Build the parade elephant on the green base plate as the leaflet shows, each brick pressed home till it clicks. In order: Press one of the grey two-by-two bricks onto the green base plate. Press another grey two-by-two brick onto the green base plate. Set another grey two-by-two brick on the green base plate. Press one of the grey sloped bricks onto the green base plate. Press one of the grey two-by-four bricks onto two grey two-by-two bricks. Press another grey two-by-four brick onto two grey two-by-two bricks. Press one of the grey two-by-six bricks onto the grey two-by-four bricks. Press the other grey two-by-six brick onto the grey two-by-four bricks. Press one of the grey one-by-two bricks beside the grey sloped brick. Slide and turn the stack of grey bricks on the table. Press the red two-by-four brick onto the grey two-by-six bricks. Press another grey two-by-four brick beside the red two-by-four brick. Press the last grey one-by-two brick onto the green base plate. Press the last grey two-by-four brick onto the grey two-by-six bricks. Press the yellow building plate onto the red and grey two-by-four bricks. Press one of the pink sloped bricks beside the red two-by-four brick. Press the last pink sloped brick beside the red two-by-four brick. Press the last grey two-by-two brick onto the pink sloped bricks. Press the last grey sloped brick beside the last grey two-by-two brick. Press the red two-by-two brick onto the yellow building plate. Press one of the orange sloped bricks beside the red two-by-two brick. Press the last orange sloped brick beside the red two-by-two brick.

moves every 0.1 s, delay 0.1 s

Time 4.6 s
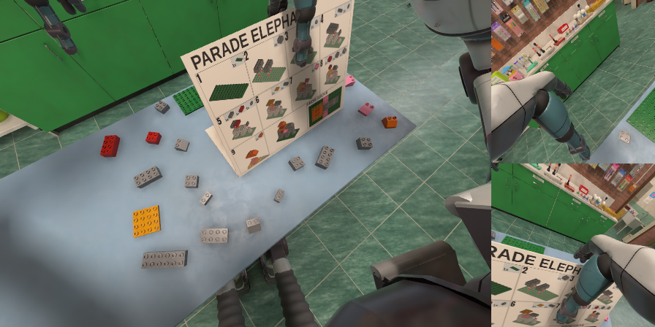C568 R523554339500600501471500596119t521487652i530630654m506630654e630558320 L411552346500600500528500404119t522514652i530370654m506370654e347547245

hold
R500494500e502492501
R500486500e503480503
R500475500e505467504
R500466500e503460505
R501458502e503456504
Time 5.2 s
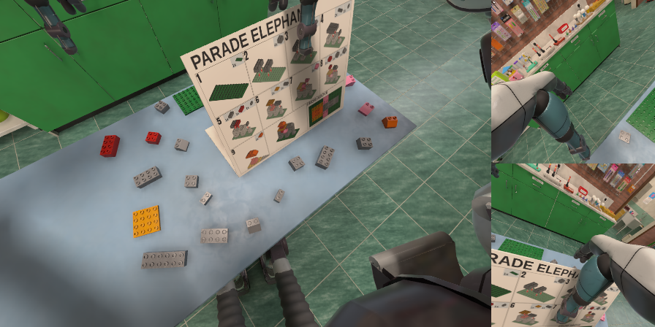C568 R523545339501600501471499596119t521487652i530630654m506630654e632545322 L411552346500600500528500404119t522514652i530370654m506370654e347547245

R501455506e498463506
R502454509e495467506
R502457510e499465502
R502462509500500501500e502464497
R501471507e505471495
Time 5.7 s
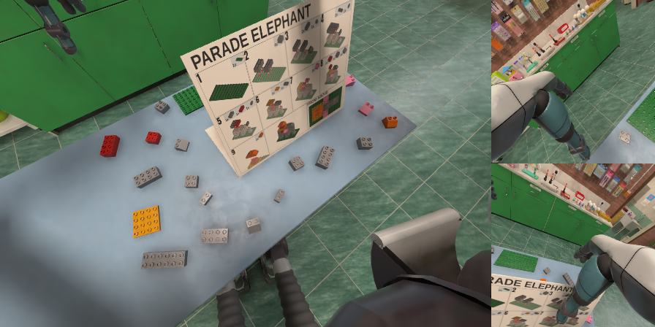C568 R524521343501600500472500596119t521487652i530630654m506630654e631525323 L411552346500600500528500404119t522514652i530370654m506370654e347547245

R501482504e505480495
R501493502
hold
R500500501
hold
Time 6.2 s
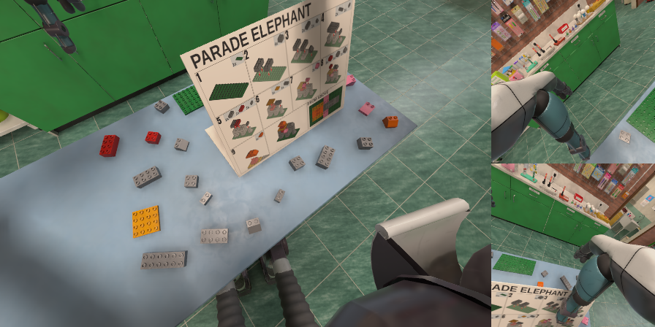C568 R524516345500600501472500596119t521487652i530630654m506630654e632519322 L411552346500600500528500404119t522514652i530370654m506370654e347547245

hold
B500497502
B500492505
B499487509
B499484511
B499480514
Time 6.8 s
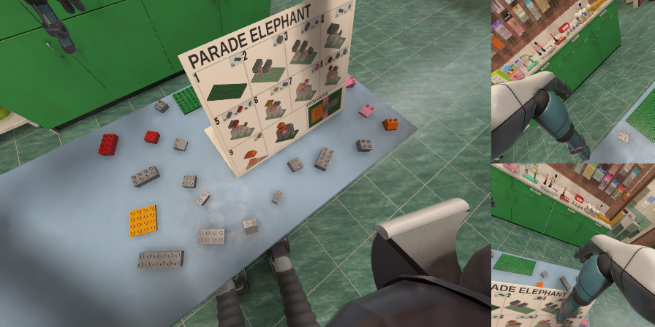C568 R524516345500600501472499596119t521487652i530630654m506630654e632519322 L411552346500600500528500404119t522514652i530370654m506370654e347547245

B500476516
B500473519
B499470520
B499468522
B499466524
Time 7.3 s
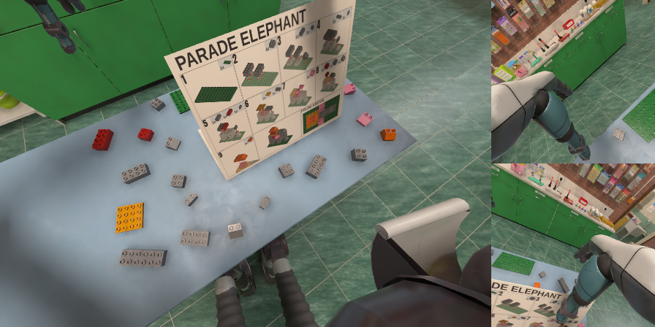C568 R524516345500600501472500596119t521487652i530630654m506630654e632519322 L411552346500600500528500404119t522514652i530370654m506370654e347547245

B499464525
B499462526
B499462526
B499462526
B499462526
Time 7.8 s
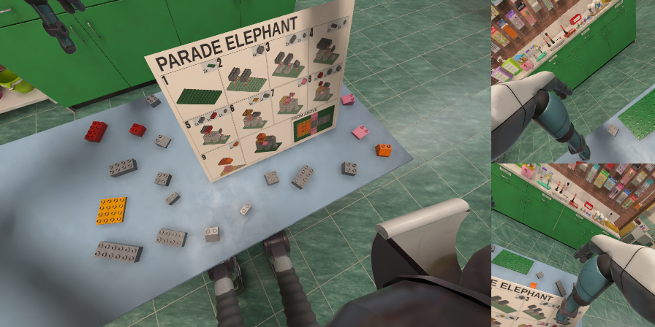C568 R524516345500600501472499596119t521487652i530630654m506630654e632519322 L411552346500600500528500404119t522514652i530370654m506370654e347547245

B500462526
B500464525
B499465524
B499467522
B499470521
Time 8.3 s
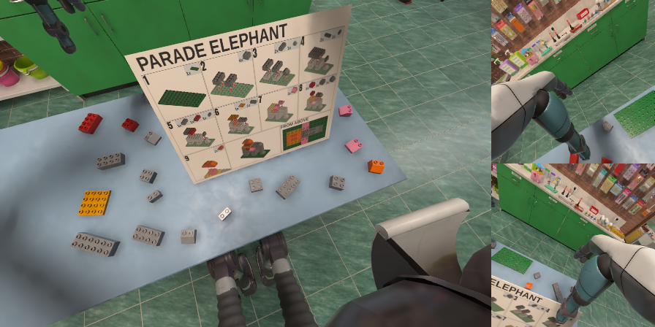C568 R524516345500600501472500596119t521487652i530630654m506630654e632519322 L411552346500600500528500404119t522514652i530370654m506370654e347547245

B499473519
B499476516
B500480514
B500484511
B499488509
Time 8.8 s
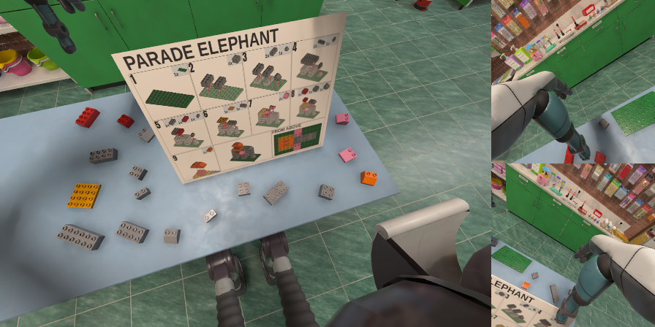C568 R524516345500600501472499596119t521487652i530630654m506630654e632519322 L411552346499600500528500404119t522514652i530370654m506370654e347547245

B499492506
hold
hold
hold
hold
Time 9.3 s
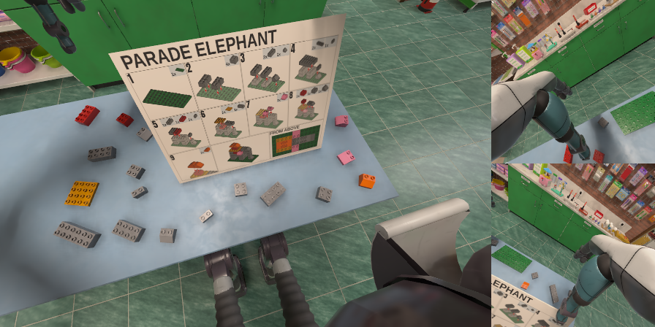C568 R524516345500600501472499596119t521487652i530630654m506630654e632519322 L411552346500600500528500404119t522514652i530370654m506370654e347547245

hold
hold
R500498500 L500498500
R500494500e496500503 L500494500e503502503
R500489499e494499504 L500489500e505501504
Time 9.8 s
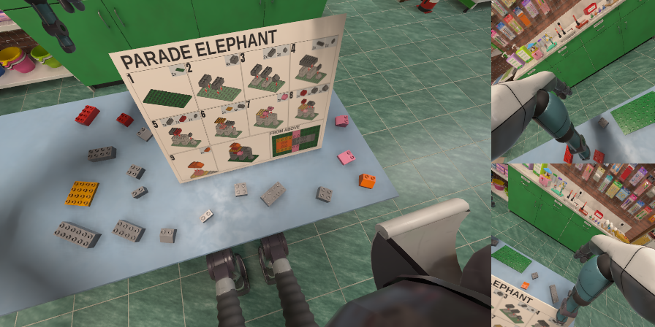C568 R524516345500600501472499596119t521487652i530630654m506630654e631520323 L411551346500600500528500404119t522514652i530370654m506370654e347548246

R500485499e494494503 L500485500e505496503
R501481499e494490502 L500480499e506492503
R500477500e494486502 L500476499e506489503
R500473500501500500500e493483502 L500473500e506486504
R500474500e493482502 L500473500e505484504
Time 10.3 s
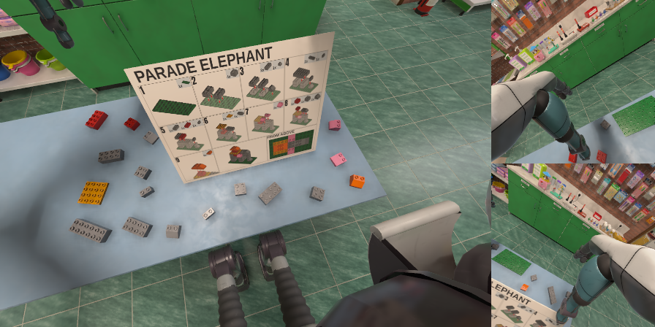C568 R523515347500600501472499596119t521487652i530630654m506630654e627525327 L410550349500600500528500404119t522514652i530370654m506370654e350553250

R500478500e496483501 L501479500e504485502
R500481500e497484500 L500481500501500501500e503485500
R500480500e496484500 L500480501e503485501
R500481500e497485500 L500481500500500500500e503485501
R500483500e498485499 L500482500e503486500
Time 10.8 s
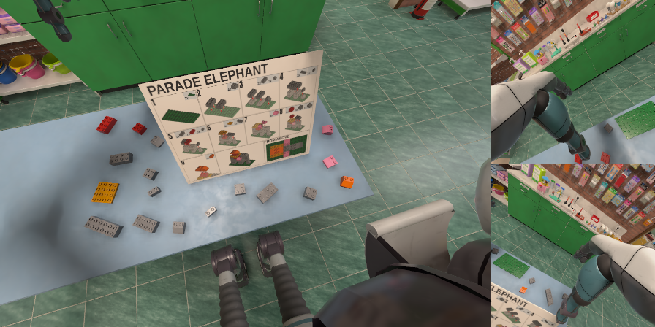C568 R523514349500600501472499596119t521487652i530630654m506630654e625526329 L409549351499600501528501404119t522514652i530370654m506370654e351555253

R500480500e498483499 L500480500e503484500
R500477500e497481499 L500478500e504483501
R500477499e497480499 L500476500e504481501
R500477499e498480499 L500476500e503480500
R500479500e499481498 L500479500e503481499
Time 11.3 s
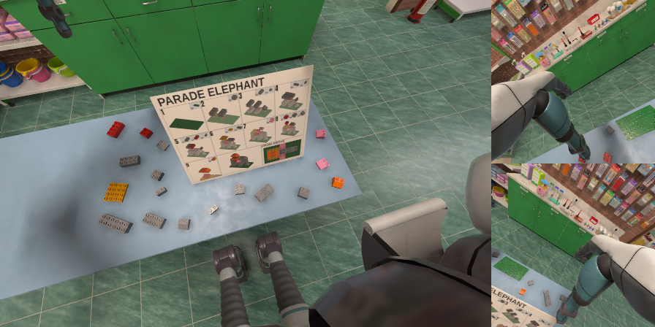C568 R522514352500600501472499596119t521487652i530630654m506630654e622528331 L409549354500600501528501404119t522514652i530370654m506370654e352558257

R500479500e499480498 L500479500e503481499
R500477500e498480498 L500478500e503481499
R500477500501500500500e498480498 L500477500501500500500e504481499
R500478500e500480497 L501478500e504481498
R500480499e500480496 L501479499e504480498
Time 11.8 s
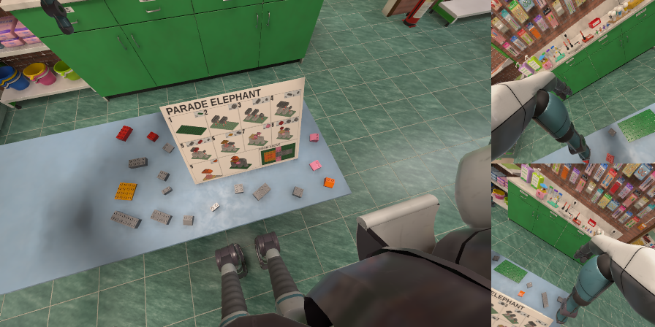C568 R521515356500600502472498596119t521487652i530630654m506630654e621530334 L408550358500600501528502404119t522514652i530370654m506370654e353560260

R500479499e500480496 L500478499e504480498
R500480500e500481495 L499480500e504481497
R500480500e500481495 L500481500e505481497
R500481500e500482494 L500482500e505481496
R500482501e500483493 L500482500e506482496
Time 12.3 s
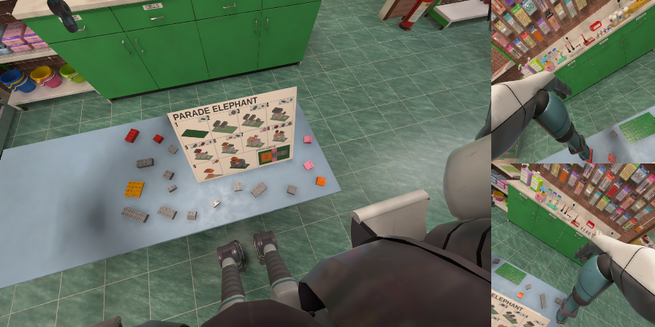C568 R519517361500600502472498596119t521487652i530630654m506630654e619532337 L406552363499600501528501404119t522514652i530370654m506370654e354563263

R500485501e501484492 L500485500e507483495
R500490501499500500500e502487491 L500491501499500500500e507485493
R500496501e500494494 Le507493496
R499501502e497502499 L500502501
R499504502 L500505501
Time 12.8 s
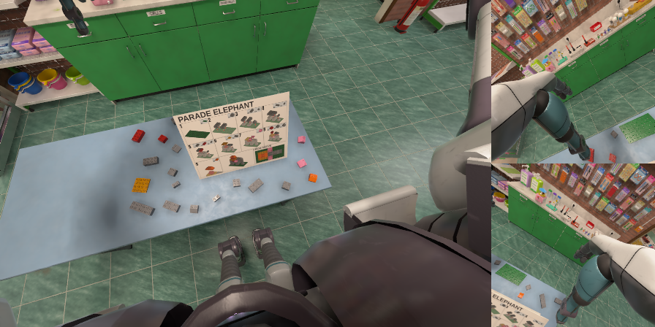C568 R517523368500600501471500596119t521487652i530630654m506630654e617539340 L404559370500600500528500404119t522514652i530370654m506370654e355568267

L500499501500500500500
L500496500
hold
R501498499
Li499500500m500506500
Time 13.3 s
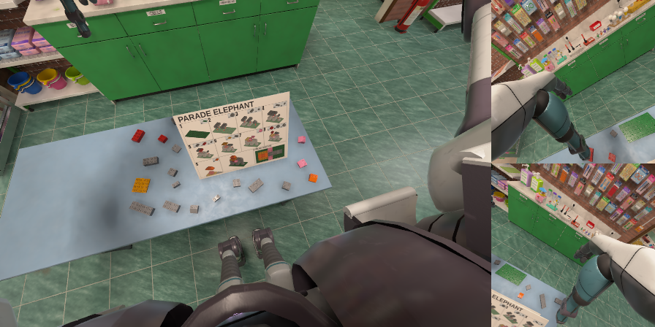C568 R517523368500600501471499596119t521487652i530630654m506630654e617538340 L404558369500600500528500404119t522514652i530370654m506370654e355568267

Li496500500m500535495
Li494500499m501565470
Li493500499m502564449
Lm503539447
Lm502513467
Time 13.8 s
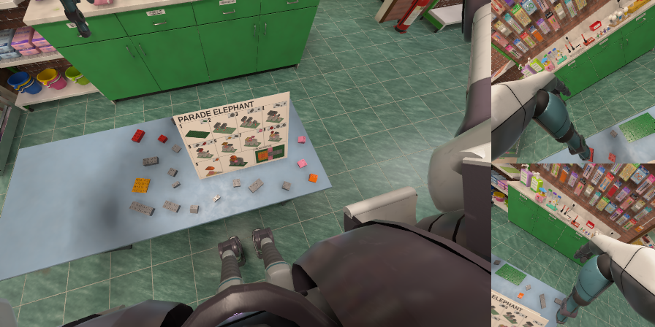C568 R517523368500600501472499596119t521487652i530630654m506630654e617538340 L404558369500600500528500404087t522514652i522371653m508443607e355568267

hold
Lm500501496
Lm500500498
hold
Ri498500500m500488500
Ri495500500m500458491
Ri493500499m501433464
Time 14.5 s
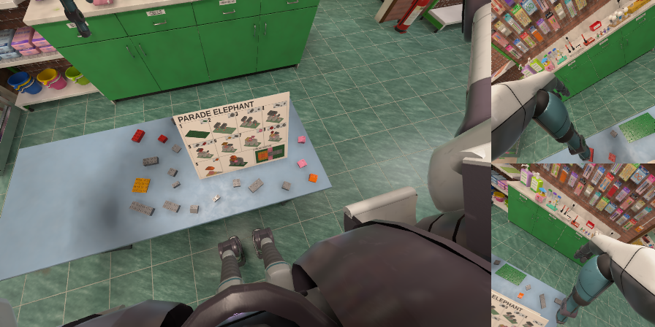C568 R517523368500600501472499596119t521486652i529630654m506623655e617538340 L404558369500600500528500404085t522514652i522370653m509445593e355568267

Ri494500499m503440445
Rm501467454
Rm500491477
Rm501497491
Rm501500494
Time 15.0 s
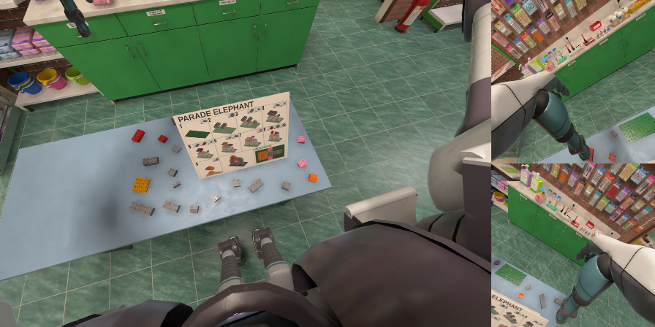C568 R517523368500600501472499596086t521486652i522629653m508555599e617538340 L404558369500600500528500404085t522514652i522370653m509445593e355568267

Rm501500495
hold
hold
hold
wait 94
L508507492500503500500t500499500i500508502
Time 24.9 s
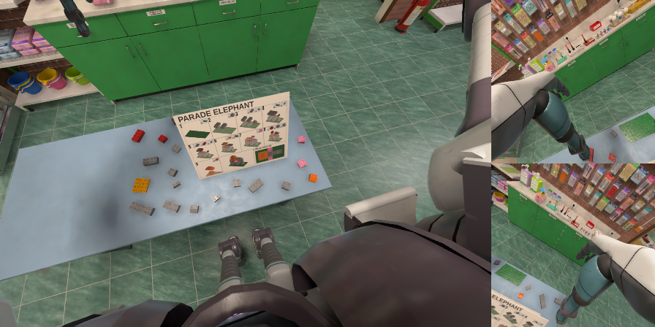C568 R517523368500600501472499596086t521486652i522629653m509555593e617538340 L404558369500600500528500404085t522514652i522370653m509445593e355568267

L516515482500508500500t500496501i500512502
L524523473500513500500t500493501i500514501
L528526469500517500500t500490501i500512500
L531529468500520500500t500489500i500510500
L531530469500521499500t500489500i500510500
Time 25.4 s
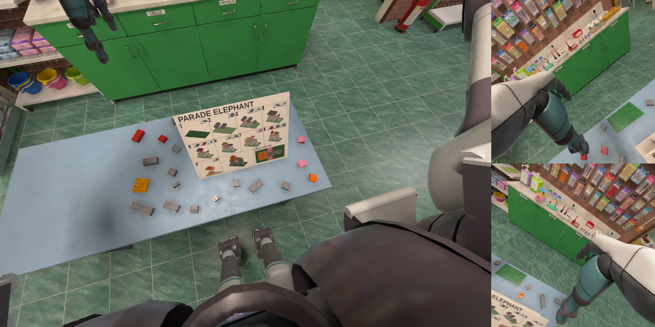C568 R517523368500600501471499596086t521486652i522629653m509555593e617538340 L417570356498600501503501400065t522503653i522389654m509445593e352576257

L531530470499522499500t500489500i500511500
L531530471499523499500t500489500i500511500
L531529472499524499500t500489500i500511500
L530529473499524499500t500489500i500505500
L529530474499524499500t500489500i500504500
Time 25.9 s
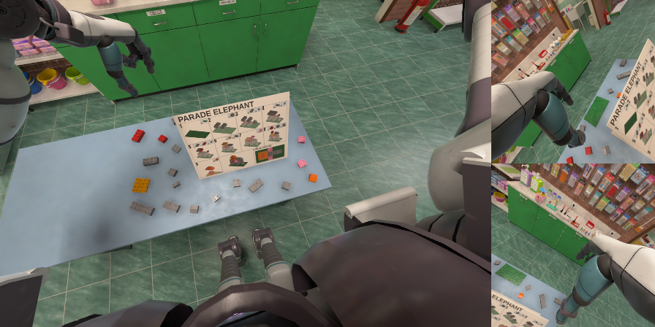C568 R517523368500600501471499596086t521486652i522629653m509555593e617538340 L434586340498600501461500408041t522486653i522405654m509445593e351584246

L529532474499525499500t500498500i500502500
L529532475499525499500t500489499i501515498m500500497
L528533476500524499500t499500500i500501500m500501500
L528535477500524499500t500497500i500499500m500500501
L528536477499524499500t500499500i499494501
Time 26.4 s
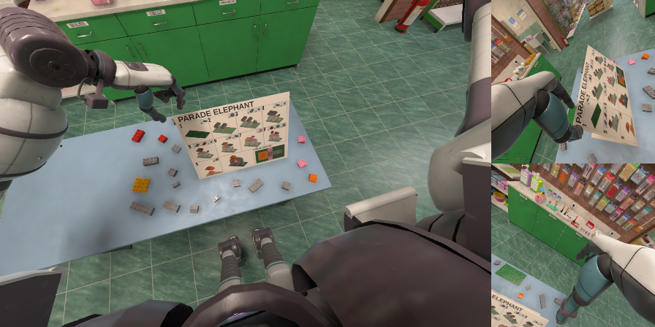C568 R517523368500600501471499596086t521486652i522629653m509555593e617538340 L449604327499600501425500434030t521479653i522410654m509446592e353592239

L527537478499523499500t500498500
L526538478499522499500
L527540478499522499500
L527541479500521500500
L527542479500519500500
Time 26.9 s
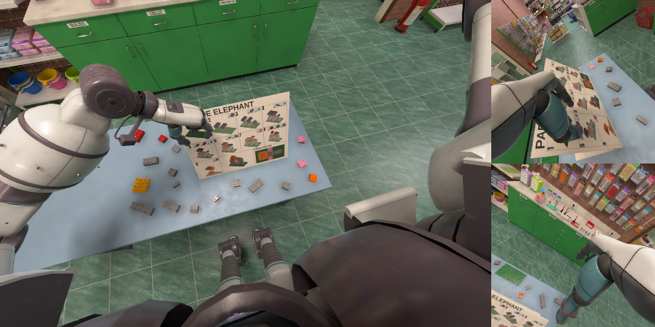C568 R517523368500600501472499596086t521486652i522629653m509555593e617538340 L464625315499600500404500471030t521477653i522407655m509446593e359602238

L528542478500516500500
L530545477499510500500
L531547478
L531549478
L531548477
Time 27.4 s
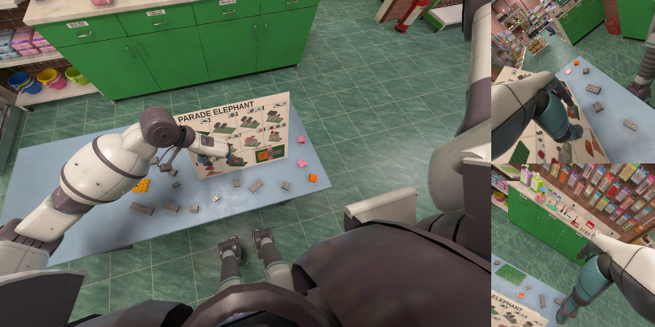C568 R517523368500600501472499596086t521486652i522629653m509555593e617538340 L480650303499600499401499486030t521477653i522407655m509446593e368615235

L528543479501500499500
L524537483
L516528489
L509519494
L504509498
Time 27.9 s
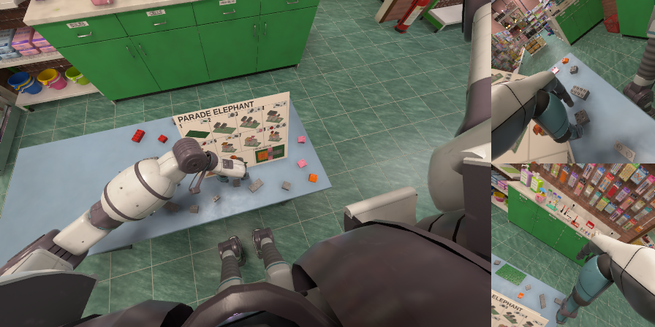C568 R517523368500600501472499596086t521486652i522629653m509555593e617538340 L490668296500600500401500486030t521477653i522407655m509446593e375624229

hold
hold
hold
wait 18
L501510499
L502519498
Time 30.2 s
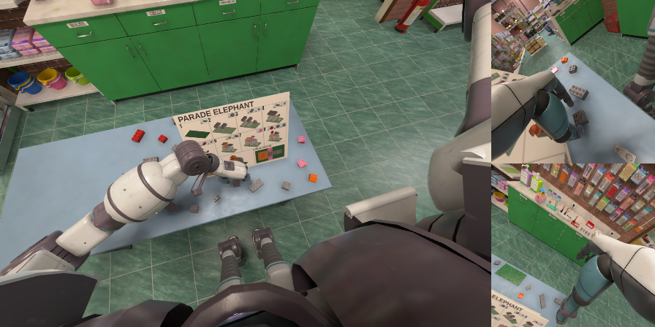C568 R517523368500600501472499596086t521486652i522629653m509555593e617538340 L491669295500600500401500486030t521477653i522407655m509446593e376624228

L502521498
L501517500
L500512500
L499508499
hold
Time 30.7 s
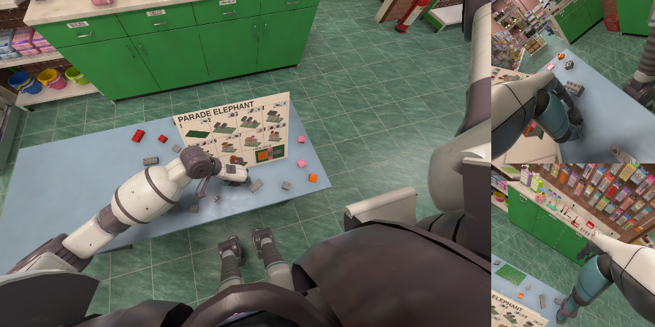C568 R517523368500600501471499596086t521486652i522629653m509555593e617538340 L492677295500600500401500486030t521477653i522408654m509446593e377626226

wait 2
Lt500499501
Li500499501
hold
L499506500t500498500i500502500
L498501499t500494500i501505500
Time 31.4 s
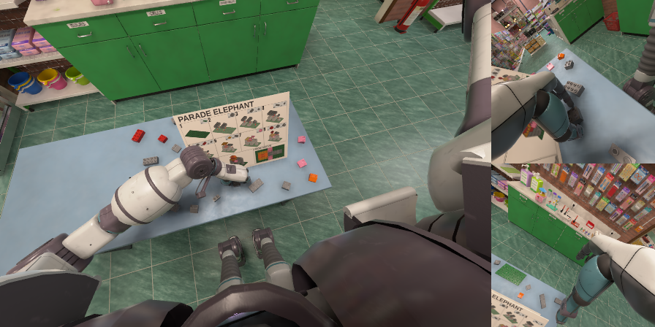C568 R517523368500600501472499596086t521486652i522629653m509555593e617538340 L492677295500600500401500486029t521477654i522408655m509446593e377626227

L498497499t500491500i501508500
L499496500t500489500i501511500
Lt500496499i500504499
Lt501483496i502517496m500500497
Lt503471490i505528490m500501496
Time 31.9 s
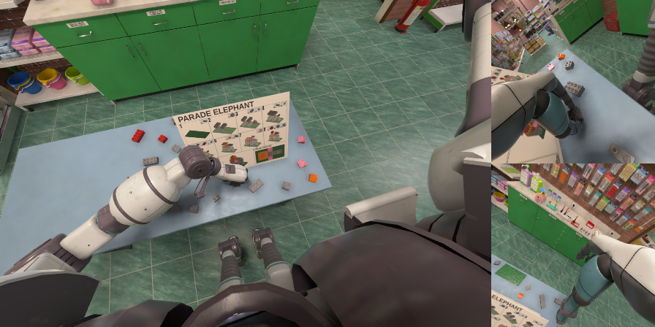C568 R517522368500600501471499596086t521486652i522629653m509555593e617538340 L491675295500600500401500486015t521467653i523417654m509445593e376625226

Lt504465488i506533488
Lm500500496
Lm500500496
L498497499m500500496
L492490499t506469489i501531488m500500496
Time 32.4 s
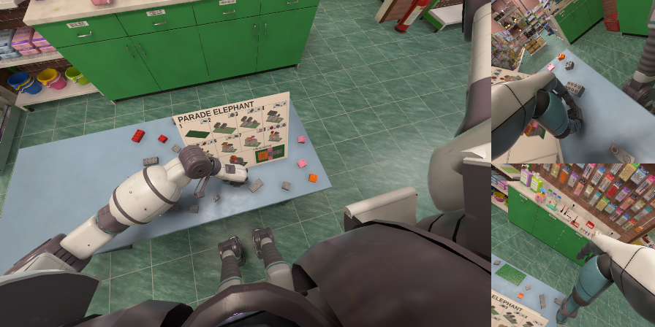C568 R517523368500600501472499596086t521486652i522629653m509555593e617538340 L491675295500600500401500486011t519464653i527420654m509446586e376625226

L480484499t507471490i501529489m500500496
L461482497t508472490i503527490m500500496
L446481495t506473491i504526491m500500496
L440481496t505474491i504525491m500499497
L440481497499499500500
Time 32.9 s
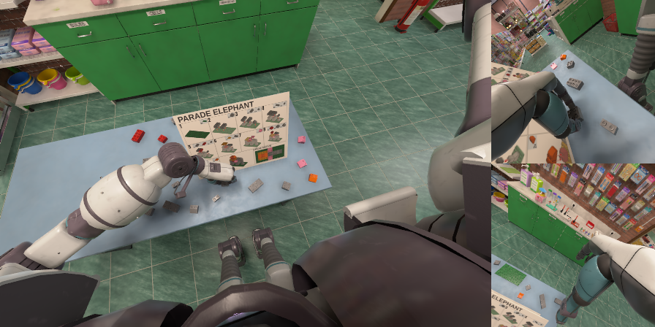C568 R517523368500600501471499596086t521486652i522629653m509555593e617538340 L473666293500600501401500486011t522464653i523419654m509446580e360610218

L440482499i504525492m500498499
L440482503t503475492m500499499
L440484510499499500500
L442486518
L447488529500498500500
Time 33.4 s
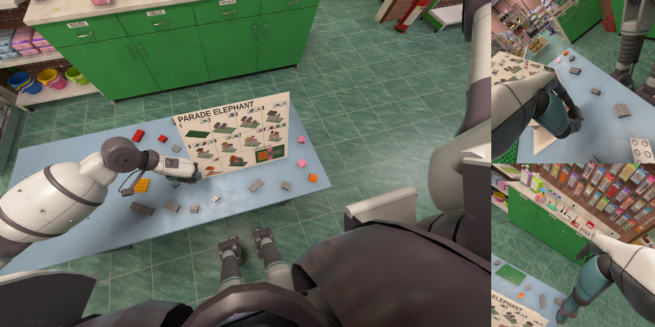C568 R517523368500600501472499596086t521486652i522629653m509555593e617538340 L440656295500600500401500485012t522464653i523419654m509444579e346588207

L453491539t503476492i504524492
L462495548499498501500
L472499555
L483505560500498501500
L493510561t503475492i504526491
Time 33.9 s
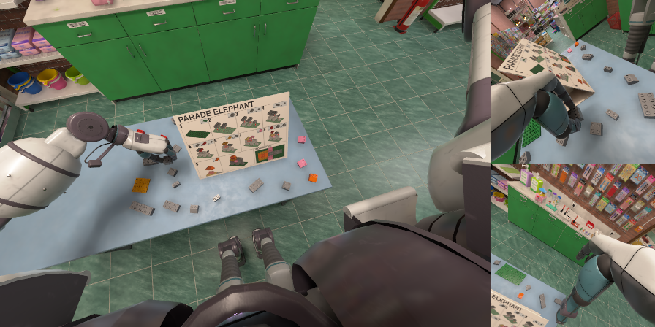C568 R517523368500600501472499596086t521486652i522629653m509555593e617538340 L420653319501600500402501482012t522464653i523419654m509444578e349592220

L505515560500498501500
L514518559e526521552
L521519557501498502500e528518552
L525518556501498502500e531516551
L528518555501498501500e534515550
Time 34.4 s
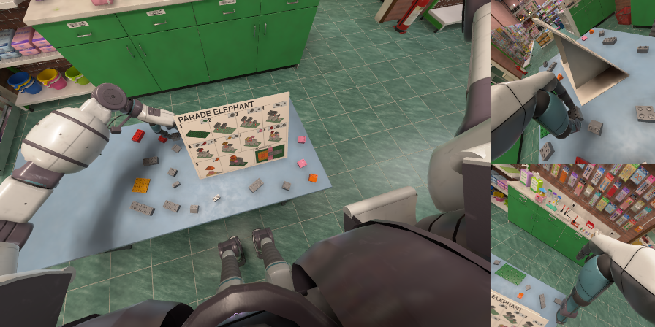C568 R517523368500600501472499596086t521486652i522629653m509555593e617538340 L424661351501600499402500479012t522464653i523419654m509444578e363603248

L529515556501498501500
L532511555501498501500
L533507552
L531505547502499501500
L524505536
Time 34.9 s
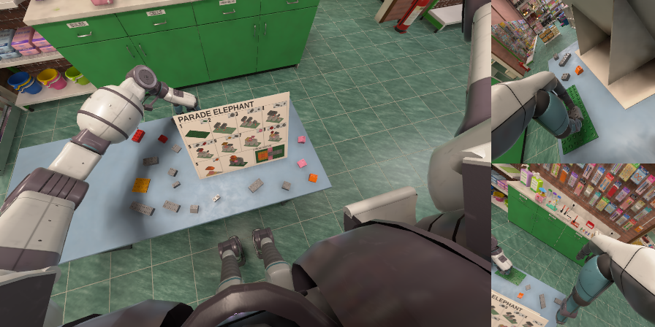C568 R517523368500600501472499596086t521486652i522629653m509555593e617538340 L440667380501600499403501476012t522464653i523419654m509444578e383606274

L514509519
L505510506501499501500
L501507500
hold
hold
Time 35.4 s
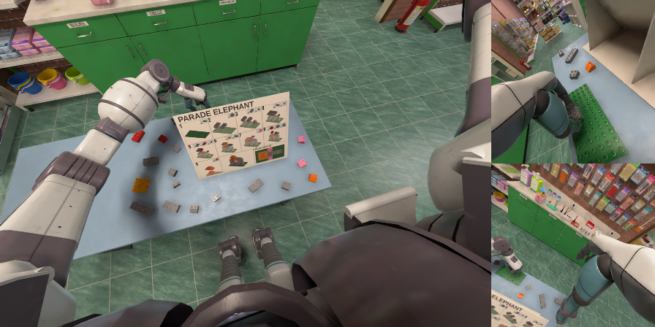C568 R517523368500600501472499596086t521486652i522629653m509555593e617538340 L445671387500600500403500475012t522464653i523419654m509444578e389607278

L501501500
hold
hold
hold
hold
hold
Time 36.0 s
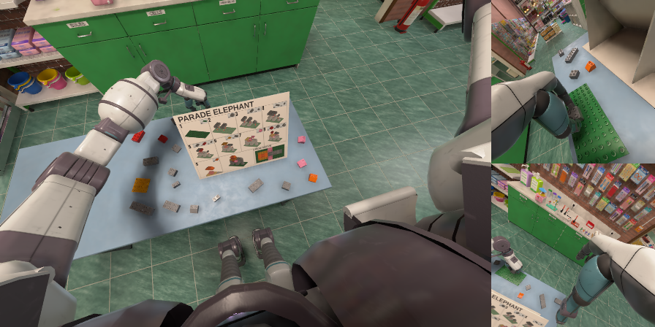C568 R517523368500600501472499596086t521486652i522629653m509555593e617538340 L445671387500600500403500475012t522464653i523419654m509444578e388607278

hold
L500501499500501500500t502476492
L499503498
L499505498
L499506500
L500504500
hold
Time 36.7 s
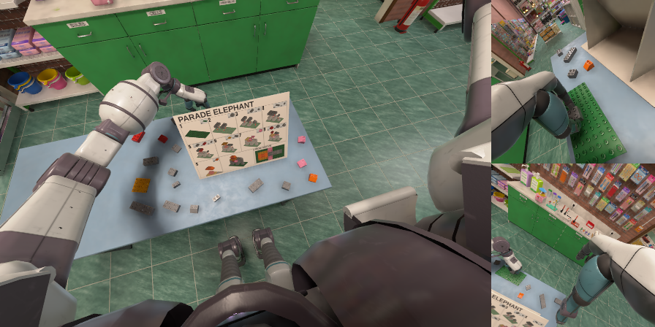C568 R517523368500600501472499596086t521486652i522629653m509555593e617538340 L444673387500600500403500476012t522464653i523419654m509444578e389608278

Lt502474492
L500501500
hold
hold
L500502500
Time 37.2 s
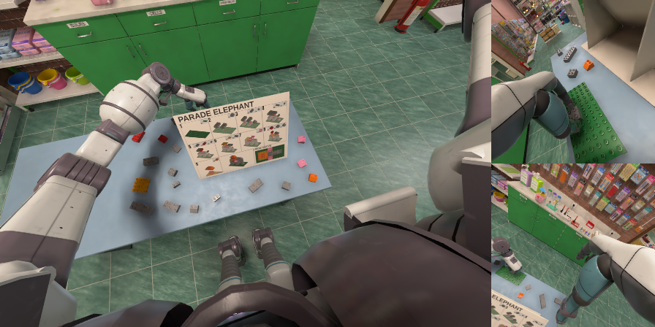C568 R517523368500600501472499596086t521486652i522629653m509555593e617538340 L444673387500600500403500476012t521464653i523419654m509444578e389608278

L500503500
hold
L500503500
hold
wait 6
L500501500500498500500
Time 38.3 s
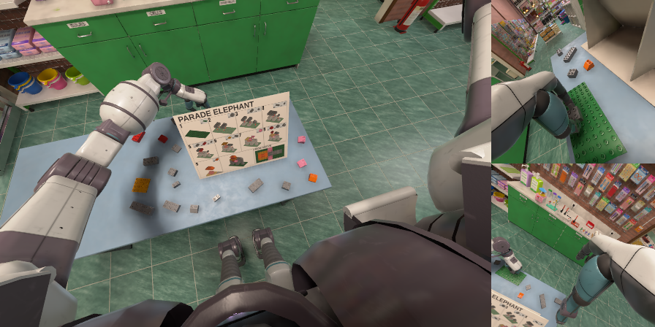C568 R517523368500600501472499596086t521486652i522629653m509555593e617538340 L444673387500600500403500476012t521465653i523419654m509444578e389608278

L501500500500497500500
L502500501t504474491
L502500501500499500500
L501501499
L500501498t504473491i505527490
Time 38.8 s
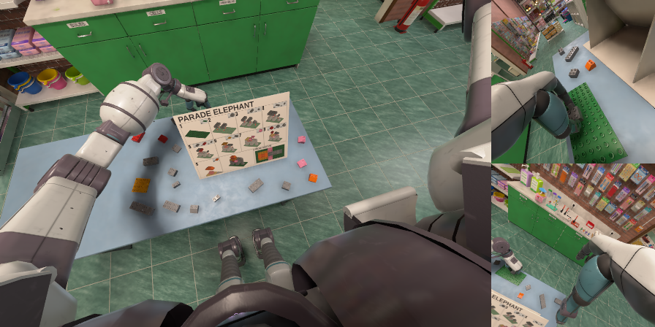C568 R517523368500600501472499596086t521486652i522629653m509555593e617538340 L445673386500600500404500473012t521464653i523419654m509444578e388608277

L498501498
L497501499
L498501501
L499500503t504472491i504528490
L501500503
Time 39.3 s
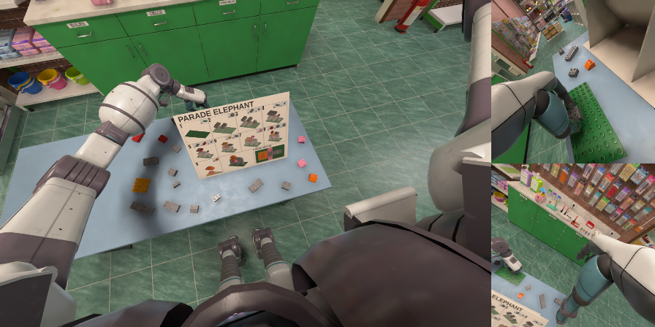C568 R517523368500600501472499596086t521486652i522629653m509555593e617538340 L444673387500600500404500473012t522464653i524419654m509444578e388608277

L502501502
L503501500e498498501
hold
L500501498t504473491
L499502499
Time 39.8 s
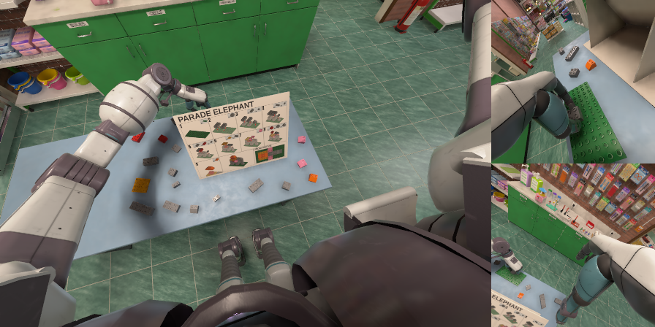C568 R517523368500600501472499596086t521486652i522629653m509555593e617538340 L445673387500600500404500473012t521464653i525419654m509444578e388607277

L499507499
L499512500
L499512499
Lt503472490
hold
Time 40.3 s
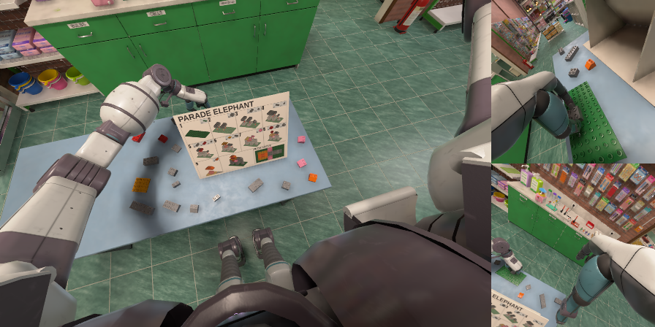C568 R517523368500600501472499596086t521486652i522629653m509555593e617539340 L445674387500600501404501473012t521465653i525419654m509444578e388608278

hold
hold
Lt503470490i503529489
hold
L499511500500500501500
hold
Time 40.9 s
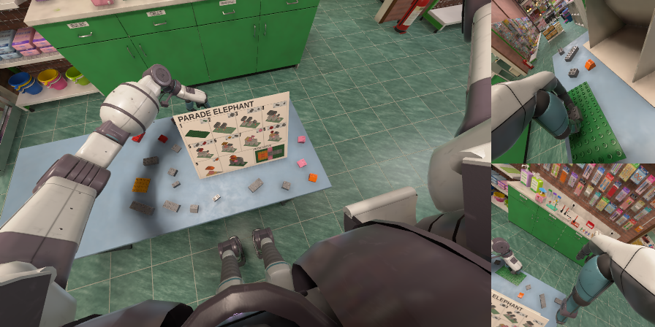C568 R517523368500600501472499596086t521486652i522629653m509555593e617538340 L445674387501600501404501473012t521465652i523420654m509444578e388608278

hold
L498505500t503478494i504521494
L498500500t501494499i501506499
L499499501t500501500i500500499
Li499500500
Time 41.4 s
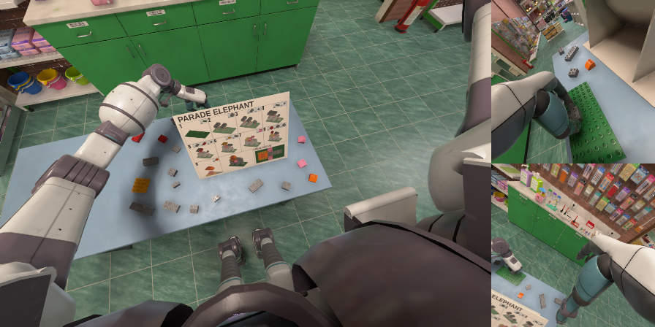C568 R517522368500600501471499596086t521486652i522629653m509555593e617538339 L445673386500600500404500473014t520466653i523418654m509444578e388608276

L500497500t500501500i499500500
L501495499i500499500
L500491500t501503500i500498500
L500489500t501506500i499494500m500501505
L500487500t501506500i499494500m500500507
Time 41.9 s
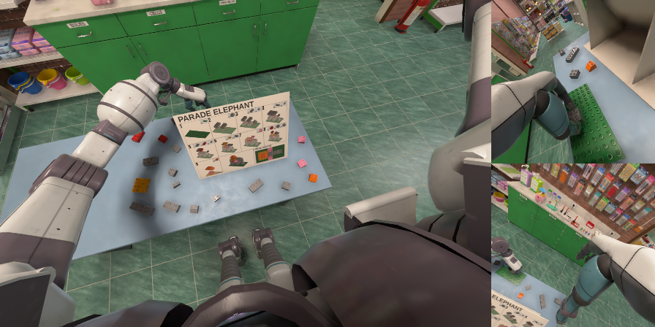C568 R517522368500600501472499596086t521486652i522629653m509555593e617538340 L445669386500600501404500473019t521470653i523415654m509444579e387607277

L503489500t500504500i499496500m500500507
L515495503t500501500i500499500m500500508
L526502506m500500506
L521508505m500500503
L507511502m500500502
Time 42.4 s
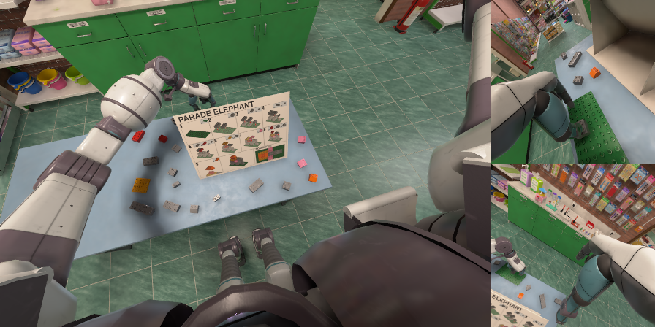C568 R517522368500600501472499596086t521486652i522629653m509555593e617538340 L452668388500600500404500473025t521473653i522411654m509445590e390607280

L500512500m500500502
L499512499
L499511499m500500502
L500512499t499501501m500501501
Lt500502501
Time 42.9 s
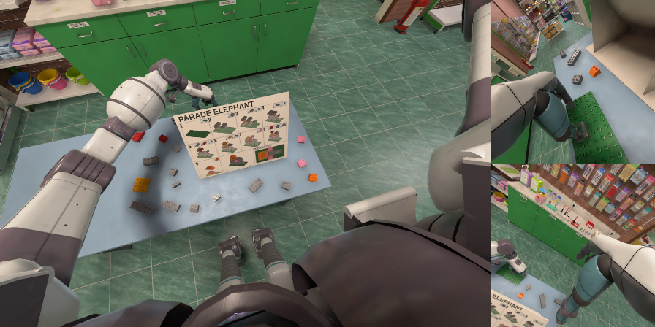C568 R517523368500600501472499596086t521486652i522629653m509555593e617538341 L452670389499600501404499473023t521472652i522411654m509445593e392608281

L499511500
L498505500
L498499499t501501501
L498493500e495496498
L499487500t501502501
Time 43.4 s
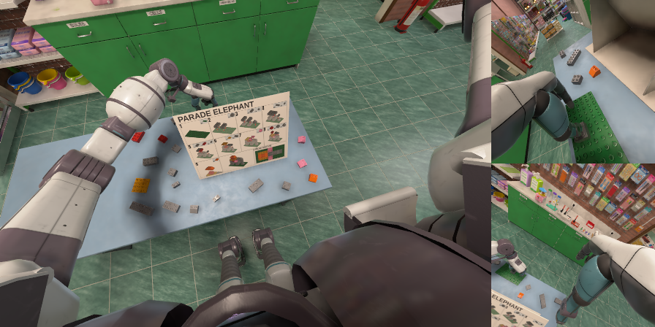C568 R517523368500600501472499596086t521486652i522629653m509555593e617538339 L452669388499600500404499473024t521473653i522411654m509446593e391607280

L500483500
L501485498t500499500
L500490500
hold
hold
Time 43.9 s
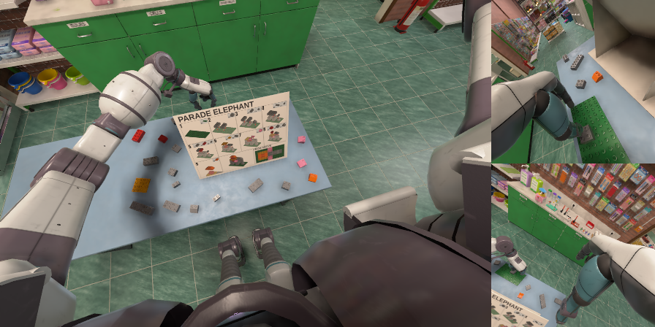C568 R517523368500600501472499596086t521486652i522629653m509555593e617538340 L452663388500600501404500473024t522473654i522411654m509446593e389605280

hold
hold
hold
hold
hold
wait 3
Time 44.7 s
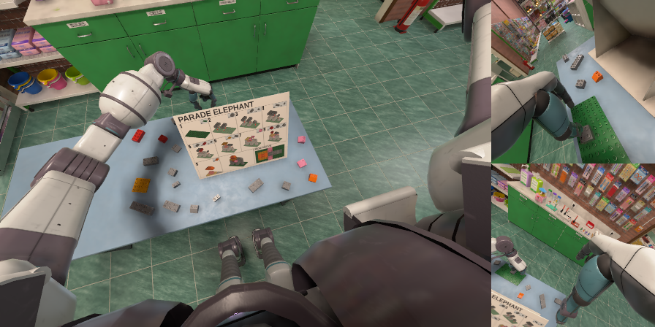C568 R517523368500600501472499596086t521486652i522629653m509555593e617538340 L452663388500600501404500473024t522473654i522411654m509446593e389605280

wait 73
L495500488500497500500t500501499i500499500
L489500473500494500500t500503499i500496500
L482500459500490500500t500504500
L479498452500487499500
L477499448500484499500i499499500
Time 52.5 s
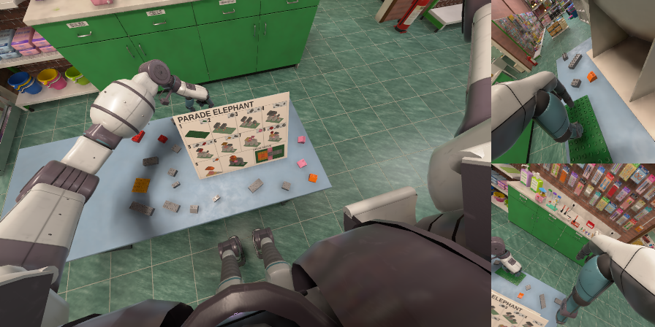C568 R517523368500600501471499596086t521486652i522629653m509555593e617538339 L447663376499600501407500462029t522476653i522408655m509446593e376608263

L478500449499483499500
L479500450499482500500e467494442
L479499450499481500500
L479499450500481499500
L479500450500482499500
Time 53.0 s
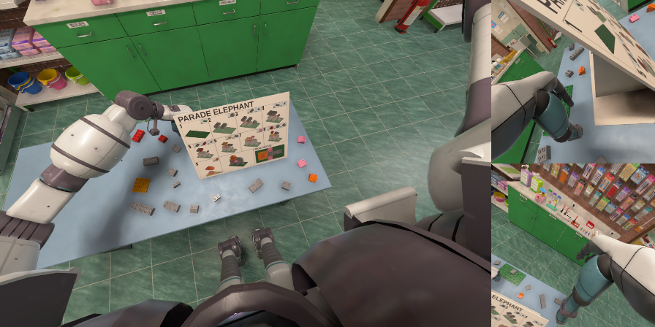C568 R517523368500600501471499596086t521486652i522629653m509555593e617538340 L435662348499600500425500433030t522477653i522407655m509446593e359605231

L479500450499482500500
L479500450499482500500
L479501450500483500500
L479502450500484500500
L481505454499486500500
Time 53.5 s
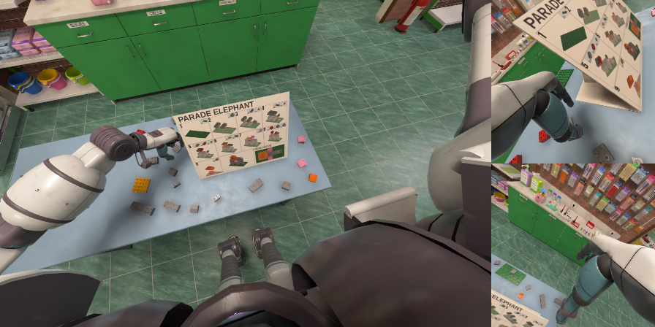C568 R517523368500600501471499596086t521486652i522629653m509555593e617538340 L424662321500600501451501413030t522477653i522407655m509446593e349594200

L483509462499489500500
L490514477499494500500
L496516491500497500500
L499511499
hold
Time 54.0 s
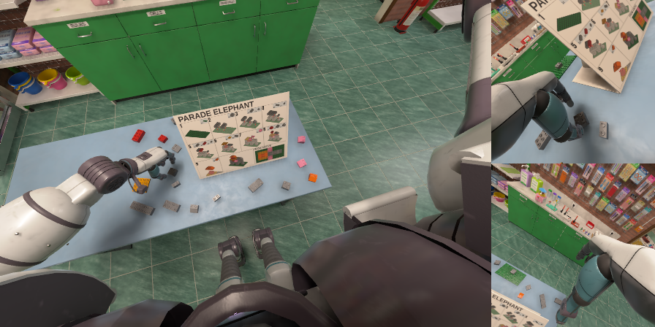C568 R517523368500600501472499596086t521486652i522629653m509555593e617538340 L418668308500600500465500406030t522477653i522407655m509446593e348588189

hold
hold
hold
hold
hold
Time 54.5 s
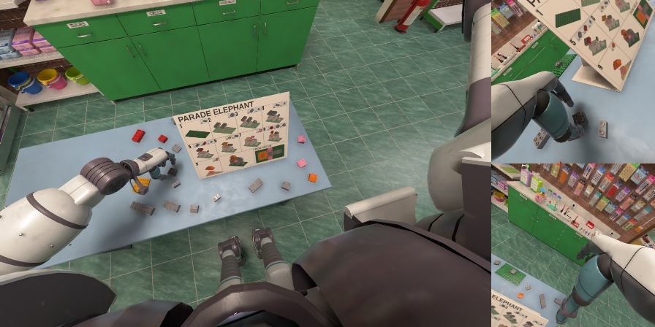C568 R517523368500600501472499596086t521486652i522629653m509555593e617538340 L418668308500600500465500407030t522477653i522407655m509446593e348588189

hold
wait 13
L501506500500500501500t500498500i500501500
L501513501t500494500i501504500
L501516500t500491500i501508500
L500515500t500489500i501510500
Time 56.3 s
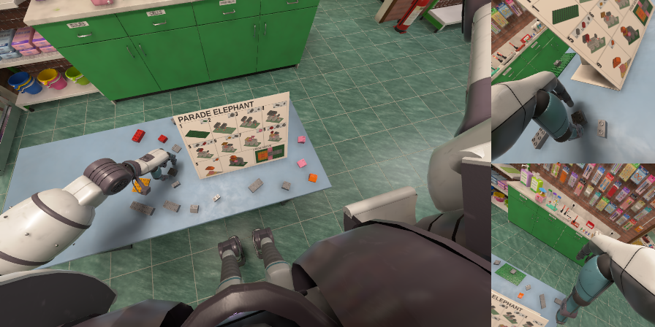C568 R517523368500600501472499596086t521486652i522629653m509555593e617538340 L418672308499600500465500407026t522474653i522409655m509446593e349591190

L500511500t500490500i501511500
Lt500493498i501507498m500500499
L500501500t502481494i503518495m500500497
Lt503469488i505529489m500501496
Lt503467487i505531488m500500496
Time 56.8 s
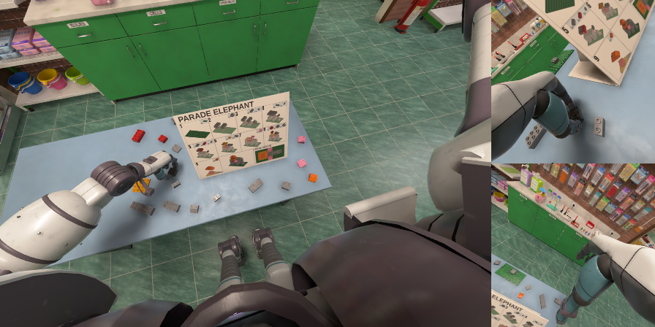C568 R517523368500600501472499596086t521486652i522629653m509555593e617538340 L418675308499600500465500407012t522464653i523418654m509446591e350593190

L500498500t503467488i505532488m500500496
L501489501500501500500i506533488m500500496
L502480505500503500500m500500496
L508480522500508500500t505468488i506532488m500500496
L515485539499513500500
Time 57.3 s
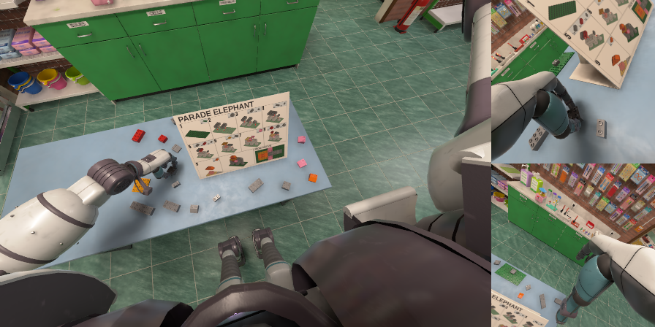C568 R517523368500600501472499596086t521486652i522629653m509555593e617538340 L419670310499600501461500408010t520463652i526419654m509446584e349592194

L519489549499517500500t506470490i501530489m500500496
L519491550500518500500t507471490i500529489
L519493548500519500500
L519494546500520499500t507472491i505527491m500499498
L518494546500520499500t505473491i504526491m500498499
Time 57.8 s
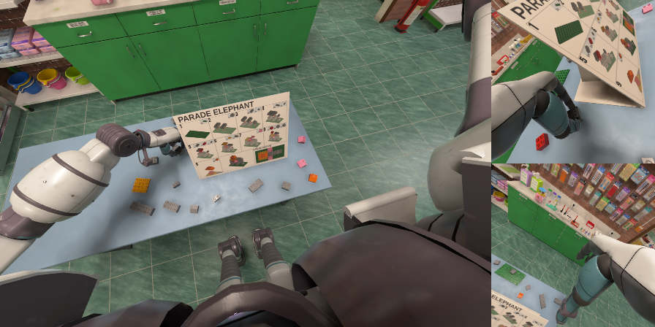C568 R517523368500600501472499596086t521486652i522629653m509555593e617538340 L429665335499600500434499425011t521464653i523419654m509446580e355602222

L518495546500520500500t504474491m500498499
L518496547500520500500i504525491
L519496548500520500500
L519496548500519500500
L519497547500518500500t503473491i504527491
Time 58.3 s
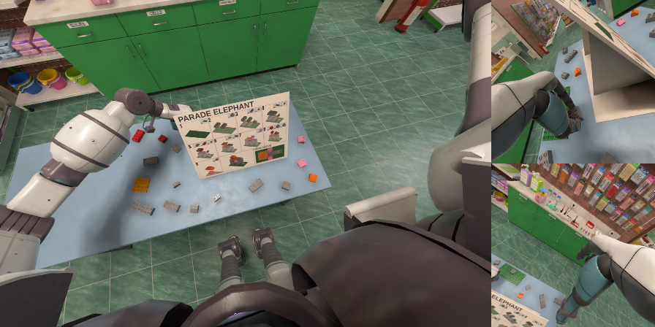C568 R517523368500600501472499596086t521486652i522629653m509555593e617538340 L439663360500600500411500455012t523464653i523418654m509444579e368606254

L517500544500515500500
L515504537500512500500
L509510522501508501500
L503513509501504501500
L499510501
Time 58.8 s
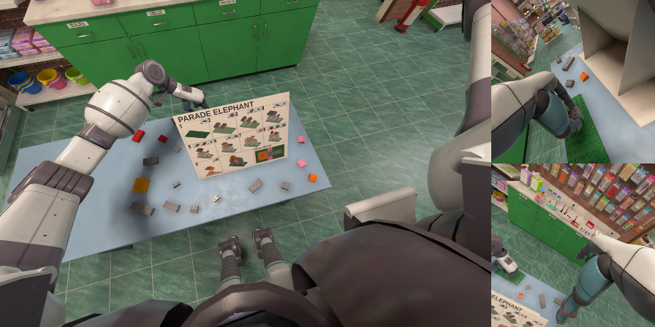C568 R517523368500600501472499596086t521486652i522629653m509555593e617538339 L446665378500600499403500477012t522464653i523418654m509444579e381606272

hold
hold
Lt503474492i504526491
hold
hold
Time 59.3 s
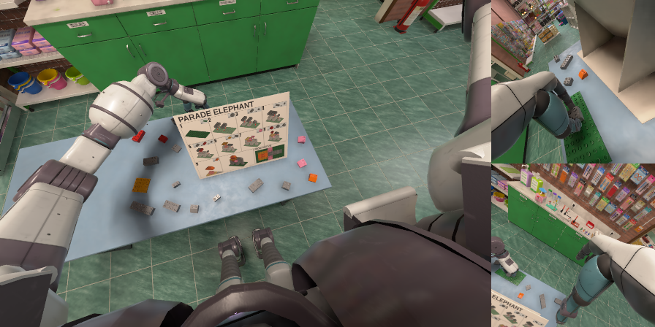C568 R517523368500600501472499596086t521486652i522629653m509555593e617538340 L446667378500600500403500477012t522464653i523418654m509444579e382606272

hold
hold
hold
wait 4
L500504499
L499509498
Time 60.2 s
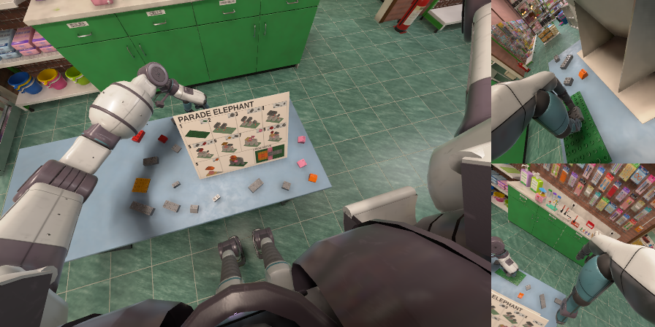C568 R517523368500600501472499596086t521486652i522629653m509555593e617538340 L446667378500600500403500477012t522464653i523418654m509444579e382606272

L500510498
L500508500501500500500
L499507503
L499506505e502499504
L500505504e501498504
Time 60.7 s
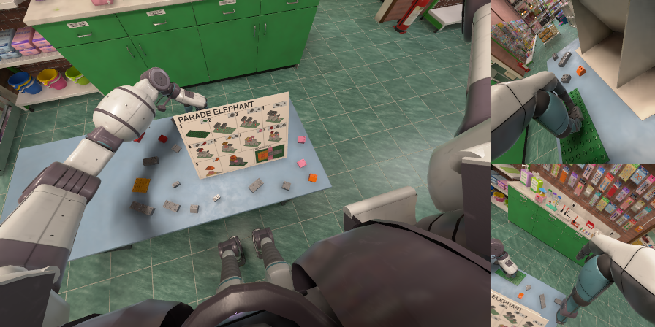C568 R517523368500600501472499596086t521486652i522629653m509555593e617538340 L446672379500600501403500477012t522464653i523418654m509444579e383608272

L499506502
hold
hold
hold
hold
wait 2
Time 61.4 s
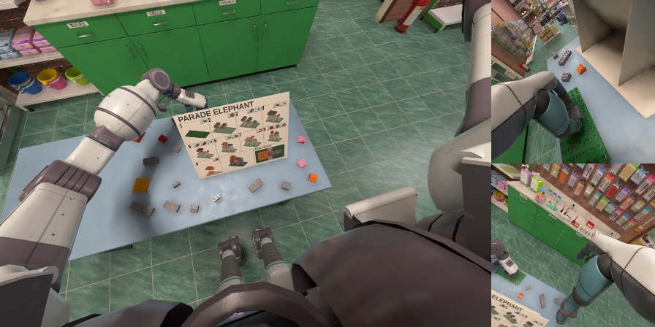C568 R517523368500600501472499596086t521486652i522629653m509555593e617538340 L445673379500600501403500477012t522464653i523418654m509444579e383608273

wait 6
L500501500
L499500501
hold
L499501501
L501501501
L501501500
L501501499
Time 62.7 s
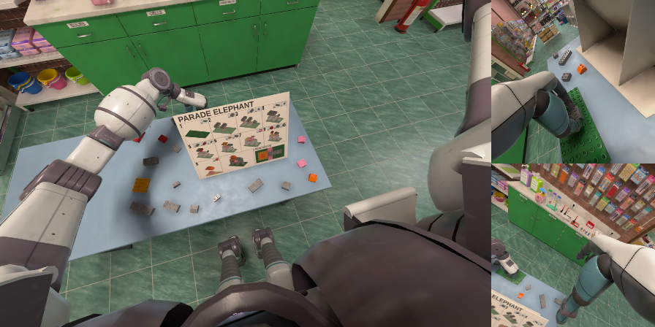C568 R517523368500600501472499596086t521486652i522629653m509555593e617538340 L445673380500600501403500477012t522464653i523418654m509444579e384607273

hold
L499501499
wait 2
L499501500
L499501501
hold
L500502501
L500503500
L500508500
L500513500
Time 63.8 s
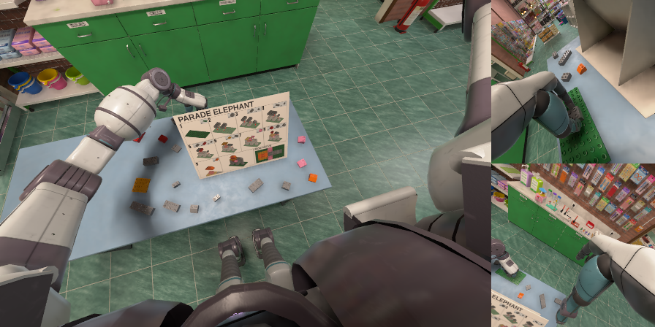C568 R517523368500600501472499596086t521486652i522629653m509555593e617538340 L445673380500600501403500477012t522464653i523418654m509444579e384608273

L500513499t502474491i505527491
Lt502472490
Lt502471490i505528490
L500511500499500500500t502470489i504529489
Lt502469489
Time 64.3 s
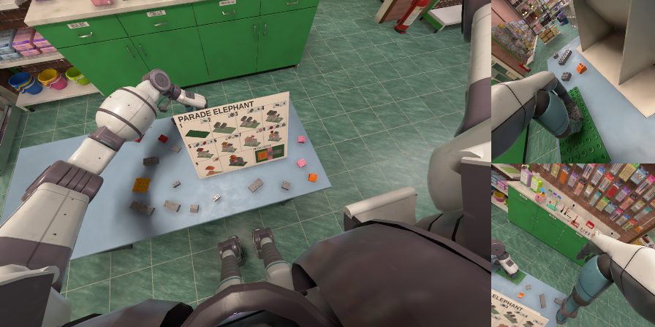C568 R517523368500600501472499596086t521486652i522629653m509555593e617539340 L445674380500600501403501477012t522464653i524419654m509444579e384608273

Li505530489
Lt503467488i505531488
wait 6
Lt503468488i505530489
hold
hold
hold
hold
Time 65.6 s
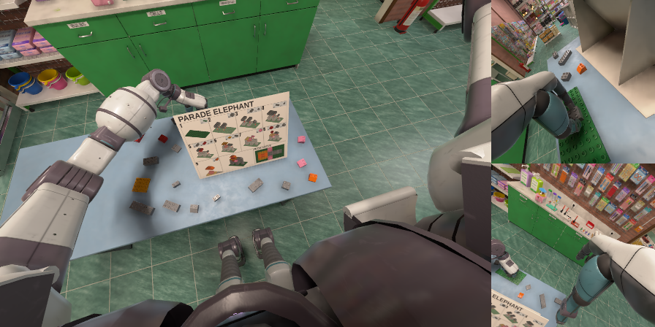C568 R517523368500600501472499596086t521486652i522629653m509555593e617538340 L445674380501600501403501477012t522464652i523419654m509444579e384608273

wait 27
L500512500
L500513500
hold
L500512500t502476492i504523492
L500506500t500492498i501508498
L500501500t500501500i500499500
L500499500
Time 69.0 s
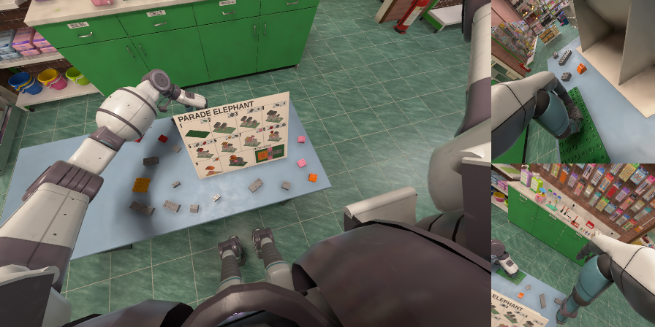C568 R517523368500600501472499596086t521486652i522629653m509555593e617538340 L445674380501600501403501477013t522465652i523419654m509444579e384608273

hold
L500498500t500501500i500499500
L500495500t500501500i500499500
L500489500t500507500i499494500m500501503
L497483499500499500500t500510500i499490500m500502508
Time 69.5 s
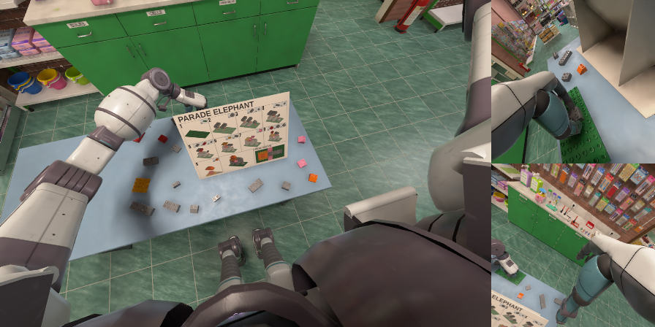C568 R517522368500600501471499596086t521486652i522629653m509555593e617538340 L445672380500600501403500477017t522467653i523416654m509444579e383607273

L484481499500494500500i499492500m500502509
L469482499499490500500i500497500m500501509
L459487498499487500500m500500506e477491481
L455494498500485499500m500499504e477492478
L453499498500485499500
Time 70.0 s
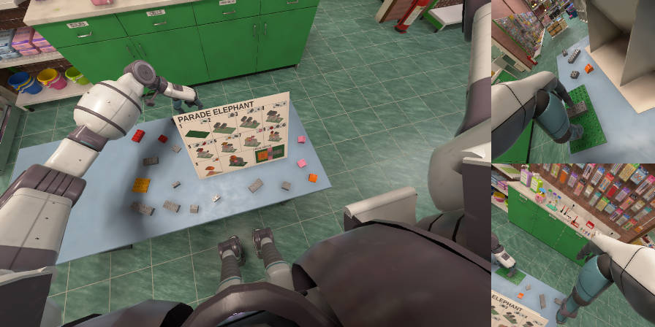C568 R517523368500600501471499596086t521486652i522629653m509555593e617538340 L431662379499600500408500462029t522477653i522408654m509446591e373603265

L454501498500485500500i499500500m500500502
L459506498500487501500
L467510499500490500500
L482514499500494500500
L494514500
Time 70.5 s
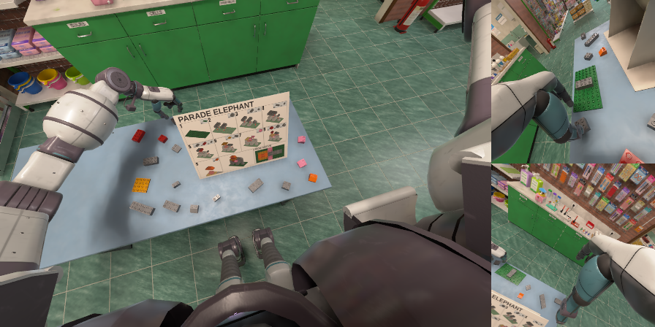C568 R517523368500600501471499596086t521486652i522629653m509555593e617538340 L410665379500600500419500441030t522477653i522408654m509446593e367602257

L500509500
L500504500
hold
hold
hold
hold
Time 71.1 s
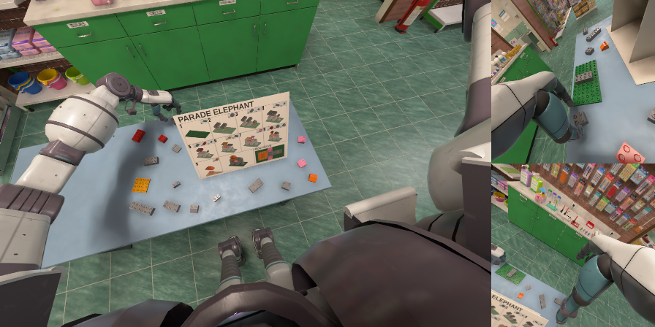C568 R517523368500600501472499596086t521486652i522629653m509555593e617538340 L410668379500600500419500441030t522477653i522408654m509446593e368603256

hold
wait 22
L501506500500499500500t499498500i500502500
L501513500t500495501i501505501
L500517499t500491501i501508501
L500515500t500489500i501510500
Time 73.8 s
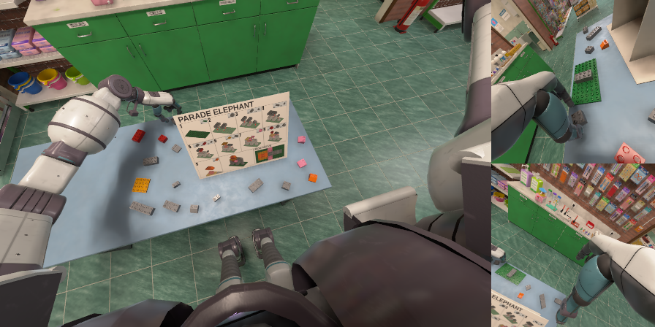C568 R517523368500600501472499596086t521486652i522629653m509555593e617538340 L410672378500600500420500440025t522474653i522411655m509446593e369605256

L500510500t500490500i501506500
L500505500t500496500i501506500
L500501500t500496499i501506499m500500499
Lt501484495i503520494m500500497
Lt503471490i505530489m500501496
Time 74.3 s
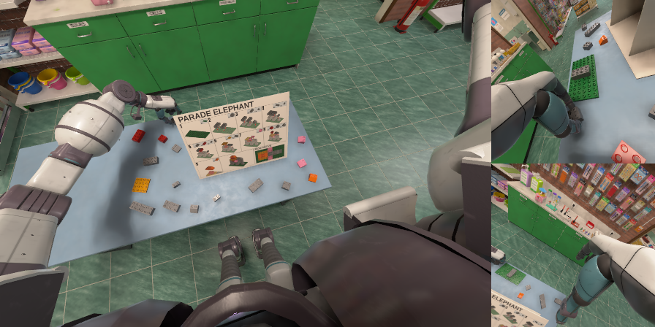C568 R517523368500600501471499596086t521486652i522629653m509555593e617538340 L410675379500600500420500440014t522466653i523418655m509446593e370606256

L500499500t503472491i504528490m500500496
L500490500t503472491i504528490m500500496
L504481501500501500500m500500496
L521479506500505500500t503473491i504527490m500500496e501493512
L539483511500509500500t503474492i504526491m500500496e510496522
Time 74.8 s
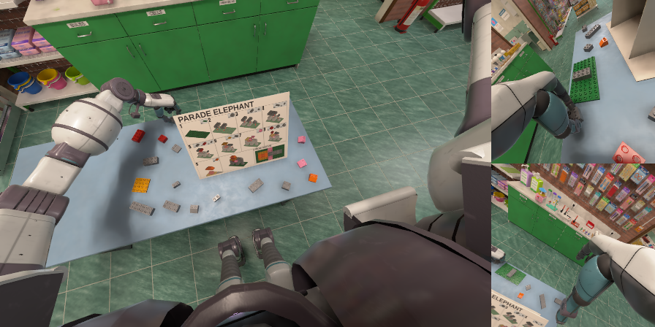C568 R517523368500600501472499596086t521486652i522629653m509555593e617538340 L411670379500600501419500441012t521465653i523420655m509446586e369604258

L549489514500511500500t503475492i504525491m500500496e518500528
L550492515500512500500t503476493i504525492m500500496e522501530
L551496513499512500500t503477493i504524492m500500497e525502531
L550496513500512500500m500499497e527501531
L550497513500512500500t503478493i504523492e529500531
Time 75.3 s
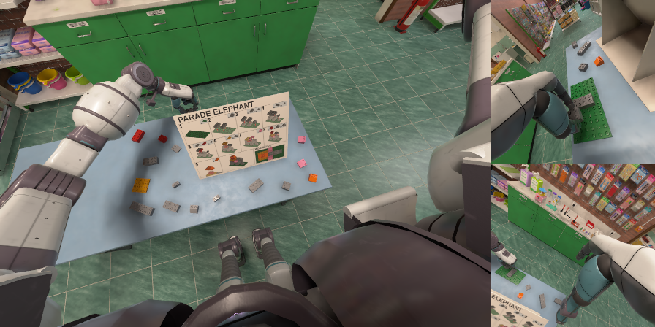C568 R517523368500600501472499596086t521486652i522629653m509555593e617538340 L438665385500600500409500459012t521465653i523420655m509446580e381604274

L549498513500512500500
L541507511500510500500i504522493m500499499
L530513508500507500500t503477493i503523492
L516516504t504476493i504524492
L505513501
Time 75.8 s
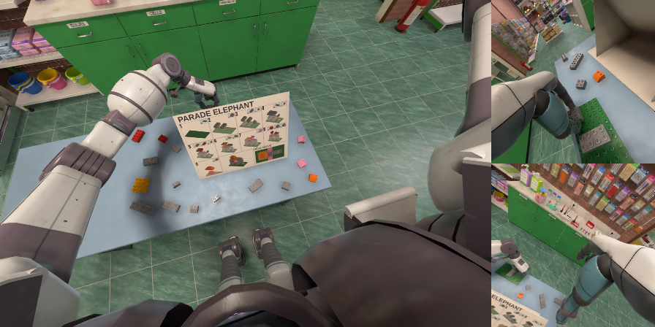C568 R517523368500600501472499596086t521486652i522629653m509555593e617538340 L459668391500600500403500476013t521465653i523420655m509444578e395606285

L499508499
hold
hold
hold
hold
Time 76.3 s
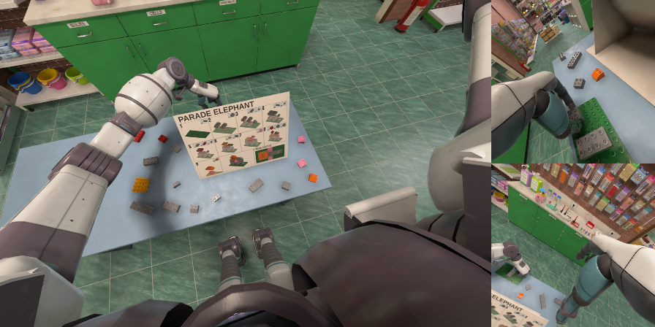C568 R517523368500600501472499596086t521486652i522629653m509555593e617538340 L459671391500600500403500476013t522465653i524420655m509444578e396607285

hold
L500500500
hold
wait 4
L500501500500499500500
L501502499500497500500
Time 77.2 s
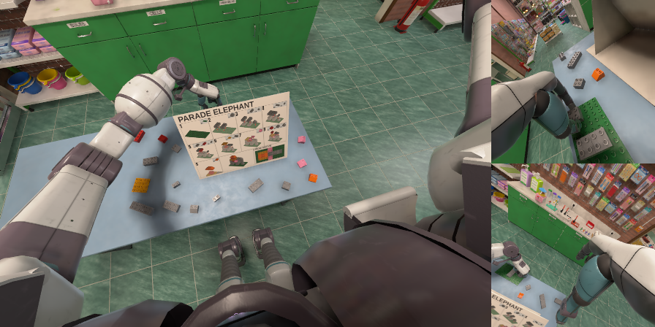C568 R517523368500600501472499596086t521486652i522629653m509555593e617538340 L459671391500600500403500475013t522465653i524420655m509444578e396607284

L501504499
L500505500
L500504500
hold
hold
hold
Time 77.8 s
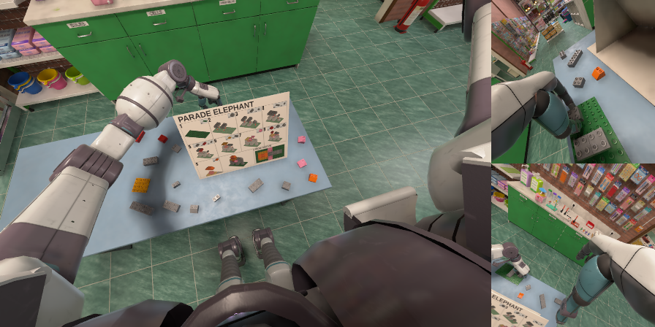C568 R517523368500600501472499596086t521486652i522629653m509555593e617538340 L459673391500600500404500473013t522465653i524420655m509444578e396608284

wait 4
Lt505476493
hold
hold
L500500500
hold
L502500500
hold
L501500501
L499500502
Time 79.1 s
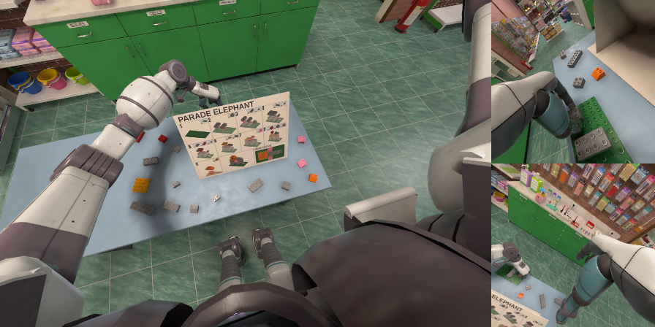C568 R517523368500600501472499596086t521486652i522629653m509555593e617538340 L460673391500600500404500474013t523465653i524420655m509444578e396608284

L498501501
L497501499
L498501498
L500501497
L502501498
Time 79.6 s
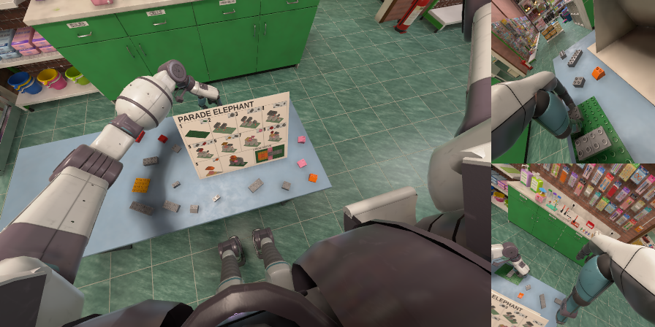C568 R517523368500600501471499596086t521486652i522629653m509555593e617538340 L459673391500600500404500474013t523465653i524420655m509444578e396608284

L502501499
L502501501
L502501502
L501501502
L499503501
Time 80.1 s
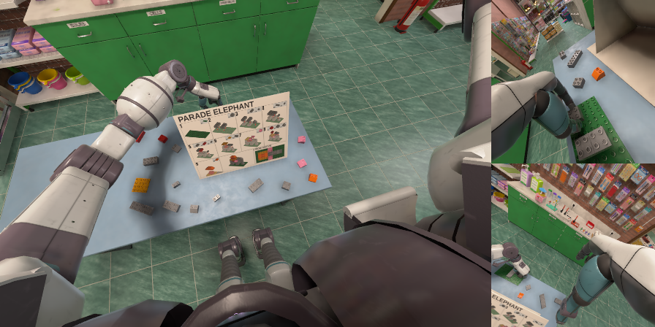C568 R517523368500600501472499596086t521486652i522629653m509555593e617538340 L460673391500600500404500474013t524465653i524420655m509444578e396608284

L499508500
L499512500
L499512500
Lt500475492i503525491
L499511500
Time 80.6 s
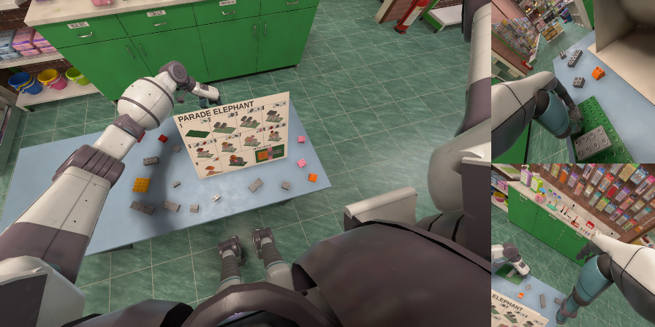C568 R517523368500600501472499596086t521486652i522629653m509555593e617539341 L460674392501600501404501474013t524466653i524420655m509444578e397608285

hold
Lt502473492i504526491
Lt502471491i504528490
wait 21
L498512501
L498513501
hold
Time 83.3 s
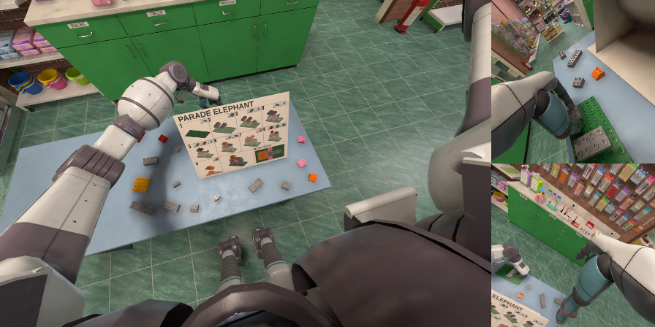C568 R517522368500600501472499596086t521486652i522629653m509555593e617538341 L460674392501600501404501474013t522466653i523421654m509444578e397608285

L498512501t501479494i503521494
L498506500t500493498i501507498
L498500500t500501500i500499500
L499499501e497496501
L499499501t500501500
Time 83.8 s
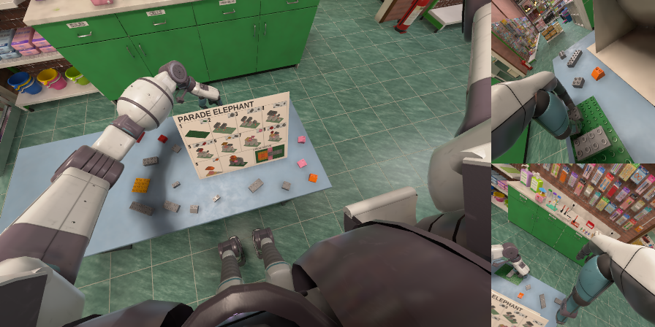C568 R517523368500600501471499596086t521486652i522629653m509555593e617538339 L460673391500600500404500474016t522468653i523418654m509444578e396608283

L500497500t500501500i500500499
L500496499t500502500i500498500
L500492500t500505500i499493500m500501504
L500488500t500505500m500501507
L500486500t499503500m500500507
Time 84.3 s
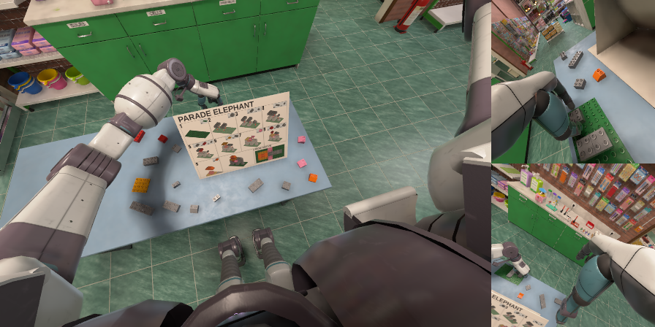C568 R517522368500600501472499596086t521486652i522629653m509555593e617538340 L460670391500600501404500474023t522472653i522413654m509445582e395606284

L499487500m499500508
L500493499m499500507
Lm500501506
Lm500500503
L500501500m500500502
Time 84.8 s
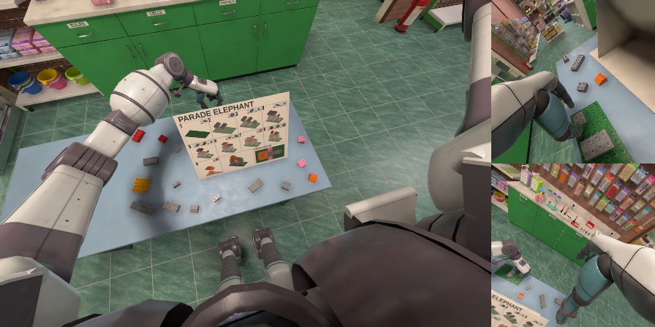C568 R517523368500600501472499596086t521486652i522629653m509555593e617538340 L459666391500600500404500473024t521473653i522411654m509446592e393605284

hold
Le498496502
Le491486505
Le486478508
Le486475509
Le487474510
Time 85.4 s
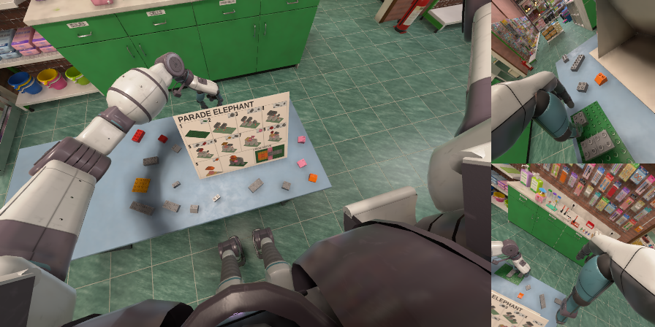C568 R517523368500600501472499596086t521486652i522629653m509555593e617538340 L459666391499600500404500474024t521473653i522411654m508446592e389597287

Le489473510
Le490474510
Le492474510
Le494474511
Le495473511
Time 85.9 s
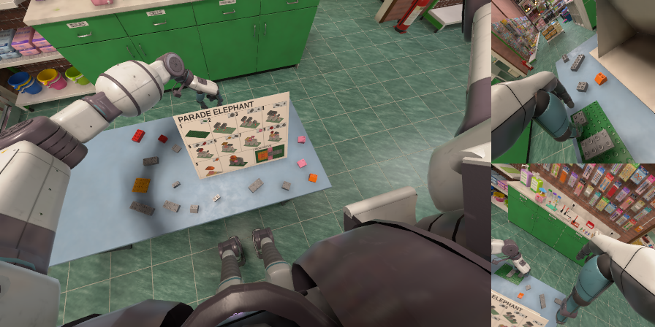C568 R517523368500600501472499596086t521486652i522629653m509555593e617538340 L459666391499600500404500474024t521473653i522411654m508446592e384582292

Le497474511
Le499474511
L499500500e500477510
Le500487506
hold
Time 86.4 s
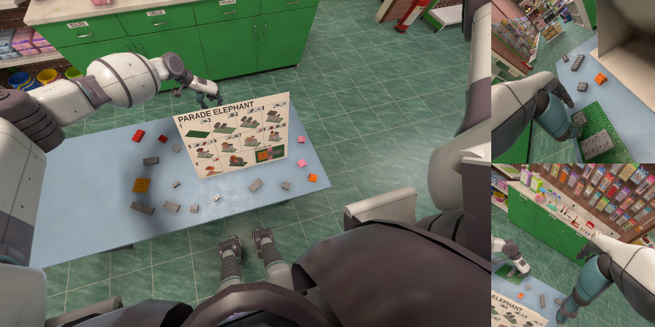C568 R517523368500600501472499596086t521486652i522629653m509555593e617538340 L459666391500600501404500473024t521473653i522411654m508446592e382570297

hold
hold
hold
hold
hold
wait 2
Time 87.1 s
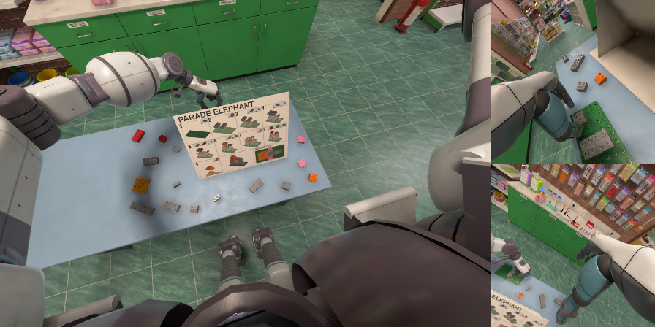C568 R517523368500600501472499596086t521486652i522629653m509555593e617538340 L459666391500600500404500474024t521473653i522411654m508446592e383570297

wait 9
L511499498500506500500t500503500i499496500
L522497497500513500500
L532496495499521500500t500503500
L536496495499526500500i500499500e534504522
L539497494500529500500e540502524
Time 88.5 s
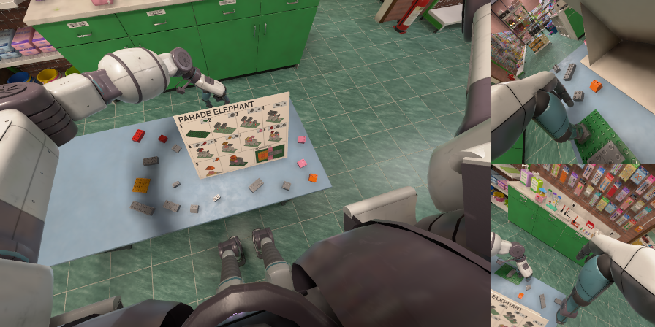C568 R517523368500600501472499596086t521486652i522629653m509555593e617538340 L472664389501600500400501502029t521476653i522407654m508446593e393573303

L537497494500530500500e543502524
L534500494499527500500
L530505495499521500500
L518510497500514501500
L507512499500507501500
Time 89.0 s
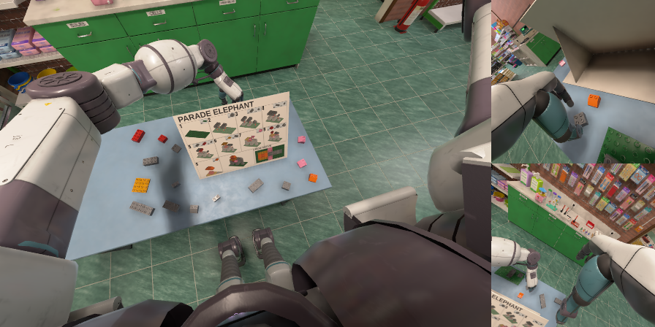C568 R517523368500600501472499596086t521486652i522629653m509555593e617538340 L487666387501600500410501544029t521476653i522407654m508446593e412575312

L501509500
L500503500500501500500
hold
hold
hold
hold
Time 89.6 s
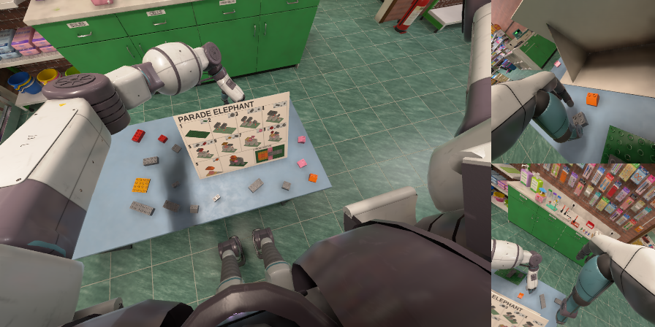C568 R517523368500600501472499596086t521486652i522629653m509555593e617538340 L488668387501600500411501546029t521476653i522407654m508446593e414577313

hold
hold
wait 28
L499506501t500498500i500501500
L499512502500499501500t500495500i500504500
L500516501t500491500i501508500e509506501
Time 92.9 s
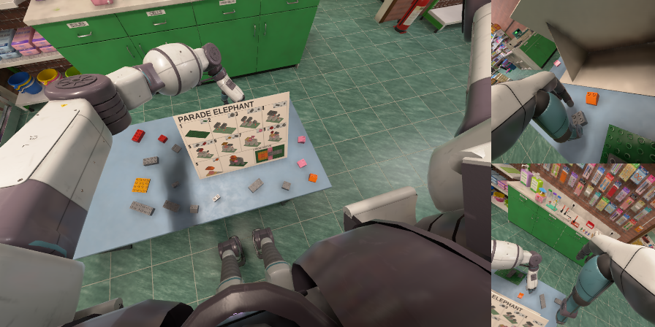C568 R517523368500600501472499596086t521486652i522629653m509555593e617538340 L487671387500600500411500545027t521475653i522408654m508446593e416578313

L501515501t500489500i501510500e508505501
L500510501t500490500i501511500e506504501
L500506499t501493499i501507499m500500499
Lt502482495i503518495m500500496
Lt503470489i505529489
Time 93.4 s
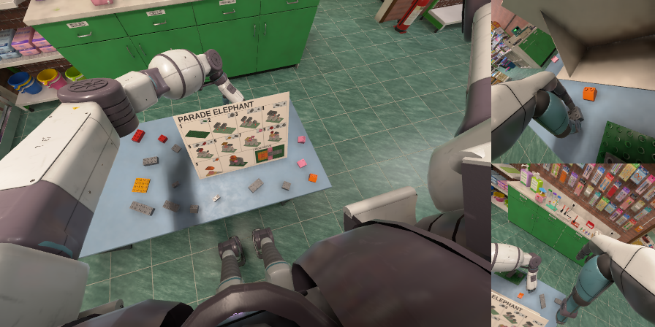C568 R517523368500600501471499596086t521486652i522629653m509555593e617538340 L488675387500600500411500545013t521465653i523418654m508446591e418580313

Lt503468488i505531488m500500496
L500498501t504466487i506533487m500500496
L500491501500499500500m500500496
L498483500500496500500t504468488m500500496
L487480498500488500500t508471490m500500496
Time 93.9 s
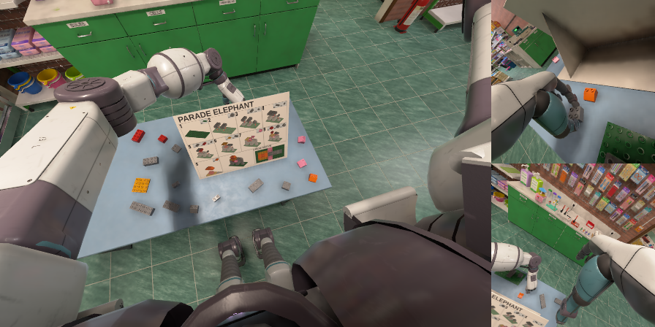C568 R517523368500600501472499596086t521486652i522629653m509555593e617538340 L487672387500600500410500543006t515460651i538421655m509446585e415578312

L475482495500481500500t513474491i491529488m500500496e452487484
L468487494500476499500t515476492i489527489m500500496e446487479
L468489494500474499500t516478493i490525490m500499497
L469491494500474499500t515479493i495524491m500499498
L470492494500475499500t509478493i502519494
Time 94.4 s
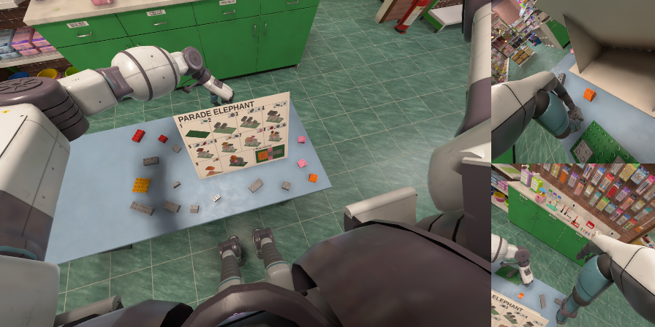C568 R517523368500600501471499596086t521486652i522629653m509555593e617538340 L473664385499600500400499501012t526465653i523419654m509445579e390571302

L471496494500478499500t502479494i502518495e464488477
L474501495500482499500t499478494e473490481
L484506497500488499500t499476493i503522493
L494511498500494500500
L500509500500498500500
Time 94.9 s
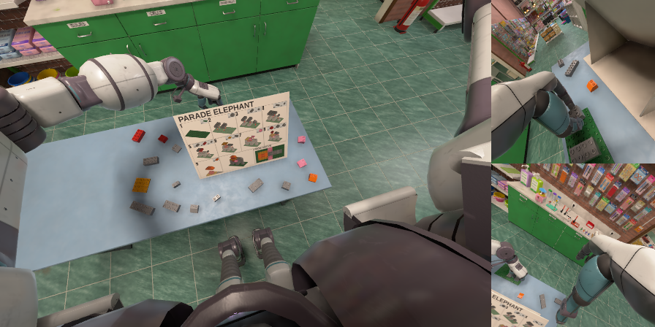C568 R517523368500600501472499596086t521486652i522629653m509555593e617538340 L462666383500600500404500473012t527464653i523418655m509445579e378568294

Lt499478493
hold
hold
hold
hold
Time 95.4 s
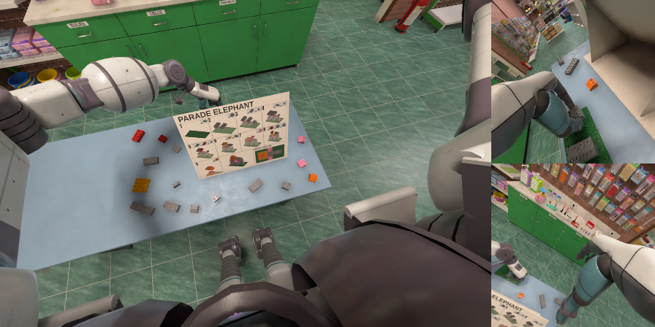C568 R517523368500600501471499596086t521486652i522629653m509555593e617538340 L462666383500600500404500473012t526464653i523418655m509445579e378569294

Lt499479493
hold
hold
hold
Lt501477493i504524492
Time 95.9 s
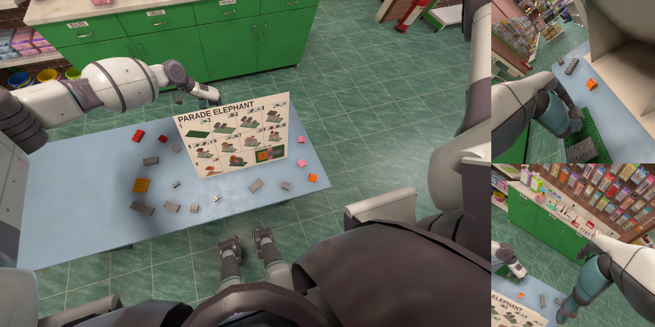C568 R517523368500600501472499596086t521486652i522629653m509555593e617538340 L462666383500600500404500473012t523464653i523418655m509445579e378569294

hold
hold
hold
L499505500500501500500
L499510499
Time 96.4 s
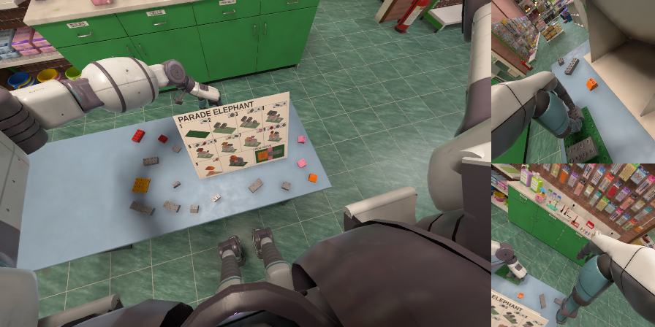C568 R517523368500600501472499596086t521486652i522629653m509555593e617538340 L462667383500600500404500473012t523464653i523418655m509445579e378569294

L499511499500501500500
L499508501
L499507503
L499507504
L500506503
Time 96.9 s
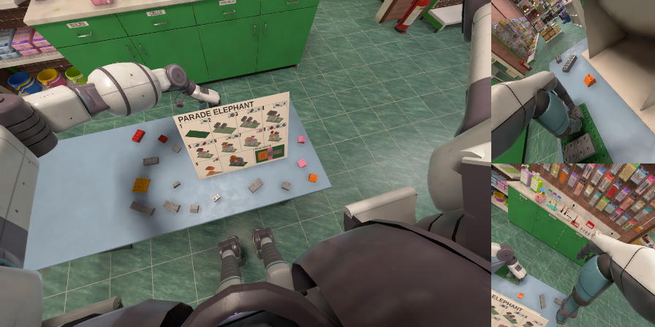C568 R517523368500600501472499596086t521486652i522629653m509555593e617538340 L461672384500600500403500474012t523464653i523418655m509445579e380573294

L500506502
hold
hold
Lt501476492i504525491
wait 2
Lt501474491i504526491
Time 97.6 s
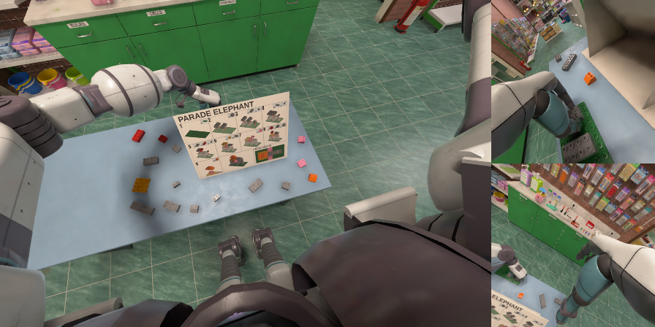C568 R517523368500600501472499596086t521486652i522629653m509555593e617538340 L461673384500600500403500474012t522464653i523419654m509445579e381574294

Lt502472491i505528490
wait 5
L499501500t501473491i504527490
L499500500500499500500
hold
L500501501
L499501500e500497502
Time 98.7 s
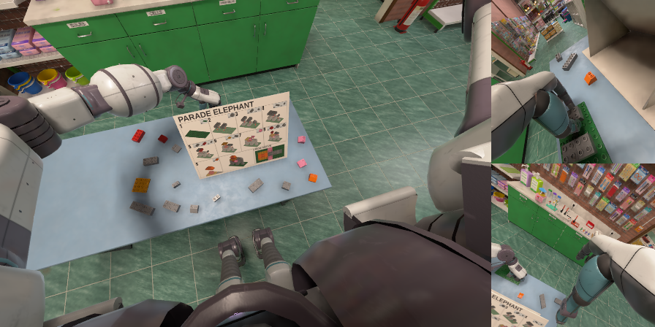C568 R517523368500600501472499596086t521486652i522629653m509555593e617538340 L461673384500600500404500473012t522464653i523419654m509445579e380574294

hold
L500501499
hold
L501501499
L501501500
L501501501
hold
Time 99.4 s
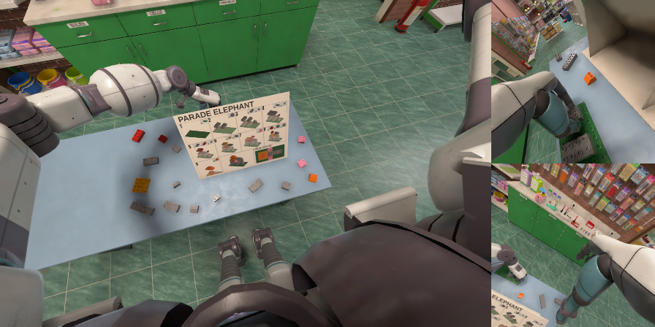C568 R517523368500600501472499596086t521486652i522629653m509555593e617538340 L461673384500600500404500473012t521464653i523419654m509445579e380573295

L500501502
hold
L500502500
L500503499
L500508499
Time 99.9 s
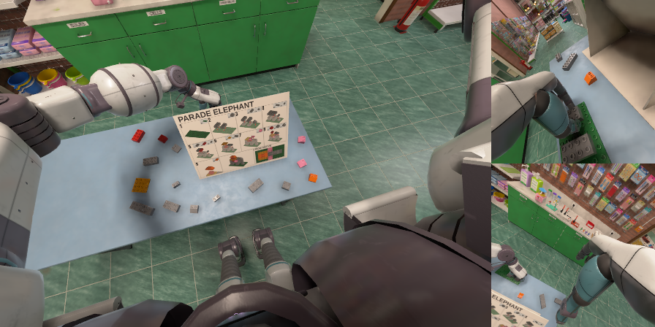C568 R517523368500600501471499596086t521486652i522629653m509555593e617538340 L461673384500600500404500473012t521464653i523419654m509445579e380573295

L500513500
L500513499
L499511499t504470490i505527490
Lt504468489i505529489
Li505530489
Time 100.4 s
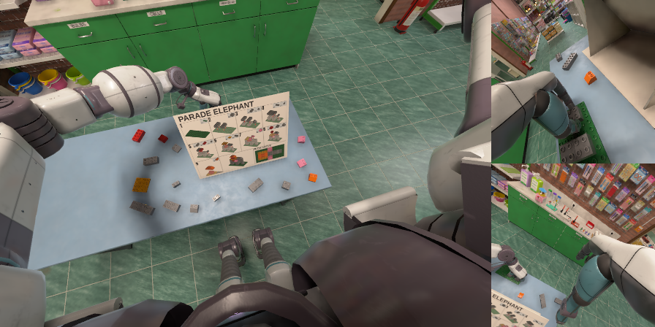C568 R517523368500600501472499596086t521486652i522629653m509555593e617539340 L461674385501600501404501473012t521465653i523420654m509445579e381574295

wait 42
Lt503469489i505529490
hold
hold
hold
hold
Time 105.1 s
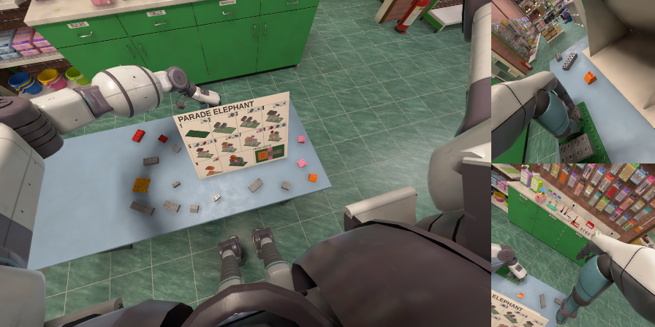C568 R517523368500600501472499596086t521486652i522629653m509555593e617538340 L461674385501600501404501473012t522464653i524419654m509445579e381574295

hold
Lt503470490i505528490
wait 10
L500512499
L500513499
hold
Lt502478493i503521493
L499507499t501492498i501507498
L499501499t500501500i500499500
L500499499
L500499500t500501500
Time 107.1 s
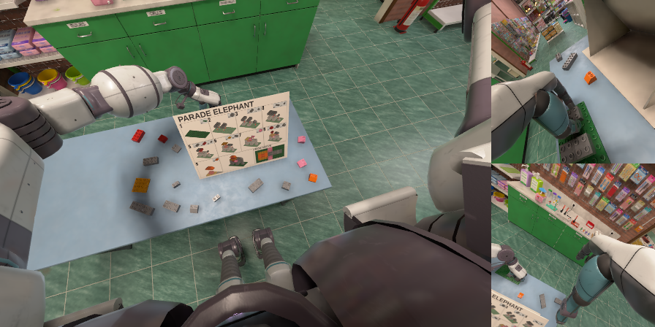C568 R517523368500600501472499596086t521486652i522629653m509555593e617538340 L461673384500600500404500473014t521466653i523417654m509445579e380574294

L500498500t500501500i500500499
L500495499t500502500i500499500
L498489498t500507500i499494500m500501503e496490500
L493485495t500511500i498489501m500501507e490486497
L478485484t500508500i498491500m500502509e477487484
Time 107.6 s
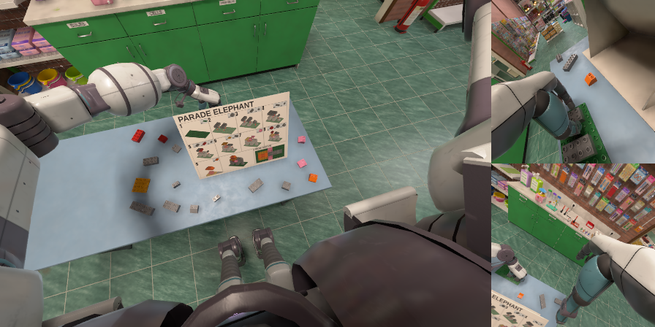C568 R517522368500600501471499596086t521486652i522629653m509555593e617538340 L460669384500600501404500473021t521471653i523414654m509445581e378570294

L463490470i499496500m500501509e465490470
L457491463500496500500m500500507e459488461
L459494459499492499500e460486458
L464497461499486499500
L468498466499479500500
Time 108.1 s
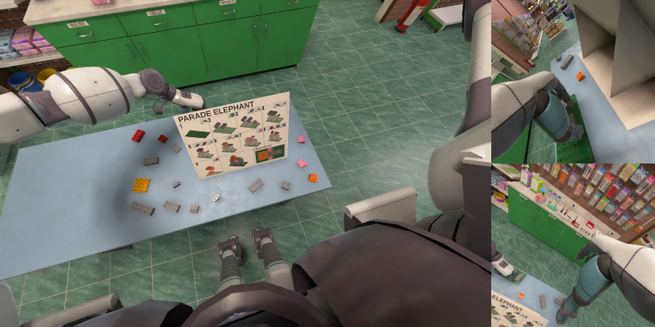C568 R517522368500600501471499596086t521486652i522629653m509555593e617538340 L442664367500600501406500465030t521477653i522407654m509446592e358562274

L471500469499476500500
L472501470500476500500
L475503469500476500500e479491462
L477503469499477499500e481505455
L478505469499479499500
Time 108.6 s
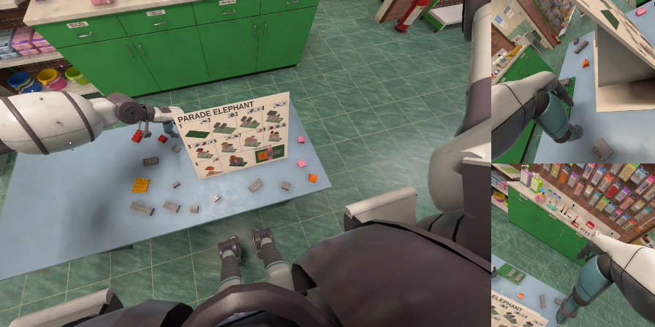C568 R517523368500600501471499596086t521486652i522629653m509555593e617538340 L426664350499600500430500428030t521477653i522407654m509446592e344556252

L479506471500481500500
L485509477500487501500
L491509486500494501500
L496506494500498500500
L499504498
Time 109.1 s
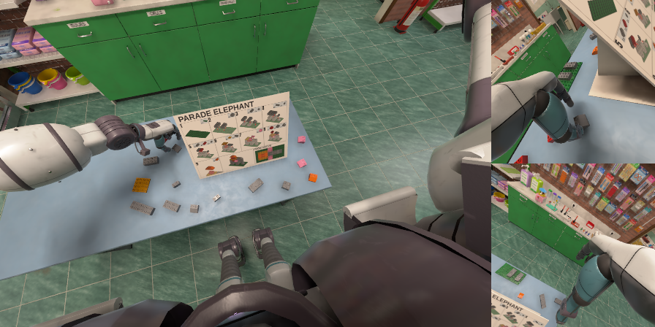C568 R517523368500600501471499596086t521486652i522629653m509555593e617538340 L418668339499600500450500414030t521477653i522407654m509446592e341561238

hold
hold
hold
hold
hold
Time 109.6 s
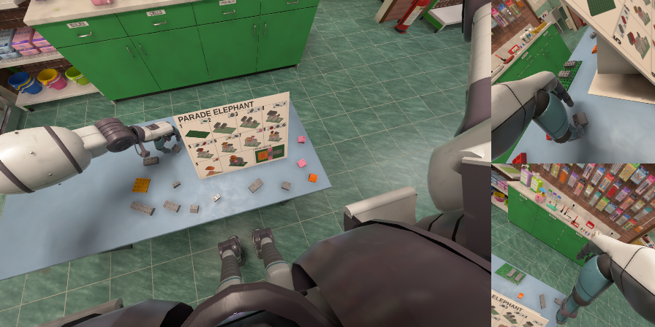C568 R517523368500600501472499596086t521486652i522629653m509555593e617538340 L418668338500600500450500414030t521477653i522407654m509446592e341561237

hold
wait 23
L500506500t500499500
L500513499501500501500t500495500i500504500
L500517499t500492500i501507500
L500516500t500489500i501510500
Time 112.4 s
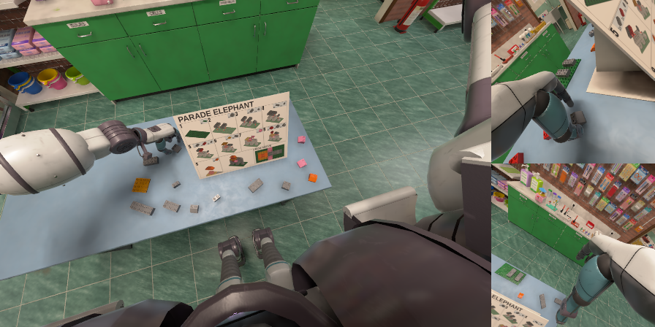C568 R517523368500600501472499596086t521486652i522629653m509555593e617538340 L418673338499600501450500414024t521473653i522410654m509446592e341564238

L500510501t500490500i501511500
L500505500t500498500i500502500
Lt501488497i502513497m500500498
Lt503474492i504524492m500500496
Lt504467488i506532488
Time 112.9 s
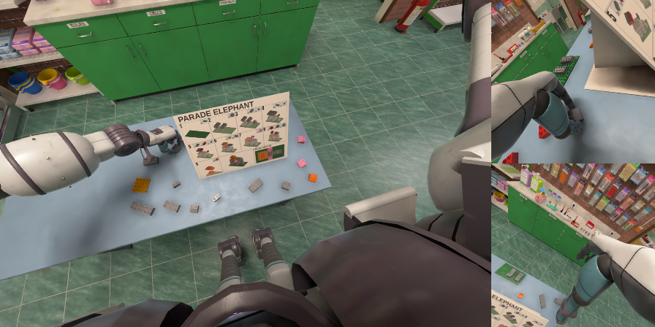C568 R517523368500600501471499596086t521486652i522629653m509555593e617538340 L418675338499600501450500414012t521465653i523419654m509446590e342565238

L500499500m500500496
L500491500500503500500t504467488i505533487m500500496
L500484501500507500500m500500496e497480507
L502484505499512500500m500500496
L504489510499516500500i506532488m500500496
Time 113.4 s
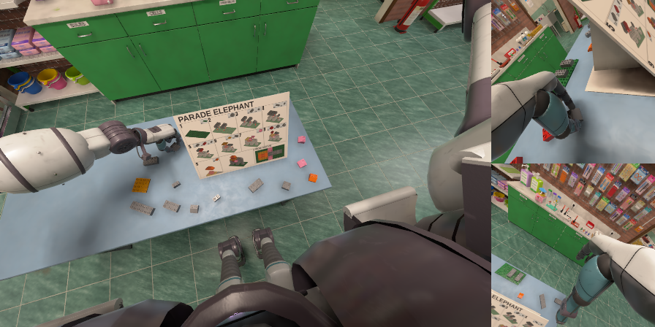C568 R517523368500600501472499596086t521486652i522629653m509555593e617538340 L418670339499600501441500419011t520464652i523419654m509446584e341559242

L503492514499518500500t505469489i505531489m500500496
L502493515499519500500
L503495515500520500500t506471490i501529489m500499497e506504516
L504496514500520499500t506472491i505528490e506522507
L504498513499521499500t506473491i505527490m500498499e508528507
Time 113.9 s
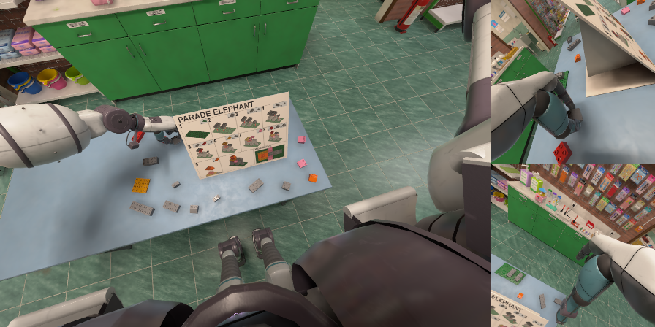C568 R517523368500600501472499596086t521486652i522629653m509555593e617538340 L420667345499600501417500445012t521464652i523419654m509445579e344556252

L504496518500526500500t505474492i504526491
L506498520499532500500
L507498522499535500500
L508498523500536500500t504474492i504525492e527511543
L507499522500536500500e531507547
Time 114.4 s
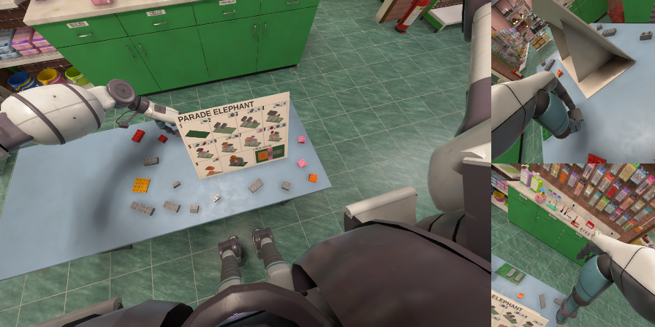C568 R517523368500600501472499596086t521486652i522629653m509555593e617538340 L423666356501600501400501500012t522464653i523419654m509444579e355566267

L506498521499536501500e535505548
L505498521499536502500e539503548
L506498522500536502500t504476492i504525492e542501548
L506499523500536502500e545499547
L507500524499535502500e548499545
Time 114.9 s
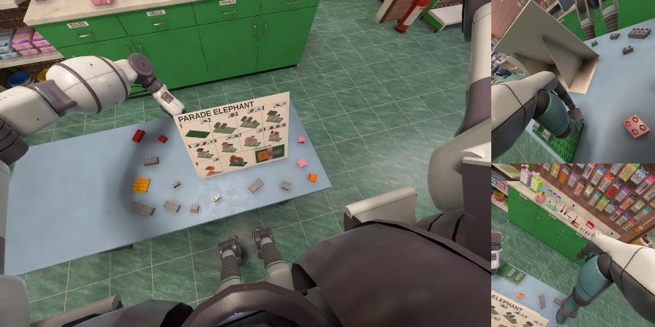C568 R517523368500600501472499596086t521486652i522629653m509555593e617538340 L426665367502600501422501562012t522464653i523419654m509444579e375569291

L506500525500535503500e551498543
L506501525500535503500e553498539
L505506522500531503500e550500532
L504513516500526503500e542504524
L501515509501516503500e528506514
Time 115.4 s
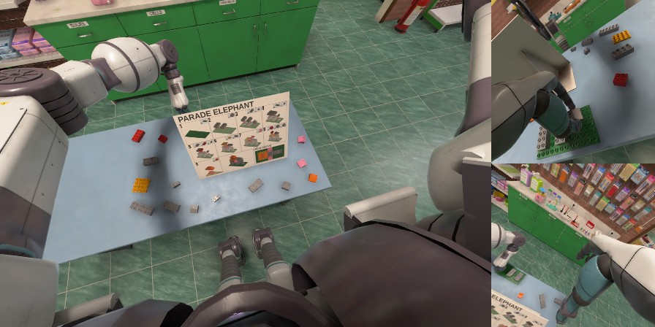C568 R517523368500600501472499596086t521486652i522629653m509555593e617538340 L430667378503600499469501595012t523464653i523419654m509444579e400569309

L499514504501507503500t502475492i504526491e515506506
L498509501e507503502
hold
hold
hold
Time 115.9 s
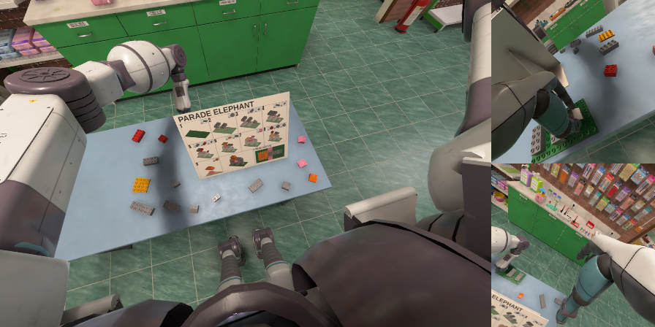C568 R517523368500600501471499596086t521486652i522629653m509555593e617538340 L430671380500600500475500597012t522464653i523419654m509444579e404571311

hold
hold
hold
hold
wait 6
L499502500
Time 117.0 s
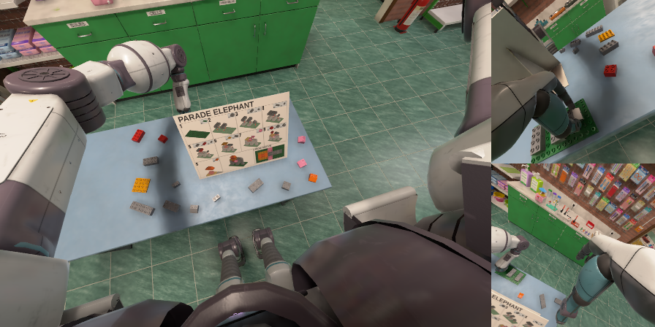C568 R517523368500600501472499596086t521486652i522629653m509555593e617538340 L430671380500600500475500597012t522464653i523419654m509444579e404571310

L498503500
L499505500
L500506500
hold
hold
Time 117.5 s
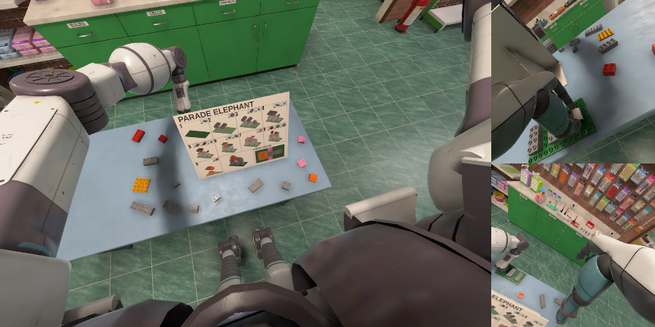C568 R517523368500600501472499596086t521486652i522629653m509555593e617538340 L429673380500600500475500597012t522464653i523419654m509444579e405572311

hold
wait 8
L500501500500499499500
hold
L499501500
L498501500
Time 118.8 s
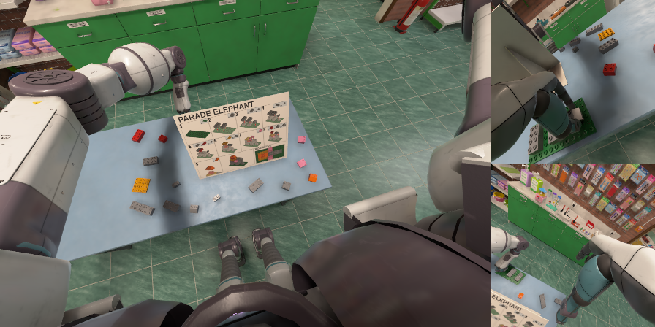C568 R517523368500600501472499596086t521486652i522629653m509555593e617538340 L429673380501600500474500597012t522464653i523419654m509444579e405573310

hold
L500501502
L501501502
L502501501
L503501499
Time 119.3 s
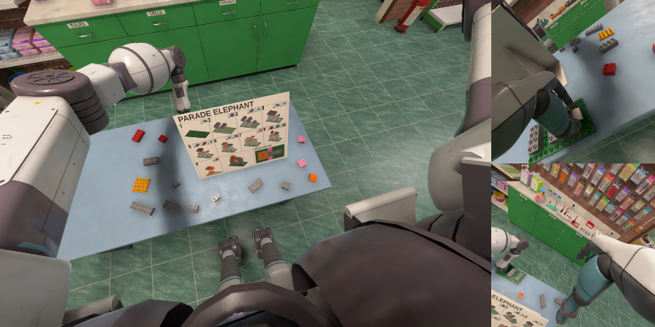C568 R517523368500600501472499596086t521486652i522629653m509555593e617538340 L429673380501600500474500597012t521464653i523419654m509444579e405573311

L502502498
L500502498
L499502498
L498502499
L497502500
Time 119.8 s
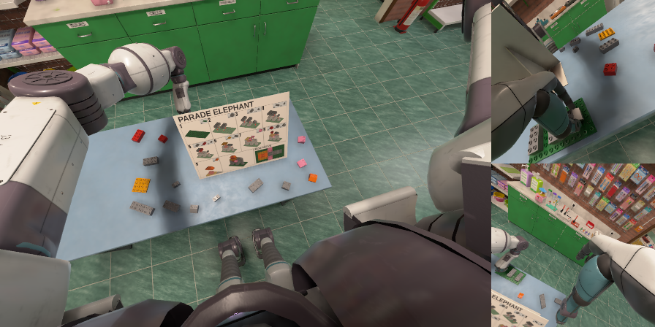C568 R517523368500600501472499596086t521486652i522629653m509555593e617538340 L429673379501600500474500597012t522464653i523419654m509444579e404573310

L498502501
L500503501
L501509501
L501513501
L500512500i505527491
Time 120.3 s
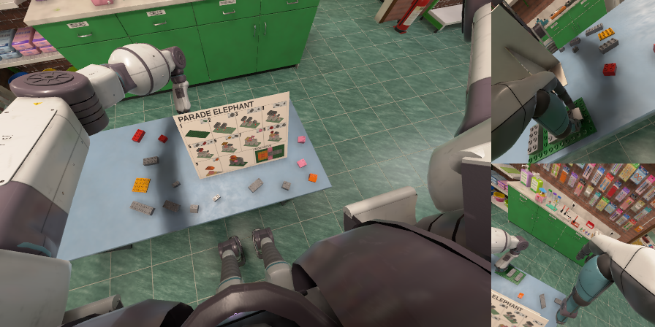C568 R517523368500600501472499596086t521486652i522629653m509555593e617538340 L429674380501600500474500597012t521464653i523419654m509444579e406574311

L500512500t503473490i505528490
hold
Lt502471490i504528490
Lt503468489i505531489
Lt503467488i505532488
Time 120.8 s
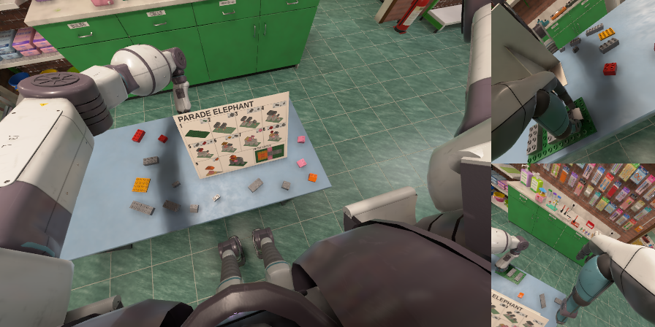C568 R517523368500600501472499596086t521486652i522629653m509555593e617539340 L429674380501600499474501597012t521464652i523419654m509444579e406574311

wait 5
Lt504468489i506531489
L500510501t502476492i504523492
L500506501t501492498i501508498
L499501501t499500500i499500500
L500499501t499501500i499499500
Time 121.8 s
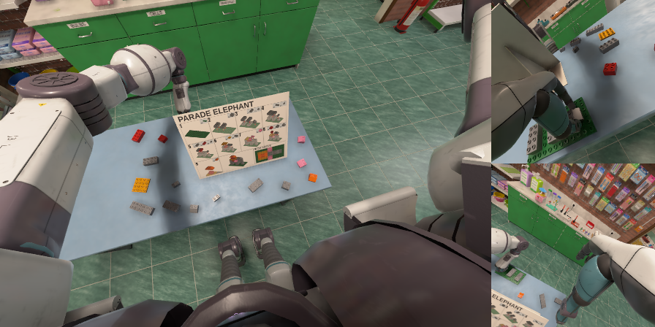C568 R517523368500600501472499596086t521486652i522629653m509555593e617538340 L429674379501600499474501597014t522465652i523418654m509444579e405574310

L500499501
L500497500t500501500i499500500
L500495499t500502500i499498500
L500489499t500506500i499494500m500501504e495490501
L500485497t500507500i499493500m500502508e490487499
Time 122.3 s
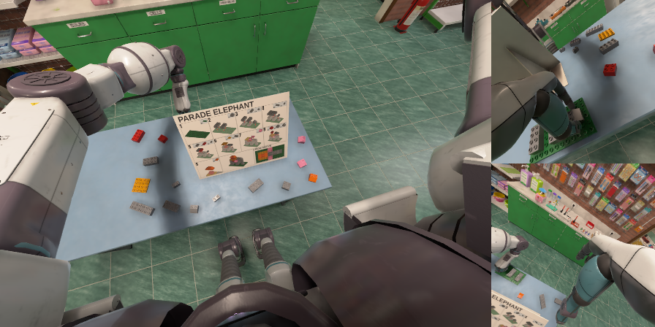C568 R517523368500600501472499596086t521486652i522629653m509555593e617538340 L429671379501600500474500597019t521469653i522415654m509444580e403571310

L501490485t500505500i499496500m500502509e477490491
L502502472m500501509
L501508478i500501500
L500509492
L501512499m500499502
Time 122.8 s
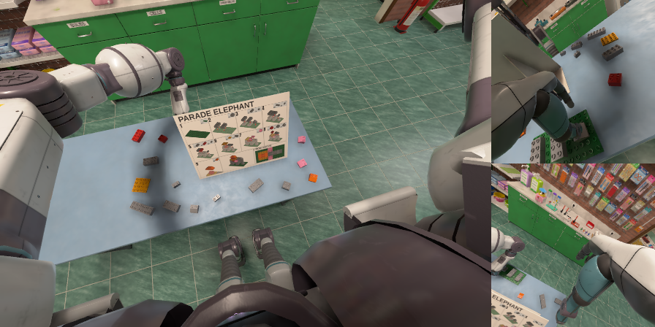C568 R517522368500600501471499596086t521486652i522629653m509555593e617538340 L430670372501600501474499597025t521474653i522411654m509446591e394569306

L501513500
L501514499t500500501
L500514498498500500500
Lt499501502
hold
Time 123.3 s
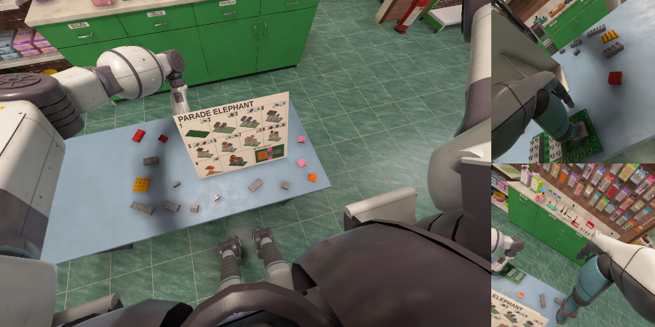C568 R517523368500600501472499596086t521486652i522629653m509555593e617539341 L429671373500600503474497596024t521472653i522411654m509445592e393570306

L501509499
L501503499t500502501
L500497500
L500490501e503493504
L500484501
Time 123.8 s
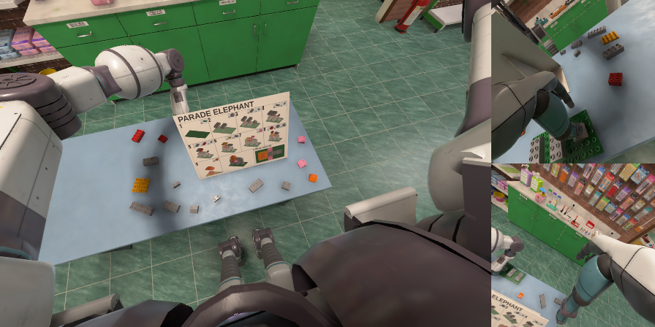C568 R517523368500600501471499596086t521486652i522629653m509555593e617538339 L430668371500600501474499597025t521474654i522411654m509445593e393568305

L501483500
L500492498t500499499
hold
hold
hold
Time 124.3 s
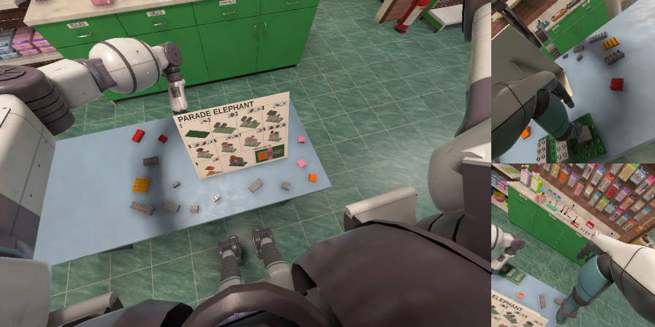C568 R517523368500600501472499596086t521486652i522629653m509555593e617538340 L430664372500600500474500597024t521473653i522411654m509445592e392566305

hold
hold
hold
L501501499
hold
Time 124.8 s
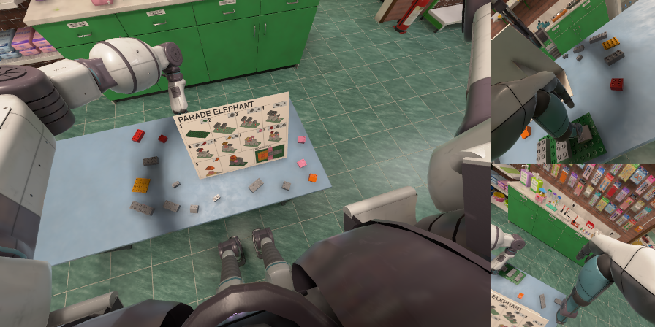C568 R517523368500600501471499596086t521486652i522629653m509555593e617538340 L430664372500600500474500597024t521473653i522411654m509445592e392566305

hold
hold
hold
hold
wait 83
L492500490t500504500i500496500
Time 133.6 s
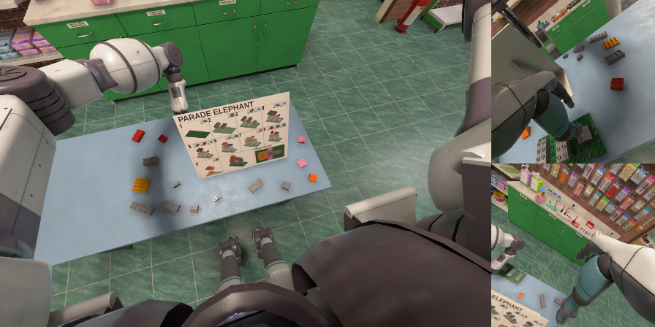C568 R517523368500600501472499596086t521486652i522629653m509555593e617538340 L430664371500600500474500597024t521473653i522411654m509445593e392566305

L483499478
L473498466500501500500e462492475
L467497459e458489469
L464498456500501499500e458490465
L465497456499502499500e460491464
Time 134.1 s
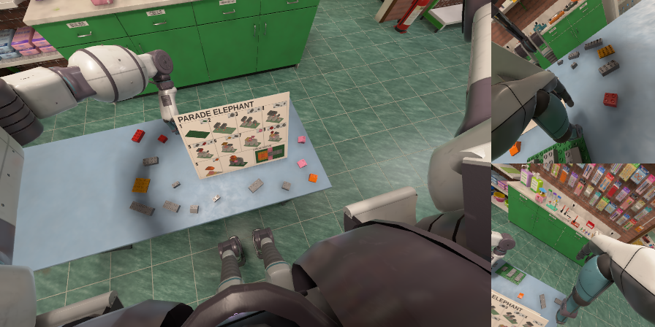C568 R517523368500600501471499596086t521486652i522629653m509555593e617538340 L418664356500600501475499597030t521476653i522407655m509445593e372562291

L466498456e463492463
L466499456499501500500e466492462
L465498457499502500500e469491461
L466500456e472493461
L470504461499501500500e477495465
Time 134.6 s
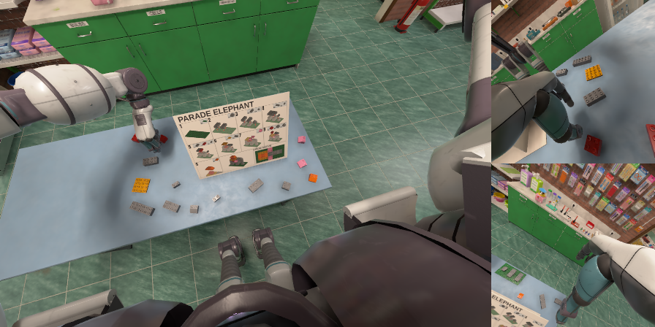C568 R517523368500600501471499596086t521486652i522629653m509555593e617538340 L399663332500600501479499598030t521477653i522407655m509445593e354558270

L475507469e484497472
L486513482e493502486
L495515493
L500510500
L500502502
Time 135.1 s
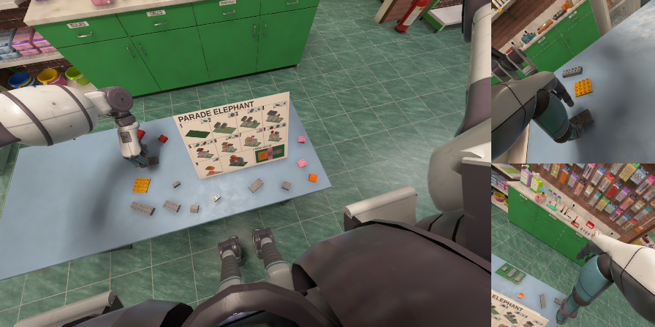C568 R517523368500600501472499596086t521486652i522629653m509555593e617538340 L391668321500600500479500598030t521477653i522407655m509445593e350559263

hold
hold
hold
hold
hold
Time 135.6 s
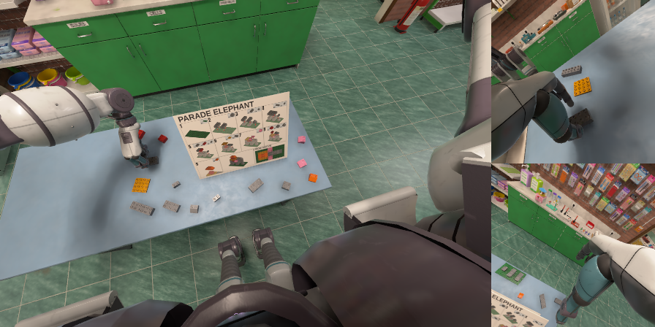C568 R517523368500600501471499596086t521486652i522629653m509555593e617538340 L390668321500600500479500598030t521477653i522407655m509445593e350559263

hold
hold
hold
hold
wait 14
L500507500500501500500t500497500i500502500
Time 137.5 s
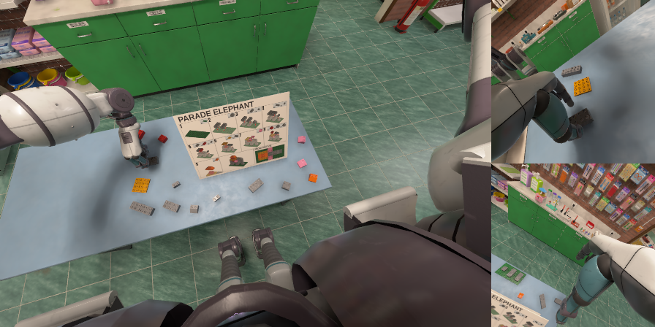C568 R517523368500600501472499596086t521486652i522629653m509555593e617538340 L390668321500600500479500598030t521477653i522407655m509445593e350558263

L501514500t500493500i500506500
L501518500t500490500i500509500
L500516500t500489500i501511500
L500511500t500501500i500501500
L500505500t501493498i501508498m500500499
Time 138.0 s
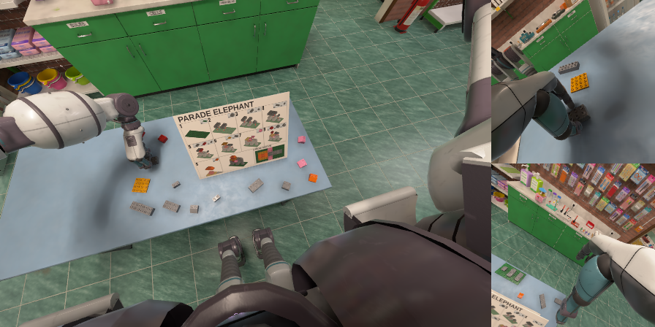C568 R517523368500600501472499596086t521486652i522629653m509555593e617538340 L391675321500600500480500598015t521466653i523417655m509445593e352563264

Lt502480494i503520494m500501496
Lt504466489i506533489
Lt503467489i505532488m500500496
L500498500i505532488m500500496
L500490501500499500500t504467488m500500496
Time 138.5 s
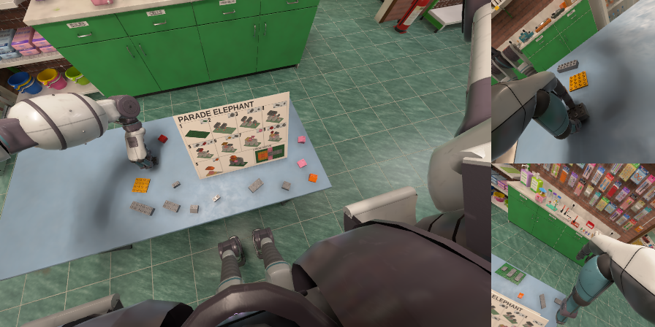C568 R517523368500600501472499596086t521486652i522629653m509555593e617538340 L391676321500600500480500598011t521465652i523419654m509446588e352563264

L503481504500496500500m500500496e496490498
L513479515500489500500t505468488i506531488m500500496e502492506
L524484528500482500500e509499515
L530489535500478499500t504470490i504529489m500500496e512503519
L531494534500477499500
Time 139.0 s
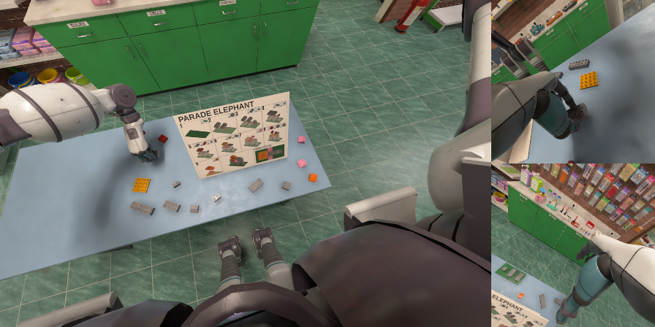C568 R517523368500600501472499596086t521486652i522629653m509555593e617539340 L398668330500600500461500592010t520463652i529419655m509446582e354561270

L529494534500476500500t507473491m500499497
L527494533500475500500i503527490
L527495532501474499500t506473491m500499499e509504511
L527495531501474499500e507503509
L527495532501473499500t504473491i504526491e506503507
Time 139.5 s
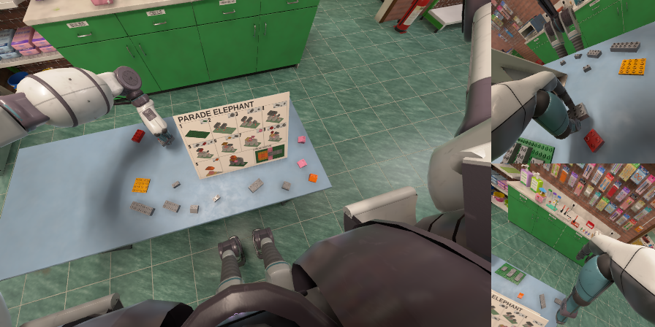C568 R517523368500600501472499596086t521486652i522629653m509555593e617538340 L413664347500600500424500565012t522464653i523419654m509445579e360564277

L528496532501473500500
L527495532501474500500
L528496531501474499500
L528497532502474499500e506501507
L529497533502475500500e507498510
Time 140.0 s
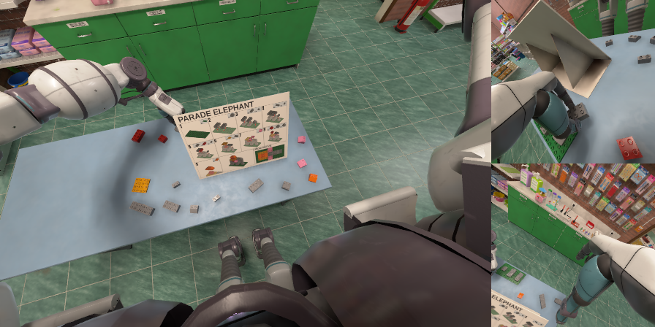C568 R517523368500600501472499596086t521486652i522629653m509555593e617538340 L428662364500600499402500522012t522464653i523419654m509444579e365566282

L529496534501476500500e510498512
L530499534501477499500e512500514
L525504531502480500500
L520513523502485500500
L510515512502491500500
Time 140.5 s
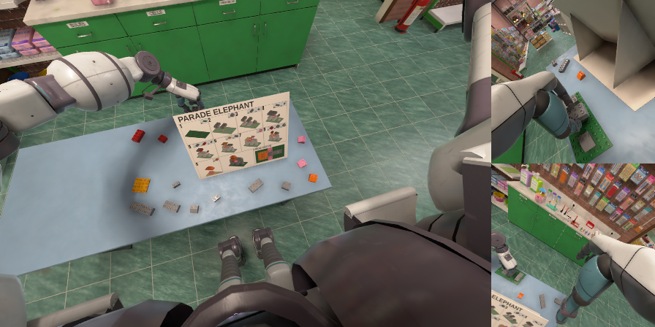C568 R517523368500600501472499596086t521486652i522629653m509555593e617538340 L443662381500600499402499481012t522464653i523419654m509444579e372566289

L503514504
L499509500
hold
hold
hold
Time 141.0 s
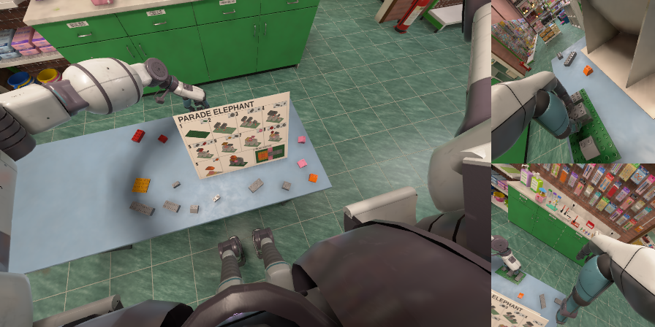C568 R517523368500600501472499596086t521486652i522629653m509555593e617538340 L445667384500600500403500476012t522464653i523419654m509444579e373568289

hold
hold
hold
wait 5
L499501500
L499502500500499500500
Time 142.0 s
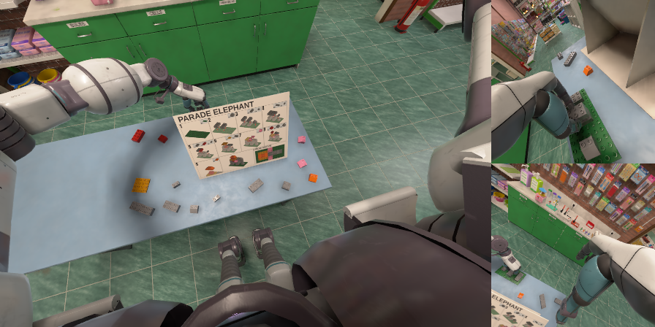C568 R517523368500600501472499596086t521486652i522629653m509555593e617538340 L445667384500600501403500476012t522464653i523419654m509444579e373568289

L498503500
L499505500
L500506500
hold
L500503499
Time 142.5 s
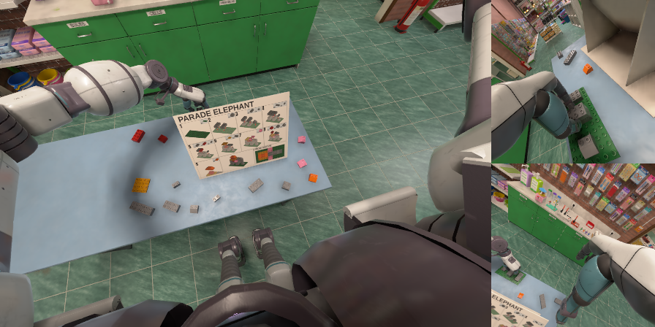C568 R517523368500600501472499596086t521486652i522629653m509555593e617538340 L444669384500600501403500475012t522464653i523419654m509444579e373570289

hold
hold
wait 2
L500503500499500500500
hold
hold
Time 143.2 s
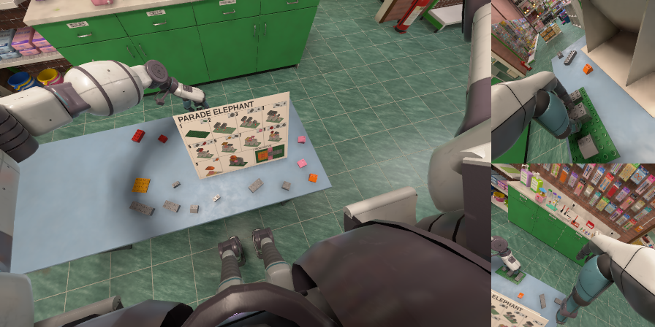C568 R517523368500600501472499596086t521486652i522629653m509555593e617538340 L444669384500600500403500475012t522464653i523419654m509444579e373570289

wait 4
L500502499500500500500
L500501499
L501501500
L502501501e502497503
L501501501
L499501501
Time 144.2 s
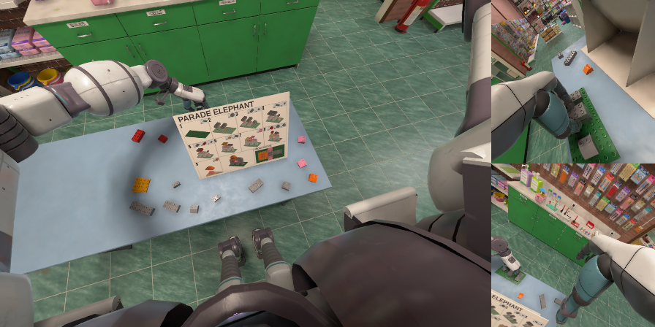C568 R517523368500600501471499596086t521486652i522629653m509555593e617538340 L445669384500600500403500475012t522464653i523419654m509444579e373569290

L498501500
L497501500
L498501498
L499501497
L501501498
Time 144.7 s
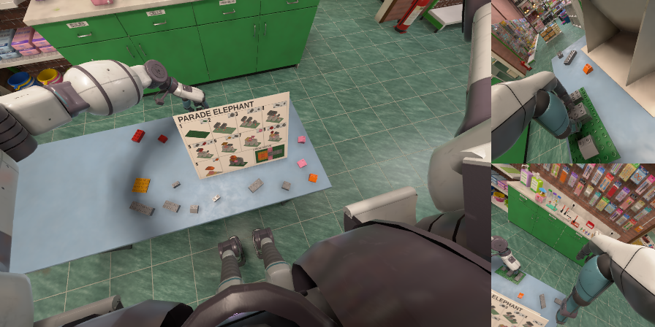C568 R517523368500600501472499596086t521486652i522629653m509555593e617538340 L444669383500600500403500475012t522464653i523419654m509444579e373569289

L503501499
L503501501
L502501502
L499501501
L496502500
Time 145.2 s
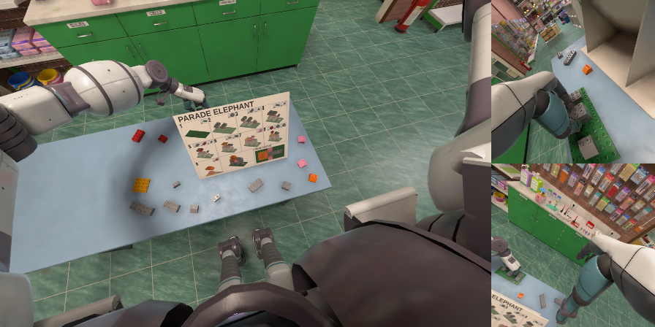C568 R517523368500600501472499596086t521486652i522629653m509555593e617538340 L445669384500600500403500475012t522464653i523419654m509444579e373569289

L496506500
L498510500
L499510499t503472491i505527490
Li505528490
Lt503471490i505529489
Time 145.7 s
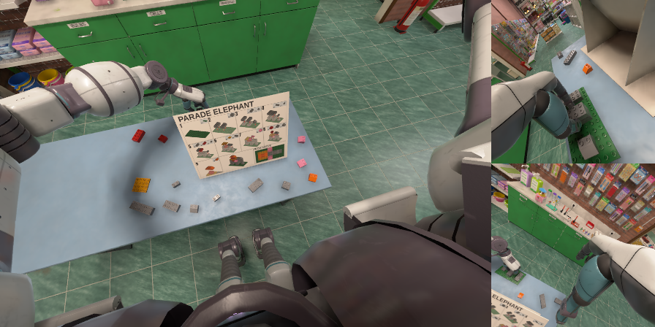C568 R517523368500600501472499596086t521486652i522629653m509555593e617539340 L444669384500600501403501475012t522464652i523419654m509444579e373570290

Lt503470489i505530489
hold
hold
Lt503469489i505531488
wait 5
Lt503470490i504530489
L499505499t501485496i502515496
L498501499t501500500i501500500
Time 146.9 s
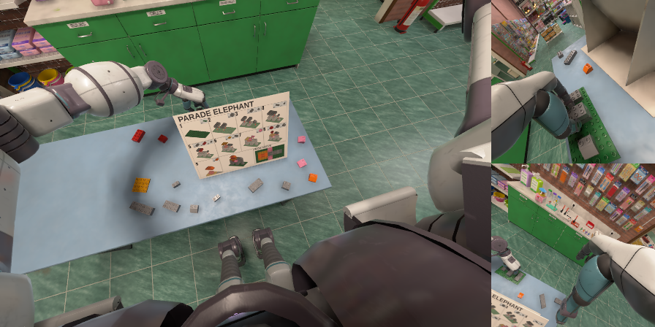C568 R517523368500600501472499596086t521486652i522629653m509555593e617538340 L444669384500600500403500475012t522464652i523419654m509444579e373570289

L498500500t500501500i501500500
L499500500t500501500i501500500
L500498500t500501500i500500499
L500496500t500501500i500499500e500494501
L500491500t500505500i499495500m500500501
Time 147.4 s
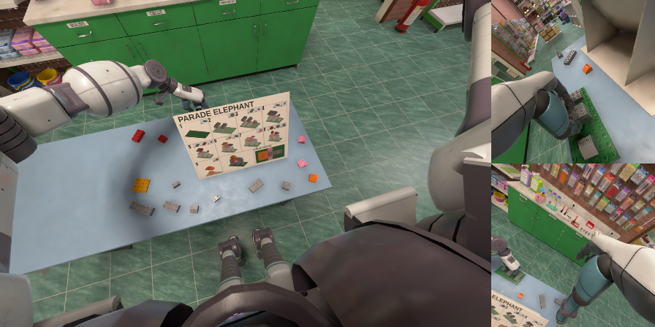C568 R517522368500600501471499596086t521486652i522629653m509555593e617538340 L444668383500600500403500475016t522467653i524416654m509444579e373569289

L500488500t499507500i498494500m500501507
L500488499t499506500i498495500m500500507
L501488500t500503500i499499500m500500507
L507493506m500500507
L513500510m500501506
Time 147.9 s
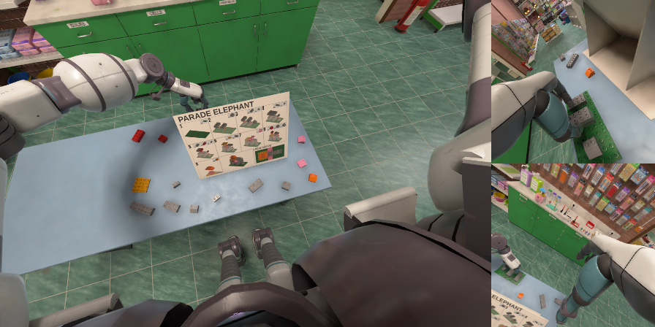C568 R517523368500600501472499596086t521486652i522629653m509555593e617538340 L444662385500600500403500475025t522473653i522411654m509445588e372566290

L516503513m500501505e515502514
L515503513e514501513
L510506508e510503508
L503511502
L499515500
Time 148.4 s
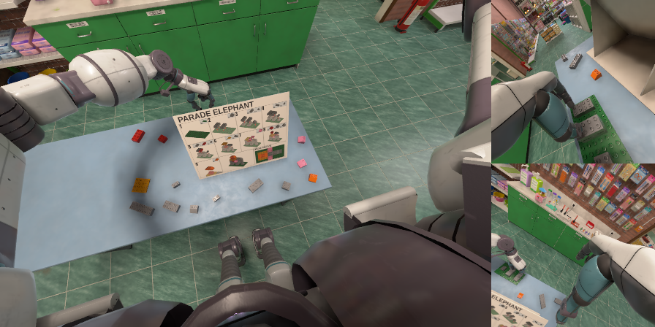C568 R517523368500600501472499596086t521486652i522629653m509555593e617538340 L450664389500600500403500475024t522473653i522411654m509446592e378567294

L499518499t499500501
L500520498t499500501
L500522498
hold
L499519499t498500501i499499500
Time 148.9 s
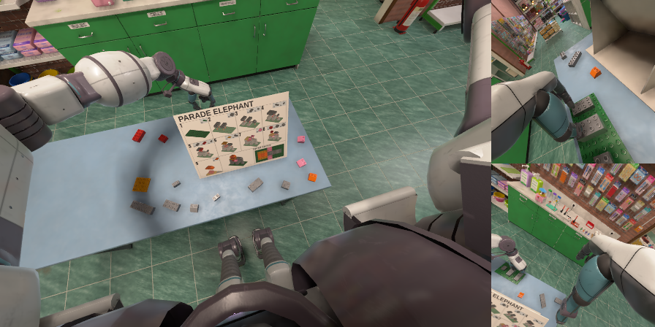C568 R517523368500600501472499596086t521486652i522629653m509555593e616539341 L450666391497600500403497475024t522473653i522411654m509446592e379568297

L498511498
L498501498e493502494
L499494500
L500487501t500503501
L500482500
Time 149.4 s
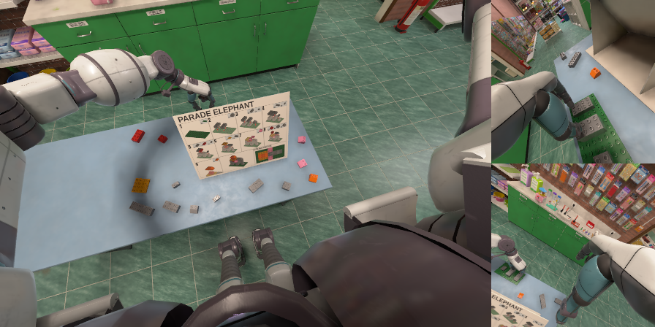C569 R517523368500600501471499596086t521486652i522629653m509555593e617538339 L450663389499600499403499475024t520473654i522411654m509446593e378566294

L500482499t501500500
L500491499
hold
L500502500
hold
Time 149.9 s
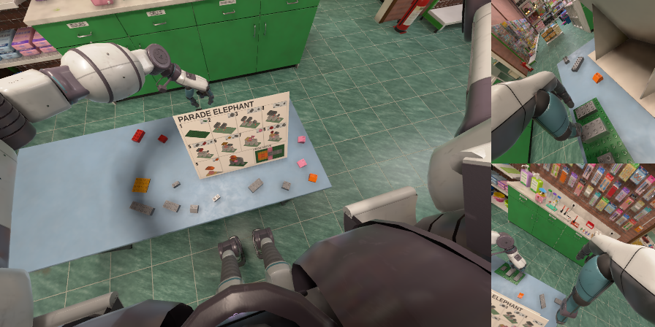C568 R517523368500600501472499596086t521486652i522629653m509555593e617538340 L450658389500600500403500475024t521473654i522411654m509446593e376564294

hold
hold
hold
hold
hold
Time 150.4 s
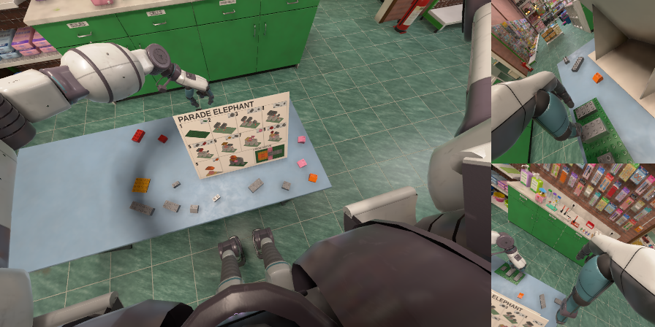C568 R517523368500600501472499596086t521486652i522629653m509555593e617538340 L450658389500600500403500475024t521473654i522411654m509446593e376564294

hold
hold
hold
hold
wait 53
R503513503500497500500t500503501i499489502e512502492 L494501487500501500500t500504499i499497500
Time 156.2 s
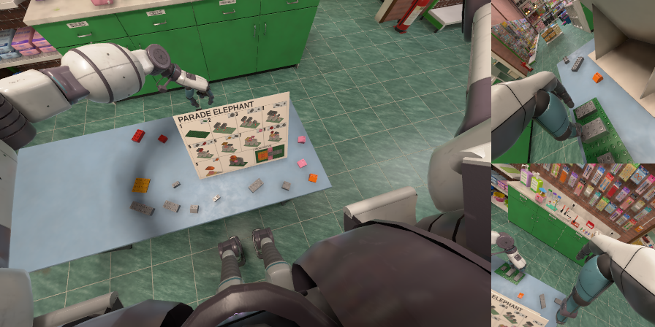C568 R517523368500600501472499596086t521486652i522629653m509555593e617538340 L450658389500600500403500475024t521473654i522411654m509446593e376564294

R507528507500494500500t500507501i499486502e523511485 L487501473500503500500t500507499i499493500
R511542511500491500500t500510501i500485501e529523479 L480501459500504500500t500510500i499490500e470493472
R513550513500488500500t500511500i500488500e532529474 L477500450500505500500t501511500i500489500e466492465
R514554514500486501500t500510500i500495500e534528470 L474500446500506500500t500512500i500489500e466494460
R514556514500485501500t500510500i500496500e533525468 L474502444499507499500t500512500i500489500e469496459
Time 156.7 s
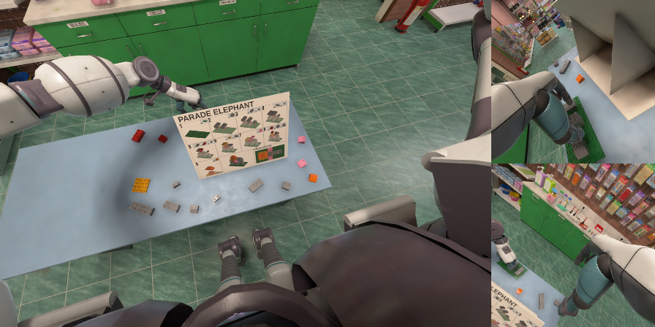C568 R523545374501600501454500589062t522500653i521610654m509555593e632549328 L440659367499600501401500483044t521486653i521397654m509446593e360561278

R514555515500484501500t500506500 L474502445499508499500t500512500i500489500e472495459
R514553515500483501500t500502500 L474502446499508500500t500511500i500489500e474495459
R514554515500482501500t500505500i500495500m500500498 L474502445498508500500t500511500i500489500e476496459
R514554515500482501500t500502500i500500501m500499500 L474502445498509500500t500511500i500492501e478496458
R513552515500482501500i500501500 L474501446499509500500t500508500i500493500e480494457
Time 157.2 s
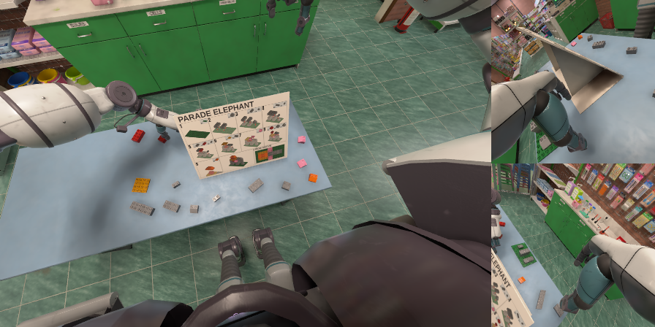C568 R530574382500600500428500570052t522508653i521606655m509554592e645559314 L426660338500600501400500498071t521504653i521379655m509446593e346558255

R513552514500482500500m500500501 L474502445499509500500e482493457
R513553514500482500500 L474503445499509500500e484493457
R514552515500482500500 L474502446499508499500e487493457
R514552515500481500500 L474501446498508500500
R513552515500481500500 L473502446498508500500
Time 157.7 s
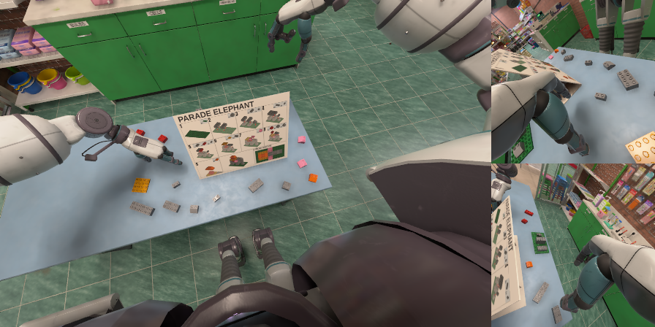C568 R537602389500600500409501541054t522507653i521608654m509554593e647566309 L412660309500600502401500513077t521508653i521376654m509446593e338554230

R513553514500482500500 L474503445499508500500
R513552515500482500500 L474503445499508500500
R513552514500482500500 L474502445499508500500
R513554514500483500500e483520509 L474504446499507500500
R513554515500483499500e481519510 L476507452499505500500
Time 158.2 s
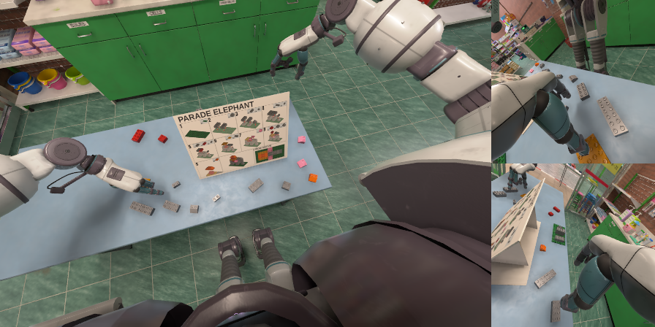C568 R544631397499600499400499508054t522507653i521608654m509554593e640577311 L398662279500600502404500527077t521508653i521376654m509446593e335549204

R513553515501484499500 L481510460498504500500
R513555515501485499500 L488514476499503500500
R513556515500486498500 L495516491
R511551513500488498500 L498511498499501501500
R508544510501490499500
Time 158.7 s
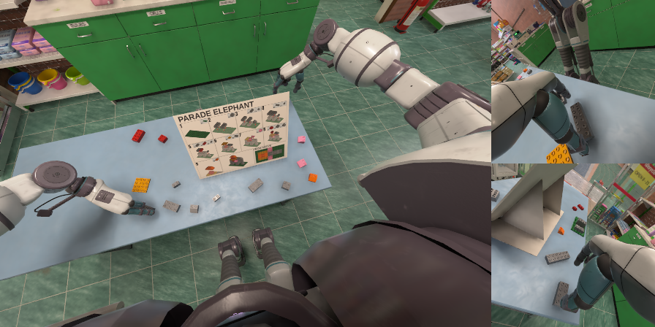C568 R550660404500600498402500480054t522507653i521608654m509554593e627589317 L393668267500600501405500531077t521508653i521376654m509446593e335549197

R505531505501494499500e485509507
R503521501500497499500e492504504
R501509501
R500504500
L500500501
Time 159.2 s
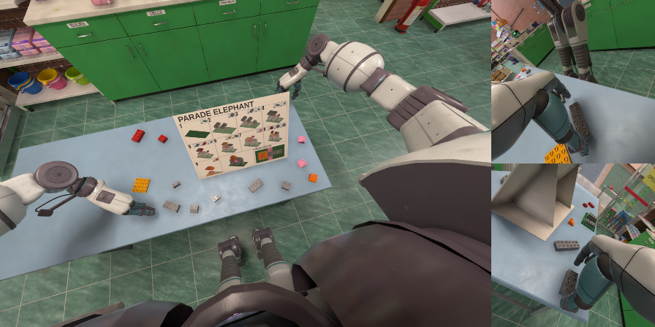C568 R552670406500600499403500474054t522507653i521608654m509554593e622592319 L393668267500600500405500532077t521508653i521376654m509446593e335549197

hold
hold
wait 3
L500500501
hold
hold
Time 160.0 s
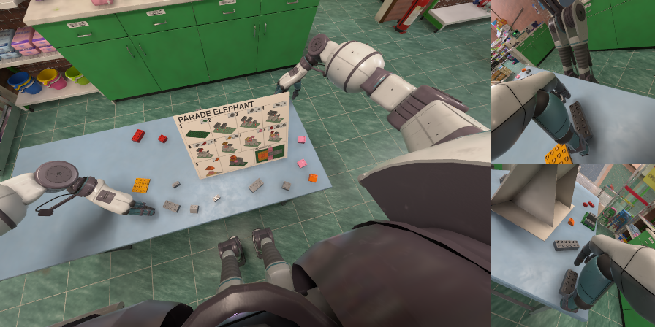C568 R552670406501600499403500474054t522507653i521608654m509554593e622592319 L393668268500600500405500532077t521508653i521376654m509446593e335549197

hold
Re502495501
Re504487505
Re506481507
Re506480508
R500500500e505480508 Le500497502
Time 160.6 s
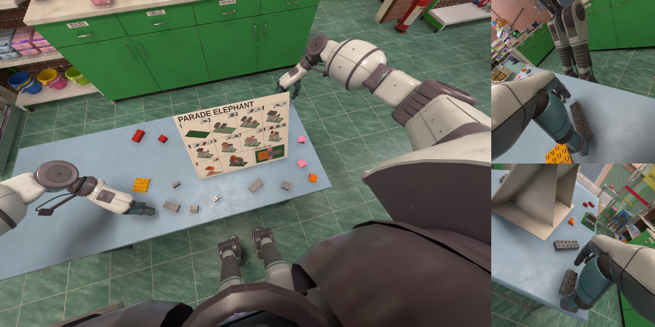C568 R552670406501600499403501474054t522507653i521608654m509554593e624585322 L393668268500600500405500532077t521508653i521376654m509446593e335549197

Re503480508 L500499500
Re502480508
Re502481507
Re501481508
Re500481508
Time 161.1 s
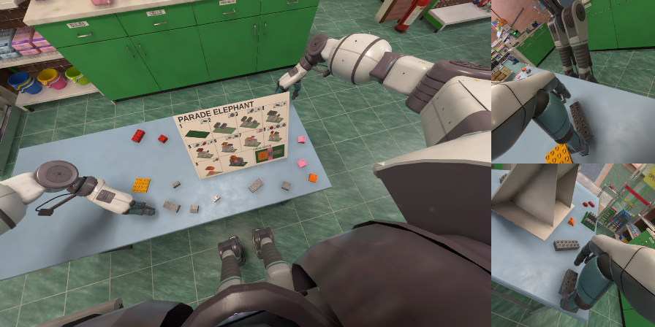C568 R552670406501600499403501474054t522507653i521608654m509554593e625575326 L393668268500600500405500532077t521508653i521376654m509446593e335548198

Re500481508
Re499482508
R500500500e498482508
Re497482508
Re497486506
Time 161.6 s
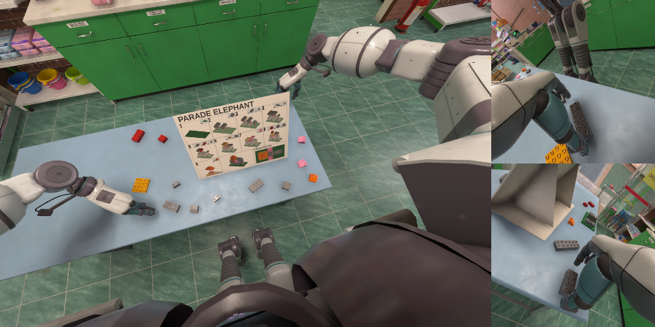C568 R552670406501600499403501474054t522507653i521608654m509554593e624565330 L393668267500600500405500532077t521508653i521376654m509446593e335548198

hold
hold
hold
R499508502501499500500
R498516503
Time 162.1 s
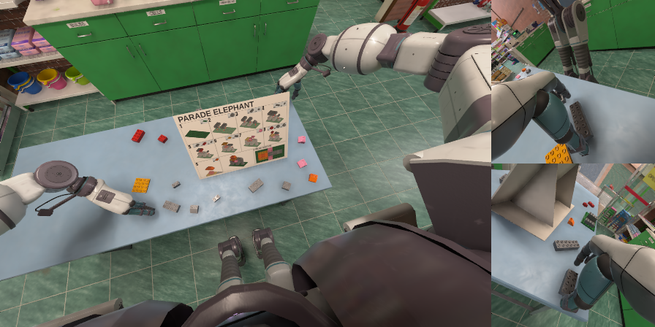C568 R552670406501600499404500474054t522507653i521608654m509554593e623564332 L393668268500600500405500532077t521508653i521376654m509446593e335548198

R498519501500499501500
R499515501
R501510500e496503502
R501507500e497500502
Rt499500500e498502500
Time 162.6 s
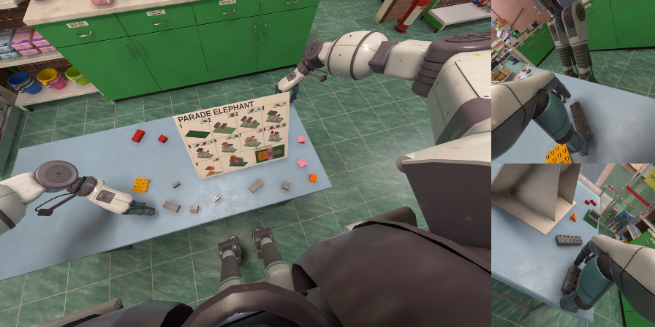C568 R551677407500600499404500472054t522507653i521609654m509554593e620567333 L393668268500600500405500532077t521508653i521376654m509446593e335548198

R501507500500500500500
hold
Ri500500501
R501506499t499503500i500496500
R501503500t499506500i500493500
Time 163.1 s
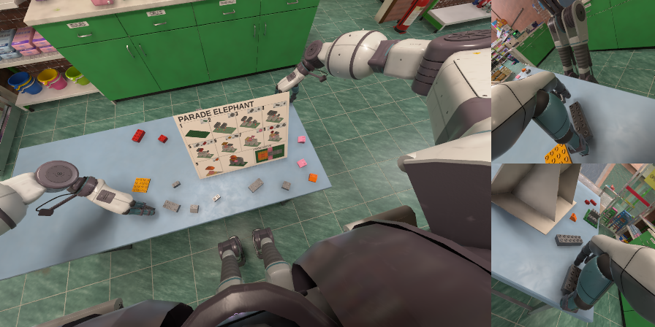C568 R551677407500600500404500473054t522507653i521608655m509554593e620567333 L393668268500600500405500532077t521508653i521376654m509446593e335548199

R500500500t499510500i500490500
R500499500t500513500i500487500
Rt501506500i501493500m500500499
Rt502519498i503481498m500500496
R500500500t502531494i504469494
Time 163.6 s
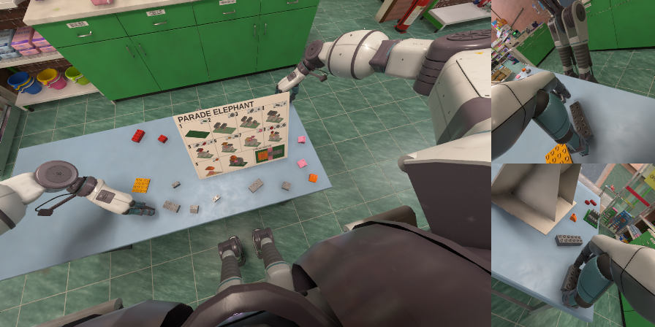C568 R551677406500600500404500473038t522517653i522597654m509554592e621567332 L393668268500600500405500532077t521508653i521376654m509446593e335548198

Rt502536492i505466492m500500496
Rt502537492i505465492m500500496
Rt502533493i505467493m500500496
R499499500t502530494i503470494m500500496
R496492500500498500500t503526495i503474495m500500496
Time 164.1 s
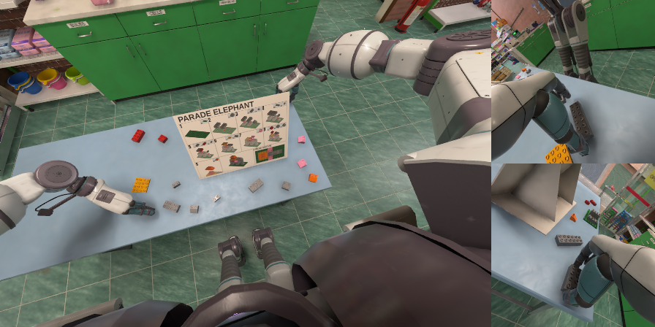C568 R551677407500600500404500473036t521519653i522596654m509555585e621567332 L393668268500600500405500532077t521508653i521376654m509446593e335548198

R489483501500496500500t502523496i502477496m500500496
R475475502500491500500t502520497i503480497m500500496
R462473502500485500500t501518498i502482498m500500496e476490518
R455473501500481500500t501517498i502483498m500501497e468490522
R455475501500479499500t501516498i502484498e464492522
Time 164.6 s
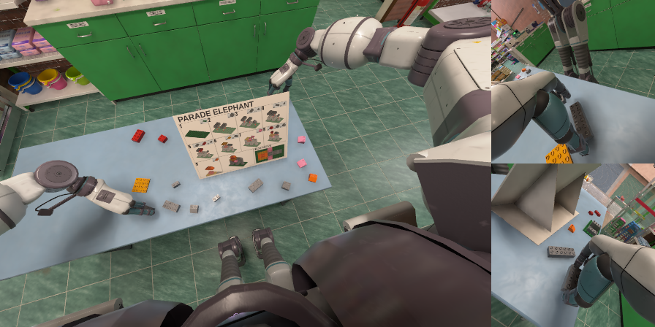C568 R537664407500600500412500453037t521518653i521597655m509555579e613562339 L393668268500600500405500532077t521508653i521376654m509446593e335548198

R457477500499478499500e461494521
R458478498499477500500e458494520
R457479497500477500500e456494518
R456482496500477499500t501518498i502482498e453495517
R455488494500476499500e450497516
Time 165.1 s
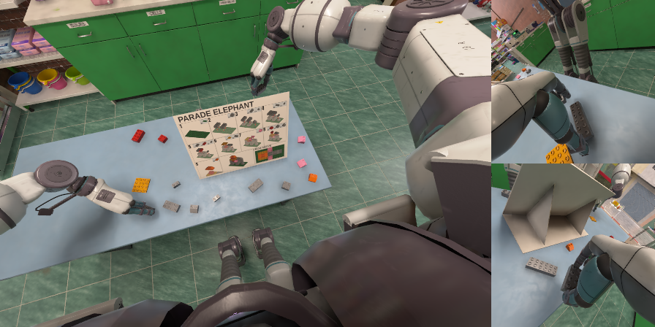C568 R513653407500600500439500421037t521518653i521597655m509556579e591559349 L392668268500600500405500532077t521508653i521376654m509446593e335548198

R455492492499475499500e449499513
R454494491500476499500e447499511
R454499489500476499500e446501508
R454502488500477500500t501517498i502483498e446502505
R455507486500477500500e446505502
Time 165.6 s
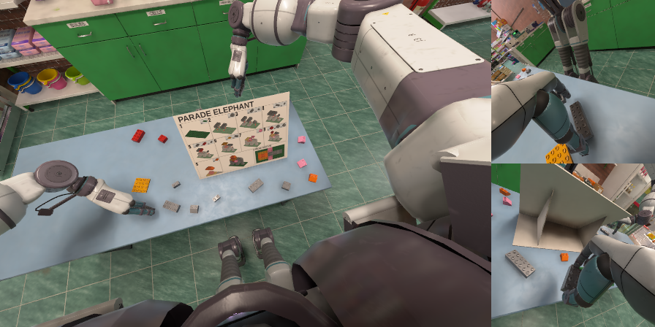C568 R489650401500600500480500402037t521518653i521597655m509556579e563560354 L393668268500600500405500532077t521508653i521376654m509446593e335548198

R455508484500478499500e446505499
R455512482500479499500t501516498i502484498e446507496
R456518480501480499500e449510493
R459521478501482500500e454512490
R465524476501488500500e463514490
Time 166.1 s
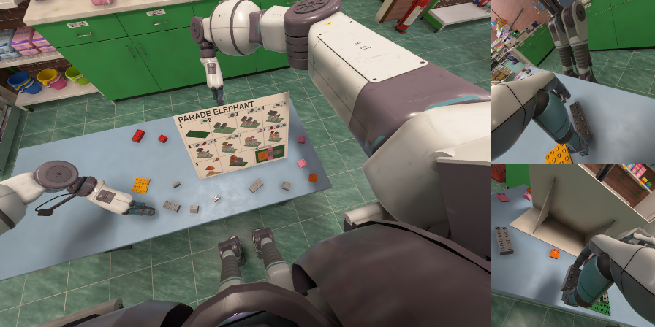C568 R466658391500600499518499402038t521518653i521597655m509556579e535564351 L393668268500600500405500532077t521508653i521376654m509446593e335548198

R473525479501493500500e473514490
R485523486e483513493
R495516495e491509496
R500508500e498505499
R500503500500500500500
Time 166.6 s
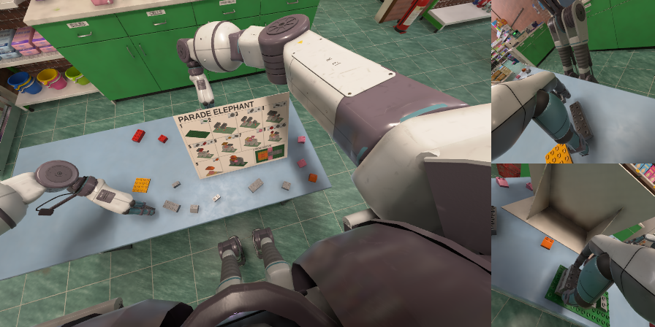C568 R458668385500600500524500403038t521518653i521597655m509556579e527570348 L393668268500600500405500532077t521508653i521376654m509446593e335548198

hold
hold
hold
hold
R502500501
R503501502500501500500
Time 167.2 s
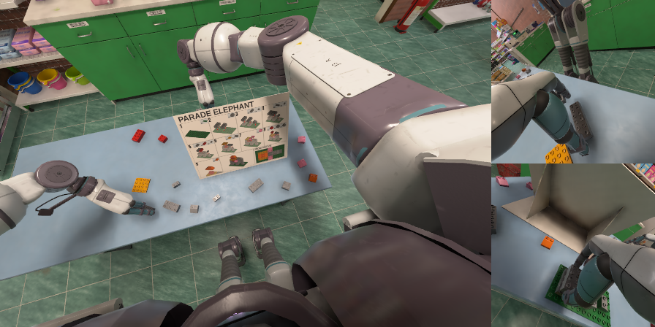C568 R458668385501600500524500403038t521518653i521597655m509556579e527570348 L393668268500600500405500532077t521508653i521376654m509446593e335548198

R502503501
R500505500
R500504500
hold
hold
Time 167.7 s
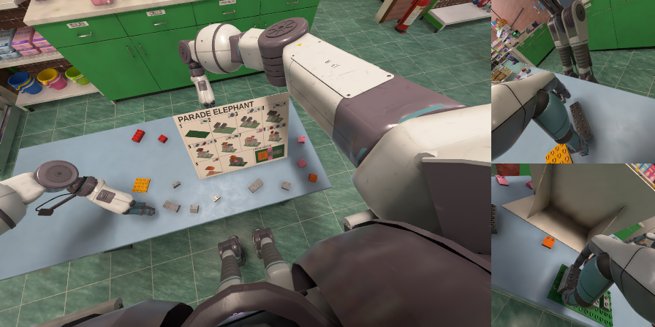C568 R459669386501600500524500403037t521518653i521597655m509556579e527571348 L393668268500600500405500532077t521508653i521376654m509446593e335548198

R500504500t500517498i502483498
hold
R500504500
Rt501517498i502482497
hold
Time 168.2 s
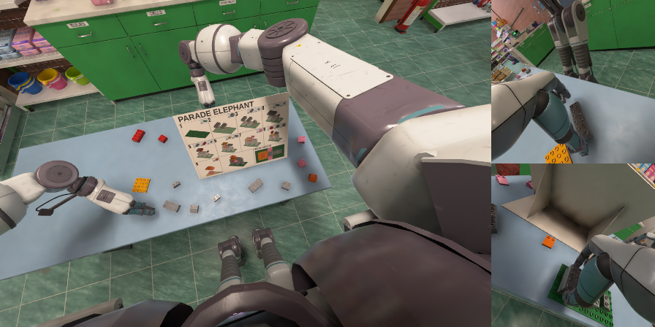C568 R459669386501600500524500403037t521519653i521597655m509556579e526571348 L393668268500600500405500532077t521508653i521376654m509446593e335548198

hold
R500502500500501500500t502518497i503482497
R501500500500502500500t502519497i503481497
R500500500t502520497i503480497
R499501500t502521497i502480497
R499501499i502479497
R501501498
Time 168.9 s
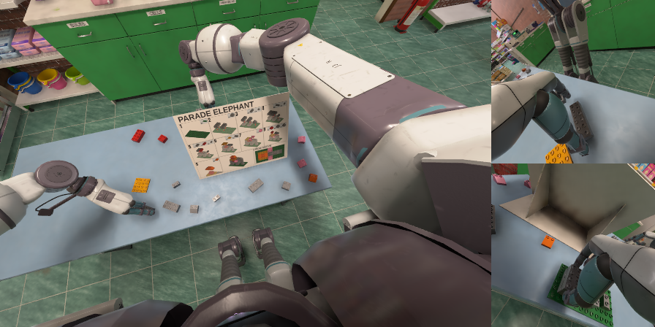C568 R459669385501600500522500402037t521518653i522596654m509556579e527571348 L393668268500600500405500532077t521508653i521376654m509446593e335548198

R502501499
R503501501
R502501502
R501501503t503520497i503481497
R499501502
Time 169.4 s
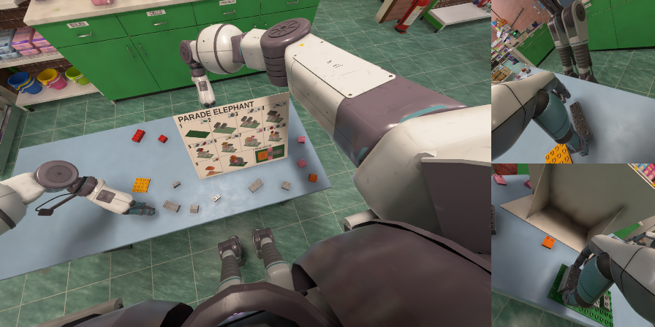C568 R459669386501600500522500402037t521519653i521596655m509556579e527571348 L393668268500600500405500532077t521508653i521376654m509446593e335548198

R498501501
R497501499
R498501498
R501501499
R504502500
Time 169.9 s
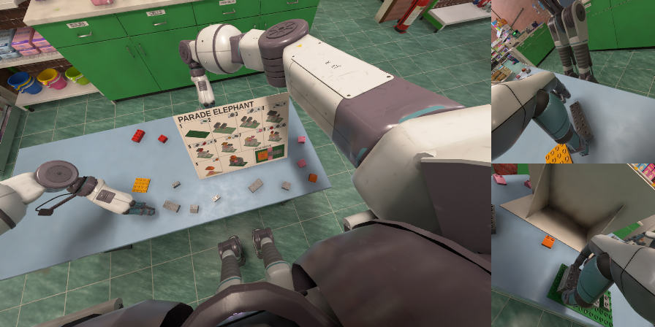C568 R459669386501600500522500402037t522518653i522596655m509556579e527572348 L393668268500600500405500532077t521508653i521376654m509446593e335548198

R504505501
R502508501
hold
Rt501521497i502479497
Rt502522497i503478497
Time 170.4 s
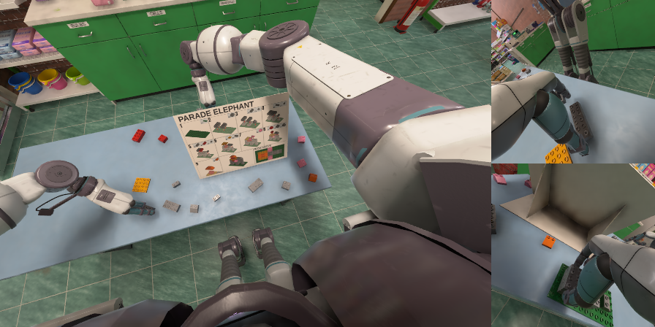C568 R459670386500600500522500402037t522519653i521596654m509556579e527572348 L393668268500600500405500532077t521508653i521376654m509446593e335548199

Rt502523497
Rt501517498i502483498
R501504500t500506500i500494500
R501502500t500499500i500501500
R501501501
Rt500499500i500501500
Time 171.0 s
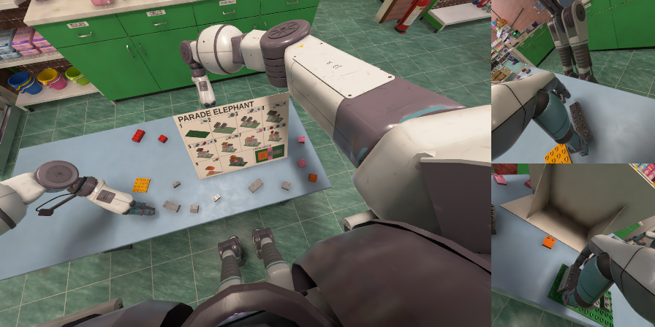C568 R460669386501600500522500402040t521517653i521598654m509556579e528572348 L393668268500600500405500532077t521508653i521376654m509446593e335548198

R501498500
R500495500t500497500i500502500
R500491500t500494500i500507500m500499504e502491503
R500487500i500508500m500500507
R500485500i500504500m500500507
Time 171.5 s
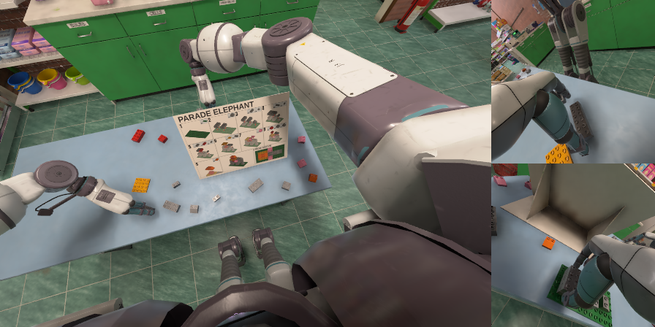C568 R460667386501600500522500402046t521513653i521603655m509555581e529569349 L393668268500600500405500532077t521508653i521376654m509446593e335548198

R500487498t500499500m500500508
R502493489m500500507
R505499479m500499506
R506502474e523497505
R505502476e519497504
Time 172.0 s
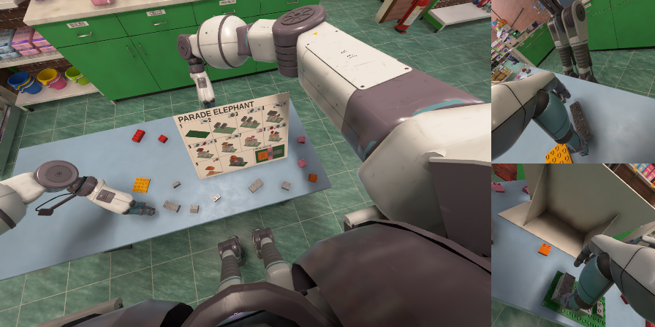C568 R461663380501600501522501402049t521511653i521605654m509554592e538566351 L393668268500600500405500532077t521508653i521376654m509446593e335548198

R503505485e509501501
R501511494e500507499
R500516499e494510497
R500524500e491515495
R501525500e491515495
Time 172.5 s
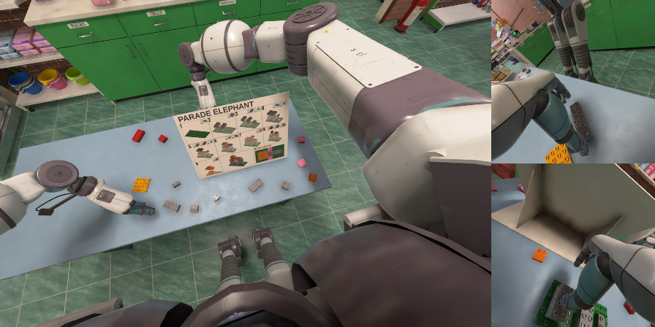C568 R462665376500600503522503402049t522510653i521605654m509554592e540567353 L392668268500600501405500532077t521508653i521376654m509446593e335548199

R502525500t499500501e490517495
R502525502e488518495
R502522503t498503501
R502512503t497503502
R502502504
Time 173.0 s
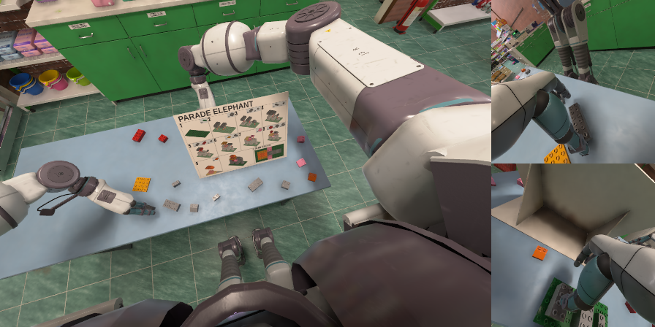C568 R461666375499600508521508403050t522509652i521605654m509554592e543566354 L392669268500600500405500532077t521508653i521376654m509446593e334549200

R500494503
R500489502t498503500
R499484500t500501500
R500483499t501499499e498491501
R500490499e498493501
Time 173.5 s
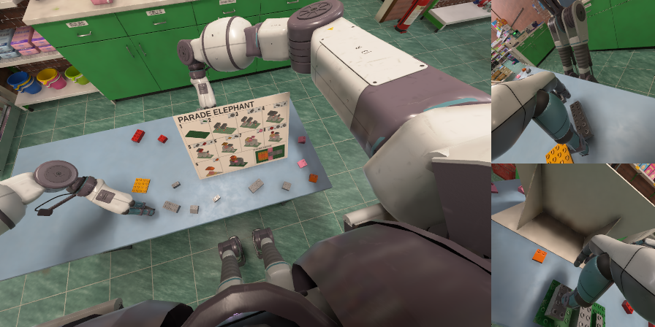C568 R462660374500600501522501402046t520513654i521605654m509554592e543564352 L393668268500600500405500532077t521508653i521376654m509446593e335548198

hold
hold
hold
R512501502500503500500t501502500i501498500
R525502504500506500500t501505500i501494500
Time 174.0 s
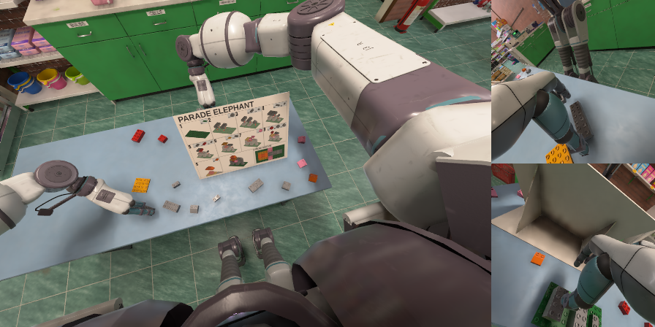C568 R462658374501600500522500402048t521511653i521605654m509554592e545563353 L393668268500600500405500532077t521508653i521376654m509446593e335548198

R539503507500510500500t500509500i500491500e540498503
R546503509499514500500t500510500i500490500e547497502
R548503511499516500500t500504500i500496500e552498499
R548504510499517500500t501515498i502485498m500500497e552500496
R547503509500518500500t500499500i500498500m500500501e551499494
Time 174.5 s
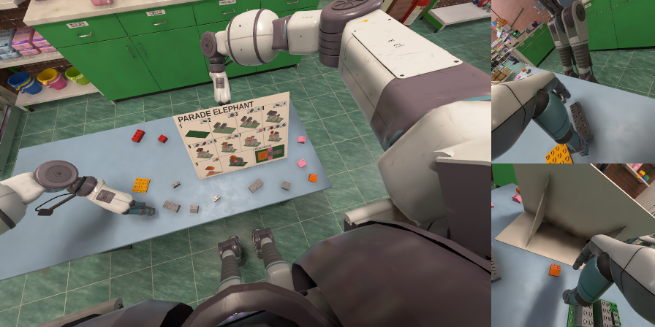C568 R484660379501600500499500400033t521521653i522595654m509554592e569562353 L393668268500600500405500532077t521508653i521376654m509446593e335548198

R546502510500518500500t500499500m500500501e549499492
R546504509499518500500t500496501i499505501e547500490
R547505509499518500500e546500488
R547504510500517500500t500501500e544498486
R547505510500516500500e541498486
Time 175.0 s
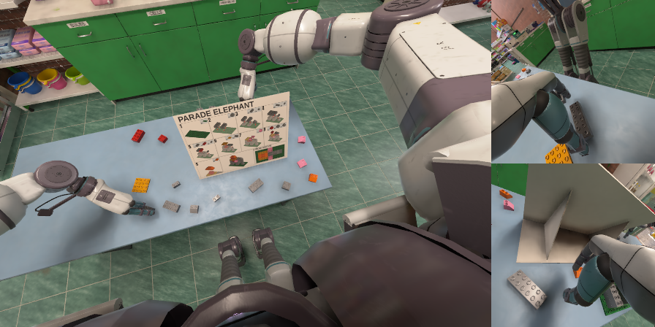C568 R509661384502600500465500406030t522523653i522592655m509554593e595561347 L393668268500600501405500532077t521508653i521376654m509446593e335548198

R542509508500514500500e534501487
R534512507500511500500e525504489
R520513505500506500500e512505493
R507515501500503500500e502507497
R500510500
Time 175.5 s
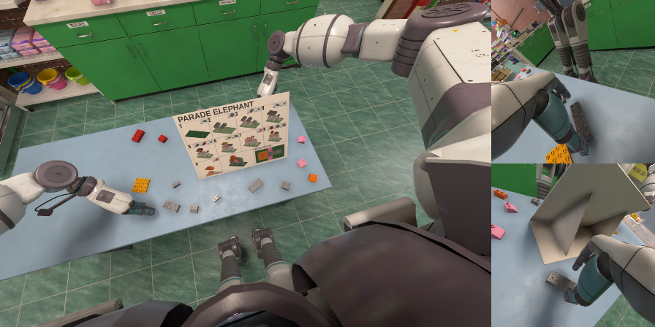C568 R526667388501600499447500415030t522523653i522592655m509554593e605563342 L392668268500600500405500532077t521508653i521376654m509446593e335548198

hold
hold
R501501499
hold
R500501500
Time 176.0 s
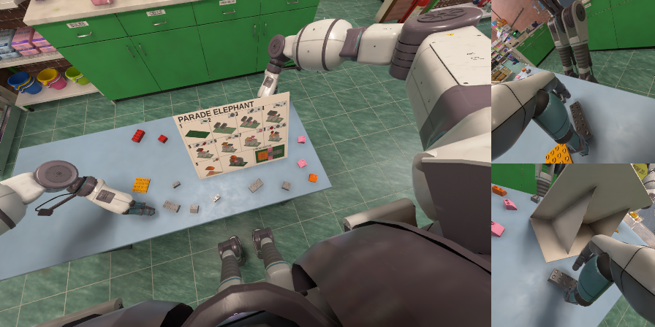C568 R526668388501600500447501415030t522523653i522592655m509554593e605563342 L393668268500600500405500532077t521508653i521376654m509446593e335548198

hold
R499501500
hold
hold
hold
R500508499t500503500i500497500
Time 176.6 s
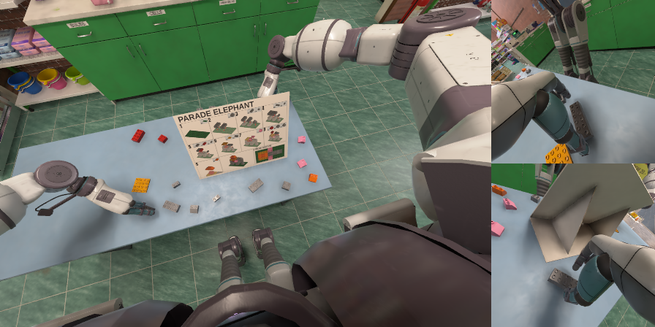C568 R526668388501600500447501415030t522523653i522592655m509554593e605563342 L393668268500600500405500532077t521508653i521376654m509446593e335548198

R500515498500500501500t500507500i501493500
R500519498t500510500i501490500
R500516500t500511500i502489500
R500511501t500502500i500497500
R500505500t501512497i502487497m500500497
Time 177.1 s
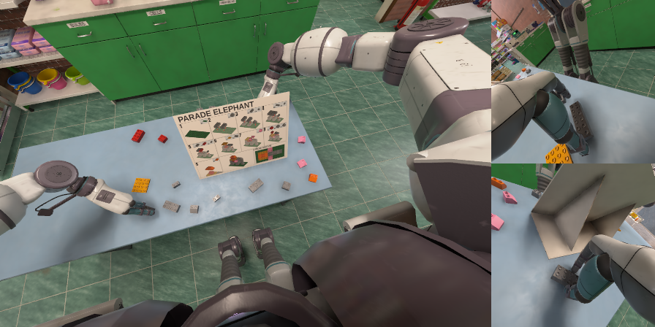C568 R526676387500600499447500415015t522533653i523583655m509554593e603568342 L393668268500600500405500532077t521508653i521376654m509446593e335548198

Rt502525492i504475491m500499496
Rt504534488i506467487
R500501500t503532488m500500496
R500499500t504533488i504467487m500500496
R499490500500499500500m500500496e500492502
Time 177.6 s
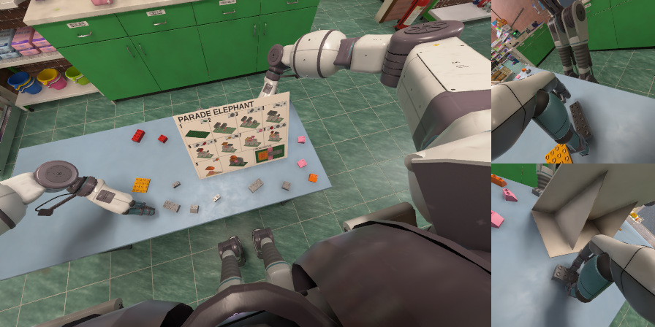C568 R526676387500600500447500415010t519536652i530580655m509554588e603568342 L393668268500600500405500532077t521508653i521376654m509446593e335548198

R494481500500498500500t508531489i499467486m500500496e500487504
R477476499500494500500t510530489i497469487m500500496e487489509
R460482494499489499500t511528491i498471489m500500496e472495513
R448483495500486500500t510528491i505474491m500500497e460496516
R447488495500485500500t506527491i504475491m500501497e454498515
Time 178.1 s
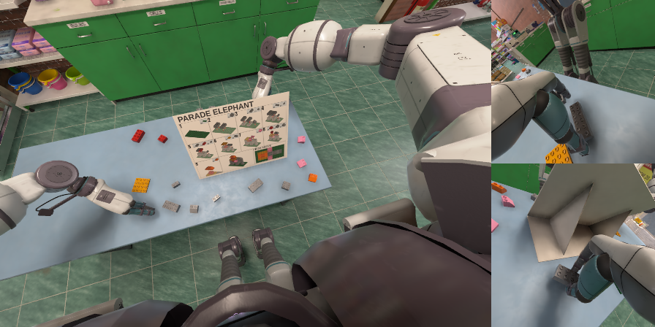C568 R514667386500600500457500410012t523535653i523580654m509554581e593564347 L392668268500600500405500532077t521508653i521376654m509446593e335548198

R448489495500484500500t503526492i504476492e451499514
R449490494500483499500t502525492i504477492m500502499e449500512
R450491494500483499500e447500510
R449489495500483500500e446498507
R448490495500484500500e444498504
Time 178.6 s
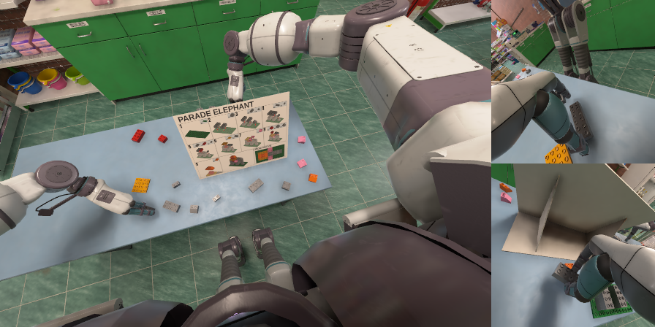C568 R487661383501600500487500401013t524535653i523580654m509556579e566563353 L393668268500600500405500532077t521508653i521376654m509446593e335548198

R448492494500484500500t501527491i504474491m500500499e442500502
R448493494500484500500e441500498
R449494495501485500500e440500495
R456501496501488500500e446503491
R466509496501491499500e455508490
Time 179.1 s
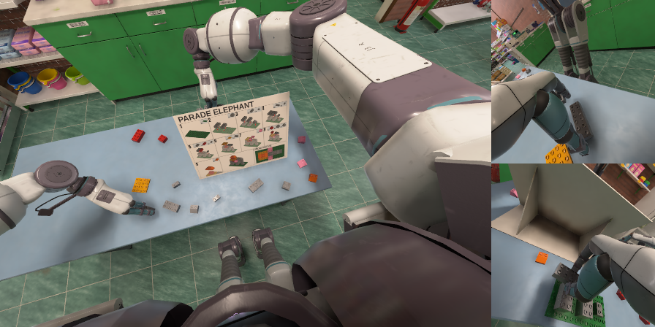C568 R459657381500600499516499401013t523535653i523580654m509556578e535564351 L393668268500600500405500532077t521508653i521376654m509446593e335548198

R482515497e472509492
R495514499501499500500
R501507502
hold
hold
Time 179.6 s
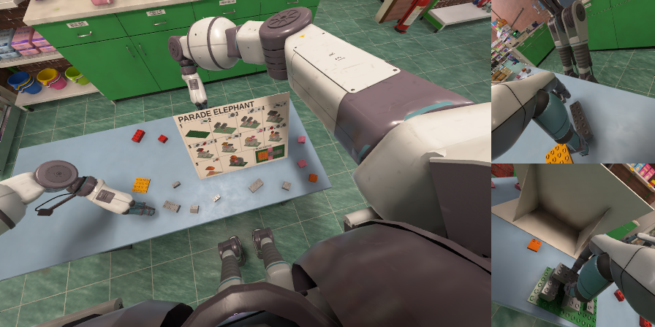C568 R452663380501600500521500402013t523535653i523580654m509556578e527567349 L393668268500600500405500532077t521508653i521376654m509446593e335548198

hold
hold
hold
hold
hold
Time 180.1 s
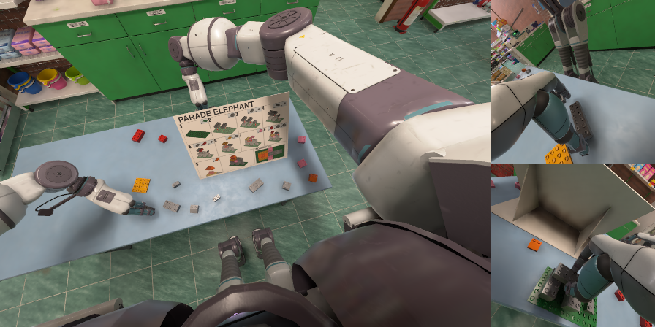C568 R452662380501600500521500402013t523535653i523580654m509556578e527567349 L393668268500600500405500532077t521508653i521376654m509446593e335548198

hold
Rt502526492
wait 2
R501501500500498500500
R501502501500496500500
R500504501
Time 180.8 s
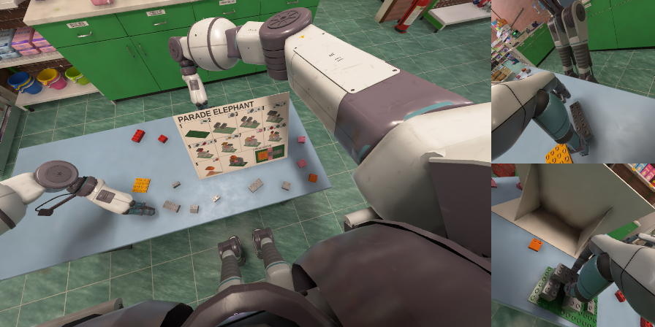C568 R453663380501600500524500403013t523535653i523580654m509556578e526567349 L393668268500600500405500532077t521508653i521376654m509446593e335548198

R499506500
R500505499500499500500
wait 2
R500503500
R500504500
hold
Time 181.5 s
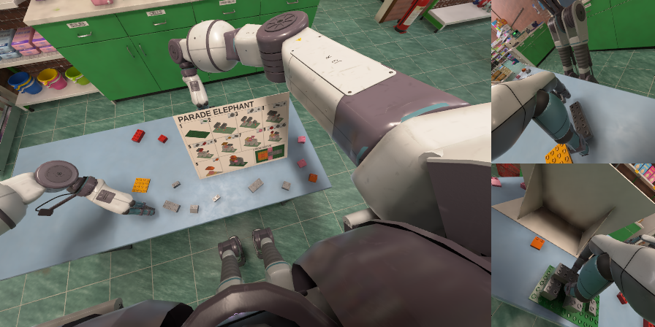C568 R453664380501600500525500403013t523535653i523580654m509556578e525568348 L393668268500600500405500532077t521508653i521376654m509446593e335548198

Rt501527491
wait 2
R499501500t501528491i505473490
R499500500500501500500
R500500500
R502500500
R501500499
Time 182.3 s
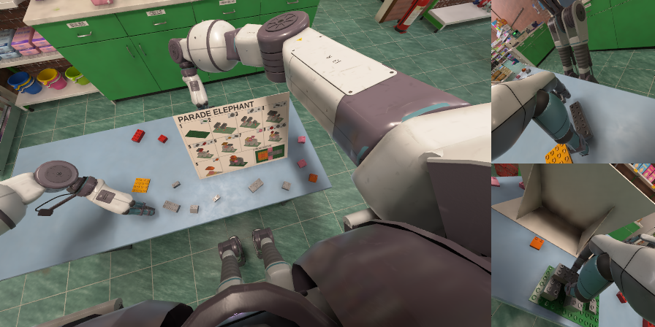C568 R453664380501600500524500403013t522535653i524580654m509556578e526568348 L393668268500600500405500532077t521508653i521376654m509446593e335548198

R500501498
R498501498
R497501500
hold
R499501502t504527491
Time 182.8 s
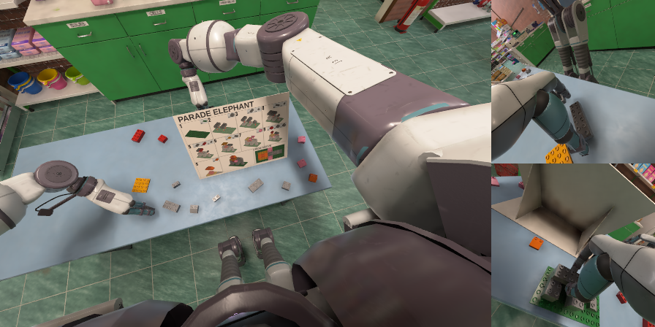C568 R452664380501600500524500403013t521535653i524580654m509556578e525569348 L393668268500600500405500532077t521508653i521376654m509446593e335548198

R501501503
R502501503
R503501501
R502501499
R499501498
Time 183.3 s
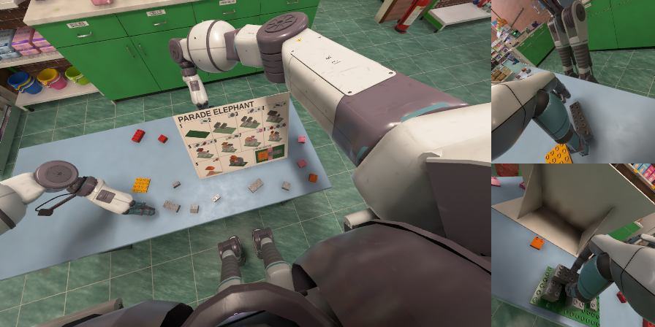C568 R453664380501600500524500403013t521535653i524580654m509556578e526569348 L393668268500600500405500532077t521508653i521376654m509446593e335548198

R496502498
R496506499
R498509500
R499510500t505528491
Rt503528491i503472490
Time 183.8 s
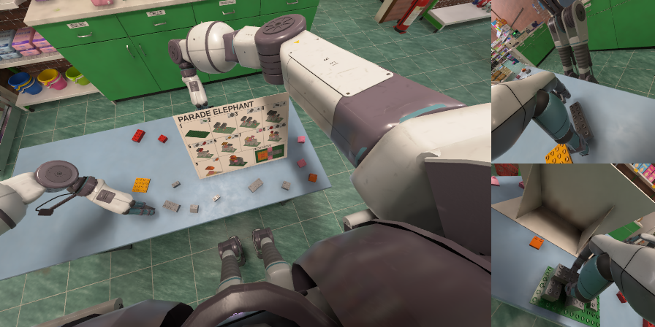C568 R452665381501600500524500403013t521535653i525580654m509556578e524570348 L392668268500600501405500532077t521508653i521376654m509446593e335548199

Rt503529490i503471489
R499509500t503530490i504471489
R499508500t503523493i504478493
R498504500t501508498i501492498
R498501500t501500500i500501500
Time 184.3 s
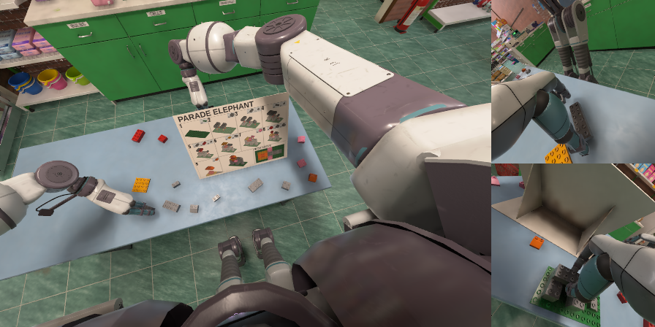C568 R452665380501600500525500403013t521534652i524580654m509556578e524569348 L393668268500600500405500532077t521508653i521376654m509446593e335548199

R498500500t500499500e498496500
R499500500e497496500
R499498500t500499500i499500500e499497500
R500496499t500498500i499502500
R500490500t500494500i499506500m500499504
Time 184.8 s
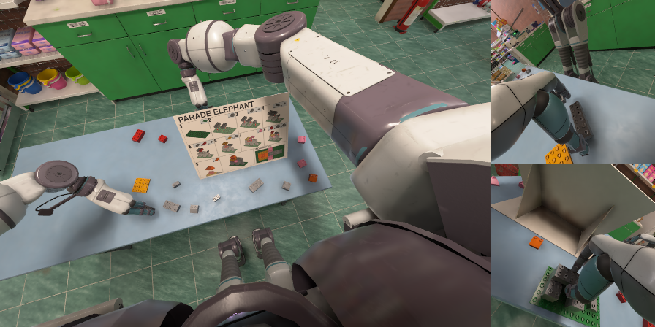C568 R452664380501600500525500403017t520532653i523583654m509556578e525568348 L393668268500600500405500532077t521508653i521376654m509446593e335548198

R501487501t501494500i499507500m500499507
R500486500t501496500i499504500m500501509
R500488497m500500508
R503494485m500500507
R507502475m500499505e523497506
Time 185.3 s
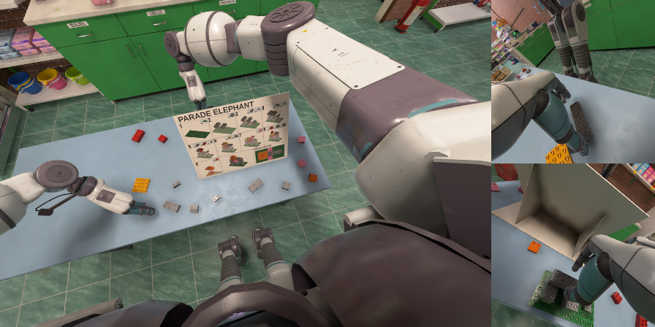C568 R452658378501600501525500403025t521526653i522589654m509555589e530564350 L393668268500600500405500532077t521508653i521376654m509446593e335548198

R507507480499500500500
R503510493
R500516499m500500501
R500523499t500501501
R501524499t500502501
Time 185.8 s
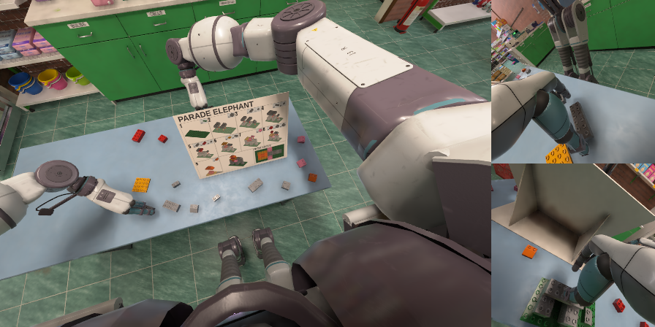C568 R453660374500600502524502403025t522527652i522589654m509554592e533565352 L392668268500600501405500532077t521508653i521376654m509446593e335548200

R502525499
hold
R502523500t498501502
R502515500
R502505500t497501502e494504498
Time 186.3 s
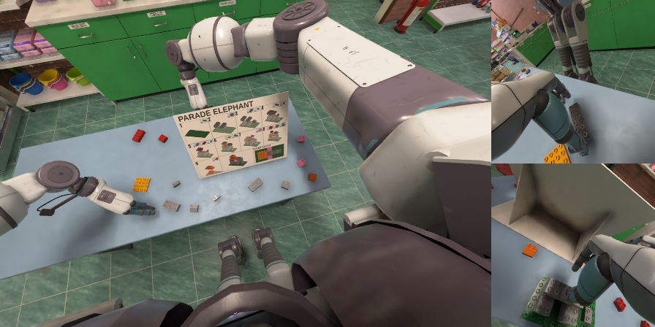C568 R453660374500600506524505403025t523526653i522589654m509554593e535565353 L393669268500600500405500532077t521508653i521376654m509446593e335548200

R501498501
R500492502t498503500
R500486501
R500483500t501500499
R500490499
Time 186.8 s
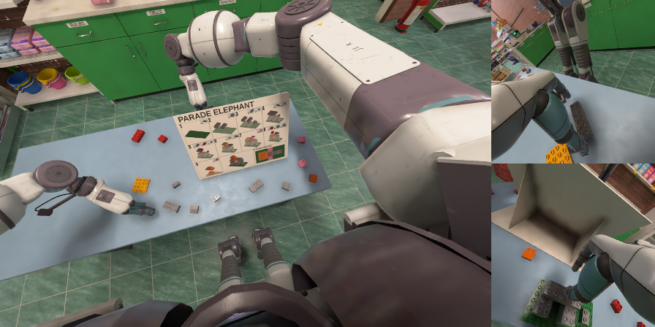C568 R454654373501600501525500403023t520528654i522589654m509554593e535562352 L393668268500600501405500532077t521508653i521376654m509446593e335548198

R500498499
hold
hold
hold
hold
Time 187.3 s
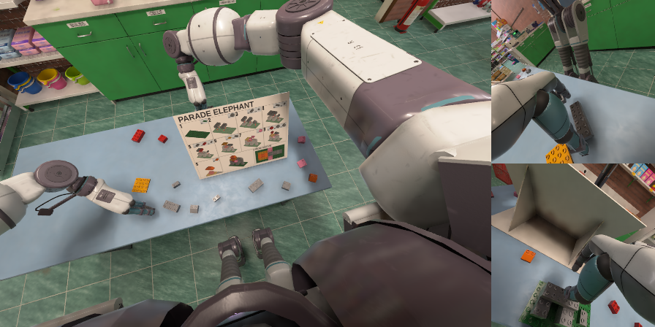C568 R454654373501600500525500403024t521527653i522589654m509554593e535562352 L393668268500600500405500532077t521508653i521376654m509446593e335548198

R500501499
R500502499
hold
hold
hold
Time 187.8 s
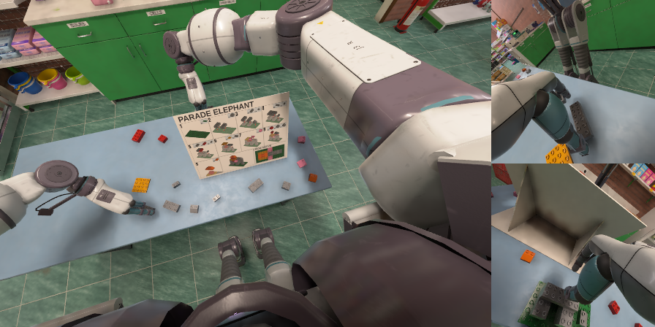C568 R454654372501600500525500403024t521527653i522589654m509554593e535562352 L393668268500600500405500532077t521508653i521376654m509446593e335548198

R511494503500502500500 L501508499t500498500i500502500
R524486507500504500500e528488507 L501515499t500494500i500505500
R538479512500507500500e543483509 L501518500t500491500i500508500
R546475515499510500500e552482507 L501517500t500490500i500509500
R550472516499512500500e556483504 L501511499t500497500i500502500
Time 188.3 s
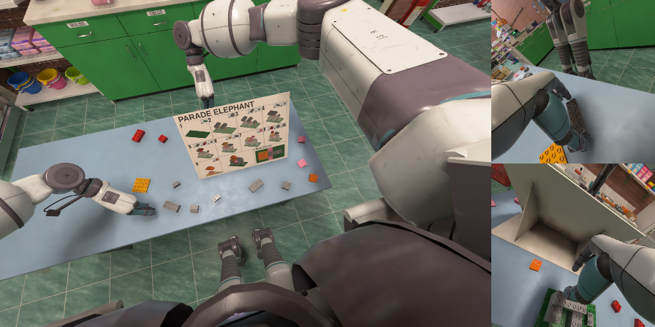C568 R468645377501600500515500401024t521527653i522589654m509554593e552555355 L393675267500600500405500532063t521499653i521385655m509446593e335550201

R549471515499513500500e555483501 L500505499t500486501i501514501m500500498
R548472514499514500500e554484497 Lt501472500i502527500m500501496
R548473514499515500500e552485495 Lt502462498i504538498
R548472516499515500500e550485493 Li503537498m500500496
R547474515499515500500e548486491 L500500500t502462497i503538497m500500496
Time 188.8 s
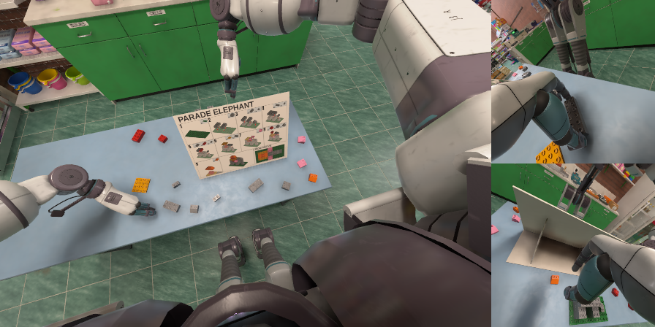C568 R494630385500600500488500401024t521527653i522589654m509554593e581546353 L393676268500600501405500532059t521497654i522387655m509447588e335551202

R547474515499515500500e546487489 L500491502500499499500i503537497m500500496
R547472515499515500500e544487487 L502481507500498499500t503462497m500500496
R547472515500514500500e541487485 L510478523500497500500
R548473515500514500500e539487484 L519482540500496500500t502464497i503535498m500500496
R548473516499513500500e537488483 L523487551499495500500
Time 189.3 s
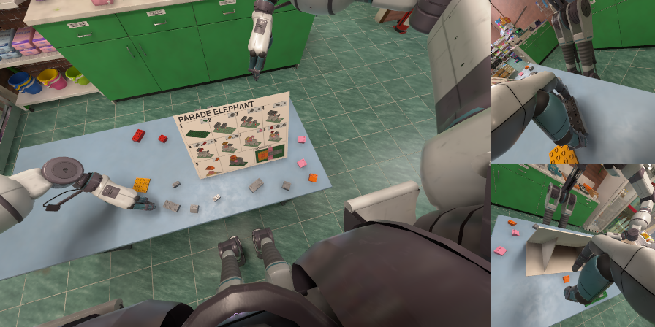C568 R520615393500600501462500408024t521527653i522589654m509554593e605539347 L397668278500600501404500527059t521496654i521387655m509446583e335550207

R548475517499512500500e533489484 L524491552499494500500t502465498i503534498m500499497
R543475515500511500500e528490485 L524492553500493500500t502466498
R538477512500509499500e522491487 L523492552501492500500t502467498i503533498m500498498
R529483508500506499500e515494491 L523493551501492500500
R520490505500503500500e510497494 L523494551501492500500
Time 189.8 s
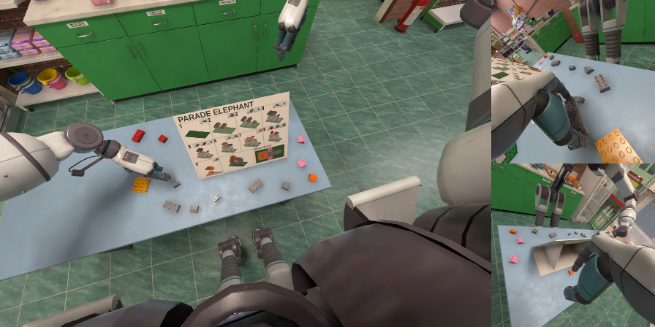C568 R541603400500600500445500416024t521527653i522589654m509554593e619534339 L410663305500600499401500514060t522497654i522387655m509445579e337554230

R509494504500501500500 L523493553501492500500
L523493553501492500500t501468498i502532498
L523494551501492500500e513505540
L523493552501492500500e515503540
L523492552501492500500t502469498i503530499e516502539
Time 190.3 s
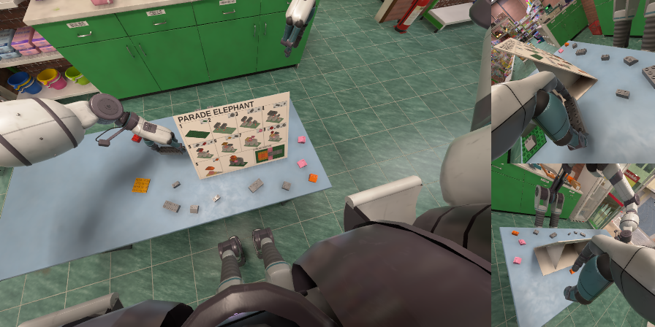C568 R544601401500600500445500417024t521527653i522589654m509554593e621534337 L423659333500600499400500500060t521497654i521388655m509444579e345557252

L523492552501491500500e518502538
L523495551501491500500t502470498i503529499e520503538
L523493552501492500500t501471499e522501538
L523493552501493500500i502528499e524502538
L523494553501493500500t501472499i502527499e526502537
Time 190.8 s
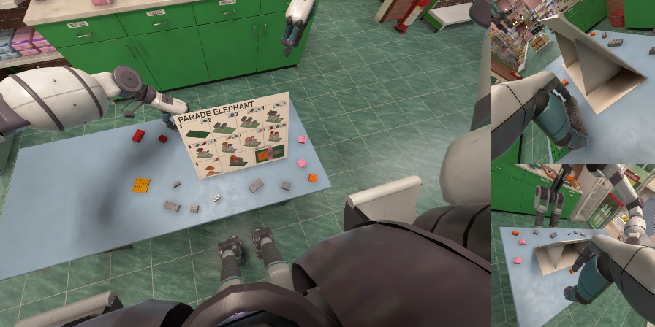C568 R544601401500600500445500417024t521527653i522589654m509554593e620534338 L435655361500600499401500485060t522497653i522388655m509444579e357558273

L523495553501493500500t502473500i502526500e528502537
L523495552502493500500e530502536
L521499546502495501500t501474500i501525500e529504532
L517503539501496501500t501472499i502527499e527506526
L510510523501497500500t501468498i502531499e519509516
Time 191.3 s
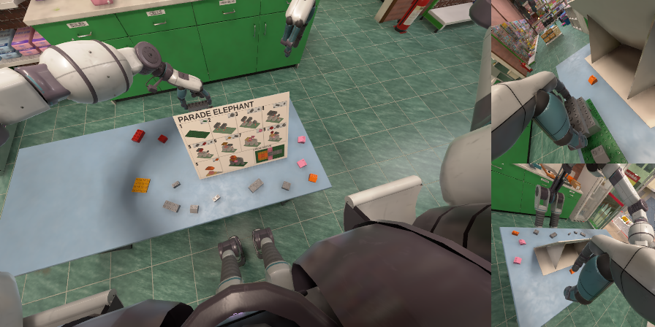C568 R544601401500600500445500417024t521527653i522589654m509554593e620534338 L447654387500600499403500474060t522497654i521387655m509444579e373561292

L503513511t501467498i503532499e509508506
L499511502t501468498
Li503531499
hold
R501500500
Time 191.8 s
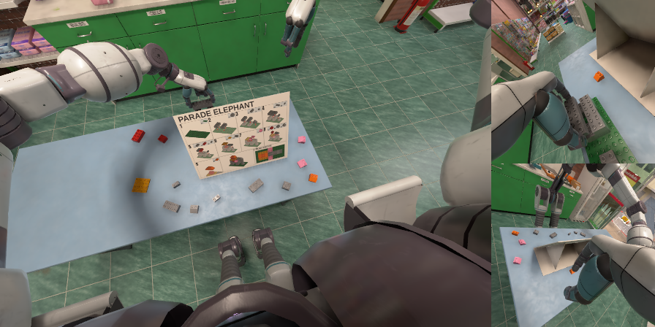C568 R544601401500600500445500417024t521527653i522589654m509554593e621533338 L448657390501600500404501473060t522496654i521387655m509444579e375563294

Lt501470499i502530499
hold
hold
R500499501
L500500500
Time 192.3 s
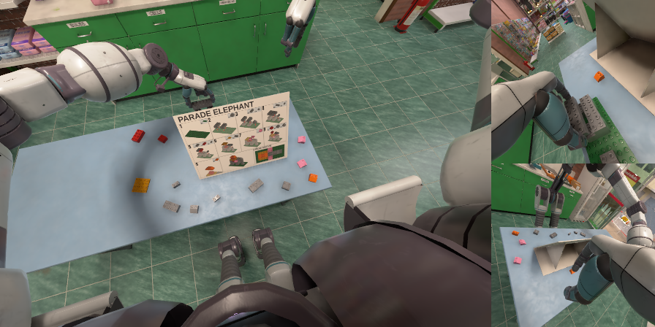C568 R544601401500600500445500417024t521527653i522589654m509554593e620534338 L448658390501600500404501473060t522497654i521387655m509444579e375563293

hold
hold
L501504500
L502508500500499501500
L501510500
L501509500
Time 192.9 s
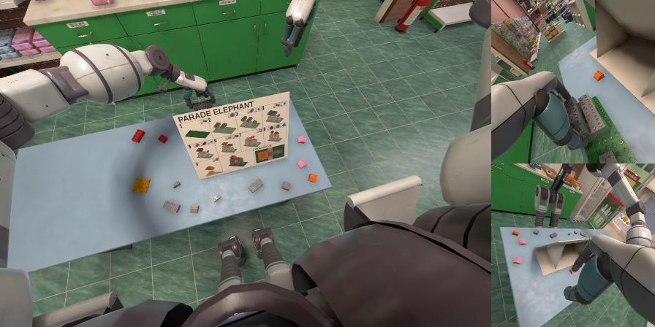C568 R544601401500600500445500417024t521527653i522589654m509554593e620534338 L449660390500600500404500472060t522497654i521387655m509444579e376564294

L501507496
L502506492
L501505494
L501506498
hold
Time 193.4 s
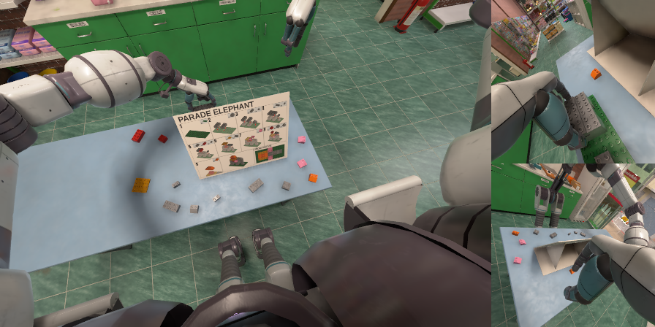C568 R544601401500600500445500417024t521527653i522589654m509554593e620534338 L449664388500600500404500472060t522497654i521387655m509444579e376566293

L500502500
L500502500
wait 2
L501501498
L501500497
L501500497
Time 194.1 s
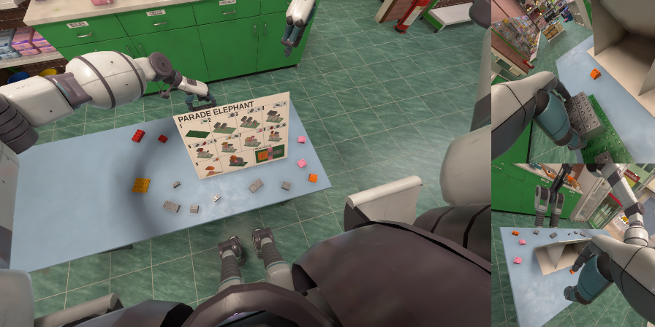C568 R544601401500600500445500417024t521527653i522589654m509554593e620534338 L449664387500600500404500472060t521497654i521387655m509444579e375566293

hold
hold
L500501501
hold
L500501501
L499501501
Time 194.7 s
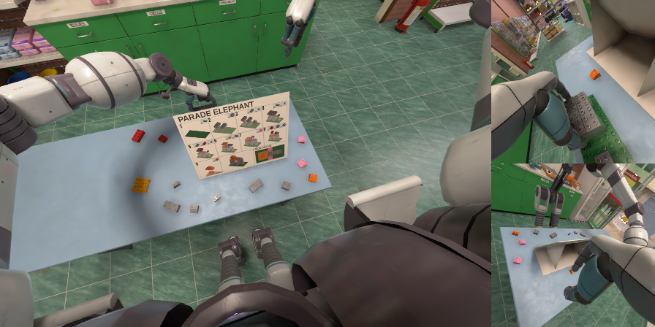C568 R544601401500600500444500417024t521527653i522589654m509554593e620534338 L450664387500600500404500472060t522497654i521387655m509444579e375566293

hold
L499501500
L499501499
L500501499
Lt500469498i503531499
L500501500
L500502501
L500504501
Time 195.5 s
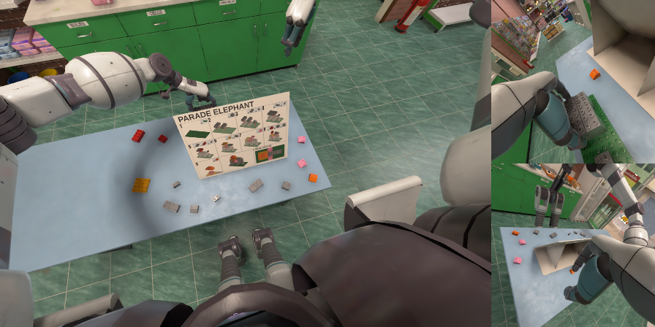C568 R544601401500600500445500417024t521527653i522589654m509554593e620534338 L449664387500600500404500472060t521497653i521387655m509444579e375566292

L500505501
Lt500471499i503529499
Le501499502
Lt501472499i503528499
L500505500t500473499i502527500
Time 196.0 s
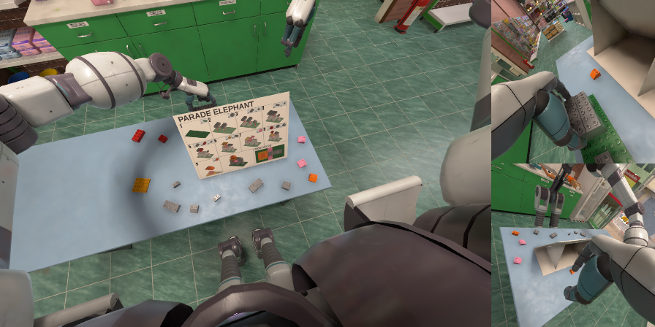C568 R544601401500600500445500417024t521527653i522589654m509554593e620534338 L449664387500600500404500472061t521497653i522388655m509444579e375566293

Li502526500
L500504500t500485501i501514501
L500501500t500499500i500501500
L500500500t500501500i500499500
L500500500
R500500500 L500498500t500501500
L500497500i500499500
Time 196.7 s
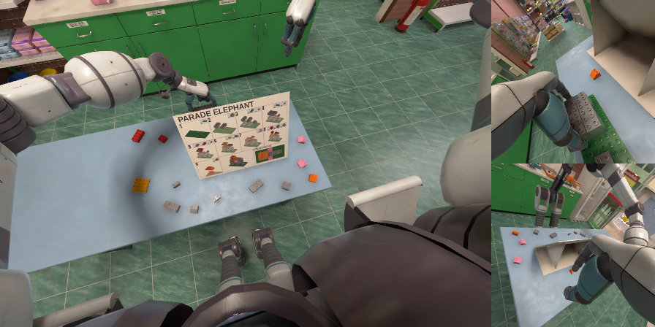C568 R544601401500600500445500417024t521527653i522589654m509554593e620533337 L450663387500600500404500472064t522499653i522385655m509444579e375565292

L500491500t500504500i500496500
L500483500t500507500i500493500m500501506
L506481502t500505500i500495500m500500507
L521491506t500502500m500499509e510492511
L533500509m500500507e519497517
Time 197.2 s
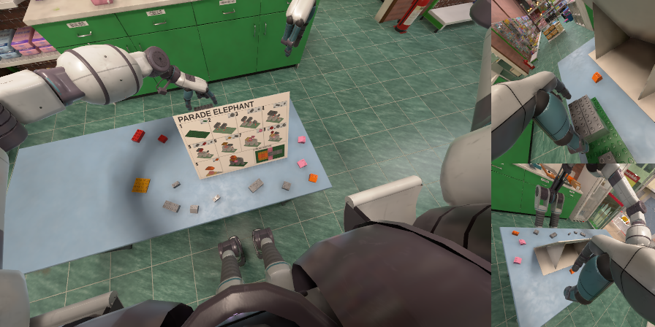C568 R544601401500600500444500417024t521527653i522589654m509554593e621534338 L452657388500600501404500472074t521506653i521379655m509445584e376562294

L536503510m500501506e522501518
L529505508m500501505e518503513
L514507504
L502512500
L499519499
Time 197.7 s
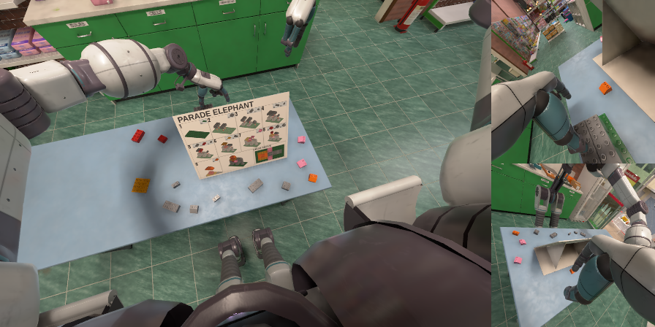C568 R544601401500600500444500417024t521527653i522589654m509554593e620534338 L465659392499600500404499472073t522506653i521379655m509446593e383563300

L498525499
L497526499t500498501
L496525499t500496501
hold
L492516498t501491502
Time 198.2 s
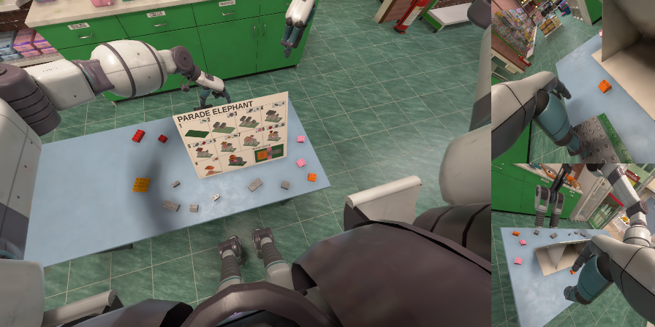C568 R544602402500600500444500417024t521527653i522589654m509554593e619534339 L465662393493600499404493472078t521511652i521379655m509445593e386563305

L493503497t500490502e485512487
L494493497t500490502e483507486
L497487499t501492501e485504487
L500482500
L502482499t500502500
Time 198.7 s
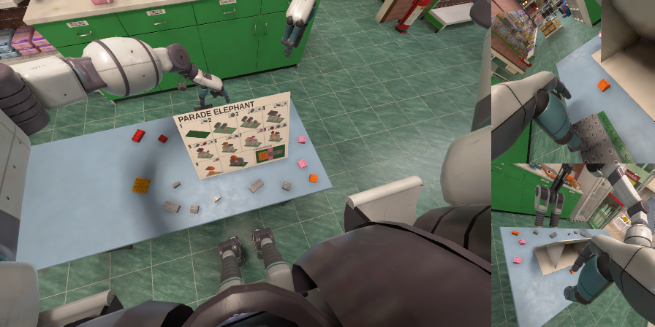C568 R544600401500600500445500417024t521527653i522589654m509554593e621533337 L465658391497600500404497472068t522500654i521379655m509445593e384560300

L500487499t500505499
L500494500
hold
Lt500501500
hold
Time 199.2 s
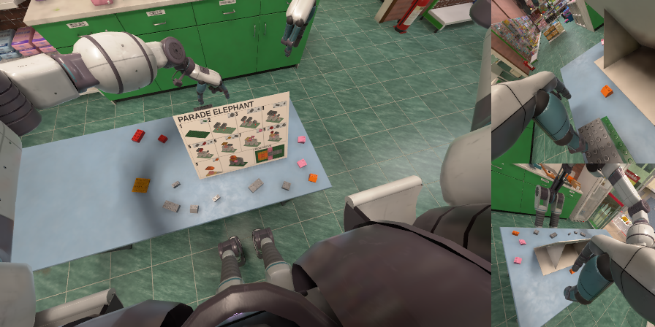C568 R544601401500600500444500417024t521527653i522589654m509554593e620534337 L465653391500600500404500472072t522505653i521379655m509445593e382560300

L496500495500499500500t500496500i500503500
L486501485t500492500i500507500
L473502474500498500500t500489500i500509500e472493477
L462503463500496500500t500489500i500510500e462490467
L457502456500495499500t500489500i500510500e458491459
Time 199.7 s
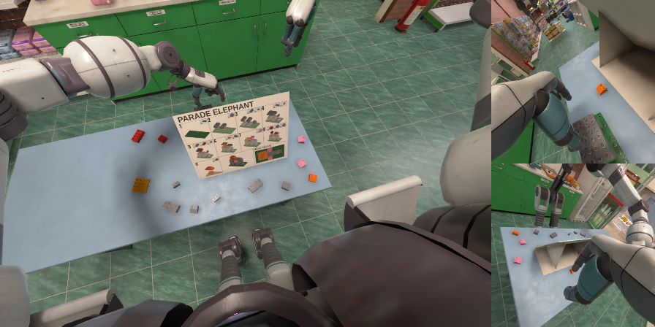C568 R544601401500600500444500417024t521527653i522589654m509554593e620533337 L457654384499600501405499470059t522496653i522387655m509445593e370557291

L456503453499495499500t500489500i500511500e459493454
L458502453499495500500t500489500i500511500e462492453
L462503452499494500500t500490500i500511500e465491452
L466505449499494500500t500499500i500502500e468492451
L470504446499494500500t500488499i501513499m500500497e471491449
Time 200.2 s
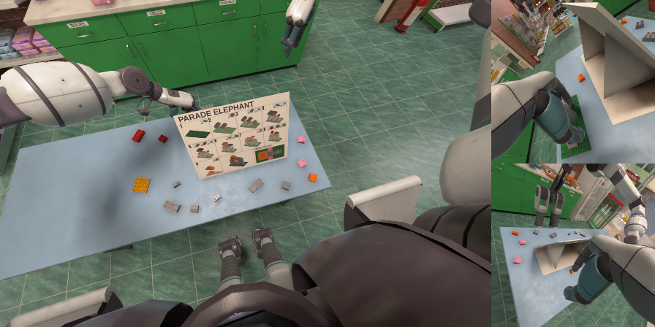C568 R544601401500600500444500417024t521527653i522589654m509554593e620534338 L434655358499600501408500460035t522480653i522404655m509445593e350552265

L476506442499494499500t500501500i500502500m499500500e475491449
L483506440499494499500t500498500i500503500e478492449
L489506439499495500500t500501500m500500502e482494451
L495507438499495500500e485495452
L499507439499495500500e488498452
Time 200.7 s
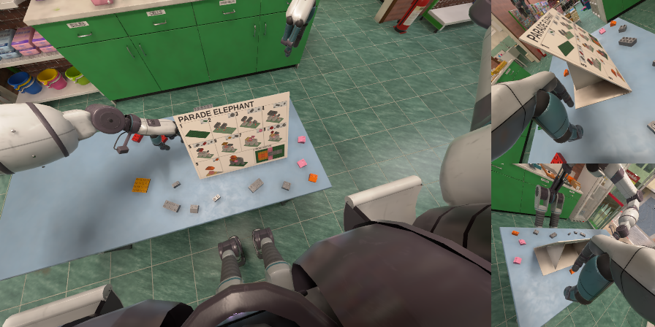C568 R544601401500600500444500417024t521527653i522589654m509554593e620534338 L424658327500600501413500450030t522477653i522408655m508446593e338548237

L501509438499495500500e490500450
L501511440499495500500e493502452
L501512448500496500500e496503459
L501515462
L501517481499499499500
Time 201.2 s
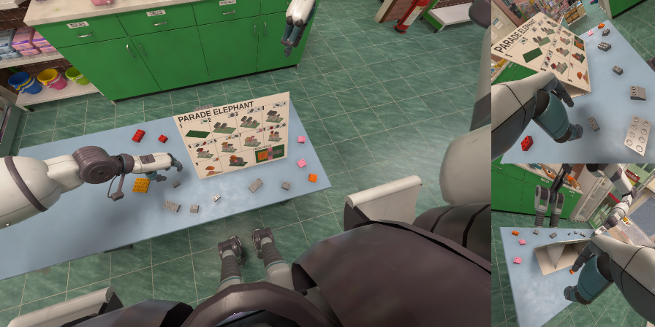C568 R544601401500600500444500417024t521527653i522589654m509554593e620534338 L424664296499600501418500443029t522476653i522408655m509446593e335549214

L500515495
L500509500
L500502501500500500500
hold
hold
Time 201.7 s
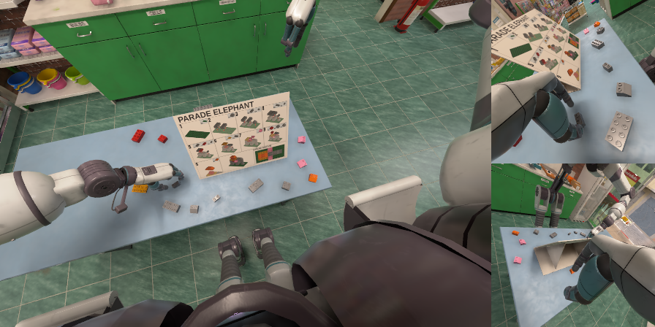C568 R544601401500600500445500417024t521527653i522589654m509554593e620534337 L425668293500600500418500442029t522476653i522408655m509446593e335551214

L500507500500500501500t500497500i500503500
L499514501501500501500t500494500i501507500
L499518501t500490500i501510500
L499516501t499489500i501511500
L500511500i500505500
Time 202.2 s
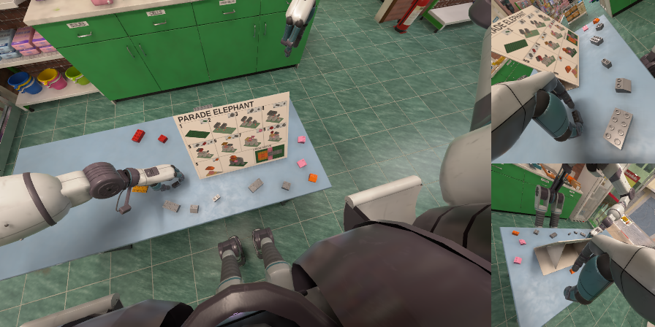C568 R544601401500600500445500417024t521527653i522589654m509554593e620534338 L424674293499600501418500442018t522469653i523415655m509446593e336554217

L500505500t500502500i500502500
Lt501490497i502512496m500500498
Lt503477493i504525492m500501496
Lt504467488i506532487
L500499501t504467488m500500496
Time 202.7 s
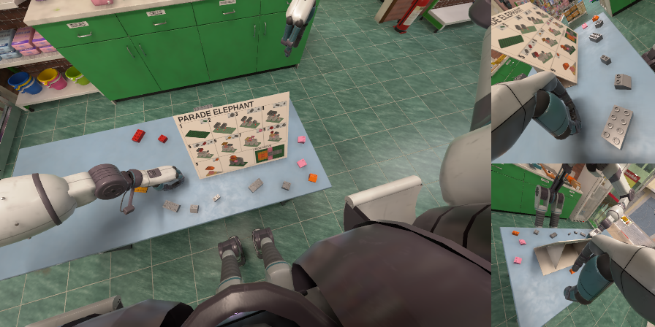C568 R544601401500600500445500417024t521527653i522589654m509554593e620534338 L424676294499600501419500442013t521466653i523420654m509446590e336555218

L499494506t504466488i505533487m500500496
L498489513500501500500m500500496
L496489525500506500500t507468489m500500496
L494493536499512500500t510470490i497530488m500500496e503496532
L493495541499516500500t512475492i495525490m500500496e506508530
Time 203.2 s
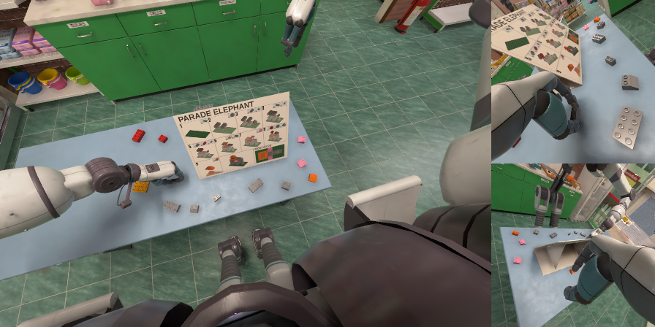C568 R544601401500600500445500417024t521527653i522589654m509554593e620534338 L423672302499600502415500447009t516464652i533422655m509446584e336552226

L495496539499521500500t512477493i494523491m500500496e508519526
L496494539500524500500t511479494i495521492e510519530
L499495538500528500500t508479494i500519493m500499498e513516540
L501494540500530500500t503480494i502518494m500498498e516512549
L505493540500531500500e520509554
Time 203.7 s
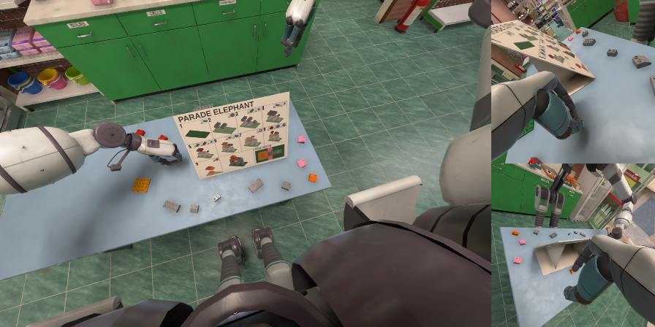C568 R544601401500600500445500417024t521527653i522589654m509554593e620534338 L421669323500600501401500489013t527466653i523421654m509445580e343561245

L507494539500532501500t500477493i503521493e524508556
L507494538500532501500t500474492i504525492e529506557
L506496537500532501500t500473492i504526491e533505558
L503496539500532501500t501473491e536503557
L502498539500532502500t501474492e540503556
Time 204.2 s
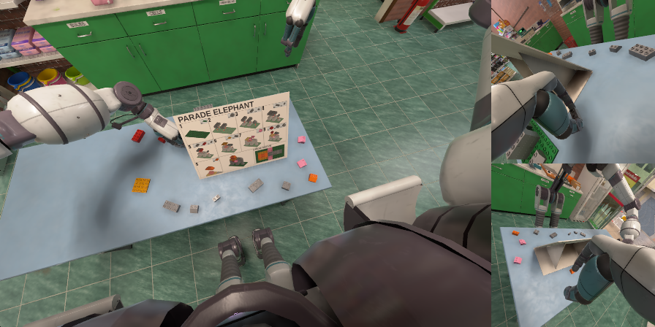C568 R544601401500600500445500417024t521527653i522589654m509554593e620534338 L424666343502600501411501546013t525465653i523420655m509444578e358564274

L502498540500532503500e543501554
L504498541500531503500t500475492e547500552
L506499542500530502500e552500550
L507498543501529502500e555499547
L508498541501524503500e553499541
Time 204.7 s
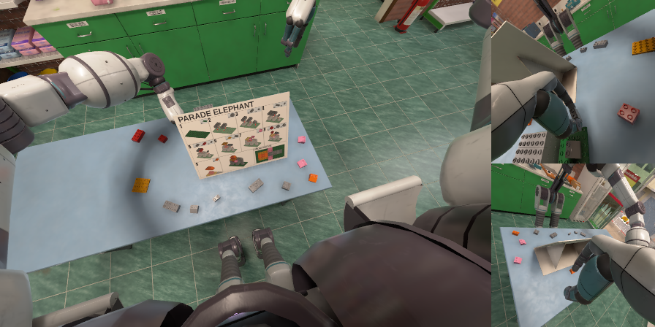C568 R544601401500600500445500417024t521527653i522589654m509554593e620533338 L427665364503600500451502587013t524465653i523420655m509444578e384565300

L508500535501518503500t501476492i504525491
L504506522501510503500
L500509510501504503500
L497508501
hold
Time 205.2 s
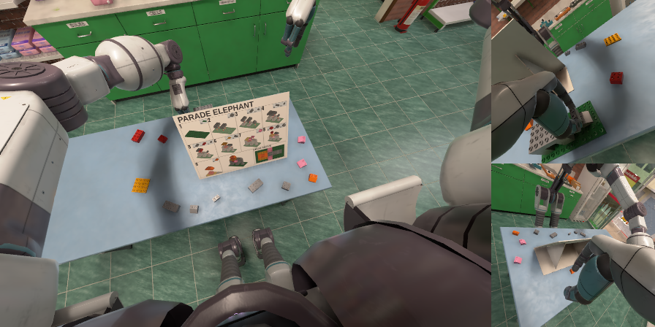C568 R544601401500600500444500417024t521527653i522589654m509554593e620534337 L430667376502600499472501596013t524465653i523420655m509444578e398568308

hold
hold
hold
L500501501t501475492i504526491
L500502501
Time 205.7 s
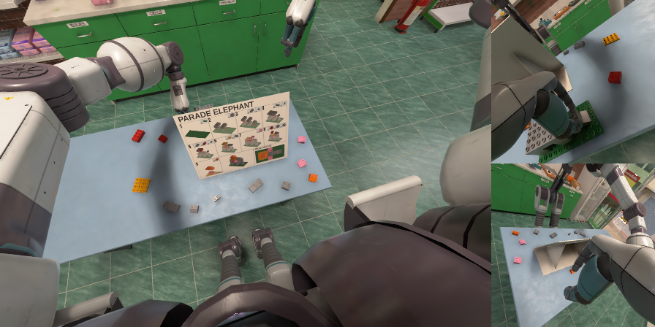C568 R544601401500600500445500417024t521527653i522589654m509554593e620534338 L430667377501600500472500596013t524465653i523420655m509444578e398567309

L500504501500501501500
L500505501
L500505500
hold
hold
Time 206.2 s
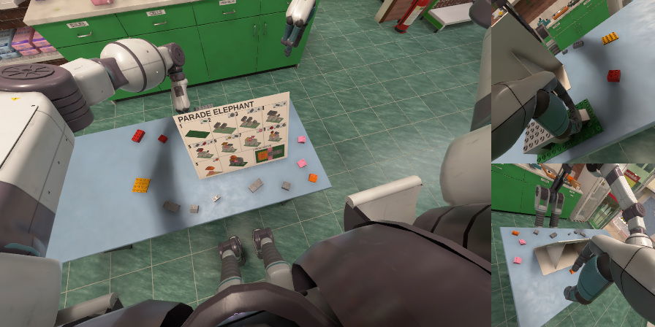C568 R544601401500600500445500417024t521527653i522589654m509554593e620534338 L430668377500600500473500596013t523465653i523420655m509444578e400568309

hold
hold
L499502500
L499501499
L500501500
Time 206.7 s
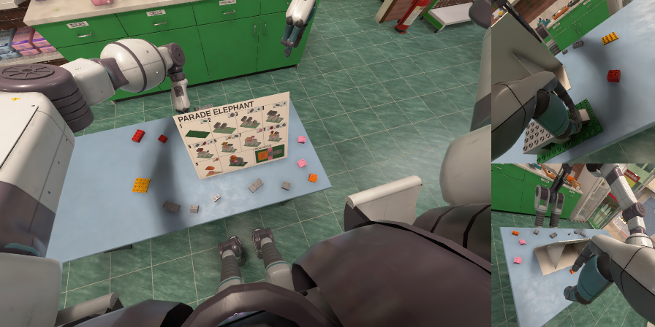C568 R544601401500600500445500417024t521527653i522589654m509554593e620534338 L430668377500600500473500596013t522465653i523420655m509444578e399568309

L501502500
L500501501
L499500502
L498501501
L498501499
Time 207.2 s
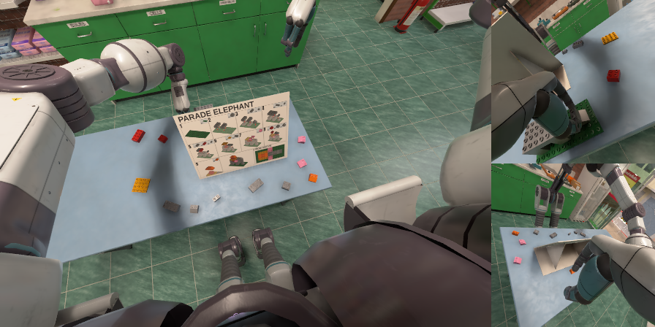C568 R544601401500600500445500417024t521527653i522589654m509554593e620534338 L430669377500600500473500596013t522465652i523420655m509444578e400569309

L498501498
L499501497
L501501498
L502501499
L503501501
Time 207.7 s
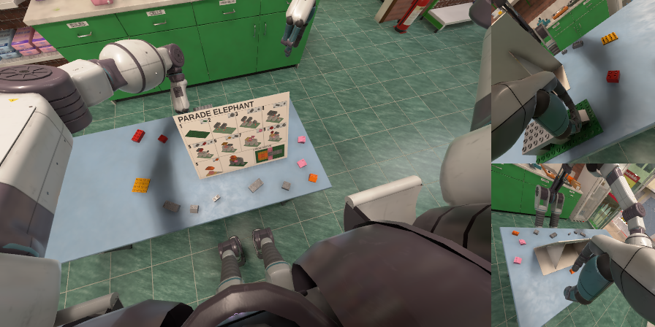C568 R544601401500600500444500417024t521527653i522589654m509554593e620534338 L429669376500600500472500596013t522465652i523420655m509444578e399569309

L502501502
L500501502
L499502501
L499505500
L499508500
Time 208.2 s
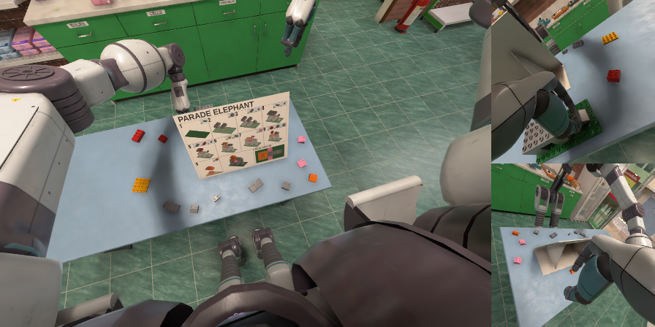C568 R544601401500600500445500417024t521527653i522589654m509554593e620534338 L430669377500600500473500596013t522465652i523420655m509444578e400569309

L499508500
hold
hold
hold
hold
L499507500
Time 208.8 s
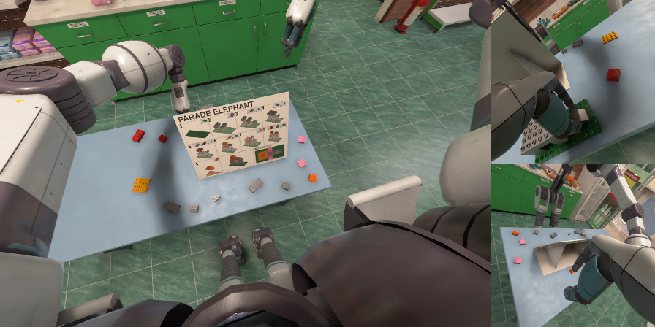C568 R544601401500600500445500417024t521527653i522589654m509554593e620534338 L429670377500600500472500596013t522465652i523420654m509444578e400570309

hold
Lt501481495i503520494
L500504500t500493499i501507499
L500501500t500501500i500499500e498496500
L499501500
Li500499500
L500499500t500501500
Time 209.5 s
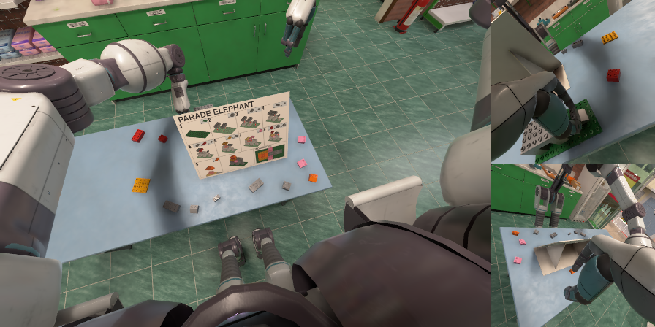C568 R544601401500600500445500417024t521527653i522589654m509554593e620533337 L430669377500600500473500596016t522467653i523418655m509444578e400568309

L500495500i500499500
L500488500t500505500i499495500m500501502
L503481501t500509500i499489499m500501507
L517474505t500511500i499488499
L533472510t500512500i499488500m500500507e513486510
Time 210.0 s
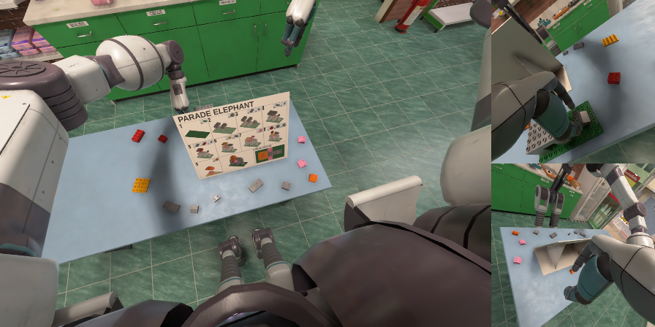C568 R544601401500600500444500417024t521527653i522589654m509554593e621533338 L431663377500600500472500596026t522474653i522410654m509445583e398565309

L540476513t500511500i500489500m500500507e522488514
L538485511t500512500i500489500m500500507e524494513
L525499507t500510500i500490500m500501505
L510508503
L501509500
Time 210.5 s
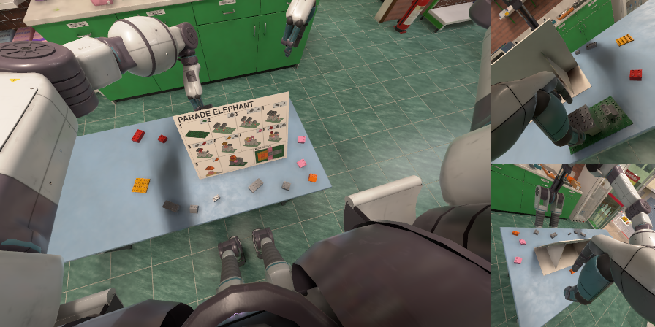C568 R544601401500600500444500417024t521527653i522589654m509554593e620534338 L447655382499600500473500596051t522491653i522393654m509446592e407563315

hold
hold
hold
hold
hold
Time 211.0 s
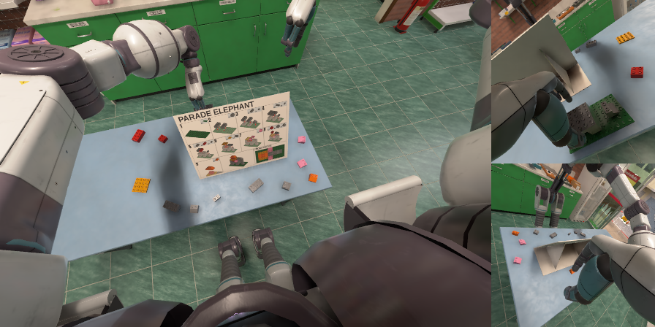C568 R544601401500600500445500417024t521527653i522589654m509554593e620534338 L448657382500600500473500596053t522492653i521392654m509446593e408563315

L500507501500500499500t500494500i500504500
L500514500t500491500i500508500
L500519499t500488500i500511500
L500517500t500495500i500511500
L500511501t500497500i500505500
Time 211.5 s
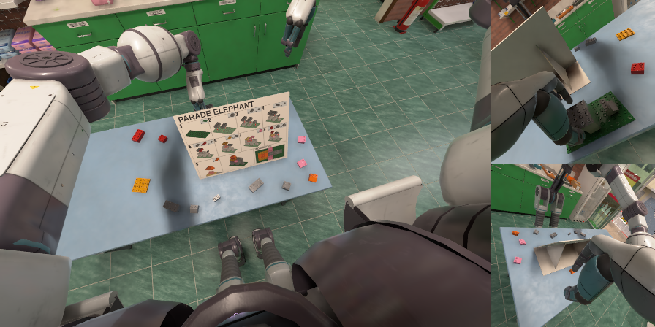C568 R544601401500600500445500417024t521527653i522589654m509554593e620534338 L448663382501600500473500596039t522483653i521401654m509446593e411568314

hold
L500502500t501487499i502512499m500500498
Lt502474496i504525496m500501496
Lt503464492i505535492
L500501500500499500500t502466493i504533493m500500496
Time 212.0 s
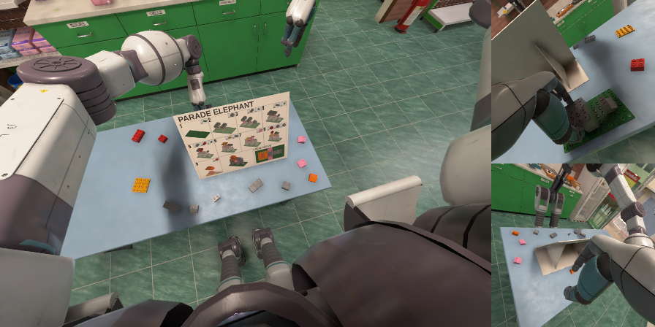C568 R544601401500600500445500417024t521527653i522589654m509554593e620534338 L448665382501600500472500596035t522481653i522404654m509447589e411568315

L499501499500497500500m500500496
L498501499500494500500t502470494i504529494m500500496
L496501498500491500500t503474495i503525495m500500496e490498496
L494501497500489500500t504478497i503522497m500500496
L492501497500486500500t504480497i502519497m500500496
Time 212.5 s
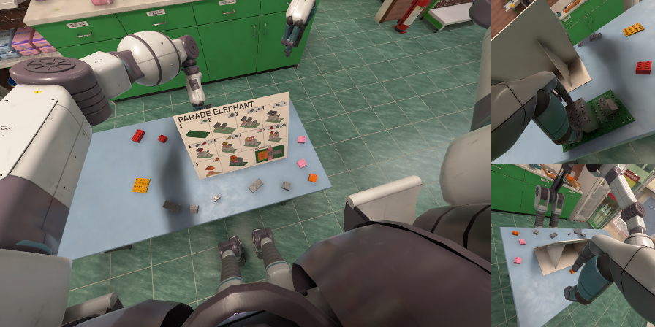C568 R544601401500600500444500417024t521527653i522589654m509554593e620534338 L446665382500600500461500592036t520481653i521404654m509446583e407568313

L491501496500484499500t503482498i502517498m500500497
L489501496500483499500t504483498i502517498m500499497
L489501495500483499500t504484498i502516498
L489501494500483500500t503484498m500498499e475499486
L488501494500484500500t503483498m500498499e475497486
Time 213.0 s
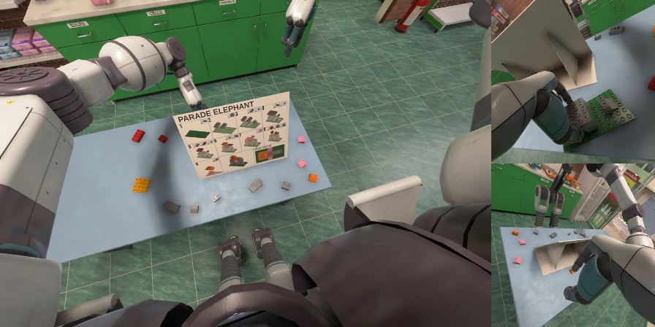C568 R544601401500600500445500417024t521527653i522589654m509554593e620534338 L441665379500600500435500576037t521482653i522404655m509445579e396569307

L488501494500485499500t502482498i502517498
L489501493500486499500i502518498
L490501493500487500500
L491501494500489500500t503481498
L493501495500492499500t503482498
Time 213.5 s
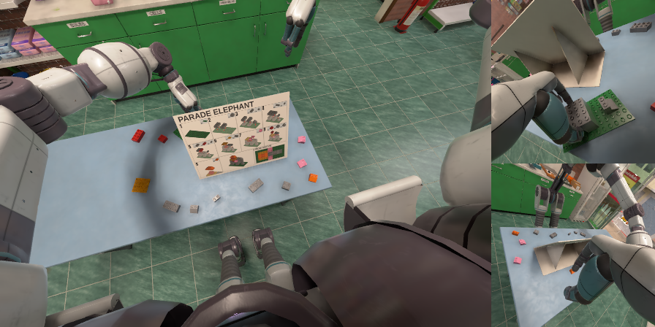C568 R544601401500600500445500417024t521527653i522589654m509554593e620534338 L436664376500600500419500559037t521482653i522404655m509444578e384569299

L496501497500495499500i502517498
L497501498t503483498
L499501499500499500500i502516498
hold
hold
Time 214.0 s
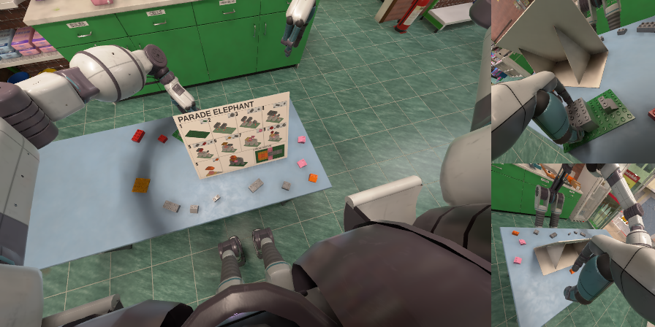C568 R544601401500600500444500417024t521527653i522589654m509554593e620534338 L435664375500600500416500555037t521482653i522404655m509444578e382569297

L497501498500497500500
L495501496500494500500
L491501493500492500500e485496488
L490501490500490500500
L487501486500488500500
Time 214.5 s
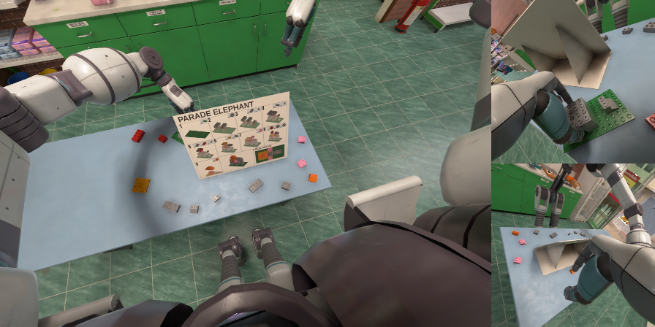C568 R544601401500600500445500417024t521527653i522589654m509554593e620534338 L431664372500600500411500545037t522482653i522404655m509444578e376568293

L486501482500487500500
L485501478500488500500
L486501476500489499500
L487501473500491499500e474494470
L487501471500492500500e476492471
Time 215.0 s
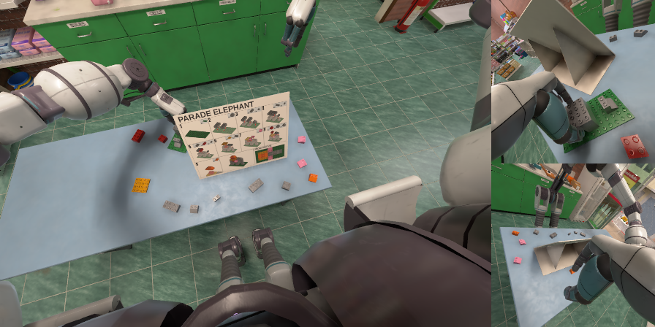C568 R544601401500600500444500417024t521527653i522589654m509554593e620534338 L424664361500600500403500526037t522481653i522404655m509444578e362566278

L489501469500494500500e477494470
L491501468500496500500e479496471
L493502467e482496472
L493501467500499500500e484495473
L494501466e485495473
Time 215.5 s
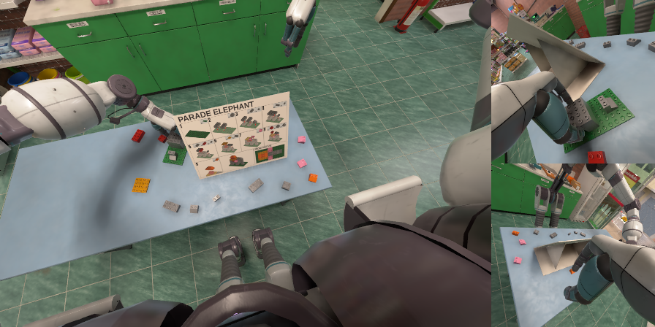C568 R544601401500600500444500417024t521527653i522589654m509554593e620534338 L420665344500600501402499519037t522482653i521404655m509444578e351563263

L495502466499498499500e485496473
L495501467499497500500
L494501468500496500500
L492501471500493500500
L490501476500489500500i502517498
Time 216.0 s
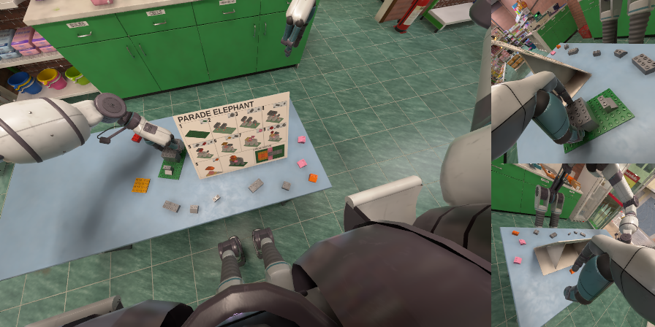C568 R544601401500600500444500417024t521527653i522589654m509554593e620534338 L416664327500600501401499511037t522482653i522404655m509444578e343560247

L489502482499486499500
L488502487499485499500e491492474
L487501492500484500500
L486501496500483500500
L487502497500483500500
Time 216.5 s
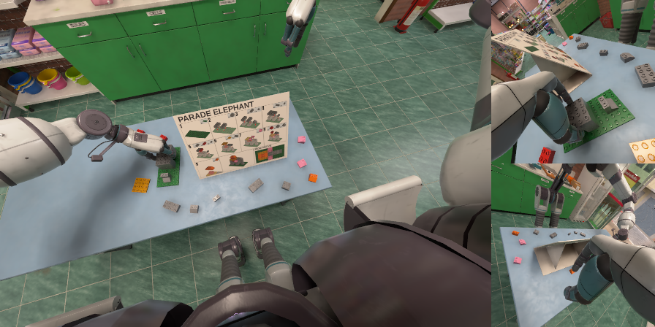C568 R544601401500600500444500417024t521527653i522589654m509554593e620534338 L410665320500600500401500483037t521481653i522404655m509444578e339557233

L487502499500484500500
L488502500500487500500
L490502500500489500500
L492502500500491500500
L494502500500494500500
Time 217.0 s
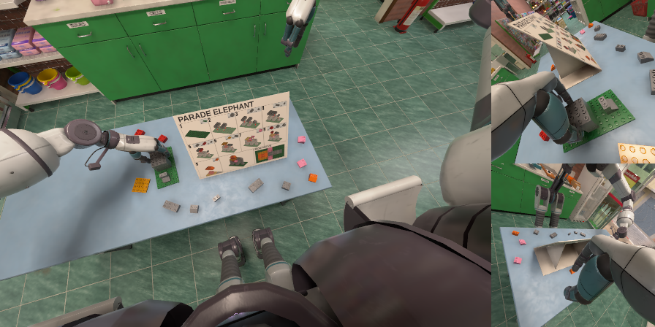C568 R544601401500600500444500417024t521527653i522589654m509554593e620534338 L405665320500600500408500461037t521481653i522404655m509444578e337555225

hold
Lt504483498
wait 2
Lt502491499i501508499
L499502501500499501500t499500500i500501500
Lt500501500i500499500
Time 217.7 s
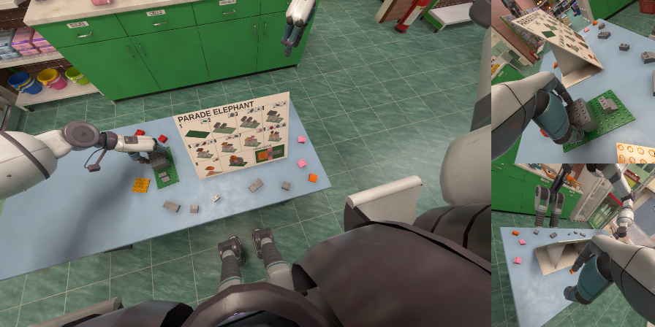C568 R544601401500600500445500417024t521527653i522589654m509554593e620534338 L404665320500600500409500459038t521482653i522403655m509444578e337555225

hold
Lt500501500i500499500
Lt500501500
L499500500t500505500i500496500m500500501
Lt501507500i500493500m500501506
Lt501505500i500493500m500500507
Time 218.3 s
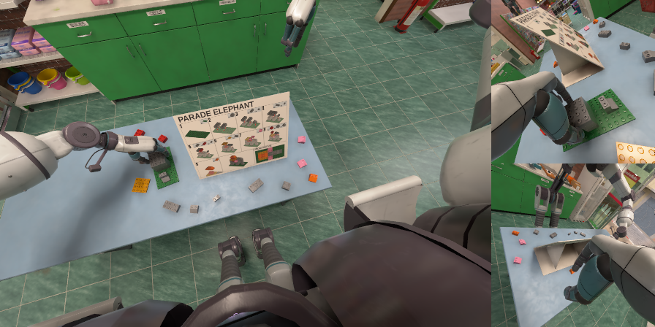C568 R544601401500600500445500417024t521527653i522589654m509554593e620534338 L404665320499600500409500458044t521485653i522399655m509444579e337555225

Li500497500m500500507
Lm500500507
Lm500501506
Lm500501505
hold
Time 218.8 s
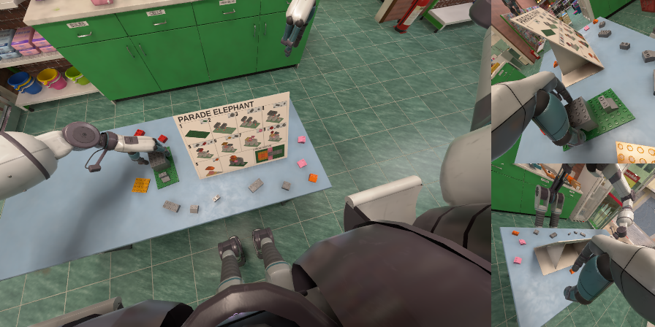C568 R544601401500600500445500417024t521527653i522589654m509554593e620534338 L404665320499600500409500458049t522489653i522394655m509445590e337555225

L500499500m500501502
L500497500
L500491500t500503500i500497500
L500482500e498491495
L493479507500495500500e498489495
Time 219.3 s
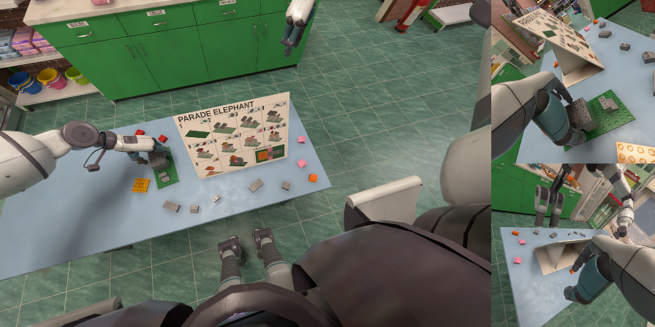C568 R544601401500600500445500417024t521527653i522589654m509554593e620534338 L404662320499600500409500458050t522490653i522393655m509446593e336553223

L479484521500487499500e499492499
L468493531500481499500
L465501535500477500500
L464505536500475500500
L464507535500475500500e501497511
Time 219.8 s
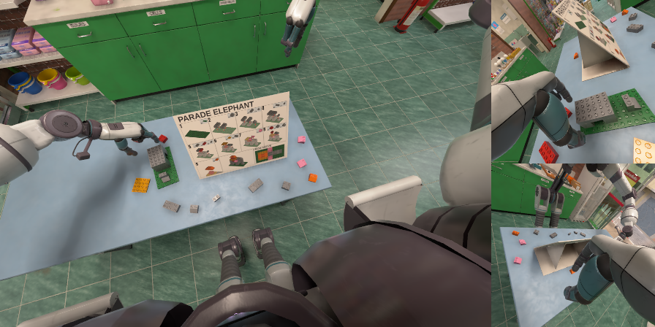C568 R544601401500600500445500417024t521527653i522589654m509554593e620534338 L390657333500600500426500433053t522492653i522391655m509446593e336551225

L465508534501475501500
L465509535501475501500
L467511533501478501500
L470514530501481501500
L478517522501486501500
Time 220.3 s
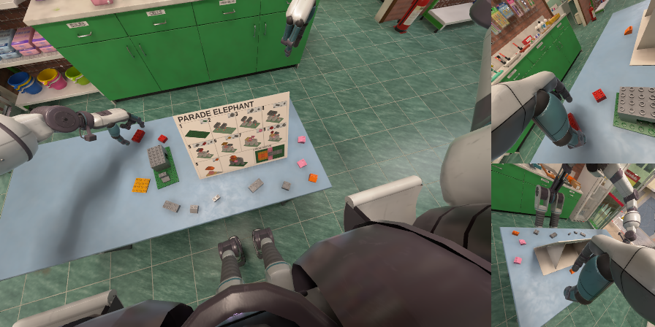C568 R544601401500600500445500417024t521527653i522589654m509554593e620534338 L372662351501600499461500408053t522492653i522391655m509446593e338552234

L489518511501492501500e504504513
L497515502
L500507500501499502500
hold
hold
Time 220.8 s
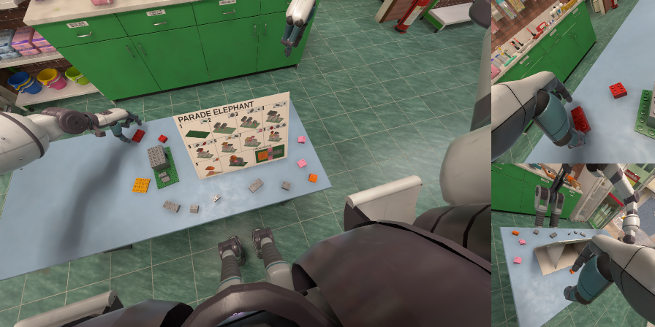C568 R544601401500600500444500417024t521527653i522589654m509554593e620534338 L368668356500600500472500404053t522492653i522391655m509446593e339553238

L499501500500500500500
hold
L500500500
L500503499t500496500i500502500
L500510499t500492500i500506500
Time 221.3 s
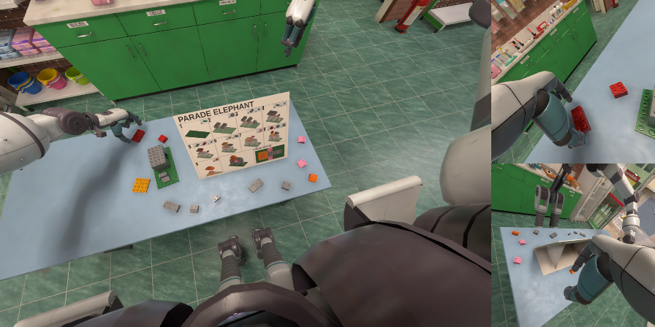C568 R544601401500600500445500417024t521527653i522589654m509554593e620534338 L367668356500600500472500404053t522492653i522391655m509446593e339554238

L500515499t500489500i500509500
L500517500t500490500i500511500
L501514500t500497500i500504500
L500508500t500502500i499500500
L499503500t501489499i501512499m500500498
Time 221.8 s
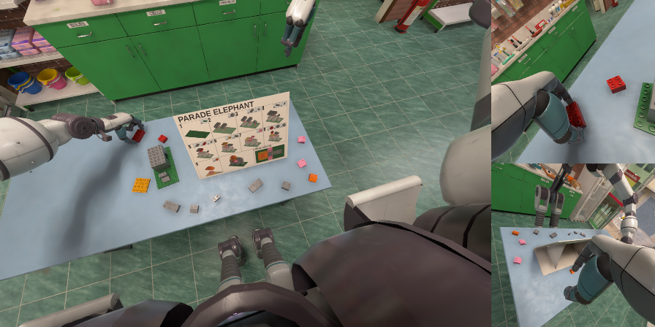C568 R544601401500600500445500417024t521527653i522589654m509554593e620534338 L368676355500600500472500404039t521483653i522401655m509446593e341557240

Lt502474496i503526496m500501496
Lt502464492i505536492
Lt502467492i504533492m500500496
L500495500t502467493m500500496
L501486500500502500500t502471494i504530494m500500496
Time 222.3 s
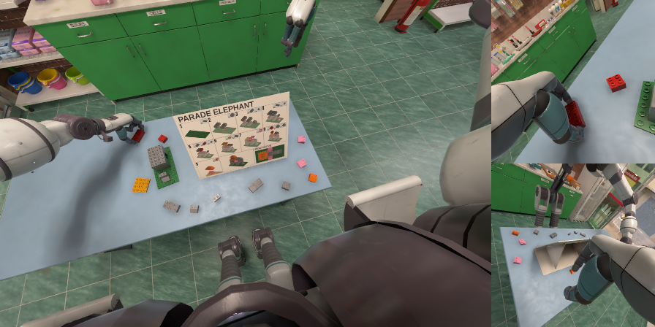C568 R544601401500600500445500417024t521527653i522589654m509554593e620534338 L367676355500600500472500404035t521480653i521403655m509447588e340557239

L507477494500506500500t502474495i504526495m500500496
L517474484500512500500t502478496i503522496m500500496e494487484
L525476476500517500500t502481497i503519497m500500496e494489481
L528479473499520499500t501483498i502517498m500500496e495494481
L529483473499522499500t501484498i502516498m500499497e496498483
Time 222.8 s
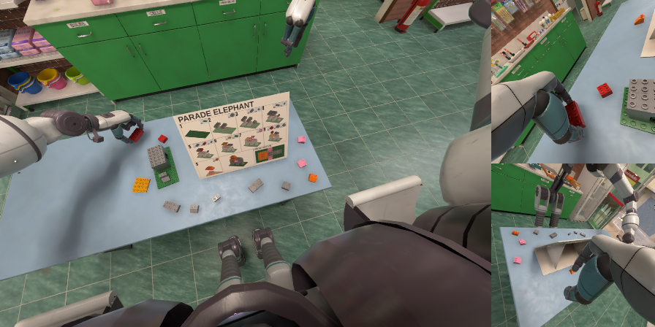C568 R544601401500600500444500417024t521527653i522589654m509554593e620534338 L375664348499600501453500412036t522481653i521403655m509447582e337552231

L530484474499522499500e497499486
L529485473499522499500t501482498i502517498m500498499e498498488
L529485473499523499500
L530486472499522499500t501481497i502518497m500499499
L531487471499521499500
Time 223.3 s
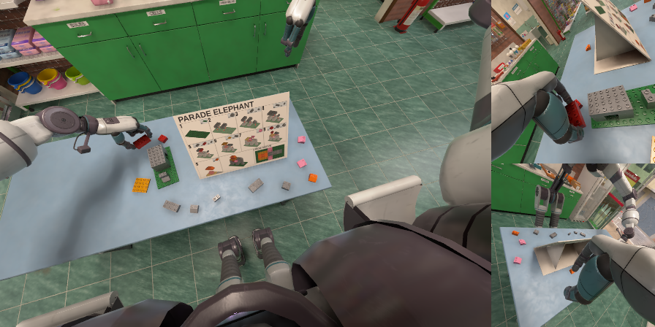C568 R544601401500600500444500417024t521527653i522589654m509554593e620534338 L390656334499600501422500438037t522481653i521403655m509444579e336551224

L528492474499519499500i502519497
L523501479499516499500t501481497
L516510485499510499500t501480497i503520497e501502506
L507513493499504500500e501502507
L502510499
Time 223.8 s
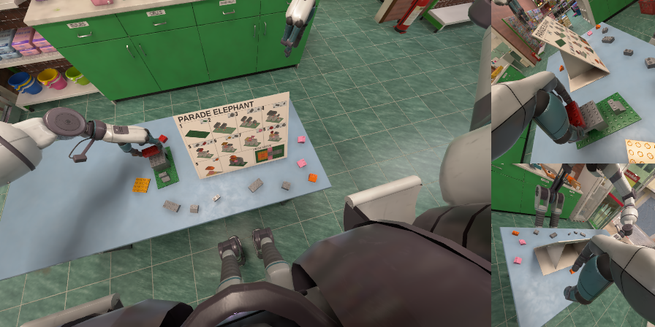C568 R544601401500600500445500417024t521527653i522589654m509554593e620534338 L402656323500600501408500461037t522481653i521403654m509444578e336552224

L501505500
L500501500t501479497
Li503521497
hold
L500501500i502521497
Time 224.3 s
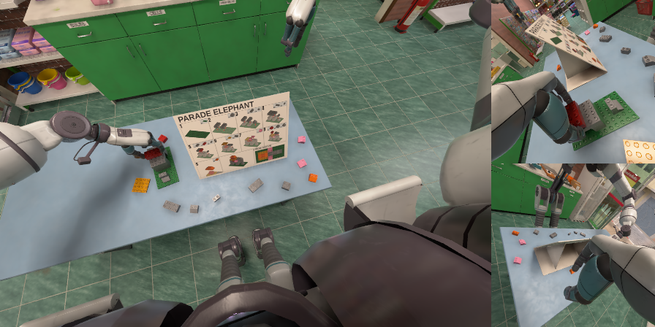C568 R544601401500600500445500417024t521527653i522589654m509554593e620534338 L402657323500600501408500461037t522481653i522403655m509444578e336552225

L501503500499501499500
L501505499
L501506499
L500505500
hold
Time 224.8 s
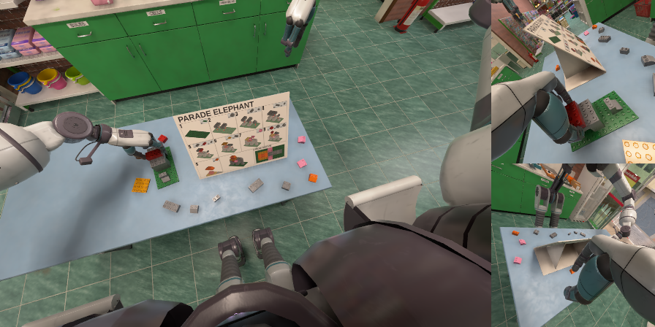C568 R544601401500600500445500417024t521527653i522589654m509554593e620534338 L403659322501600500408500462037t522481653i521403655m509444578e337553226

L500502500
Lt501480497i503520497
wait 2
L500501500
L500500500500501500500
L500501501
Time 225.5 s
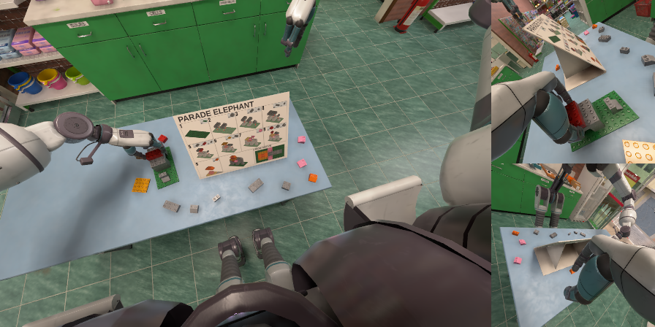C568 R544601401500600500445500417024t521527653i522589654m509554593e620534338 L403659322500600500407500462037t522481653i521403655m509444578e337553226

hold
L501501501
L502501500
L502501498
L500501497
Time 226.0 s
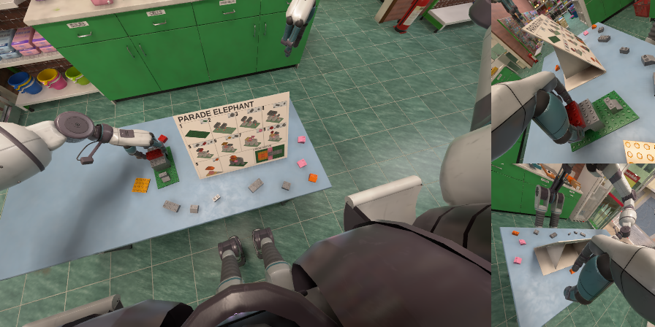C568 R544601401500600500445500417024t521527653i522589654m509554593e620534338 L403659322500600500407500463037t522481653i521403655m509444578e337554226

L498501497
hold
L497502500
L498502502
L499502503
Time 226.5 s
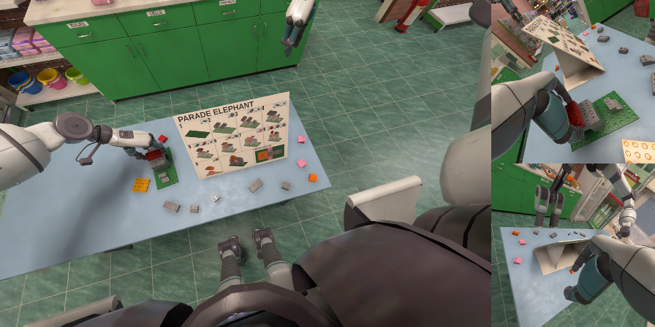C568 R544601401500600500445500417024t521527653i522589654m509554593e620534338 L403659322500600500407500463037t522481653i522403655m509444578e337554226

L500502502t501479497i502521497
L501502498
L502503497
L501507498
L501508498
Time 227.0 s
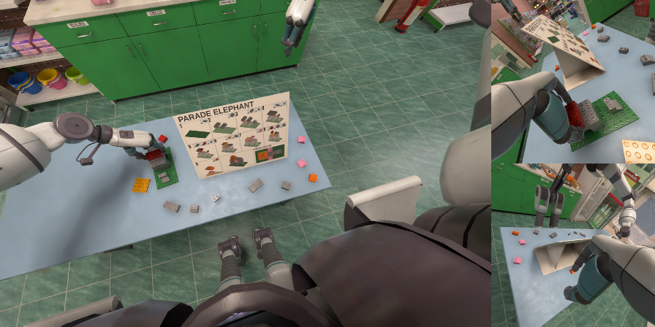C568 R544601401500600500445500417024t521527653i522589654m509554593e620534338 L403660322500600500407500463037t521481653i521403654m509444578e337554226

L501507499500500500500
L500507499
Li503519497
hold
L500505499t501490499i501510499
L500502499t500499500i500500501
L500500499t500501500i500499500
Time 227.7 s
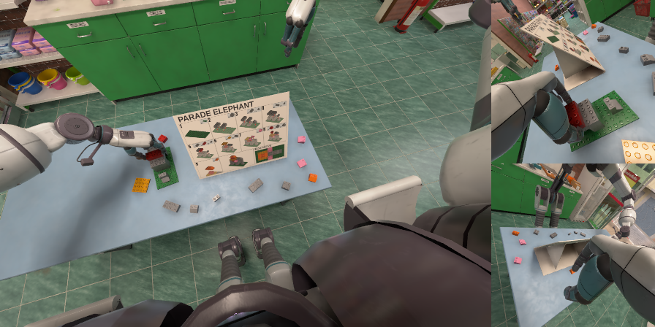C568 R544601401500600500445500417024t521527653i522589654m509554593e620534338 L403660322500600500407500462038t521482653i521402654m509444578e337554225

hold
L500499500t500501500i500500499
L500497500i500499500
L500493500t500505500i500496500m500500501
L500489500t501508500i501493501m500501506
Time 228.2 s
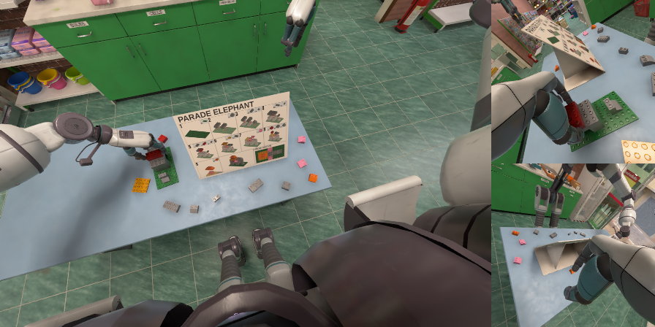C568 R544601401500600500445500417024t521527653i522589654m509554593e620534338 L403658322500600500407500463042t520484653i521400654m509444579e337553224

L500487500t501506500i501495500m500502509
L500486500t501502500m500502509e499492498
L506490502m500500508
L516496507
L523502510m500499504
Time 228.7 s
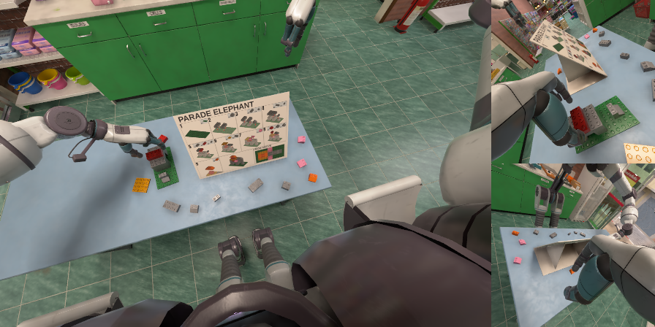C568 R544601401500600500444500417024t521527653i522589654m509554593e620534338 L406653323500600500407500463048t521489653i522395654m509446591e336551226

L525502512
L519504509
L509508504
L501513500e501503506
L500520499e502505506
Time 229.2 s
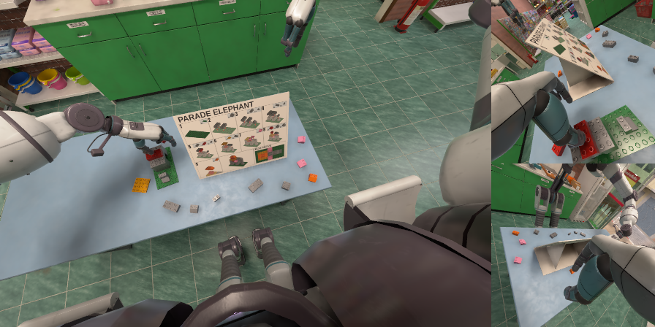C568 R544601401500600500445500417024t521527653i522589654m509554593e620534338 L414655327499600500407499462050t522491653i522395654m509446593e338553233

L499524499
L498525499
L497525497t499496501
L497525497
L497518496t498495501
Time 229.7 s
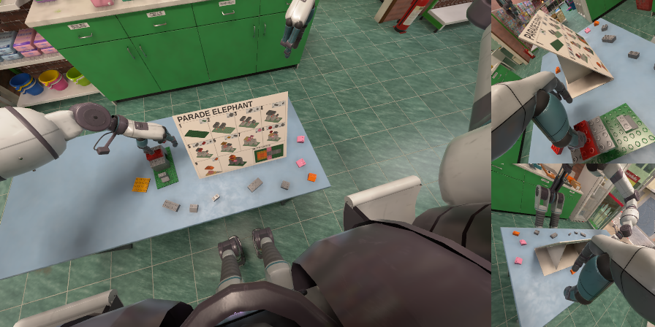C568 R544602402500600500444500417024t521527653i522589654m509554593e619534339 L413656329493600498408493462051t523492652i522395654m509446593e338552238

L497507496t498494501
L497498497t498495501
L499491498t498496501
L500486498t498498501
L501483499t500501500
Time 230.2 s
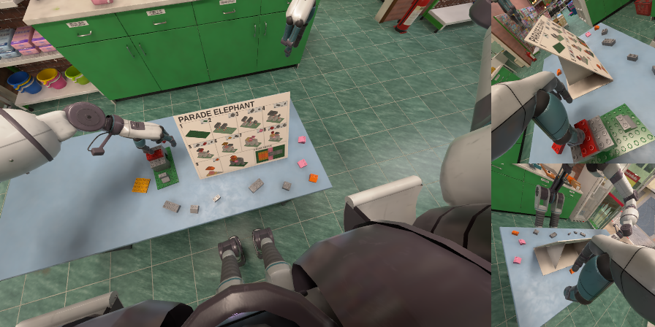C568 R544601401500600500445500417024t521527653i522589654m509554593e621533337 L414652326499600499407499462045t520486654i522395654m509446593e338552232

L501487499t501503499e498493496
Lt501503499
hold
hold
hold
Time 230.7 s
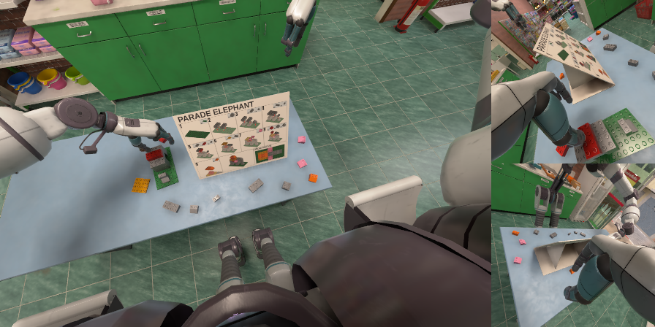C568 R544600401500600500444500417024t521527653i522589654m509554593e621533337 L414649326500600500407500463048t521489653i522395654m509446593e337550230

hold
hold
hold
hold
hold
L500501499
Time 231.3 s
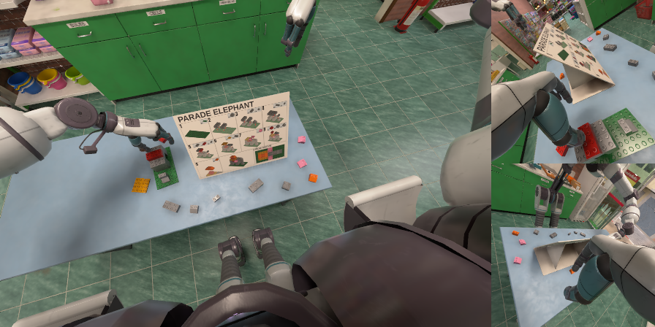C568 R544601401500600500445500417024t521527653i522589654m509554593e620533337 L414649326500600500407500463048t521489653i522395654m509446593e337550231

hold
L501501497t500501500
L502503488500503500500t500504500i499497500
L504506475500507500500
L507509462500512500500i500497500
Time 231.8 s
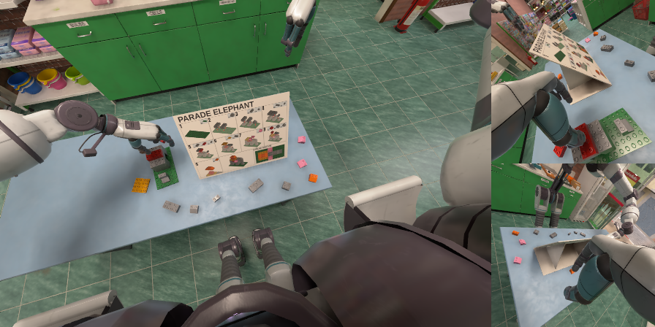C568 R544601401500600500444500417024t521527653i522589654m509554593e620533337 L415650321500600500406500467052t521492653i521392654m509446593e337551227

L508511453500515500500e498502481
L508512450500518500500e498500482
L509512450500519500500e498500483
L509512451499520500500e499502487
L509512452499520500500e499502489
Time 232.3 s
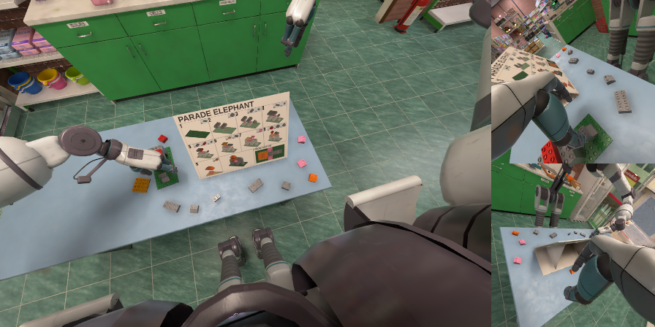C568 R544601401500600500444500417024t521527653i522589654m509554593e620534338 L419656295500600501400500499054t521493653i522391654m509446593e335551218

L509512452499520500500
L509513451499519500500
L507515456499516500500
L506518464499512500500
L504518479499508500500
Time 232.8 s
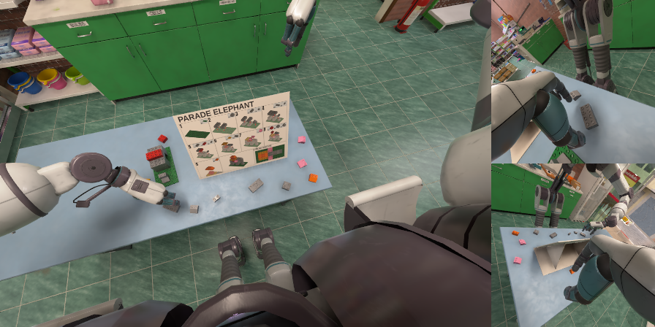C568 R544600401500600500444500417024t521527653i522589654m509554593e620533338 L423664271500600501405500530054t521493653i522391654m509446593e335553211

L502516493499504500500
L500510500
hold
hold
hold
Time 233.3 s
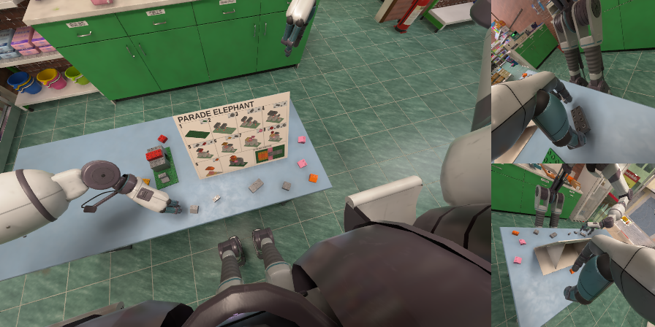C568 R544601401500600500445500417024t521527653i522589654m509554593e620533337 L424668269500600500406500533054t521493653i522391654m509446593e336555213

hold
hold
hold
hold
hold
L500506501500501500500t500497500i500503500e501500507
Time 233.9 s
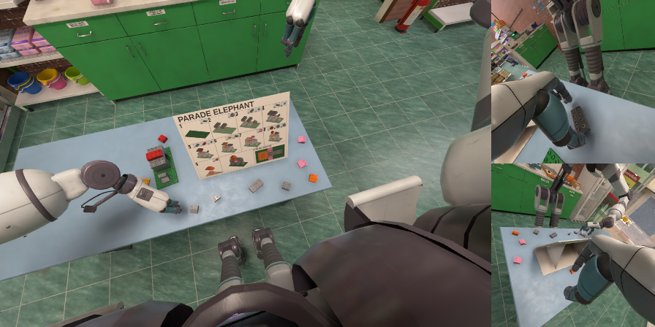C568 R544601401500600500445500417024t521527653i522589654m509554593e620533337 L424668269500600500406500533054t521493653i522391654m509446593e336555213

L500513501t500493500i500506500
L500517501t501490500i500509500
L500517500t501488500i500511500
L500510501t500496500i500506500
L500504500t500497500i500505500
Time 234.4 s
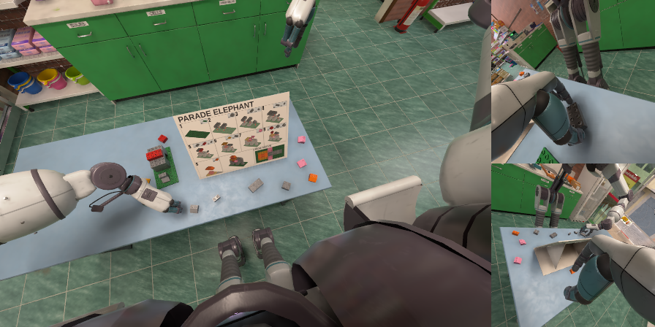C568 R544601401500600500445500417024t521527653i522589654m509554593e620534338 L423675270500600500406500534039t522482653i521401654m509446593e337558217

L500502500501500501500t500490499i501512499m500500498
Lt501475496i503525496m500501496
L499501500t503464492i505535492
L499499500t503466493i505533493m500500496
L500489500500499500500m500500496
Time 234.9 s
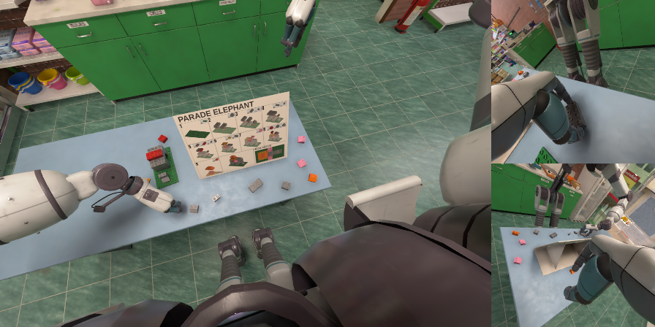C568 R544601401500600500445500417024t521527653i522589654m509554593e620534338 L423676270499600501406499534035t522481653i521403654m509446589e336558217

L500477500500498500500t502470494i504530494m500500496
L500461501500494500500t502473495i503527495m500500496
L498450504499490500500t502476496i503524496m500500496
L494450516500488500500t502479497i503521497m500500496e497479479
L489459528500487500500t502480497i503520497m500500496e498483490
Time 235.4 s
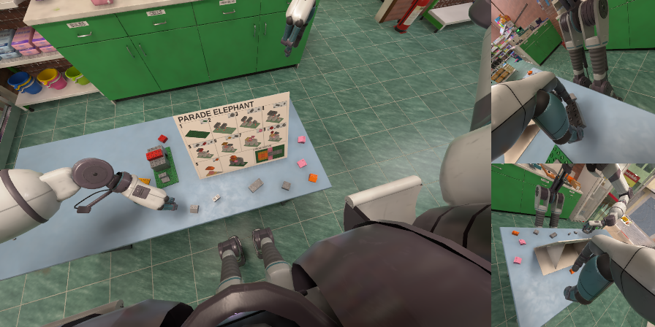C568 R544601401500600500444500417024t521527653i522589654m509554593e620534338 L422658272499600501403499524036t521481653i522404654m509446583e335550206

L485472541499486499500t501481497i502519497m500499497e499491503
L482484549499485499500t501482498e499496511
L480492552500484500500m500498499e500499517
L480496552500484500500e500501518
L480498551501485500500t501480497e501502521
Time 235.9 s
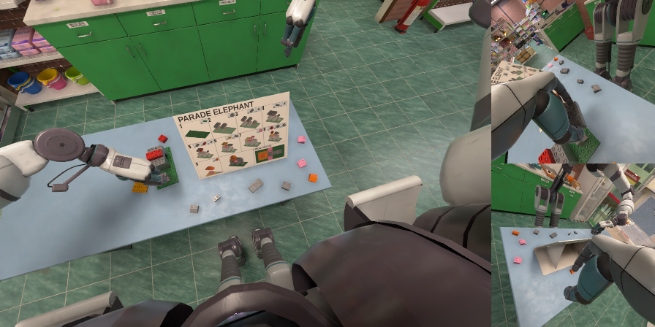C568 R544601401500600500445500417024t521527653i522589654m509554593e620534338 L414646295500600500400500496037t522482653i521404654m509444579e335547212

L480500552501485500500e502502523
L479502553501485501500e503503525
L480504552501486501500e503503526
L482508546501489500500e504505526
L485510539501491500500
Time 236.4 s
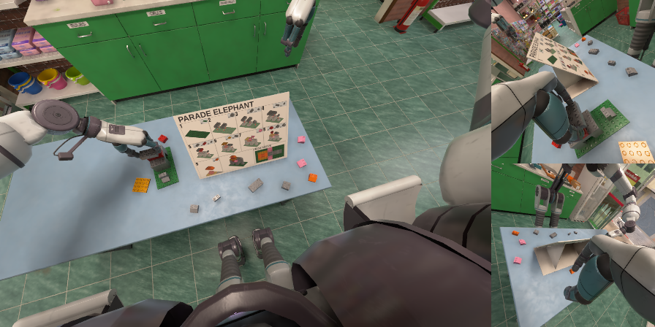C568 R544601401500600500445500417024t521527653i522589654m509554593e620534338 L403647322500600499404500470037t522482653i521404654m509444579e336549226

L491512525501494501500
L496517508501497501500
L499511501
hold
hold
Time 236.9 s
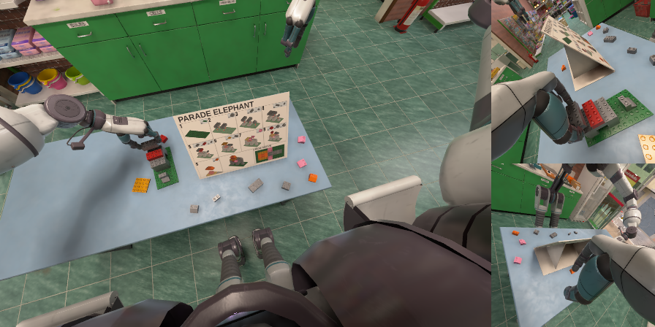C568 R544601401500600500445500417024t521527653i522589654m509554593e620534338 L400652331500600500407500463037t522482653i521404654m509444579e337552230

hold
L500501500
hold
L500504499
L499509499
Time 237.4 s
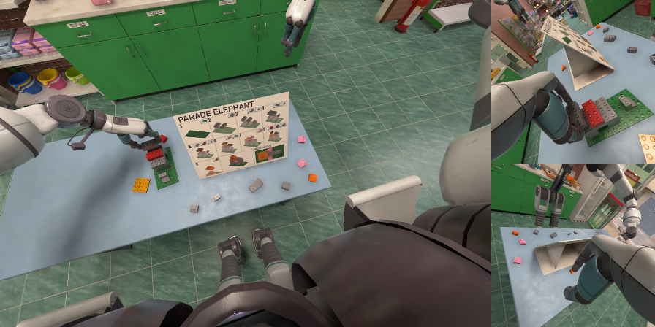C568 R544601401500600500445500417024t521527653i522589654m509554593e620534338 L400653331499600501407500463037t522482653i521404654m509444579e337552230

L499511499
L500510500
L501508499
L502506496
L502505495
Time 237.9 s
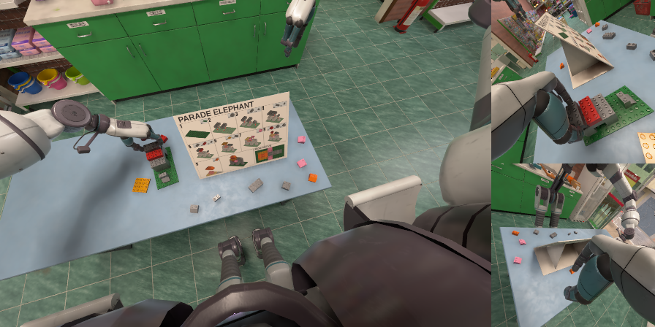C568 R544601401500600500445500417024t521527653i522589654m509554593e620534338 L400658330499600500407500463037t522482653i521404654m509444579e338554231

L501506497
L501506499
hold
hold
Lt502479497i503520497
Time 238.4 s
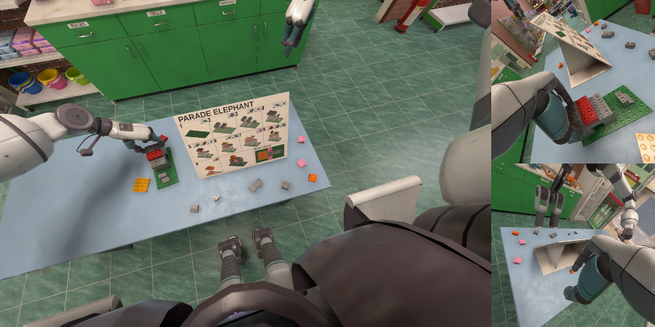C568 R544601401500600500444500417024t521527653i522589654m509554593e620534338 L400659330499600501407500463037t521482653i521404654m509444579e338555231

L500504499500500499500
hold
hold
L501502499
L501501498
Lt502478497i503521497
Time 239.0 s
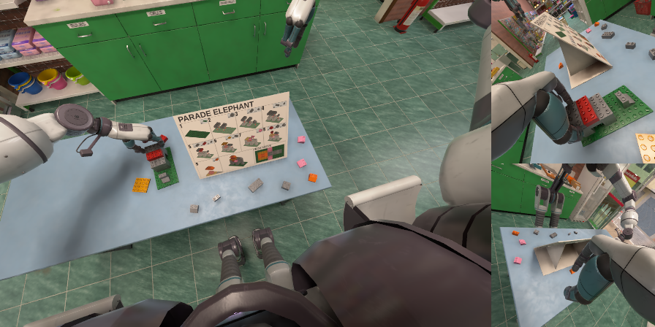C568 R544601401500600500445500417024t521527653i522589654m509554593e620534338 L400659329500600501407500463037t521482653i521404654m509444579e338555230

hold
L500502499
hold
L499502500
hold
L500502500e500497503
L501502500
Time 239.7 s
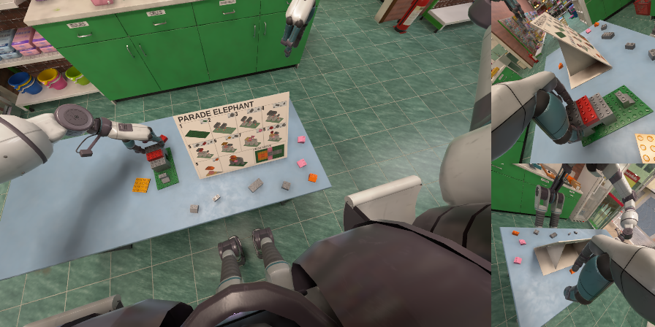C568 R544601401500600500445500417024t521527653i522589654m509554593e620534338 L400659329500600501407500463037t522481653i522403654m509444579e338554231

hold
L501502499
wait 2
L500503500
hold
L499506500
L499509501
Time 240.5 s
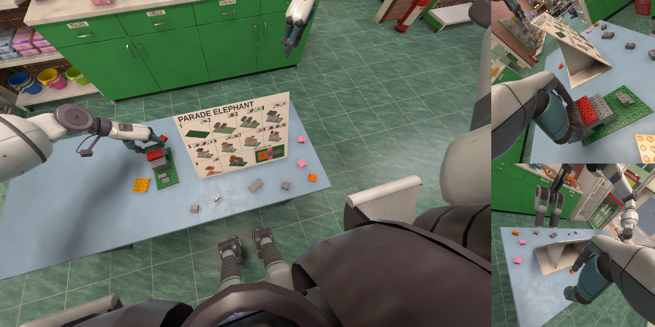C568 R544601401500600500445500417024t521527653i522589654m509554593e620534338 L400659329500600501407500463037t522481653i522404654m509444579e338554231

L500509500
hold
hold
hold
L499504500t501484498i502516498
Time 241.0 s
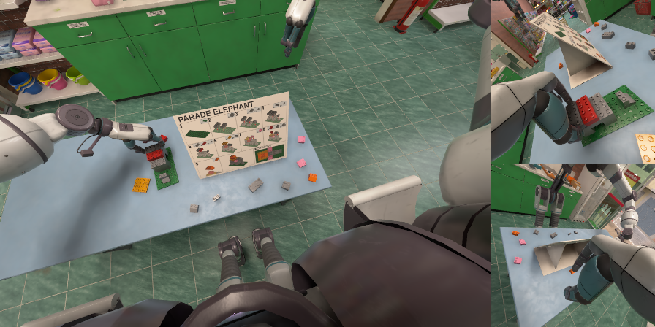C568 R544601401500600500444500417024t521527653i522589654m509554593e620534338 L400660330500600501407500463037t522481653i522404654m509444579e338554231

L499501500t500494500i500506500
L500501500t500501500i500500501
L500501500i500499500
L500499500t500501500
L500495500i500500499
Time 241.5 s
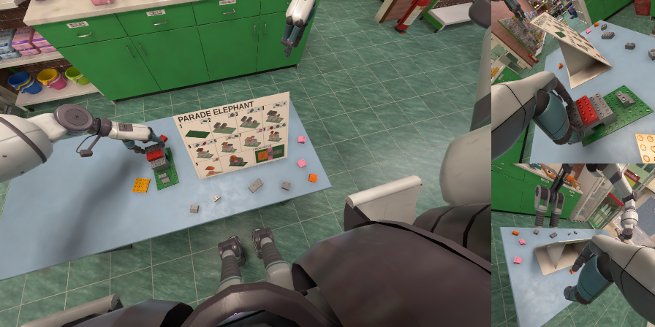C568 R544601401500600500445500417024t521527653i522589654m509554593e620534338 L401659329500600501407500463040t521483653i521401655m509444579e338554230

L500486500t500503500i500498500
L501480501t500506500i500493500m500501504
L510486504m500502508
L520497507i500496500m500502509
L526503509t500501500m500501509e504500519
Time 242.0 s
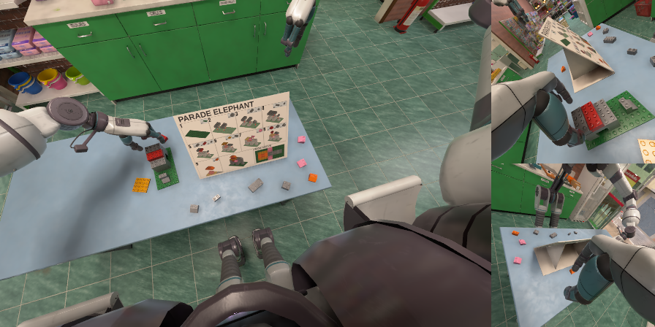C568 R544601401500600500445500417024t521527653i522589654m509554593e620534338 L405653331500600501407501463048t521489653i521395655m509446586e338553232

L524503509
L515505506m499499504
L505511501
L500516499t500499500
L499524498m500500501
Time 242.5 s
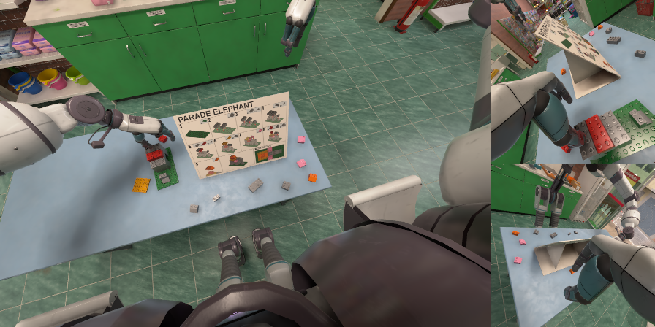C568 R544601402500600500444500417024t521527653i522589654m509554593e620534339 L411655334499600501407499463050t522491653i521395655m508445592e339554239

L498525498t499497500
L498526498500500497500
L497526498t499496501
L496523497t499495502
L496513496t498494502
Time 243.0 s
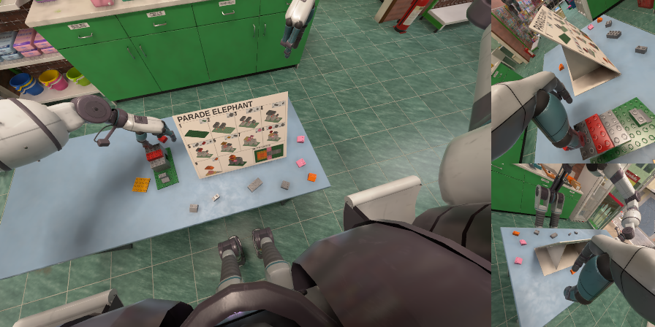C568 R544602402500600500444500417024t521527653i522589654m509554593e619534339 L411656335493600498408492462051t523492652i521395655m508446593e339553242

L497502496t498494502e496506485
L498495497t498495501e496502485
L499490499
L500484500t499500500
L501484498t501503499
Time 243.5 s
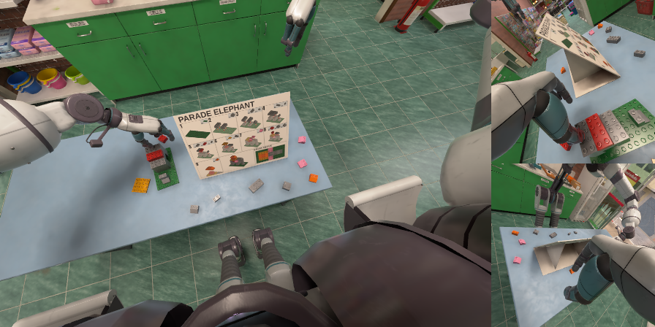C568 R544600401500600500445500417024t521527653i522589654m509554593e621533337 L411651333499600500407499463045t520486654i521395655m508446593e339551236

L501491499
L500498500
hold
Lt500501500
hold
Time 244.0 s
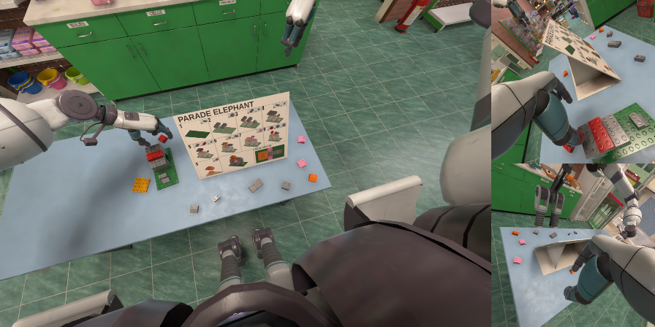C568 R544601401500600500445500417024t521527653i522589654m509554593e620534338 L411649333500600500407500463048t521489653i521395655m508446593e338551235

hold
hold
hold
hold
L505500486t500496500i500504500
L510499470t500493500i500507500
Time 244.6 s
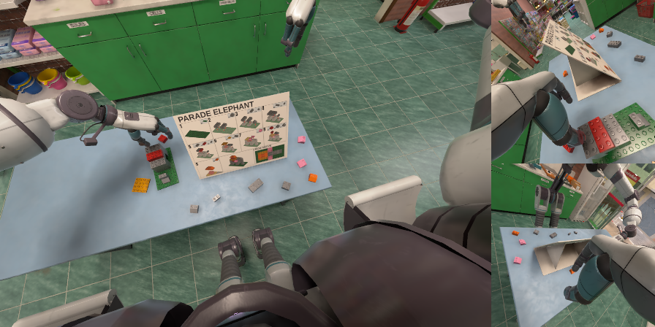C568 R544601401500600500445500417024t521527653i522589654m509554593e620534338 L411649333500600500407500463048t521489653i521395655m508446593e338551234

L515499454t500490500i500510500e493493469
L521499444t500497500i500503500e493492465
L528505444500497500500t501486499i502513499m500500497e495497467
L534512450500494500500t501500500i500502500m501500500e498502476
L539517458500493499500t500498500i500503500m500500501
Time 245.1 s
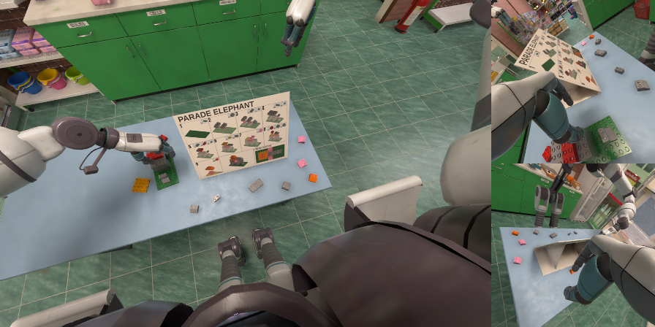C568 R544600401500600500445500417024t521527653i522589654m509554593e620533338 L423650307499600501409500460030t522477653i522408654m508446591e335549218

L542520463499492499500t500496500i500505500m500500501
L545518469499492499500t500499500i499500500m500500501
L548514473500491500500t500499500i500499500
L551514475501491500500
L553516475501491500500
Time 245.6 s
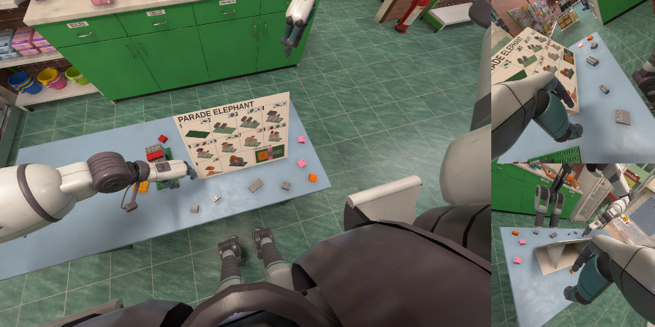C568 R544601401500600500445500417024t521527653i522589654m509554593e620534338 L446659289499600500416499446028t522476653i522408655m509446593e338562220

L550517478501492500500
L544516481501493500500
L532514486501495500500e514535509
L519512491
L509508496500499500500
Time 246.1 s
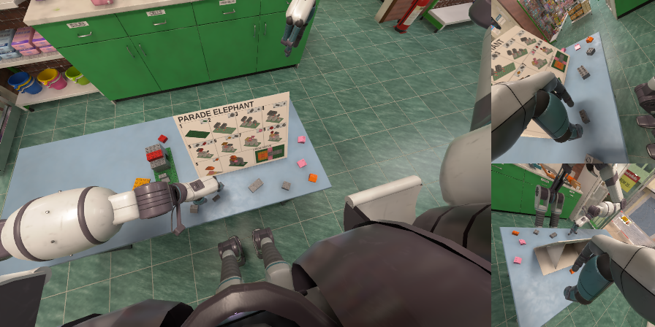C568 R544601401500600500445500417024t521527653i522589654m509554593e620534338 L469667279499600501423500436029t522476653i522407655m509446593e345582226

hold
hold
hold
hold
L499507500t500498500i500502500
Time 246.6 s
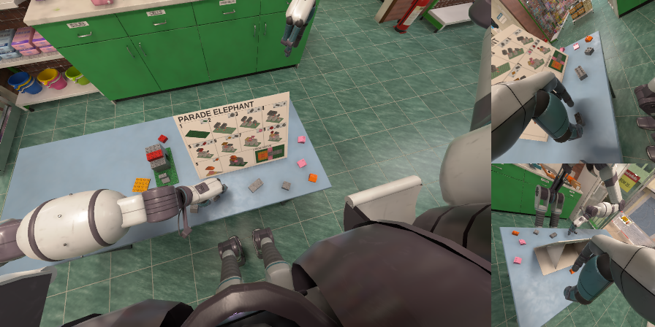C568 R544601401500600500445500417024t521527653i522589654m509554593e620534338 L470669278499600500424500435029t522476653i522407655m509446593e345583226

L499514501500500499500t500495500i500505500
L499517500t500491500i501509500
L499516500t500489500i501511500
L500511500t500498500i500502500
L501505500t501488497i502513497m500500497
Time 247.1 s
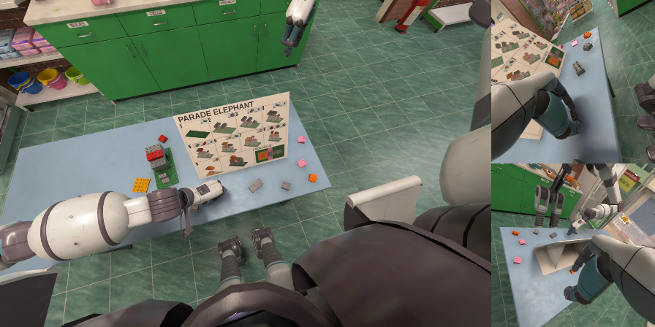C568 R544601401500600500445500417024t521527653i522589654m509554593e620534338 L470676278500600500424500436015t522467653i523417655m509446593e347586225

Lt502476492i504524492m500501496
Lt503466488i506533488
Lm500500496
L499498500i505533487m500500496
L499490500500501500500t506468488m500500496
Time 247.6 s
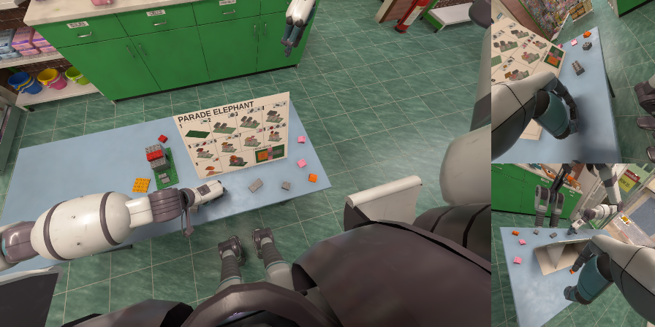C568 R544601401500600500444500417024t521527653i522589654m509554593e620534338 L470676278500600500424500436010t518464652i531420655m509446587e347586225

L496482502m500500496
L481478508500503500500t512471490m500500496
L464478514500506500500t515474492i488527488m500500496e482455494
L454482518500507500500t517476492m500500496e481448491
L451487519499507500500t518477493i491526489m500499497
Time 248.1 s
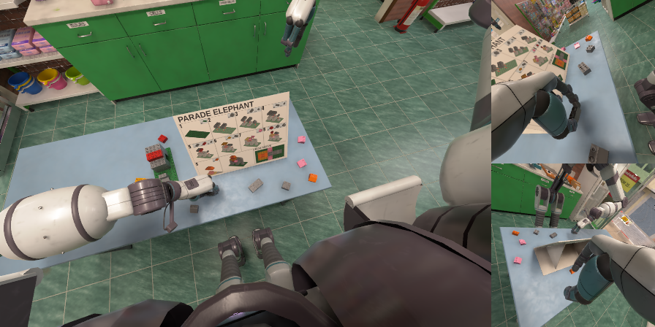C568 R544601401500600500445500417024t521527653i522589654m509554593e620534338 L457666284500600501419501442011t518464652i527420654m509446581e340569222

L450488519499508500500t513476493i499521493
L451489520499509500500t504477493i501518494m500498499
L451489521499508500500t500478494i501517495m500499499
L451490521499508500500t498479494
L450490521500508500500t498476493i503522493
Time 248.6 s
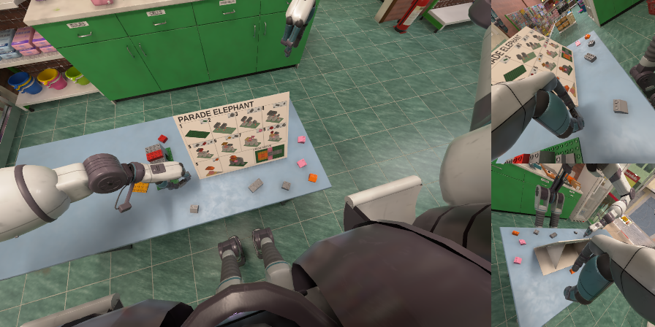C568 R544601401500600500445500417024t521527653i522589654m509554593e620534338 L431660294500600501411501455012t529465653i523419654m509444579e335550216

L452492520500507500500t499475492i504524492
L459501516499506500500
L469510512499505500500
L483514507
L495513503t499476492
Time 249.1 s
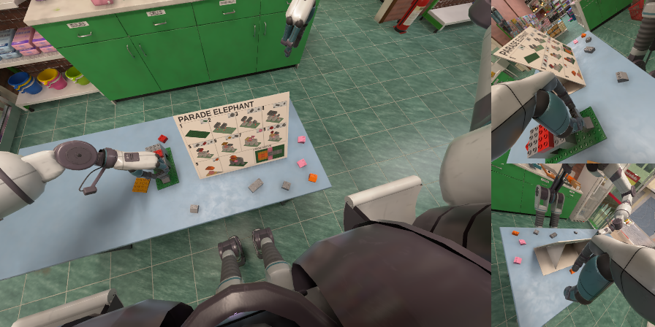C568 R544601401500600500445500417024t521527653i522589654m509554593e620534338 L412661301501600501407502464012t528464653i523419654m509444579e335549214

L500508500
hold
hold
L500500500
Lt499476492
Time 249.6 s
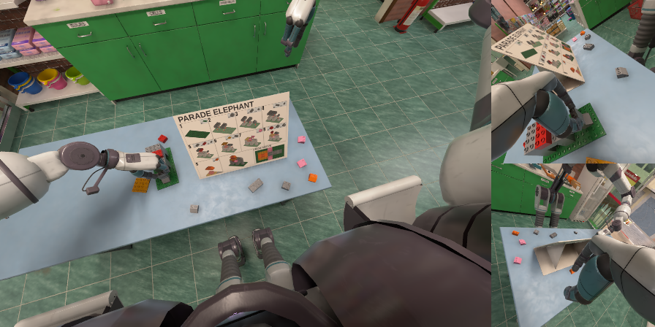C568 R544601401500600500444500417024t521527653i522589654m509554593e620534338 L412663302501600501407501464012t526464653i523419654m509444579e335549215

hold
L500500501
hold
hold
hold
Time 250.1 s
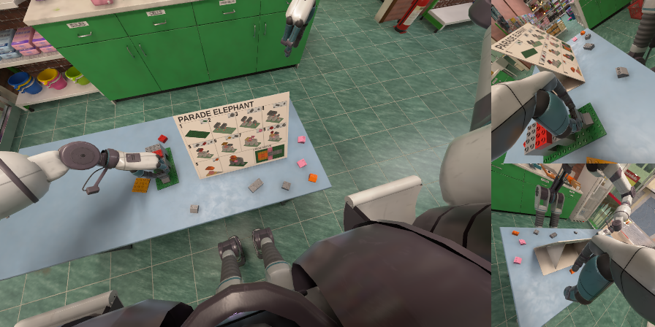C568 R544601401500600500445500417024t521527653i522589654m509554593e620534338 L412663302501600501407501464012t524464653i523419655m509444579e335549215

L499500499500498501500
L499500498500496501500
L500502499
L500505499t500476492e500498504
Le500498505
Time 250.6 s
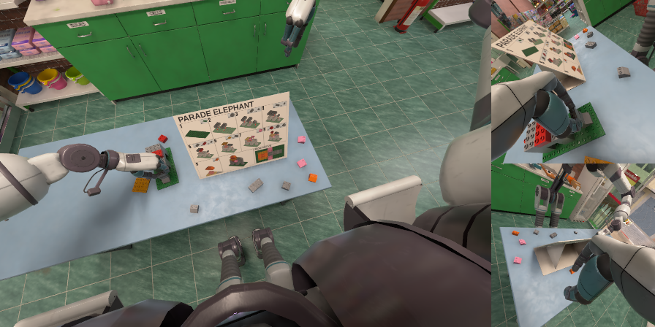C568 R544601401500600500445500417024t521527653i522589654m509554593e620534338 L412664301500600501408500460012t524464653i523419654m509444579e335549215

hold
hold
hold
L499500500500501500500i504525491
L500500499500502500500
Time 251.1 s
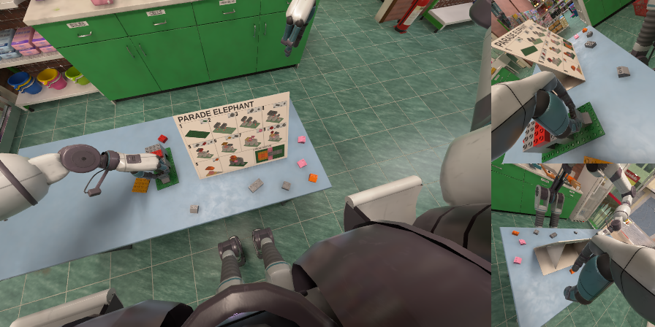C568 R544601401500600500445500417024t521527653i522589654m509554593e620534338 L412664301500600501408500461012t523464653i523419654m509444579e335548215

L500500499
L501500498
L501500499t502474492i505526491
L502500501
L500500503
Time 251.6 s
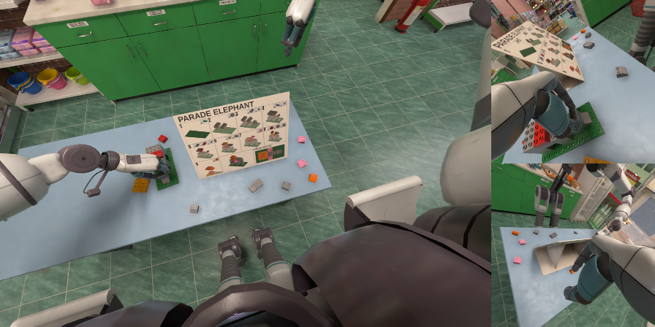C568 R544601401500600500445500417024t521527653i522589654m509554593e620534338 L412664301500600501408500462012t522465653i525419655m509444579e335548215

L499501503
L498501501i502526491
L497500499
L498500498
L499501497t504475492i504525491
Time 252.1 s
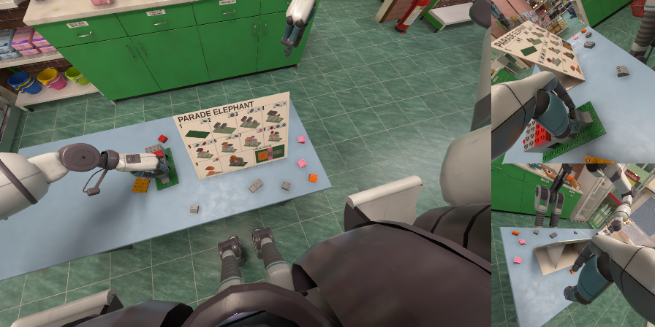C568 R544601401500600500445500417024t521527653i522589654m509554593e620534338 L411664301500600501408500462012t521465653i523419654m509444579e335548215

L501501498
L502501499
hold
L500502501t504474491
L500505502
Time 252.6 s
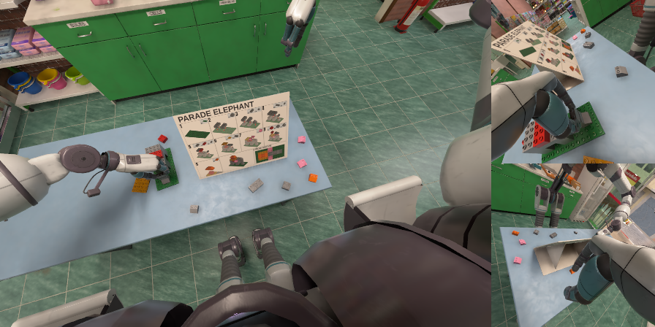C568 R544601401500600500444500417024t521527653i522589654m509554593e620534338 L412664301500600501408500462012t521465653i523419654m509444579e335549215

L500507501
L500506501t504473491i504526490
Lt504470490i505527490
Lt504469489i505529489
Lt504467488i505530488
hold
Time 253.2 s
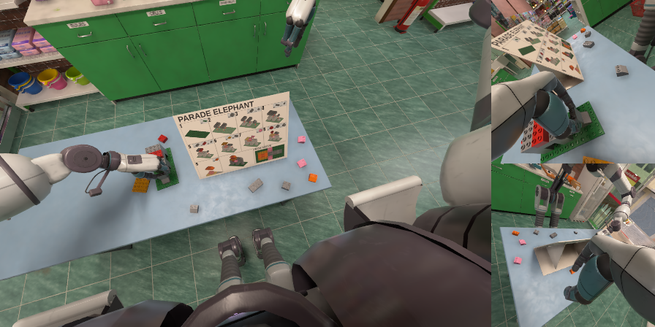C568 R544601401500600500445500417024t521527653i522589654m509554593e620534338 L412665301500600501408500462012t522465652i523420654m509444579e335549216

L499505500
L499506501
hold
Lt503476492i504523492
L499503501t501492498i501508498
L499500500t500501500i500499500
L500500501
L500499501
L500498500t500501500i500499500
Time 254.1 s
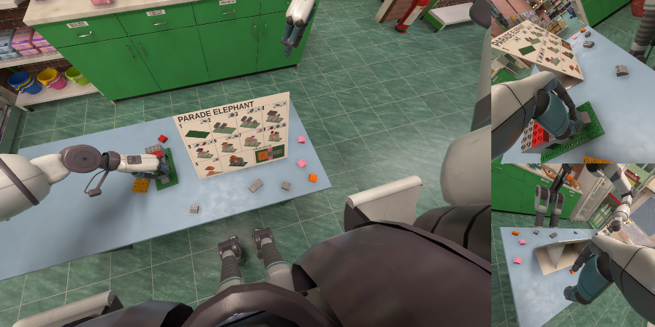C568 R544601401500600500445500417024t521527653i522589654m509554593e620533338 L412665301500600501408500462016t522467653i523418654m509444579e335549215

L500495500t500501500
L500487500t500506500i499494500m500501503
L503480500500501500500t500510500i498490500m500501507
L520479498499506500500m500500507
L540483497499512500500t500504500i500496500m500500508e501497524
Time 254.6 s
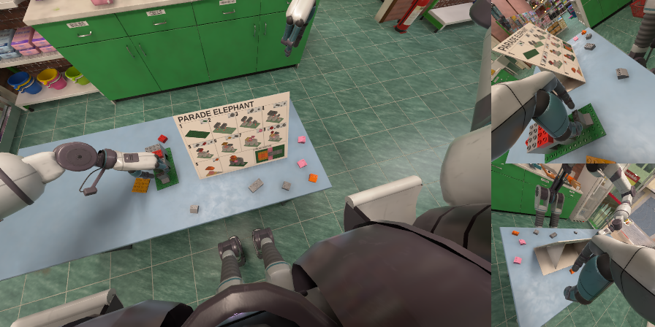C568 R544601401500600500444500417024t521527653i522589654m509554593e620534338 L413658301500600501407500463026t522474653i522410654m509445583e335547214

L551492496500516501500i500499500m500500507e504501539
L554499496500518500500m500501506e507506547
L555504495499519500500e510510552
L555504495499519500500e514511556
L554503495500520499500e518511557
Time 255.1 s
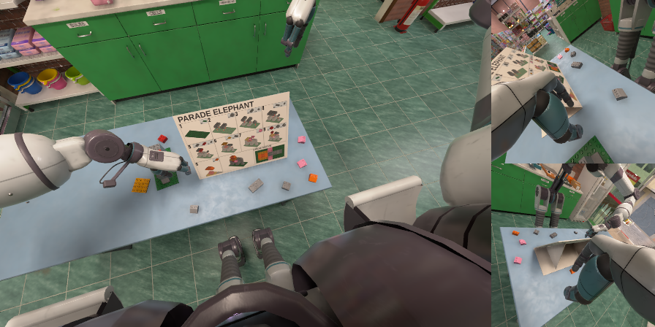C568 R544601401500600500445500417024t521527653i522589654m509554593e620533337 L441656298499600501400499494029t522477653i522408654m509446592e339550240

L553504495500521499500e522512558
L552504496500521499500e527513559
L552504496500521500500e532513559
L553504495499521500500e536514558
L553503496500521499500e541513557
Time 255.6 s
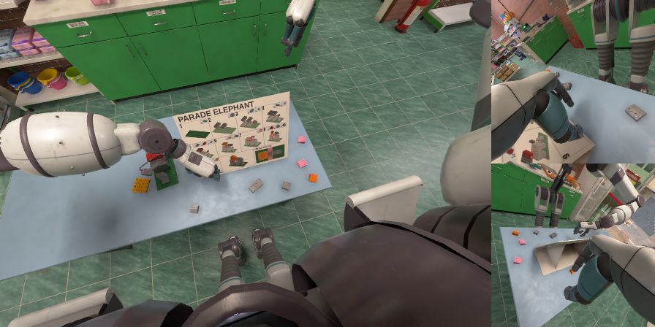C568 R544601401500600500445500417024t521527653i522589654m509554593e620533338 L469658296499600501406499533029t522477653i522408654m509446592e355557272

L553505495500520499500e545514555
L554505495500519500500e549515552
L555505495500518500500e553515549
L554506496500517500500e556515544
L549509495500515500500e552516535
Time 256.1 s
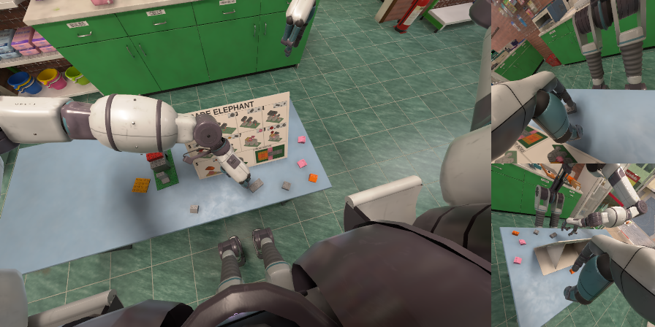C568 R544601401500600500445500417024t521527653i522589654m509554593e620534338 L499661293500600500424499564029t522477653i522408654m509446592e383565299

L541511496500512499500e545515526
L524514497500507499500
L509516499500504499500
L501510501
hold
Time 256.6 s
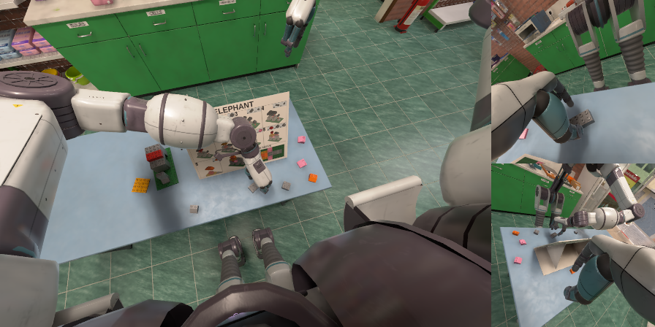C568 R544601401500600500445500417024t521527653i522589654m509554593e620534338 L513668292500600500435500576029t522477653i522408654m509446592e397572306

hold
hold
L499508500t500499500
L499515500501499501500t500496500i500504500
L499518499t500492501i501507501
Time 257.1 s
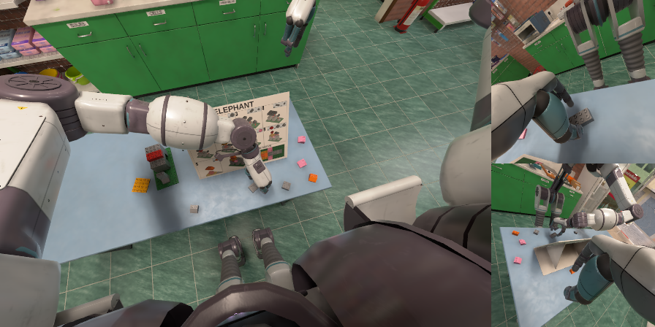C568 R544601401500600500444500417024t521527653i522589654m509554593e620534338 L513670292500600500435500576029t522476653i522408654m509446592e397574306

L500516500500500500500t500490501i501510501
L500511500t500490500i501511500
L500505500t500496499i501506499
Lt501485496i502516496m500500498
Lt503472491i505527490m500501496
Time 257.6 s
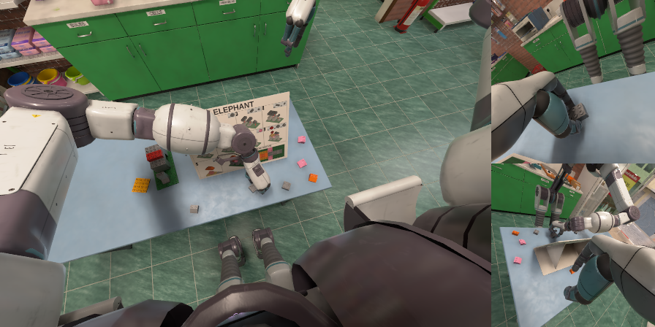C568 R544601401500600500445500417024t521527653i522589654m509554593e620534338 L513676292500600500435500576014t522467653i523418655m509446592e398577305

Lt504465488i506533487
L500498500m500500496
L499489501500499500500m500500496e497490502
L494479501500497500500t506469489m500500496e489483500
L475477504500492500500t508472490i498530488m500500496e468479488
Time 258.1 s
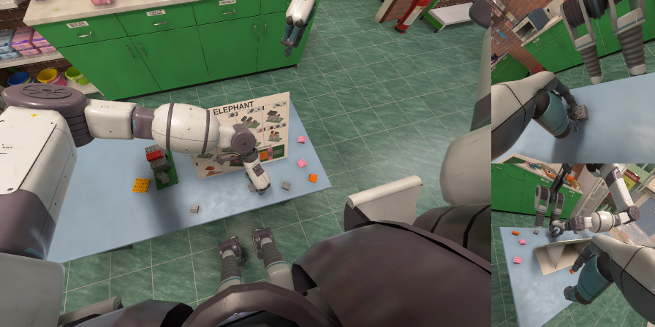C568 R544601401500600500445500417024t521527653i522589654m509554593e620533338 L512673292500600501434499575010t518463652i531420655m509447586e396573305

L455480505500487500500t509474491i498528489m500500496e449479473
L444484507500484500500t509475492i498526490m500500496e440480461
L443487507500483500500t507475492i502524492m500499497e442481455
L445490506499482500500t505476492i502523492m500499498e446482452
L446490507499480500500t503476493i504523493m500498498e450482449
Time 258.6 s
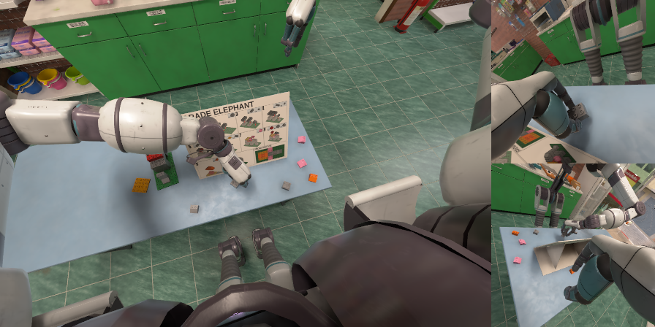C568 R544601401500600500445500417024t521527653i522589654m509554593e621534338 L488664296500600501416499555012t524465653i523420654m509446580e367562285

L447490508500480500500e454483447
L447490507500480500500e459484445
L447491507500480500500e465484444
L447491506500479501500t502478493i503522493e470484443
L447491507500479501500i503521493e474485443
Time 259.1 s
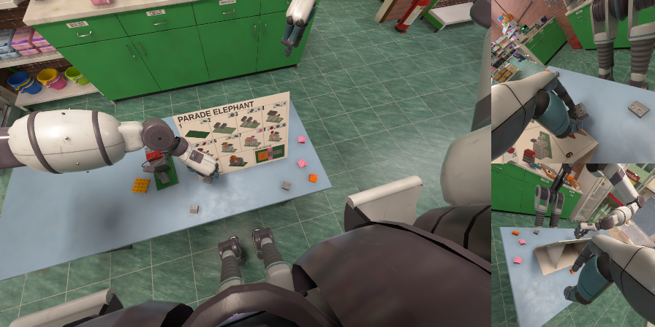C568 R544601401500600500445500417024t521527653i522589654m509554593e620533338 L459658299500600501402500520013t524465653i524419655m509444579e345553255

L446491507500480500500t501479494e478487444
L446491508500481500500i503522493e481487445
L445491508500481501500t501477493i503523493e486488448
L444491508500482501500e490489451
L446493507500484500500e493491457
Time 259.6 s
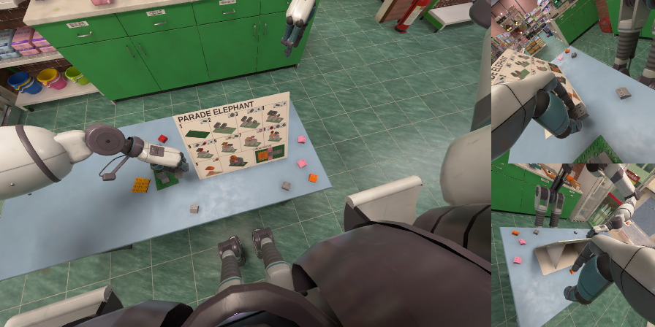C568 R544601401500600500445500417024t521527653i522589654m509554593e620533338 L429653303499600501402500483013t523465653i523419655m509444579e336547225

L452501506500486500500
L462508505500489501500
L478513503500494501500t502478493i504522493
L493514502
L500510501
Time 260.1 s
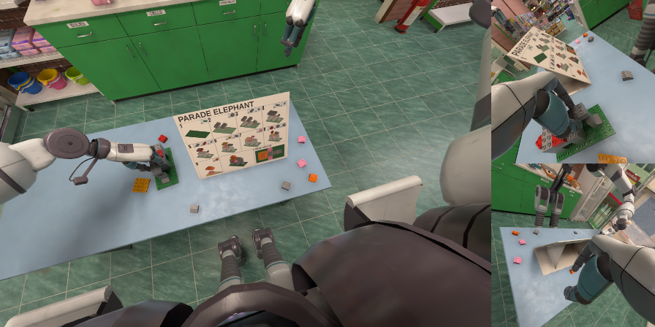C568 R544601401500600500444500417024t521527653i522589654m509554593e620534338 L409656306500600500407500464013t523465653i523419655m509444579e335547216

hold
hold
hold
hold
hold
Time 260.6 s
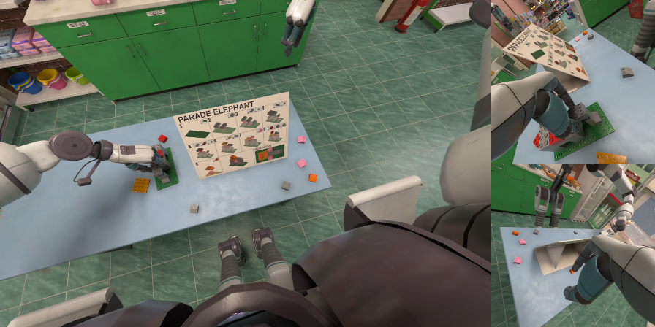C568 R544601401500600500445500417024t521527653i522589654m509554593e620534338 L410657306499600500407499464012t523465653i524419655m509444579e335547216

L499502501
L499504501
L499505501
L499506500
L500504500
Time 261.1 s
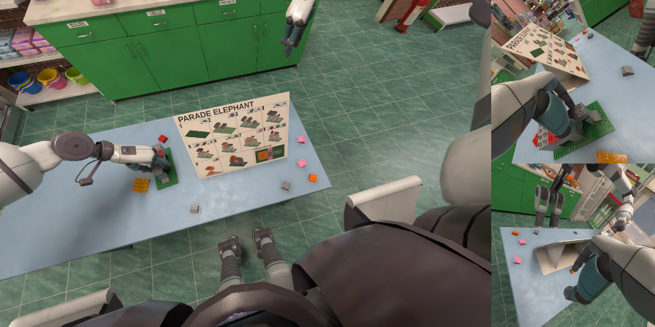C568 R544601401500600500445500417024t521527653i522589654m509554593e620534338 L409659306499600500407499464012t523465653i524419655m509444579e335548217

hold
Lt501477493i503523492
hold
Lt501476493i503524492
L500501500t502475492i504524492
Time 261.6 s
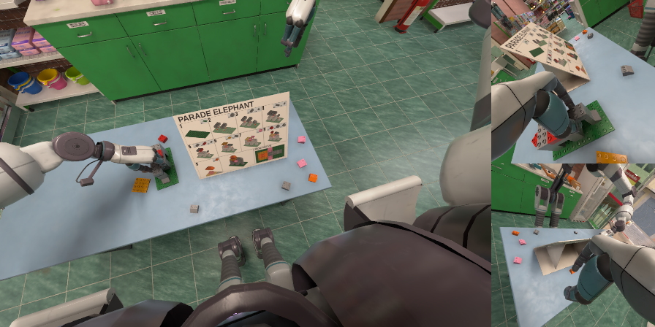C568 R544601401500600500445500417024t521527653i522589654m509554593e620534338 L409659306499600501407500464013t523465653i523420654m509444579e335548217

L500500500
L500500499
hold
L499501499
hold
L498501501
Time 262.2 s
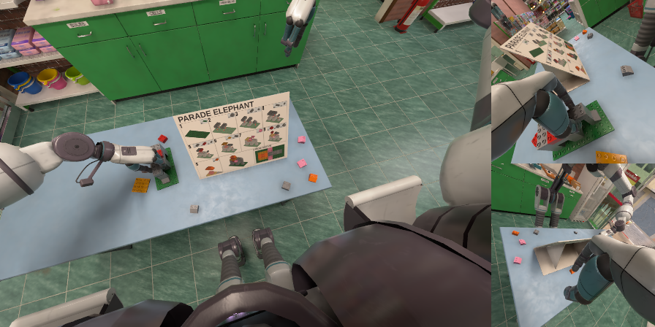C568 R544601401500600500445500417024t521527653i522589654m509554593e620534338 L409659306499600501407500464013t523465653i523420654m509444579e335548217

L499501503
L501501503
L502501502
L503501500
L502501498
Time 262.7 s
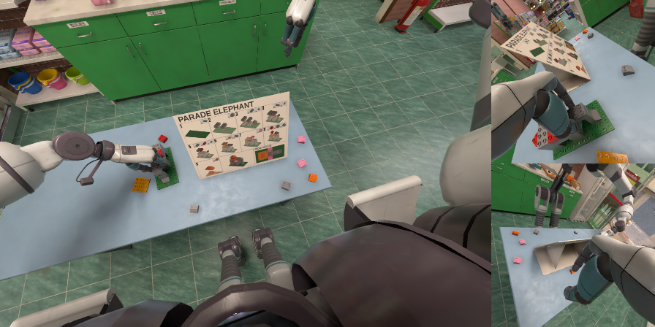C568 R544601401500600500445500417024t521527653i522589654m509554593e620534338 L409659307499600500407499464013t523465653i523420654m509444579e335548217

L501501497
hold
L499502499
L498503501
L499508501
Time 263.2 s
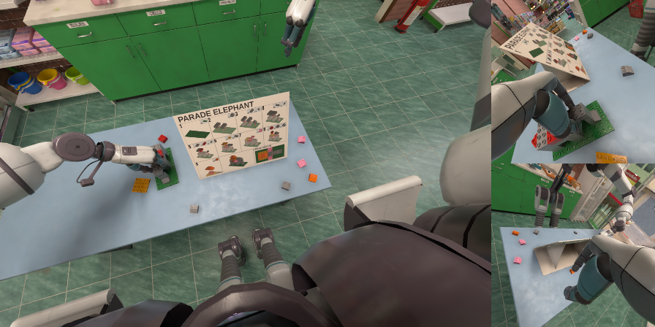C568 R544601401500600500445500417024t521527653i522589654m509554593e620534338 L409659306499600501407500464012t522465653i523419654m509444579e335548217

L499512501500500500500e501502507
L499512500e501502507
Lt502473491i504526491
Lt503470490i505528490
Lt503469490i505529489
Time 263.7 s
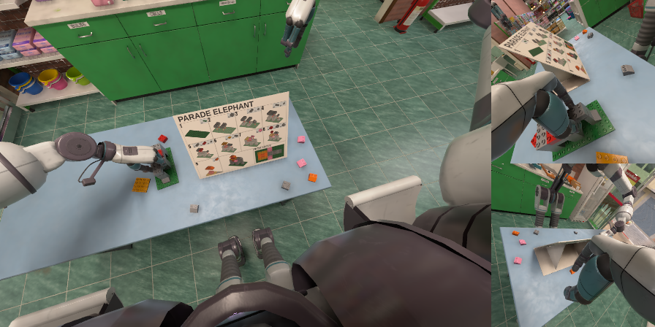C568 R544601401500600500445500417024t521527653i522589654m509554593e620534338 L409660307500600501407500464012t522465653i523420654m509444579e335548219

Lt502476493i504523493
L499505499t500492498i500508498
L499500499t499500500i499500500
L499500500t500501500i499500500
L499500500t500501500i500500499
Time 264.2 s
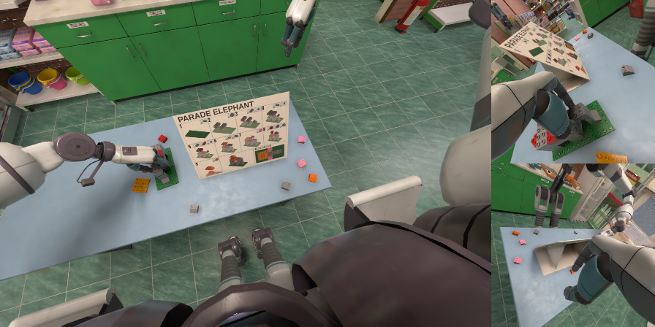C568 R544601401500600500445500417024t521527653i522589654m509554593e620534338 L409660306500600500407500464015t522467653i523418655m509444579e335548217

L499498500t500501500
L500495500t500503500i500498500
L501491500t500506500i499494500m500501504
L500487500t500506500i499493501m500500507
L500486500t500503500i499495500m500500507
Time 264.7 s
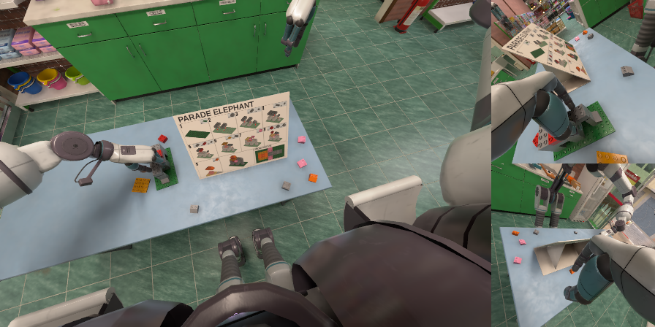C568 R544601401500600500444500417024t521527653i522589654m509554593e620534338 L409657306499600501407500464021t521471653i522414654m509445581e335547216

L501486500m500500508
L509493499m500500507
L517499498m499501506
L521503497m499500503e501500511
L519503497e501499511
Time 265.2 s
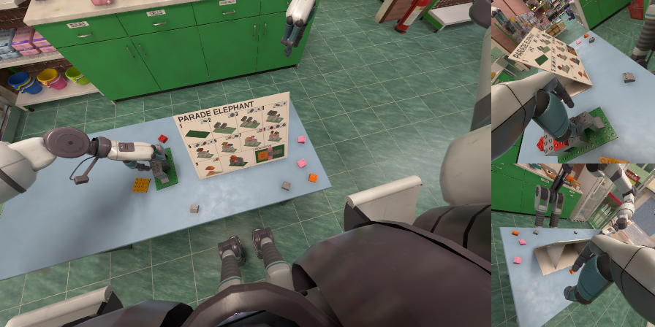C568 R544601401500600500445500417024t521527653i522589654m509554593e620534338 L414653306499600500407500464025t521473653i522411654m509446592e335546217

L512506499m500500501
L505510499
L500511500
L499512500
L499511500t499501501
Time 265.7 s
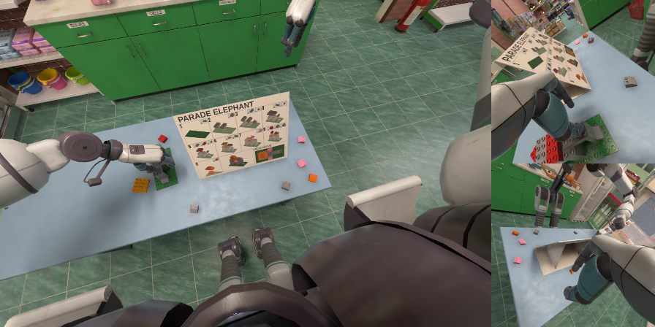C568 R544601401500600500445500417024t521527653i522589654m509554593e620534338 L418656306499600500407499464023t523472653i522410654m508446593e335547221

L499512499t498501501
hold
L498511500t498502501
L498506500
L499499500
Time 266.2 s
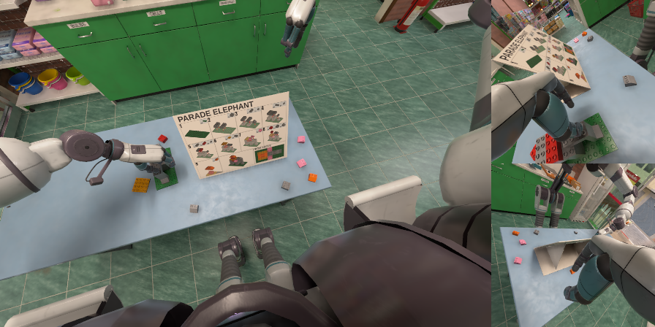C568 R544601401500600500445500417024t521527653i522589654m509554593e620534338 L418656306497600499407497464022t523471653i522410654m508446593e335547221

L499493500t497504501
L500487500t498504501
L500484499t500501500
L500485499t501499500
L500491500
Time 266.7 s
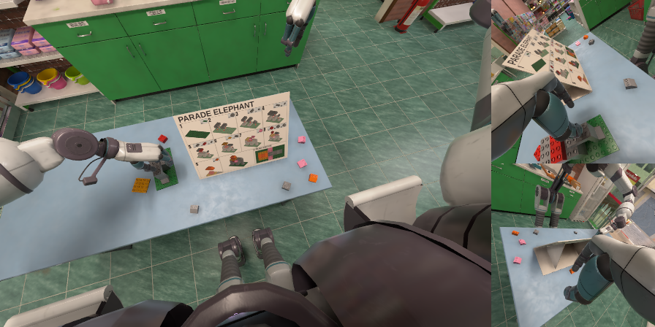C568 R544601401500600500445500417024t521527653i522589654m509554593e620534338 L418650305499600501407499464026t520475654i522410654m508446593e335545217

hold
hold
hold
L500500500
Lt500504501i499494502
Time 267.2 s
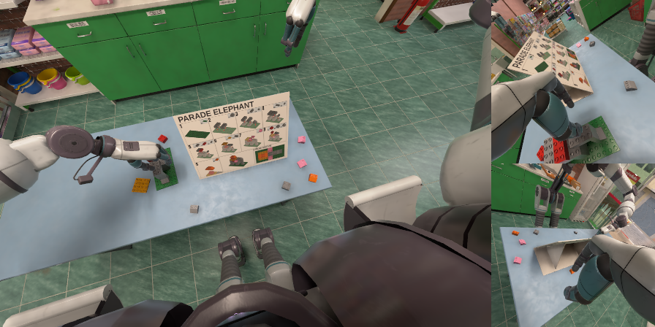C568 R544601401500600500445500417024t521527653i522589654m509554593e620534338 L418649305499600501407500464025t521473654i522410654m508446593e335545216

Lt500516502i499481503
Lt501529501i500473501
Lt501533498i500468497
Lt501525496
hold
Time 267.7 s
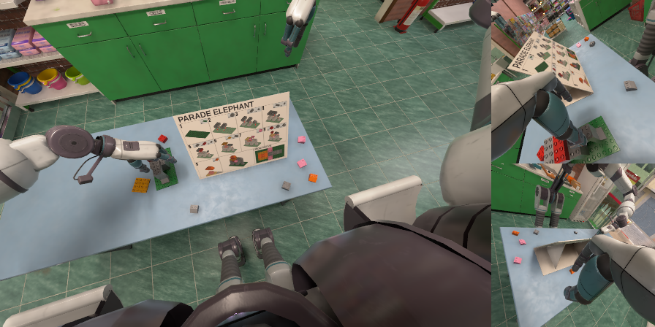C568 R544601401500600500445500417024t521527653i522589654m509554593e620534338 L418649305499600501407500464072t522505654i521378655m508446593e335545216

Lt500506498i500496499
hold
hold
hold
hold
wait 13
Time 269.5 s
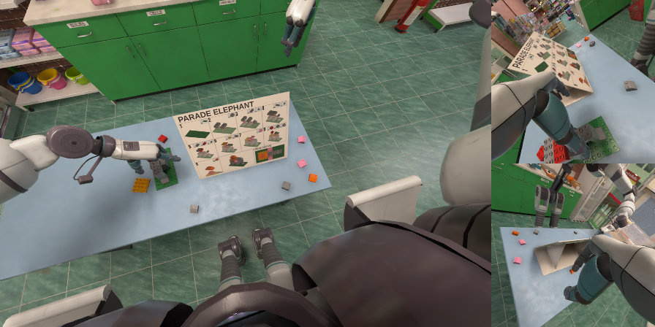C568 R544601401500600500445500417024t521527653i522589654m509554593e620534338 L418649305499600501407500464085t522514652i521371653m508446593e335545216

L489501496500502500500t500492502i500510502
L477503491500505500500t500488502i500513502e499497486
L465506486500509499500t500486501i500515501e499496481
L457507484500512499500t500487500i500512500
L454509484500514500500t500490500i500511500
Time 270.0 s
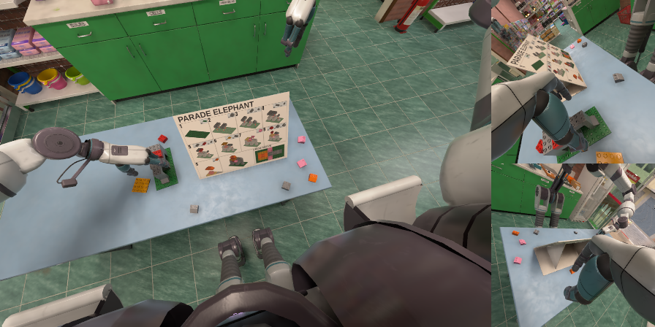C568 R544601401500600500444500417024t521527653i522589654m509554593e620534338 L404651300500600501403501476062t522499653i521387654m508446593e334544209

L456512484499515501500t500490500i500506500
L460519486499515501500t500494500i500505500
L466526488499515500500t500496500i500503500
L479534492499513500500t500499500i500503500e500507518
L491536497499510501500t500493500i501509500m500500497
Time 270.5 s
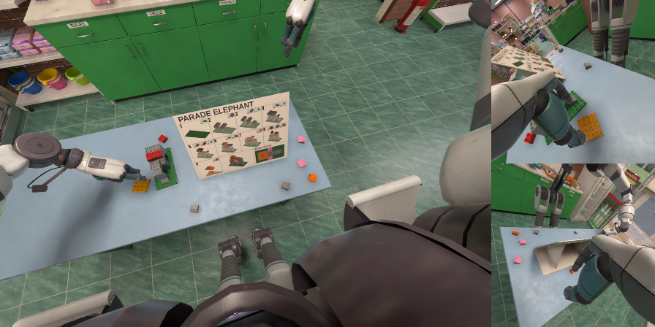C568 R544601401500600500445500417024t521527653i522589654m509554593e620534338 L385662293502600501400502502049t522490653i521396654m508446593e334547208

L498529500500506502500t500498500i500501500m501500500
L500519501500503501500t500496500i500503500m500500499
L501509500t500502500i500495500m500500502
Li500497500
L500500500m500500501
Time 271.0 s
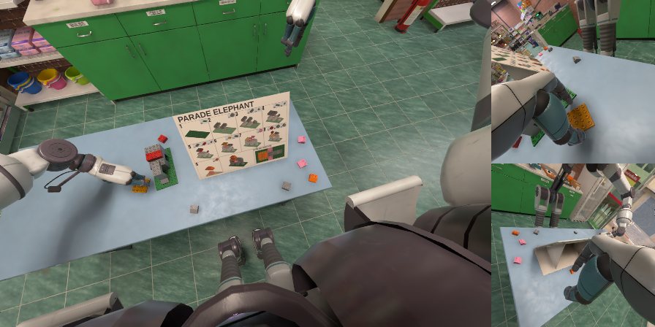C568 R544601401500600500445500417024t521527653i522589654m509554593e620533338 L385671293501600501400501508045t522487653i522397654m509446593e335550214

hold
L500502500
L500506500
L500510500500500501500
L500513500
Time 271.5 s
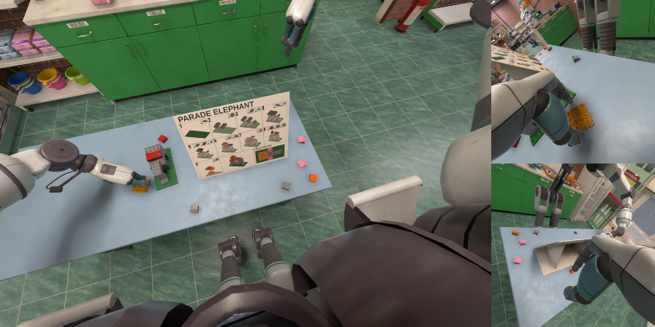C568 R544601401500600500445500417024t521527653i522589654m509554593e620534338 L385674293500600501400500508046t522488653i522396654m509446593e335551215

L500514500
L500511500
L499509500t499499499i499501497
L499511500t500496493i500504491
L499512500t500495492i500505492
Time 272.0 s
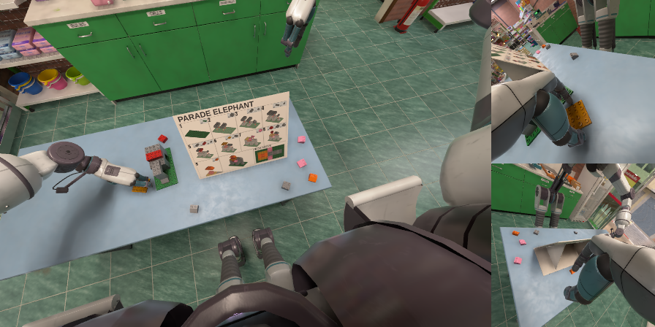C568 R544601401500600500445500417024t521527653i522589654m509554593e620534338 L384677293499600501400499508046t522489652i521398651m509446593e335552217

L500511500t500494493i501505492
L501509499t500494494i501504492
Lt501493491i501504493
Lt501488496i501508499m500500498
L501500499t502483494i502513498m500501496
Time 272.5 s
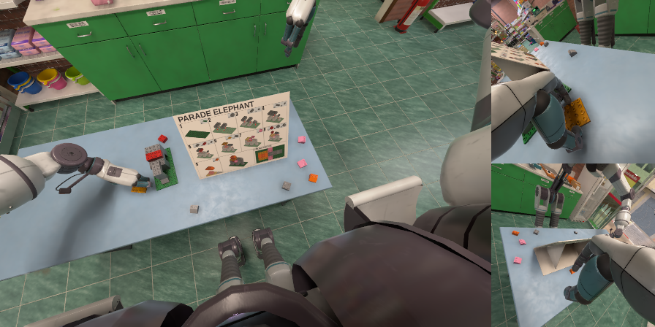C568 R544601401500600500444500417024t521527653i522589654m509554593e620534338 L385679293499600501400498508034t523480639i524406639m509446593e336553218

L500494500t501490499i501508501e500495499
L500489500500499499500t500495499i500504499m500500496
L500480501500498500500t500495499i500505499m500500496
L501468499499495500500t500494499i501507498m500500496
L502456503500491500500m500500496
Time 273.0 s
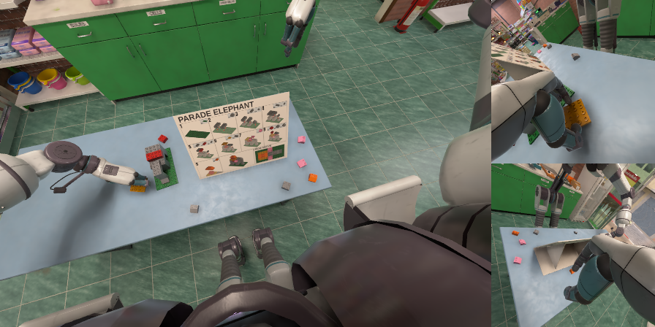C568 R544601401500600500444500417024t521527653i522589654m509554593e620534338 L385671293499600500400499505032t523478640i523406641m509446586e335550213

L506455513500488500500t500492498i501508497m500500496
L512463522500487499500e499489497
L517475533500487499500m500500497
L521487541499487500500
L523494544499487500500t500492498m500499497
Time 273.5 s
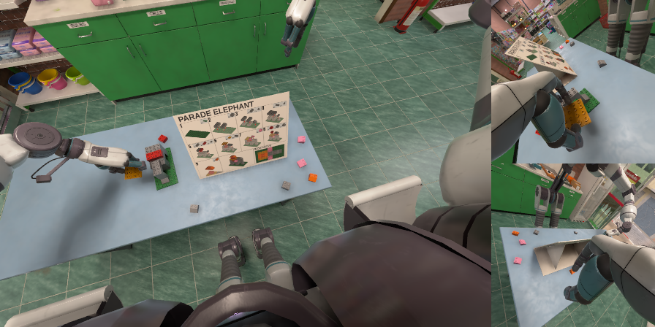C568 R544601401500600500445500417024t521527653i522589654m509554593e620534338 L392654307499600500402499481032t523479640i523406640m509446581e334545214

L522496544501487499500
L520498539501490499500t500493498m500499498e504501533
L518500532501493500500m500499499e504499530
L511505520501496500500i501507498
L503510507t500493499
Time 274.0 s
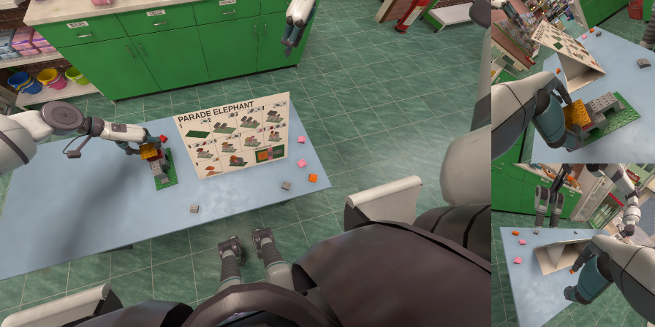C568 R544601401500600500445500417024t521527653i522589654m509554593e620534338 L402653325500600499406499465033t523479639i524407640m509445579e336546230

L499508500
L499503498
L500501499
hold
hold
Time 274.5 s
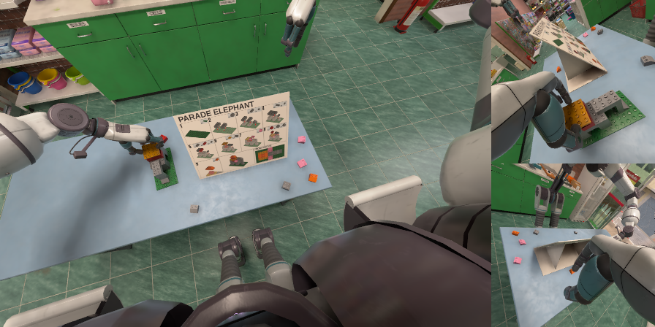C568 R544601401500600500445500417024t521527653i522589654m509554593e620534338 L402655325500600500406500465033t522479640i524407640m509444579e337547230

hold
L500502502494500499500
L500505503488499498500
L500505503490499498500
L500504502
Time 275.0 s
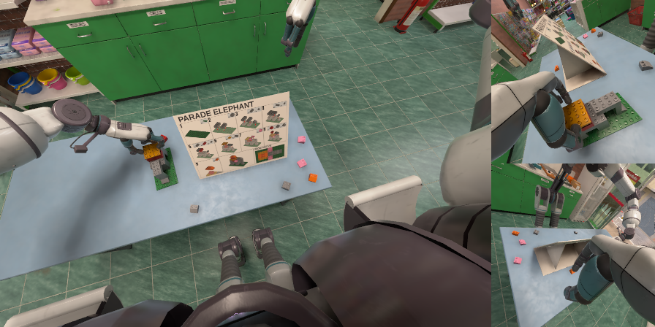C568 R544601401500600500445500417024t521527653i522589654m509554593e620534338 L402657325502599489407498465033t522479640i524407640m509444579e338548236

L500502501
L500501500
L499501499
L498501498
L500501498
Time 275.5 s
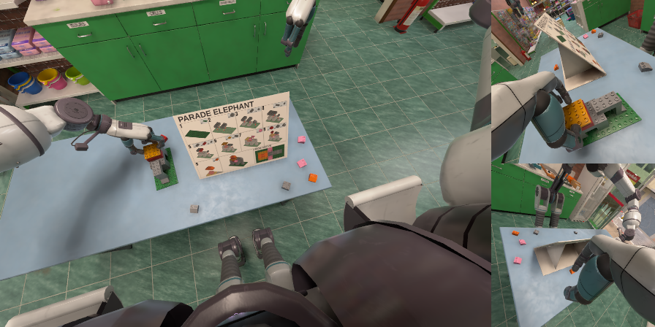C568 R544601401500600500445500417024t521527653i522589654m509554593e620534338 L401657326502599488407498465033t522479640i524407640m509444579e338549236

L501501497
L503501498
L503500500
L502500502
L500500504
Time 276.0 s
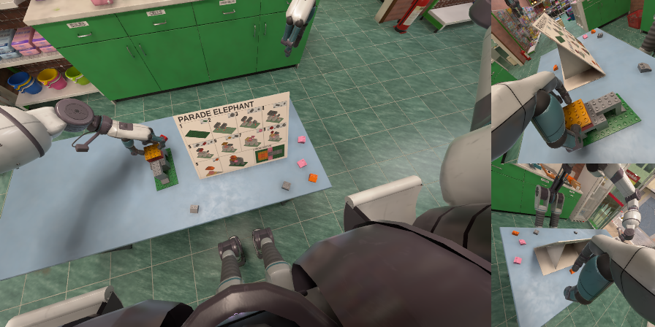C568 R544601401500600500445500417024t521527653i522589654m509554593e620534338 L403657325502599488407498465033t522479640i524407640m509444579e338549236

L498500503
L498501501
L499501498e500497501
L501502496
L501504496
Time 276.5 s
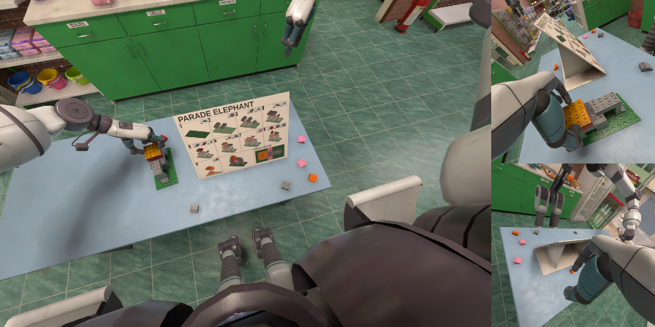C568 R544601401500600500445500417024t521527653i522589654m509554593e620534338 L402657325502599488406498465033t522479640i524407640m509444579e338548237

L500507498
L500507499t501494499i501506499
Li501505499
hold
hold
L500503498t500496500i500503500
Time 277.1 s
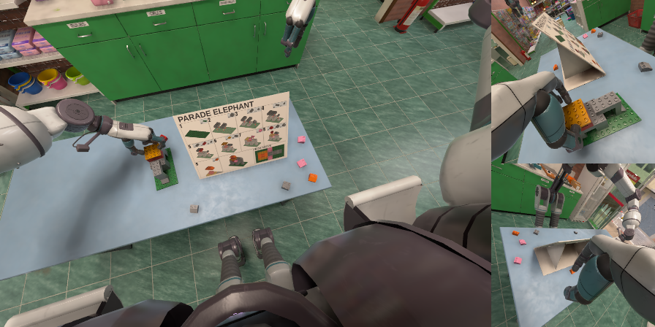C568 R544601401500600500445500417024t521527653i522589654m509554593e620534338 L402658325502599488407498465033t522480639i524407639m509444579e338548237

L500499498t500499500i500501500
L500497499t500500501i500500501
L500496500t499501502i500499502
L500494501i500499503
L500493500t499504505i498496505m500501504
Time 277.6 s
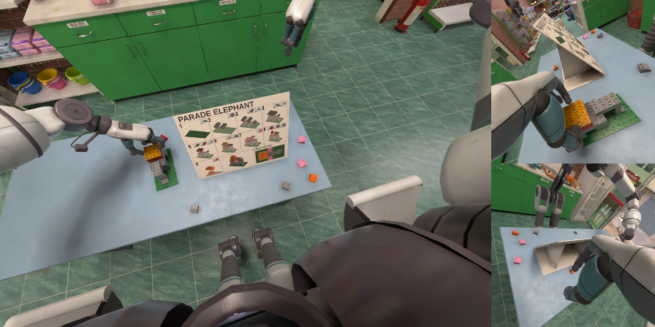C568 R544601401500600500445500417024t521527653i522589654m509554593e620534338 L402656325502599488407498465035t521480641i524405641m509444579e338548235

L500488500t499506509i498495509m500500507
L501484500t500506511i499494511m500500507
L511489500503500501500t500505508i500496508m500500508e499493498
L523498500507500502500t502502503i500494504m500500507e500496500
L529502500508501502500t503502501m500501506e500499501
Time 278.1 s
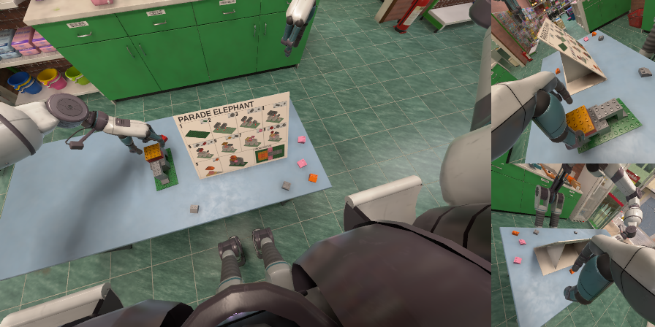C568 R544601401500600500445500417024t521527653i522589654m509554593e620534338 L407651325501600493407498464047t521488653i522397654m509445589e338545234

L527503499508501501500t503502501e500500501
L517506499505500500500
L506509500t498501500
L500518500
L499527499t497499499
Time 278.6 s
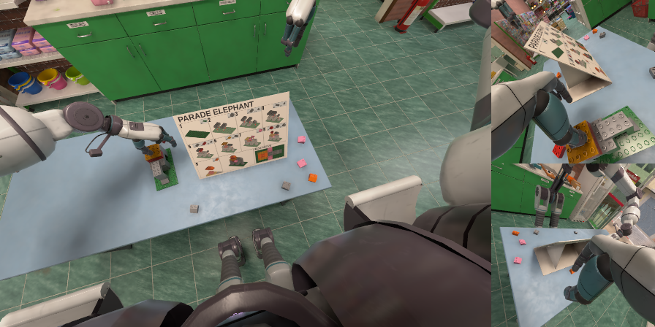C568 R544601401500600500445500417024t521527653i522589654m509554593e620534338 L415653326498600500407498464052t524492653i522394654m509446592e338546237

L498528499t496498500
L496529499t497496501
Lt497496501
L495525498501501492500t495495501
L496514498t492495501e498514488
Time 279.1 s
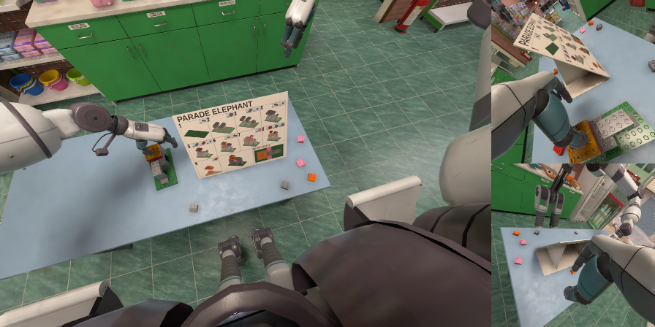C568 R544602401500600500444500417024t521527653i522589654m509554593e618534339 L413655327490599502406491467052t527492652i522394654m509446592e337544241

L497502498t490495501e496510483
L498494499t490496501e496508481
L498489502t492497500e497505485
L496491513t499500500e500503499
L493500523t504503500e503505511
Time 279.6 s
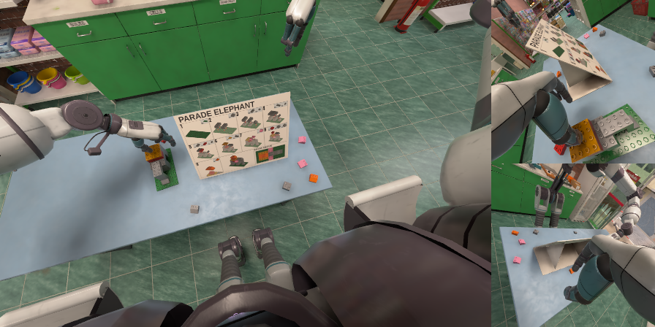C568 R544600401500600500445500417024t521527653i522589654m509554593e621533338 L414651328498600501406499465047t516487653i522394654m509446592e338544236

L494507520t505503500
L497511510
L498519500
L499523498
L499527497
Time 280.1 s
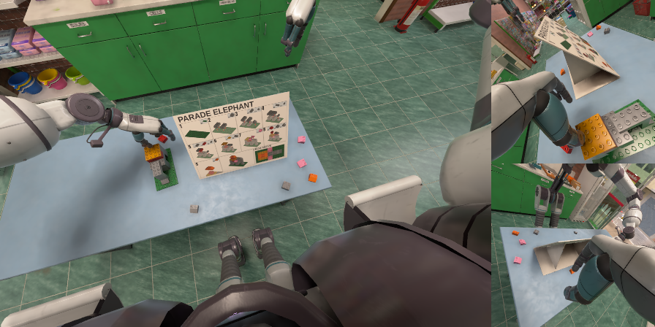C568 R544601402500600500445500417024t521527653i522589654m509554593e619534339 L411654334497600501407497465050t521491653i522394654m509446592e339547243

L498528497
L496527498t503499501
L495524498t504498501
L495513497e498512490
L496501496t501498502e496508486
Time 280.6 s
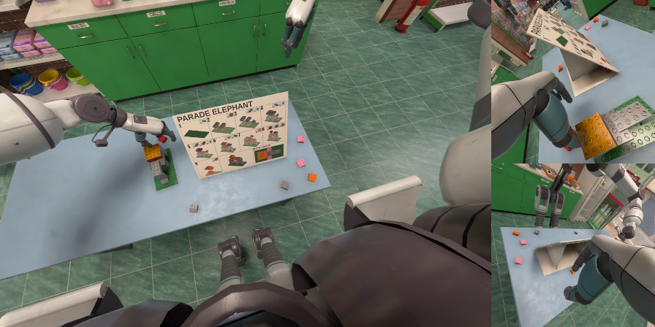C568 R544602401500600500444500417024t521527653i522589654m509554593e619534338 L411654334492600500407492465049t521490652i522394654m509446592e339545244

L498493498
L500488498
L501483498t500501500
L502483498
L501491499t499501499
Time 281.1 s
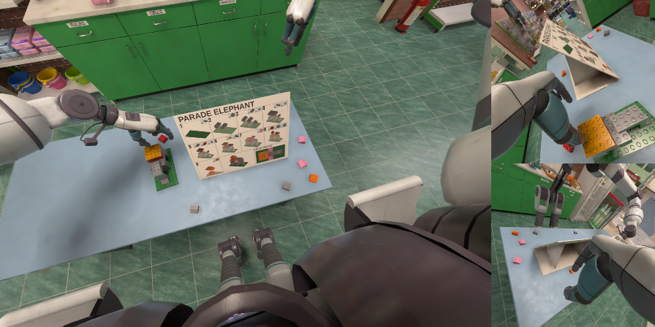C568 R544600401500600500445500417024t521527653i522589654m509554593e620533338 L412647332499600501406499465049t522490654i522394654m509446592e338544238

hold
hold
hold
hold
hold
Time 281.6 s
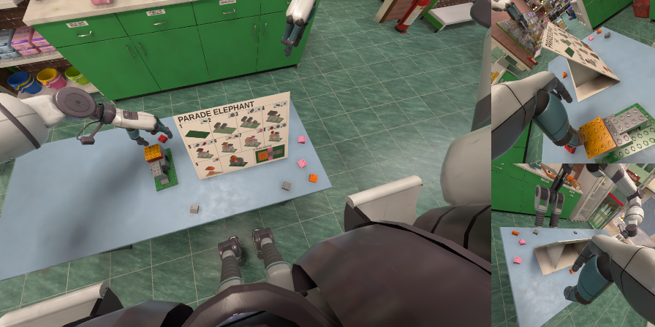C568 R544600401500600500445500417024t521527653i522589654m509554593e621533337 L412647332499600501406500465050t522491653i522394654m509446592e338544237

hold
L501501499
hold
hold
L500501500
hold
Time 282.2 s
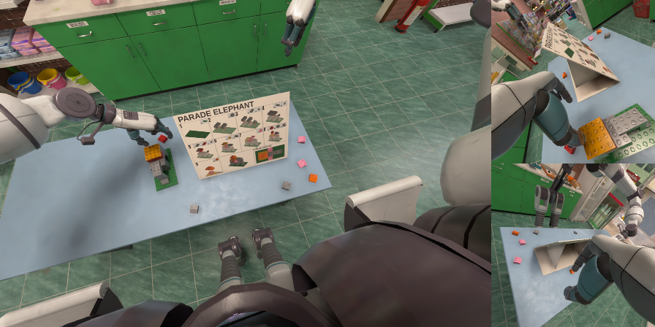C568 R544600401500600500445500417024t521527653i522589654m509554593e621533338 L412647332499600501406500465050t522491653i522394654m509446592e338544237

L503500493t500497499i500506494
L507497480t500493494i501509489e496494485
L513493464t501489486i502511484e494492475
L520490451t502489481i503509486e493492467
L529491448t502495488i502503492e494495469
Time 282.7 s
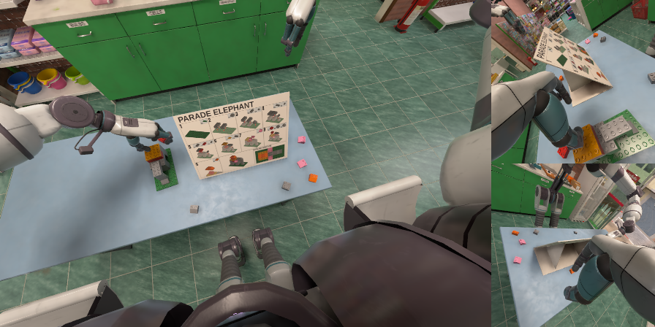C568 R544601401500600500445500417024t521527653i522589654m509554593e620534338 L417644318499600501406500465032t523479640i524407638m509446592e336542228

L539490455t501496493i501503497e497496482
L549494466t500496497i499499501e500499502
L557498481t500492497i500504500m500500498e504502526
L561502491t500500499i500501499m500500501e509506544
L563503498t501499500i501503498m500499500e513511553
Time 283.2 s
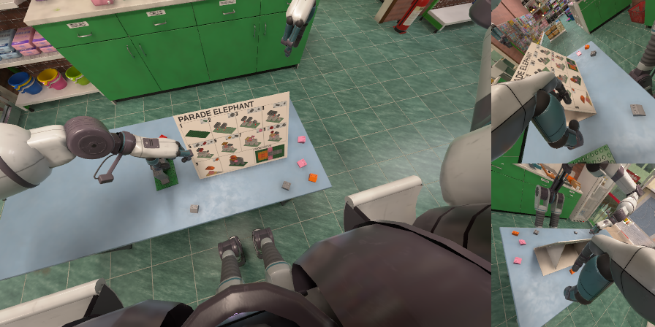C568 R544601401500600500445500417024t521527653i522589654m509554593e620534338 L444642303499600501406499465023t524471632i525411636m509446592e337542234

L562505501500497499500t500503501i500499500m500500501
L560506502499493499500i500499500
L558507503499488499500
L555507505499483499500
L553507506499479498500e528554531
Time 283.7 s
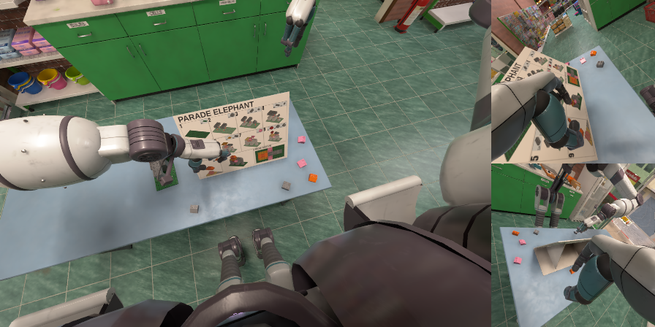C568 R544601401500600500445500417024t521527653i522589654m509554593e620534338 L476645304499600498414498450026t524474633i525410635m509446593e349559259

L551507507499477498500e532556529
L550507507500477498500e537558527
L549508507500476498500e543558525
L548508507500475498500e549557523
L547508506500474498500e554556522
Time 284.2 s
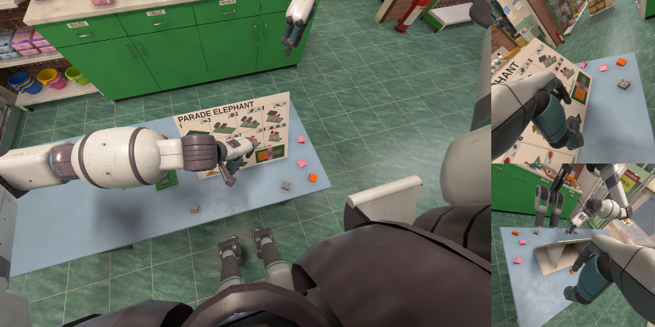C568 R544601401500600500445500417024t521527653i522589654m509554593e620534338 L503648308505600496443499418026t524474633i525410635m509446593e370588275

L547509505500474498500e559554520
L547509506500475498500e564551517
L547509506500475498500e568547513
L548510506500475499500e571544509
L548511506501475499500e574540505
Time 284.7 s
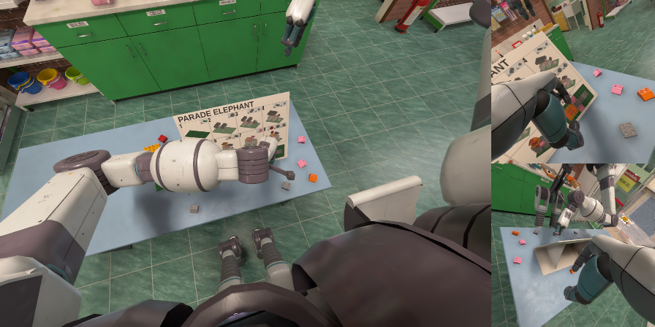C568 R544601401500600500445500417024t521527653i522589654m509554593e620534338 L529652311512599498486499401026t524474633i525410635m509446593e404614283

L548511506501476499500e574535501
L548515506501477499500e573531497
L548519507501478499500e571526494
L545522506501480499500e565522490
L539524506501483499500e557524479
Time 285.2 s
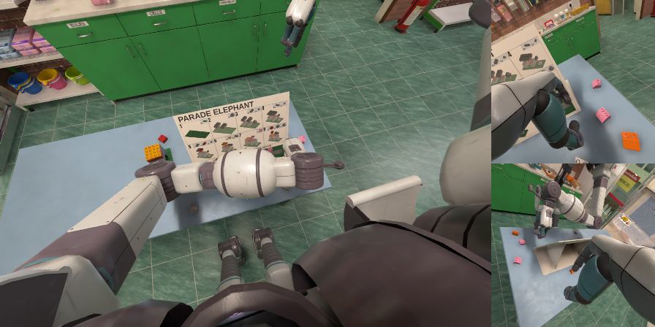C568 R544601401500600500445500417024t521527653i522589654m509554593e620534338 L555660315516599504528500404026t524474633i525410635m509446593e441630280

L528524506501488500500e543522474
L517521503500493500500
L507514502
hold
L499504500
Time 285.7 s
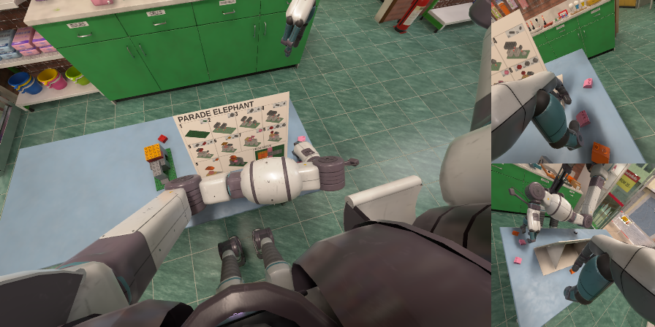C568 R544601401500600500445500417024t521527653i522589654m509554593e620534338 L564668317516599506539500408026t524474633i525410635m509446593e454636273

hold
hold
hold
hold
L499500500
hold
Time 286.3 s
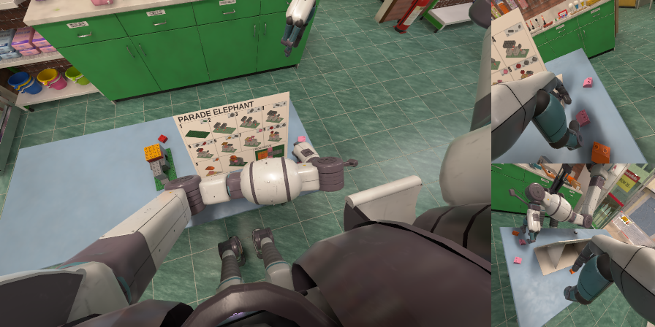C568 R544601401500600500445500417024t521527653i522589654m509554593e620534338 L563669317516599506539500408026t524474633i525410635m509446593e453636273

hold
hold
L499509500
L499519500501499500500e500509486
L499524500e502514478
L500523500e501511482
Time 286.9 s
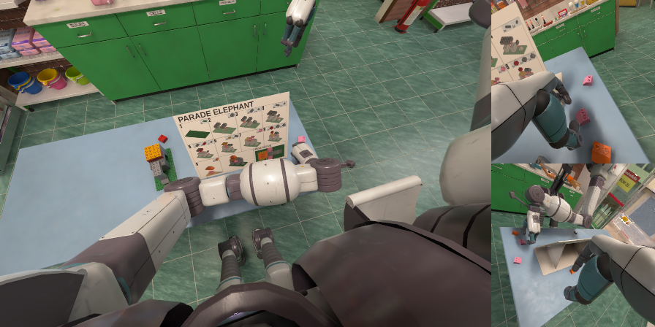C568 R544601401500600500445500417024t521527653i522589654m509554593e620534338 L563674317515599507540500408026t524474633i525410635m509446593e454639268

L500520500
L500516500t500498500i500501500
L500510500t500495500i500505500
L500505500t500491500i501508501
Lt500490500i501510501
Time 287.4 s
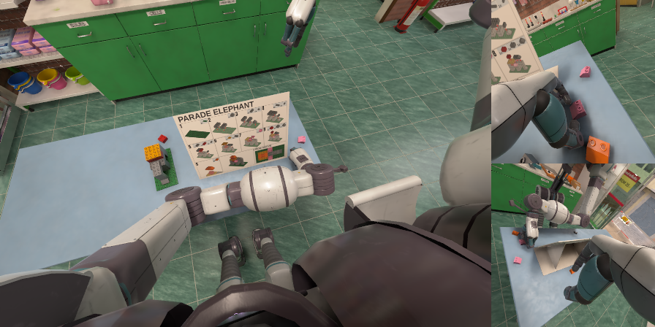C568 R544601401500600500445500417024t521527653i522589654m509554593e620534338 L563682317516599507540501408022t524471633i525412635m509446593e453641264

Lt500496499i500504499m500500499
Lt501489496i502510495m500500496
Lt502483492i503516491
Lt502483493i503516492m500500496
L500499500t502481492i503519492m500500496
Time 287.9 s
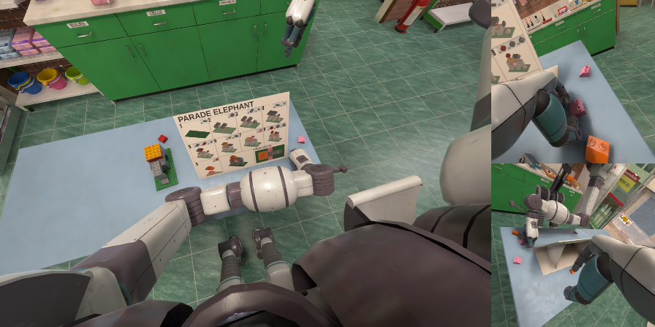C568 R544601401500600500445500417024t521527653i522589654m509554593e620534338 L563682317516598507540501408012t524465632i526418634m509446589e453641264

L500489499500501501500t502481492m500500496
L499476498500504501500t501482493i503518493m500500496
L495463495500510500500t501486494i503514494m500500496e486491515
L488457492500516500500t501491496i502510496m500500496e472487520
L474462492500520500500t500493497i501507497m500500496e456484519
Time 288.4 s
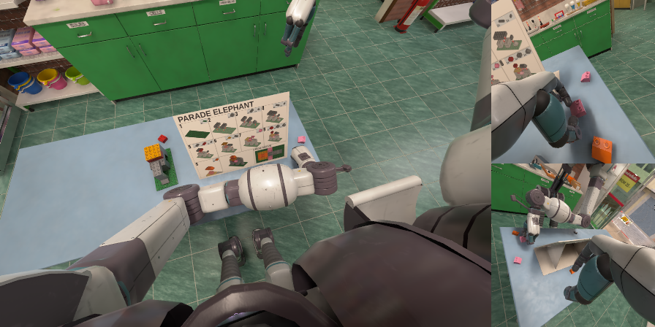C568 R544601401500600500444500417024t521527653i522589654m509554593e620534338 L561671315516599506530501405012t524464633i526419635m509446583e447638270

L463471493499522500500i501508496m500500496e442482514
L456478494499523500500t500491496i501509496m500499497e432479510
L455482495499524500500t501490496i502510496m500498498e428474507
L455486495499525500500t501488495i502511495e427469504
L455487496499525499500t501487495i502512495m500499500e427464501
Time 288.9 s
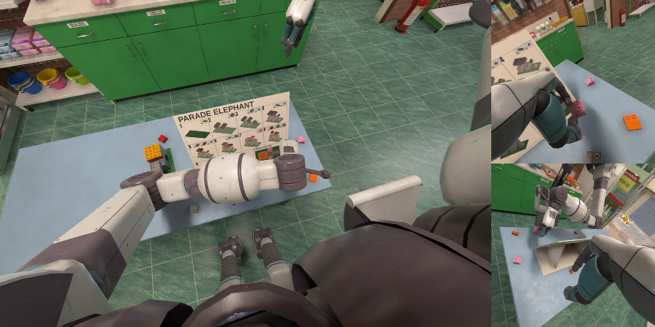C568 R544601401500600500445500417024t521527653i522589654m509554593e620534338 L541657311516599500489502401013t524465633i526419635m509444578e413625275

L455488496499525499500e428459498
L455488497499526499500t501486495i502513495
L456488497498527499500
L456489497498527500500
L457490497499527500500e447441495
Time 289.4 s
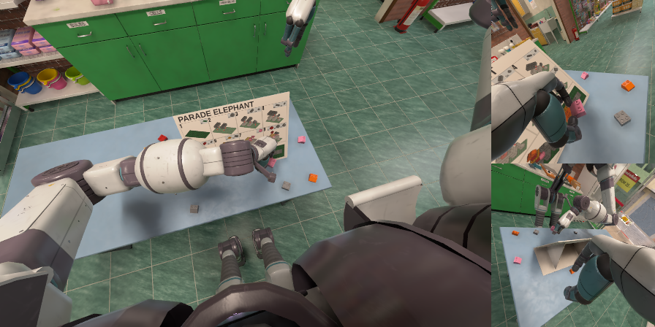C568 R544601401500600500445500417024t521527653i522589654m509554593e620534338 L518651309513599492444501417013t524464633i526419635m509444578e378601273

L457490497498528499500
L457489498498528499500
L458490498498527499500t502488495i502512495
L459491498498527500500
L459491499498527500500e481447500
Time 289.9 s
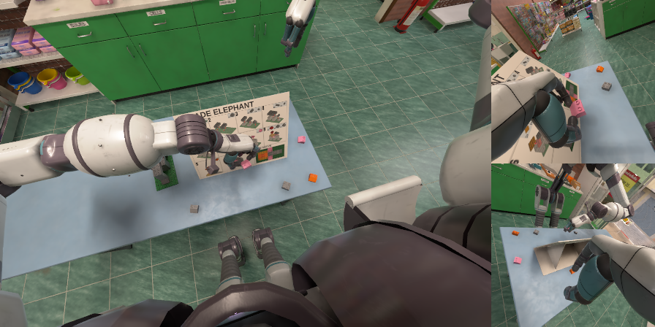C568 R544601401500600500444500417024t521527653i522589654m509554593e620534338 L495645307507599487411500455013t524464633i526419635m509444578e358571271

L460491499498526500500e485456498
L460492499498526500500e488472494
L459493499498526500500e491485491
L458493499498527500500e493492491
L457494499499527500500e495493493
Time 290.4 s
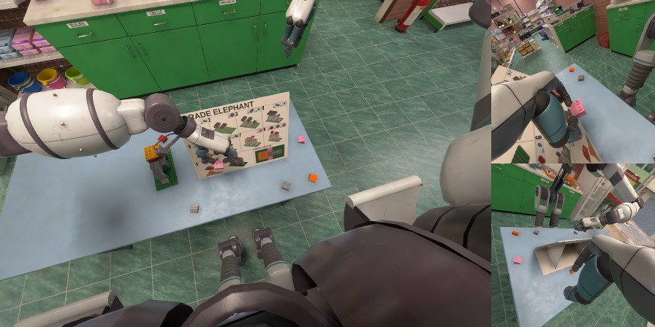C568 R544601401500600500445500417024t521527653i522589654m509554593e620533338 L473641305500599484400501503013t525464633i526419635m509444578e352557266

L456497499499527501500
L455498501499527501500
L455499501498527502500
L455502501498526502500e501493504
L454503503499526502500e500492504
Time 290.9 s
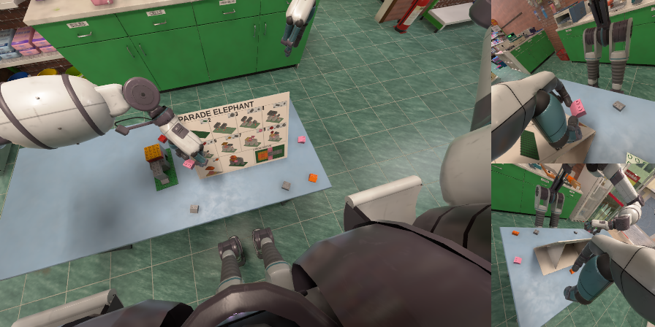C568 R544601401500600500445500417024t521527653i522589654m509554593e620534338 L449639305493599486414501550013t525464633i526419635m509444578e350554263

L454506504499525502500e500494503
L454509505499525502500e501496503
L456515509499524502500e504499506
L461524513499522502500e507504512
L473531517500520502500e512509519
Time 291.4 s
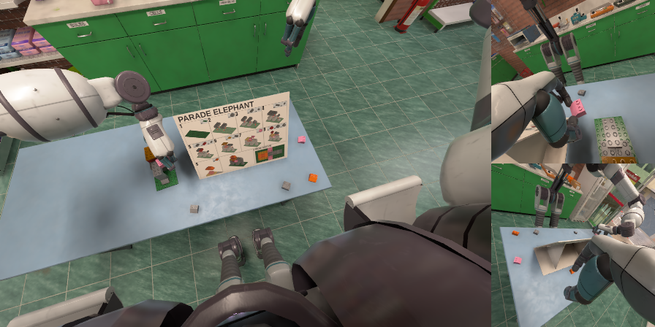C568 R544601401500600500445500417024t521527653i522589654m509554593e620534338 L425645308487599491444501583013t525464633i526419635m509444578e350554265

L486533519500517502500e516512523
L494527516500512502500e515510520
L498521510500507501500
L499512504
L500504501501501501500t501489496i502511496
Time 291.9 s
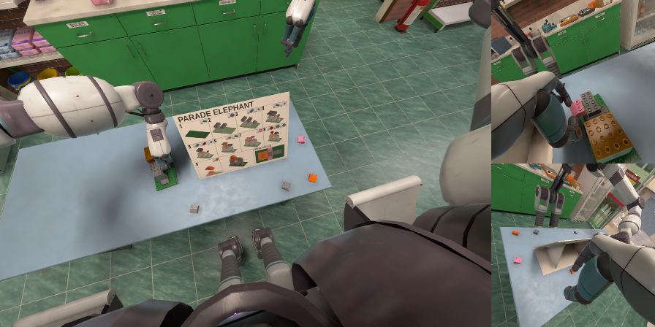C568 R544601401500600500445500417024t521527653i522589654m509554593e620534337 L419658316485599493464501593013t525464633i526419635m509444578e356559273

Lt501490496i502510496
Lt500494497i501506498
Lt500495498i501505498
L500503501501501498500
L501506502502502495500
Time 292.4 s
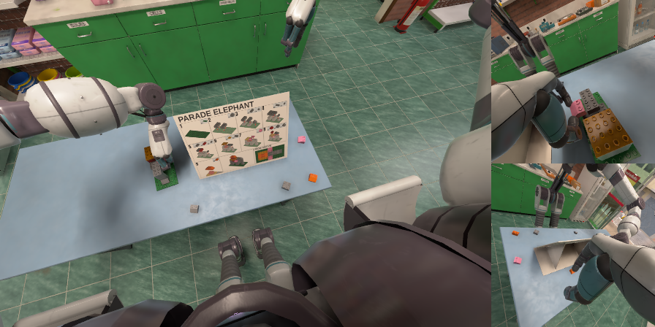C568 R544601401500600500445500417024t521527653i522589654m509554593e620534338 L419659316484599494465500594013t524465633i526419635m509444578e356559273

L501508502
L500509501501500498500
L497508502
L493506503
L494503503
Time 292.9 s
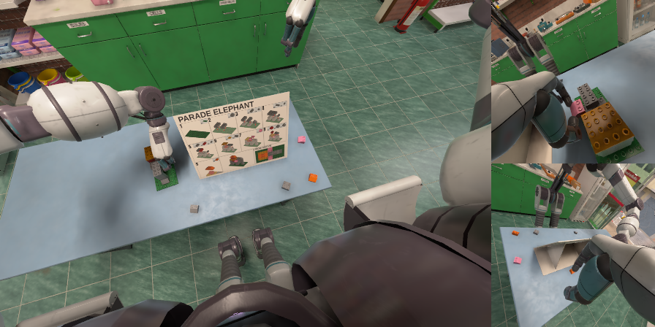C568 R544601401500600500445500417024t521527653i522589654m509554593e620534338 L418663317489599496466500594013t524465633i526419635m509444578e356561272

L496502502
L498502501
L500502501
L499502501
L498501500
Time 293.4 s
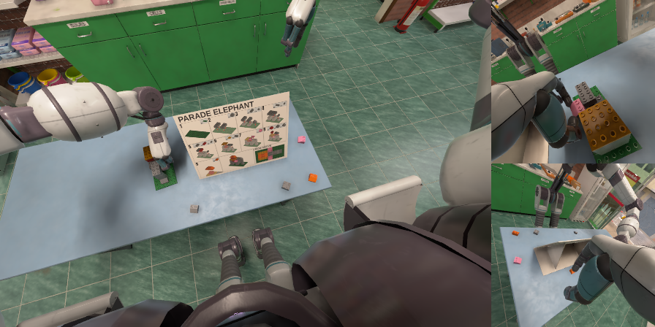C568 R544601401500600500445500417024t521527653i522589654m509554593e620534338 L417664318489599496466500594013t524465633i526419635m509444578e356562272

Lt501494497i501506498
L499501501t501494498
L499501501
L498501499
L498501499
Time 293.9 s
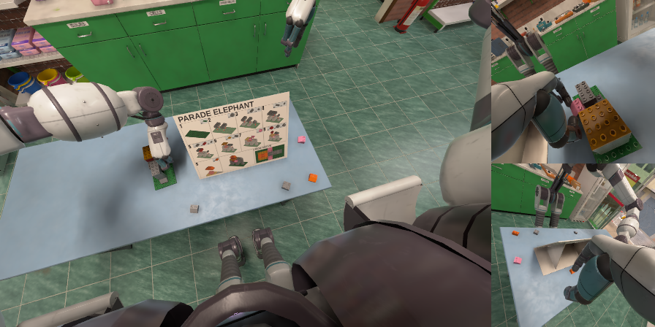C568 R544601401500600500445500417024t521527653i522589654m509554593e620534338 L416665318489599496466500594013t525465633i526419635m509444578e356562271

L499501501t500493497
L499501501t500494498
L499501500t500493497i501507498
L502501500t500494498i500506498
L506501501t501493497i501507497
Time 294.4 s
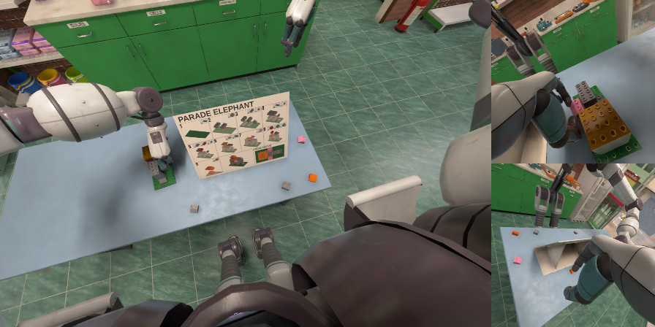C568 R544601401500600500445500417024t521527653i522589654m509554593e620534338 L416665318488599496466500594013t525464633i526419635m509444578e356562271

L505501502t500494498i500505498e503498506
hold
Li501505499
hold
hold
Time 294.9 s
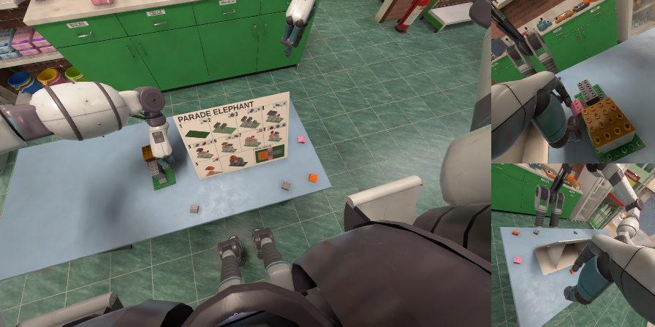C568 R544601401500600500445500417024t521527653i522589654m509554593e620534338 L417665318488599496466500594013t524464633i526419635m509444578e357561273

hold
hold
L501499500
L500498500t501495498
L500498500
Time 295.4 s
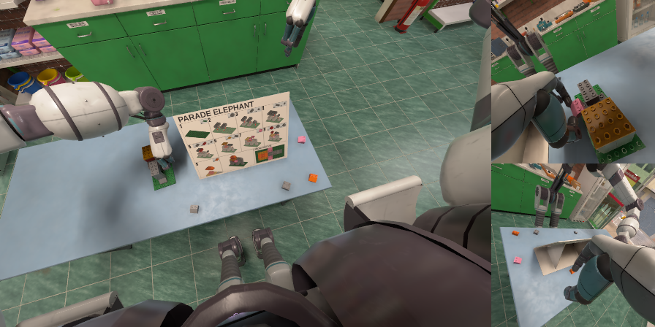C568 R544601401500600500445500417024t521527653i522589654m509554593e620534338 L418665318489599496466500594013t524464633i526419635m509444578e357561273

Li500504498
hold
hold
L496500499500503500500
L493501499500505500500
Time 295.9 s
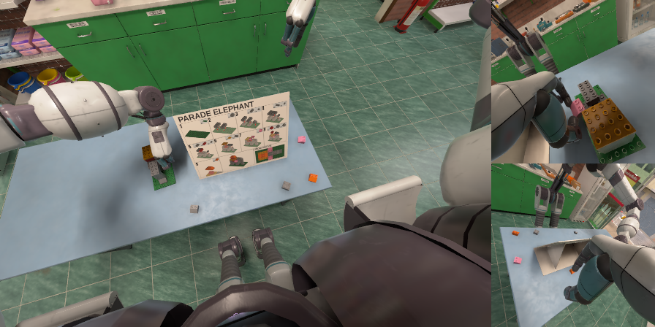C568 R544601401500600500445500417024t521527653i522589654m509554593e620534338 L417664318489599496466500594013t525465633i526419635m509444578e356561273

L494501499
L496502500
L498502502
hold
L499501501i501505499
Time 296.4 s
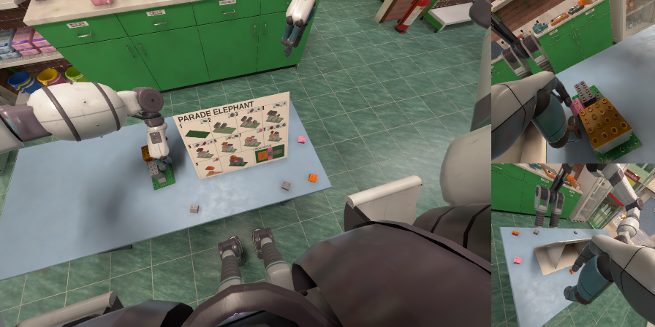C568 R544601401500600500445500417024t521527653i522589654m509554593e620534338 L415665319488599497470500595013t525464633i526419635m509444578e356561273

L498501499t500494498
L499501500
hold
L499501500
hold
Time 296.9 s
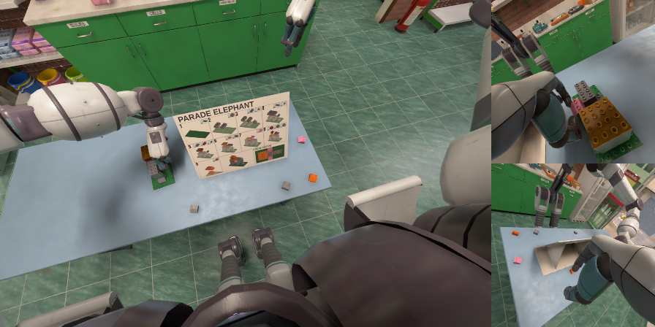C568 R544601401500600500445500417024t521527653i522589654m509554593e620534338 L415665319488599497470500595012t525464633i526419635m509444578e356561272

L499501500
L499502501
hold
L499501500t501493498i501507498
L502501501t501495498i501505498
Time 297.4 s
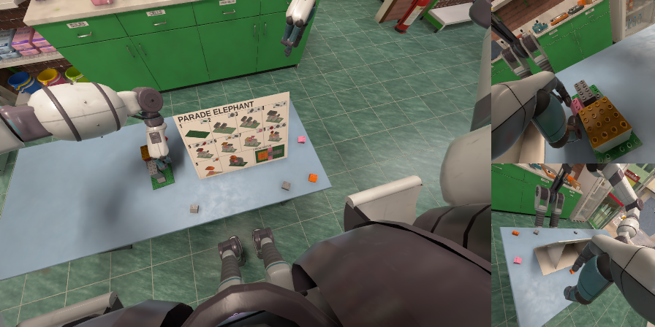C568 R544601401500600500445500417024t521527653i522589654m509554593e620534338 L414665319488599497470500595012t525464633i526419635m509444578e356561272

L505501502
L505501501t500495498
hold
Li500504499
L500500500
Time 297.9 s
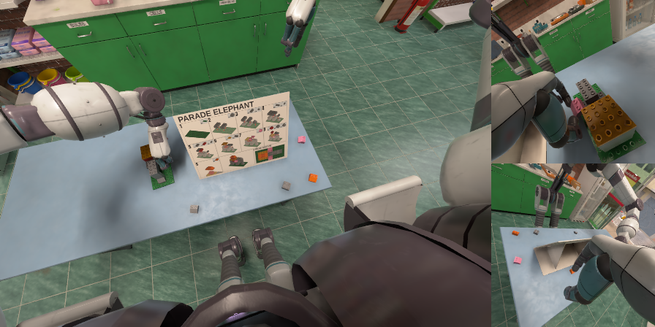C568 R544601401500600500445500417024t521527653i522589654m509554593e620534338 L416666319488599497470500595012t525464633i526419635m509444578e357562273

hold
hold
hold
L500499500
L500497500
hold
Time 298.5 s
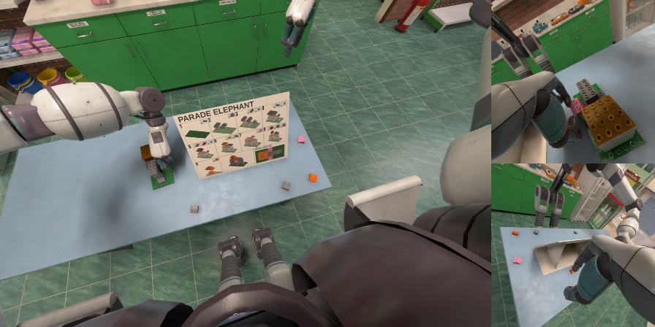C568 R544601401500600500445500417024t521527653i522589654m509554593e620534338 L416665319488599497470500595012t525464633i526419635m509444578e357561273

hold
hold
L500497500
L500495500
L500494500
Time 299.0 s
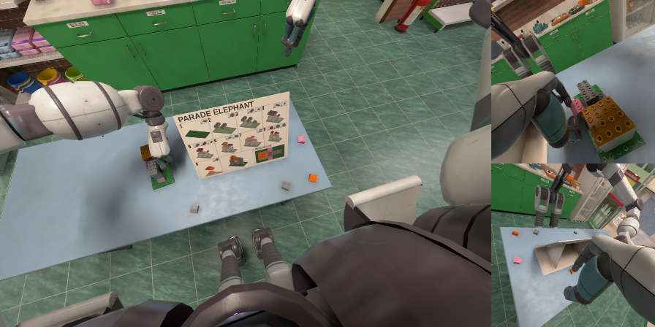C568 R544601401500600500445500417024t521527653i522589654m509554593e620534338 L416664319488599497470500595012t525464633i526419635m509444578e357561273

L500493500
L500492500
L500493501
L500496501
L500498500
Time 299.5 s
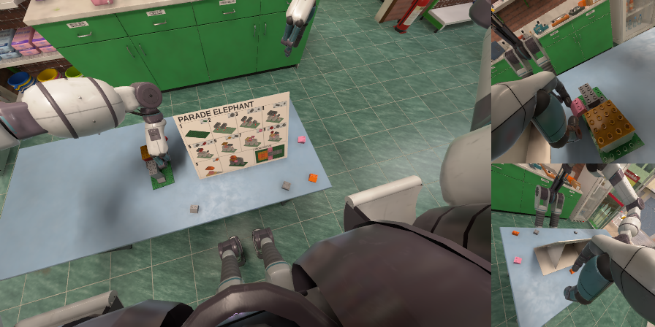C568 R544601401500600500445500417024t521527653i522589654m509554593e620534338 L416660319488599497470500595012t525464633i526419635m509444578e356559272

hold
hold
L500490500e499492501
L497481499500499500500
L481483492501493498500
L462492484503486497500
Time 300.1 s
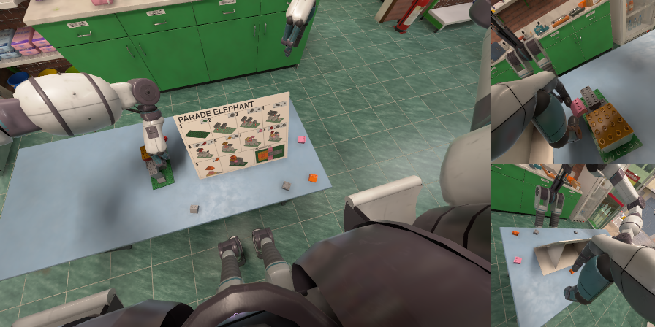C568 R544601401500600500445500417024t521527653i522589654m509554593e620534337 L415655319489599497469499595012t525464633i526419635m509444578e352556268

L452497480505481496500t500494497i501506498e470491443
L451500479506479496500t500495498i501504499e472490440
L452503480506477496500e476492439
L456509480506477497500i501505498e481496441
L465520485507478498500t501493497i501506498e488500451
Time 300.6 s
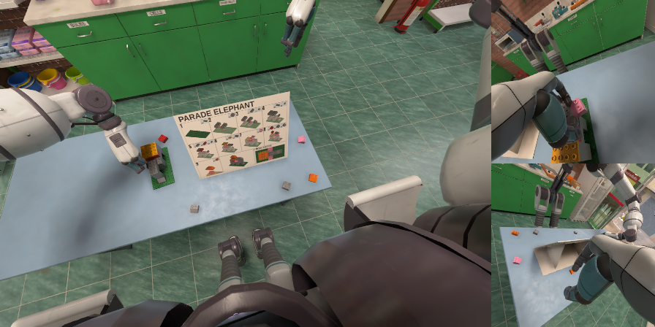C568 R544601401500600500445500417024t521527653i522589654m509554593e621534338 L390655308495600503436494576012t524464633i526419635m509444578e339552237

L475534488507480498500t501492497i501507497e494506465
L486541493505485499500t501491496i501508497
L495539498503490500500t500490496i501509497
L501529500502495500500t501489495
L501519500i502510496
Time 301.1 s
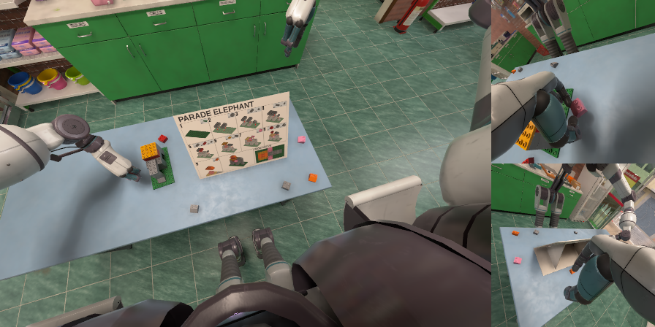C568 R544601401500600500445500417024t521527653i522589654m509554593e620534338 L381673305495599511417490554012t524464633i526419635m509444578e338557228

L501509499
Lt500492497i501507498
Lt500495498i500504499
hold
hold
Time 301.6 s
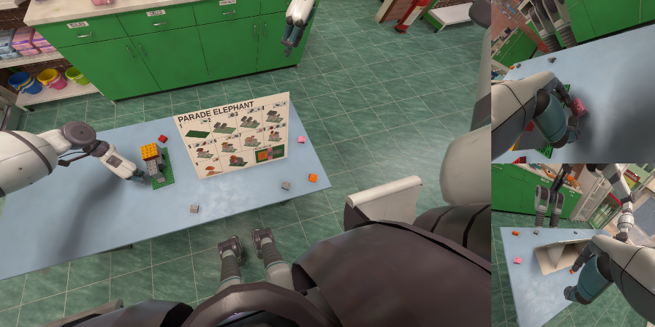C568 R544601401500600500445500417024t521527653i522589654m509554593e620534338 L381676305495599512416490554012t524464633i526419635m509444578e338558229

hold
L500501500t500496498i500503499
Lt500499500i500501500
Lt500501500i500499500
hold
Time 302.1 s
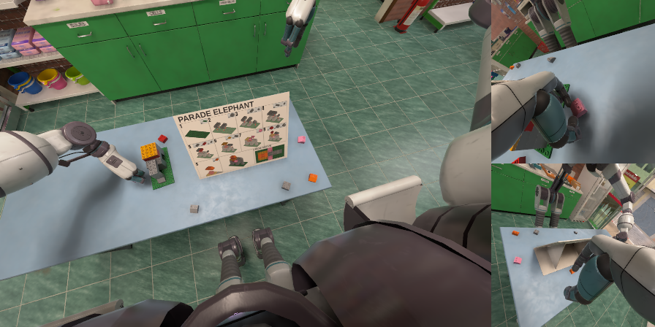C568 R544601401500600500445500417024t521527653i522589654m509554593e620534338 L381676305495599512416490554013t524465634i526419636m509444578e338559229

Lt500501500i500499500
Lt500501500i500499500
Lt500503500i499497500
Lt500507501i499493500m500501504
Lt500510501i499491500m500501507
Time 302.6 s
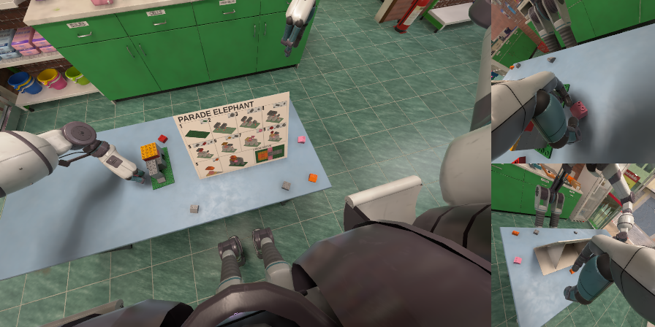C568 R544601401500600500445500417024t521527653i522589654m509554593e620534338 L381676305495599512416490554017t524467634i525417636m509444578e338559229

Lt500507501m500500507
Lt500504499m500500507
Lm500500507
Lt500500499m500501506
Lm500501505
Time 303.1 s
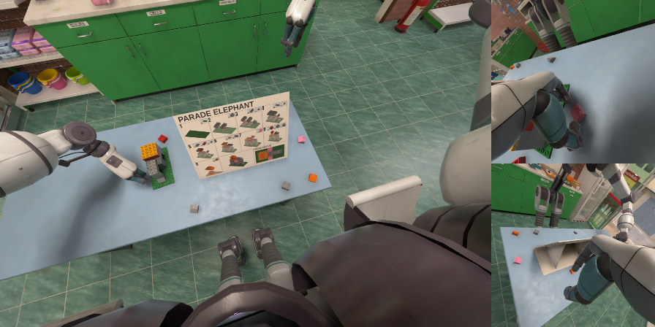C568 R544601401500600500445500417024t521527653i522589654m509554593e620534338 L381676305495599512416490554029t524476633i525408636m509445589e338559229

hold
L500498500i500500499
L500496500
L500490500
L500484500
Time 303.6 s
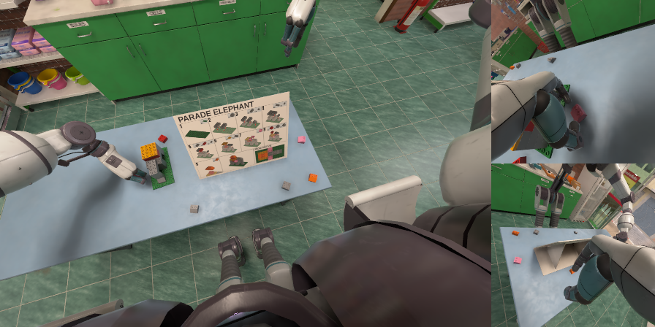C568 R544601401500600500445500417024t521527653i522589654m509554593e620534338 L381675305495599512416490554028t524475633i525409635m509446593e338558228

L500479501e497489495
L500479500e497489496
L500487500
L500496500
hold
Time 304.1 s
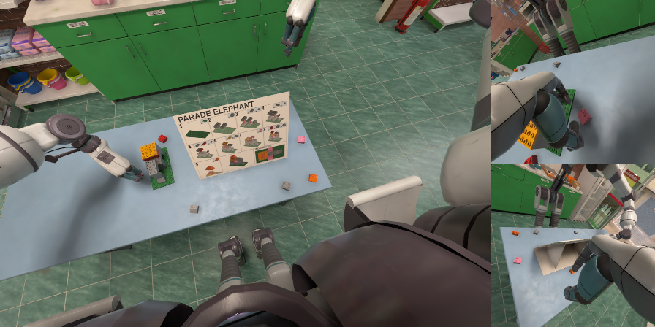C568 R544601401500600500444500417024t521527653i522589654m509554593e620533338 L381666304495599512416489554028t524475633i525408635m509446593e337554225

hold
L500510507488490500500
L501521512478482500500
L502528511483486499500
L500528505493495500500
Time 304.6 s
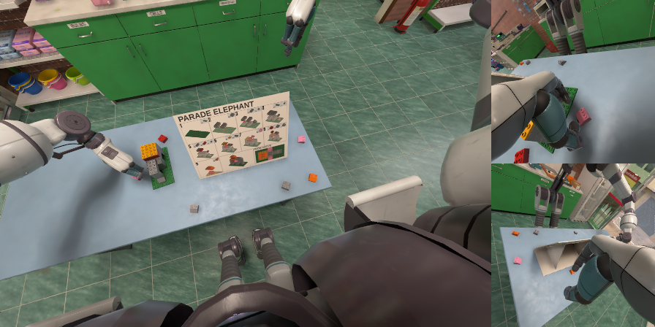C568 R544601401500600500445500417024t521527653i522589654m509554593e620534338 L381672307495600492409499541028t524475633i525408635m509446593e340560238

L500522500e505509510
L500516498t500498500i500501500e504505507
L500510499t500495500i500505501
L501506499t500491500i501508501
L500503500t500489500i501510500
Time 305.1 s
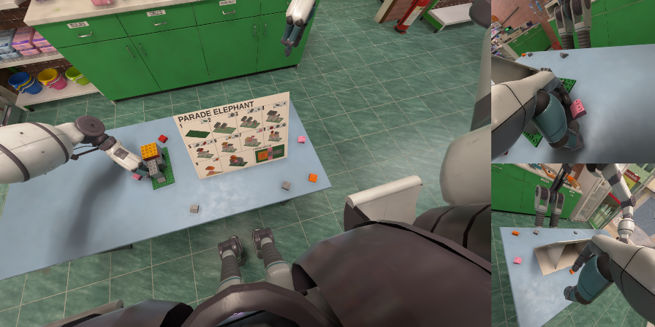C568 R544601401500600500444500417024t521527653i522589654m509554593e620534338 L381682308496599489408500539023t524472633i525411635m509446593e342564242

Lt500498499i500503499m500500499
Lt501492497i502509496m500500497
Lt502485494i503515493m500501496
Lt501487496i502513495m500500496
L500498500t501490497i501510497m500500496
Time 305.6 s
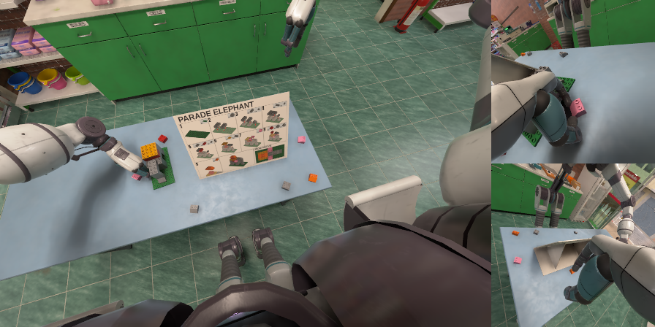C568 R544601401500600500445500417024t521527653i522589654m509554593e620534338 L381682307495599489408500539012t524465632i526419634m509446590e342564241

L500489500500501500500t501493497i501509497m500500496
L500477500500503500500i501508498m500500496
L501462500500510500500t500494497i501507498m500500496
L503453501500517500500t500493497m500500496e496479502
L511453504500521500500t500492496i501507497m500500496e499479510
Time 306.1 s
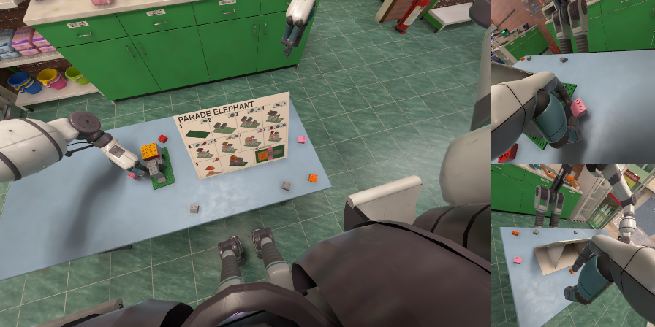C568 R544601401500600500445500417024t521527653i522589654m509554593e620534338 L381670307494599490413500549012t525465633i526420634m509446584e340557239

L521459507499522500500t500491496i501508497m500500497e503485518
L533471511499523500500t501490496m500499497e508492529
L541484513499524500500t501486495i502512496e513499539
L546494514498524501500i502513495m500498499e518504545
L547499515499522501500e521505546
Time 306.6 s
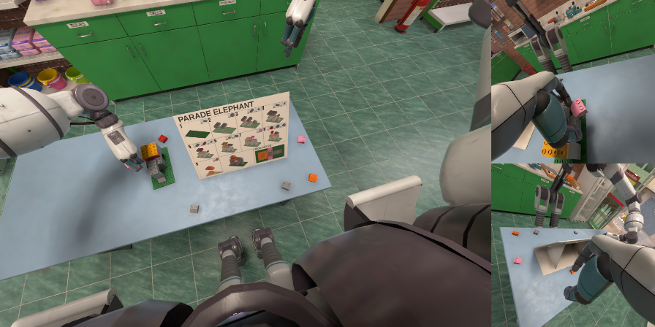C568 R544601401500600500445500417024t521527653i522589654m509554593e620534338 L397654312491599494440500580012t525465633i526420635m509445579e345553255

L544502514500519500500t501488495i502511496m500499499e522506542
L537506511499515500500e521507535
L523510507500509500500i502510496e515508524
L510514503500505500500t501489495e508507512
L502510500
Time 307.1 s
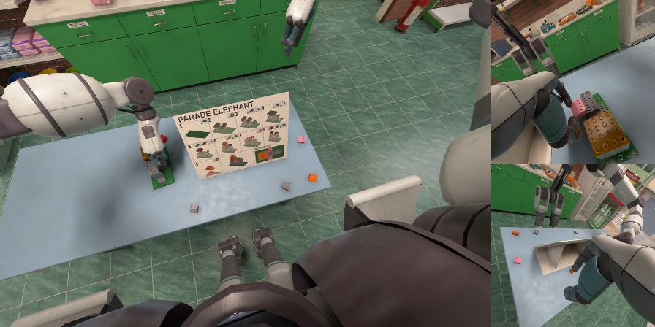C568 R544601401500600500444500417024t521527653i522589654m509554593e620534338 L415657318488599496465500594012t525465634i526420635m509444578e354557270

Lt500493497i501506498
Lt500496498i500503499
L500501499
L500501500501501500500m500500501
L502504500506504500500
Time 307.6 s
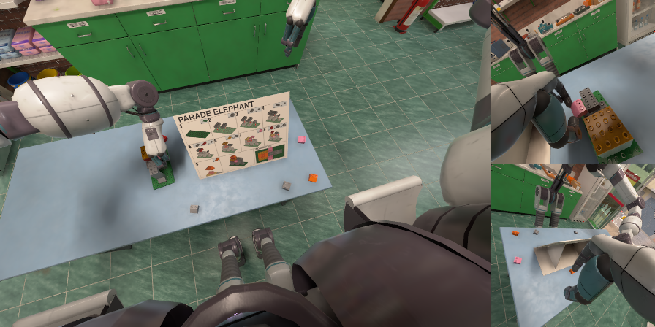C568 R544601401500600500445500417024t521527653i522589654m509554593e620534338 L415658318488599496466500594013t524465634i526420635m509444578e354557271

L502508499510507500500
L502510498507505500500t500495498
L501509500503502500500t500494497i501505498
L500508501t500495498i500504499
L500506501
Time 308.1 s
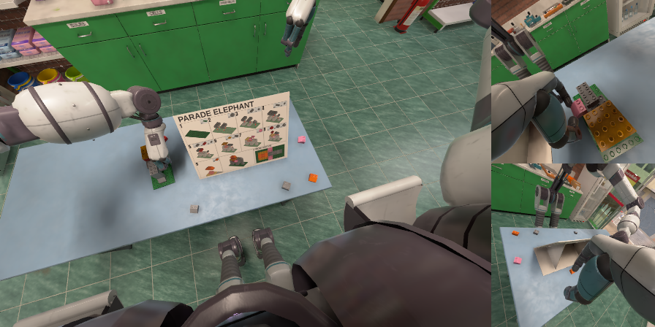C568 R544601401500600500445500417024t521527653i522589654m509554593e620534338 L416663318488599507473490596013t524465633i526420635m509444579e354559269

hold
L500502500
hold
Li501503499
hold
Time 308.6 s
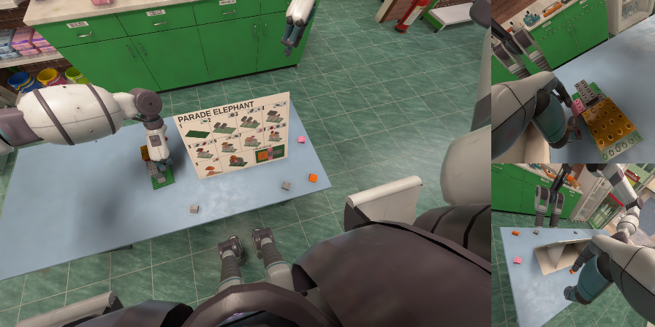C568 R544601401500600500444500417024t521527653i522589654m509554593e620534338 L416664318488599507473490596013t524465633i526420635m509444579e354559269

hold
L498498501502500498500
L496497501504499496500
L496498500504499497500
L496500500
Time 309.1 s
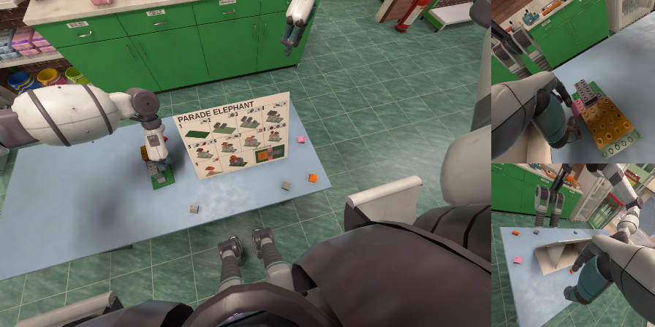C568 R544601401500600500444500417024t521527653i522589654m509554593e620534337 L415663319492599510471488595013t524465633i526420635m509444579e351559265

L497500502
L498500502
L499500501
hold
hold
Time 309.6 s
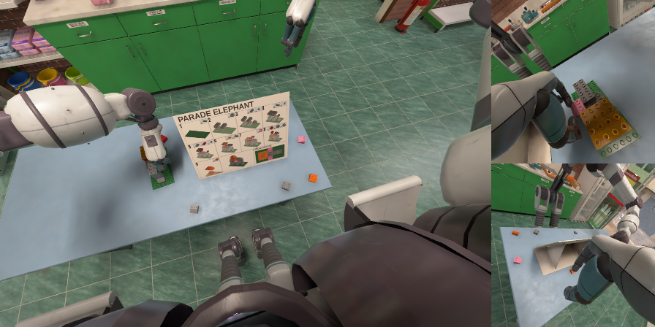C568 R544601401500600500445500417024t521527653i522589654m509554593e620534337 L414663319492599511471487595013t524465633i526420635m509444579e351559265

L500501500
hold
hold
L500501500
hold
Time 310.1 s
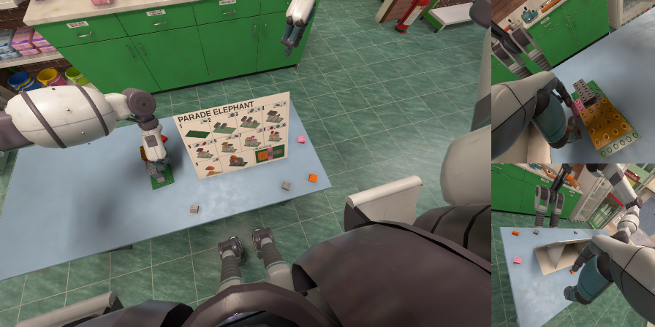C568 R544601401500600500445500417024t521527653i522589654m509554593e620534338 L414664319492599511471487595013t524465633i526420635m509444579e351559265

hold
hold
L500501500
hold
L500501500
L500501500
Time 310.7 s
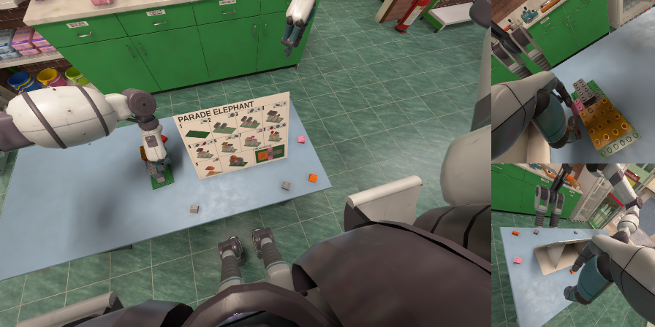C568 R544601401500600500445500417024t521527653i522589654m509554593e620534338 L414664319492599511472487595013t524465633i526420635m509444579e351559265

hold
L500501500
hold
hold
L501500500
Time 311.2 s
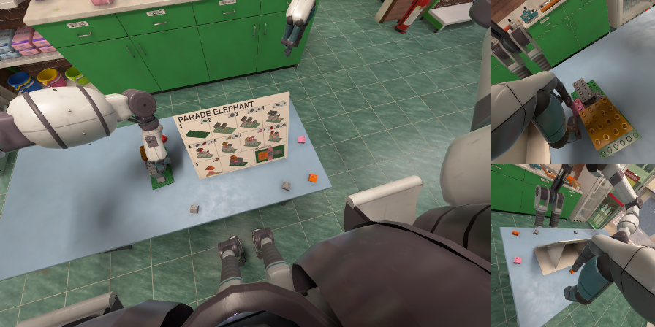C568 R544601401500600500445500417024t521527653i522589654m509554593e620534338 L414664319492599511472487595013t524465633i526420635m509444579e351559265

L502500501
L502500501t502495498
L502500501
L502500500
hold
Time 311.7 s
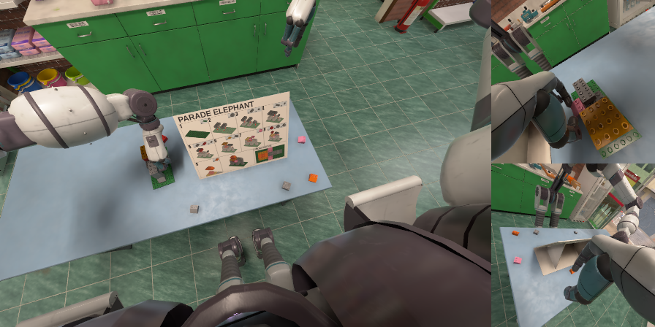C568 R544601401500600500445500417024t521527653i522589654m509554593e620534338 L415664319492599511472487595013t525465633i526420635m509444579e352559266

hold
hold
L500501500t500498499i500502499
Lt501500500i500501500e501497503
Lt500501500i500499500
Lt500501500
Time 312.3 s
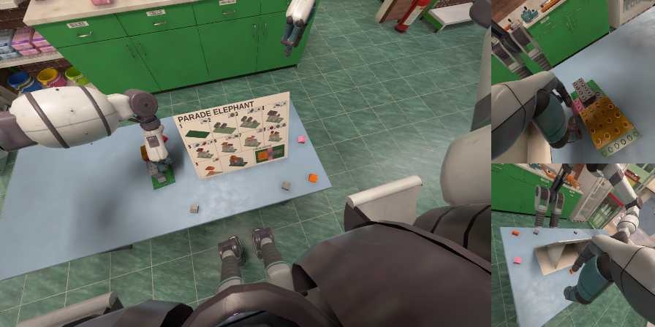C568 R544601401500600500445500417024t521527653i522589654m509554593e620534338 L415665319492599511472487595013t525466634i526420635m509444579e352559266

L500498500t500501500i500498500
L500495500t500502500i500498500
L500490500t500505500i499495500m500500501
L500485500t500508500i499492500m500501506
L500482500t499510503i498490502m500500507
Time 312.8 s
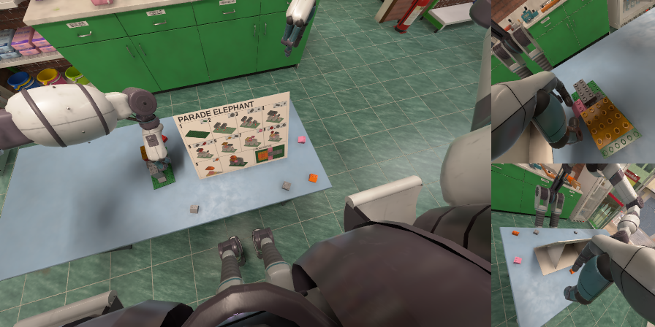C568 R544601401500600500445500417024t521527653i522589654m509554593e620533338 L415661319492599511472487595019t525469633i526416635m509444579e351557265

L500482500t495511509i497489507m500500507
L500483500t495511514i497492511m500500507
L499484498499500499500t498509514i497489516m500501506
L496491487496500498500t503508511i499494512m500501505
L493498475494500496500t503504506i500497506e492497484
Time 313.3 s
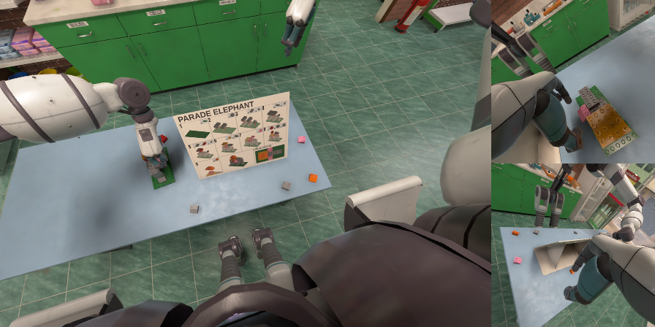C568 R544601401500600500445500417024t521527653i522589654m509554593e620533338 L415652318493599510472488595044t521486649i521398651m509445591e349554262

L491502468493501494500i500497502e490499480
L491502470493501494500t499501501e491501481
L495507481495500497500t499502500e496504489
L499509495t498502500
L500510501
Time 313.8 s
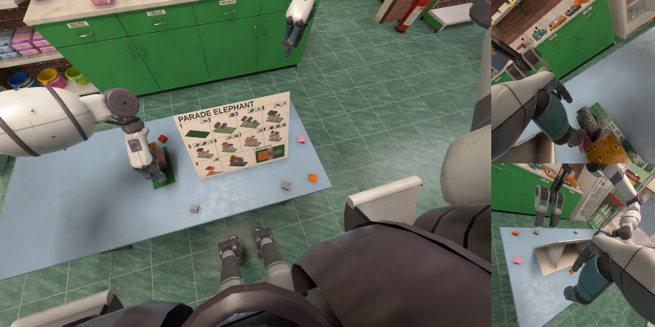C568 R544601401500600500445500417024t521527653i522589654m509554593e620533338 L412654305500600501472500596050t522489653i521393655m509445592e346555255

L500510500
L500509500
L500509501t497504500
Lt496504500
L500507501t496505500
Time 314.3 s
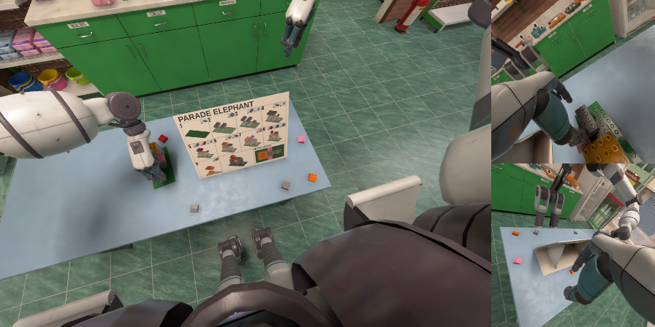C568 R544601402500600500444500417024t521527653i522589654m509554593e620534339 L411656306499600502471498596048t524488653i521393655m509445592e345555255

L500503501t495505500
L500498501t495505500
L500493502t495505500
L500488501
L500484500t500501500
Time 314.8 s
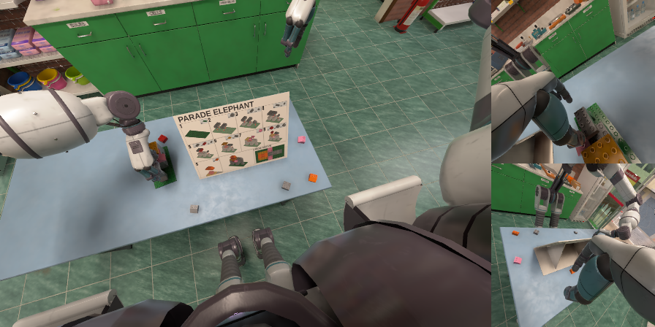C568 R544601401500600500445500417024t521527653i522589654m509554593e620534338 L411654305500600501471499596053t519492653i521393655m509445592e345554254

L500484499t502498500
L500491500
Lt502498500
hold
hold
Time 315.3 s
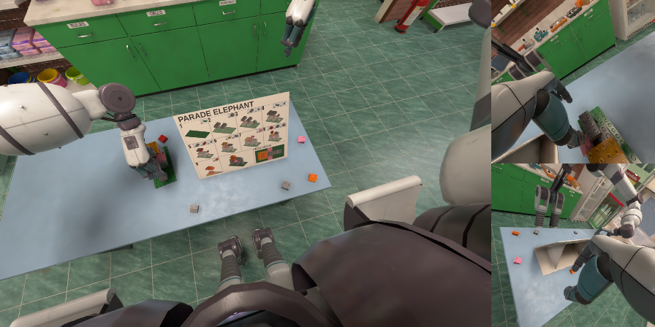C568 R544601401500600500445500417024t521527653i522589654m509554593e620534338 L411649305500600500472500596051t521491653i521393655m509445592e345553254

L513498497500496500500t500499500i500501500e501498504
L528496493500492500500t500497499i500504497e502499506
L541495490500488501500t501493494i501507491e504503508
L549495488499484501500t502490486i502509486e505506508
L553496488499481500500t503489481i503509483e506508510
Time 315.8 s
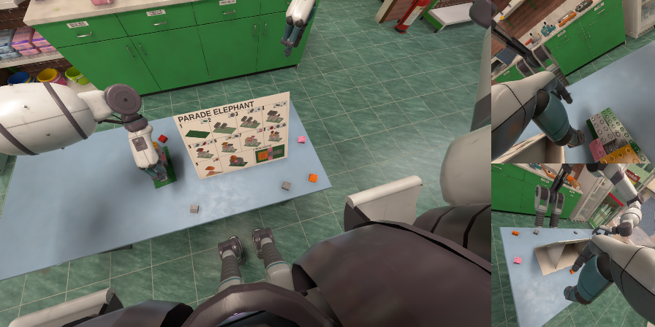C568 R544601401500600500445500417024t521527653i522589654m509554593e620533338 L425647302499600500459499591042t522485650i522400649m509445592e346554257

L554497490499480500500t501495488i501504492e506509510
L553499493499479500500t501496493i501504495e507510511
L553500495500478500500t500495497i500500501e508509512
L552503496499478499500t501491497i501505500m500500498e509511513
L552503499499477499500t500499499i500501498m500500501
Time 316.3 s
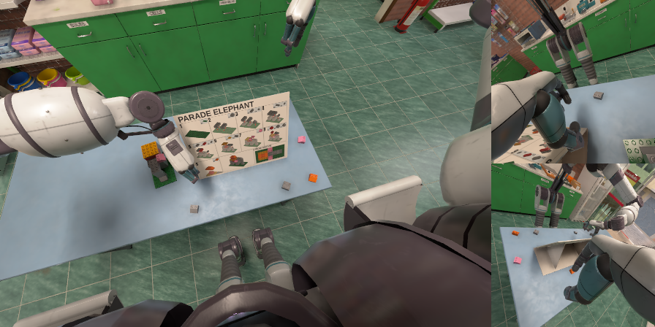C568 R544601401500600500445500417024t521527653i522589654m509554593e620534338 L453647298496600498427499569027t524474634i524408637m509445592e351558265

L551504501499476499500t500500502i500503498m500500499
L550505502499476499500t500494498i501509495m500500497
L549507503499476499500t500502500i500499500m500500501e514512517
L549506504500476499500
L549506505500475499500t500505501
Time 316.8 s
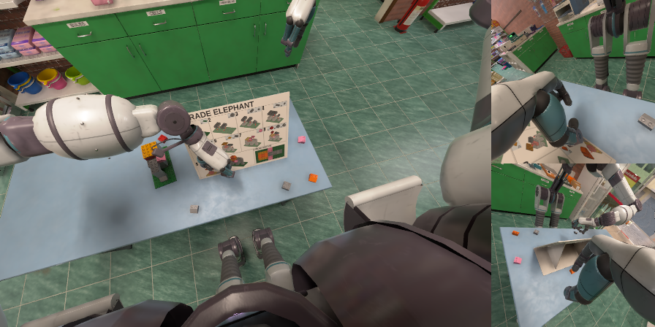C568 R544601401500600500445500417024t521527653i522589654m509554593e620533338 L480649299497600493405499531020t524470633i525413634m509446591e360565275

L549506506500475499500i500498500
L548506508499475499500
L548505510499475499500
L548505511500475499500
L548504512501475499500
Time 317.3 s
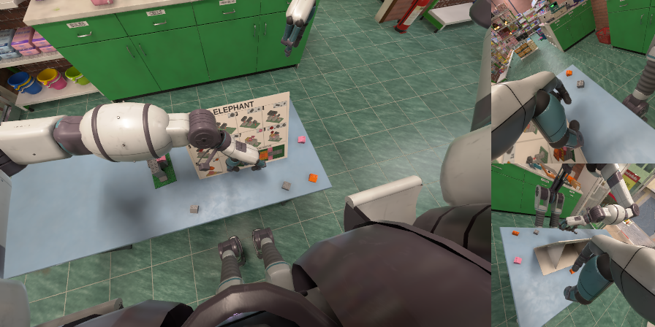C568 R544601401500600500445500417024t521527653i522589654m509554593e620534338 L506652302500599489401499486026t524474633i525409635m509445593e373578285

L547504513501475498500
L547504514500475498500e538546504
L547503516500475499500e543544505
L548502518501475499500e548543504
L547503519501476499500
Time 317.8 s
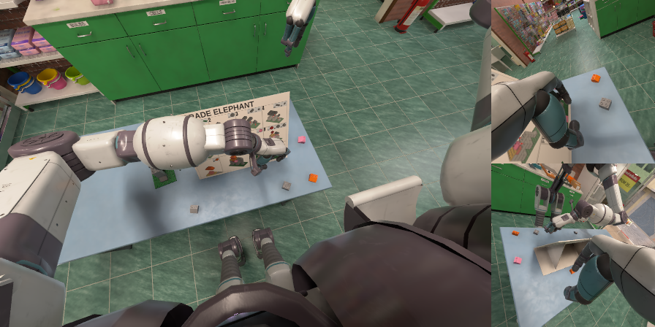C568 R544601401500600500445500417024t521527653i522589654m509554593e620533338 L532654310507599489417499444026t524474633i525409635m509445593e395601288

L547503520501476499500
L546504522501477499500e557533503
L546504525501477499500e558527504
L543506530501478499500e558522502
L539509534501479499500e555518501
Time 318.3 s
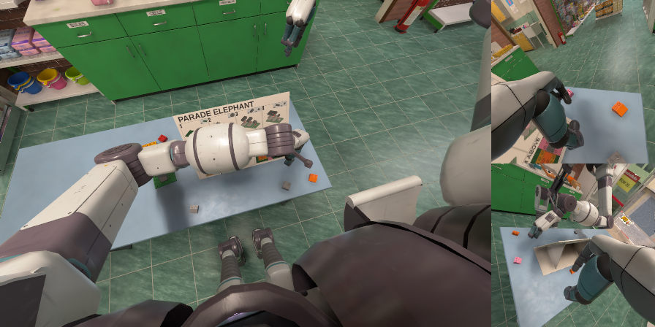C568 R544601401500600500445500417024t521527653i522589654m509554593e620533338 L557656322513599491448499414026t524474633i525409635m509445593e425617290

L529514541501480500500e546513500
L518517546501481500500e537510499
L506518546502484499500e524505499
L499518541502488499500e515503499
L496515530502492500500e508502499
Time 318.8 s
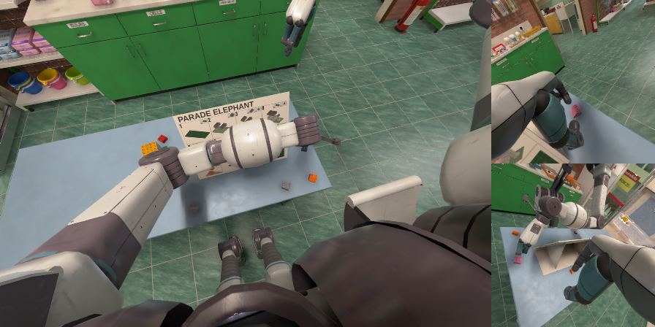C568 R544601401500600500445500417024t521527653i522589654m509554593e620534338 L568664344516599495478499402026t524474633i525409635m509445593e442621290

L497512517e504502499
L499507507501499500500e501501499
L499503503
hold
hold
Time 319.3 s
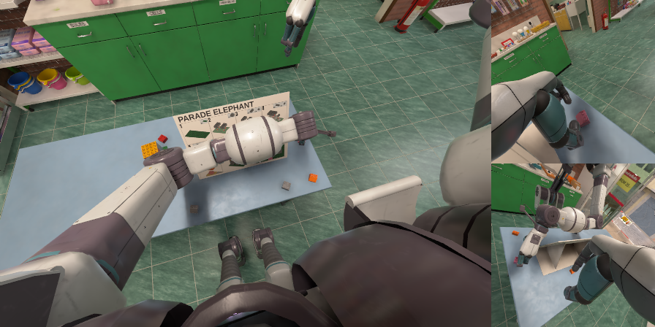C568 R544601401500600500444500417024t521527653i522589654m509554593e620534338 L567668351517599497483500401026t524474633i525409635m509445593e443622290

L499510500
L498519501501500500500
L499525500
L500524500e501506494
L500520500e501504496
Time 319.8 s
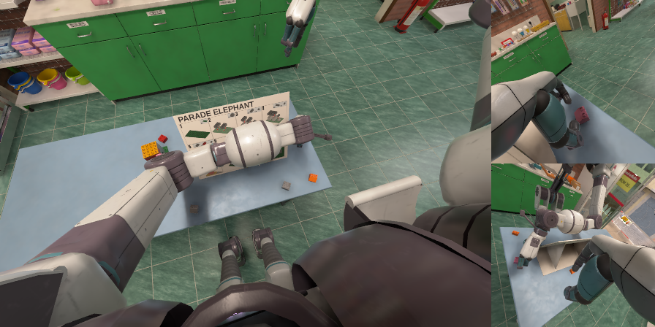C568 R544601401500600500445500417024t521527653i522589654m509554593e620534338 L567676351516599497483500401026t524474633i525409635m509445593e444624287

L500515500t500498500i500501500e501504496
L500510500t500494500i500505501e501503497
L500506500t500491500i501508501e500502498
Lt500490500i501510500e500500499
Lt500497498i501504498m500500499
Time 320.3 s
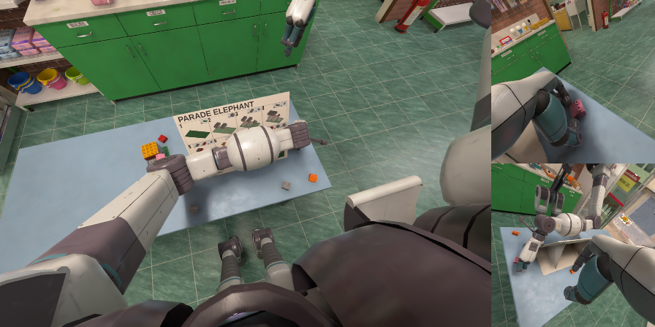C568 R544601401500600500445500417024t521527653i522589654m509554593e620534338 L567682351517599498483501401017t524468633i525415635m509445593e444625286

Lt501490496i502510495m500501496
Lt502486493i503514492
Lt501490496i502510496m500500496
L500498500t501492498i501508498m500500496
L501489498t500493498m500500496
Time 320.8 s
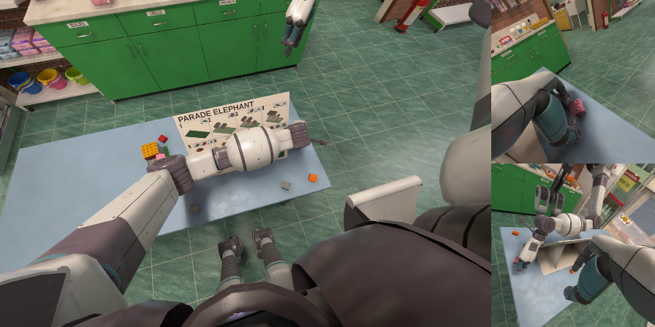C568 R544601401500600500445500417024t521527653i522589654m509554593e620534338 L567682351517599498483501401012t525464632i527418634m509446589e444626286

L502476494m500500496
L504461486m500500496e498494507
L506450479m500500496e500492510
L506445476t501491496i501509496m500500496e501489512
L502444476t501490496i502510496m500500497e497476523
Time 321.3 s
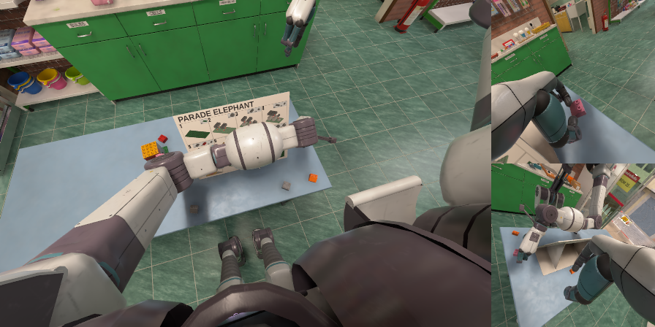C568 R544601401500600500445500417024t521527653i522589654m509554593e620534338 L569664344517599498483501401012t524465633i526418635m509446582e443622290

L493444478t501488495i502512495m500499497e490472525
L483446483t501487495i502513495e485477518
L470451488t501486494i502514494m500498499e477484511
L460456493e468485507
L453462497t502484494i503516494e462485503
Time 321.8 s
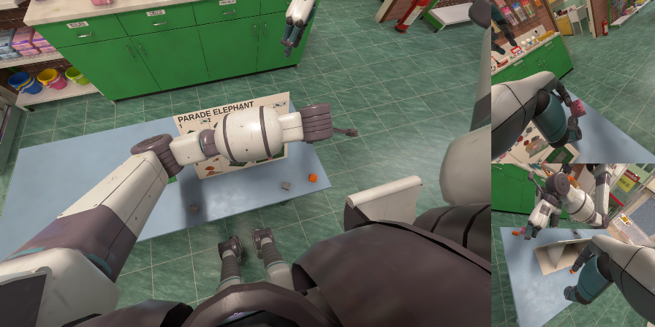C568 R544601401500600500444500417024t521527653i522589654m509554593e620534338 L560635335517598499483502401012t524464633i526419635m509444579e432612298

L449465501e458484500
L447468503e455484497
L446470504t501485494i502514494e454483494
L445472505t501486494i502513494e452482491
L444473505t501487495e451481487
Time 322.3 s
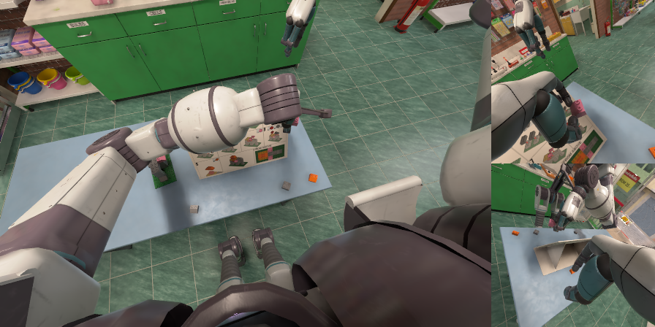C568 R544601401500600500445500417024t521527653i522589654m509554593e620533338 L532618335517598499483502401013t524464633i526419635m509444579e408603295

L443476504t501488495i502512495e450482483
L442477505i502511495e450481480
L441480505e450481476
L441482505e453485470
L440486505t501489495e457491464
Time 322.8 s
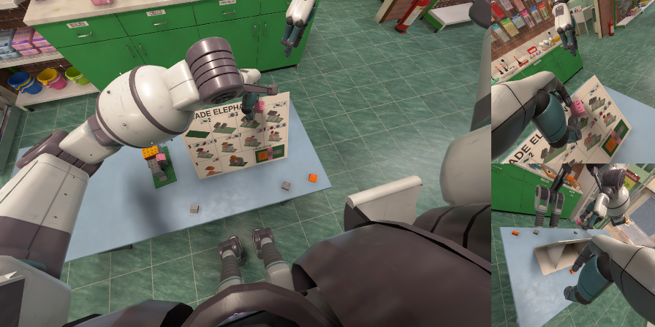C568 R544601401500600500444500417024t521527653i522589654m509554593e620534338 L501605338517599498483501401013t524465633i526419635m509444579e381594283

L440491505e457490460
L439495505e457486457
L439497505500499500500e458483455
L439500505499497500500e462483454
L440503505499496500500e467484454
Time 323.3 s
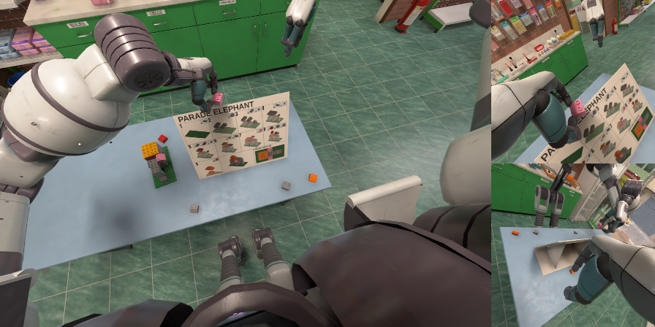C568 R544601401500600500444500417024t521527653i522589654m509554593e620534338 L469602340517599498484501401013t524465633i526419635m509444579e359587259

L440504505500494500500e471484454
L440507503500492500500e474485454
L441510501500491500500e478486454
L442512499500491500500e481485454
L444518495500491500500e483485453
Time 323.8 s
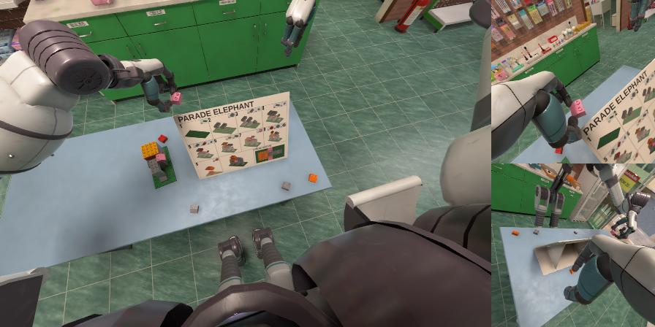C568 R544601401500600500445500417024t521527653i522589654m509554593e620533338 L437605342517598500497500400013t524465633i526419635m509444579e345579234

L447522491500490501500e485485453
L452528486500489501500e488485453
L457533481501489500500t501490496i501509496
L464540476500490500500t501491497i501508497
L470542473500490500500t501495498i501505498m500500499
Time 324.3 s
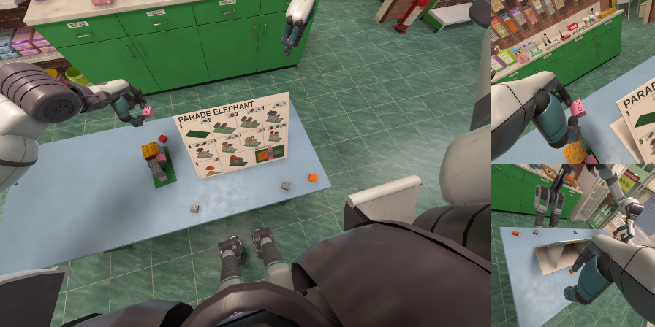C568 R544601401500600500444500417024t521527653i522589654m509554593e620534338 L410620335517598503516501401013t524465633i526419635m509444579e339571210

L474543471500490500500
L477545469500490501500
L480546468500491501500
L482546468500492500500t501494498
L483542470500493500500
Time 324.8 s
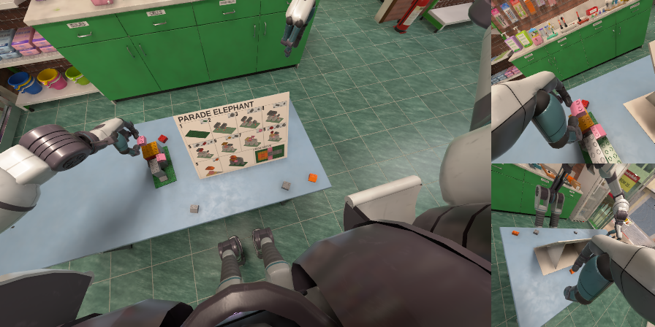C568 R544601401500600500444500417024t521527653i522589654m509554593e620534338 L397644319516599506533501405013t525465633i526419635m509444578e338565193

L485536475500495500500
L490527483500497501500
L494519490500498501500m500500501
L498510496e499499500
hold
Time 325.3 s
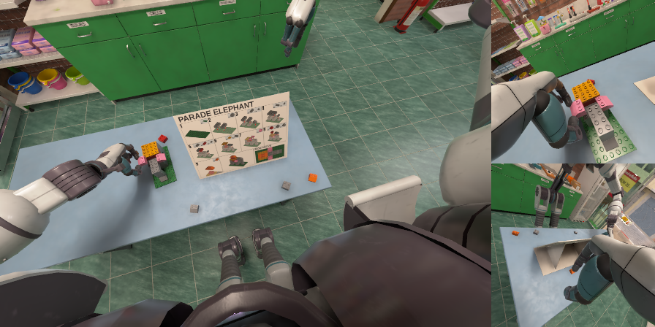C568 R544601401500600500444500417024t521527653i522589654m509554593e620534338 L391659309515599508539501408013t525465633i526419635m509444578e339563188

hold
hold
hold
hold
L500504501498500501500
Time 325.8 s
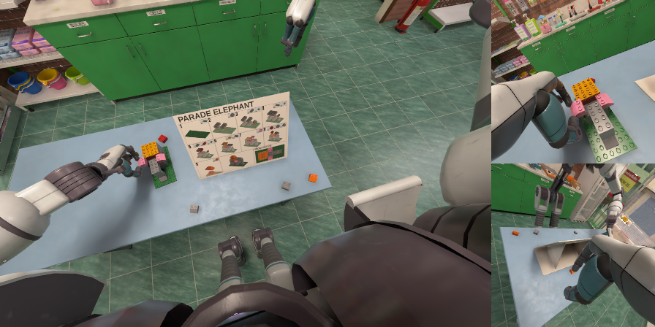C568 R544601401500600500445500417024t521527653i522589654m509554593e620534338 L391659309515599508539501408013t525465633i526419635m509444579e339563188

L500508503496500502500
L500510503497500502500
L500509503
L501507503
L502504504
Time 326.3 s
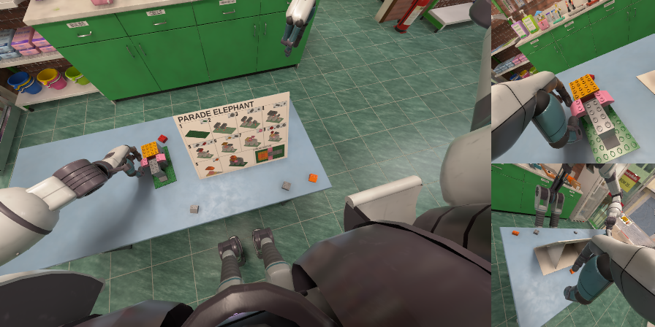C568 R544601401500600500445500417024t521527653i522589654m509554593e620534338 L391664310513599504539498408013t525465633i526419635m509444579e340568191

hold
L501500503
hold
hold
L500501500
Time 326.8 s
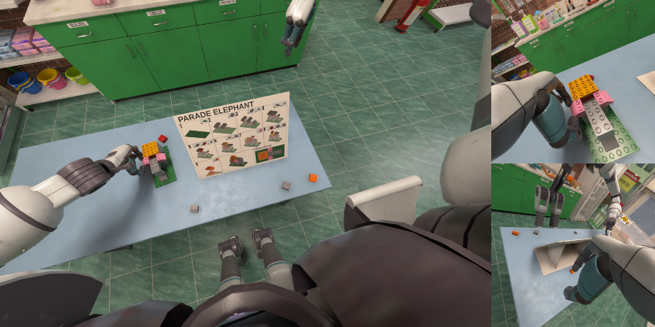C568 R544601401500600500445500417024t521527653i522589654m509554593e620534338 L392664312513599504539498408013t525465633i526419635m509444579e340569191

hold
L500502500
hold
L500501500
L500501500
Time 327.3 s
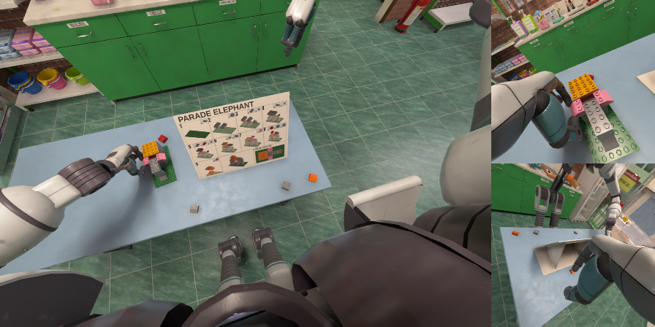C568 R544601401500600500445500417024t521527653i522589654m509554593e620534338 L392665312513599504539499408013t525465633i526419635m509444579e340570191

hold
hold
L499501499
L498501499
L497500499
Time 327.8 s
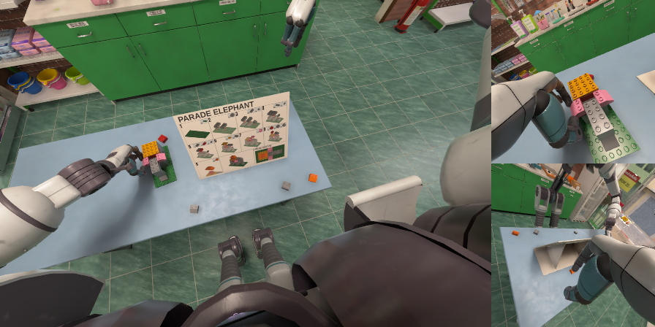C568 R544601401500600500445500417024t521527653i522589654m509554593e620534338 L391665311513599504539499408013t525465633i526419635m509444579e340569191

L497500499
hold
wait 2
Lt500497499i500503499
L500501500t501500500i500501500
Lt500501500i500499500
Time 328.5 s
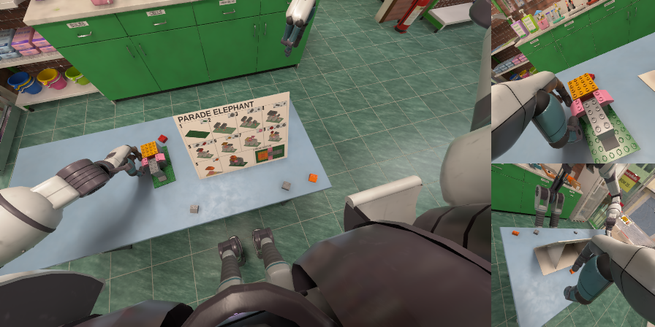C568 R544601401500600500445500417024t521527653i522589654m509554593e620534338 L391665311513599504539499408014t525466633i526419635m509444579e340569191

Lt500501500
Lt500501500i500499500
Lt500502500i500499500
Lt500505500i499495499m500500501
Lt500509500i499490499m500501506
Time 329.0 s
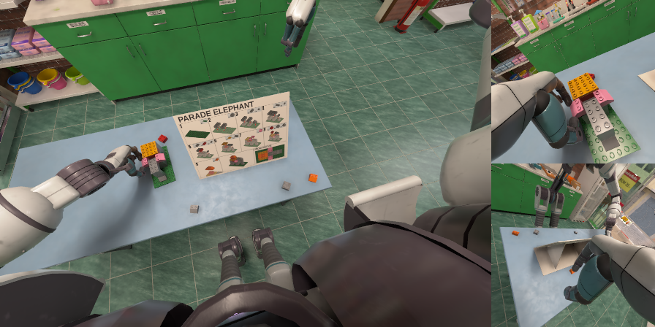C568 R544601401500600500445500417024t521527653i522589654m509554593e620534338 L391665311513599504539499408018t525468633i526416635m509444579e340569191

Lt499511504i498489503m500500507
Lt497511510i498492508m500500507
Lt495510514i497491514m500500507
Lt497508515i497491516m500501506
Lt501507510i499494510m500501505
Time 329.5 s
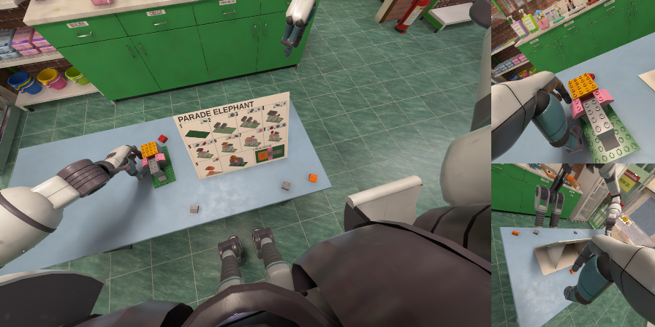C568 R544601401500600500445500417024t521527653i522589654m509554593e620534338 L391665311513599504539499408043t521485648i522399650m509445590e340569191

Li500495505
hold
Lt499502501
hold
Lt498501500
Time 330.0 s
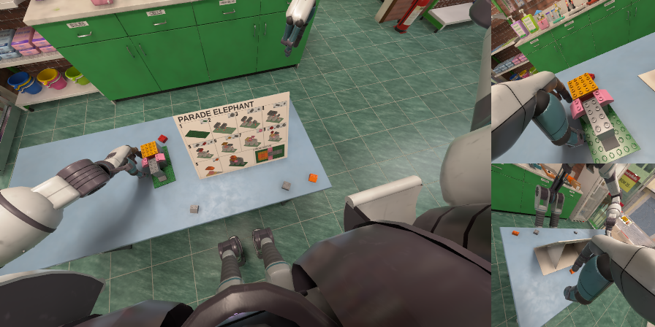C568 R544601401500600500445500417024t521527653i522589654m509554593e620534338 L391665311513599504539499408050t522490653i521393655m509445592e340569191

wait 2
L500499500
L500497500
L500492500
L500486500
L500482500
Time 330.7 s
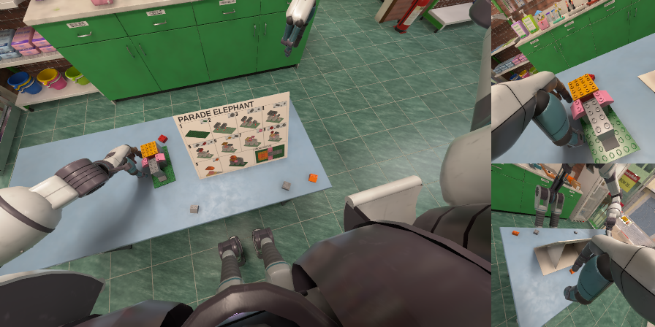C568 R544601401500600500445500417024t521527653i522589654m509554593e620534338 L391663311513599504539499408050t521490653i521393655m509445592e339567191

L500481500
L500482500
L499482500
L500486507499500502500
L502494520498500505500
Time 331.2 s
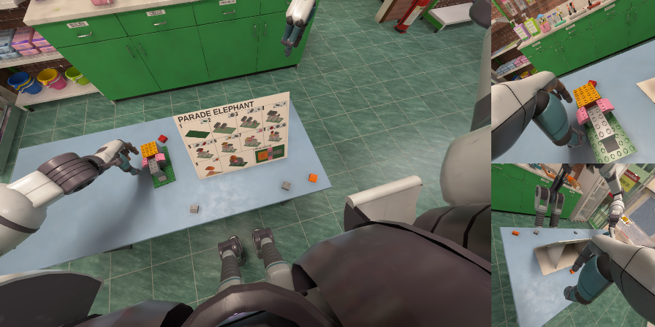C568 R544601401500600500445500417024t521527653i522589654m509554593e620534338 L390653311512599504539499408050t521490653i521394655m509445592e338563190

L505501529497500508500
L505502532497500509500
L504504526498500508500
L502508512e504514515
L501510502
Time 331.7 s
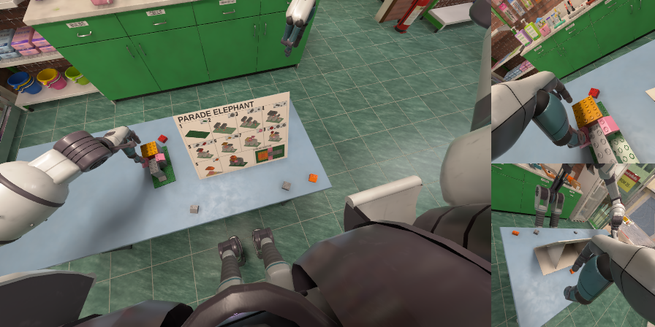C568 R544601401500600500445500417024t521527653i522589654m509554593e620534337 L392654324500600500539499408050t521490653i521394655m509445592e342578203

L500509499
L500511499
L499511499
hold
Lt499501501
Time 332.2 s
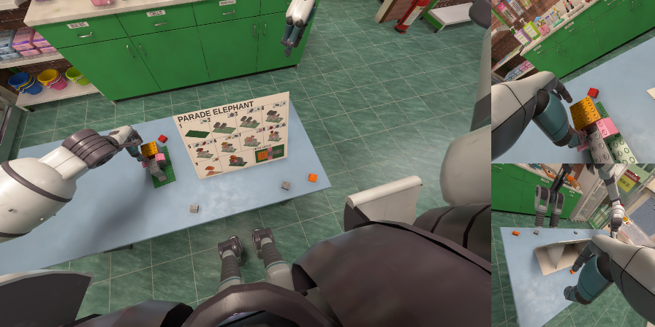C568 R544601401500600500445500417024t521527653i522589654m509554593e620534338 L392655325500600498540498408050t522490653i521394655m509445592e342579205

L499508498
L499503498
L499498498
L499492499t498502500
L500486500
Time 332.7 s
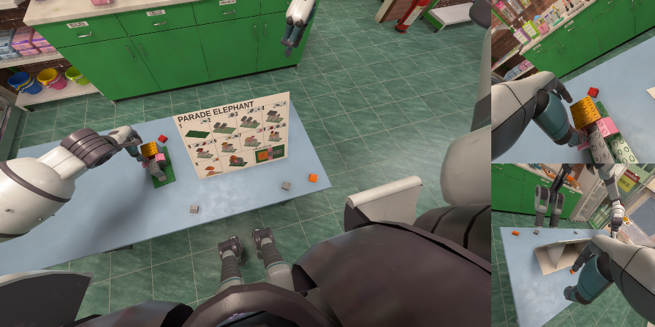C568 R544601401500600500445500417024t521527653i522589654m509554593e620533337 L392654324500600498540499408050t522490654i521394655m509445592e342578203

L500484500
L500487500
Lt501500500
hold
hold
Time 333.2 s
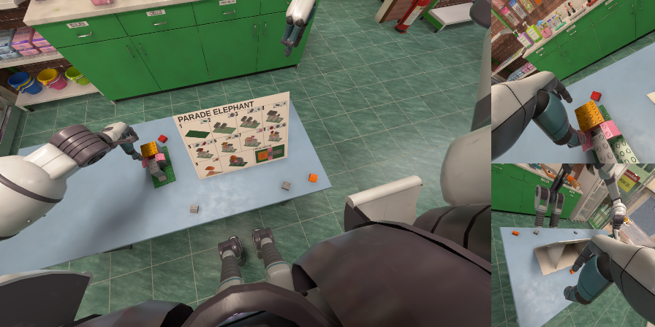C568 R544601401500600500444500417024t521527653i522589654m509554593e620534338 L392648324499600500540500408051t521491654i521394655m509445592e341576203

L500500500i500499500
Lt500505500i500493501
Lt500514500i500485500
Lt500520499i500481499
Lt500518498i500485497
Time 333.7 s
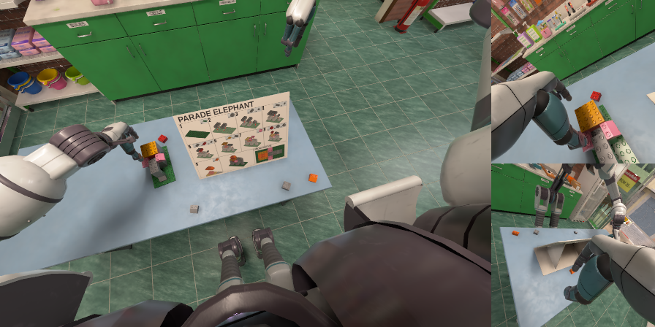C568 R544601401500600500445500417024t521527653i522589654m509554593e620533338 L392648324499600500540500408071t522504654i521379655m509445592e341576203

hold
hold
hold
hold
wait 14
L508500492500506500500t500499500i500507502
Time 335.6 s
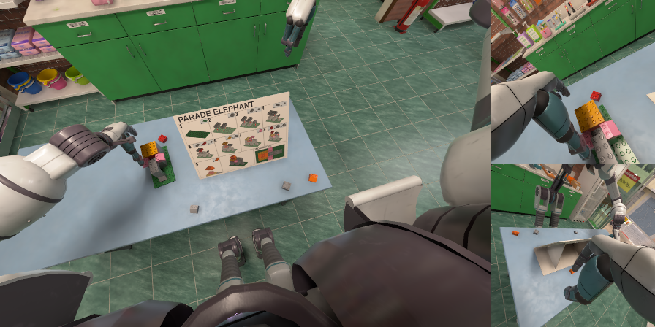C568 R544601401500600500445500417024t521527653i522589654m509554593e620534338 L392648324500600500540500408085t522514652i521371652m509445592e341576203

L516500484500513500500t500496501i500512502
L523501477500520500500t500493501i500514502
L528501474500526499500t500491501i500513501
L530501474500529499500t500489500i500511500
L529501476500531499500t499489500i500511500
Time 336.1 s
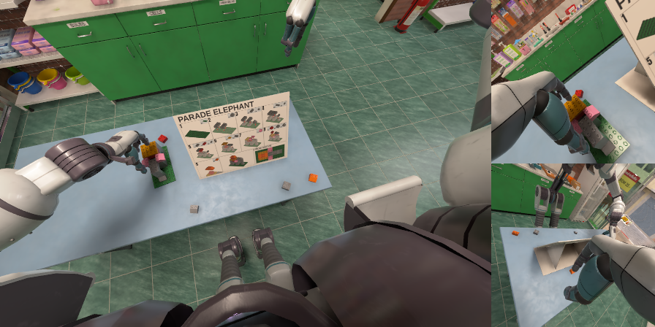C568 R544601401500600500445500417024t521527653i522589654m509554593e620534338 L404649313499600500501500400065t522503653i521389655m509445592e339568196

L529501478500532499500t500489500i500511500
L529501481500532499500t500489500i500511500
L530502483499532499500t500489500i500511500
L530501485499532498500t500489500i500505500
L531501487500533498500t500489500i500504500
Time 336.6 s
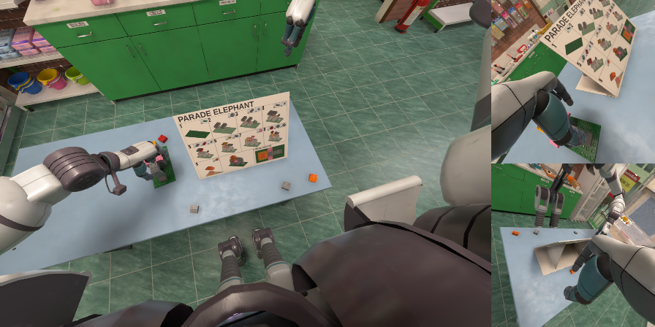C568 R544601401500600500445500417024t521527653i522589654m509554593e620534338 L420649303499600501445500416041t521486653i521405655m509445592e338564195

L531502488500533499500t500501500
L531502489499533499500t500493500i501511499m500500499e502512524
L532501490499533499500t499500500i500501500m500500501
L533501490499533499500t500495500
L534503489499533500500t500497500m500500501
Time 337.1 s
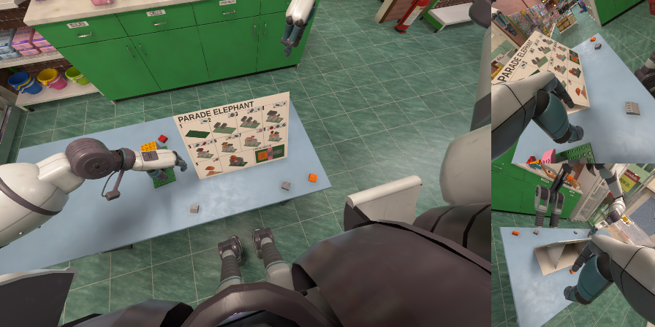C568 R544601401500600500445500417024t521527653i522589654m509554593e620534338 L437650297500600502407500463032t521480653i522409655m509445593e339571207

L535502490499532500500
L536502491499531500500
L538503491499531500500t500499500
L540503491499530500500
L544503491499525500500e523527550
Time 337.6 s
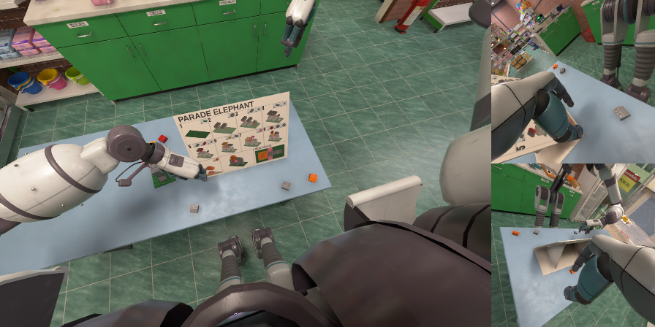C568 R544601401500600500445500417024t521527653i522589654m509554593e620534338 L457652292500600502402500520030t521477653i522407655m509445593e347586228

L548504491499520501500e526527549
L554505492499512501500e530530544
L559506493e534531539
L561508495
L560509498
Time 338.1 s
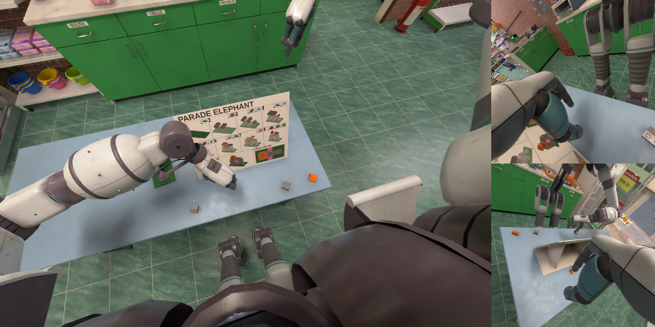C568 R544601401500600500445500417024t521527653i522589654m509554593e620534338 L486655288499600500408499538030t521477653i522407655m509445593e364602251

L560510502
L560511503
L560512504
L561512504
L561511504
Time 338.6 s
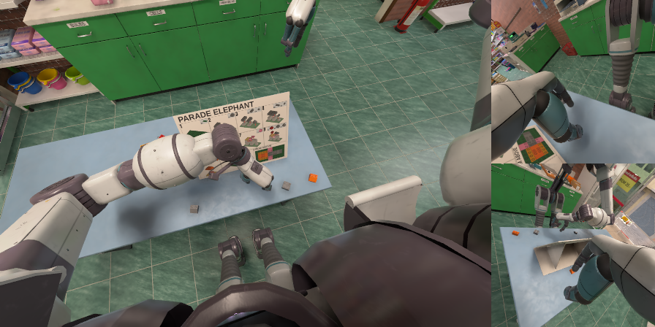C568 R544601401500600500445500417024t521527653i522589654m509554593e620534338 L518661289499600500407499538030t521477653i522407655m509445593e391617268

L559510504
L553510504
L546509503
L531509502
L517508501
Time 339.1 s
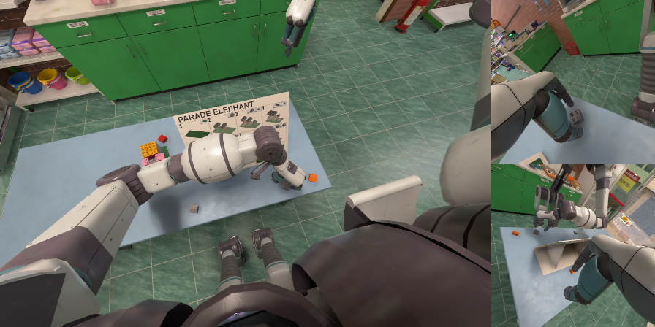C568 R544601401500600500445500417024t521527653i522589654m509554593e620534338 L544667291499600500408499538030t521477653i522407655m509445593e415625277

L506505501
L501502500
hold
hold
L500507502t500498500i500502500
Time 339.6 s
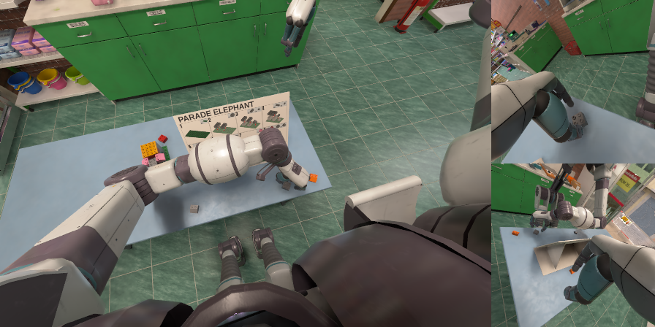C568 R544601401500600500445500417024t521527653i522589654m509554593e620534338 L546668291500600500407499538030t521477653i522407655m509445593e416626277

L500513503500500499500t500495500i501506500
L499517502t500491500i501509500
L499516501t500489500i501511500
L500511500t500490500i500505500
L501505499t500496500i501505500
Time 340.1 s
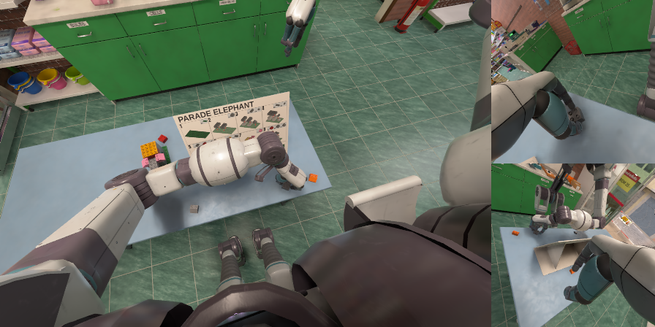C568 R544601401500600500445500417024t521527653i522589654m509554593e620534338 L546675292501600500407500538015t521467654i523418655m509445593e416628275

Lt501496499i501506499m500500499
L500501500t502483495i503520494m500500496
Lt503471490i505530489
L499499500t503471490m500500496
L493493500t503471490i505529489m500500496
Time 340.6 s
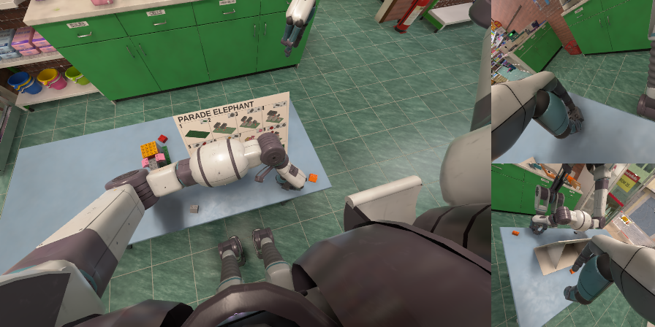C568 R544601401500600500445500417024t521527653i522589654m509554593e620534338 L546676292500600500407500538012t521465653i523420655m509445589e416628274

L484488501m500500496
L464488502t503473491i505528490m500500496e467487496
L446491502500499500500t503474492i505527491m500500496
L437491502500496500500t503475492i504526491m500500496
L436491501499493500500t503477493i503525492m500500496
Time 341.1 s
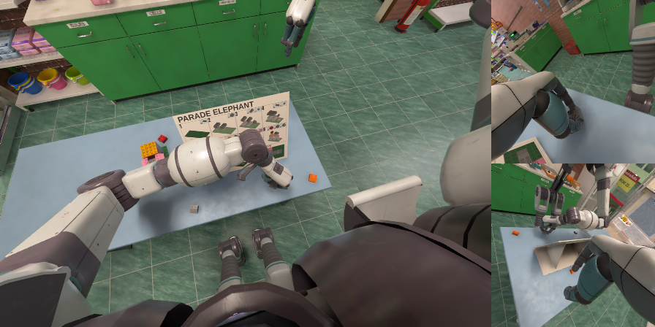C568 R544601401500600500444500417024t521527653i522589654m509554593e620534337 L525670292501600501406500535012t521465653i524419655m509445583e396621269

L437492500499491500500t503478493i503524492m500500496
L439492500500491501500t503479494i504523493m500499497
L439491501500490501500i504522493
L440489502499489500500t503480494
L440487502499488500500i503521493
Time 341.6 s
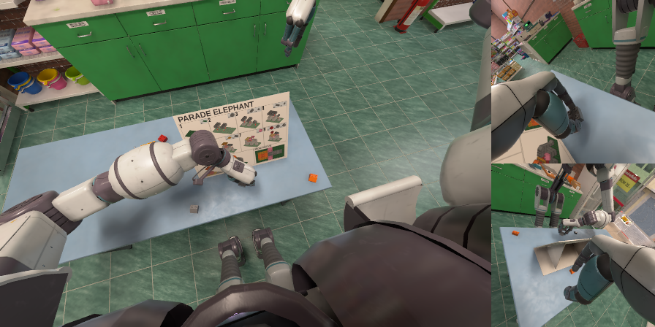C568 R544601401500600500444500417024t521527653i522589654m509554593e620534338 L492664293501600501402501518013t521465653i524419655m509444579e368609248

L440486502499488501500
L441484503499488501500e462462460
L442483504500488500500t503478494i503523493e465459460
L442483505500488500500
L442485506499488500500t504477493i504524492
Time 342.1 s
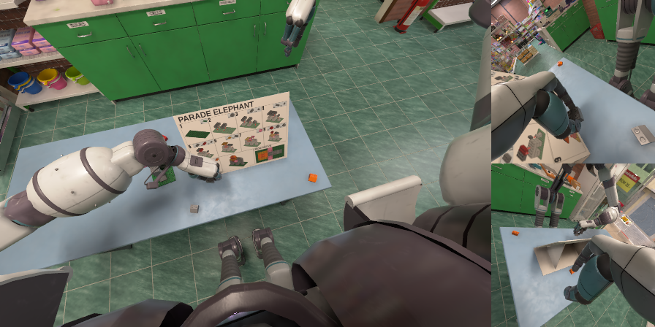C568 R544601401500600500444500417024t521527653i522589654m509554593e620534338 L460656295501600501400501495013t521465653i523420655m509444579e348589226

L442486509500488500500
L441488512500488501500t503478494i504522493
L441492516499488501500
L442495520499489500500
L443499523500490500500
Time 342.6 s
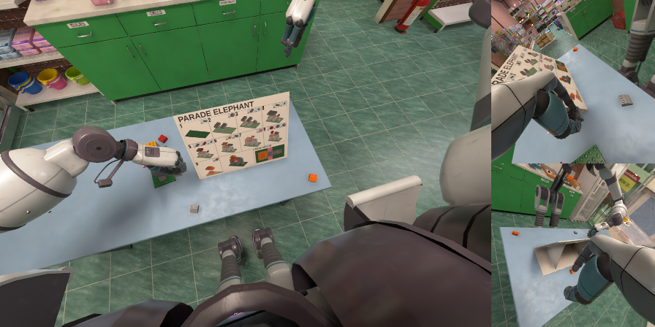C568 R544601401500600500444500417024t521527653i522589654m509554593e620534338 L428650302501600500404501474013t522465653i524420655m509444579e339571209

L443500525500491501500t503479494i503521493
L448501523500493501500e497489496
L457502520500494501500e498492499
L475507512e499499501
L490511505e500502502
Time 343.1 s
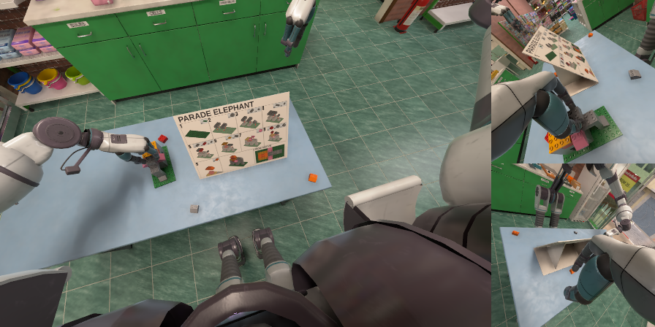C568 R544601401500600500445500417024t521527653i522589654m509554593e620534338 L404650313500600500408500462013t522466653i524420655m509444579e338567207

L499509501e501504502
L500501501501500500500
L501501499
hold
hold
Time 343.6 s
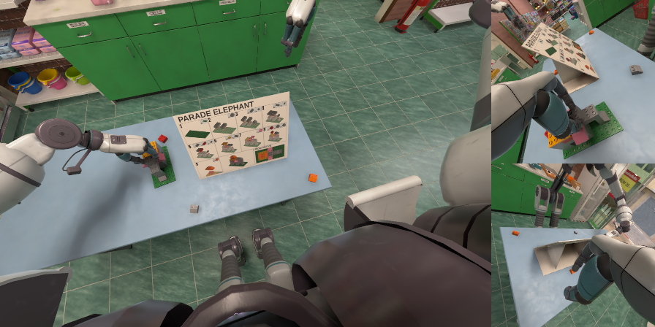C568 R544601401500600500445500417024t521527653i522589654m509554593e620534338 L404653313500600500408501462013t522466653i524420655m509444579e338568207

hold
L500500499500497501500
L501500499500495501500
L501502499
L500505499
hold
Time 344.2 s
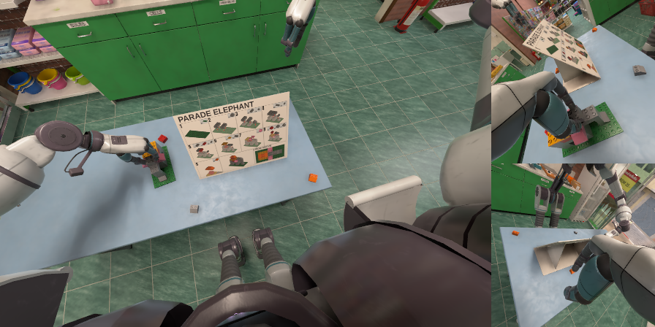C568 R544601401500600500445500417024t521527653i522589654m509554593e620534338 L404653313499600500409500458013t522466653i524420655m509444579e338567206

hold
L500501500500497500500t504478494i502522493
L500500499500495500500
L500500498500496500500
L500501498
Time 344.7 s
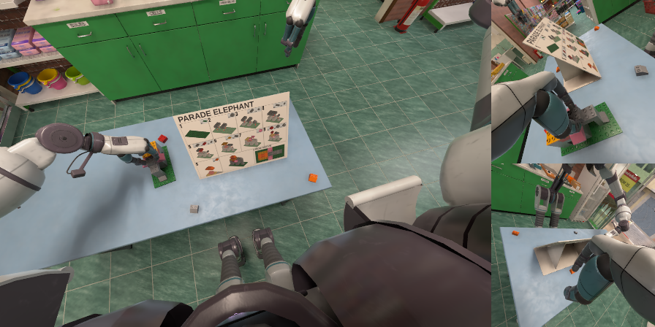C568 R544601401500600500445500417024t521527653i522589654m509554593e620534338 L404654312500600500411500454013t522466653i523420655m509444579e338566205

L499501499
L498501500
L498501501
L499501502t504479494i503521494
L500501503
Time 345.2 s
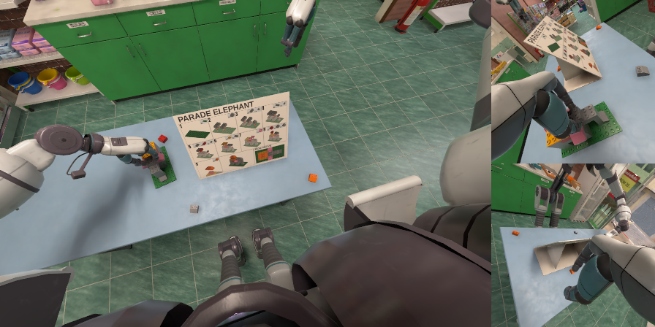C568 R544601401500600500445500417024t521527653i522589654m509554593e620534338 L403654312500600500412500453013t522466653i523420655m509444579e338566205

L501501502
L502501501
L502501499t503480495i503519494
L501502498t503481495
L500502497t503482495i503518494
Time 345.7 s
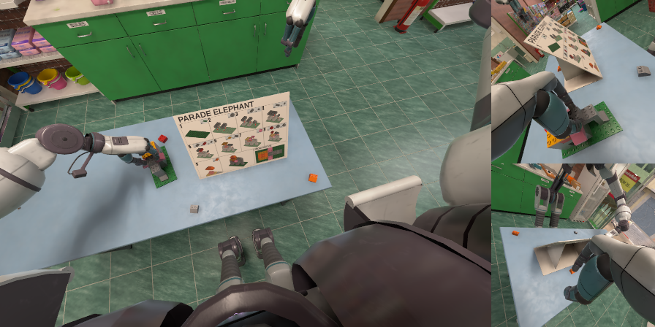C568 R544601401500600500445500417024t521527653i522589654m509554593e620534338 L404654313499600500412500453013t522466653i523420655m509444579e338567205

L499502498
L499503500
L499508501t503479494i503520494
L499513501t503476493i504523492
L499512500t503474492i504525492
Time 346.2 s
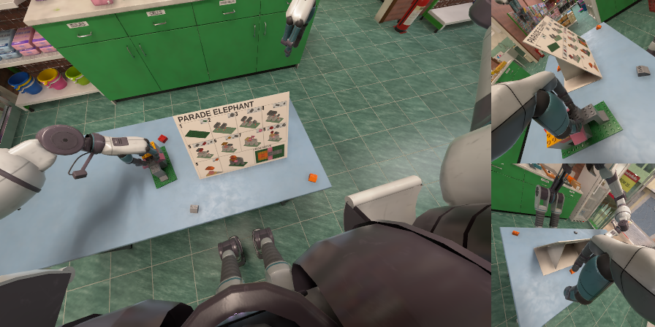C568 R544601401500600500445500417024t521527653i522589654m509554593e620534338 L404655313500600501412500453013t522466653i523420654m509444579e338567205

Lt502473492i505526491
Lt502472491i505527490
hold
L499510500t501479494i502520494
L499505499t500493498i500507498
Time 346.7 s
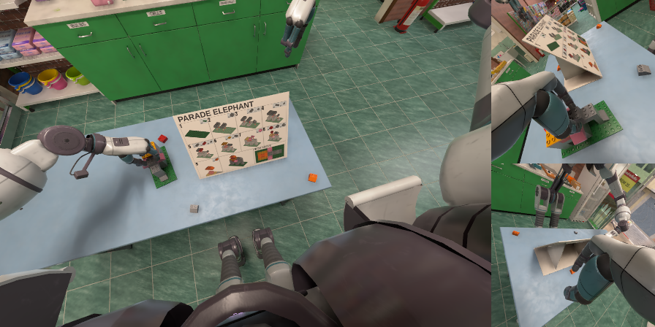C568 R544601401500600500445500417024t521527653i522589654m509554593e620534338 L404655313499600501412500453013t523466653i524421654m509444579e338567205

L499500500t500501500i500499500
L499499501
Lt500501500
L500497500i500499500
L500495499t500503500i500498500
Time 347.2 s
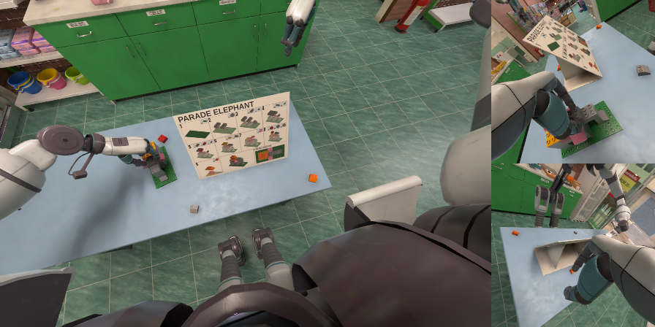C568 R544601401500600500445500417024t521527653i522589654m509554593e620533338 L404654312499600500412500453017t522468653i524418655m509444579e338567205

L500491500t500506500i499493500m500501504
L500489500t499506500i498494500m500500507
L500487500t499503500m500500507
L502488501m500500508
L513495507m500500506
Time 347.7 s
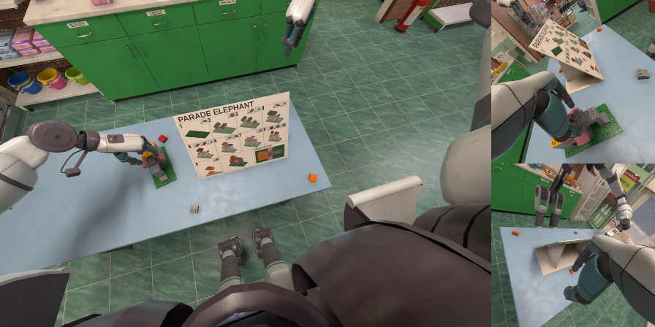C568 R544601401500600500445500417024t521527653i522589654m509554593e620534338 L404648313499600501412500453025t522474653i522411655m509445587e338565204

L524502511m500501506
L519507509
L507510504e501504507
L500512500
L499511499
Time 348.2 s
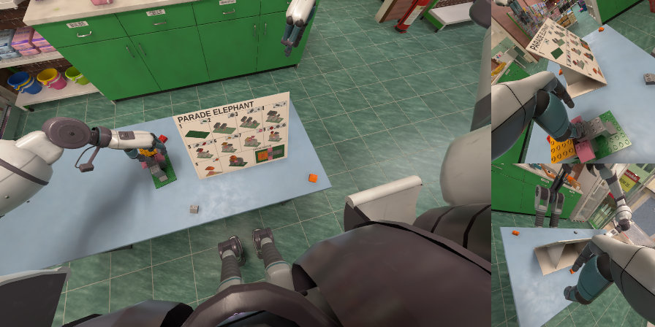C568 R544601401500600500445500417024t521527653i522589654m509554593e620533337 L411651316499600500412499453024t522473653i522411655m509446592e339569209

L500511498
L500512499
hold
Lt501501501
L499506499
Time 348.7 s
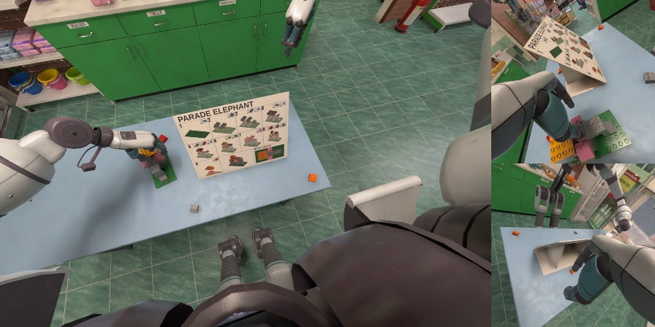C568 R544601401500600500445500417024t521527653i522589654m509554593e620534338 L410651316497600500412497453024t521473652i522411655m509446592e338569210

L499500499t500501502
L499493499
L500487499
L500484499t500501500
L500485500t500500499
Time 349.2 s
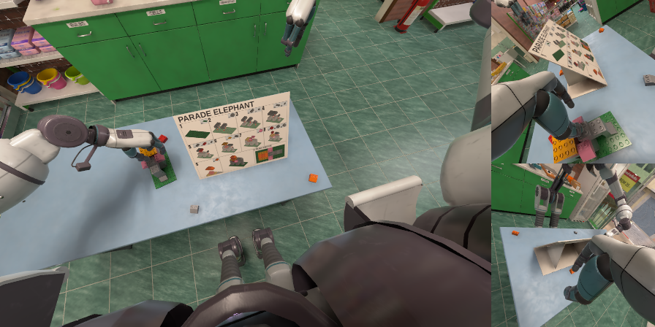C568 R544601401500600500445500417024t521527653i522589654m509554593e620533338 L411646315499600500412499453024t521474654i522411655m509446592e338567208

L500491501500500500500
hold
hold
L500500500
hold
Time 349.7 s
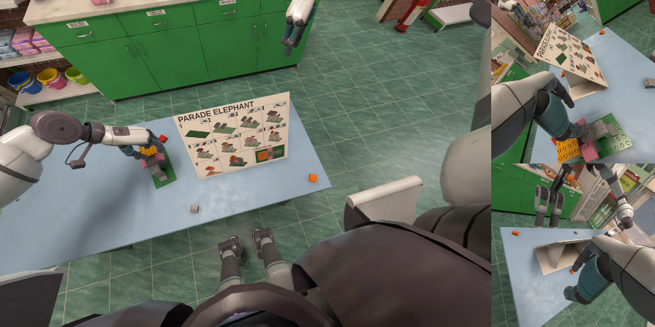C568 R544601401500600500445500417024t521527653i522589654m509554593e620534338 L411644316499600500412499453024t521473653i522411655m509446592e338567208

hold
L499509499
L498517498
L499517498
L500513499
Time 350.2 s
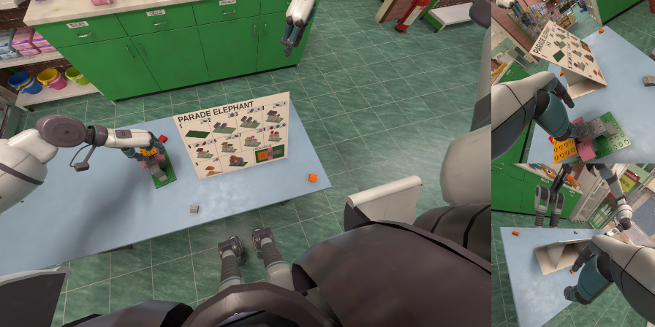C568 R544601401500600500445500417024t521527653i522589654m509554593e620534338 L410649315499600500412499453024t521473653i522411655m509446592e338568208

L500513499
L500516499
L500518499
L500519500
Lt501499501
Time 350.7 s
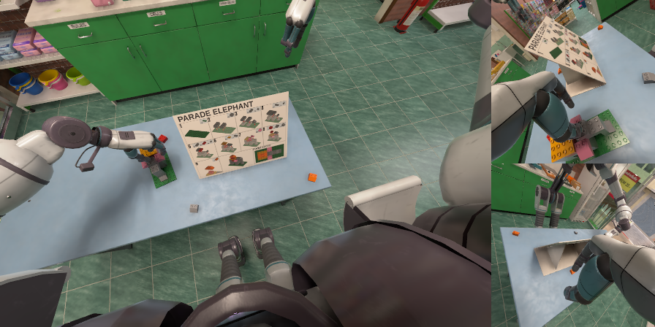C568 R544601401500600500444500417024t521527653i522589654m509554593e619534339 L409650316496600499412496453024t521474652i522411655m509446592e338570211

L499517499
L499511499
L500503499
L500497500
L500490500t500501501
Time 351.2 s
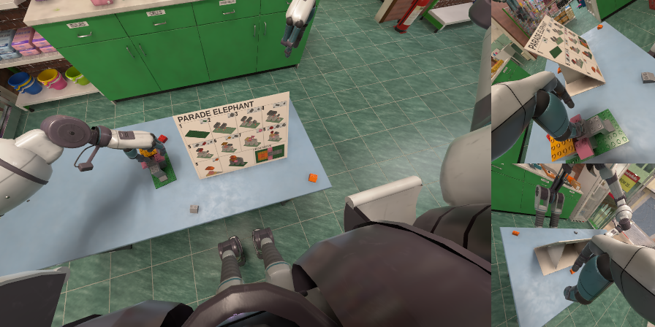C568 R544601401500600500445500417024t521527653i522589654m509554593e620534337 L410649315497600499412497453023t521472653i522411655m509446592e339569209

L501485500
L501484499
L500491499t500500499
L500497500
hold
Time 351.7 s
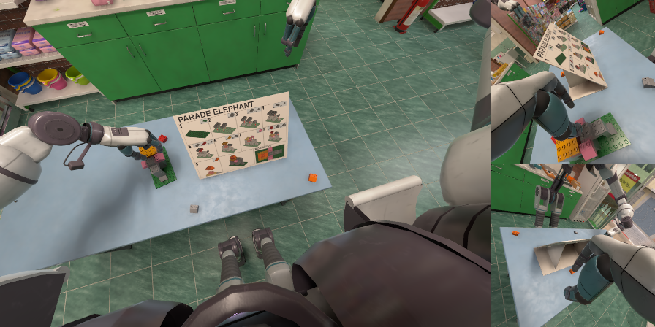C568 R544601401500600500444500417024t521527653i522589654m509554593e620534338 L410644315499600500412499453024t521473653i522411655m509446592e338567207

hold
L508504490500502500500t500502500i500498500
L517508478500505500500t500504500i499496500e499496494
L525512467500509500500
L530514461500512499500
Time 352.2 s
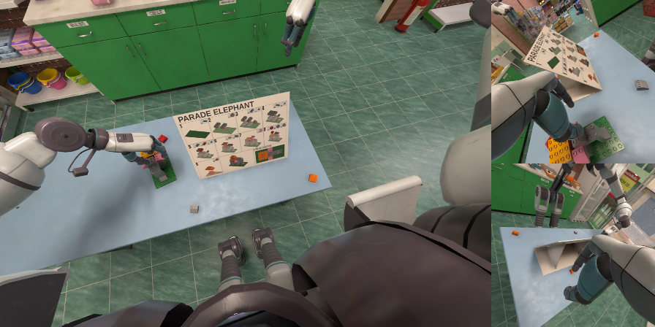C568 R544601401500600500445500417024t521527653i522589654m509554593e620534338 L417647307499600501408499460028t521476653i522408655m509446592e338566205

L533516457499514499500
L532516457499515500500
L532516458500516500500
L532516458500516499500
L532516458499515499500
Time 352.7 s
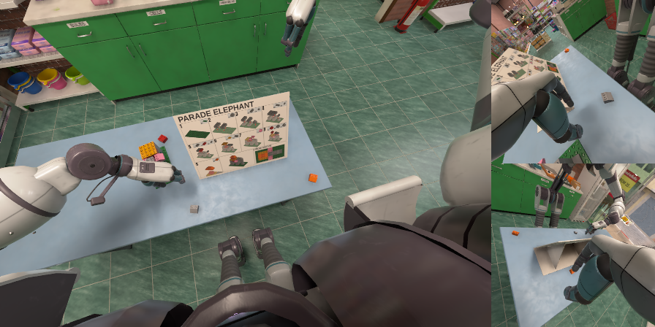C568 R544601401500600500444500417024t521527653i522589654m509554593e620534338 L434655284500600501401500487030t521477653i522407655m509446592e339569202

L531517459499514500500e504512503
L528519464499512500500e504513504
L523519471499510499500
L514519482499506499500
L505517493500503500500
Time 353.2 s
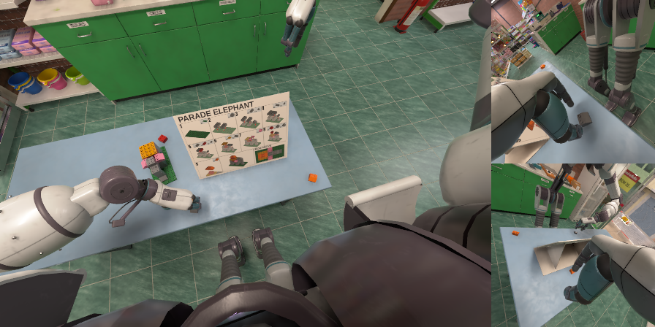C568 R544601401500600500444500417024t521527653i522589654m509554593e620534338 L447666267500600500400500507030t521477653i522407655m509446592e341576203

L501510500
L500504500
hold
hold
L500507500t500498500i500502500
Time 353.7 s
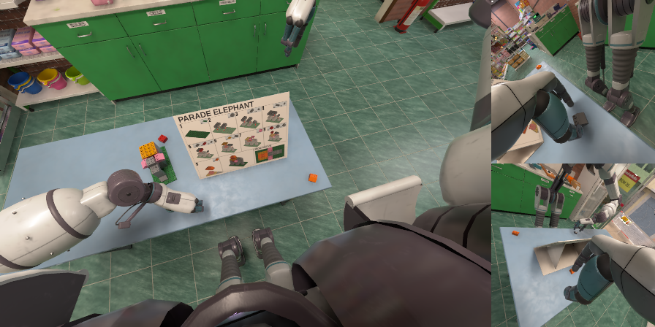C568 R544601401500600500445500417024t521527653i522589654m509554593e620534338 L447668267500600500400500508030t521477653i522407655m509446592e342578203

L499514500t500494500i501505500
L499518500t500491500i501509500
L500517500t500489500i501510500
L501511500t500497500i500504500
L500505500t501493499i501508498m500500499
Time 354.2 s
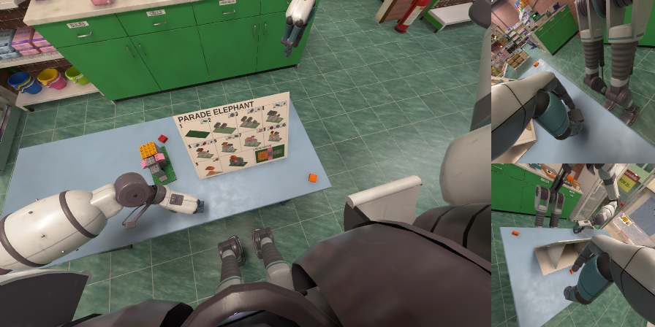C568 R544601401500600500445500417024t521527653i522589654m509554593e620534338 L447676267500600500400500508015t521467653i523417655m509446592e343582204

Lt502481495i503520494m500500496
Lt503468489i505532488
Lt503467488i505531488m500500496
L500498500t504467488i506532488m500500496
L499489501500499500500m500500496
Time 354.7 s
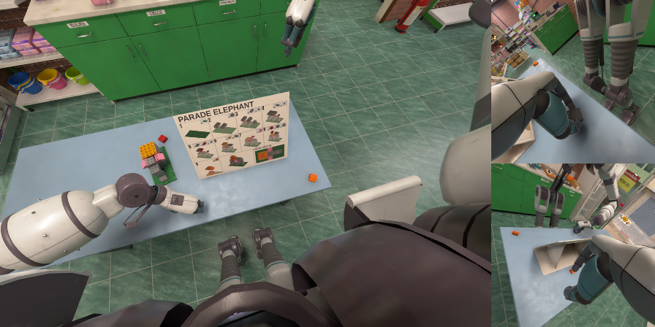C568 R544601401500600500445500417024t521527653i522589654m509554593e620534338 L447676267500600500400500508011t521464652i523419654m509446587e343582204

L496478504500497500500m500500496
L484471515499493500500i500532487m500500496
L472469527499490500500t508471490i497530488m500500496
L464471534500487500500t510473491i496528489m500500496
L463474535500485500500t511474492i495527489m500499497
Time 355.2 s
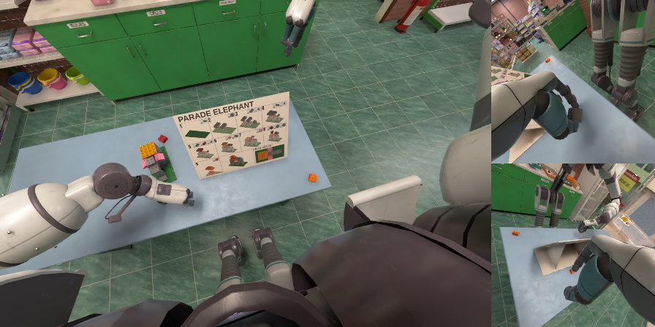C568 R544601401500600500444500417024t521527653i522589654m509554593e620534338 L437661277500600500400500493011t518464652i528420655m509445581e339571201

L463475535500484500500t511475492i500526490m500499498
L462476536500484500500t508476492i500524491
L462476536500484500500t505476493i503522493
L463478536500485500500
L465482534501487501500e497488501
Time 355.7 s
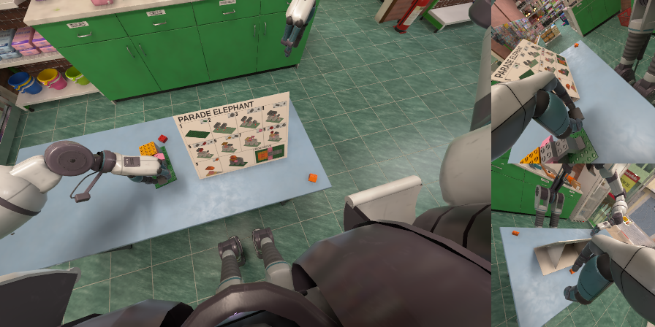C568 R544601401500600500445500417024t521527653i522589654m509554593e620534338 L417648296500600499406500465013t525465653i523420654m509444579e337562198

L470488528501490501500t501476492
L481500518501494500500
L492510507500497500500
L498510501t502474491i504525491
Li504526491
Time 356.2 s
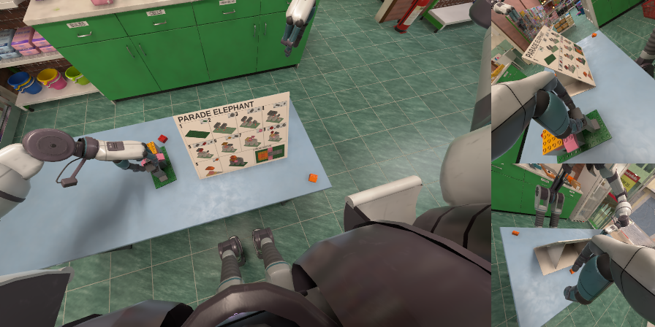C568 R544601401500600500445500417024t521527653i522589654m509554593e620534338 L408648304500600499411500455012t525465653i523419654m509444579e337561199

hold
hold
L501505500501501501500
L501510499
L500511499
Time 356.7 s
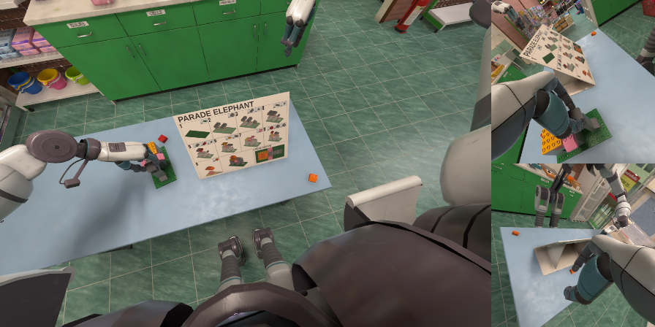C568 R544601401500600500445500417024t521527653i522589654m509554593e620534338 L408650304499600501410500456012t525465653i523419654m509444579e337562199

L499509500t501474492
L499507502
L498506504
L498506503
L500506501t501475492i504525492
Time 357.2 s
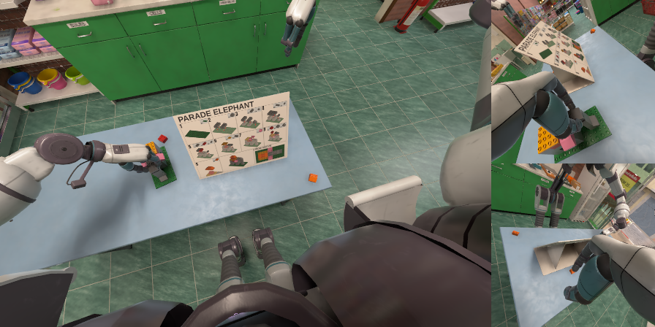C568 R544601401500600500445500417024t521527653i522589654m509554593e620534338 L407654305499600501410500456012t524465653i523419654m509444579e337564201

L500504500
hold
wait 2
L500501501t502476493i504524492
L499500501
hold
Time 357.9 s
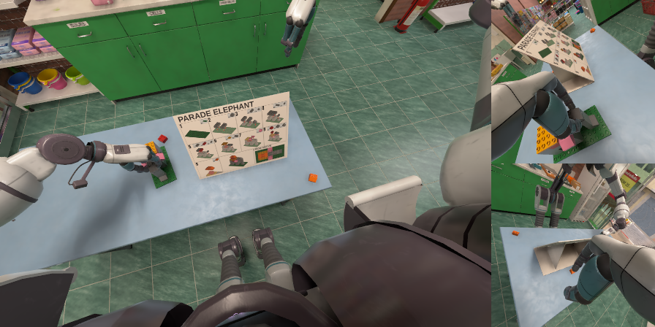C568 R544601401500600500445500417024t521527653i522589654m509554593e620534338 L407654305499600501410500456012t523465653i523419655m509444579e337564201

L498501500500499500500
hold
L500501501
L501502502
L502501502
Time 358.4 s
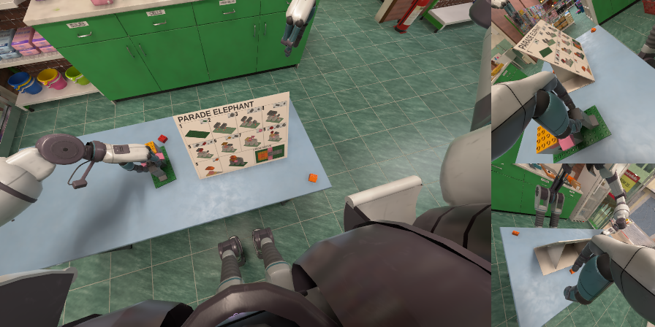C568 R544601401500600500445500417024t521527653i522589654m509554593e620534338 L407654306499600501411500455013t522465653i523419655m509444579e337564201

L502501500
hold
L500502498t502477492i504523492
L499502498
L498502498
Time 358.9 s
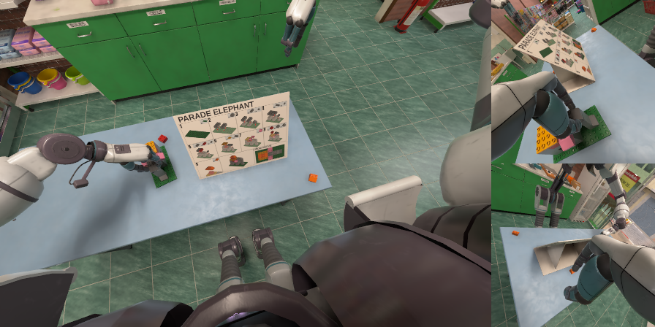C568 R544601401500600500445500417024t521527653i522589654m509554593e620534338 L407654305499600501411500455012t522465653i523419654m509444579e337564201

Lt502474492i504526491
L499502500t502472491i505528490
L500503501t502471490i505529489
L500508501
L500513500
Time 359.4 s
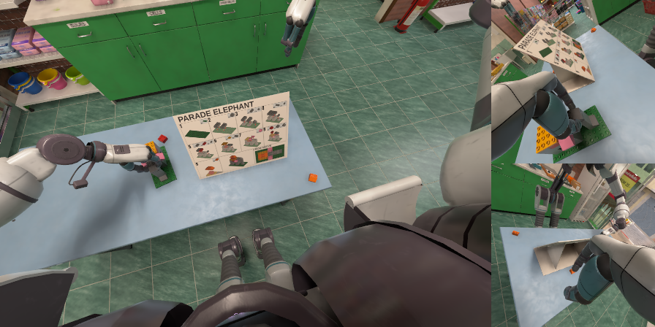C568 R544601401500600500445500417024t521527653i522589654m509554593e620534338 L407655306499600501411500455012t522465652i523420654m509444579e337564201

L500512500
Lt503469490i505530489
Lt503468489i505531488
hold
L499509500t502475492i504524492
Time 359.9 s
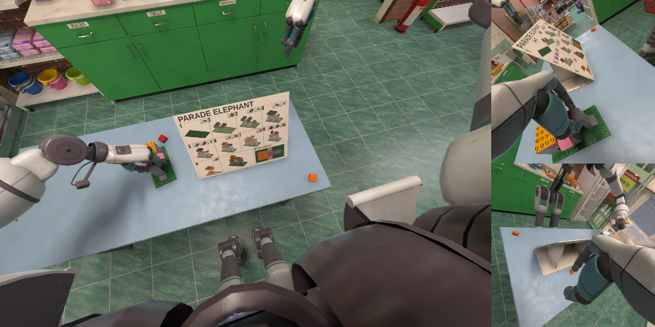C568 R544601401500600500445500417024t521527653i522589654m509554593e620534338 L407655306499600501411500455012t522465652i523421654m509444579e337565201

L499505501t500491498i501508498
L499501501t500501500i500500501
L499500501i500499500
hold
L500498500t500501500i500500499
L500495500
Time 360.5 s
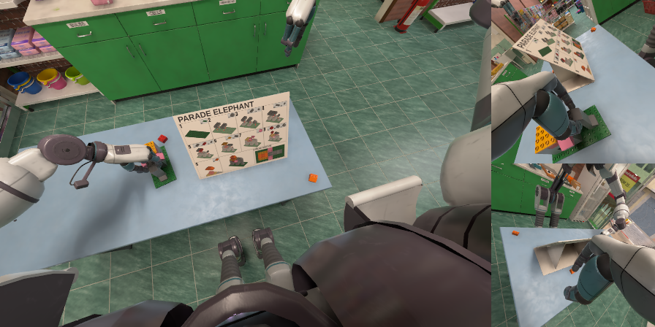C568 R544601401500600500445500417024t521527653i522589654m509554593e620533338 L407655305499600500411500455016t522468653i523418654m509444579e338564201

L500487500t500505500i499496500m500500501
L500481503500502500500t500509500i499490500m500501507
L497481518500508500500i498490500m500502509
L494486536500514500500t499505500i499494500m500502509e503517536
L492492546499519500500m499500507e507524550
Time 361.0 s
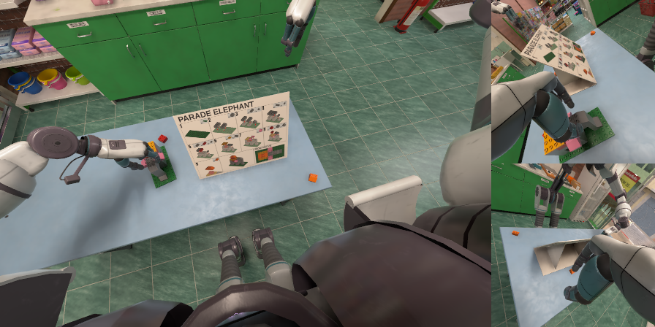C568 R544601401500600500444500417024t521527653i522589654m509554593e620534338 L406647311499600501407500462028t522476653i522408654m509446586e338566208

L491497549499522500500e511527557
L491500549499523500500m500499503e515526560
L492503546499524501500e519523562
L493504546500524501500e522518563
L493510545500524501500e525515562
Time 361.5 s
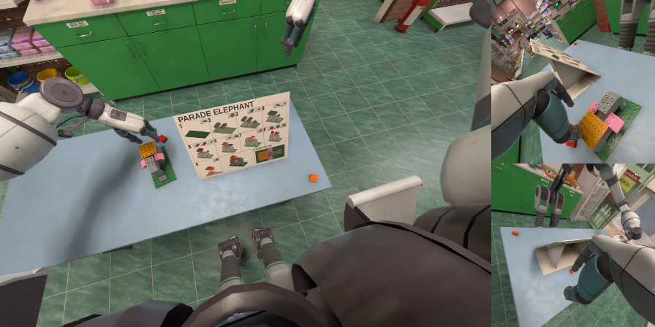C568 R544601401500600500445500417024t521527653i522589654m509554593e620533338 L402646336500600501400500503030t521477653i522408654m509446592e346579238

L494522539500523501500e527515558
L495531531500522502500e527514550
L497538518500519502500e524513537
L499538507500515502500
L499530501500509502500
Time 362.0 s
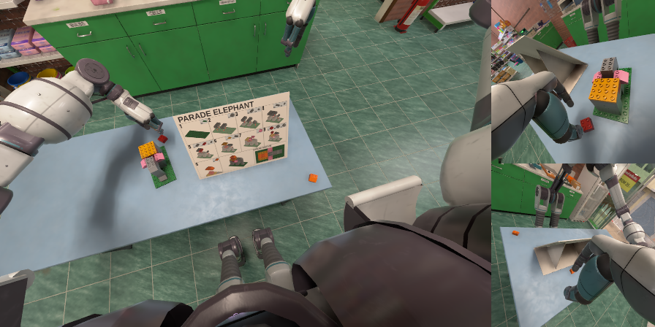C568 R544601401500600500445500417024t521527653i522589654m509554593e620533337 L399660351501600501409501541030t521477653i522408654m509446592e359586261

L500521499500505501500
L500511499
hold
hold
L500500500
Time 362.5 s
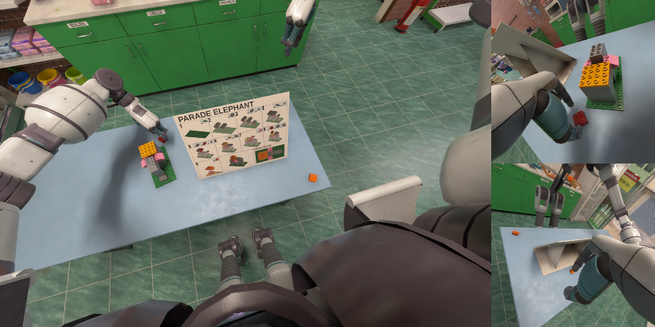C568 R544601401500600500444500417024t521527653i522589654m509554593e620534338 L399668351500600500412500547030t521477653i522408654m509446592e361588263

L500501500t500499501
L500506500t500495501i500504501
L500513499t500492500i501507500
L500516499t500490500i501510501
L500515500t500489500i501511500
L500510501500500501500t501493499i501508499m500500499
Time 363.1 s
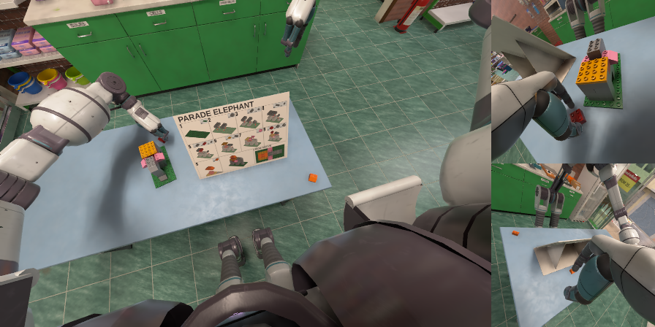C568 R544601401500600500445500417024t521527653i522589654m509554593e620534338 L399673351500600500412500547018t521469653i523415655m509446592e363591263

L500505500t500501500i500502500m500500501
Lt501490497i502513497m500500499
Lt502478494i504523493m500500496
Lt503468489i506532488
L499499500t503470490i505529489m500500496
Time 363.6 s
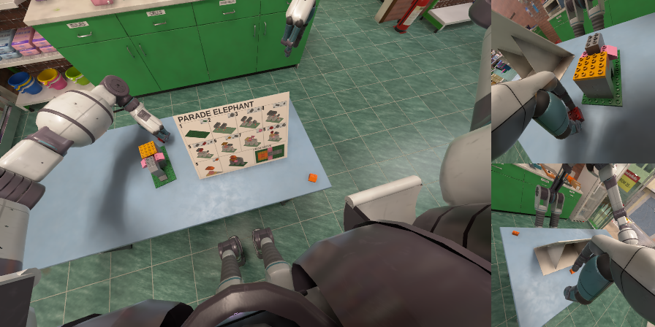C568 R544601401500600500445500417024t521527653i522589654m509554593e620534338 L399675351499600500412499547013t521466653i524420655m509446590e364591264

L500490500500499500500t503471491m500500496
L500479500500495500500t505474492i502527490m500500496
L500466500500487500500t505475492i503526491m500500496e483486485
L500459499500480500500t505477493i503524492m500500496e478483478
L500457496501475499500t504478494i502522493m500500496e477484470
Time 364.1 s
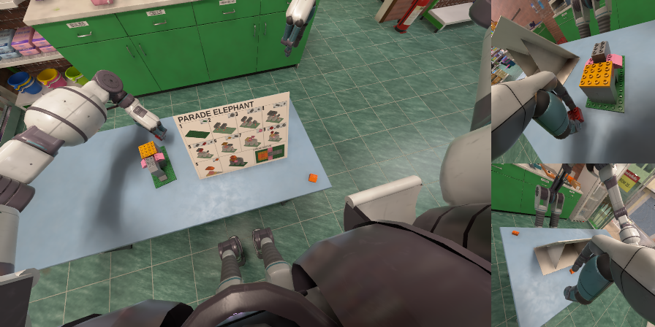C568 R544601401500600500444500417024t521527653i522589654m509554593e620534337 L399664351499600500406499535012t521466653i524420655m509446584e357586257

L499460492501473499500t504479494i504521493m500500496e477485464
L498468483500472499500t503480495i503520494m500499497e475484456
L497476473500472498500t503481495
L496485465501472498500i503519494m500499499
L495494460501473499500
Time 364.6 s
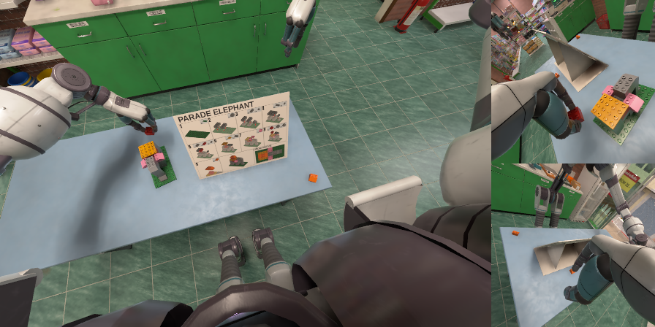C568 R544601401500600500444500417024t521527653i522589654m509554593e620533337 L398646342498600500401498485013t521466653i523420655m509445579e344577233

L496502460500477499500
L496505466500482499500
L498509480500490499500
L499513493
L500510500
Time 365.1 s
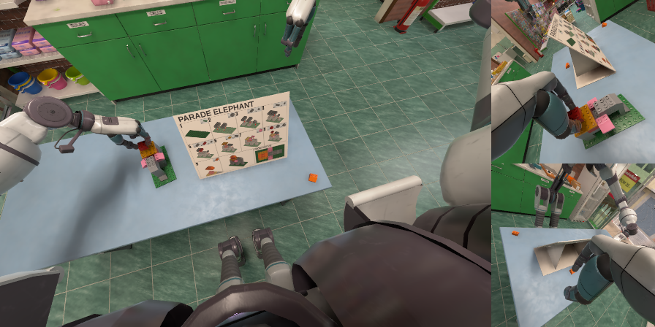C568 R544601401500600500444500417024t521527653i522589654m509554593e620534338 L396648327498600500411499455013t521466653i524420655m509444579e339571215

L500504501500500499500
hold
hold
hold
hold
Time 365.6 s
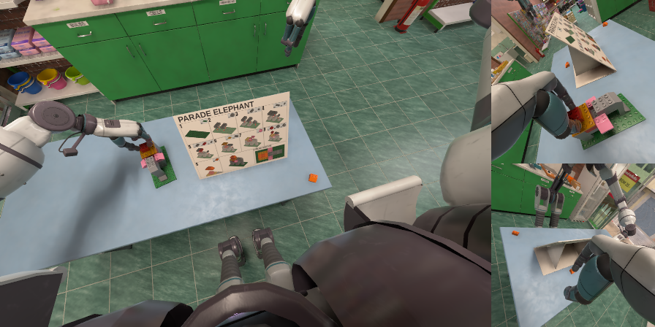C568 R544601401500600500445500417024t521527653i522589654m509554593e620534338 L396650327499600500411500455013t521466653i524420655m509444579e340572214

L500501500500497500500
L500502500500495500500
L501504499
L501506499
Lt504480495
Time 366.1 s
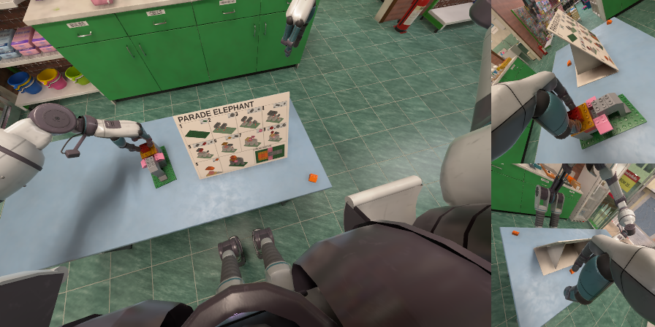C568 R544601401500600500445500417024t521527653i522589654m509554593e620534338 L396651327499600500413500451013t521466653i524420655m509444579e340572213

hold
Lt504479494i502520494
hold
hold
L499501501
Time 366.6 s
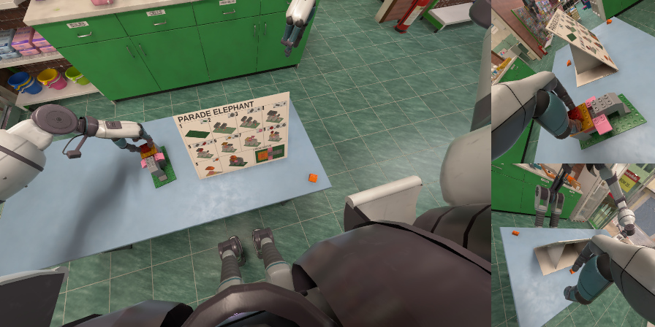C568 R544601401500600500445500417024t521527653i522589654m509554593e620534338 L396652327499600500413500451013t522466653i523420655m509444579e340572213

hold
L499501502
L499501502
L499501500
L499501499
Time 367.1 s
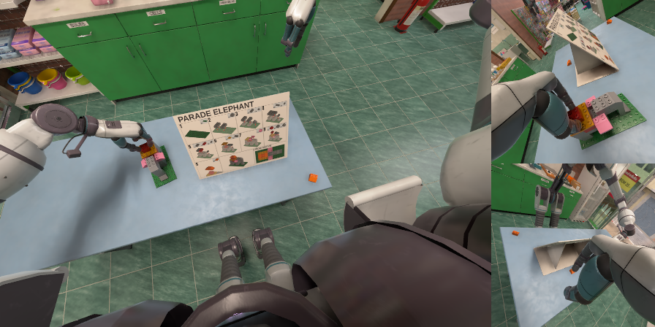C568 R544601401500600500445500417024t521527653i522589654m509554593e620534338 L396652327499600500413500451013t522466653i523420655m509444579e340572214

L499501498
L501501497
L502501498
L503501500
L502501502
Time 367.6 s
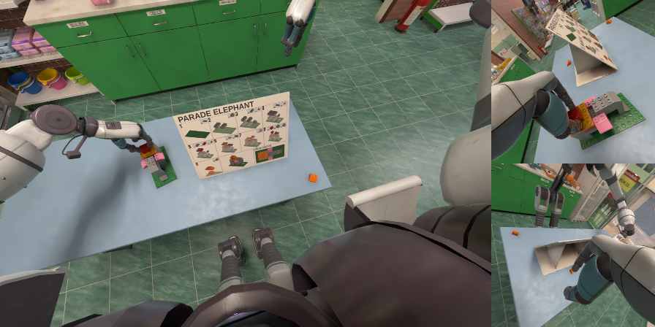C568 R544601401500600500445500417024t521527653i522589654m509554593e620534338 L396652326499600500413500451013t522466653i523420655m509444579e340572213

L501501503
L499501503
L497501502
L498501500e499496500
L499503499
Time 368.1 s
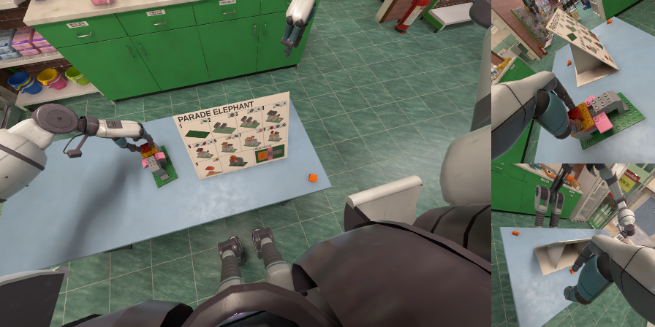C568 R544601401500600500445500417024t521527653i522589654m509554593e620534338 L396652327499600500413500451013t523466653i523420655m509444579e340572214

L500508499
L500513499
L500512499t502479494i503521493
L499511499t501478494i504522493
Lt501477493i504523492
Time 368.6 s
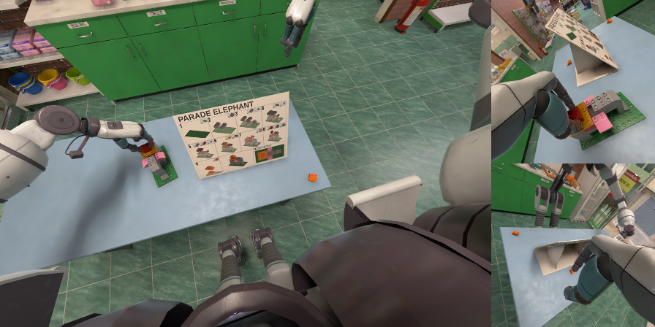C568 R544601401500600500444500417024t521527653i522589654m509554593e620534338 L396653328500600501413500451013t522466653i523420655m509444579e339572215

Lt502476493i504524492
hold
L499512499t502475493i504525492
L499513499
hold
L499512499499500501500t501481495i503519494
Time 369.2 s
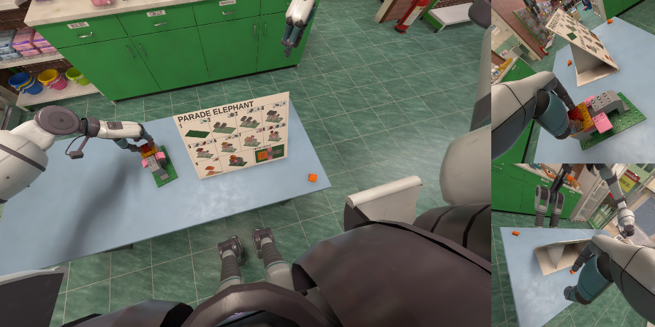C568 R544601401500600500445500417024t521527653i522589654m509554593e620534338 L396653328500600501413501451013t522466653i523421655m509444579e339572214

L499506499t500493499i501506499
L499501499t500501500i500499500
L499500500
L499499500t500501500
L500498500t500501500i500500499
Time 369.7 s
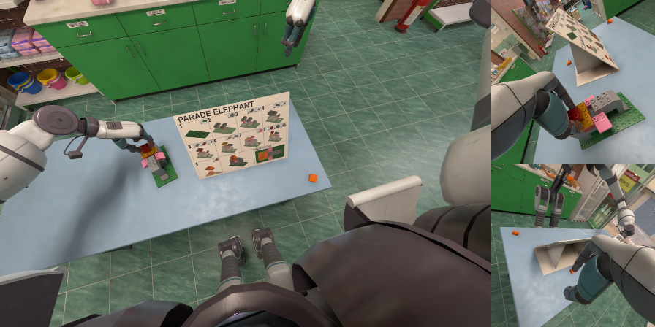C568 R544601401500600500445500417024t521527653i522589654m509554593e620533337 L396652327500600500413500451016t522468653i523418655m509444579e340571213

L501495499t500501500
L503489497t500505500i499495500m500500501
L508485493500501500500t500509500i498490501m500501507
L524488479500503500500t500508500i499490501
L540493465500505500500t500504500i499494500m500500507
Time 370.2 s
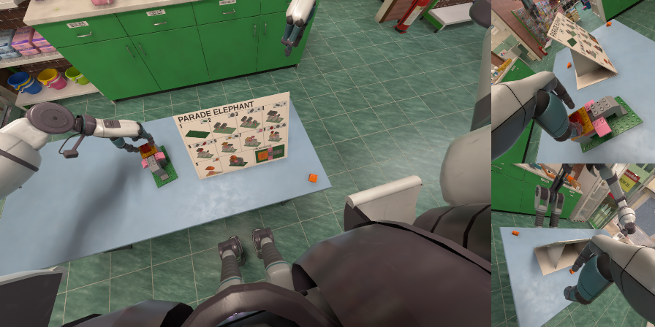C568 R544601401500600500444500417024t521527653i522589654m509554593e620533337 L401647323499600501412500452028t521476653i522410655m509445584e339569211

L548495459500506500500m499500507
L551496461500506500500m499500507e499496492
L554499467499507499500e500502501
L556501473499508499500
L558503479499508499500
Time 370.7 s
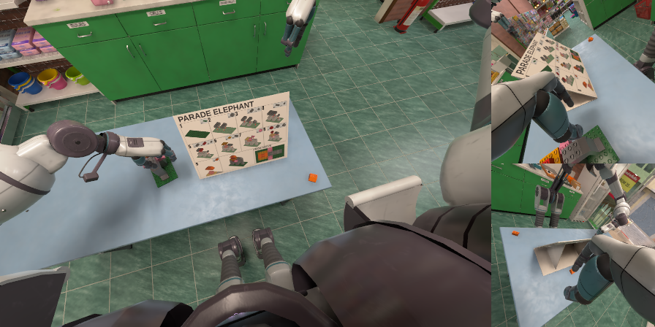C568 R544601401500600500444500417024t521527653i522589654m509554593e620534338 L429646304499600501407499464030t521477653i522407655m508446592e339569209

L560505484499508499500
L562507489500508499500
L562507493500509500500
L562508495500509500500
L562509497500509500500e527538545
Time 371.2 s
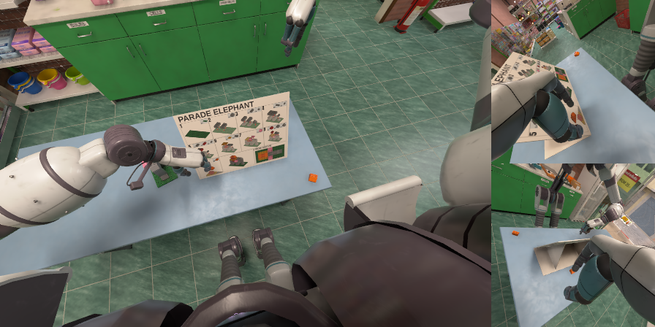C568 R544601401500600500445500417024t521527653i522589654m509554593e620533338 L462649298499600501402499478030t521477653i522407655m508446592e348588227

L562509498500509499500
L561508499500509499500
L561508499500509500500
L562508499500509500500
L562508500500509499500
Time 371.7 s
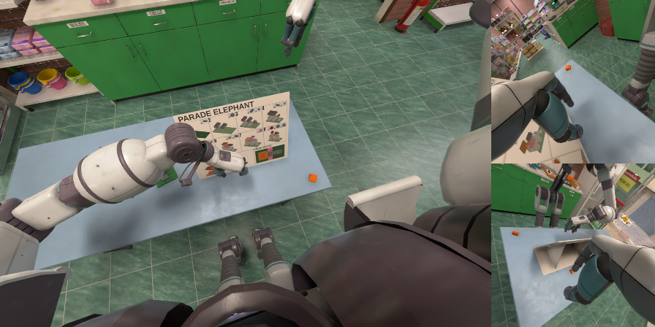C568 R544601401500600500445500417024t521527653i522589654m509554593e620533338 L495654297499600500400499495030t521477653i522407655m508446592e369608251

L562508500500509499500
L562508501500509500500
L562508502500508500500
L562509502501508499500e554514535
L561509503501508499500e555511532
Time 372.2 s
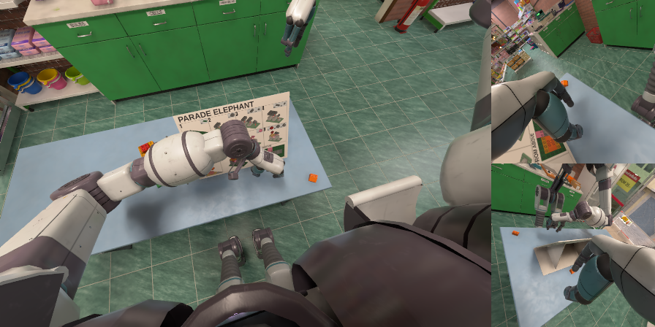C568 R544601401500600500445500417024t521527653i522589654m509554593e620534338 L529659298499600500401499512030t521477653i522407655m508446592e398619272

L561509504501507500500
L561510505500507500500
L562511506500506499500
L561511506500506499500
L555510505501505499500
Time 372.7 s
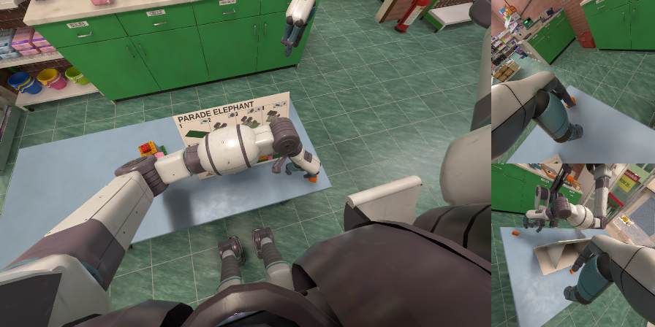C568 R544601401500600500445500417024t521527653i522589654m509554593e620534338 L562665301499600499403499524030t521477653i522407655m508446592e430623286

L547509505501503499500
L532509503
L517508502
L505505502501500499500
L500502501
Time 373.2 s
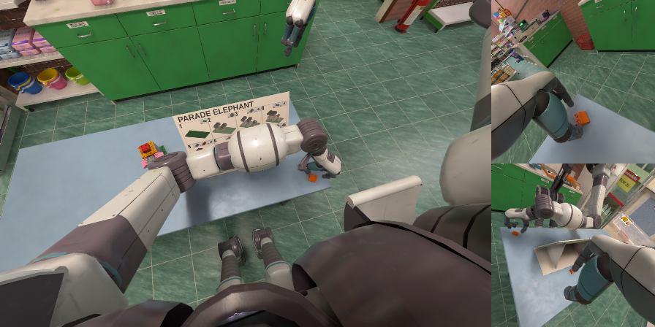C568 R544601401500600500445500417024t521527653i522589654m509554593e620534338 L578669302499600500404499527030t521477653i522407655m508446592e445624288

hold
hold
L500507500500500499500t500498500i500502500
L500514501t500495500i501505500
L500517500t500491500i501509500
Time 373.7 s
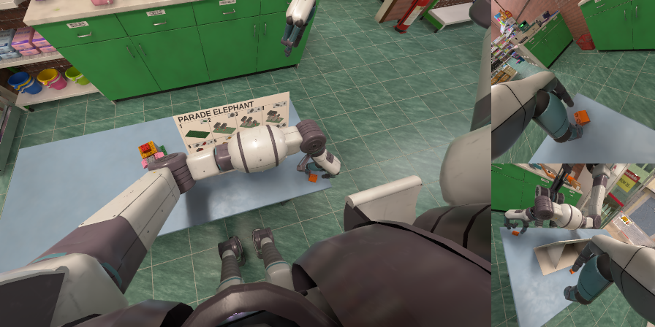C568 R544601401500600500444500417024t521527653i522589654m509554593e620534338 L578672303500600500404500527027t522475653i522409655m508446592e445625287

L500516500t500489500i501511500
L500511500t499500500i500501500
L500505500t500492498i501509498m500500499
Lt502480494i503521494m501500496
Lt504466489i506533488
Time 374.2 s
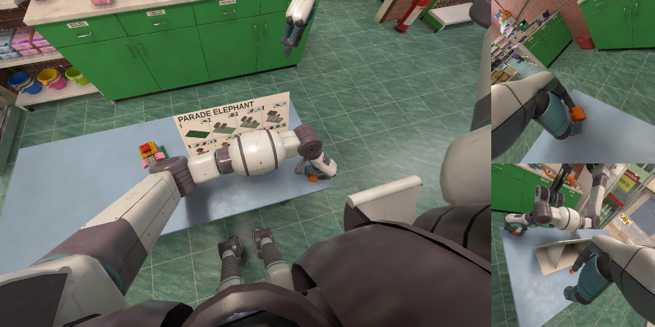C568 R544601401500600500445500417024t521527653i522589654m509554593e620534338 L578677302500600500404500527013t521466652i523419654m508445591e445627285

Lt504466488i506532487m500500496
L499499500m500500496
L494494499i502532487m500500496
L486488497m500500496
L469487492t508468489m500500496
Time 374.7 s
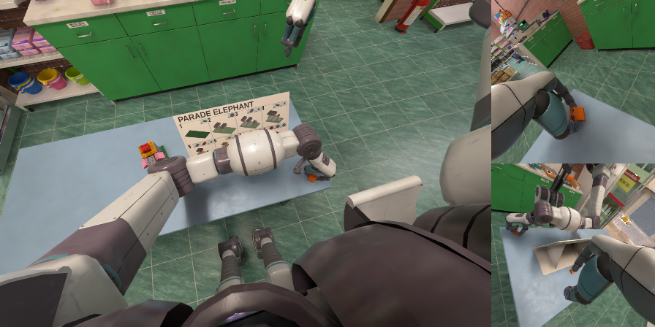C568 R544601401500600500444500417024t521527653i522589654m509554593e620534338 L575674302500600501404500527011t519465652i523420654m509445584e442626285

L451489488t508468489i506530489m500500496
L442491486499498500500t507470489i505529489m500500496
L441491487499497500500t506471490i503528490m500499497
L441491490499495500500t506472491i501527490e442492480
L442492493499494500500t506473491e442489478
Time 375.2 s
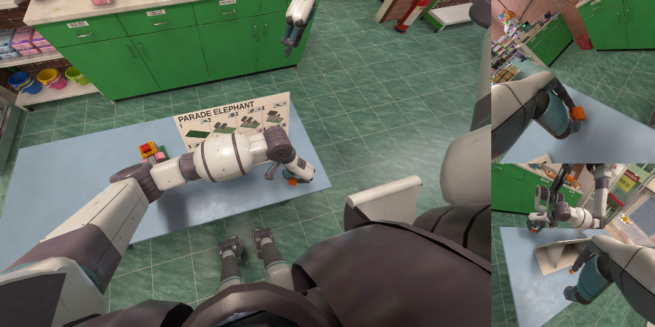C568 R544601401500600500445500417024t521527653i522589654m509554593e620534338 L546668296501600501403501523012t521465653i523419654m509444579e413624277

L442492495499493501500i505526491
L441492497499493501500t504474491i504525491
L441492499499493500500t503474492
L441493500499492500500
L441493501499491501500t503473491i505527491
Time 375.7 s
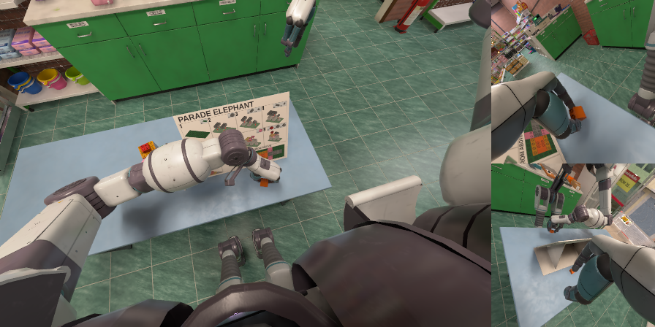C568 R544601401500600500444500417024t521527653i522589654m509554593e620534338 L514664294501600501400501509012t523465653i523419654m509444579e383617261

L442492502500491501500
L443491503500492501500
L443490503499492500500
L442490503499491500500
L442489503500490501500
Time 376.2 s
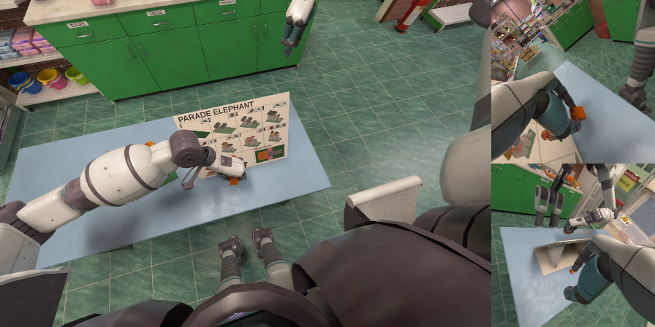C568 R544601401500600500444500417024t521527653i522589654m509554593e620534338 L483658296501600500400501493012t522465653i525419655m509444579e359602241

L443488503500491501500t503474492i502526491
L444487504499491500500
L444487505499491500500e473460464
L444486505500491501500e476459465
L444486507500491501500t503475492i504525492
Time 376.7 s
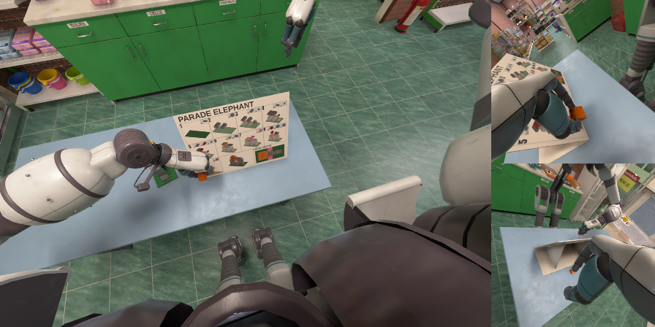C568 R544601401500600500444500417024t521527653i522589654m509554593e620534338 L452651298500600501403500476013t522465653i523420654m509444579e344581220

L444487511500491500500
L445489516500491500500
L446492520499492500500
L447495525499492500500
L449496530500492501500t502476493i504524492
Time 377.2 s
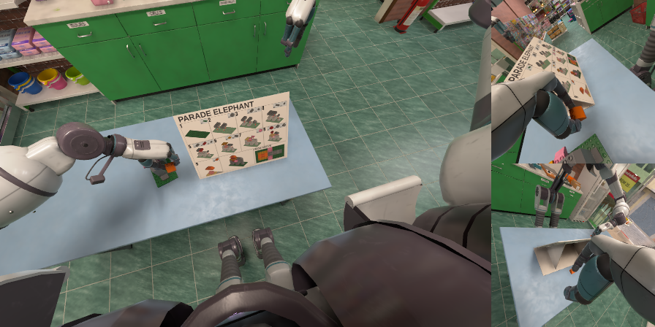C568 R544601401500600500444500417024t521527653i522589654m509554593e620534338 L423645307501600500408501461013t522465653i523419655m509444579e338567208

L451498532500493501500
L453499534500494501500
L458499533500495501500t503477493i504523492e500500512
L465500527500496501500
L479506516
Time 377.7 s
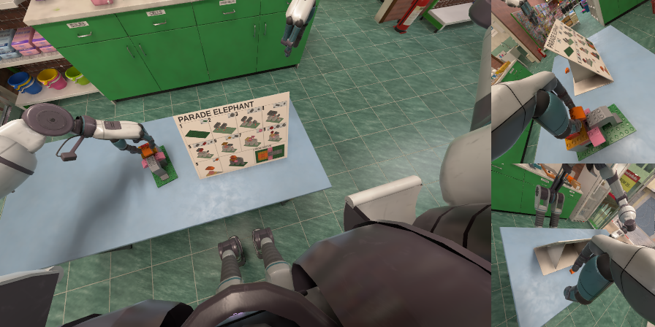C568 R544601401500600500445500417024t521527653i522589654m509554593e620534338 L399644324500600500413500451013t522465653i523420654m509444579e338567211

L493510506
L500508500501499501500t503475492i504524491
L500503499
hold
Lt503473491i504526491
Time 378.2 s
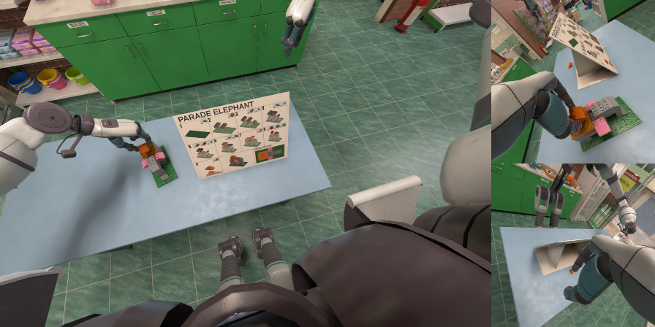C568 R544601401500600500445500417024t521527653i522589654m509554593e620534338 L397647325500600501413500450013t522465653i523420654m509444579e338568212

Lt503472490i505527490
L499499500500498500500i505528490
L499498500499496500500
L499501500
L500504500
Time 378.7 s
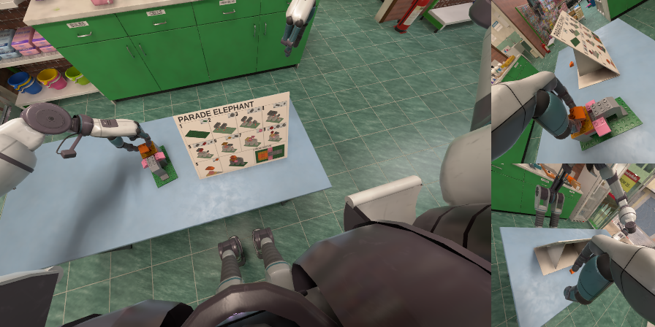C568 R544601401500600500445500417024t521527653i522589654m509554593e620534338 L397647325500600500415500447012t522464652i525419654m509444579e338567212

L500504500
L500502500
hold
hold
L500501500500497500500
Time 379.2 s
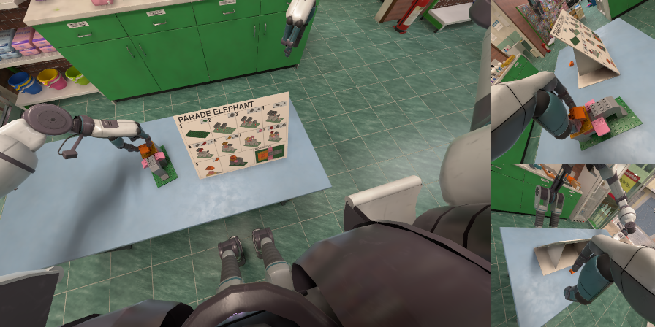C568 R544601401500600500445500417024t521527653i522589654m509554593e620534338 L397648325500600500415500447012t522465652i525420654m509444579e338568212

L500500501500494500500
hold
L499501501
hold
L499500499
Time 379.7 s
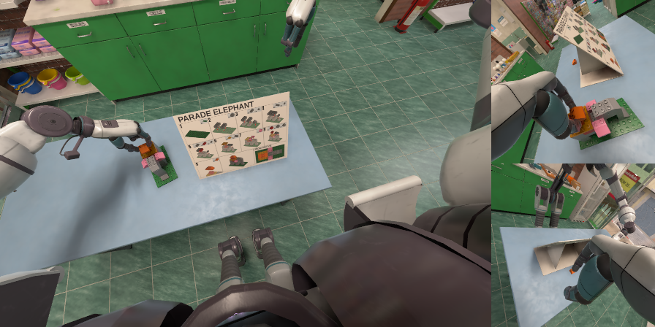C568 R544601401500600500445500417024t521527653i522589654m509554593e620534338 L397648326500600500418500443012t522465652i525419654m509444579e338567211

L500500498t505473491i503528490
L501500498
L502500499
L503501500
L502501502
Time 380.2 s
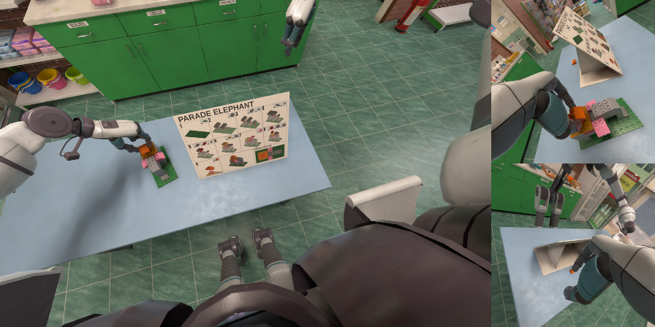C568 R544601401500600500445500417024t521527653i522589654m509554593e620534338 L397648325500600500418500443012t522465652i525420654m509444579e338567210

L500500503i503527490
L498500502
L498501501
hold
L500502498
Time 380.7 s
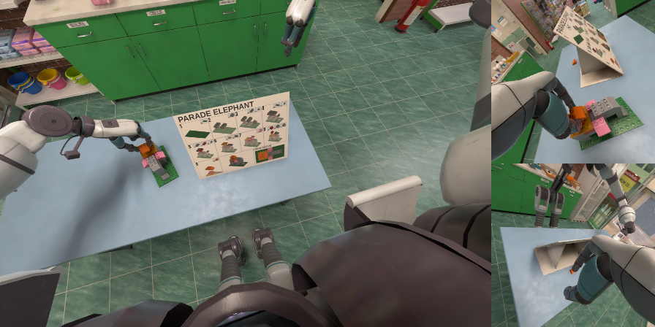C568 R544601401500600500445500417024t521527653i522589654m509554593e620534338 L397648326500600500418500443012t522465652i524419654m509444579e338567211

L500505498
L500508499
L500508499
hold
hold
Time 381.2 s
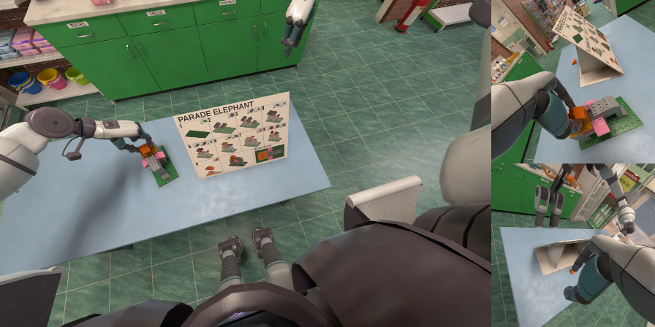C568 R544601401500600500445500417024t521527653i522589654m509554593e620534338 L397649326500600500418500443012t522465652i524420654m509444579e338568211

R493506498499501499500t500496500i499504500 L500506499
R487512495499503499500 L500507499
R482516492499504498500
R479518491499505498500i500501500 L500506499t504478494i503521493
R476521489498506498500e493505504 L500503499t501493498i500507498
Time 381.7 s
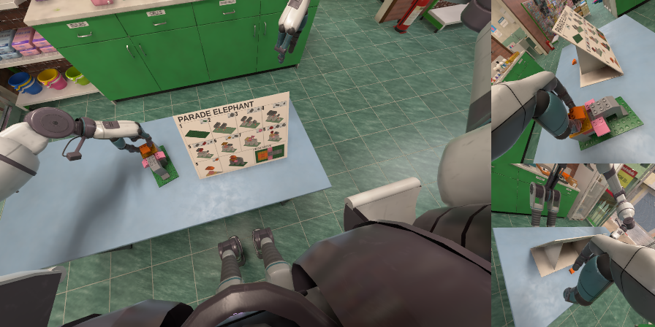C568 R537608398503600498440500420029t521524653i522592654m509554593e618537339 L397649326500600500418500443012t522465652i524420654m509444579e338568211

R474523489498507498500e492505505 L500501499t500501500i500499500
R473523489498508497500e491507505 L500500500
R474524487497508497500e491509505 Lt500501500
R475523488497508498500e491508505 L500498500i501500500
R475524488497509498500 L500495499t501502500i500498500
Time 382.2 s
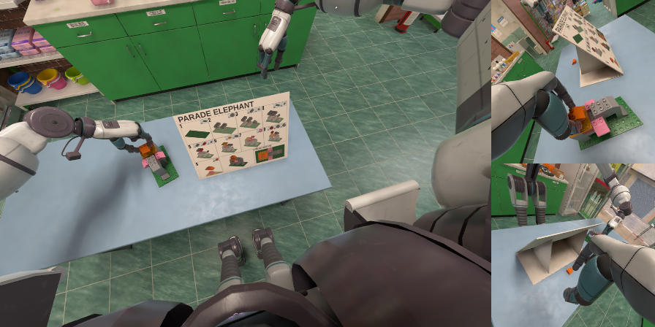C568 R524620391508599493429500429030t521524653i522592654m509554593e613540342 L397648325500600500418500443016t522467653i524417654m509444579e338568210

R475523488497509498500 L500487500t500506500i499494500m500501504
R475523488497509498500 L497481499t500507500i498493500m500500507
R476525489497509498500e488510505 L482482492t499504500i498496500m500500507
R476525489497509498500e487509505 L465486485i499498500m500500508
R475524488497509498500e487510505 L454495480t500504500i499496500m500501506
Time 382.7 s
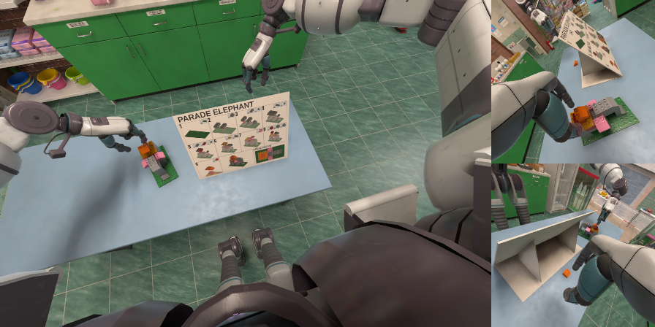C568 R510633384511598485418501442030t521524653i522592654m509554593e606545345 L389640322499600500418500443025t521473653i522411654m509445587e337561205

R475524487496509498500 L449504478t500507500i499493500m500501506
R475525488496508498500 L449508477t500510500i499490500m500500503
R476524489497508499500 L448508478t500511500i500489500
R476524489497508499500e486512504 L448509477t500511500i500489500
R477526489497508499500e485512504 L449509477
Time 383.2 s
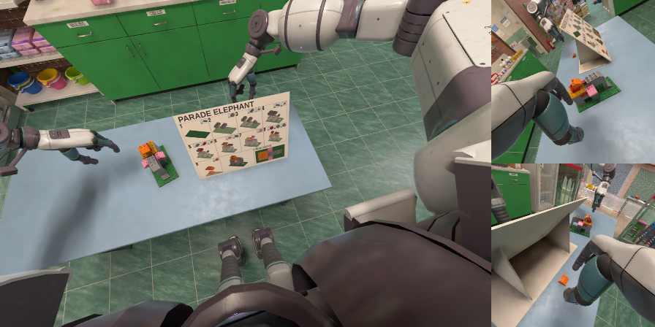C568 R497646377512596476410501456030t521524653i522592654m509554593e598553347 L362643310500600500418500443044t521486653i521397655m509445592e336552193

R478524490498507499500 L449509478
R482523491498505499500 L449509478499499500500
R487521493498504500500 L454508480
R491518496499503500500 L460506482
R496516498500502500500 L471505487
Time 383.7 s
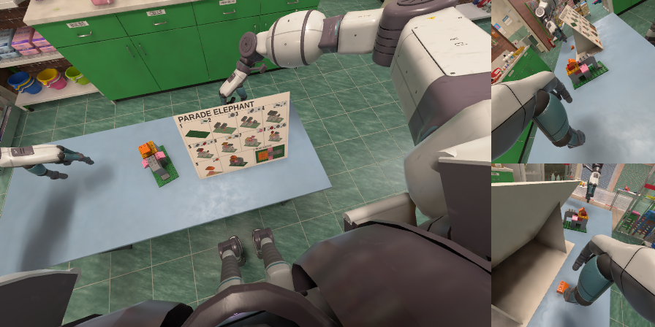C568 R488658373512595471407501464030t521524653i522592654m509554593e592560348 L337647299501600500419501442050t521490653i521393655m509445592e336549188

R498512499e496504500 L480504491
R500507500500501500500 L490503495
R500502500
hold
hold
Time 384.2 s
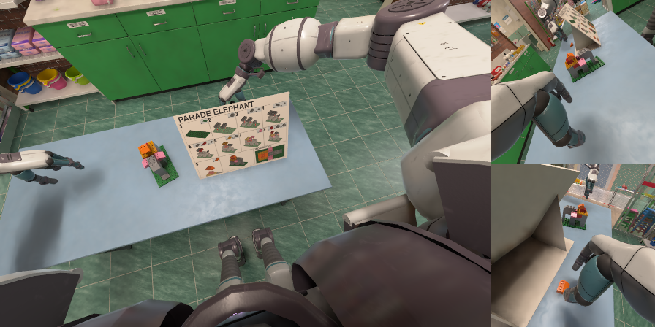C568 R488661373512595471406501466030t521524653i522592654m509554593e591561349 L331649296500600500419500442050t521490653i521393655m509445592e336549188

hold
hold
R502512496500499501500
R503524492t500503500i500499500
R505528489t500506500i500495500
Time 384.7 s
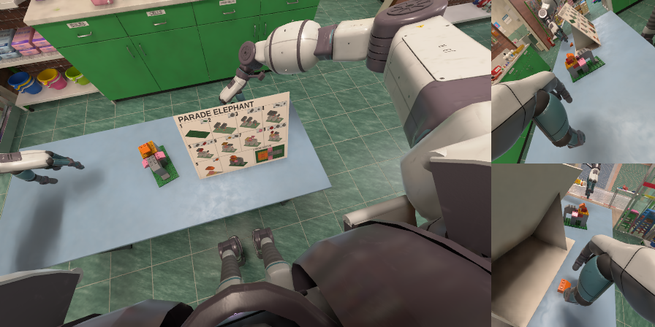C568 R488666371511595471406500465029t521524653i522592654m509554593e591565348 L331649296500600499419500442050t521490653i521393655m509445592e336549188

R505522489t501509500i501492500e501509497
R504520493t500511500i501490500e499507498
R501518497t500502500i500496500e496509499
R500513499t500508498i501492498m500500499
Rt502520494i503481494m500500496
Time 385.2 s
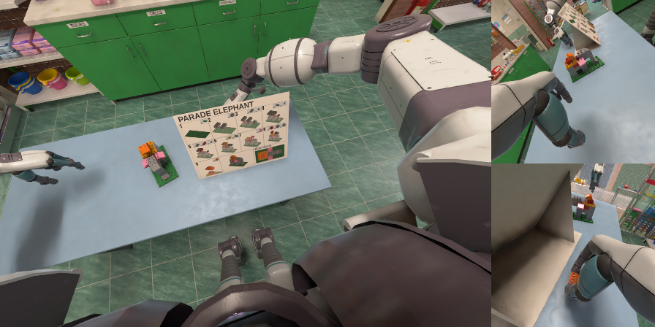C568 R490676368511595471406500465015t521533653i523583654m509554593e590569347 L331649296500600499419500442050t521490653i521393655m509445592e336549188

R500501500t503533489i505469489
Rt504533488i506468488m500500496 L500500500
Rm500500496
R499498500t504533488m500500496
R498488500m500500496
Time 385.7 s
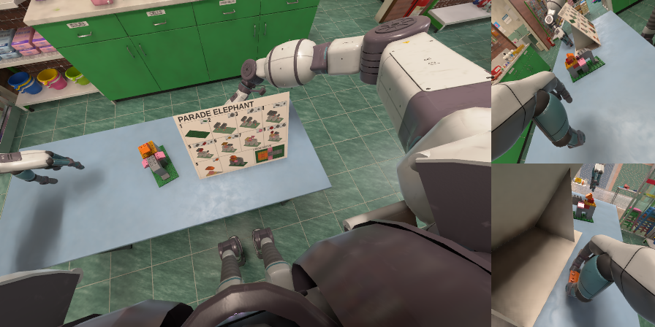C568 R490676368511595471406500465011t520537652i528581654m509555586e590569347 L331649296500600499419500442050t521490653i521393655m509445592e336549188

R493478498500499500500t506532488i501468487m500500496
R475472490500498500500e490485507
R457473482499497500500t509531489i500469488m500500496e476486511
R445476477499497500500e466489512
R443479477500497500500e462492510
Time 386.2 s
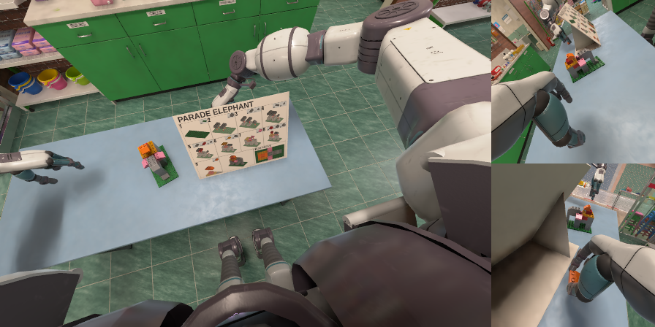C568 R474663361512595471408500461011t520537652i528581654m509555580e582563351 L331648296500600499419500442050t521490653i521393655m509445592e336549188

R443479478500496500500t508530489i500470488m500501498e459492509
R445480477500496500500t508529490i500471489e457493508
R445481476500496500500i502472490e456494506
R443479477500496501500e454493504
R443480477500496501500t503529490e452494501
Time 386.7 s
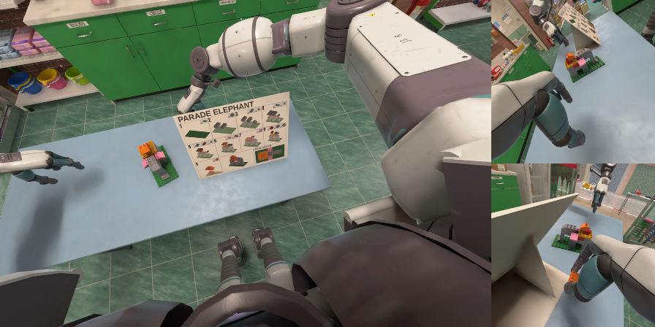C568 R443652349515595472411500454012t525536653i524581654m509556578e558559354 L331648296500600499419500442050t521490653i521393655m509445592e336549188

R444481476500495500500e450495499
R443480477500496500500e449494497
R444482476500496501500e449495495
R444482477501496501500e449495492
R445482478501497501500e448495489
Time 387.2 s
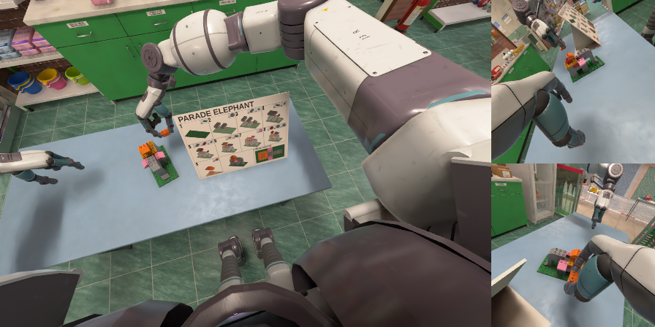C568 R413642336517595474415500447012t525536653i524581654m509556578e530556352 L331648296500600499419500442050t521490653i521393655m509445592e336549188

R449486479500497500500e452498486
R457492482e458500486
R473504488500499501500
R488512496
R498511500
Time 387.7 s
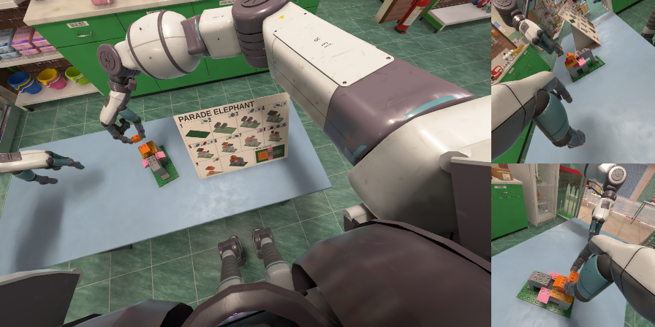C568 R394641329518595474417500444012t525536653i524581654m509556578e512558346 L331649296500600499419500442050t521490653i521393655m509445592e337549188

hold
R501499500501500500500
hold
Rt501529490
hold
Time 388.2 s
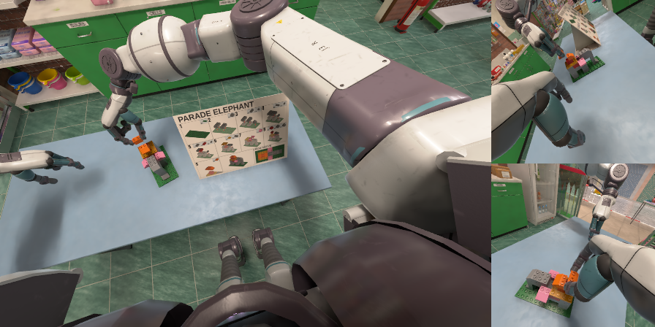C568 R394642329518595475417501444012t525536653i524581654m509556578e511558346 L331649296500600499419500442050t521490653i521393655m509445592e336549188

hold
R500506501500501500500
R500512501500502500500
R500513500
R501509500
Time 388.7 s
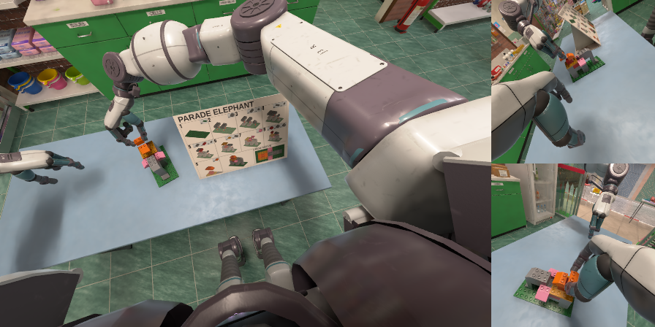C568 R394645329517595474416501446012t523536653i524582654m509556578e511561345 L331649296500600499419500442050t521490653i521393655m509445592e336549188

R502507498e504510499
R503506496e506512499
R502506496
R501504499
hold
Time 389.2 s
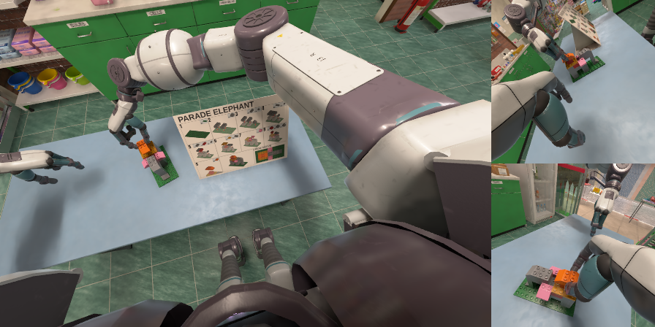C568 R395649328517595474416500446012t523536653i524582654m509556578e513565345 L331648296500600499419500442050t521490653i521393655m509445592e336549188

R500502500
R500502500
hold
hold
R500503500
R500504500
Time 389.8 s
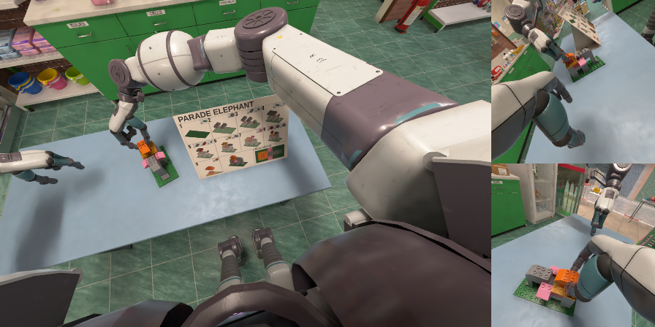C568 R395649328517595474416500446012t523536653i524582654m509556578e512565345 L331649296500600499419500442050t521490653i521393655m509445592e336549188

hold
hold
hold
R500503500
R500504500
R500504500
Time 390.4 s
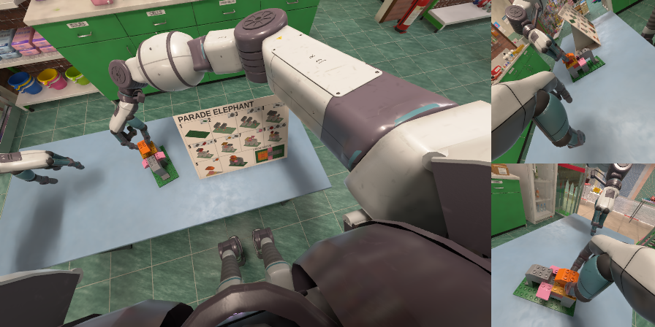C568 R395649328517595474416500446012t523536653i525582654m509556578e512566345 L331649296500600499419500442050t521490653i521393655m509445592e336549188

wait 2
R501505500
R501507500
R500508500
hold
Rt503529490i503471489
Rt502530489
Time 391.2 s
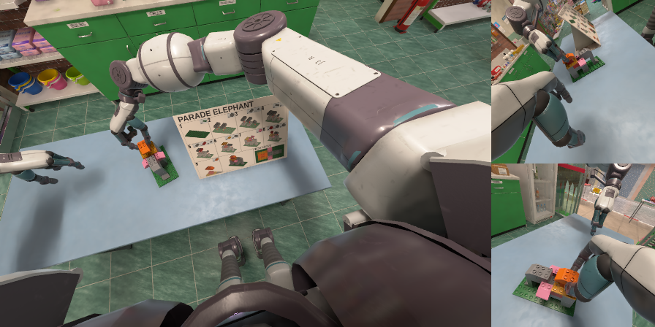C568 R395650328517595474416500446012t523536652i525581654m509556578e512566345 L331649297500600499419500442050t521490653i521393655m509445592e336549189

R501508500
hold
Rt502532489i505469489
Rt503532488
Rt502525492i504476492
R500505501t500508498i501492498
R500501501t500499500i500501500
hold
R500501500t500499500
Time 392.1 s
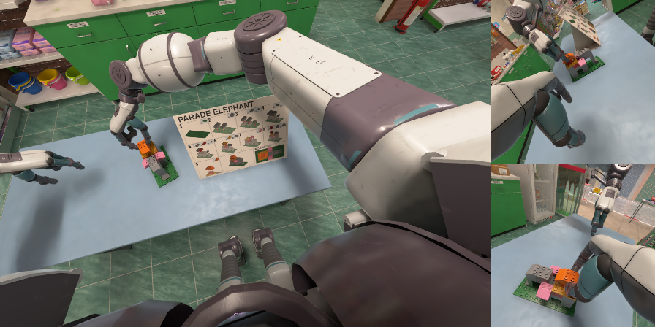C568 R395649328517595474416500446015t522535653i523583654m509556578e513566345 L331649296500600499419500442050t521490653i521393655m509445592e336549188

R500498500i500500499
R500495500t500498500i500502500
R500489500t500493500i499506500m500499504
R501481501t499492500i499507501m500500507e503487505
R505470508t499495500i499505500m500500507e508480508
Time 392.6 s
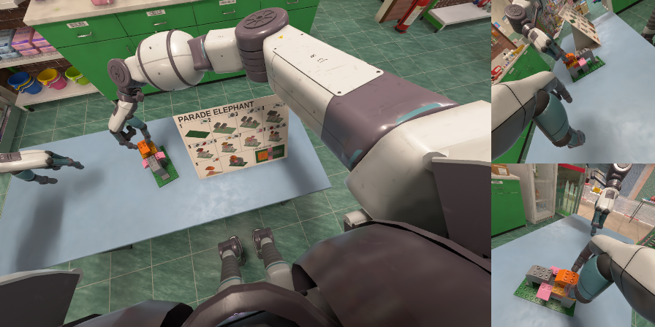C568 R395646327517595474416501446021t522530653i522587654m509555580e514563346 L331648296500600500419500442050t521490653i521393655m509445592e336549188

R510463516t499497500m500500508e513477510
R515460524t500495500i500504500m499500507e517478510
R519463529t500492500i500508500m499499506e518480509
R521465531t500490501i500510501e518481508
R521466532t500489500i500511500m500500502e517482507
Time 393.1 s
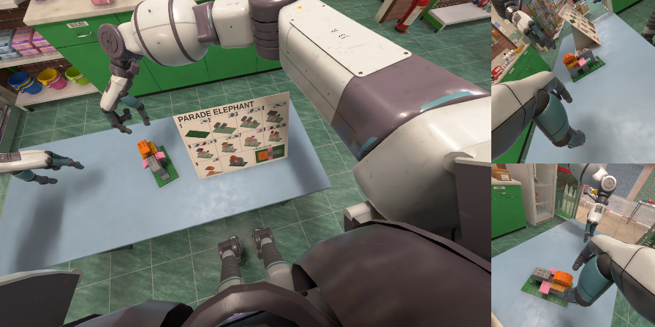C568 R402626339517595475416501446034t522521653i522596654m508554592e523551351 L331648296500600500419500442050t521490653i521393655m509445592e336549188

R519470529t500490500i500510500e515485506
R516474525i500506500e511487504
R512480519e508490503
R507485513e504492502
R504495506e501497501
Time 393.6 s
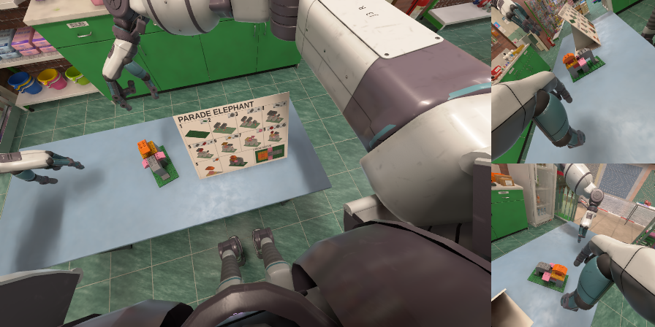C568 R411612352517595474416500446051t522510653i522607655m508555593e529544353 L331648296500600499419500442050t521490653i521393655m509445592e336549188

hold
hold
hold
hold
R500500500
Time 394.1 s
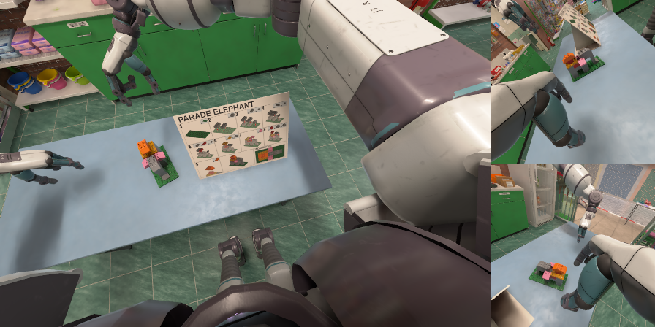C568 R412611353517595474416501446051t522510653i522607655m508555593e529544353 L331648296500600499419500442050t521490653i521393655m509445592e336549188

hold
hold
hold
hold
hold
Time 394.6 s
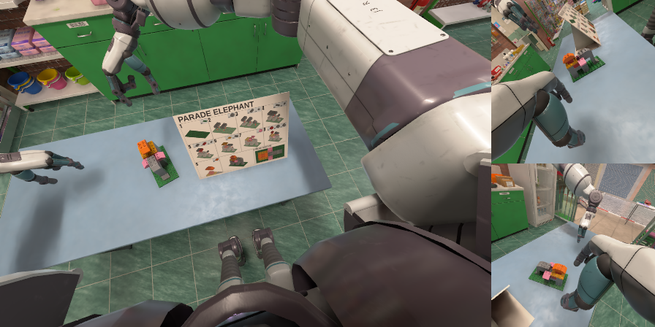C568 R412611353517595474416501446051t522510653i522607655m508555593e529544353 L331648296500600499419500442050t521490653i521393655m509445592e336549188

done
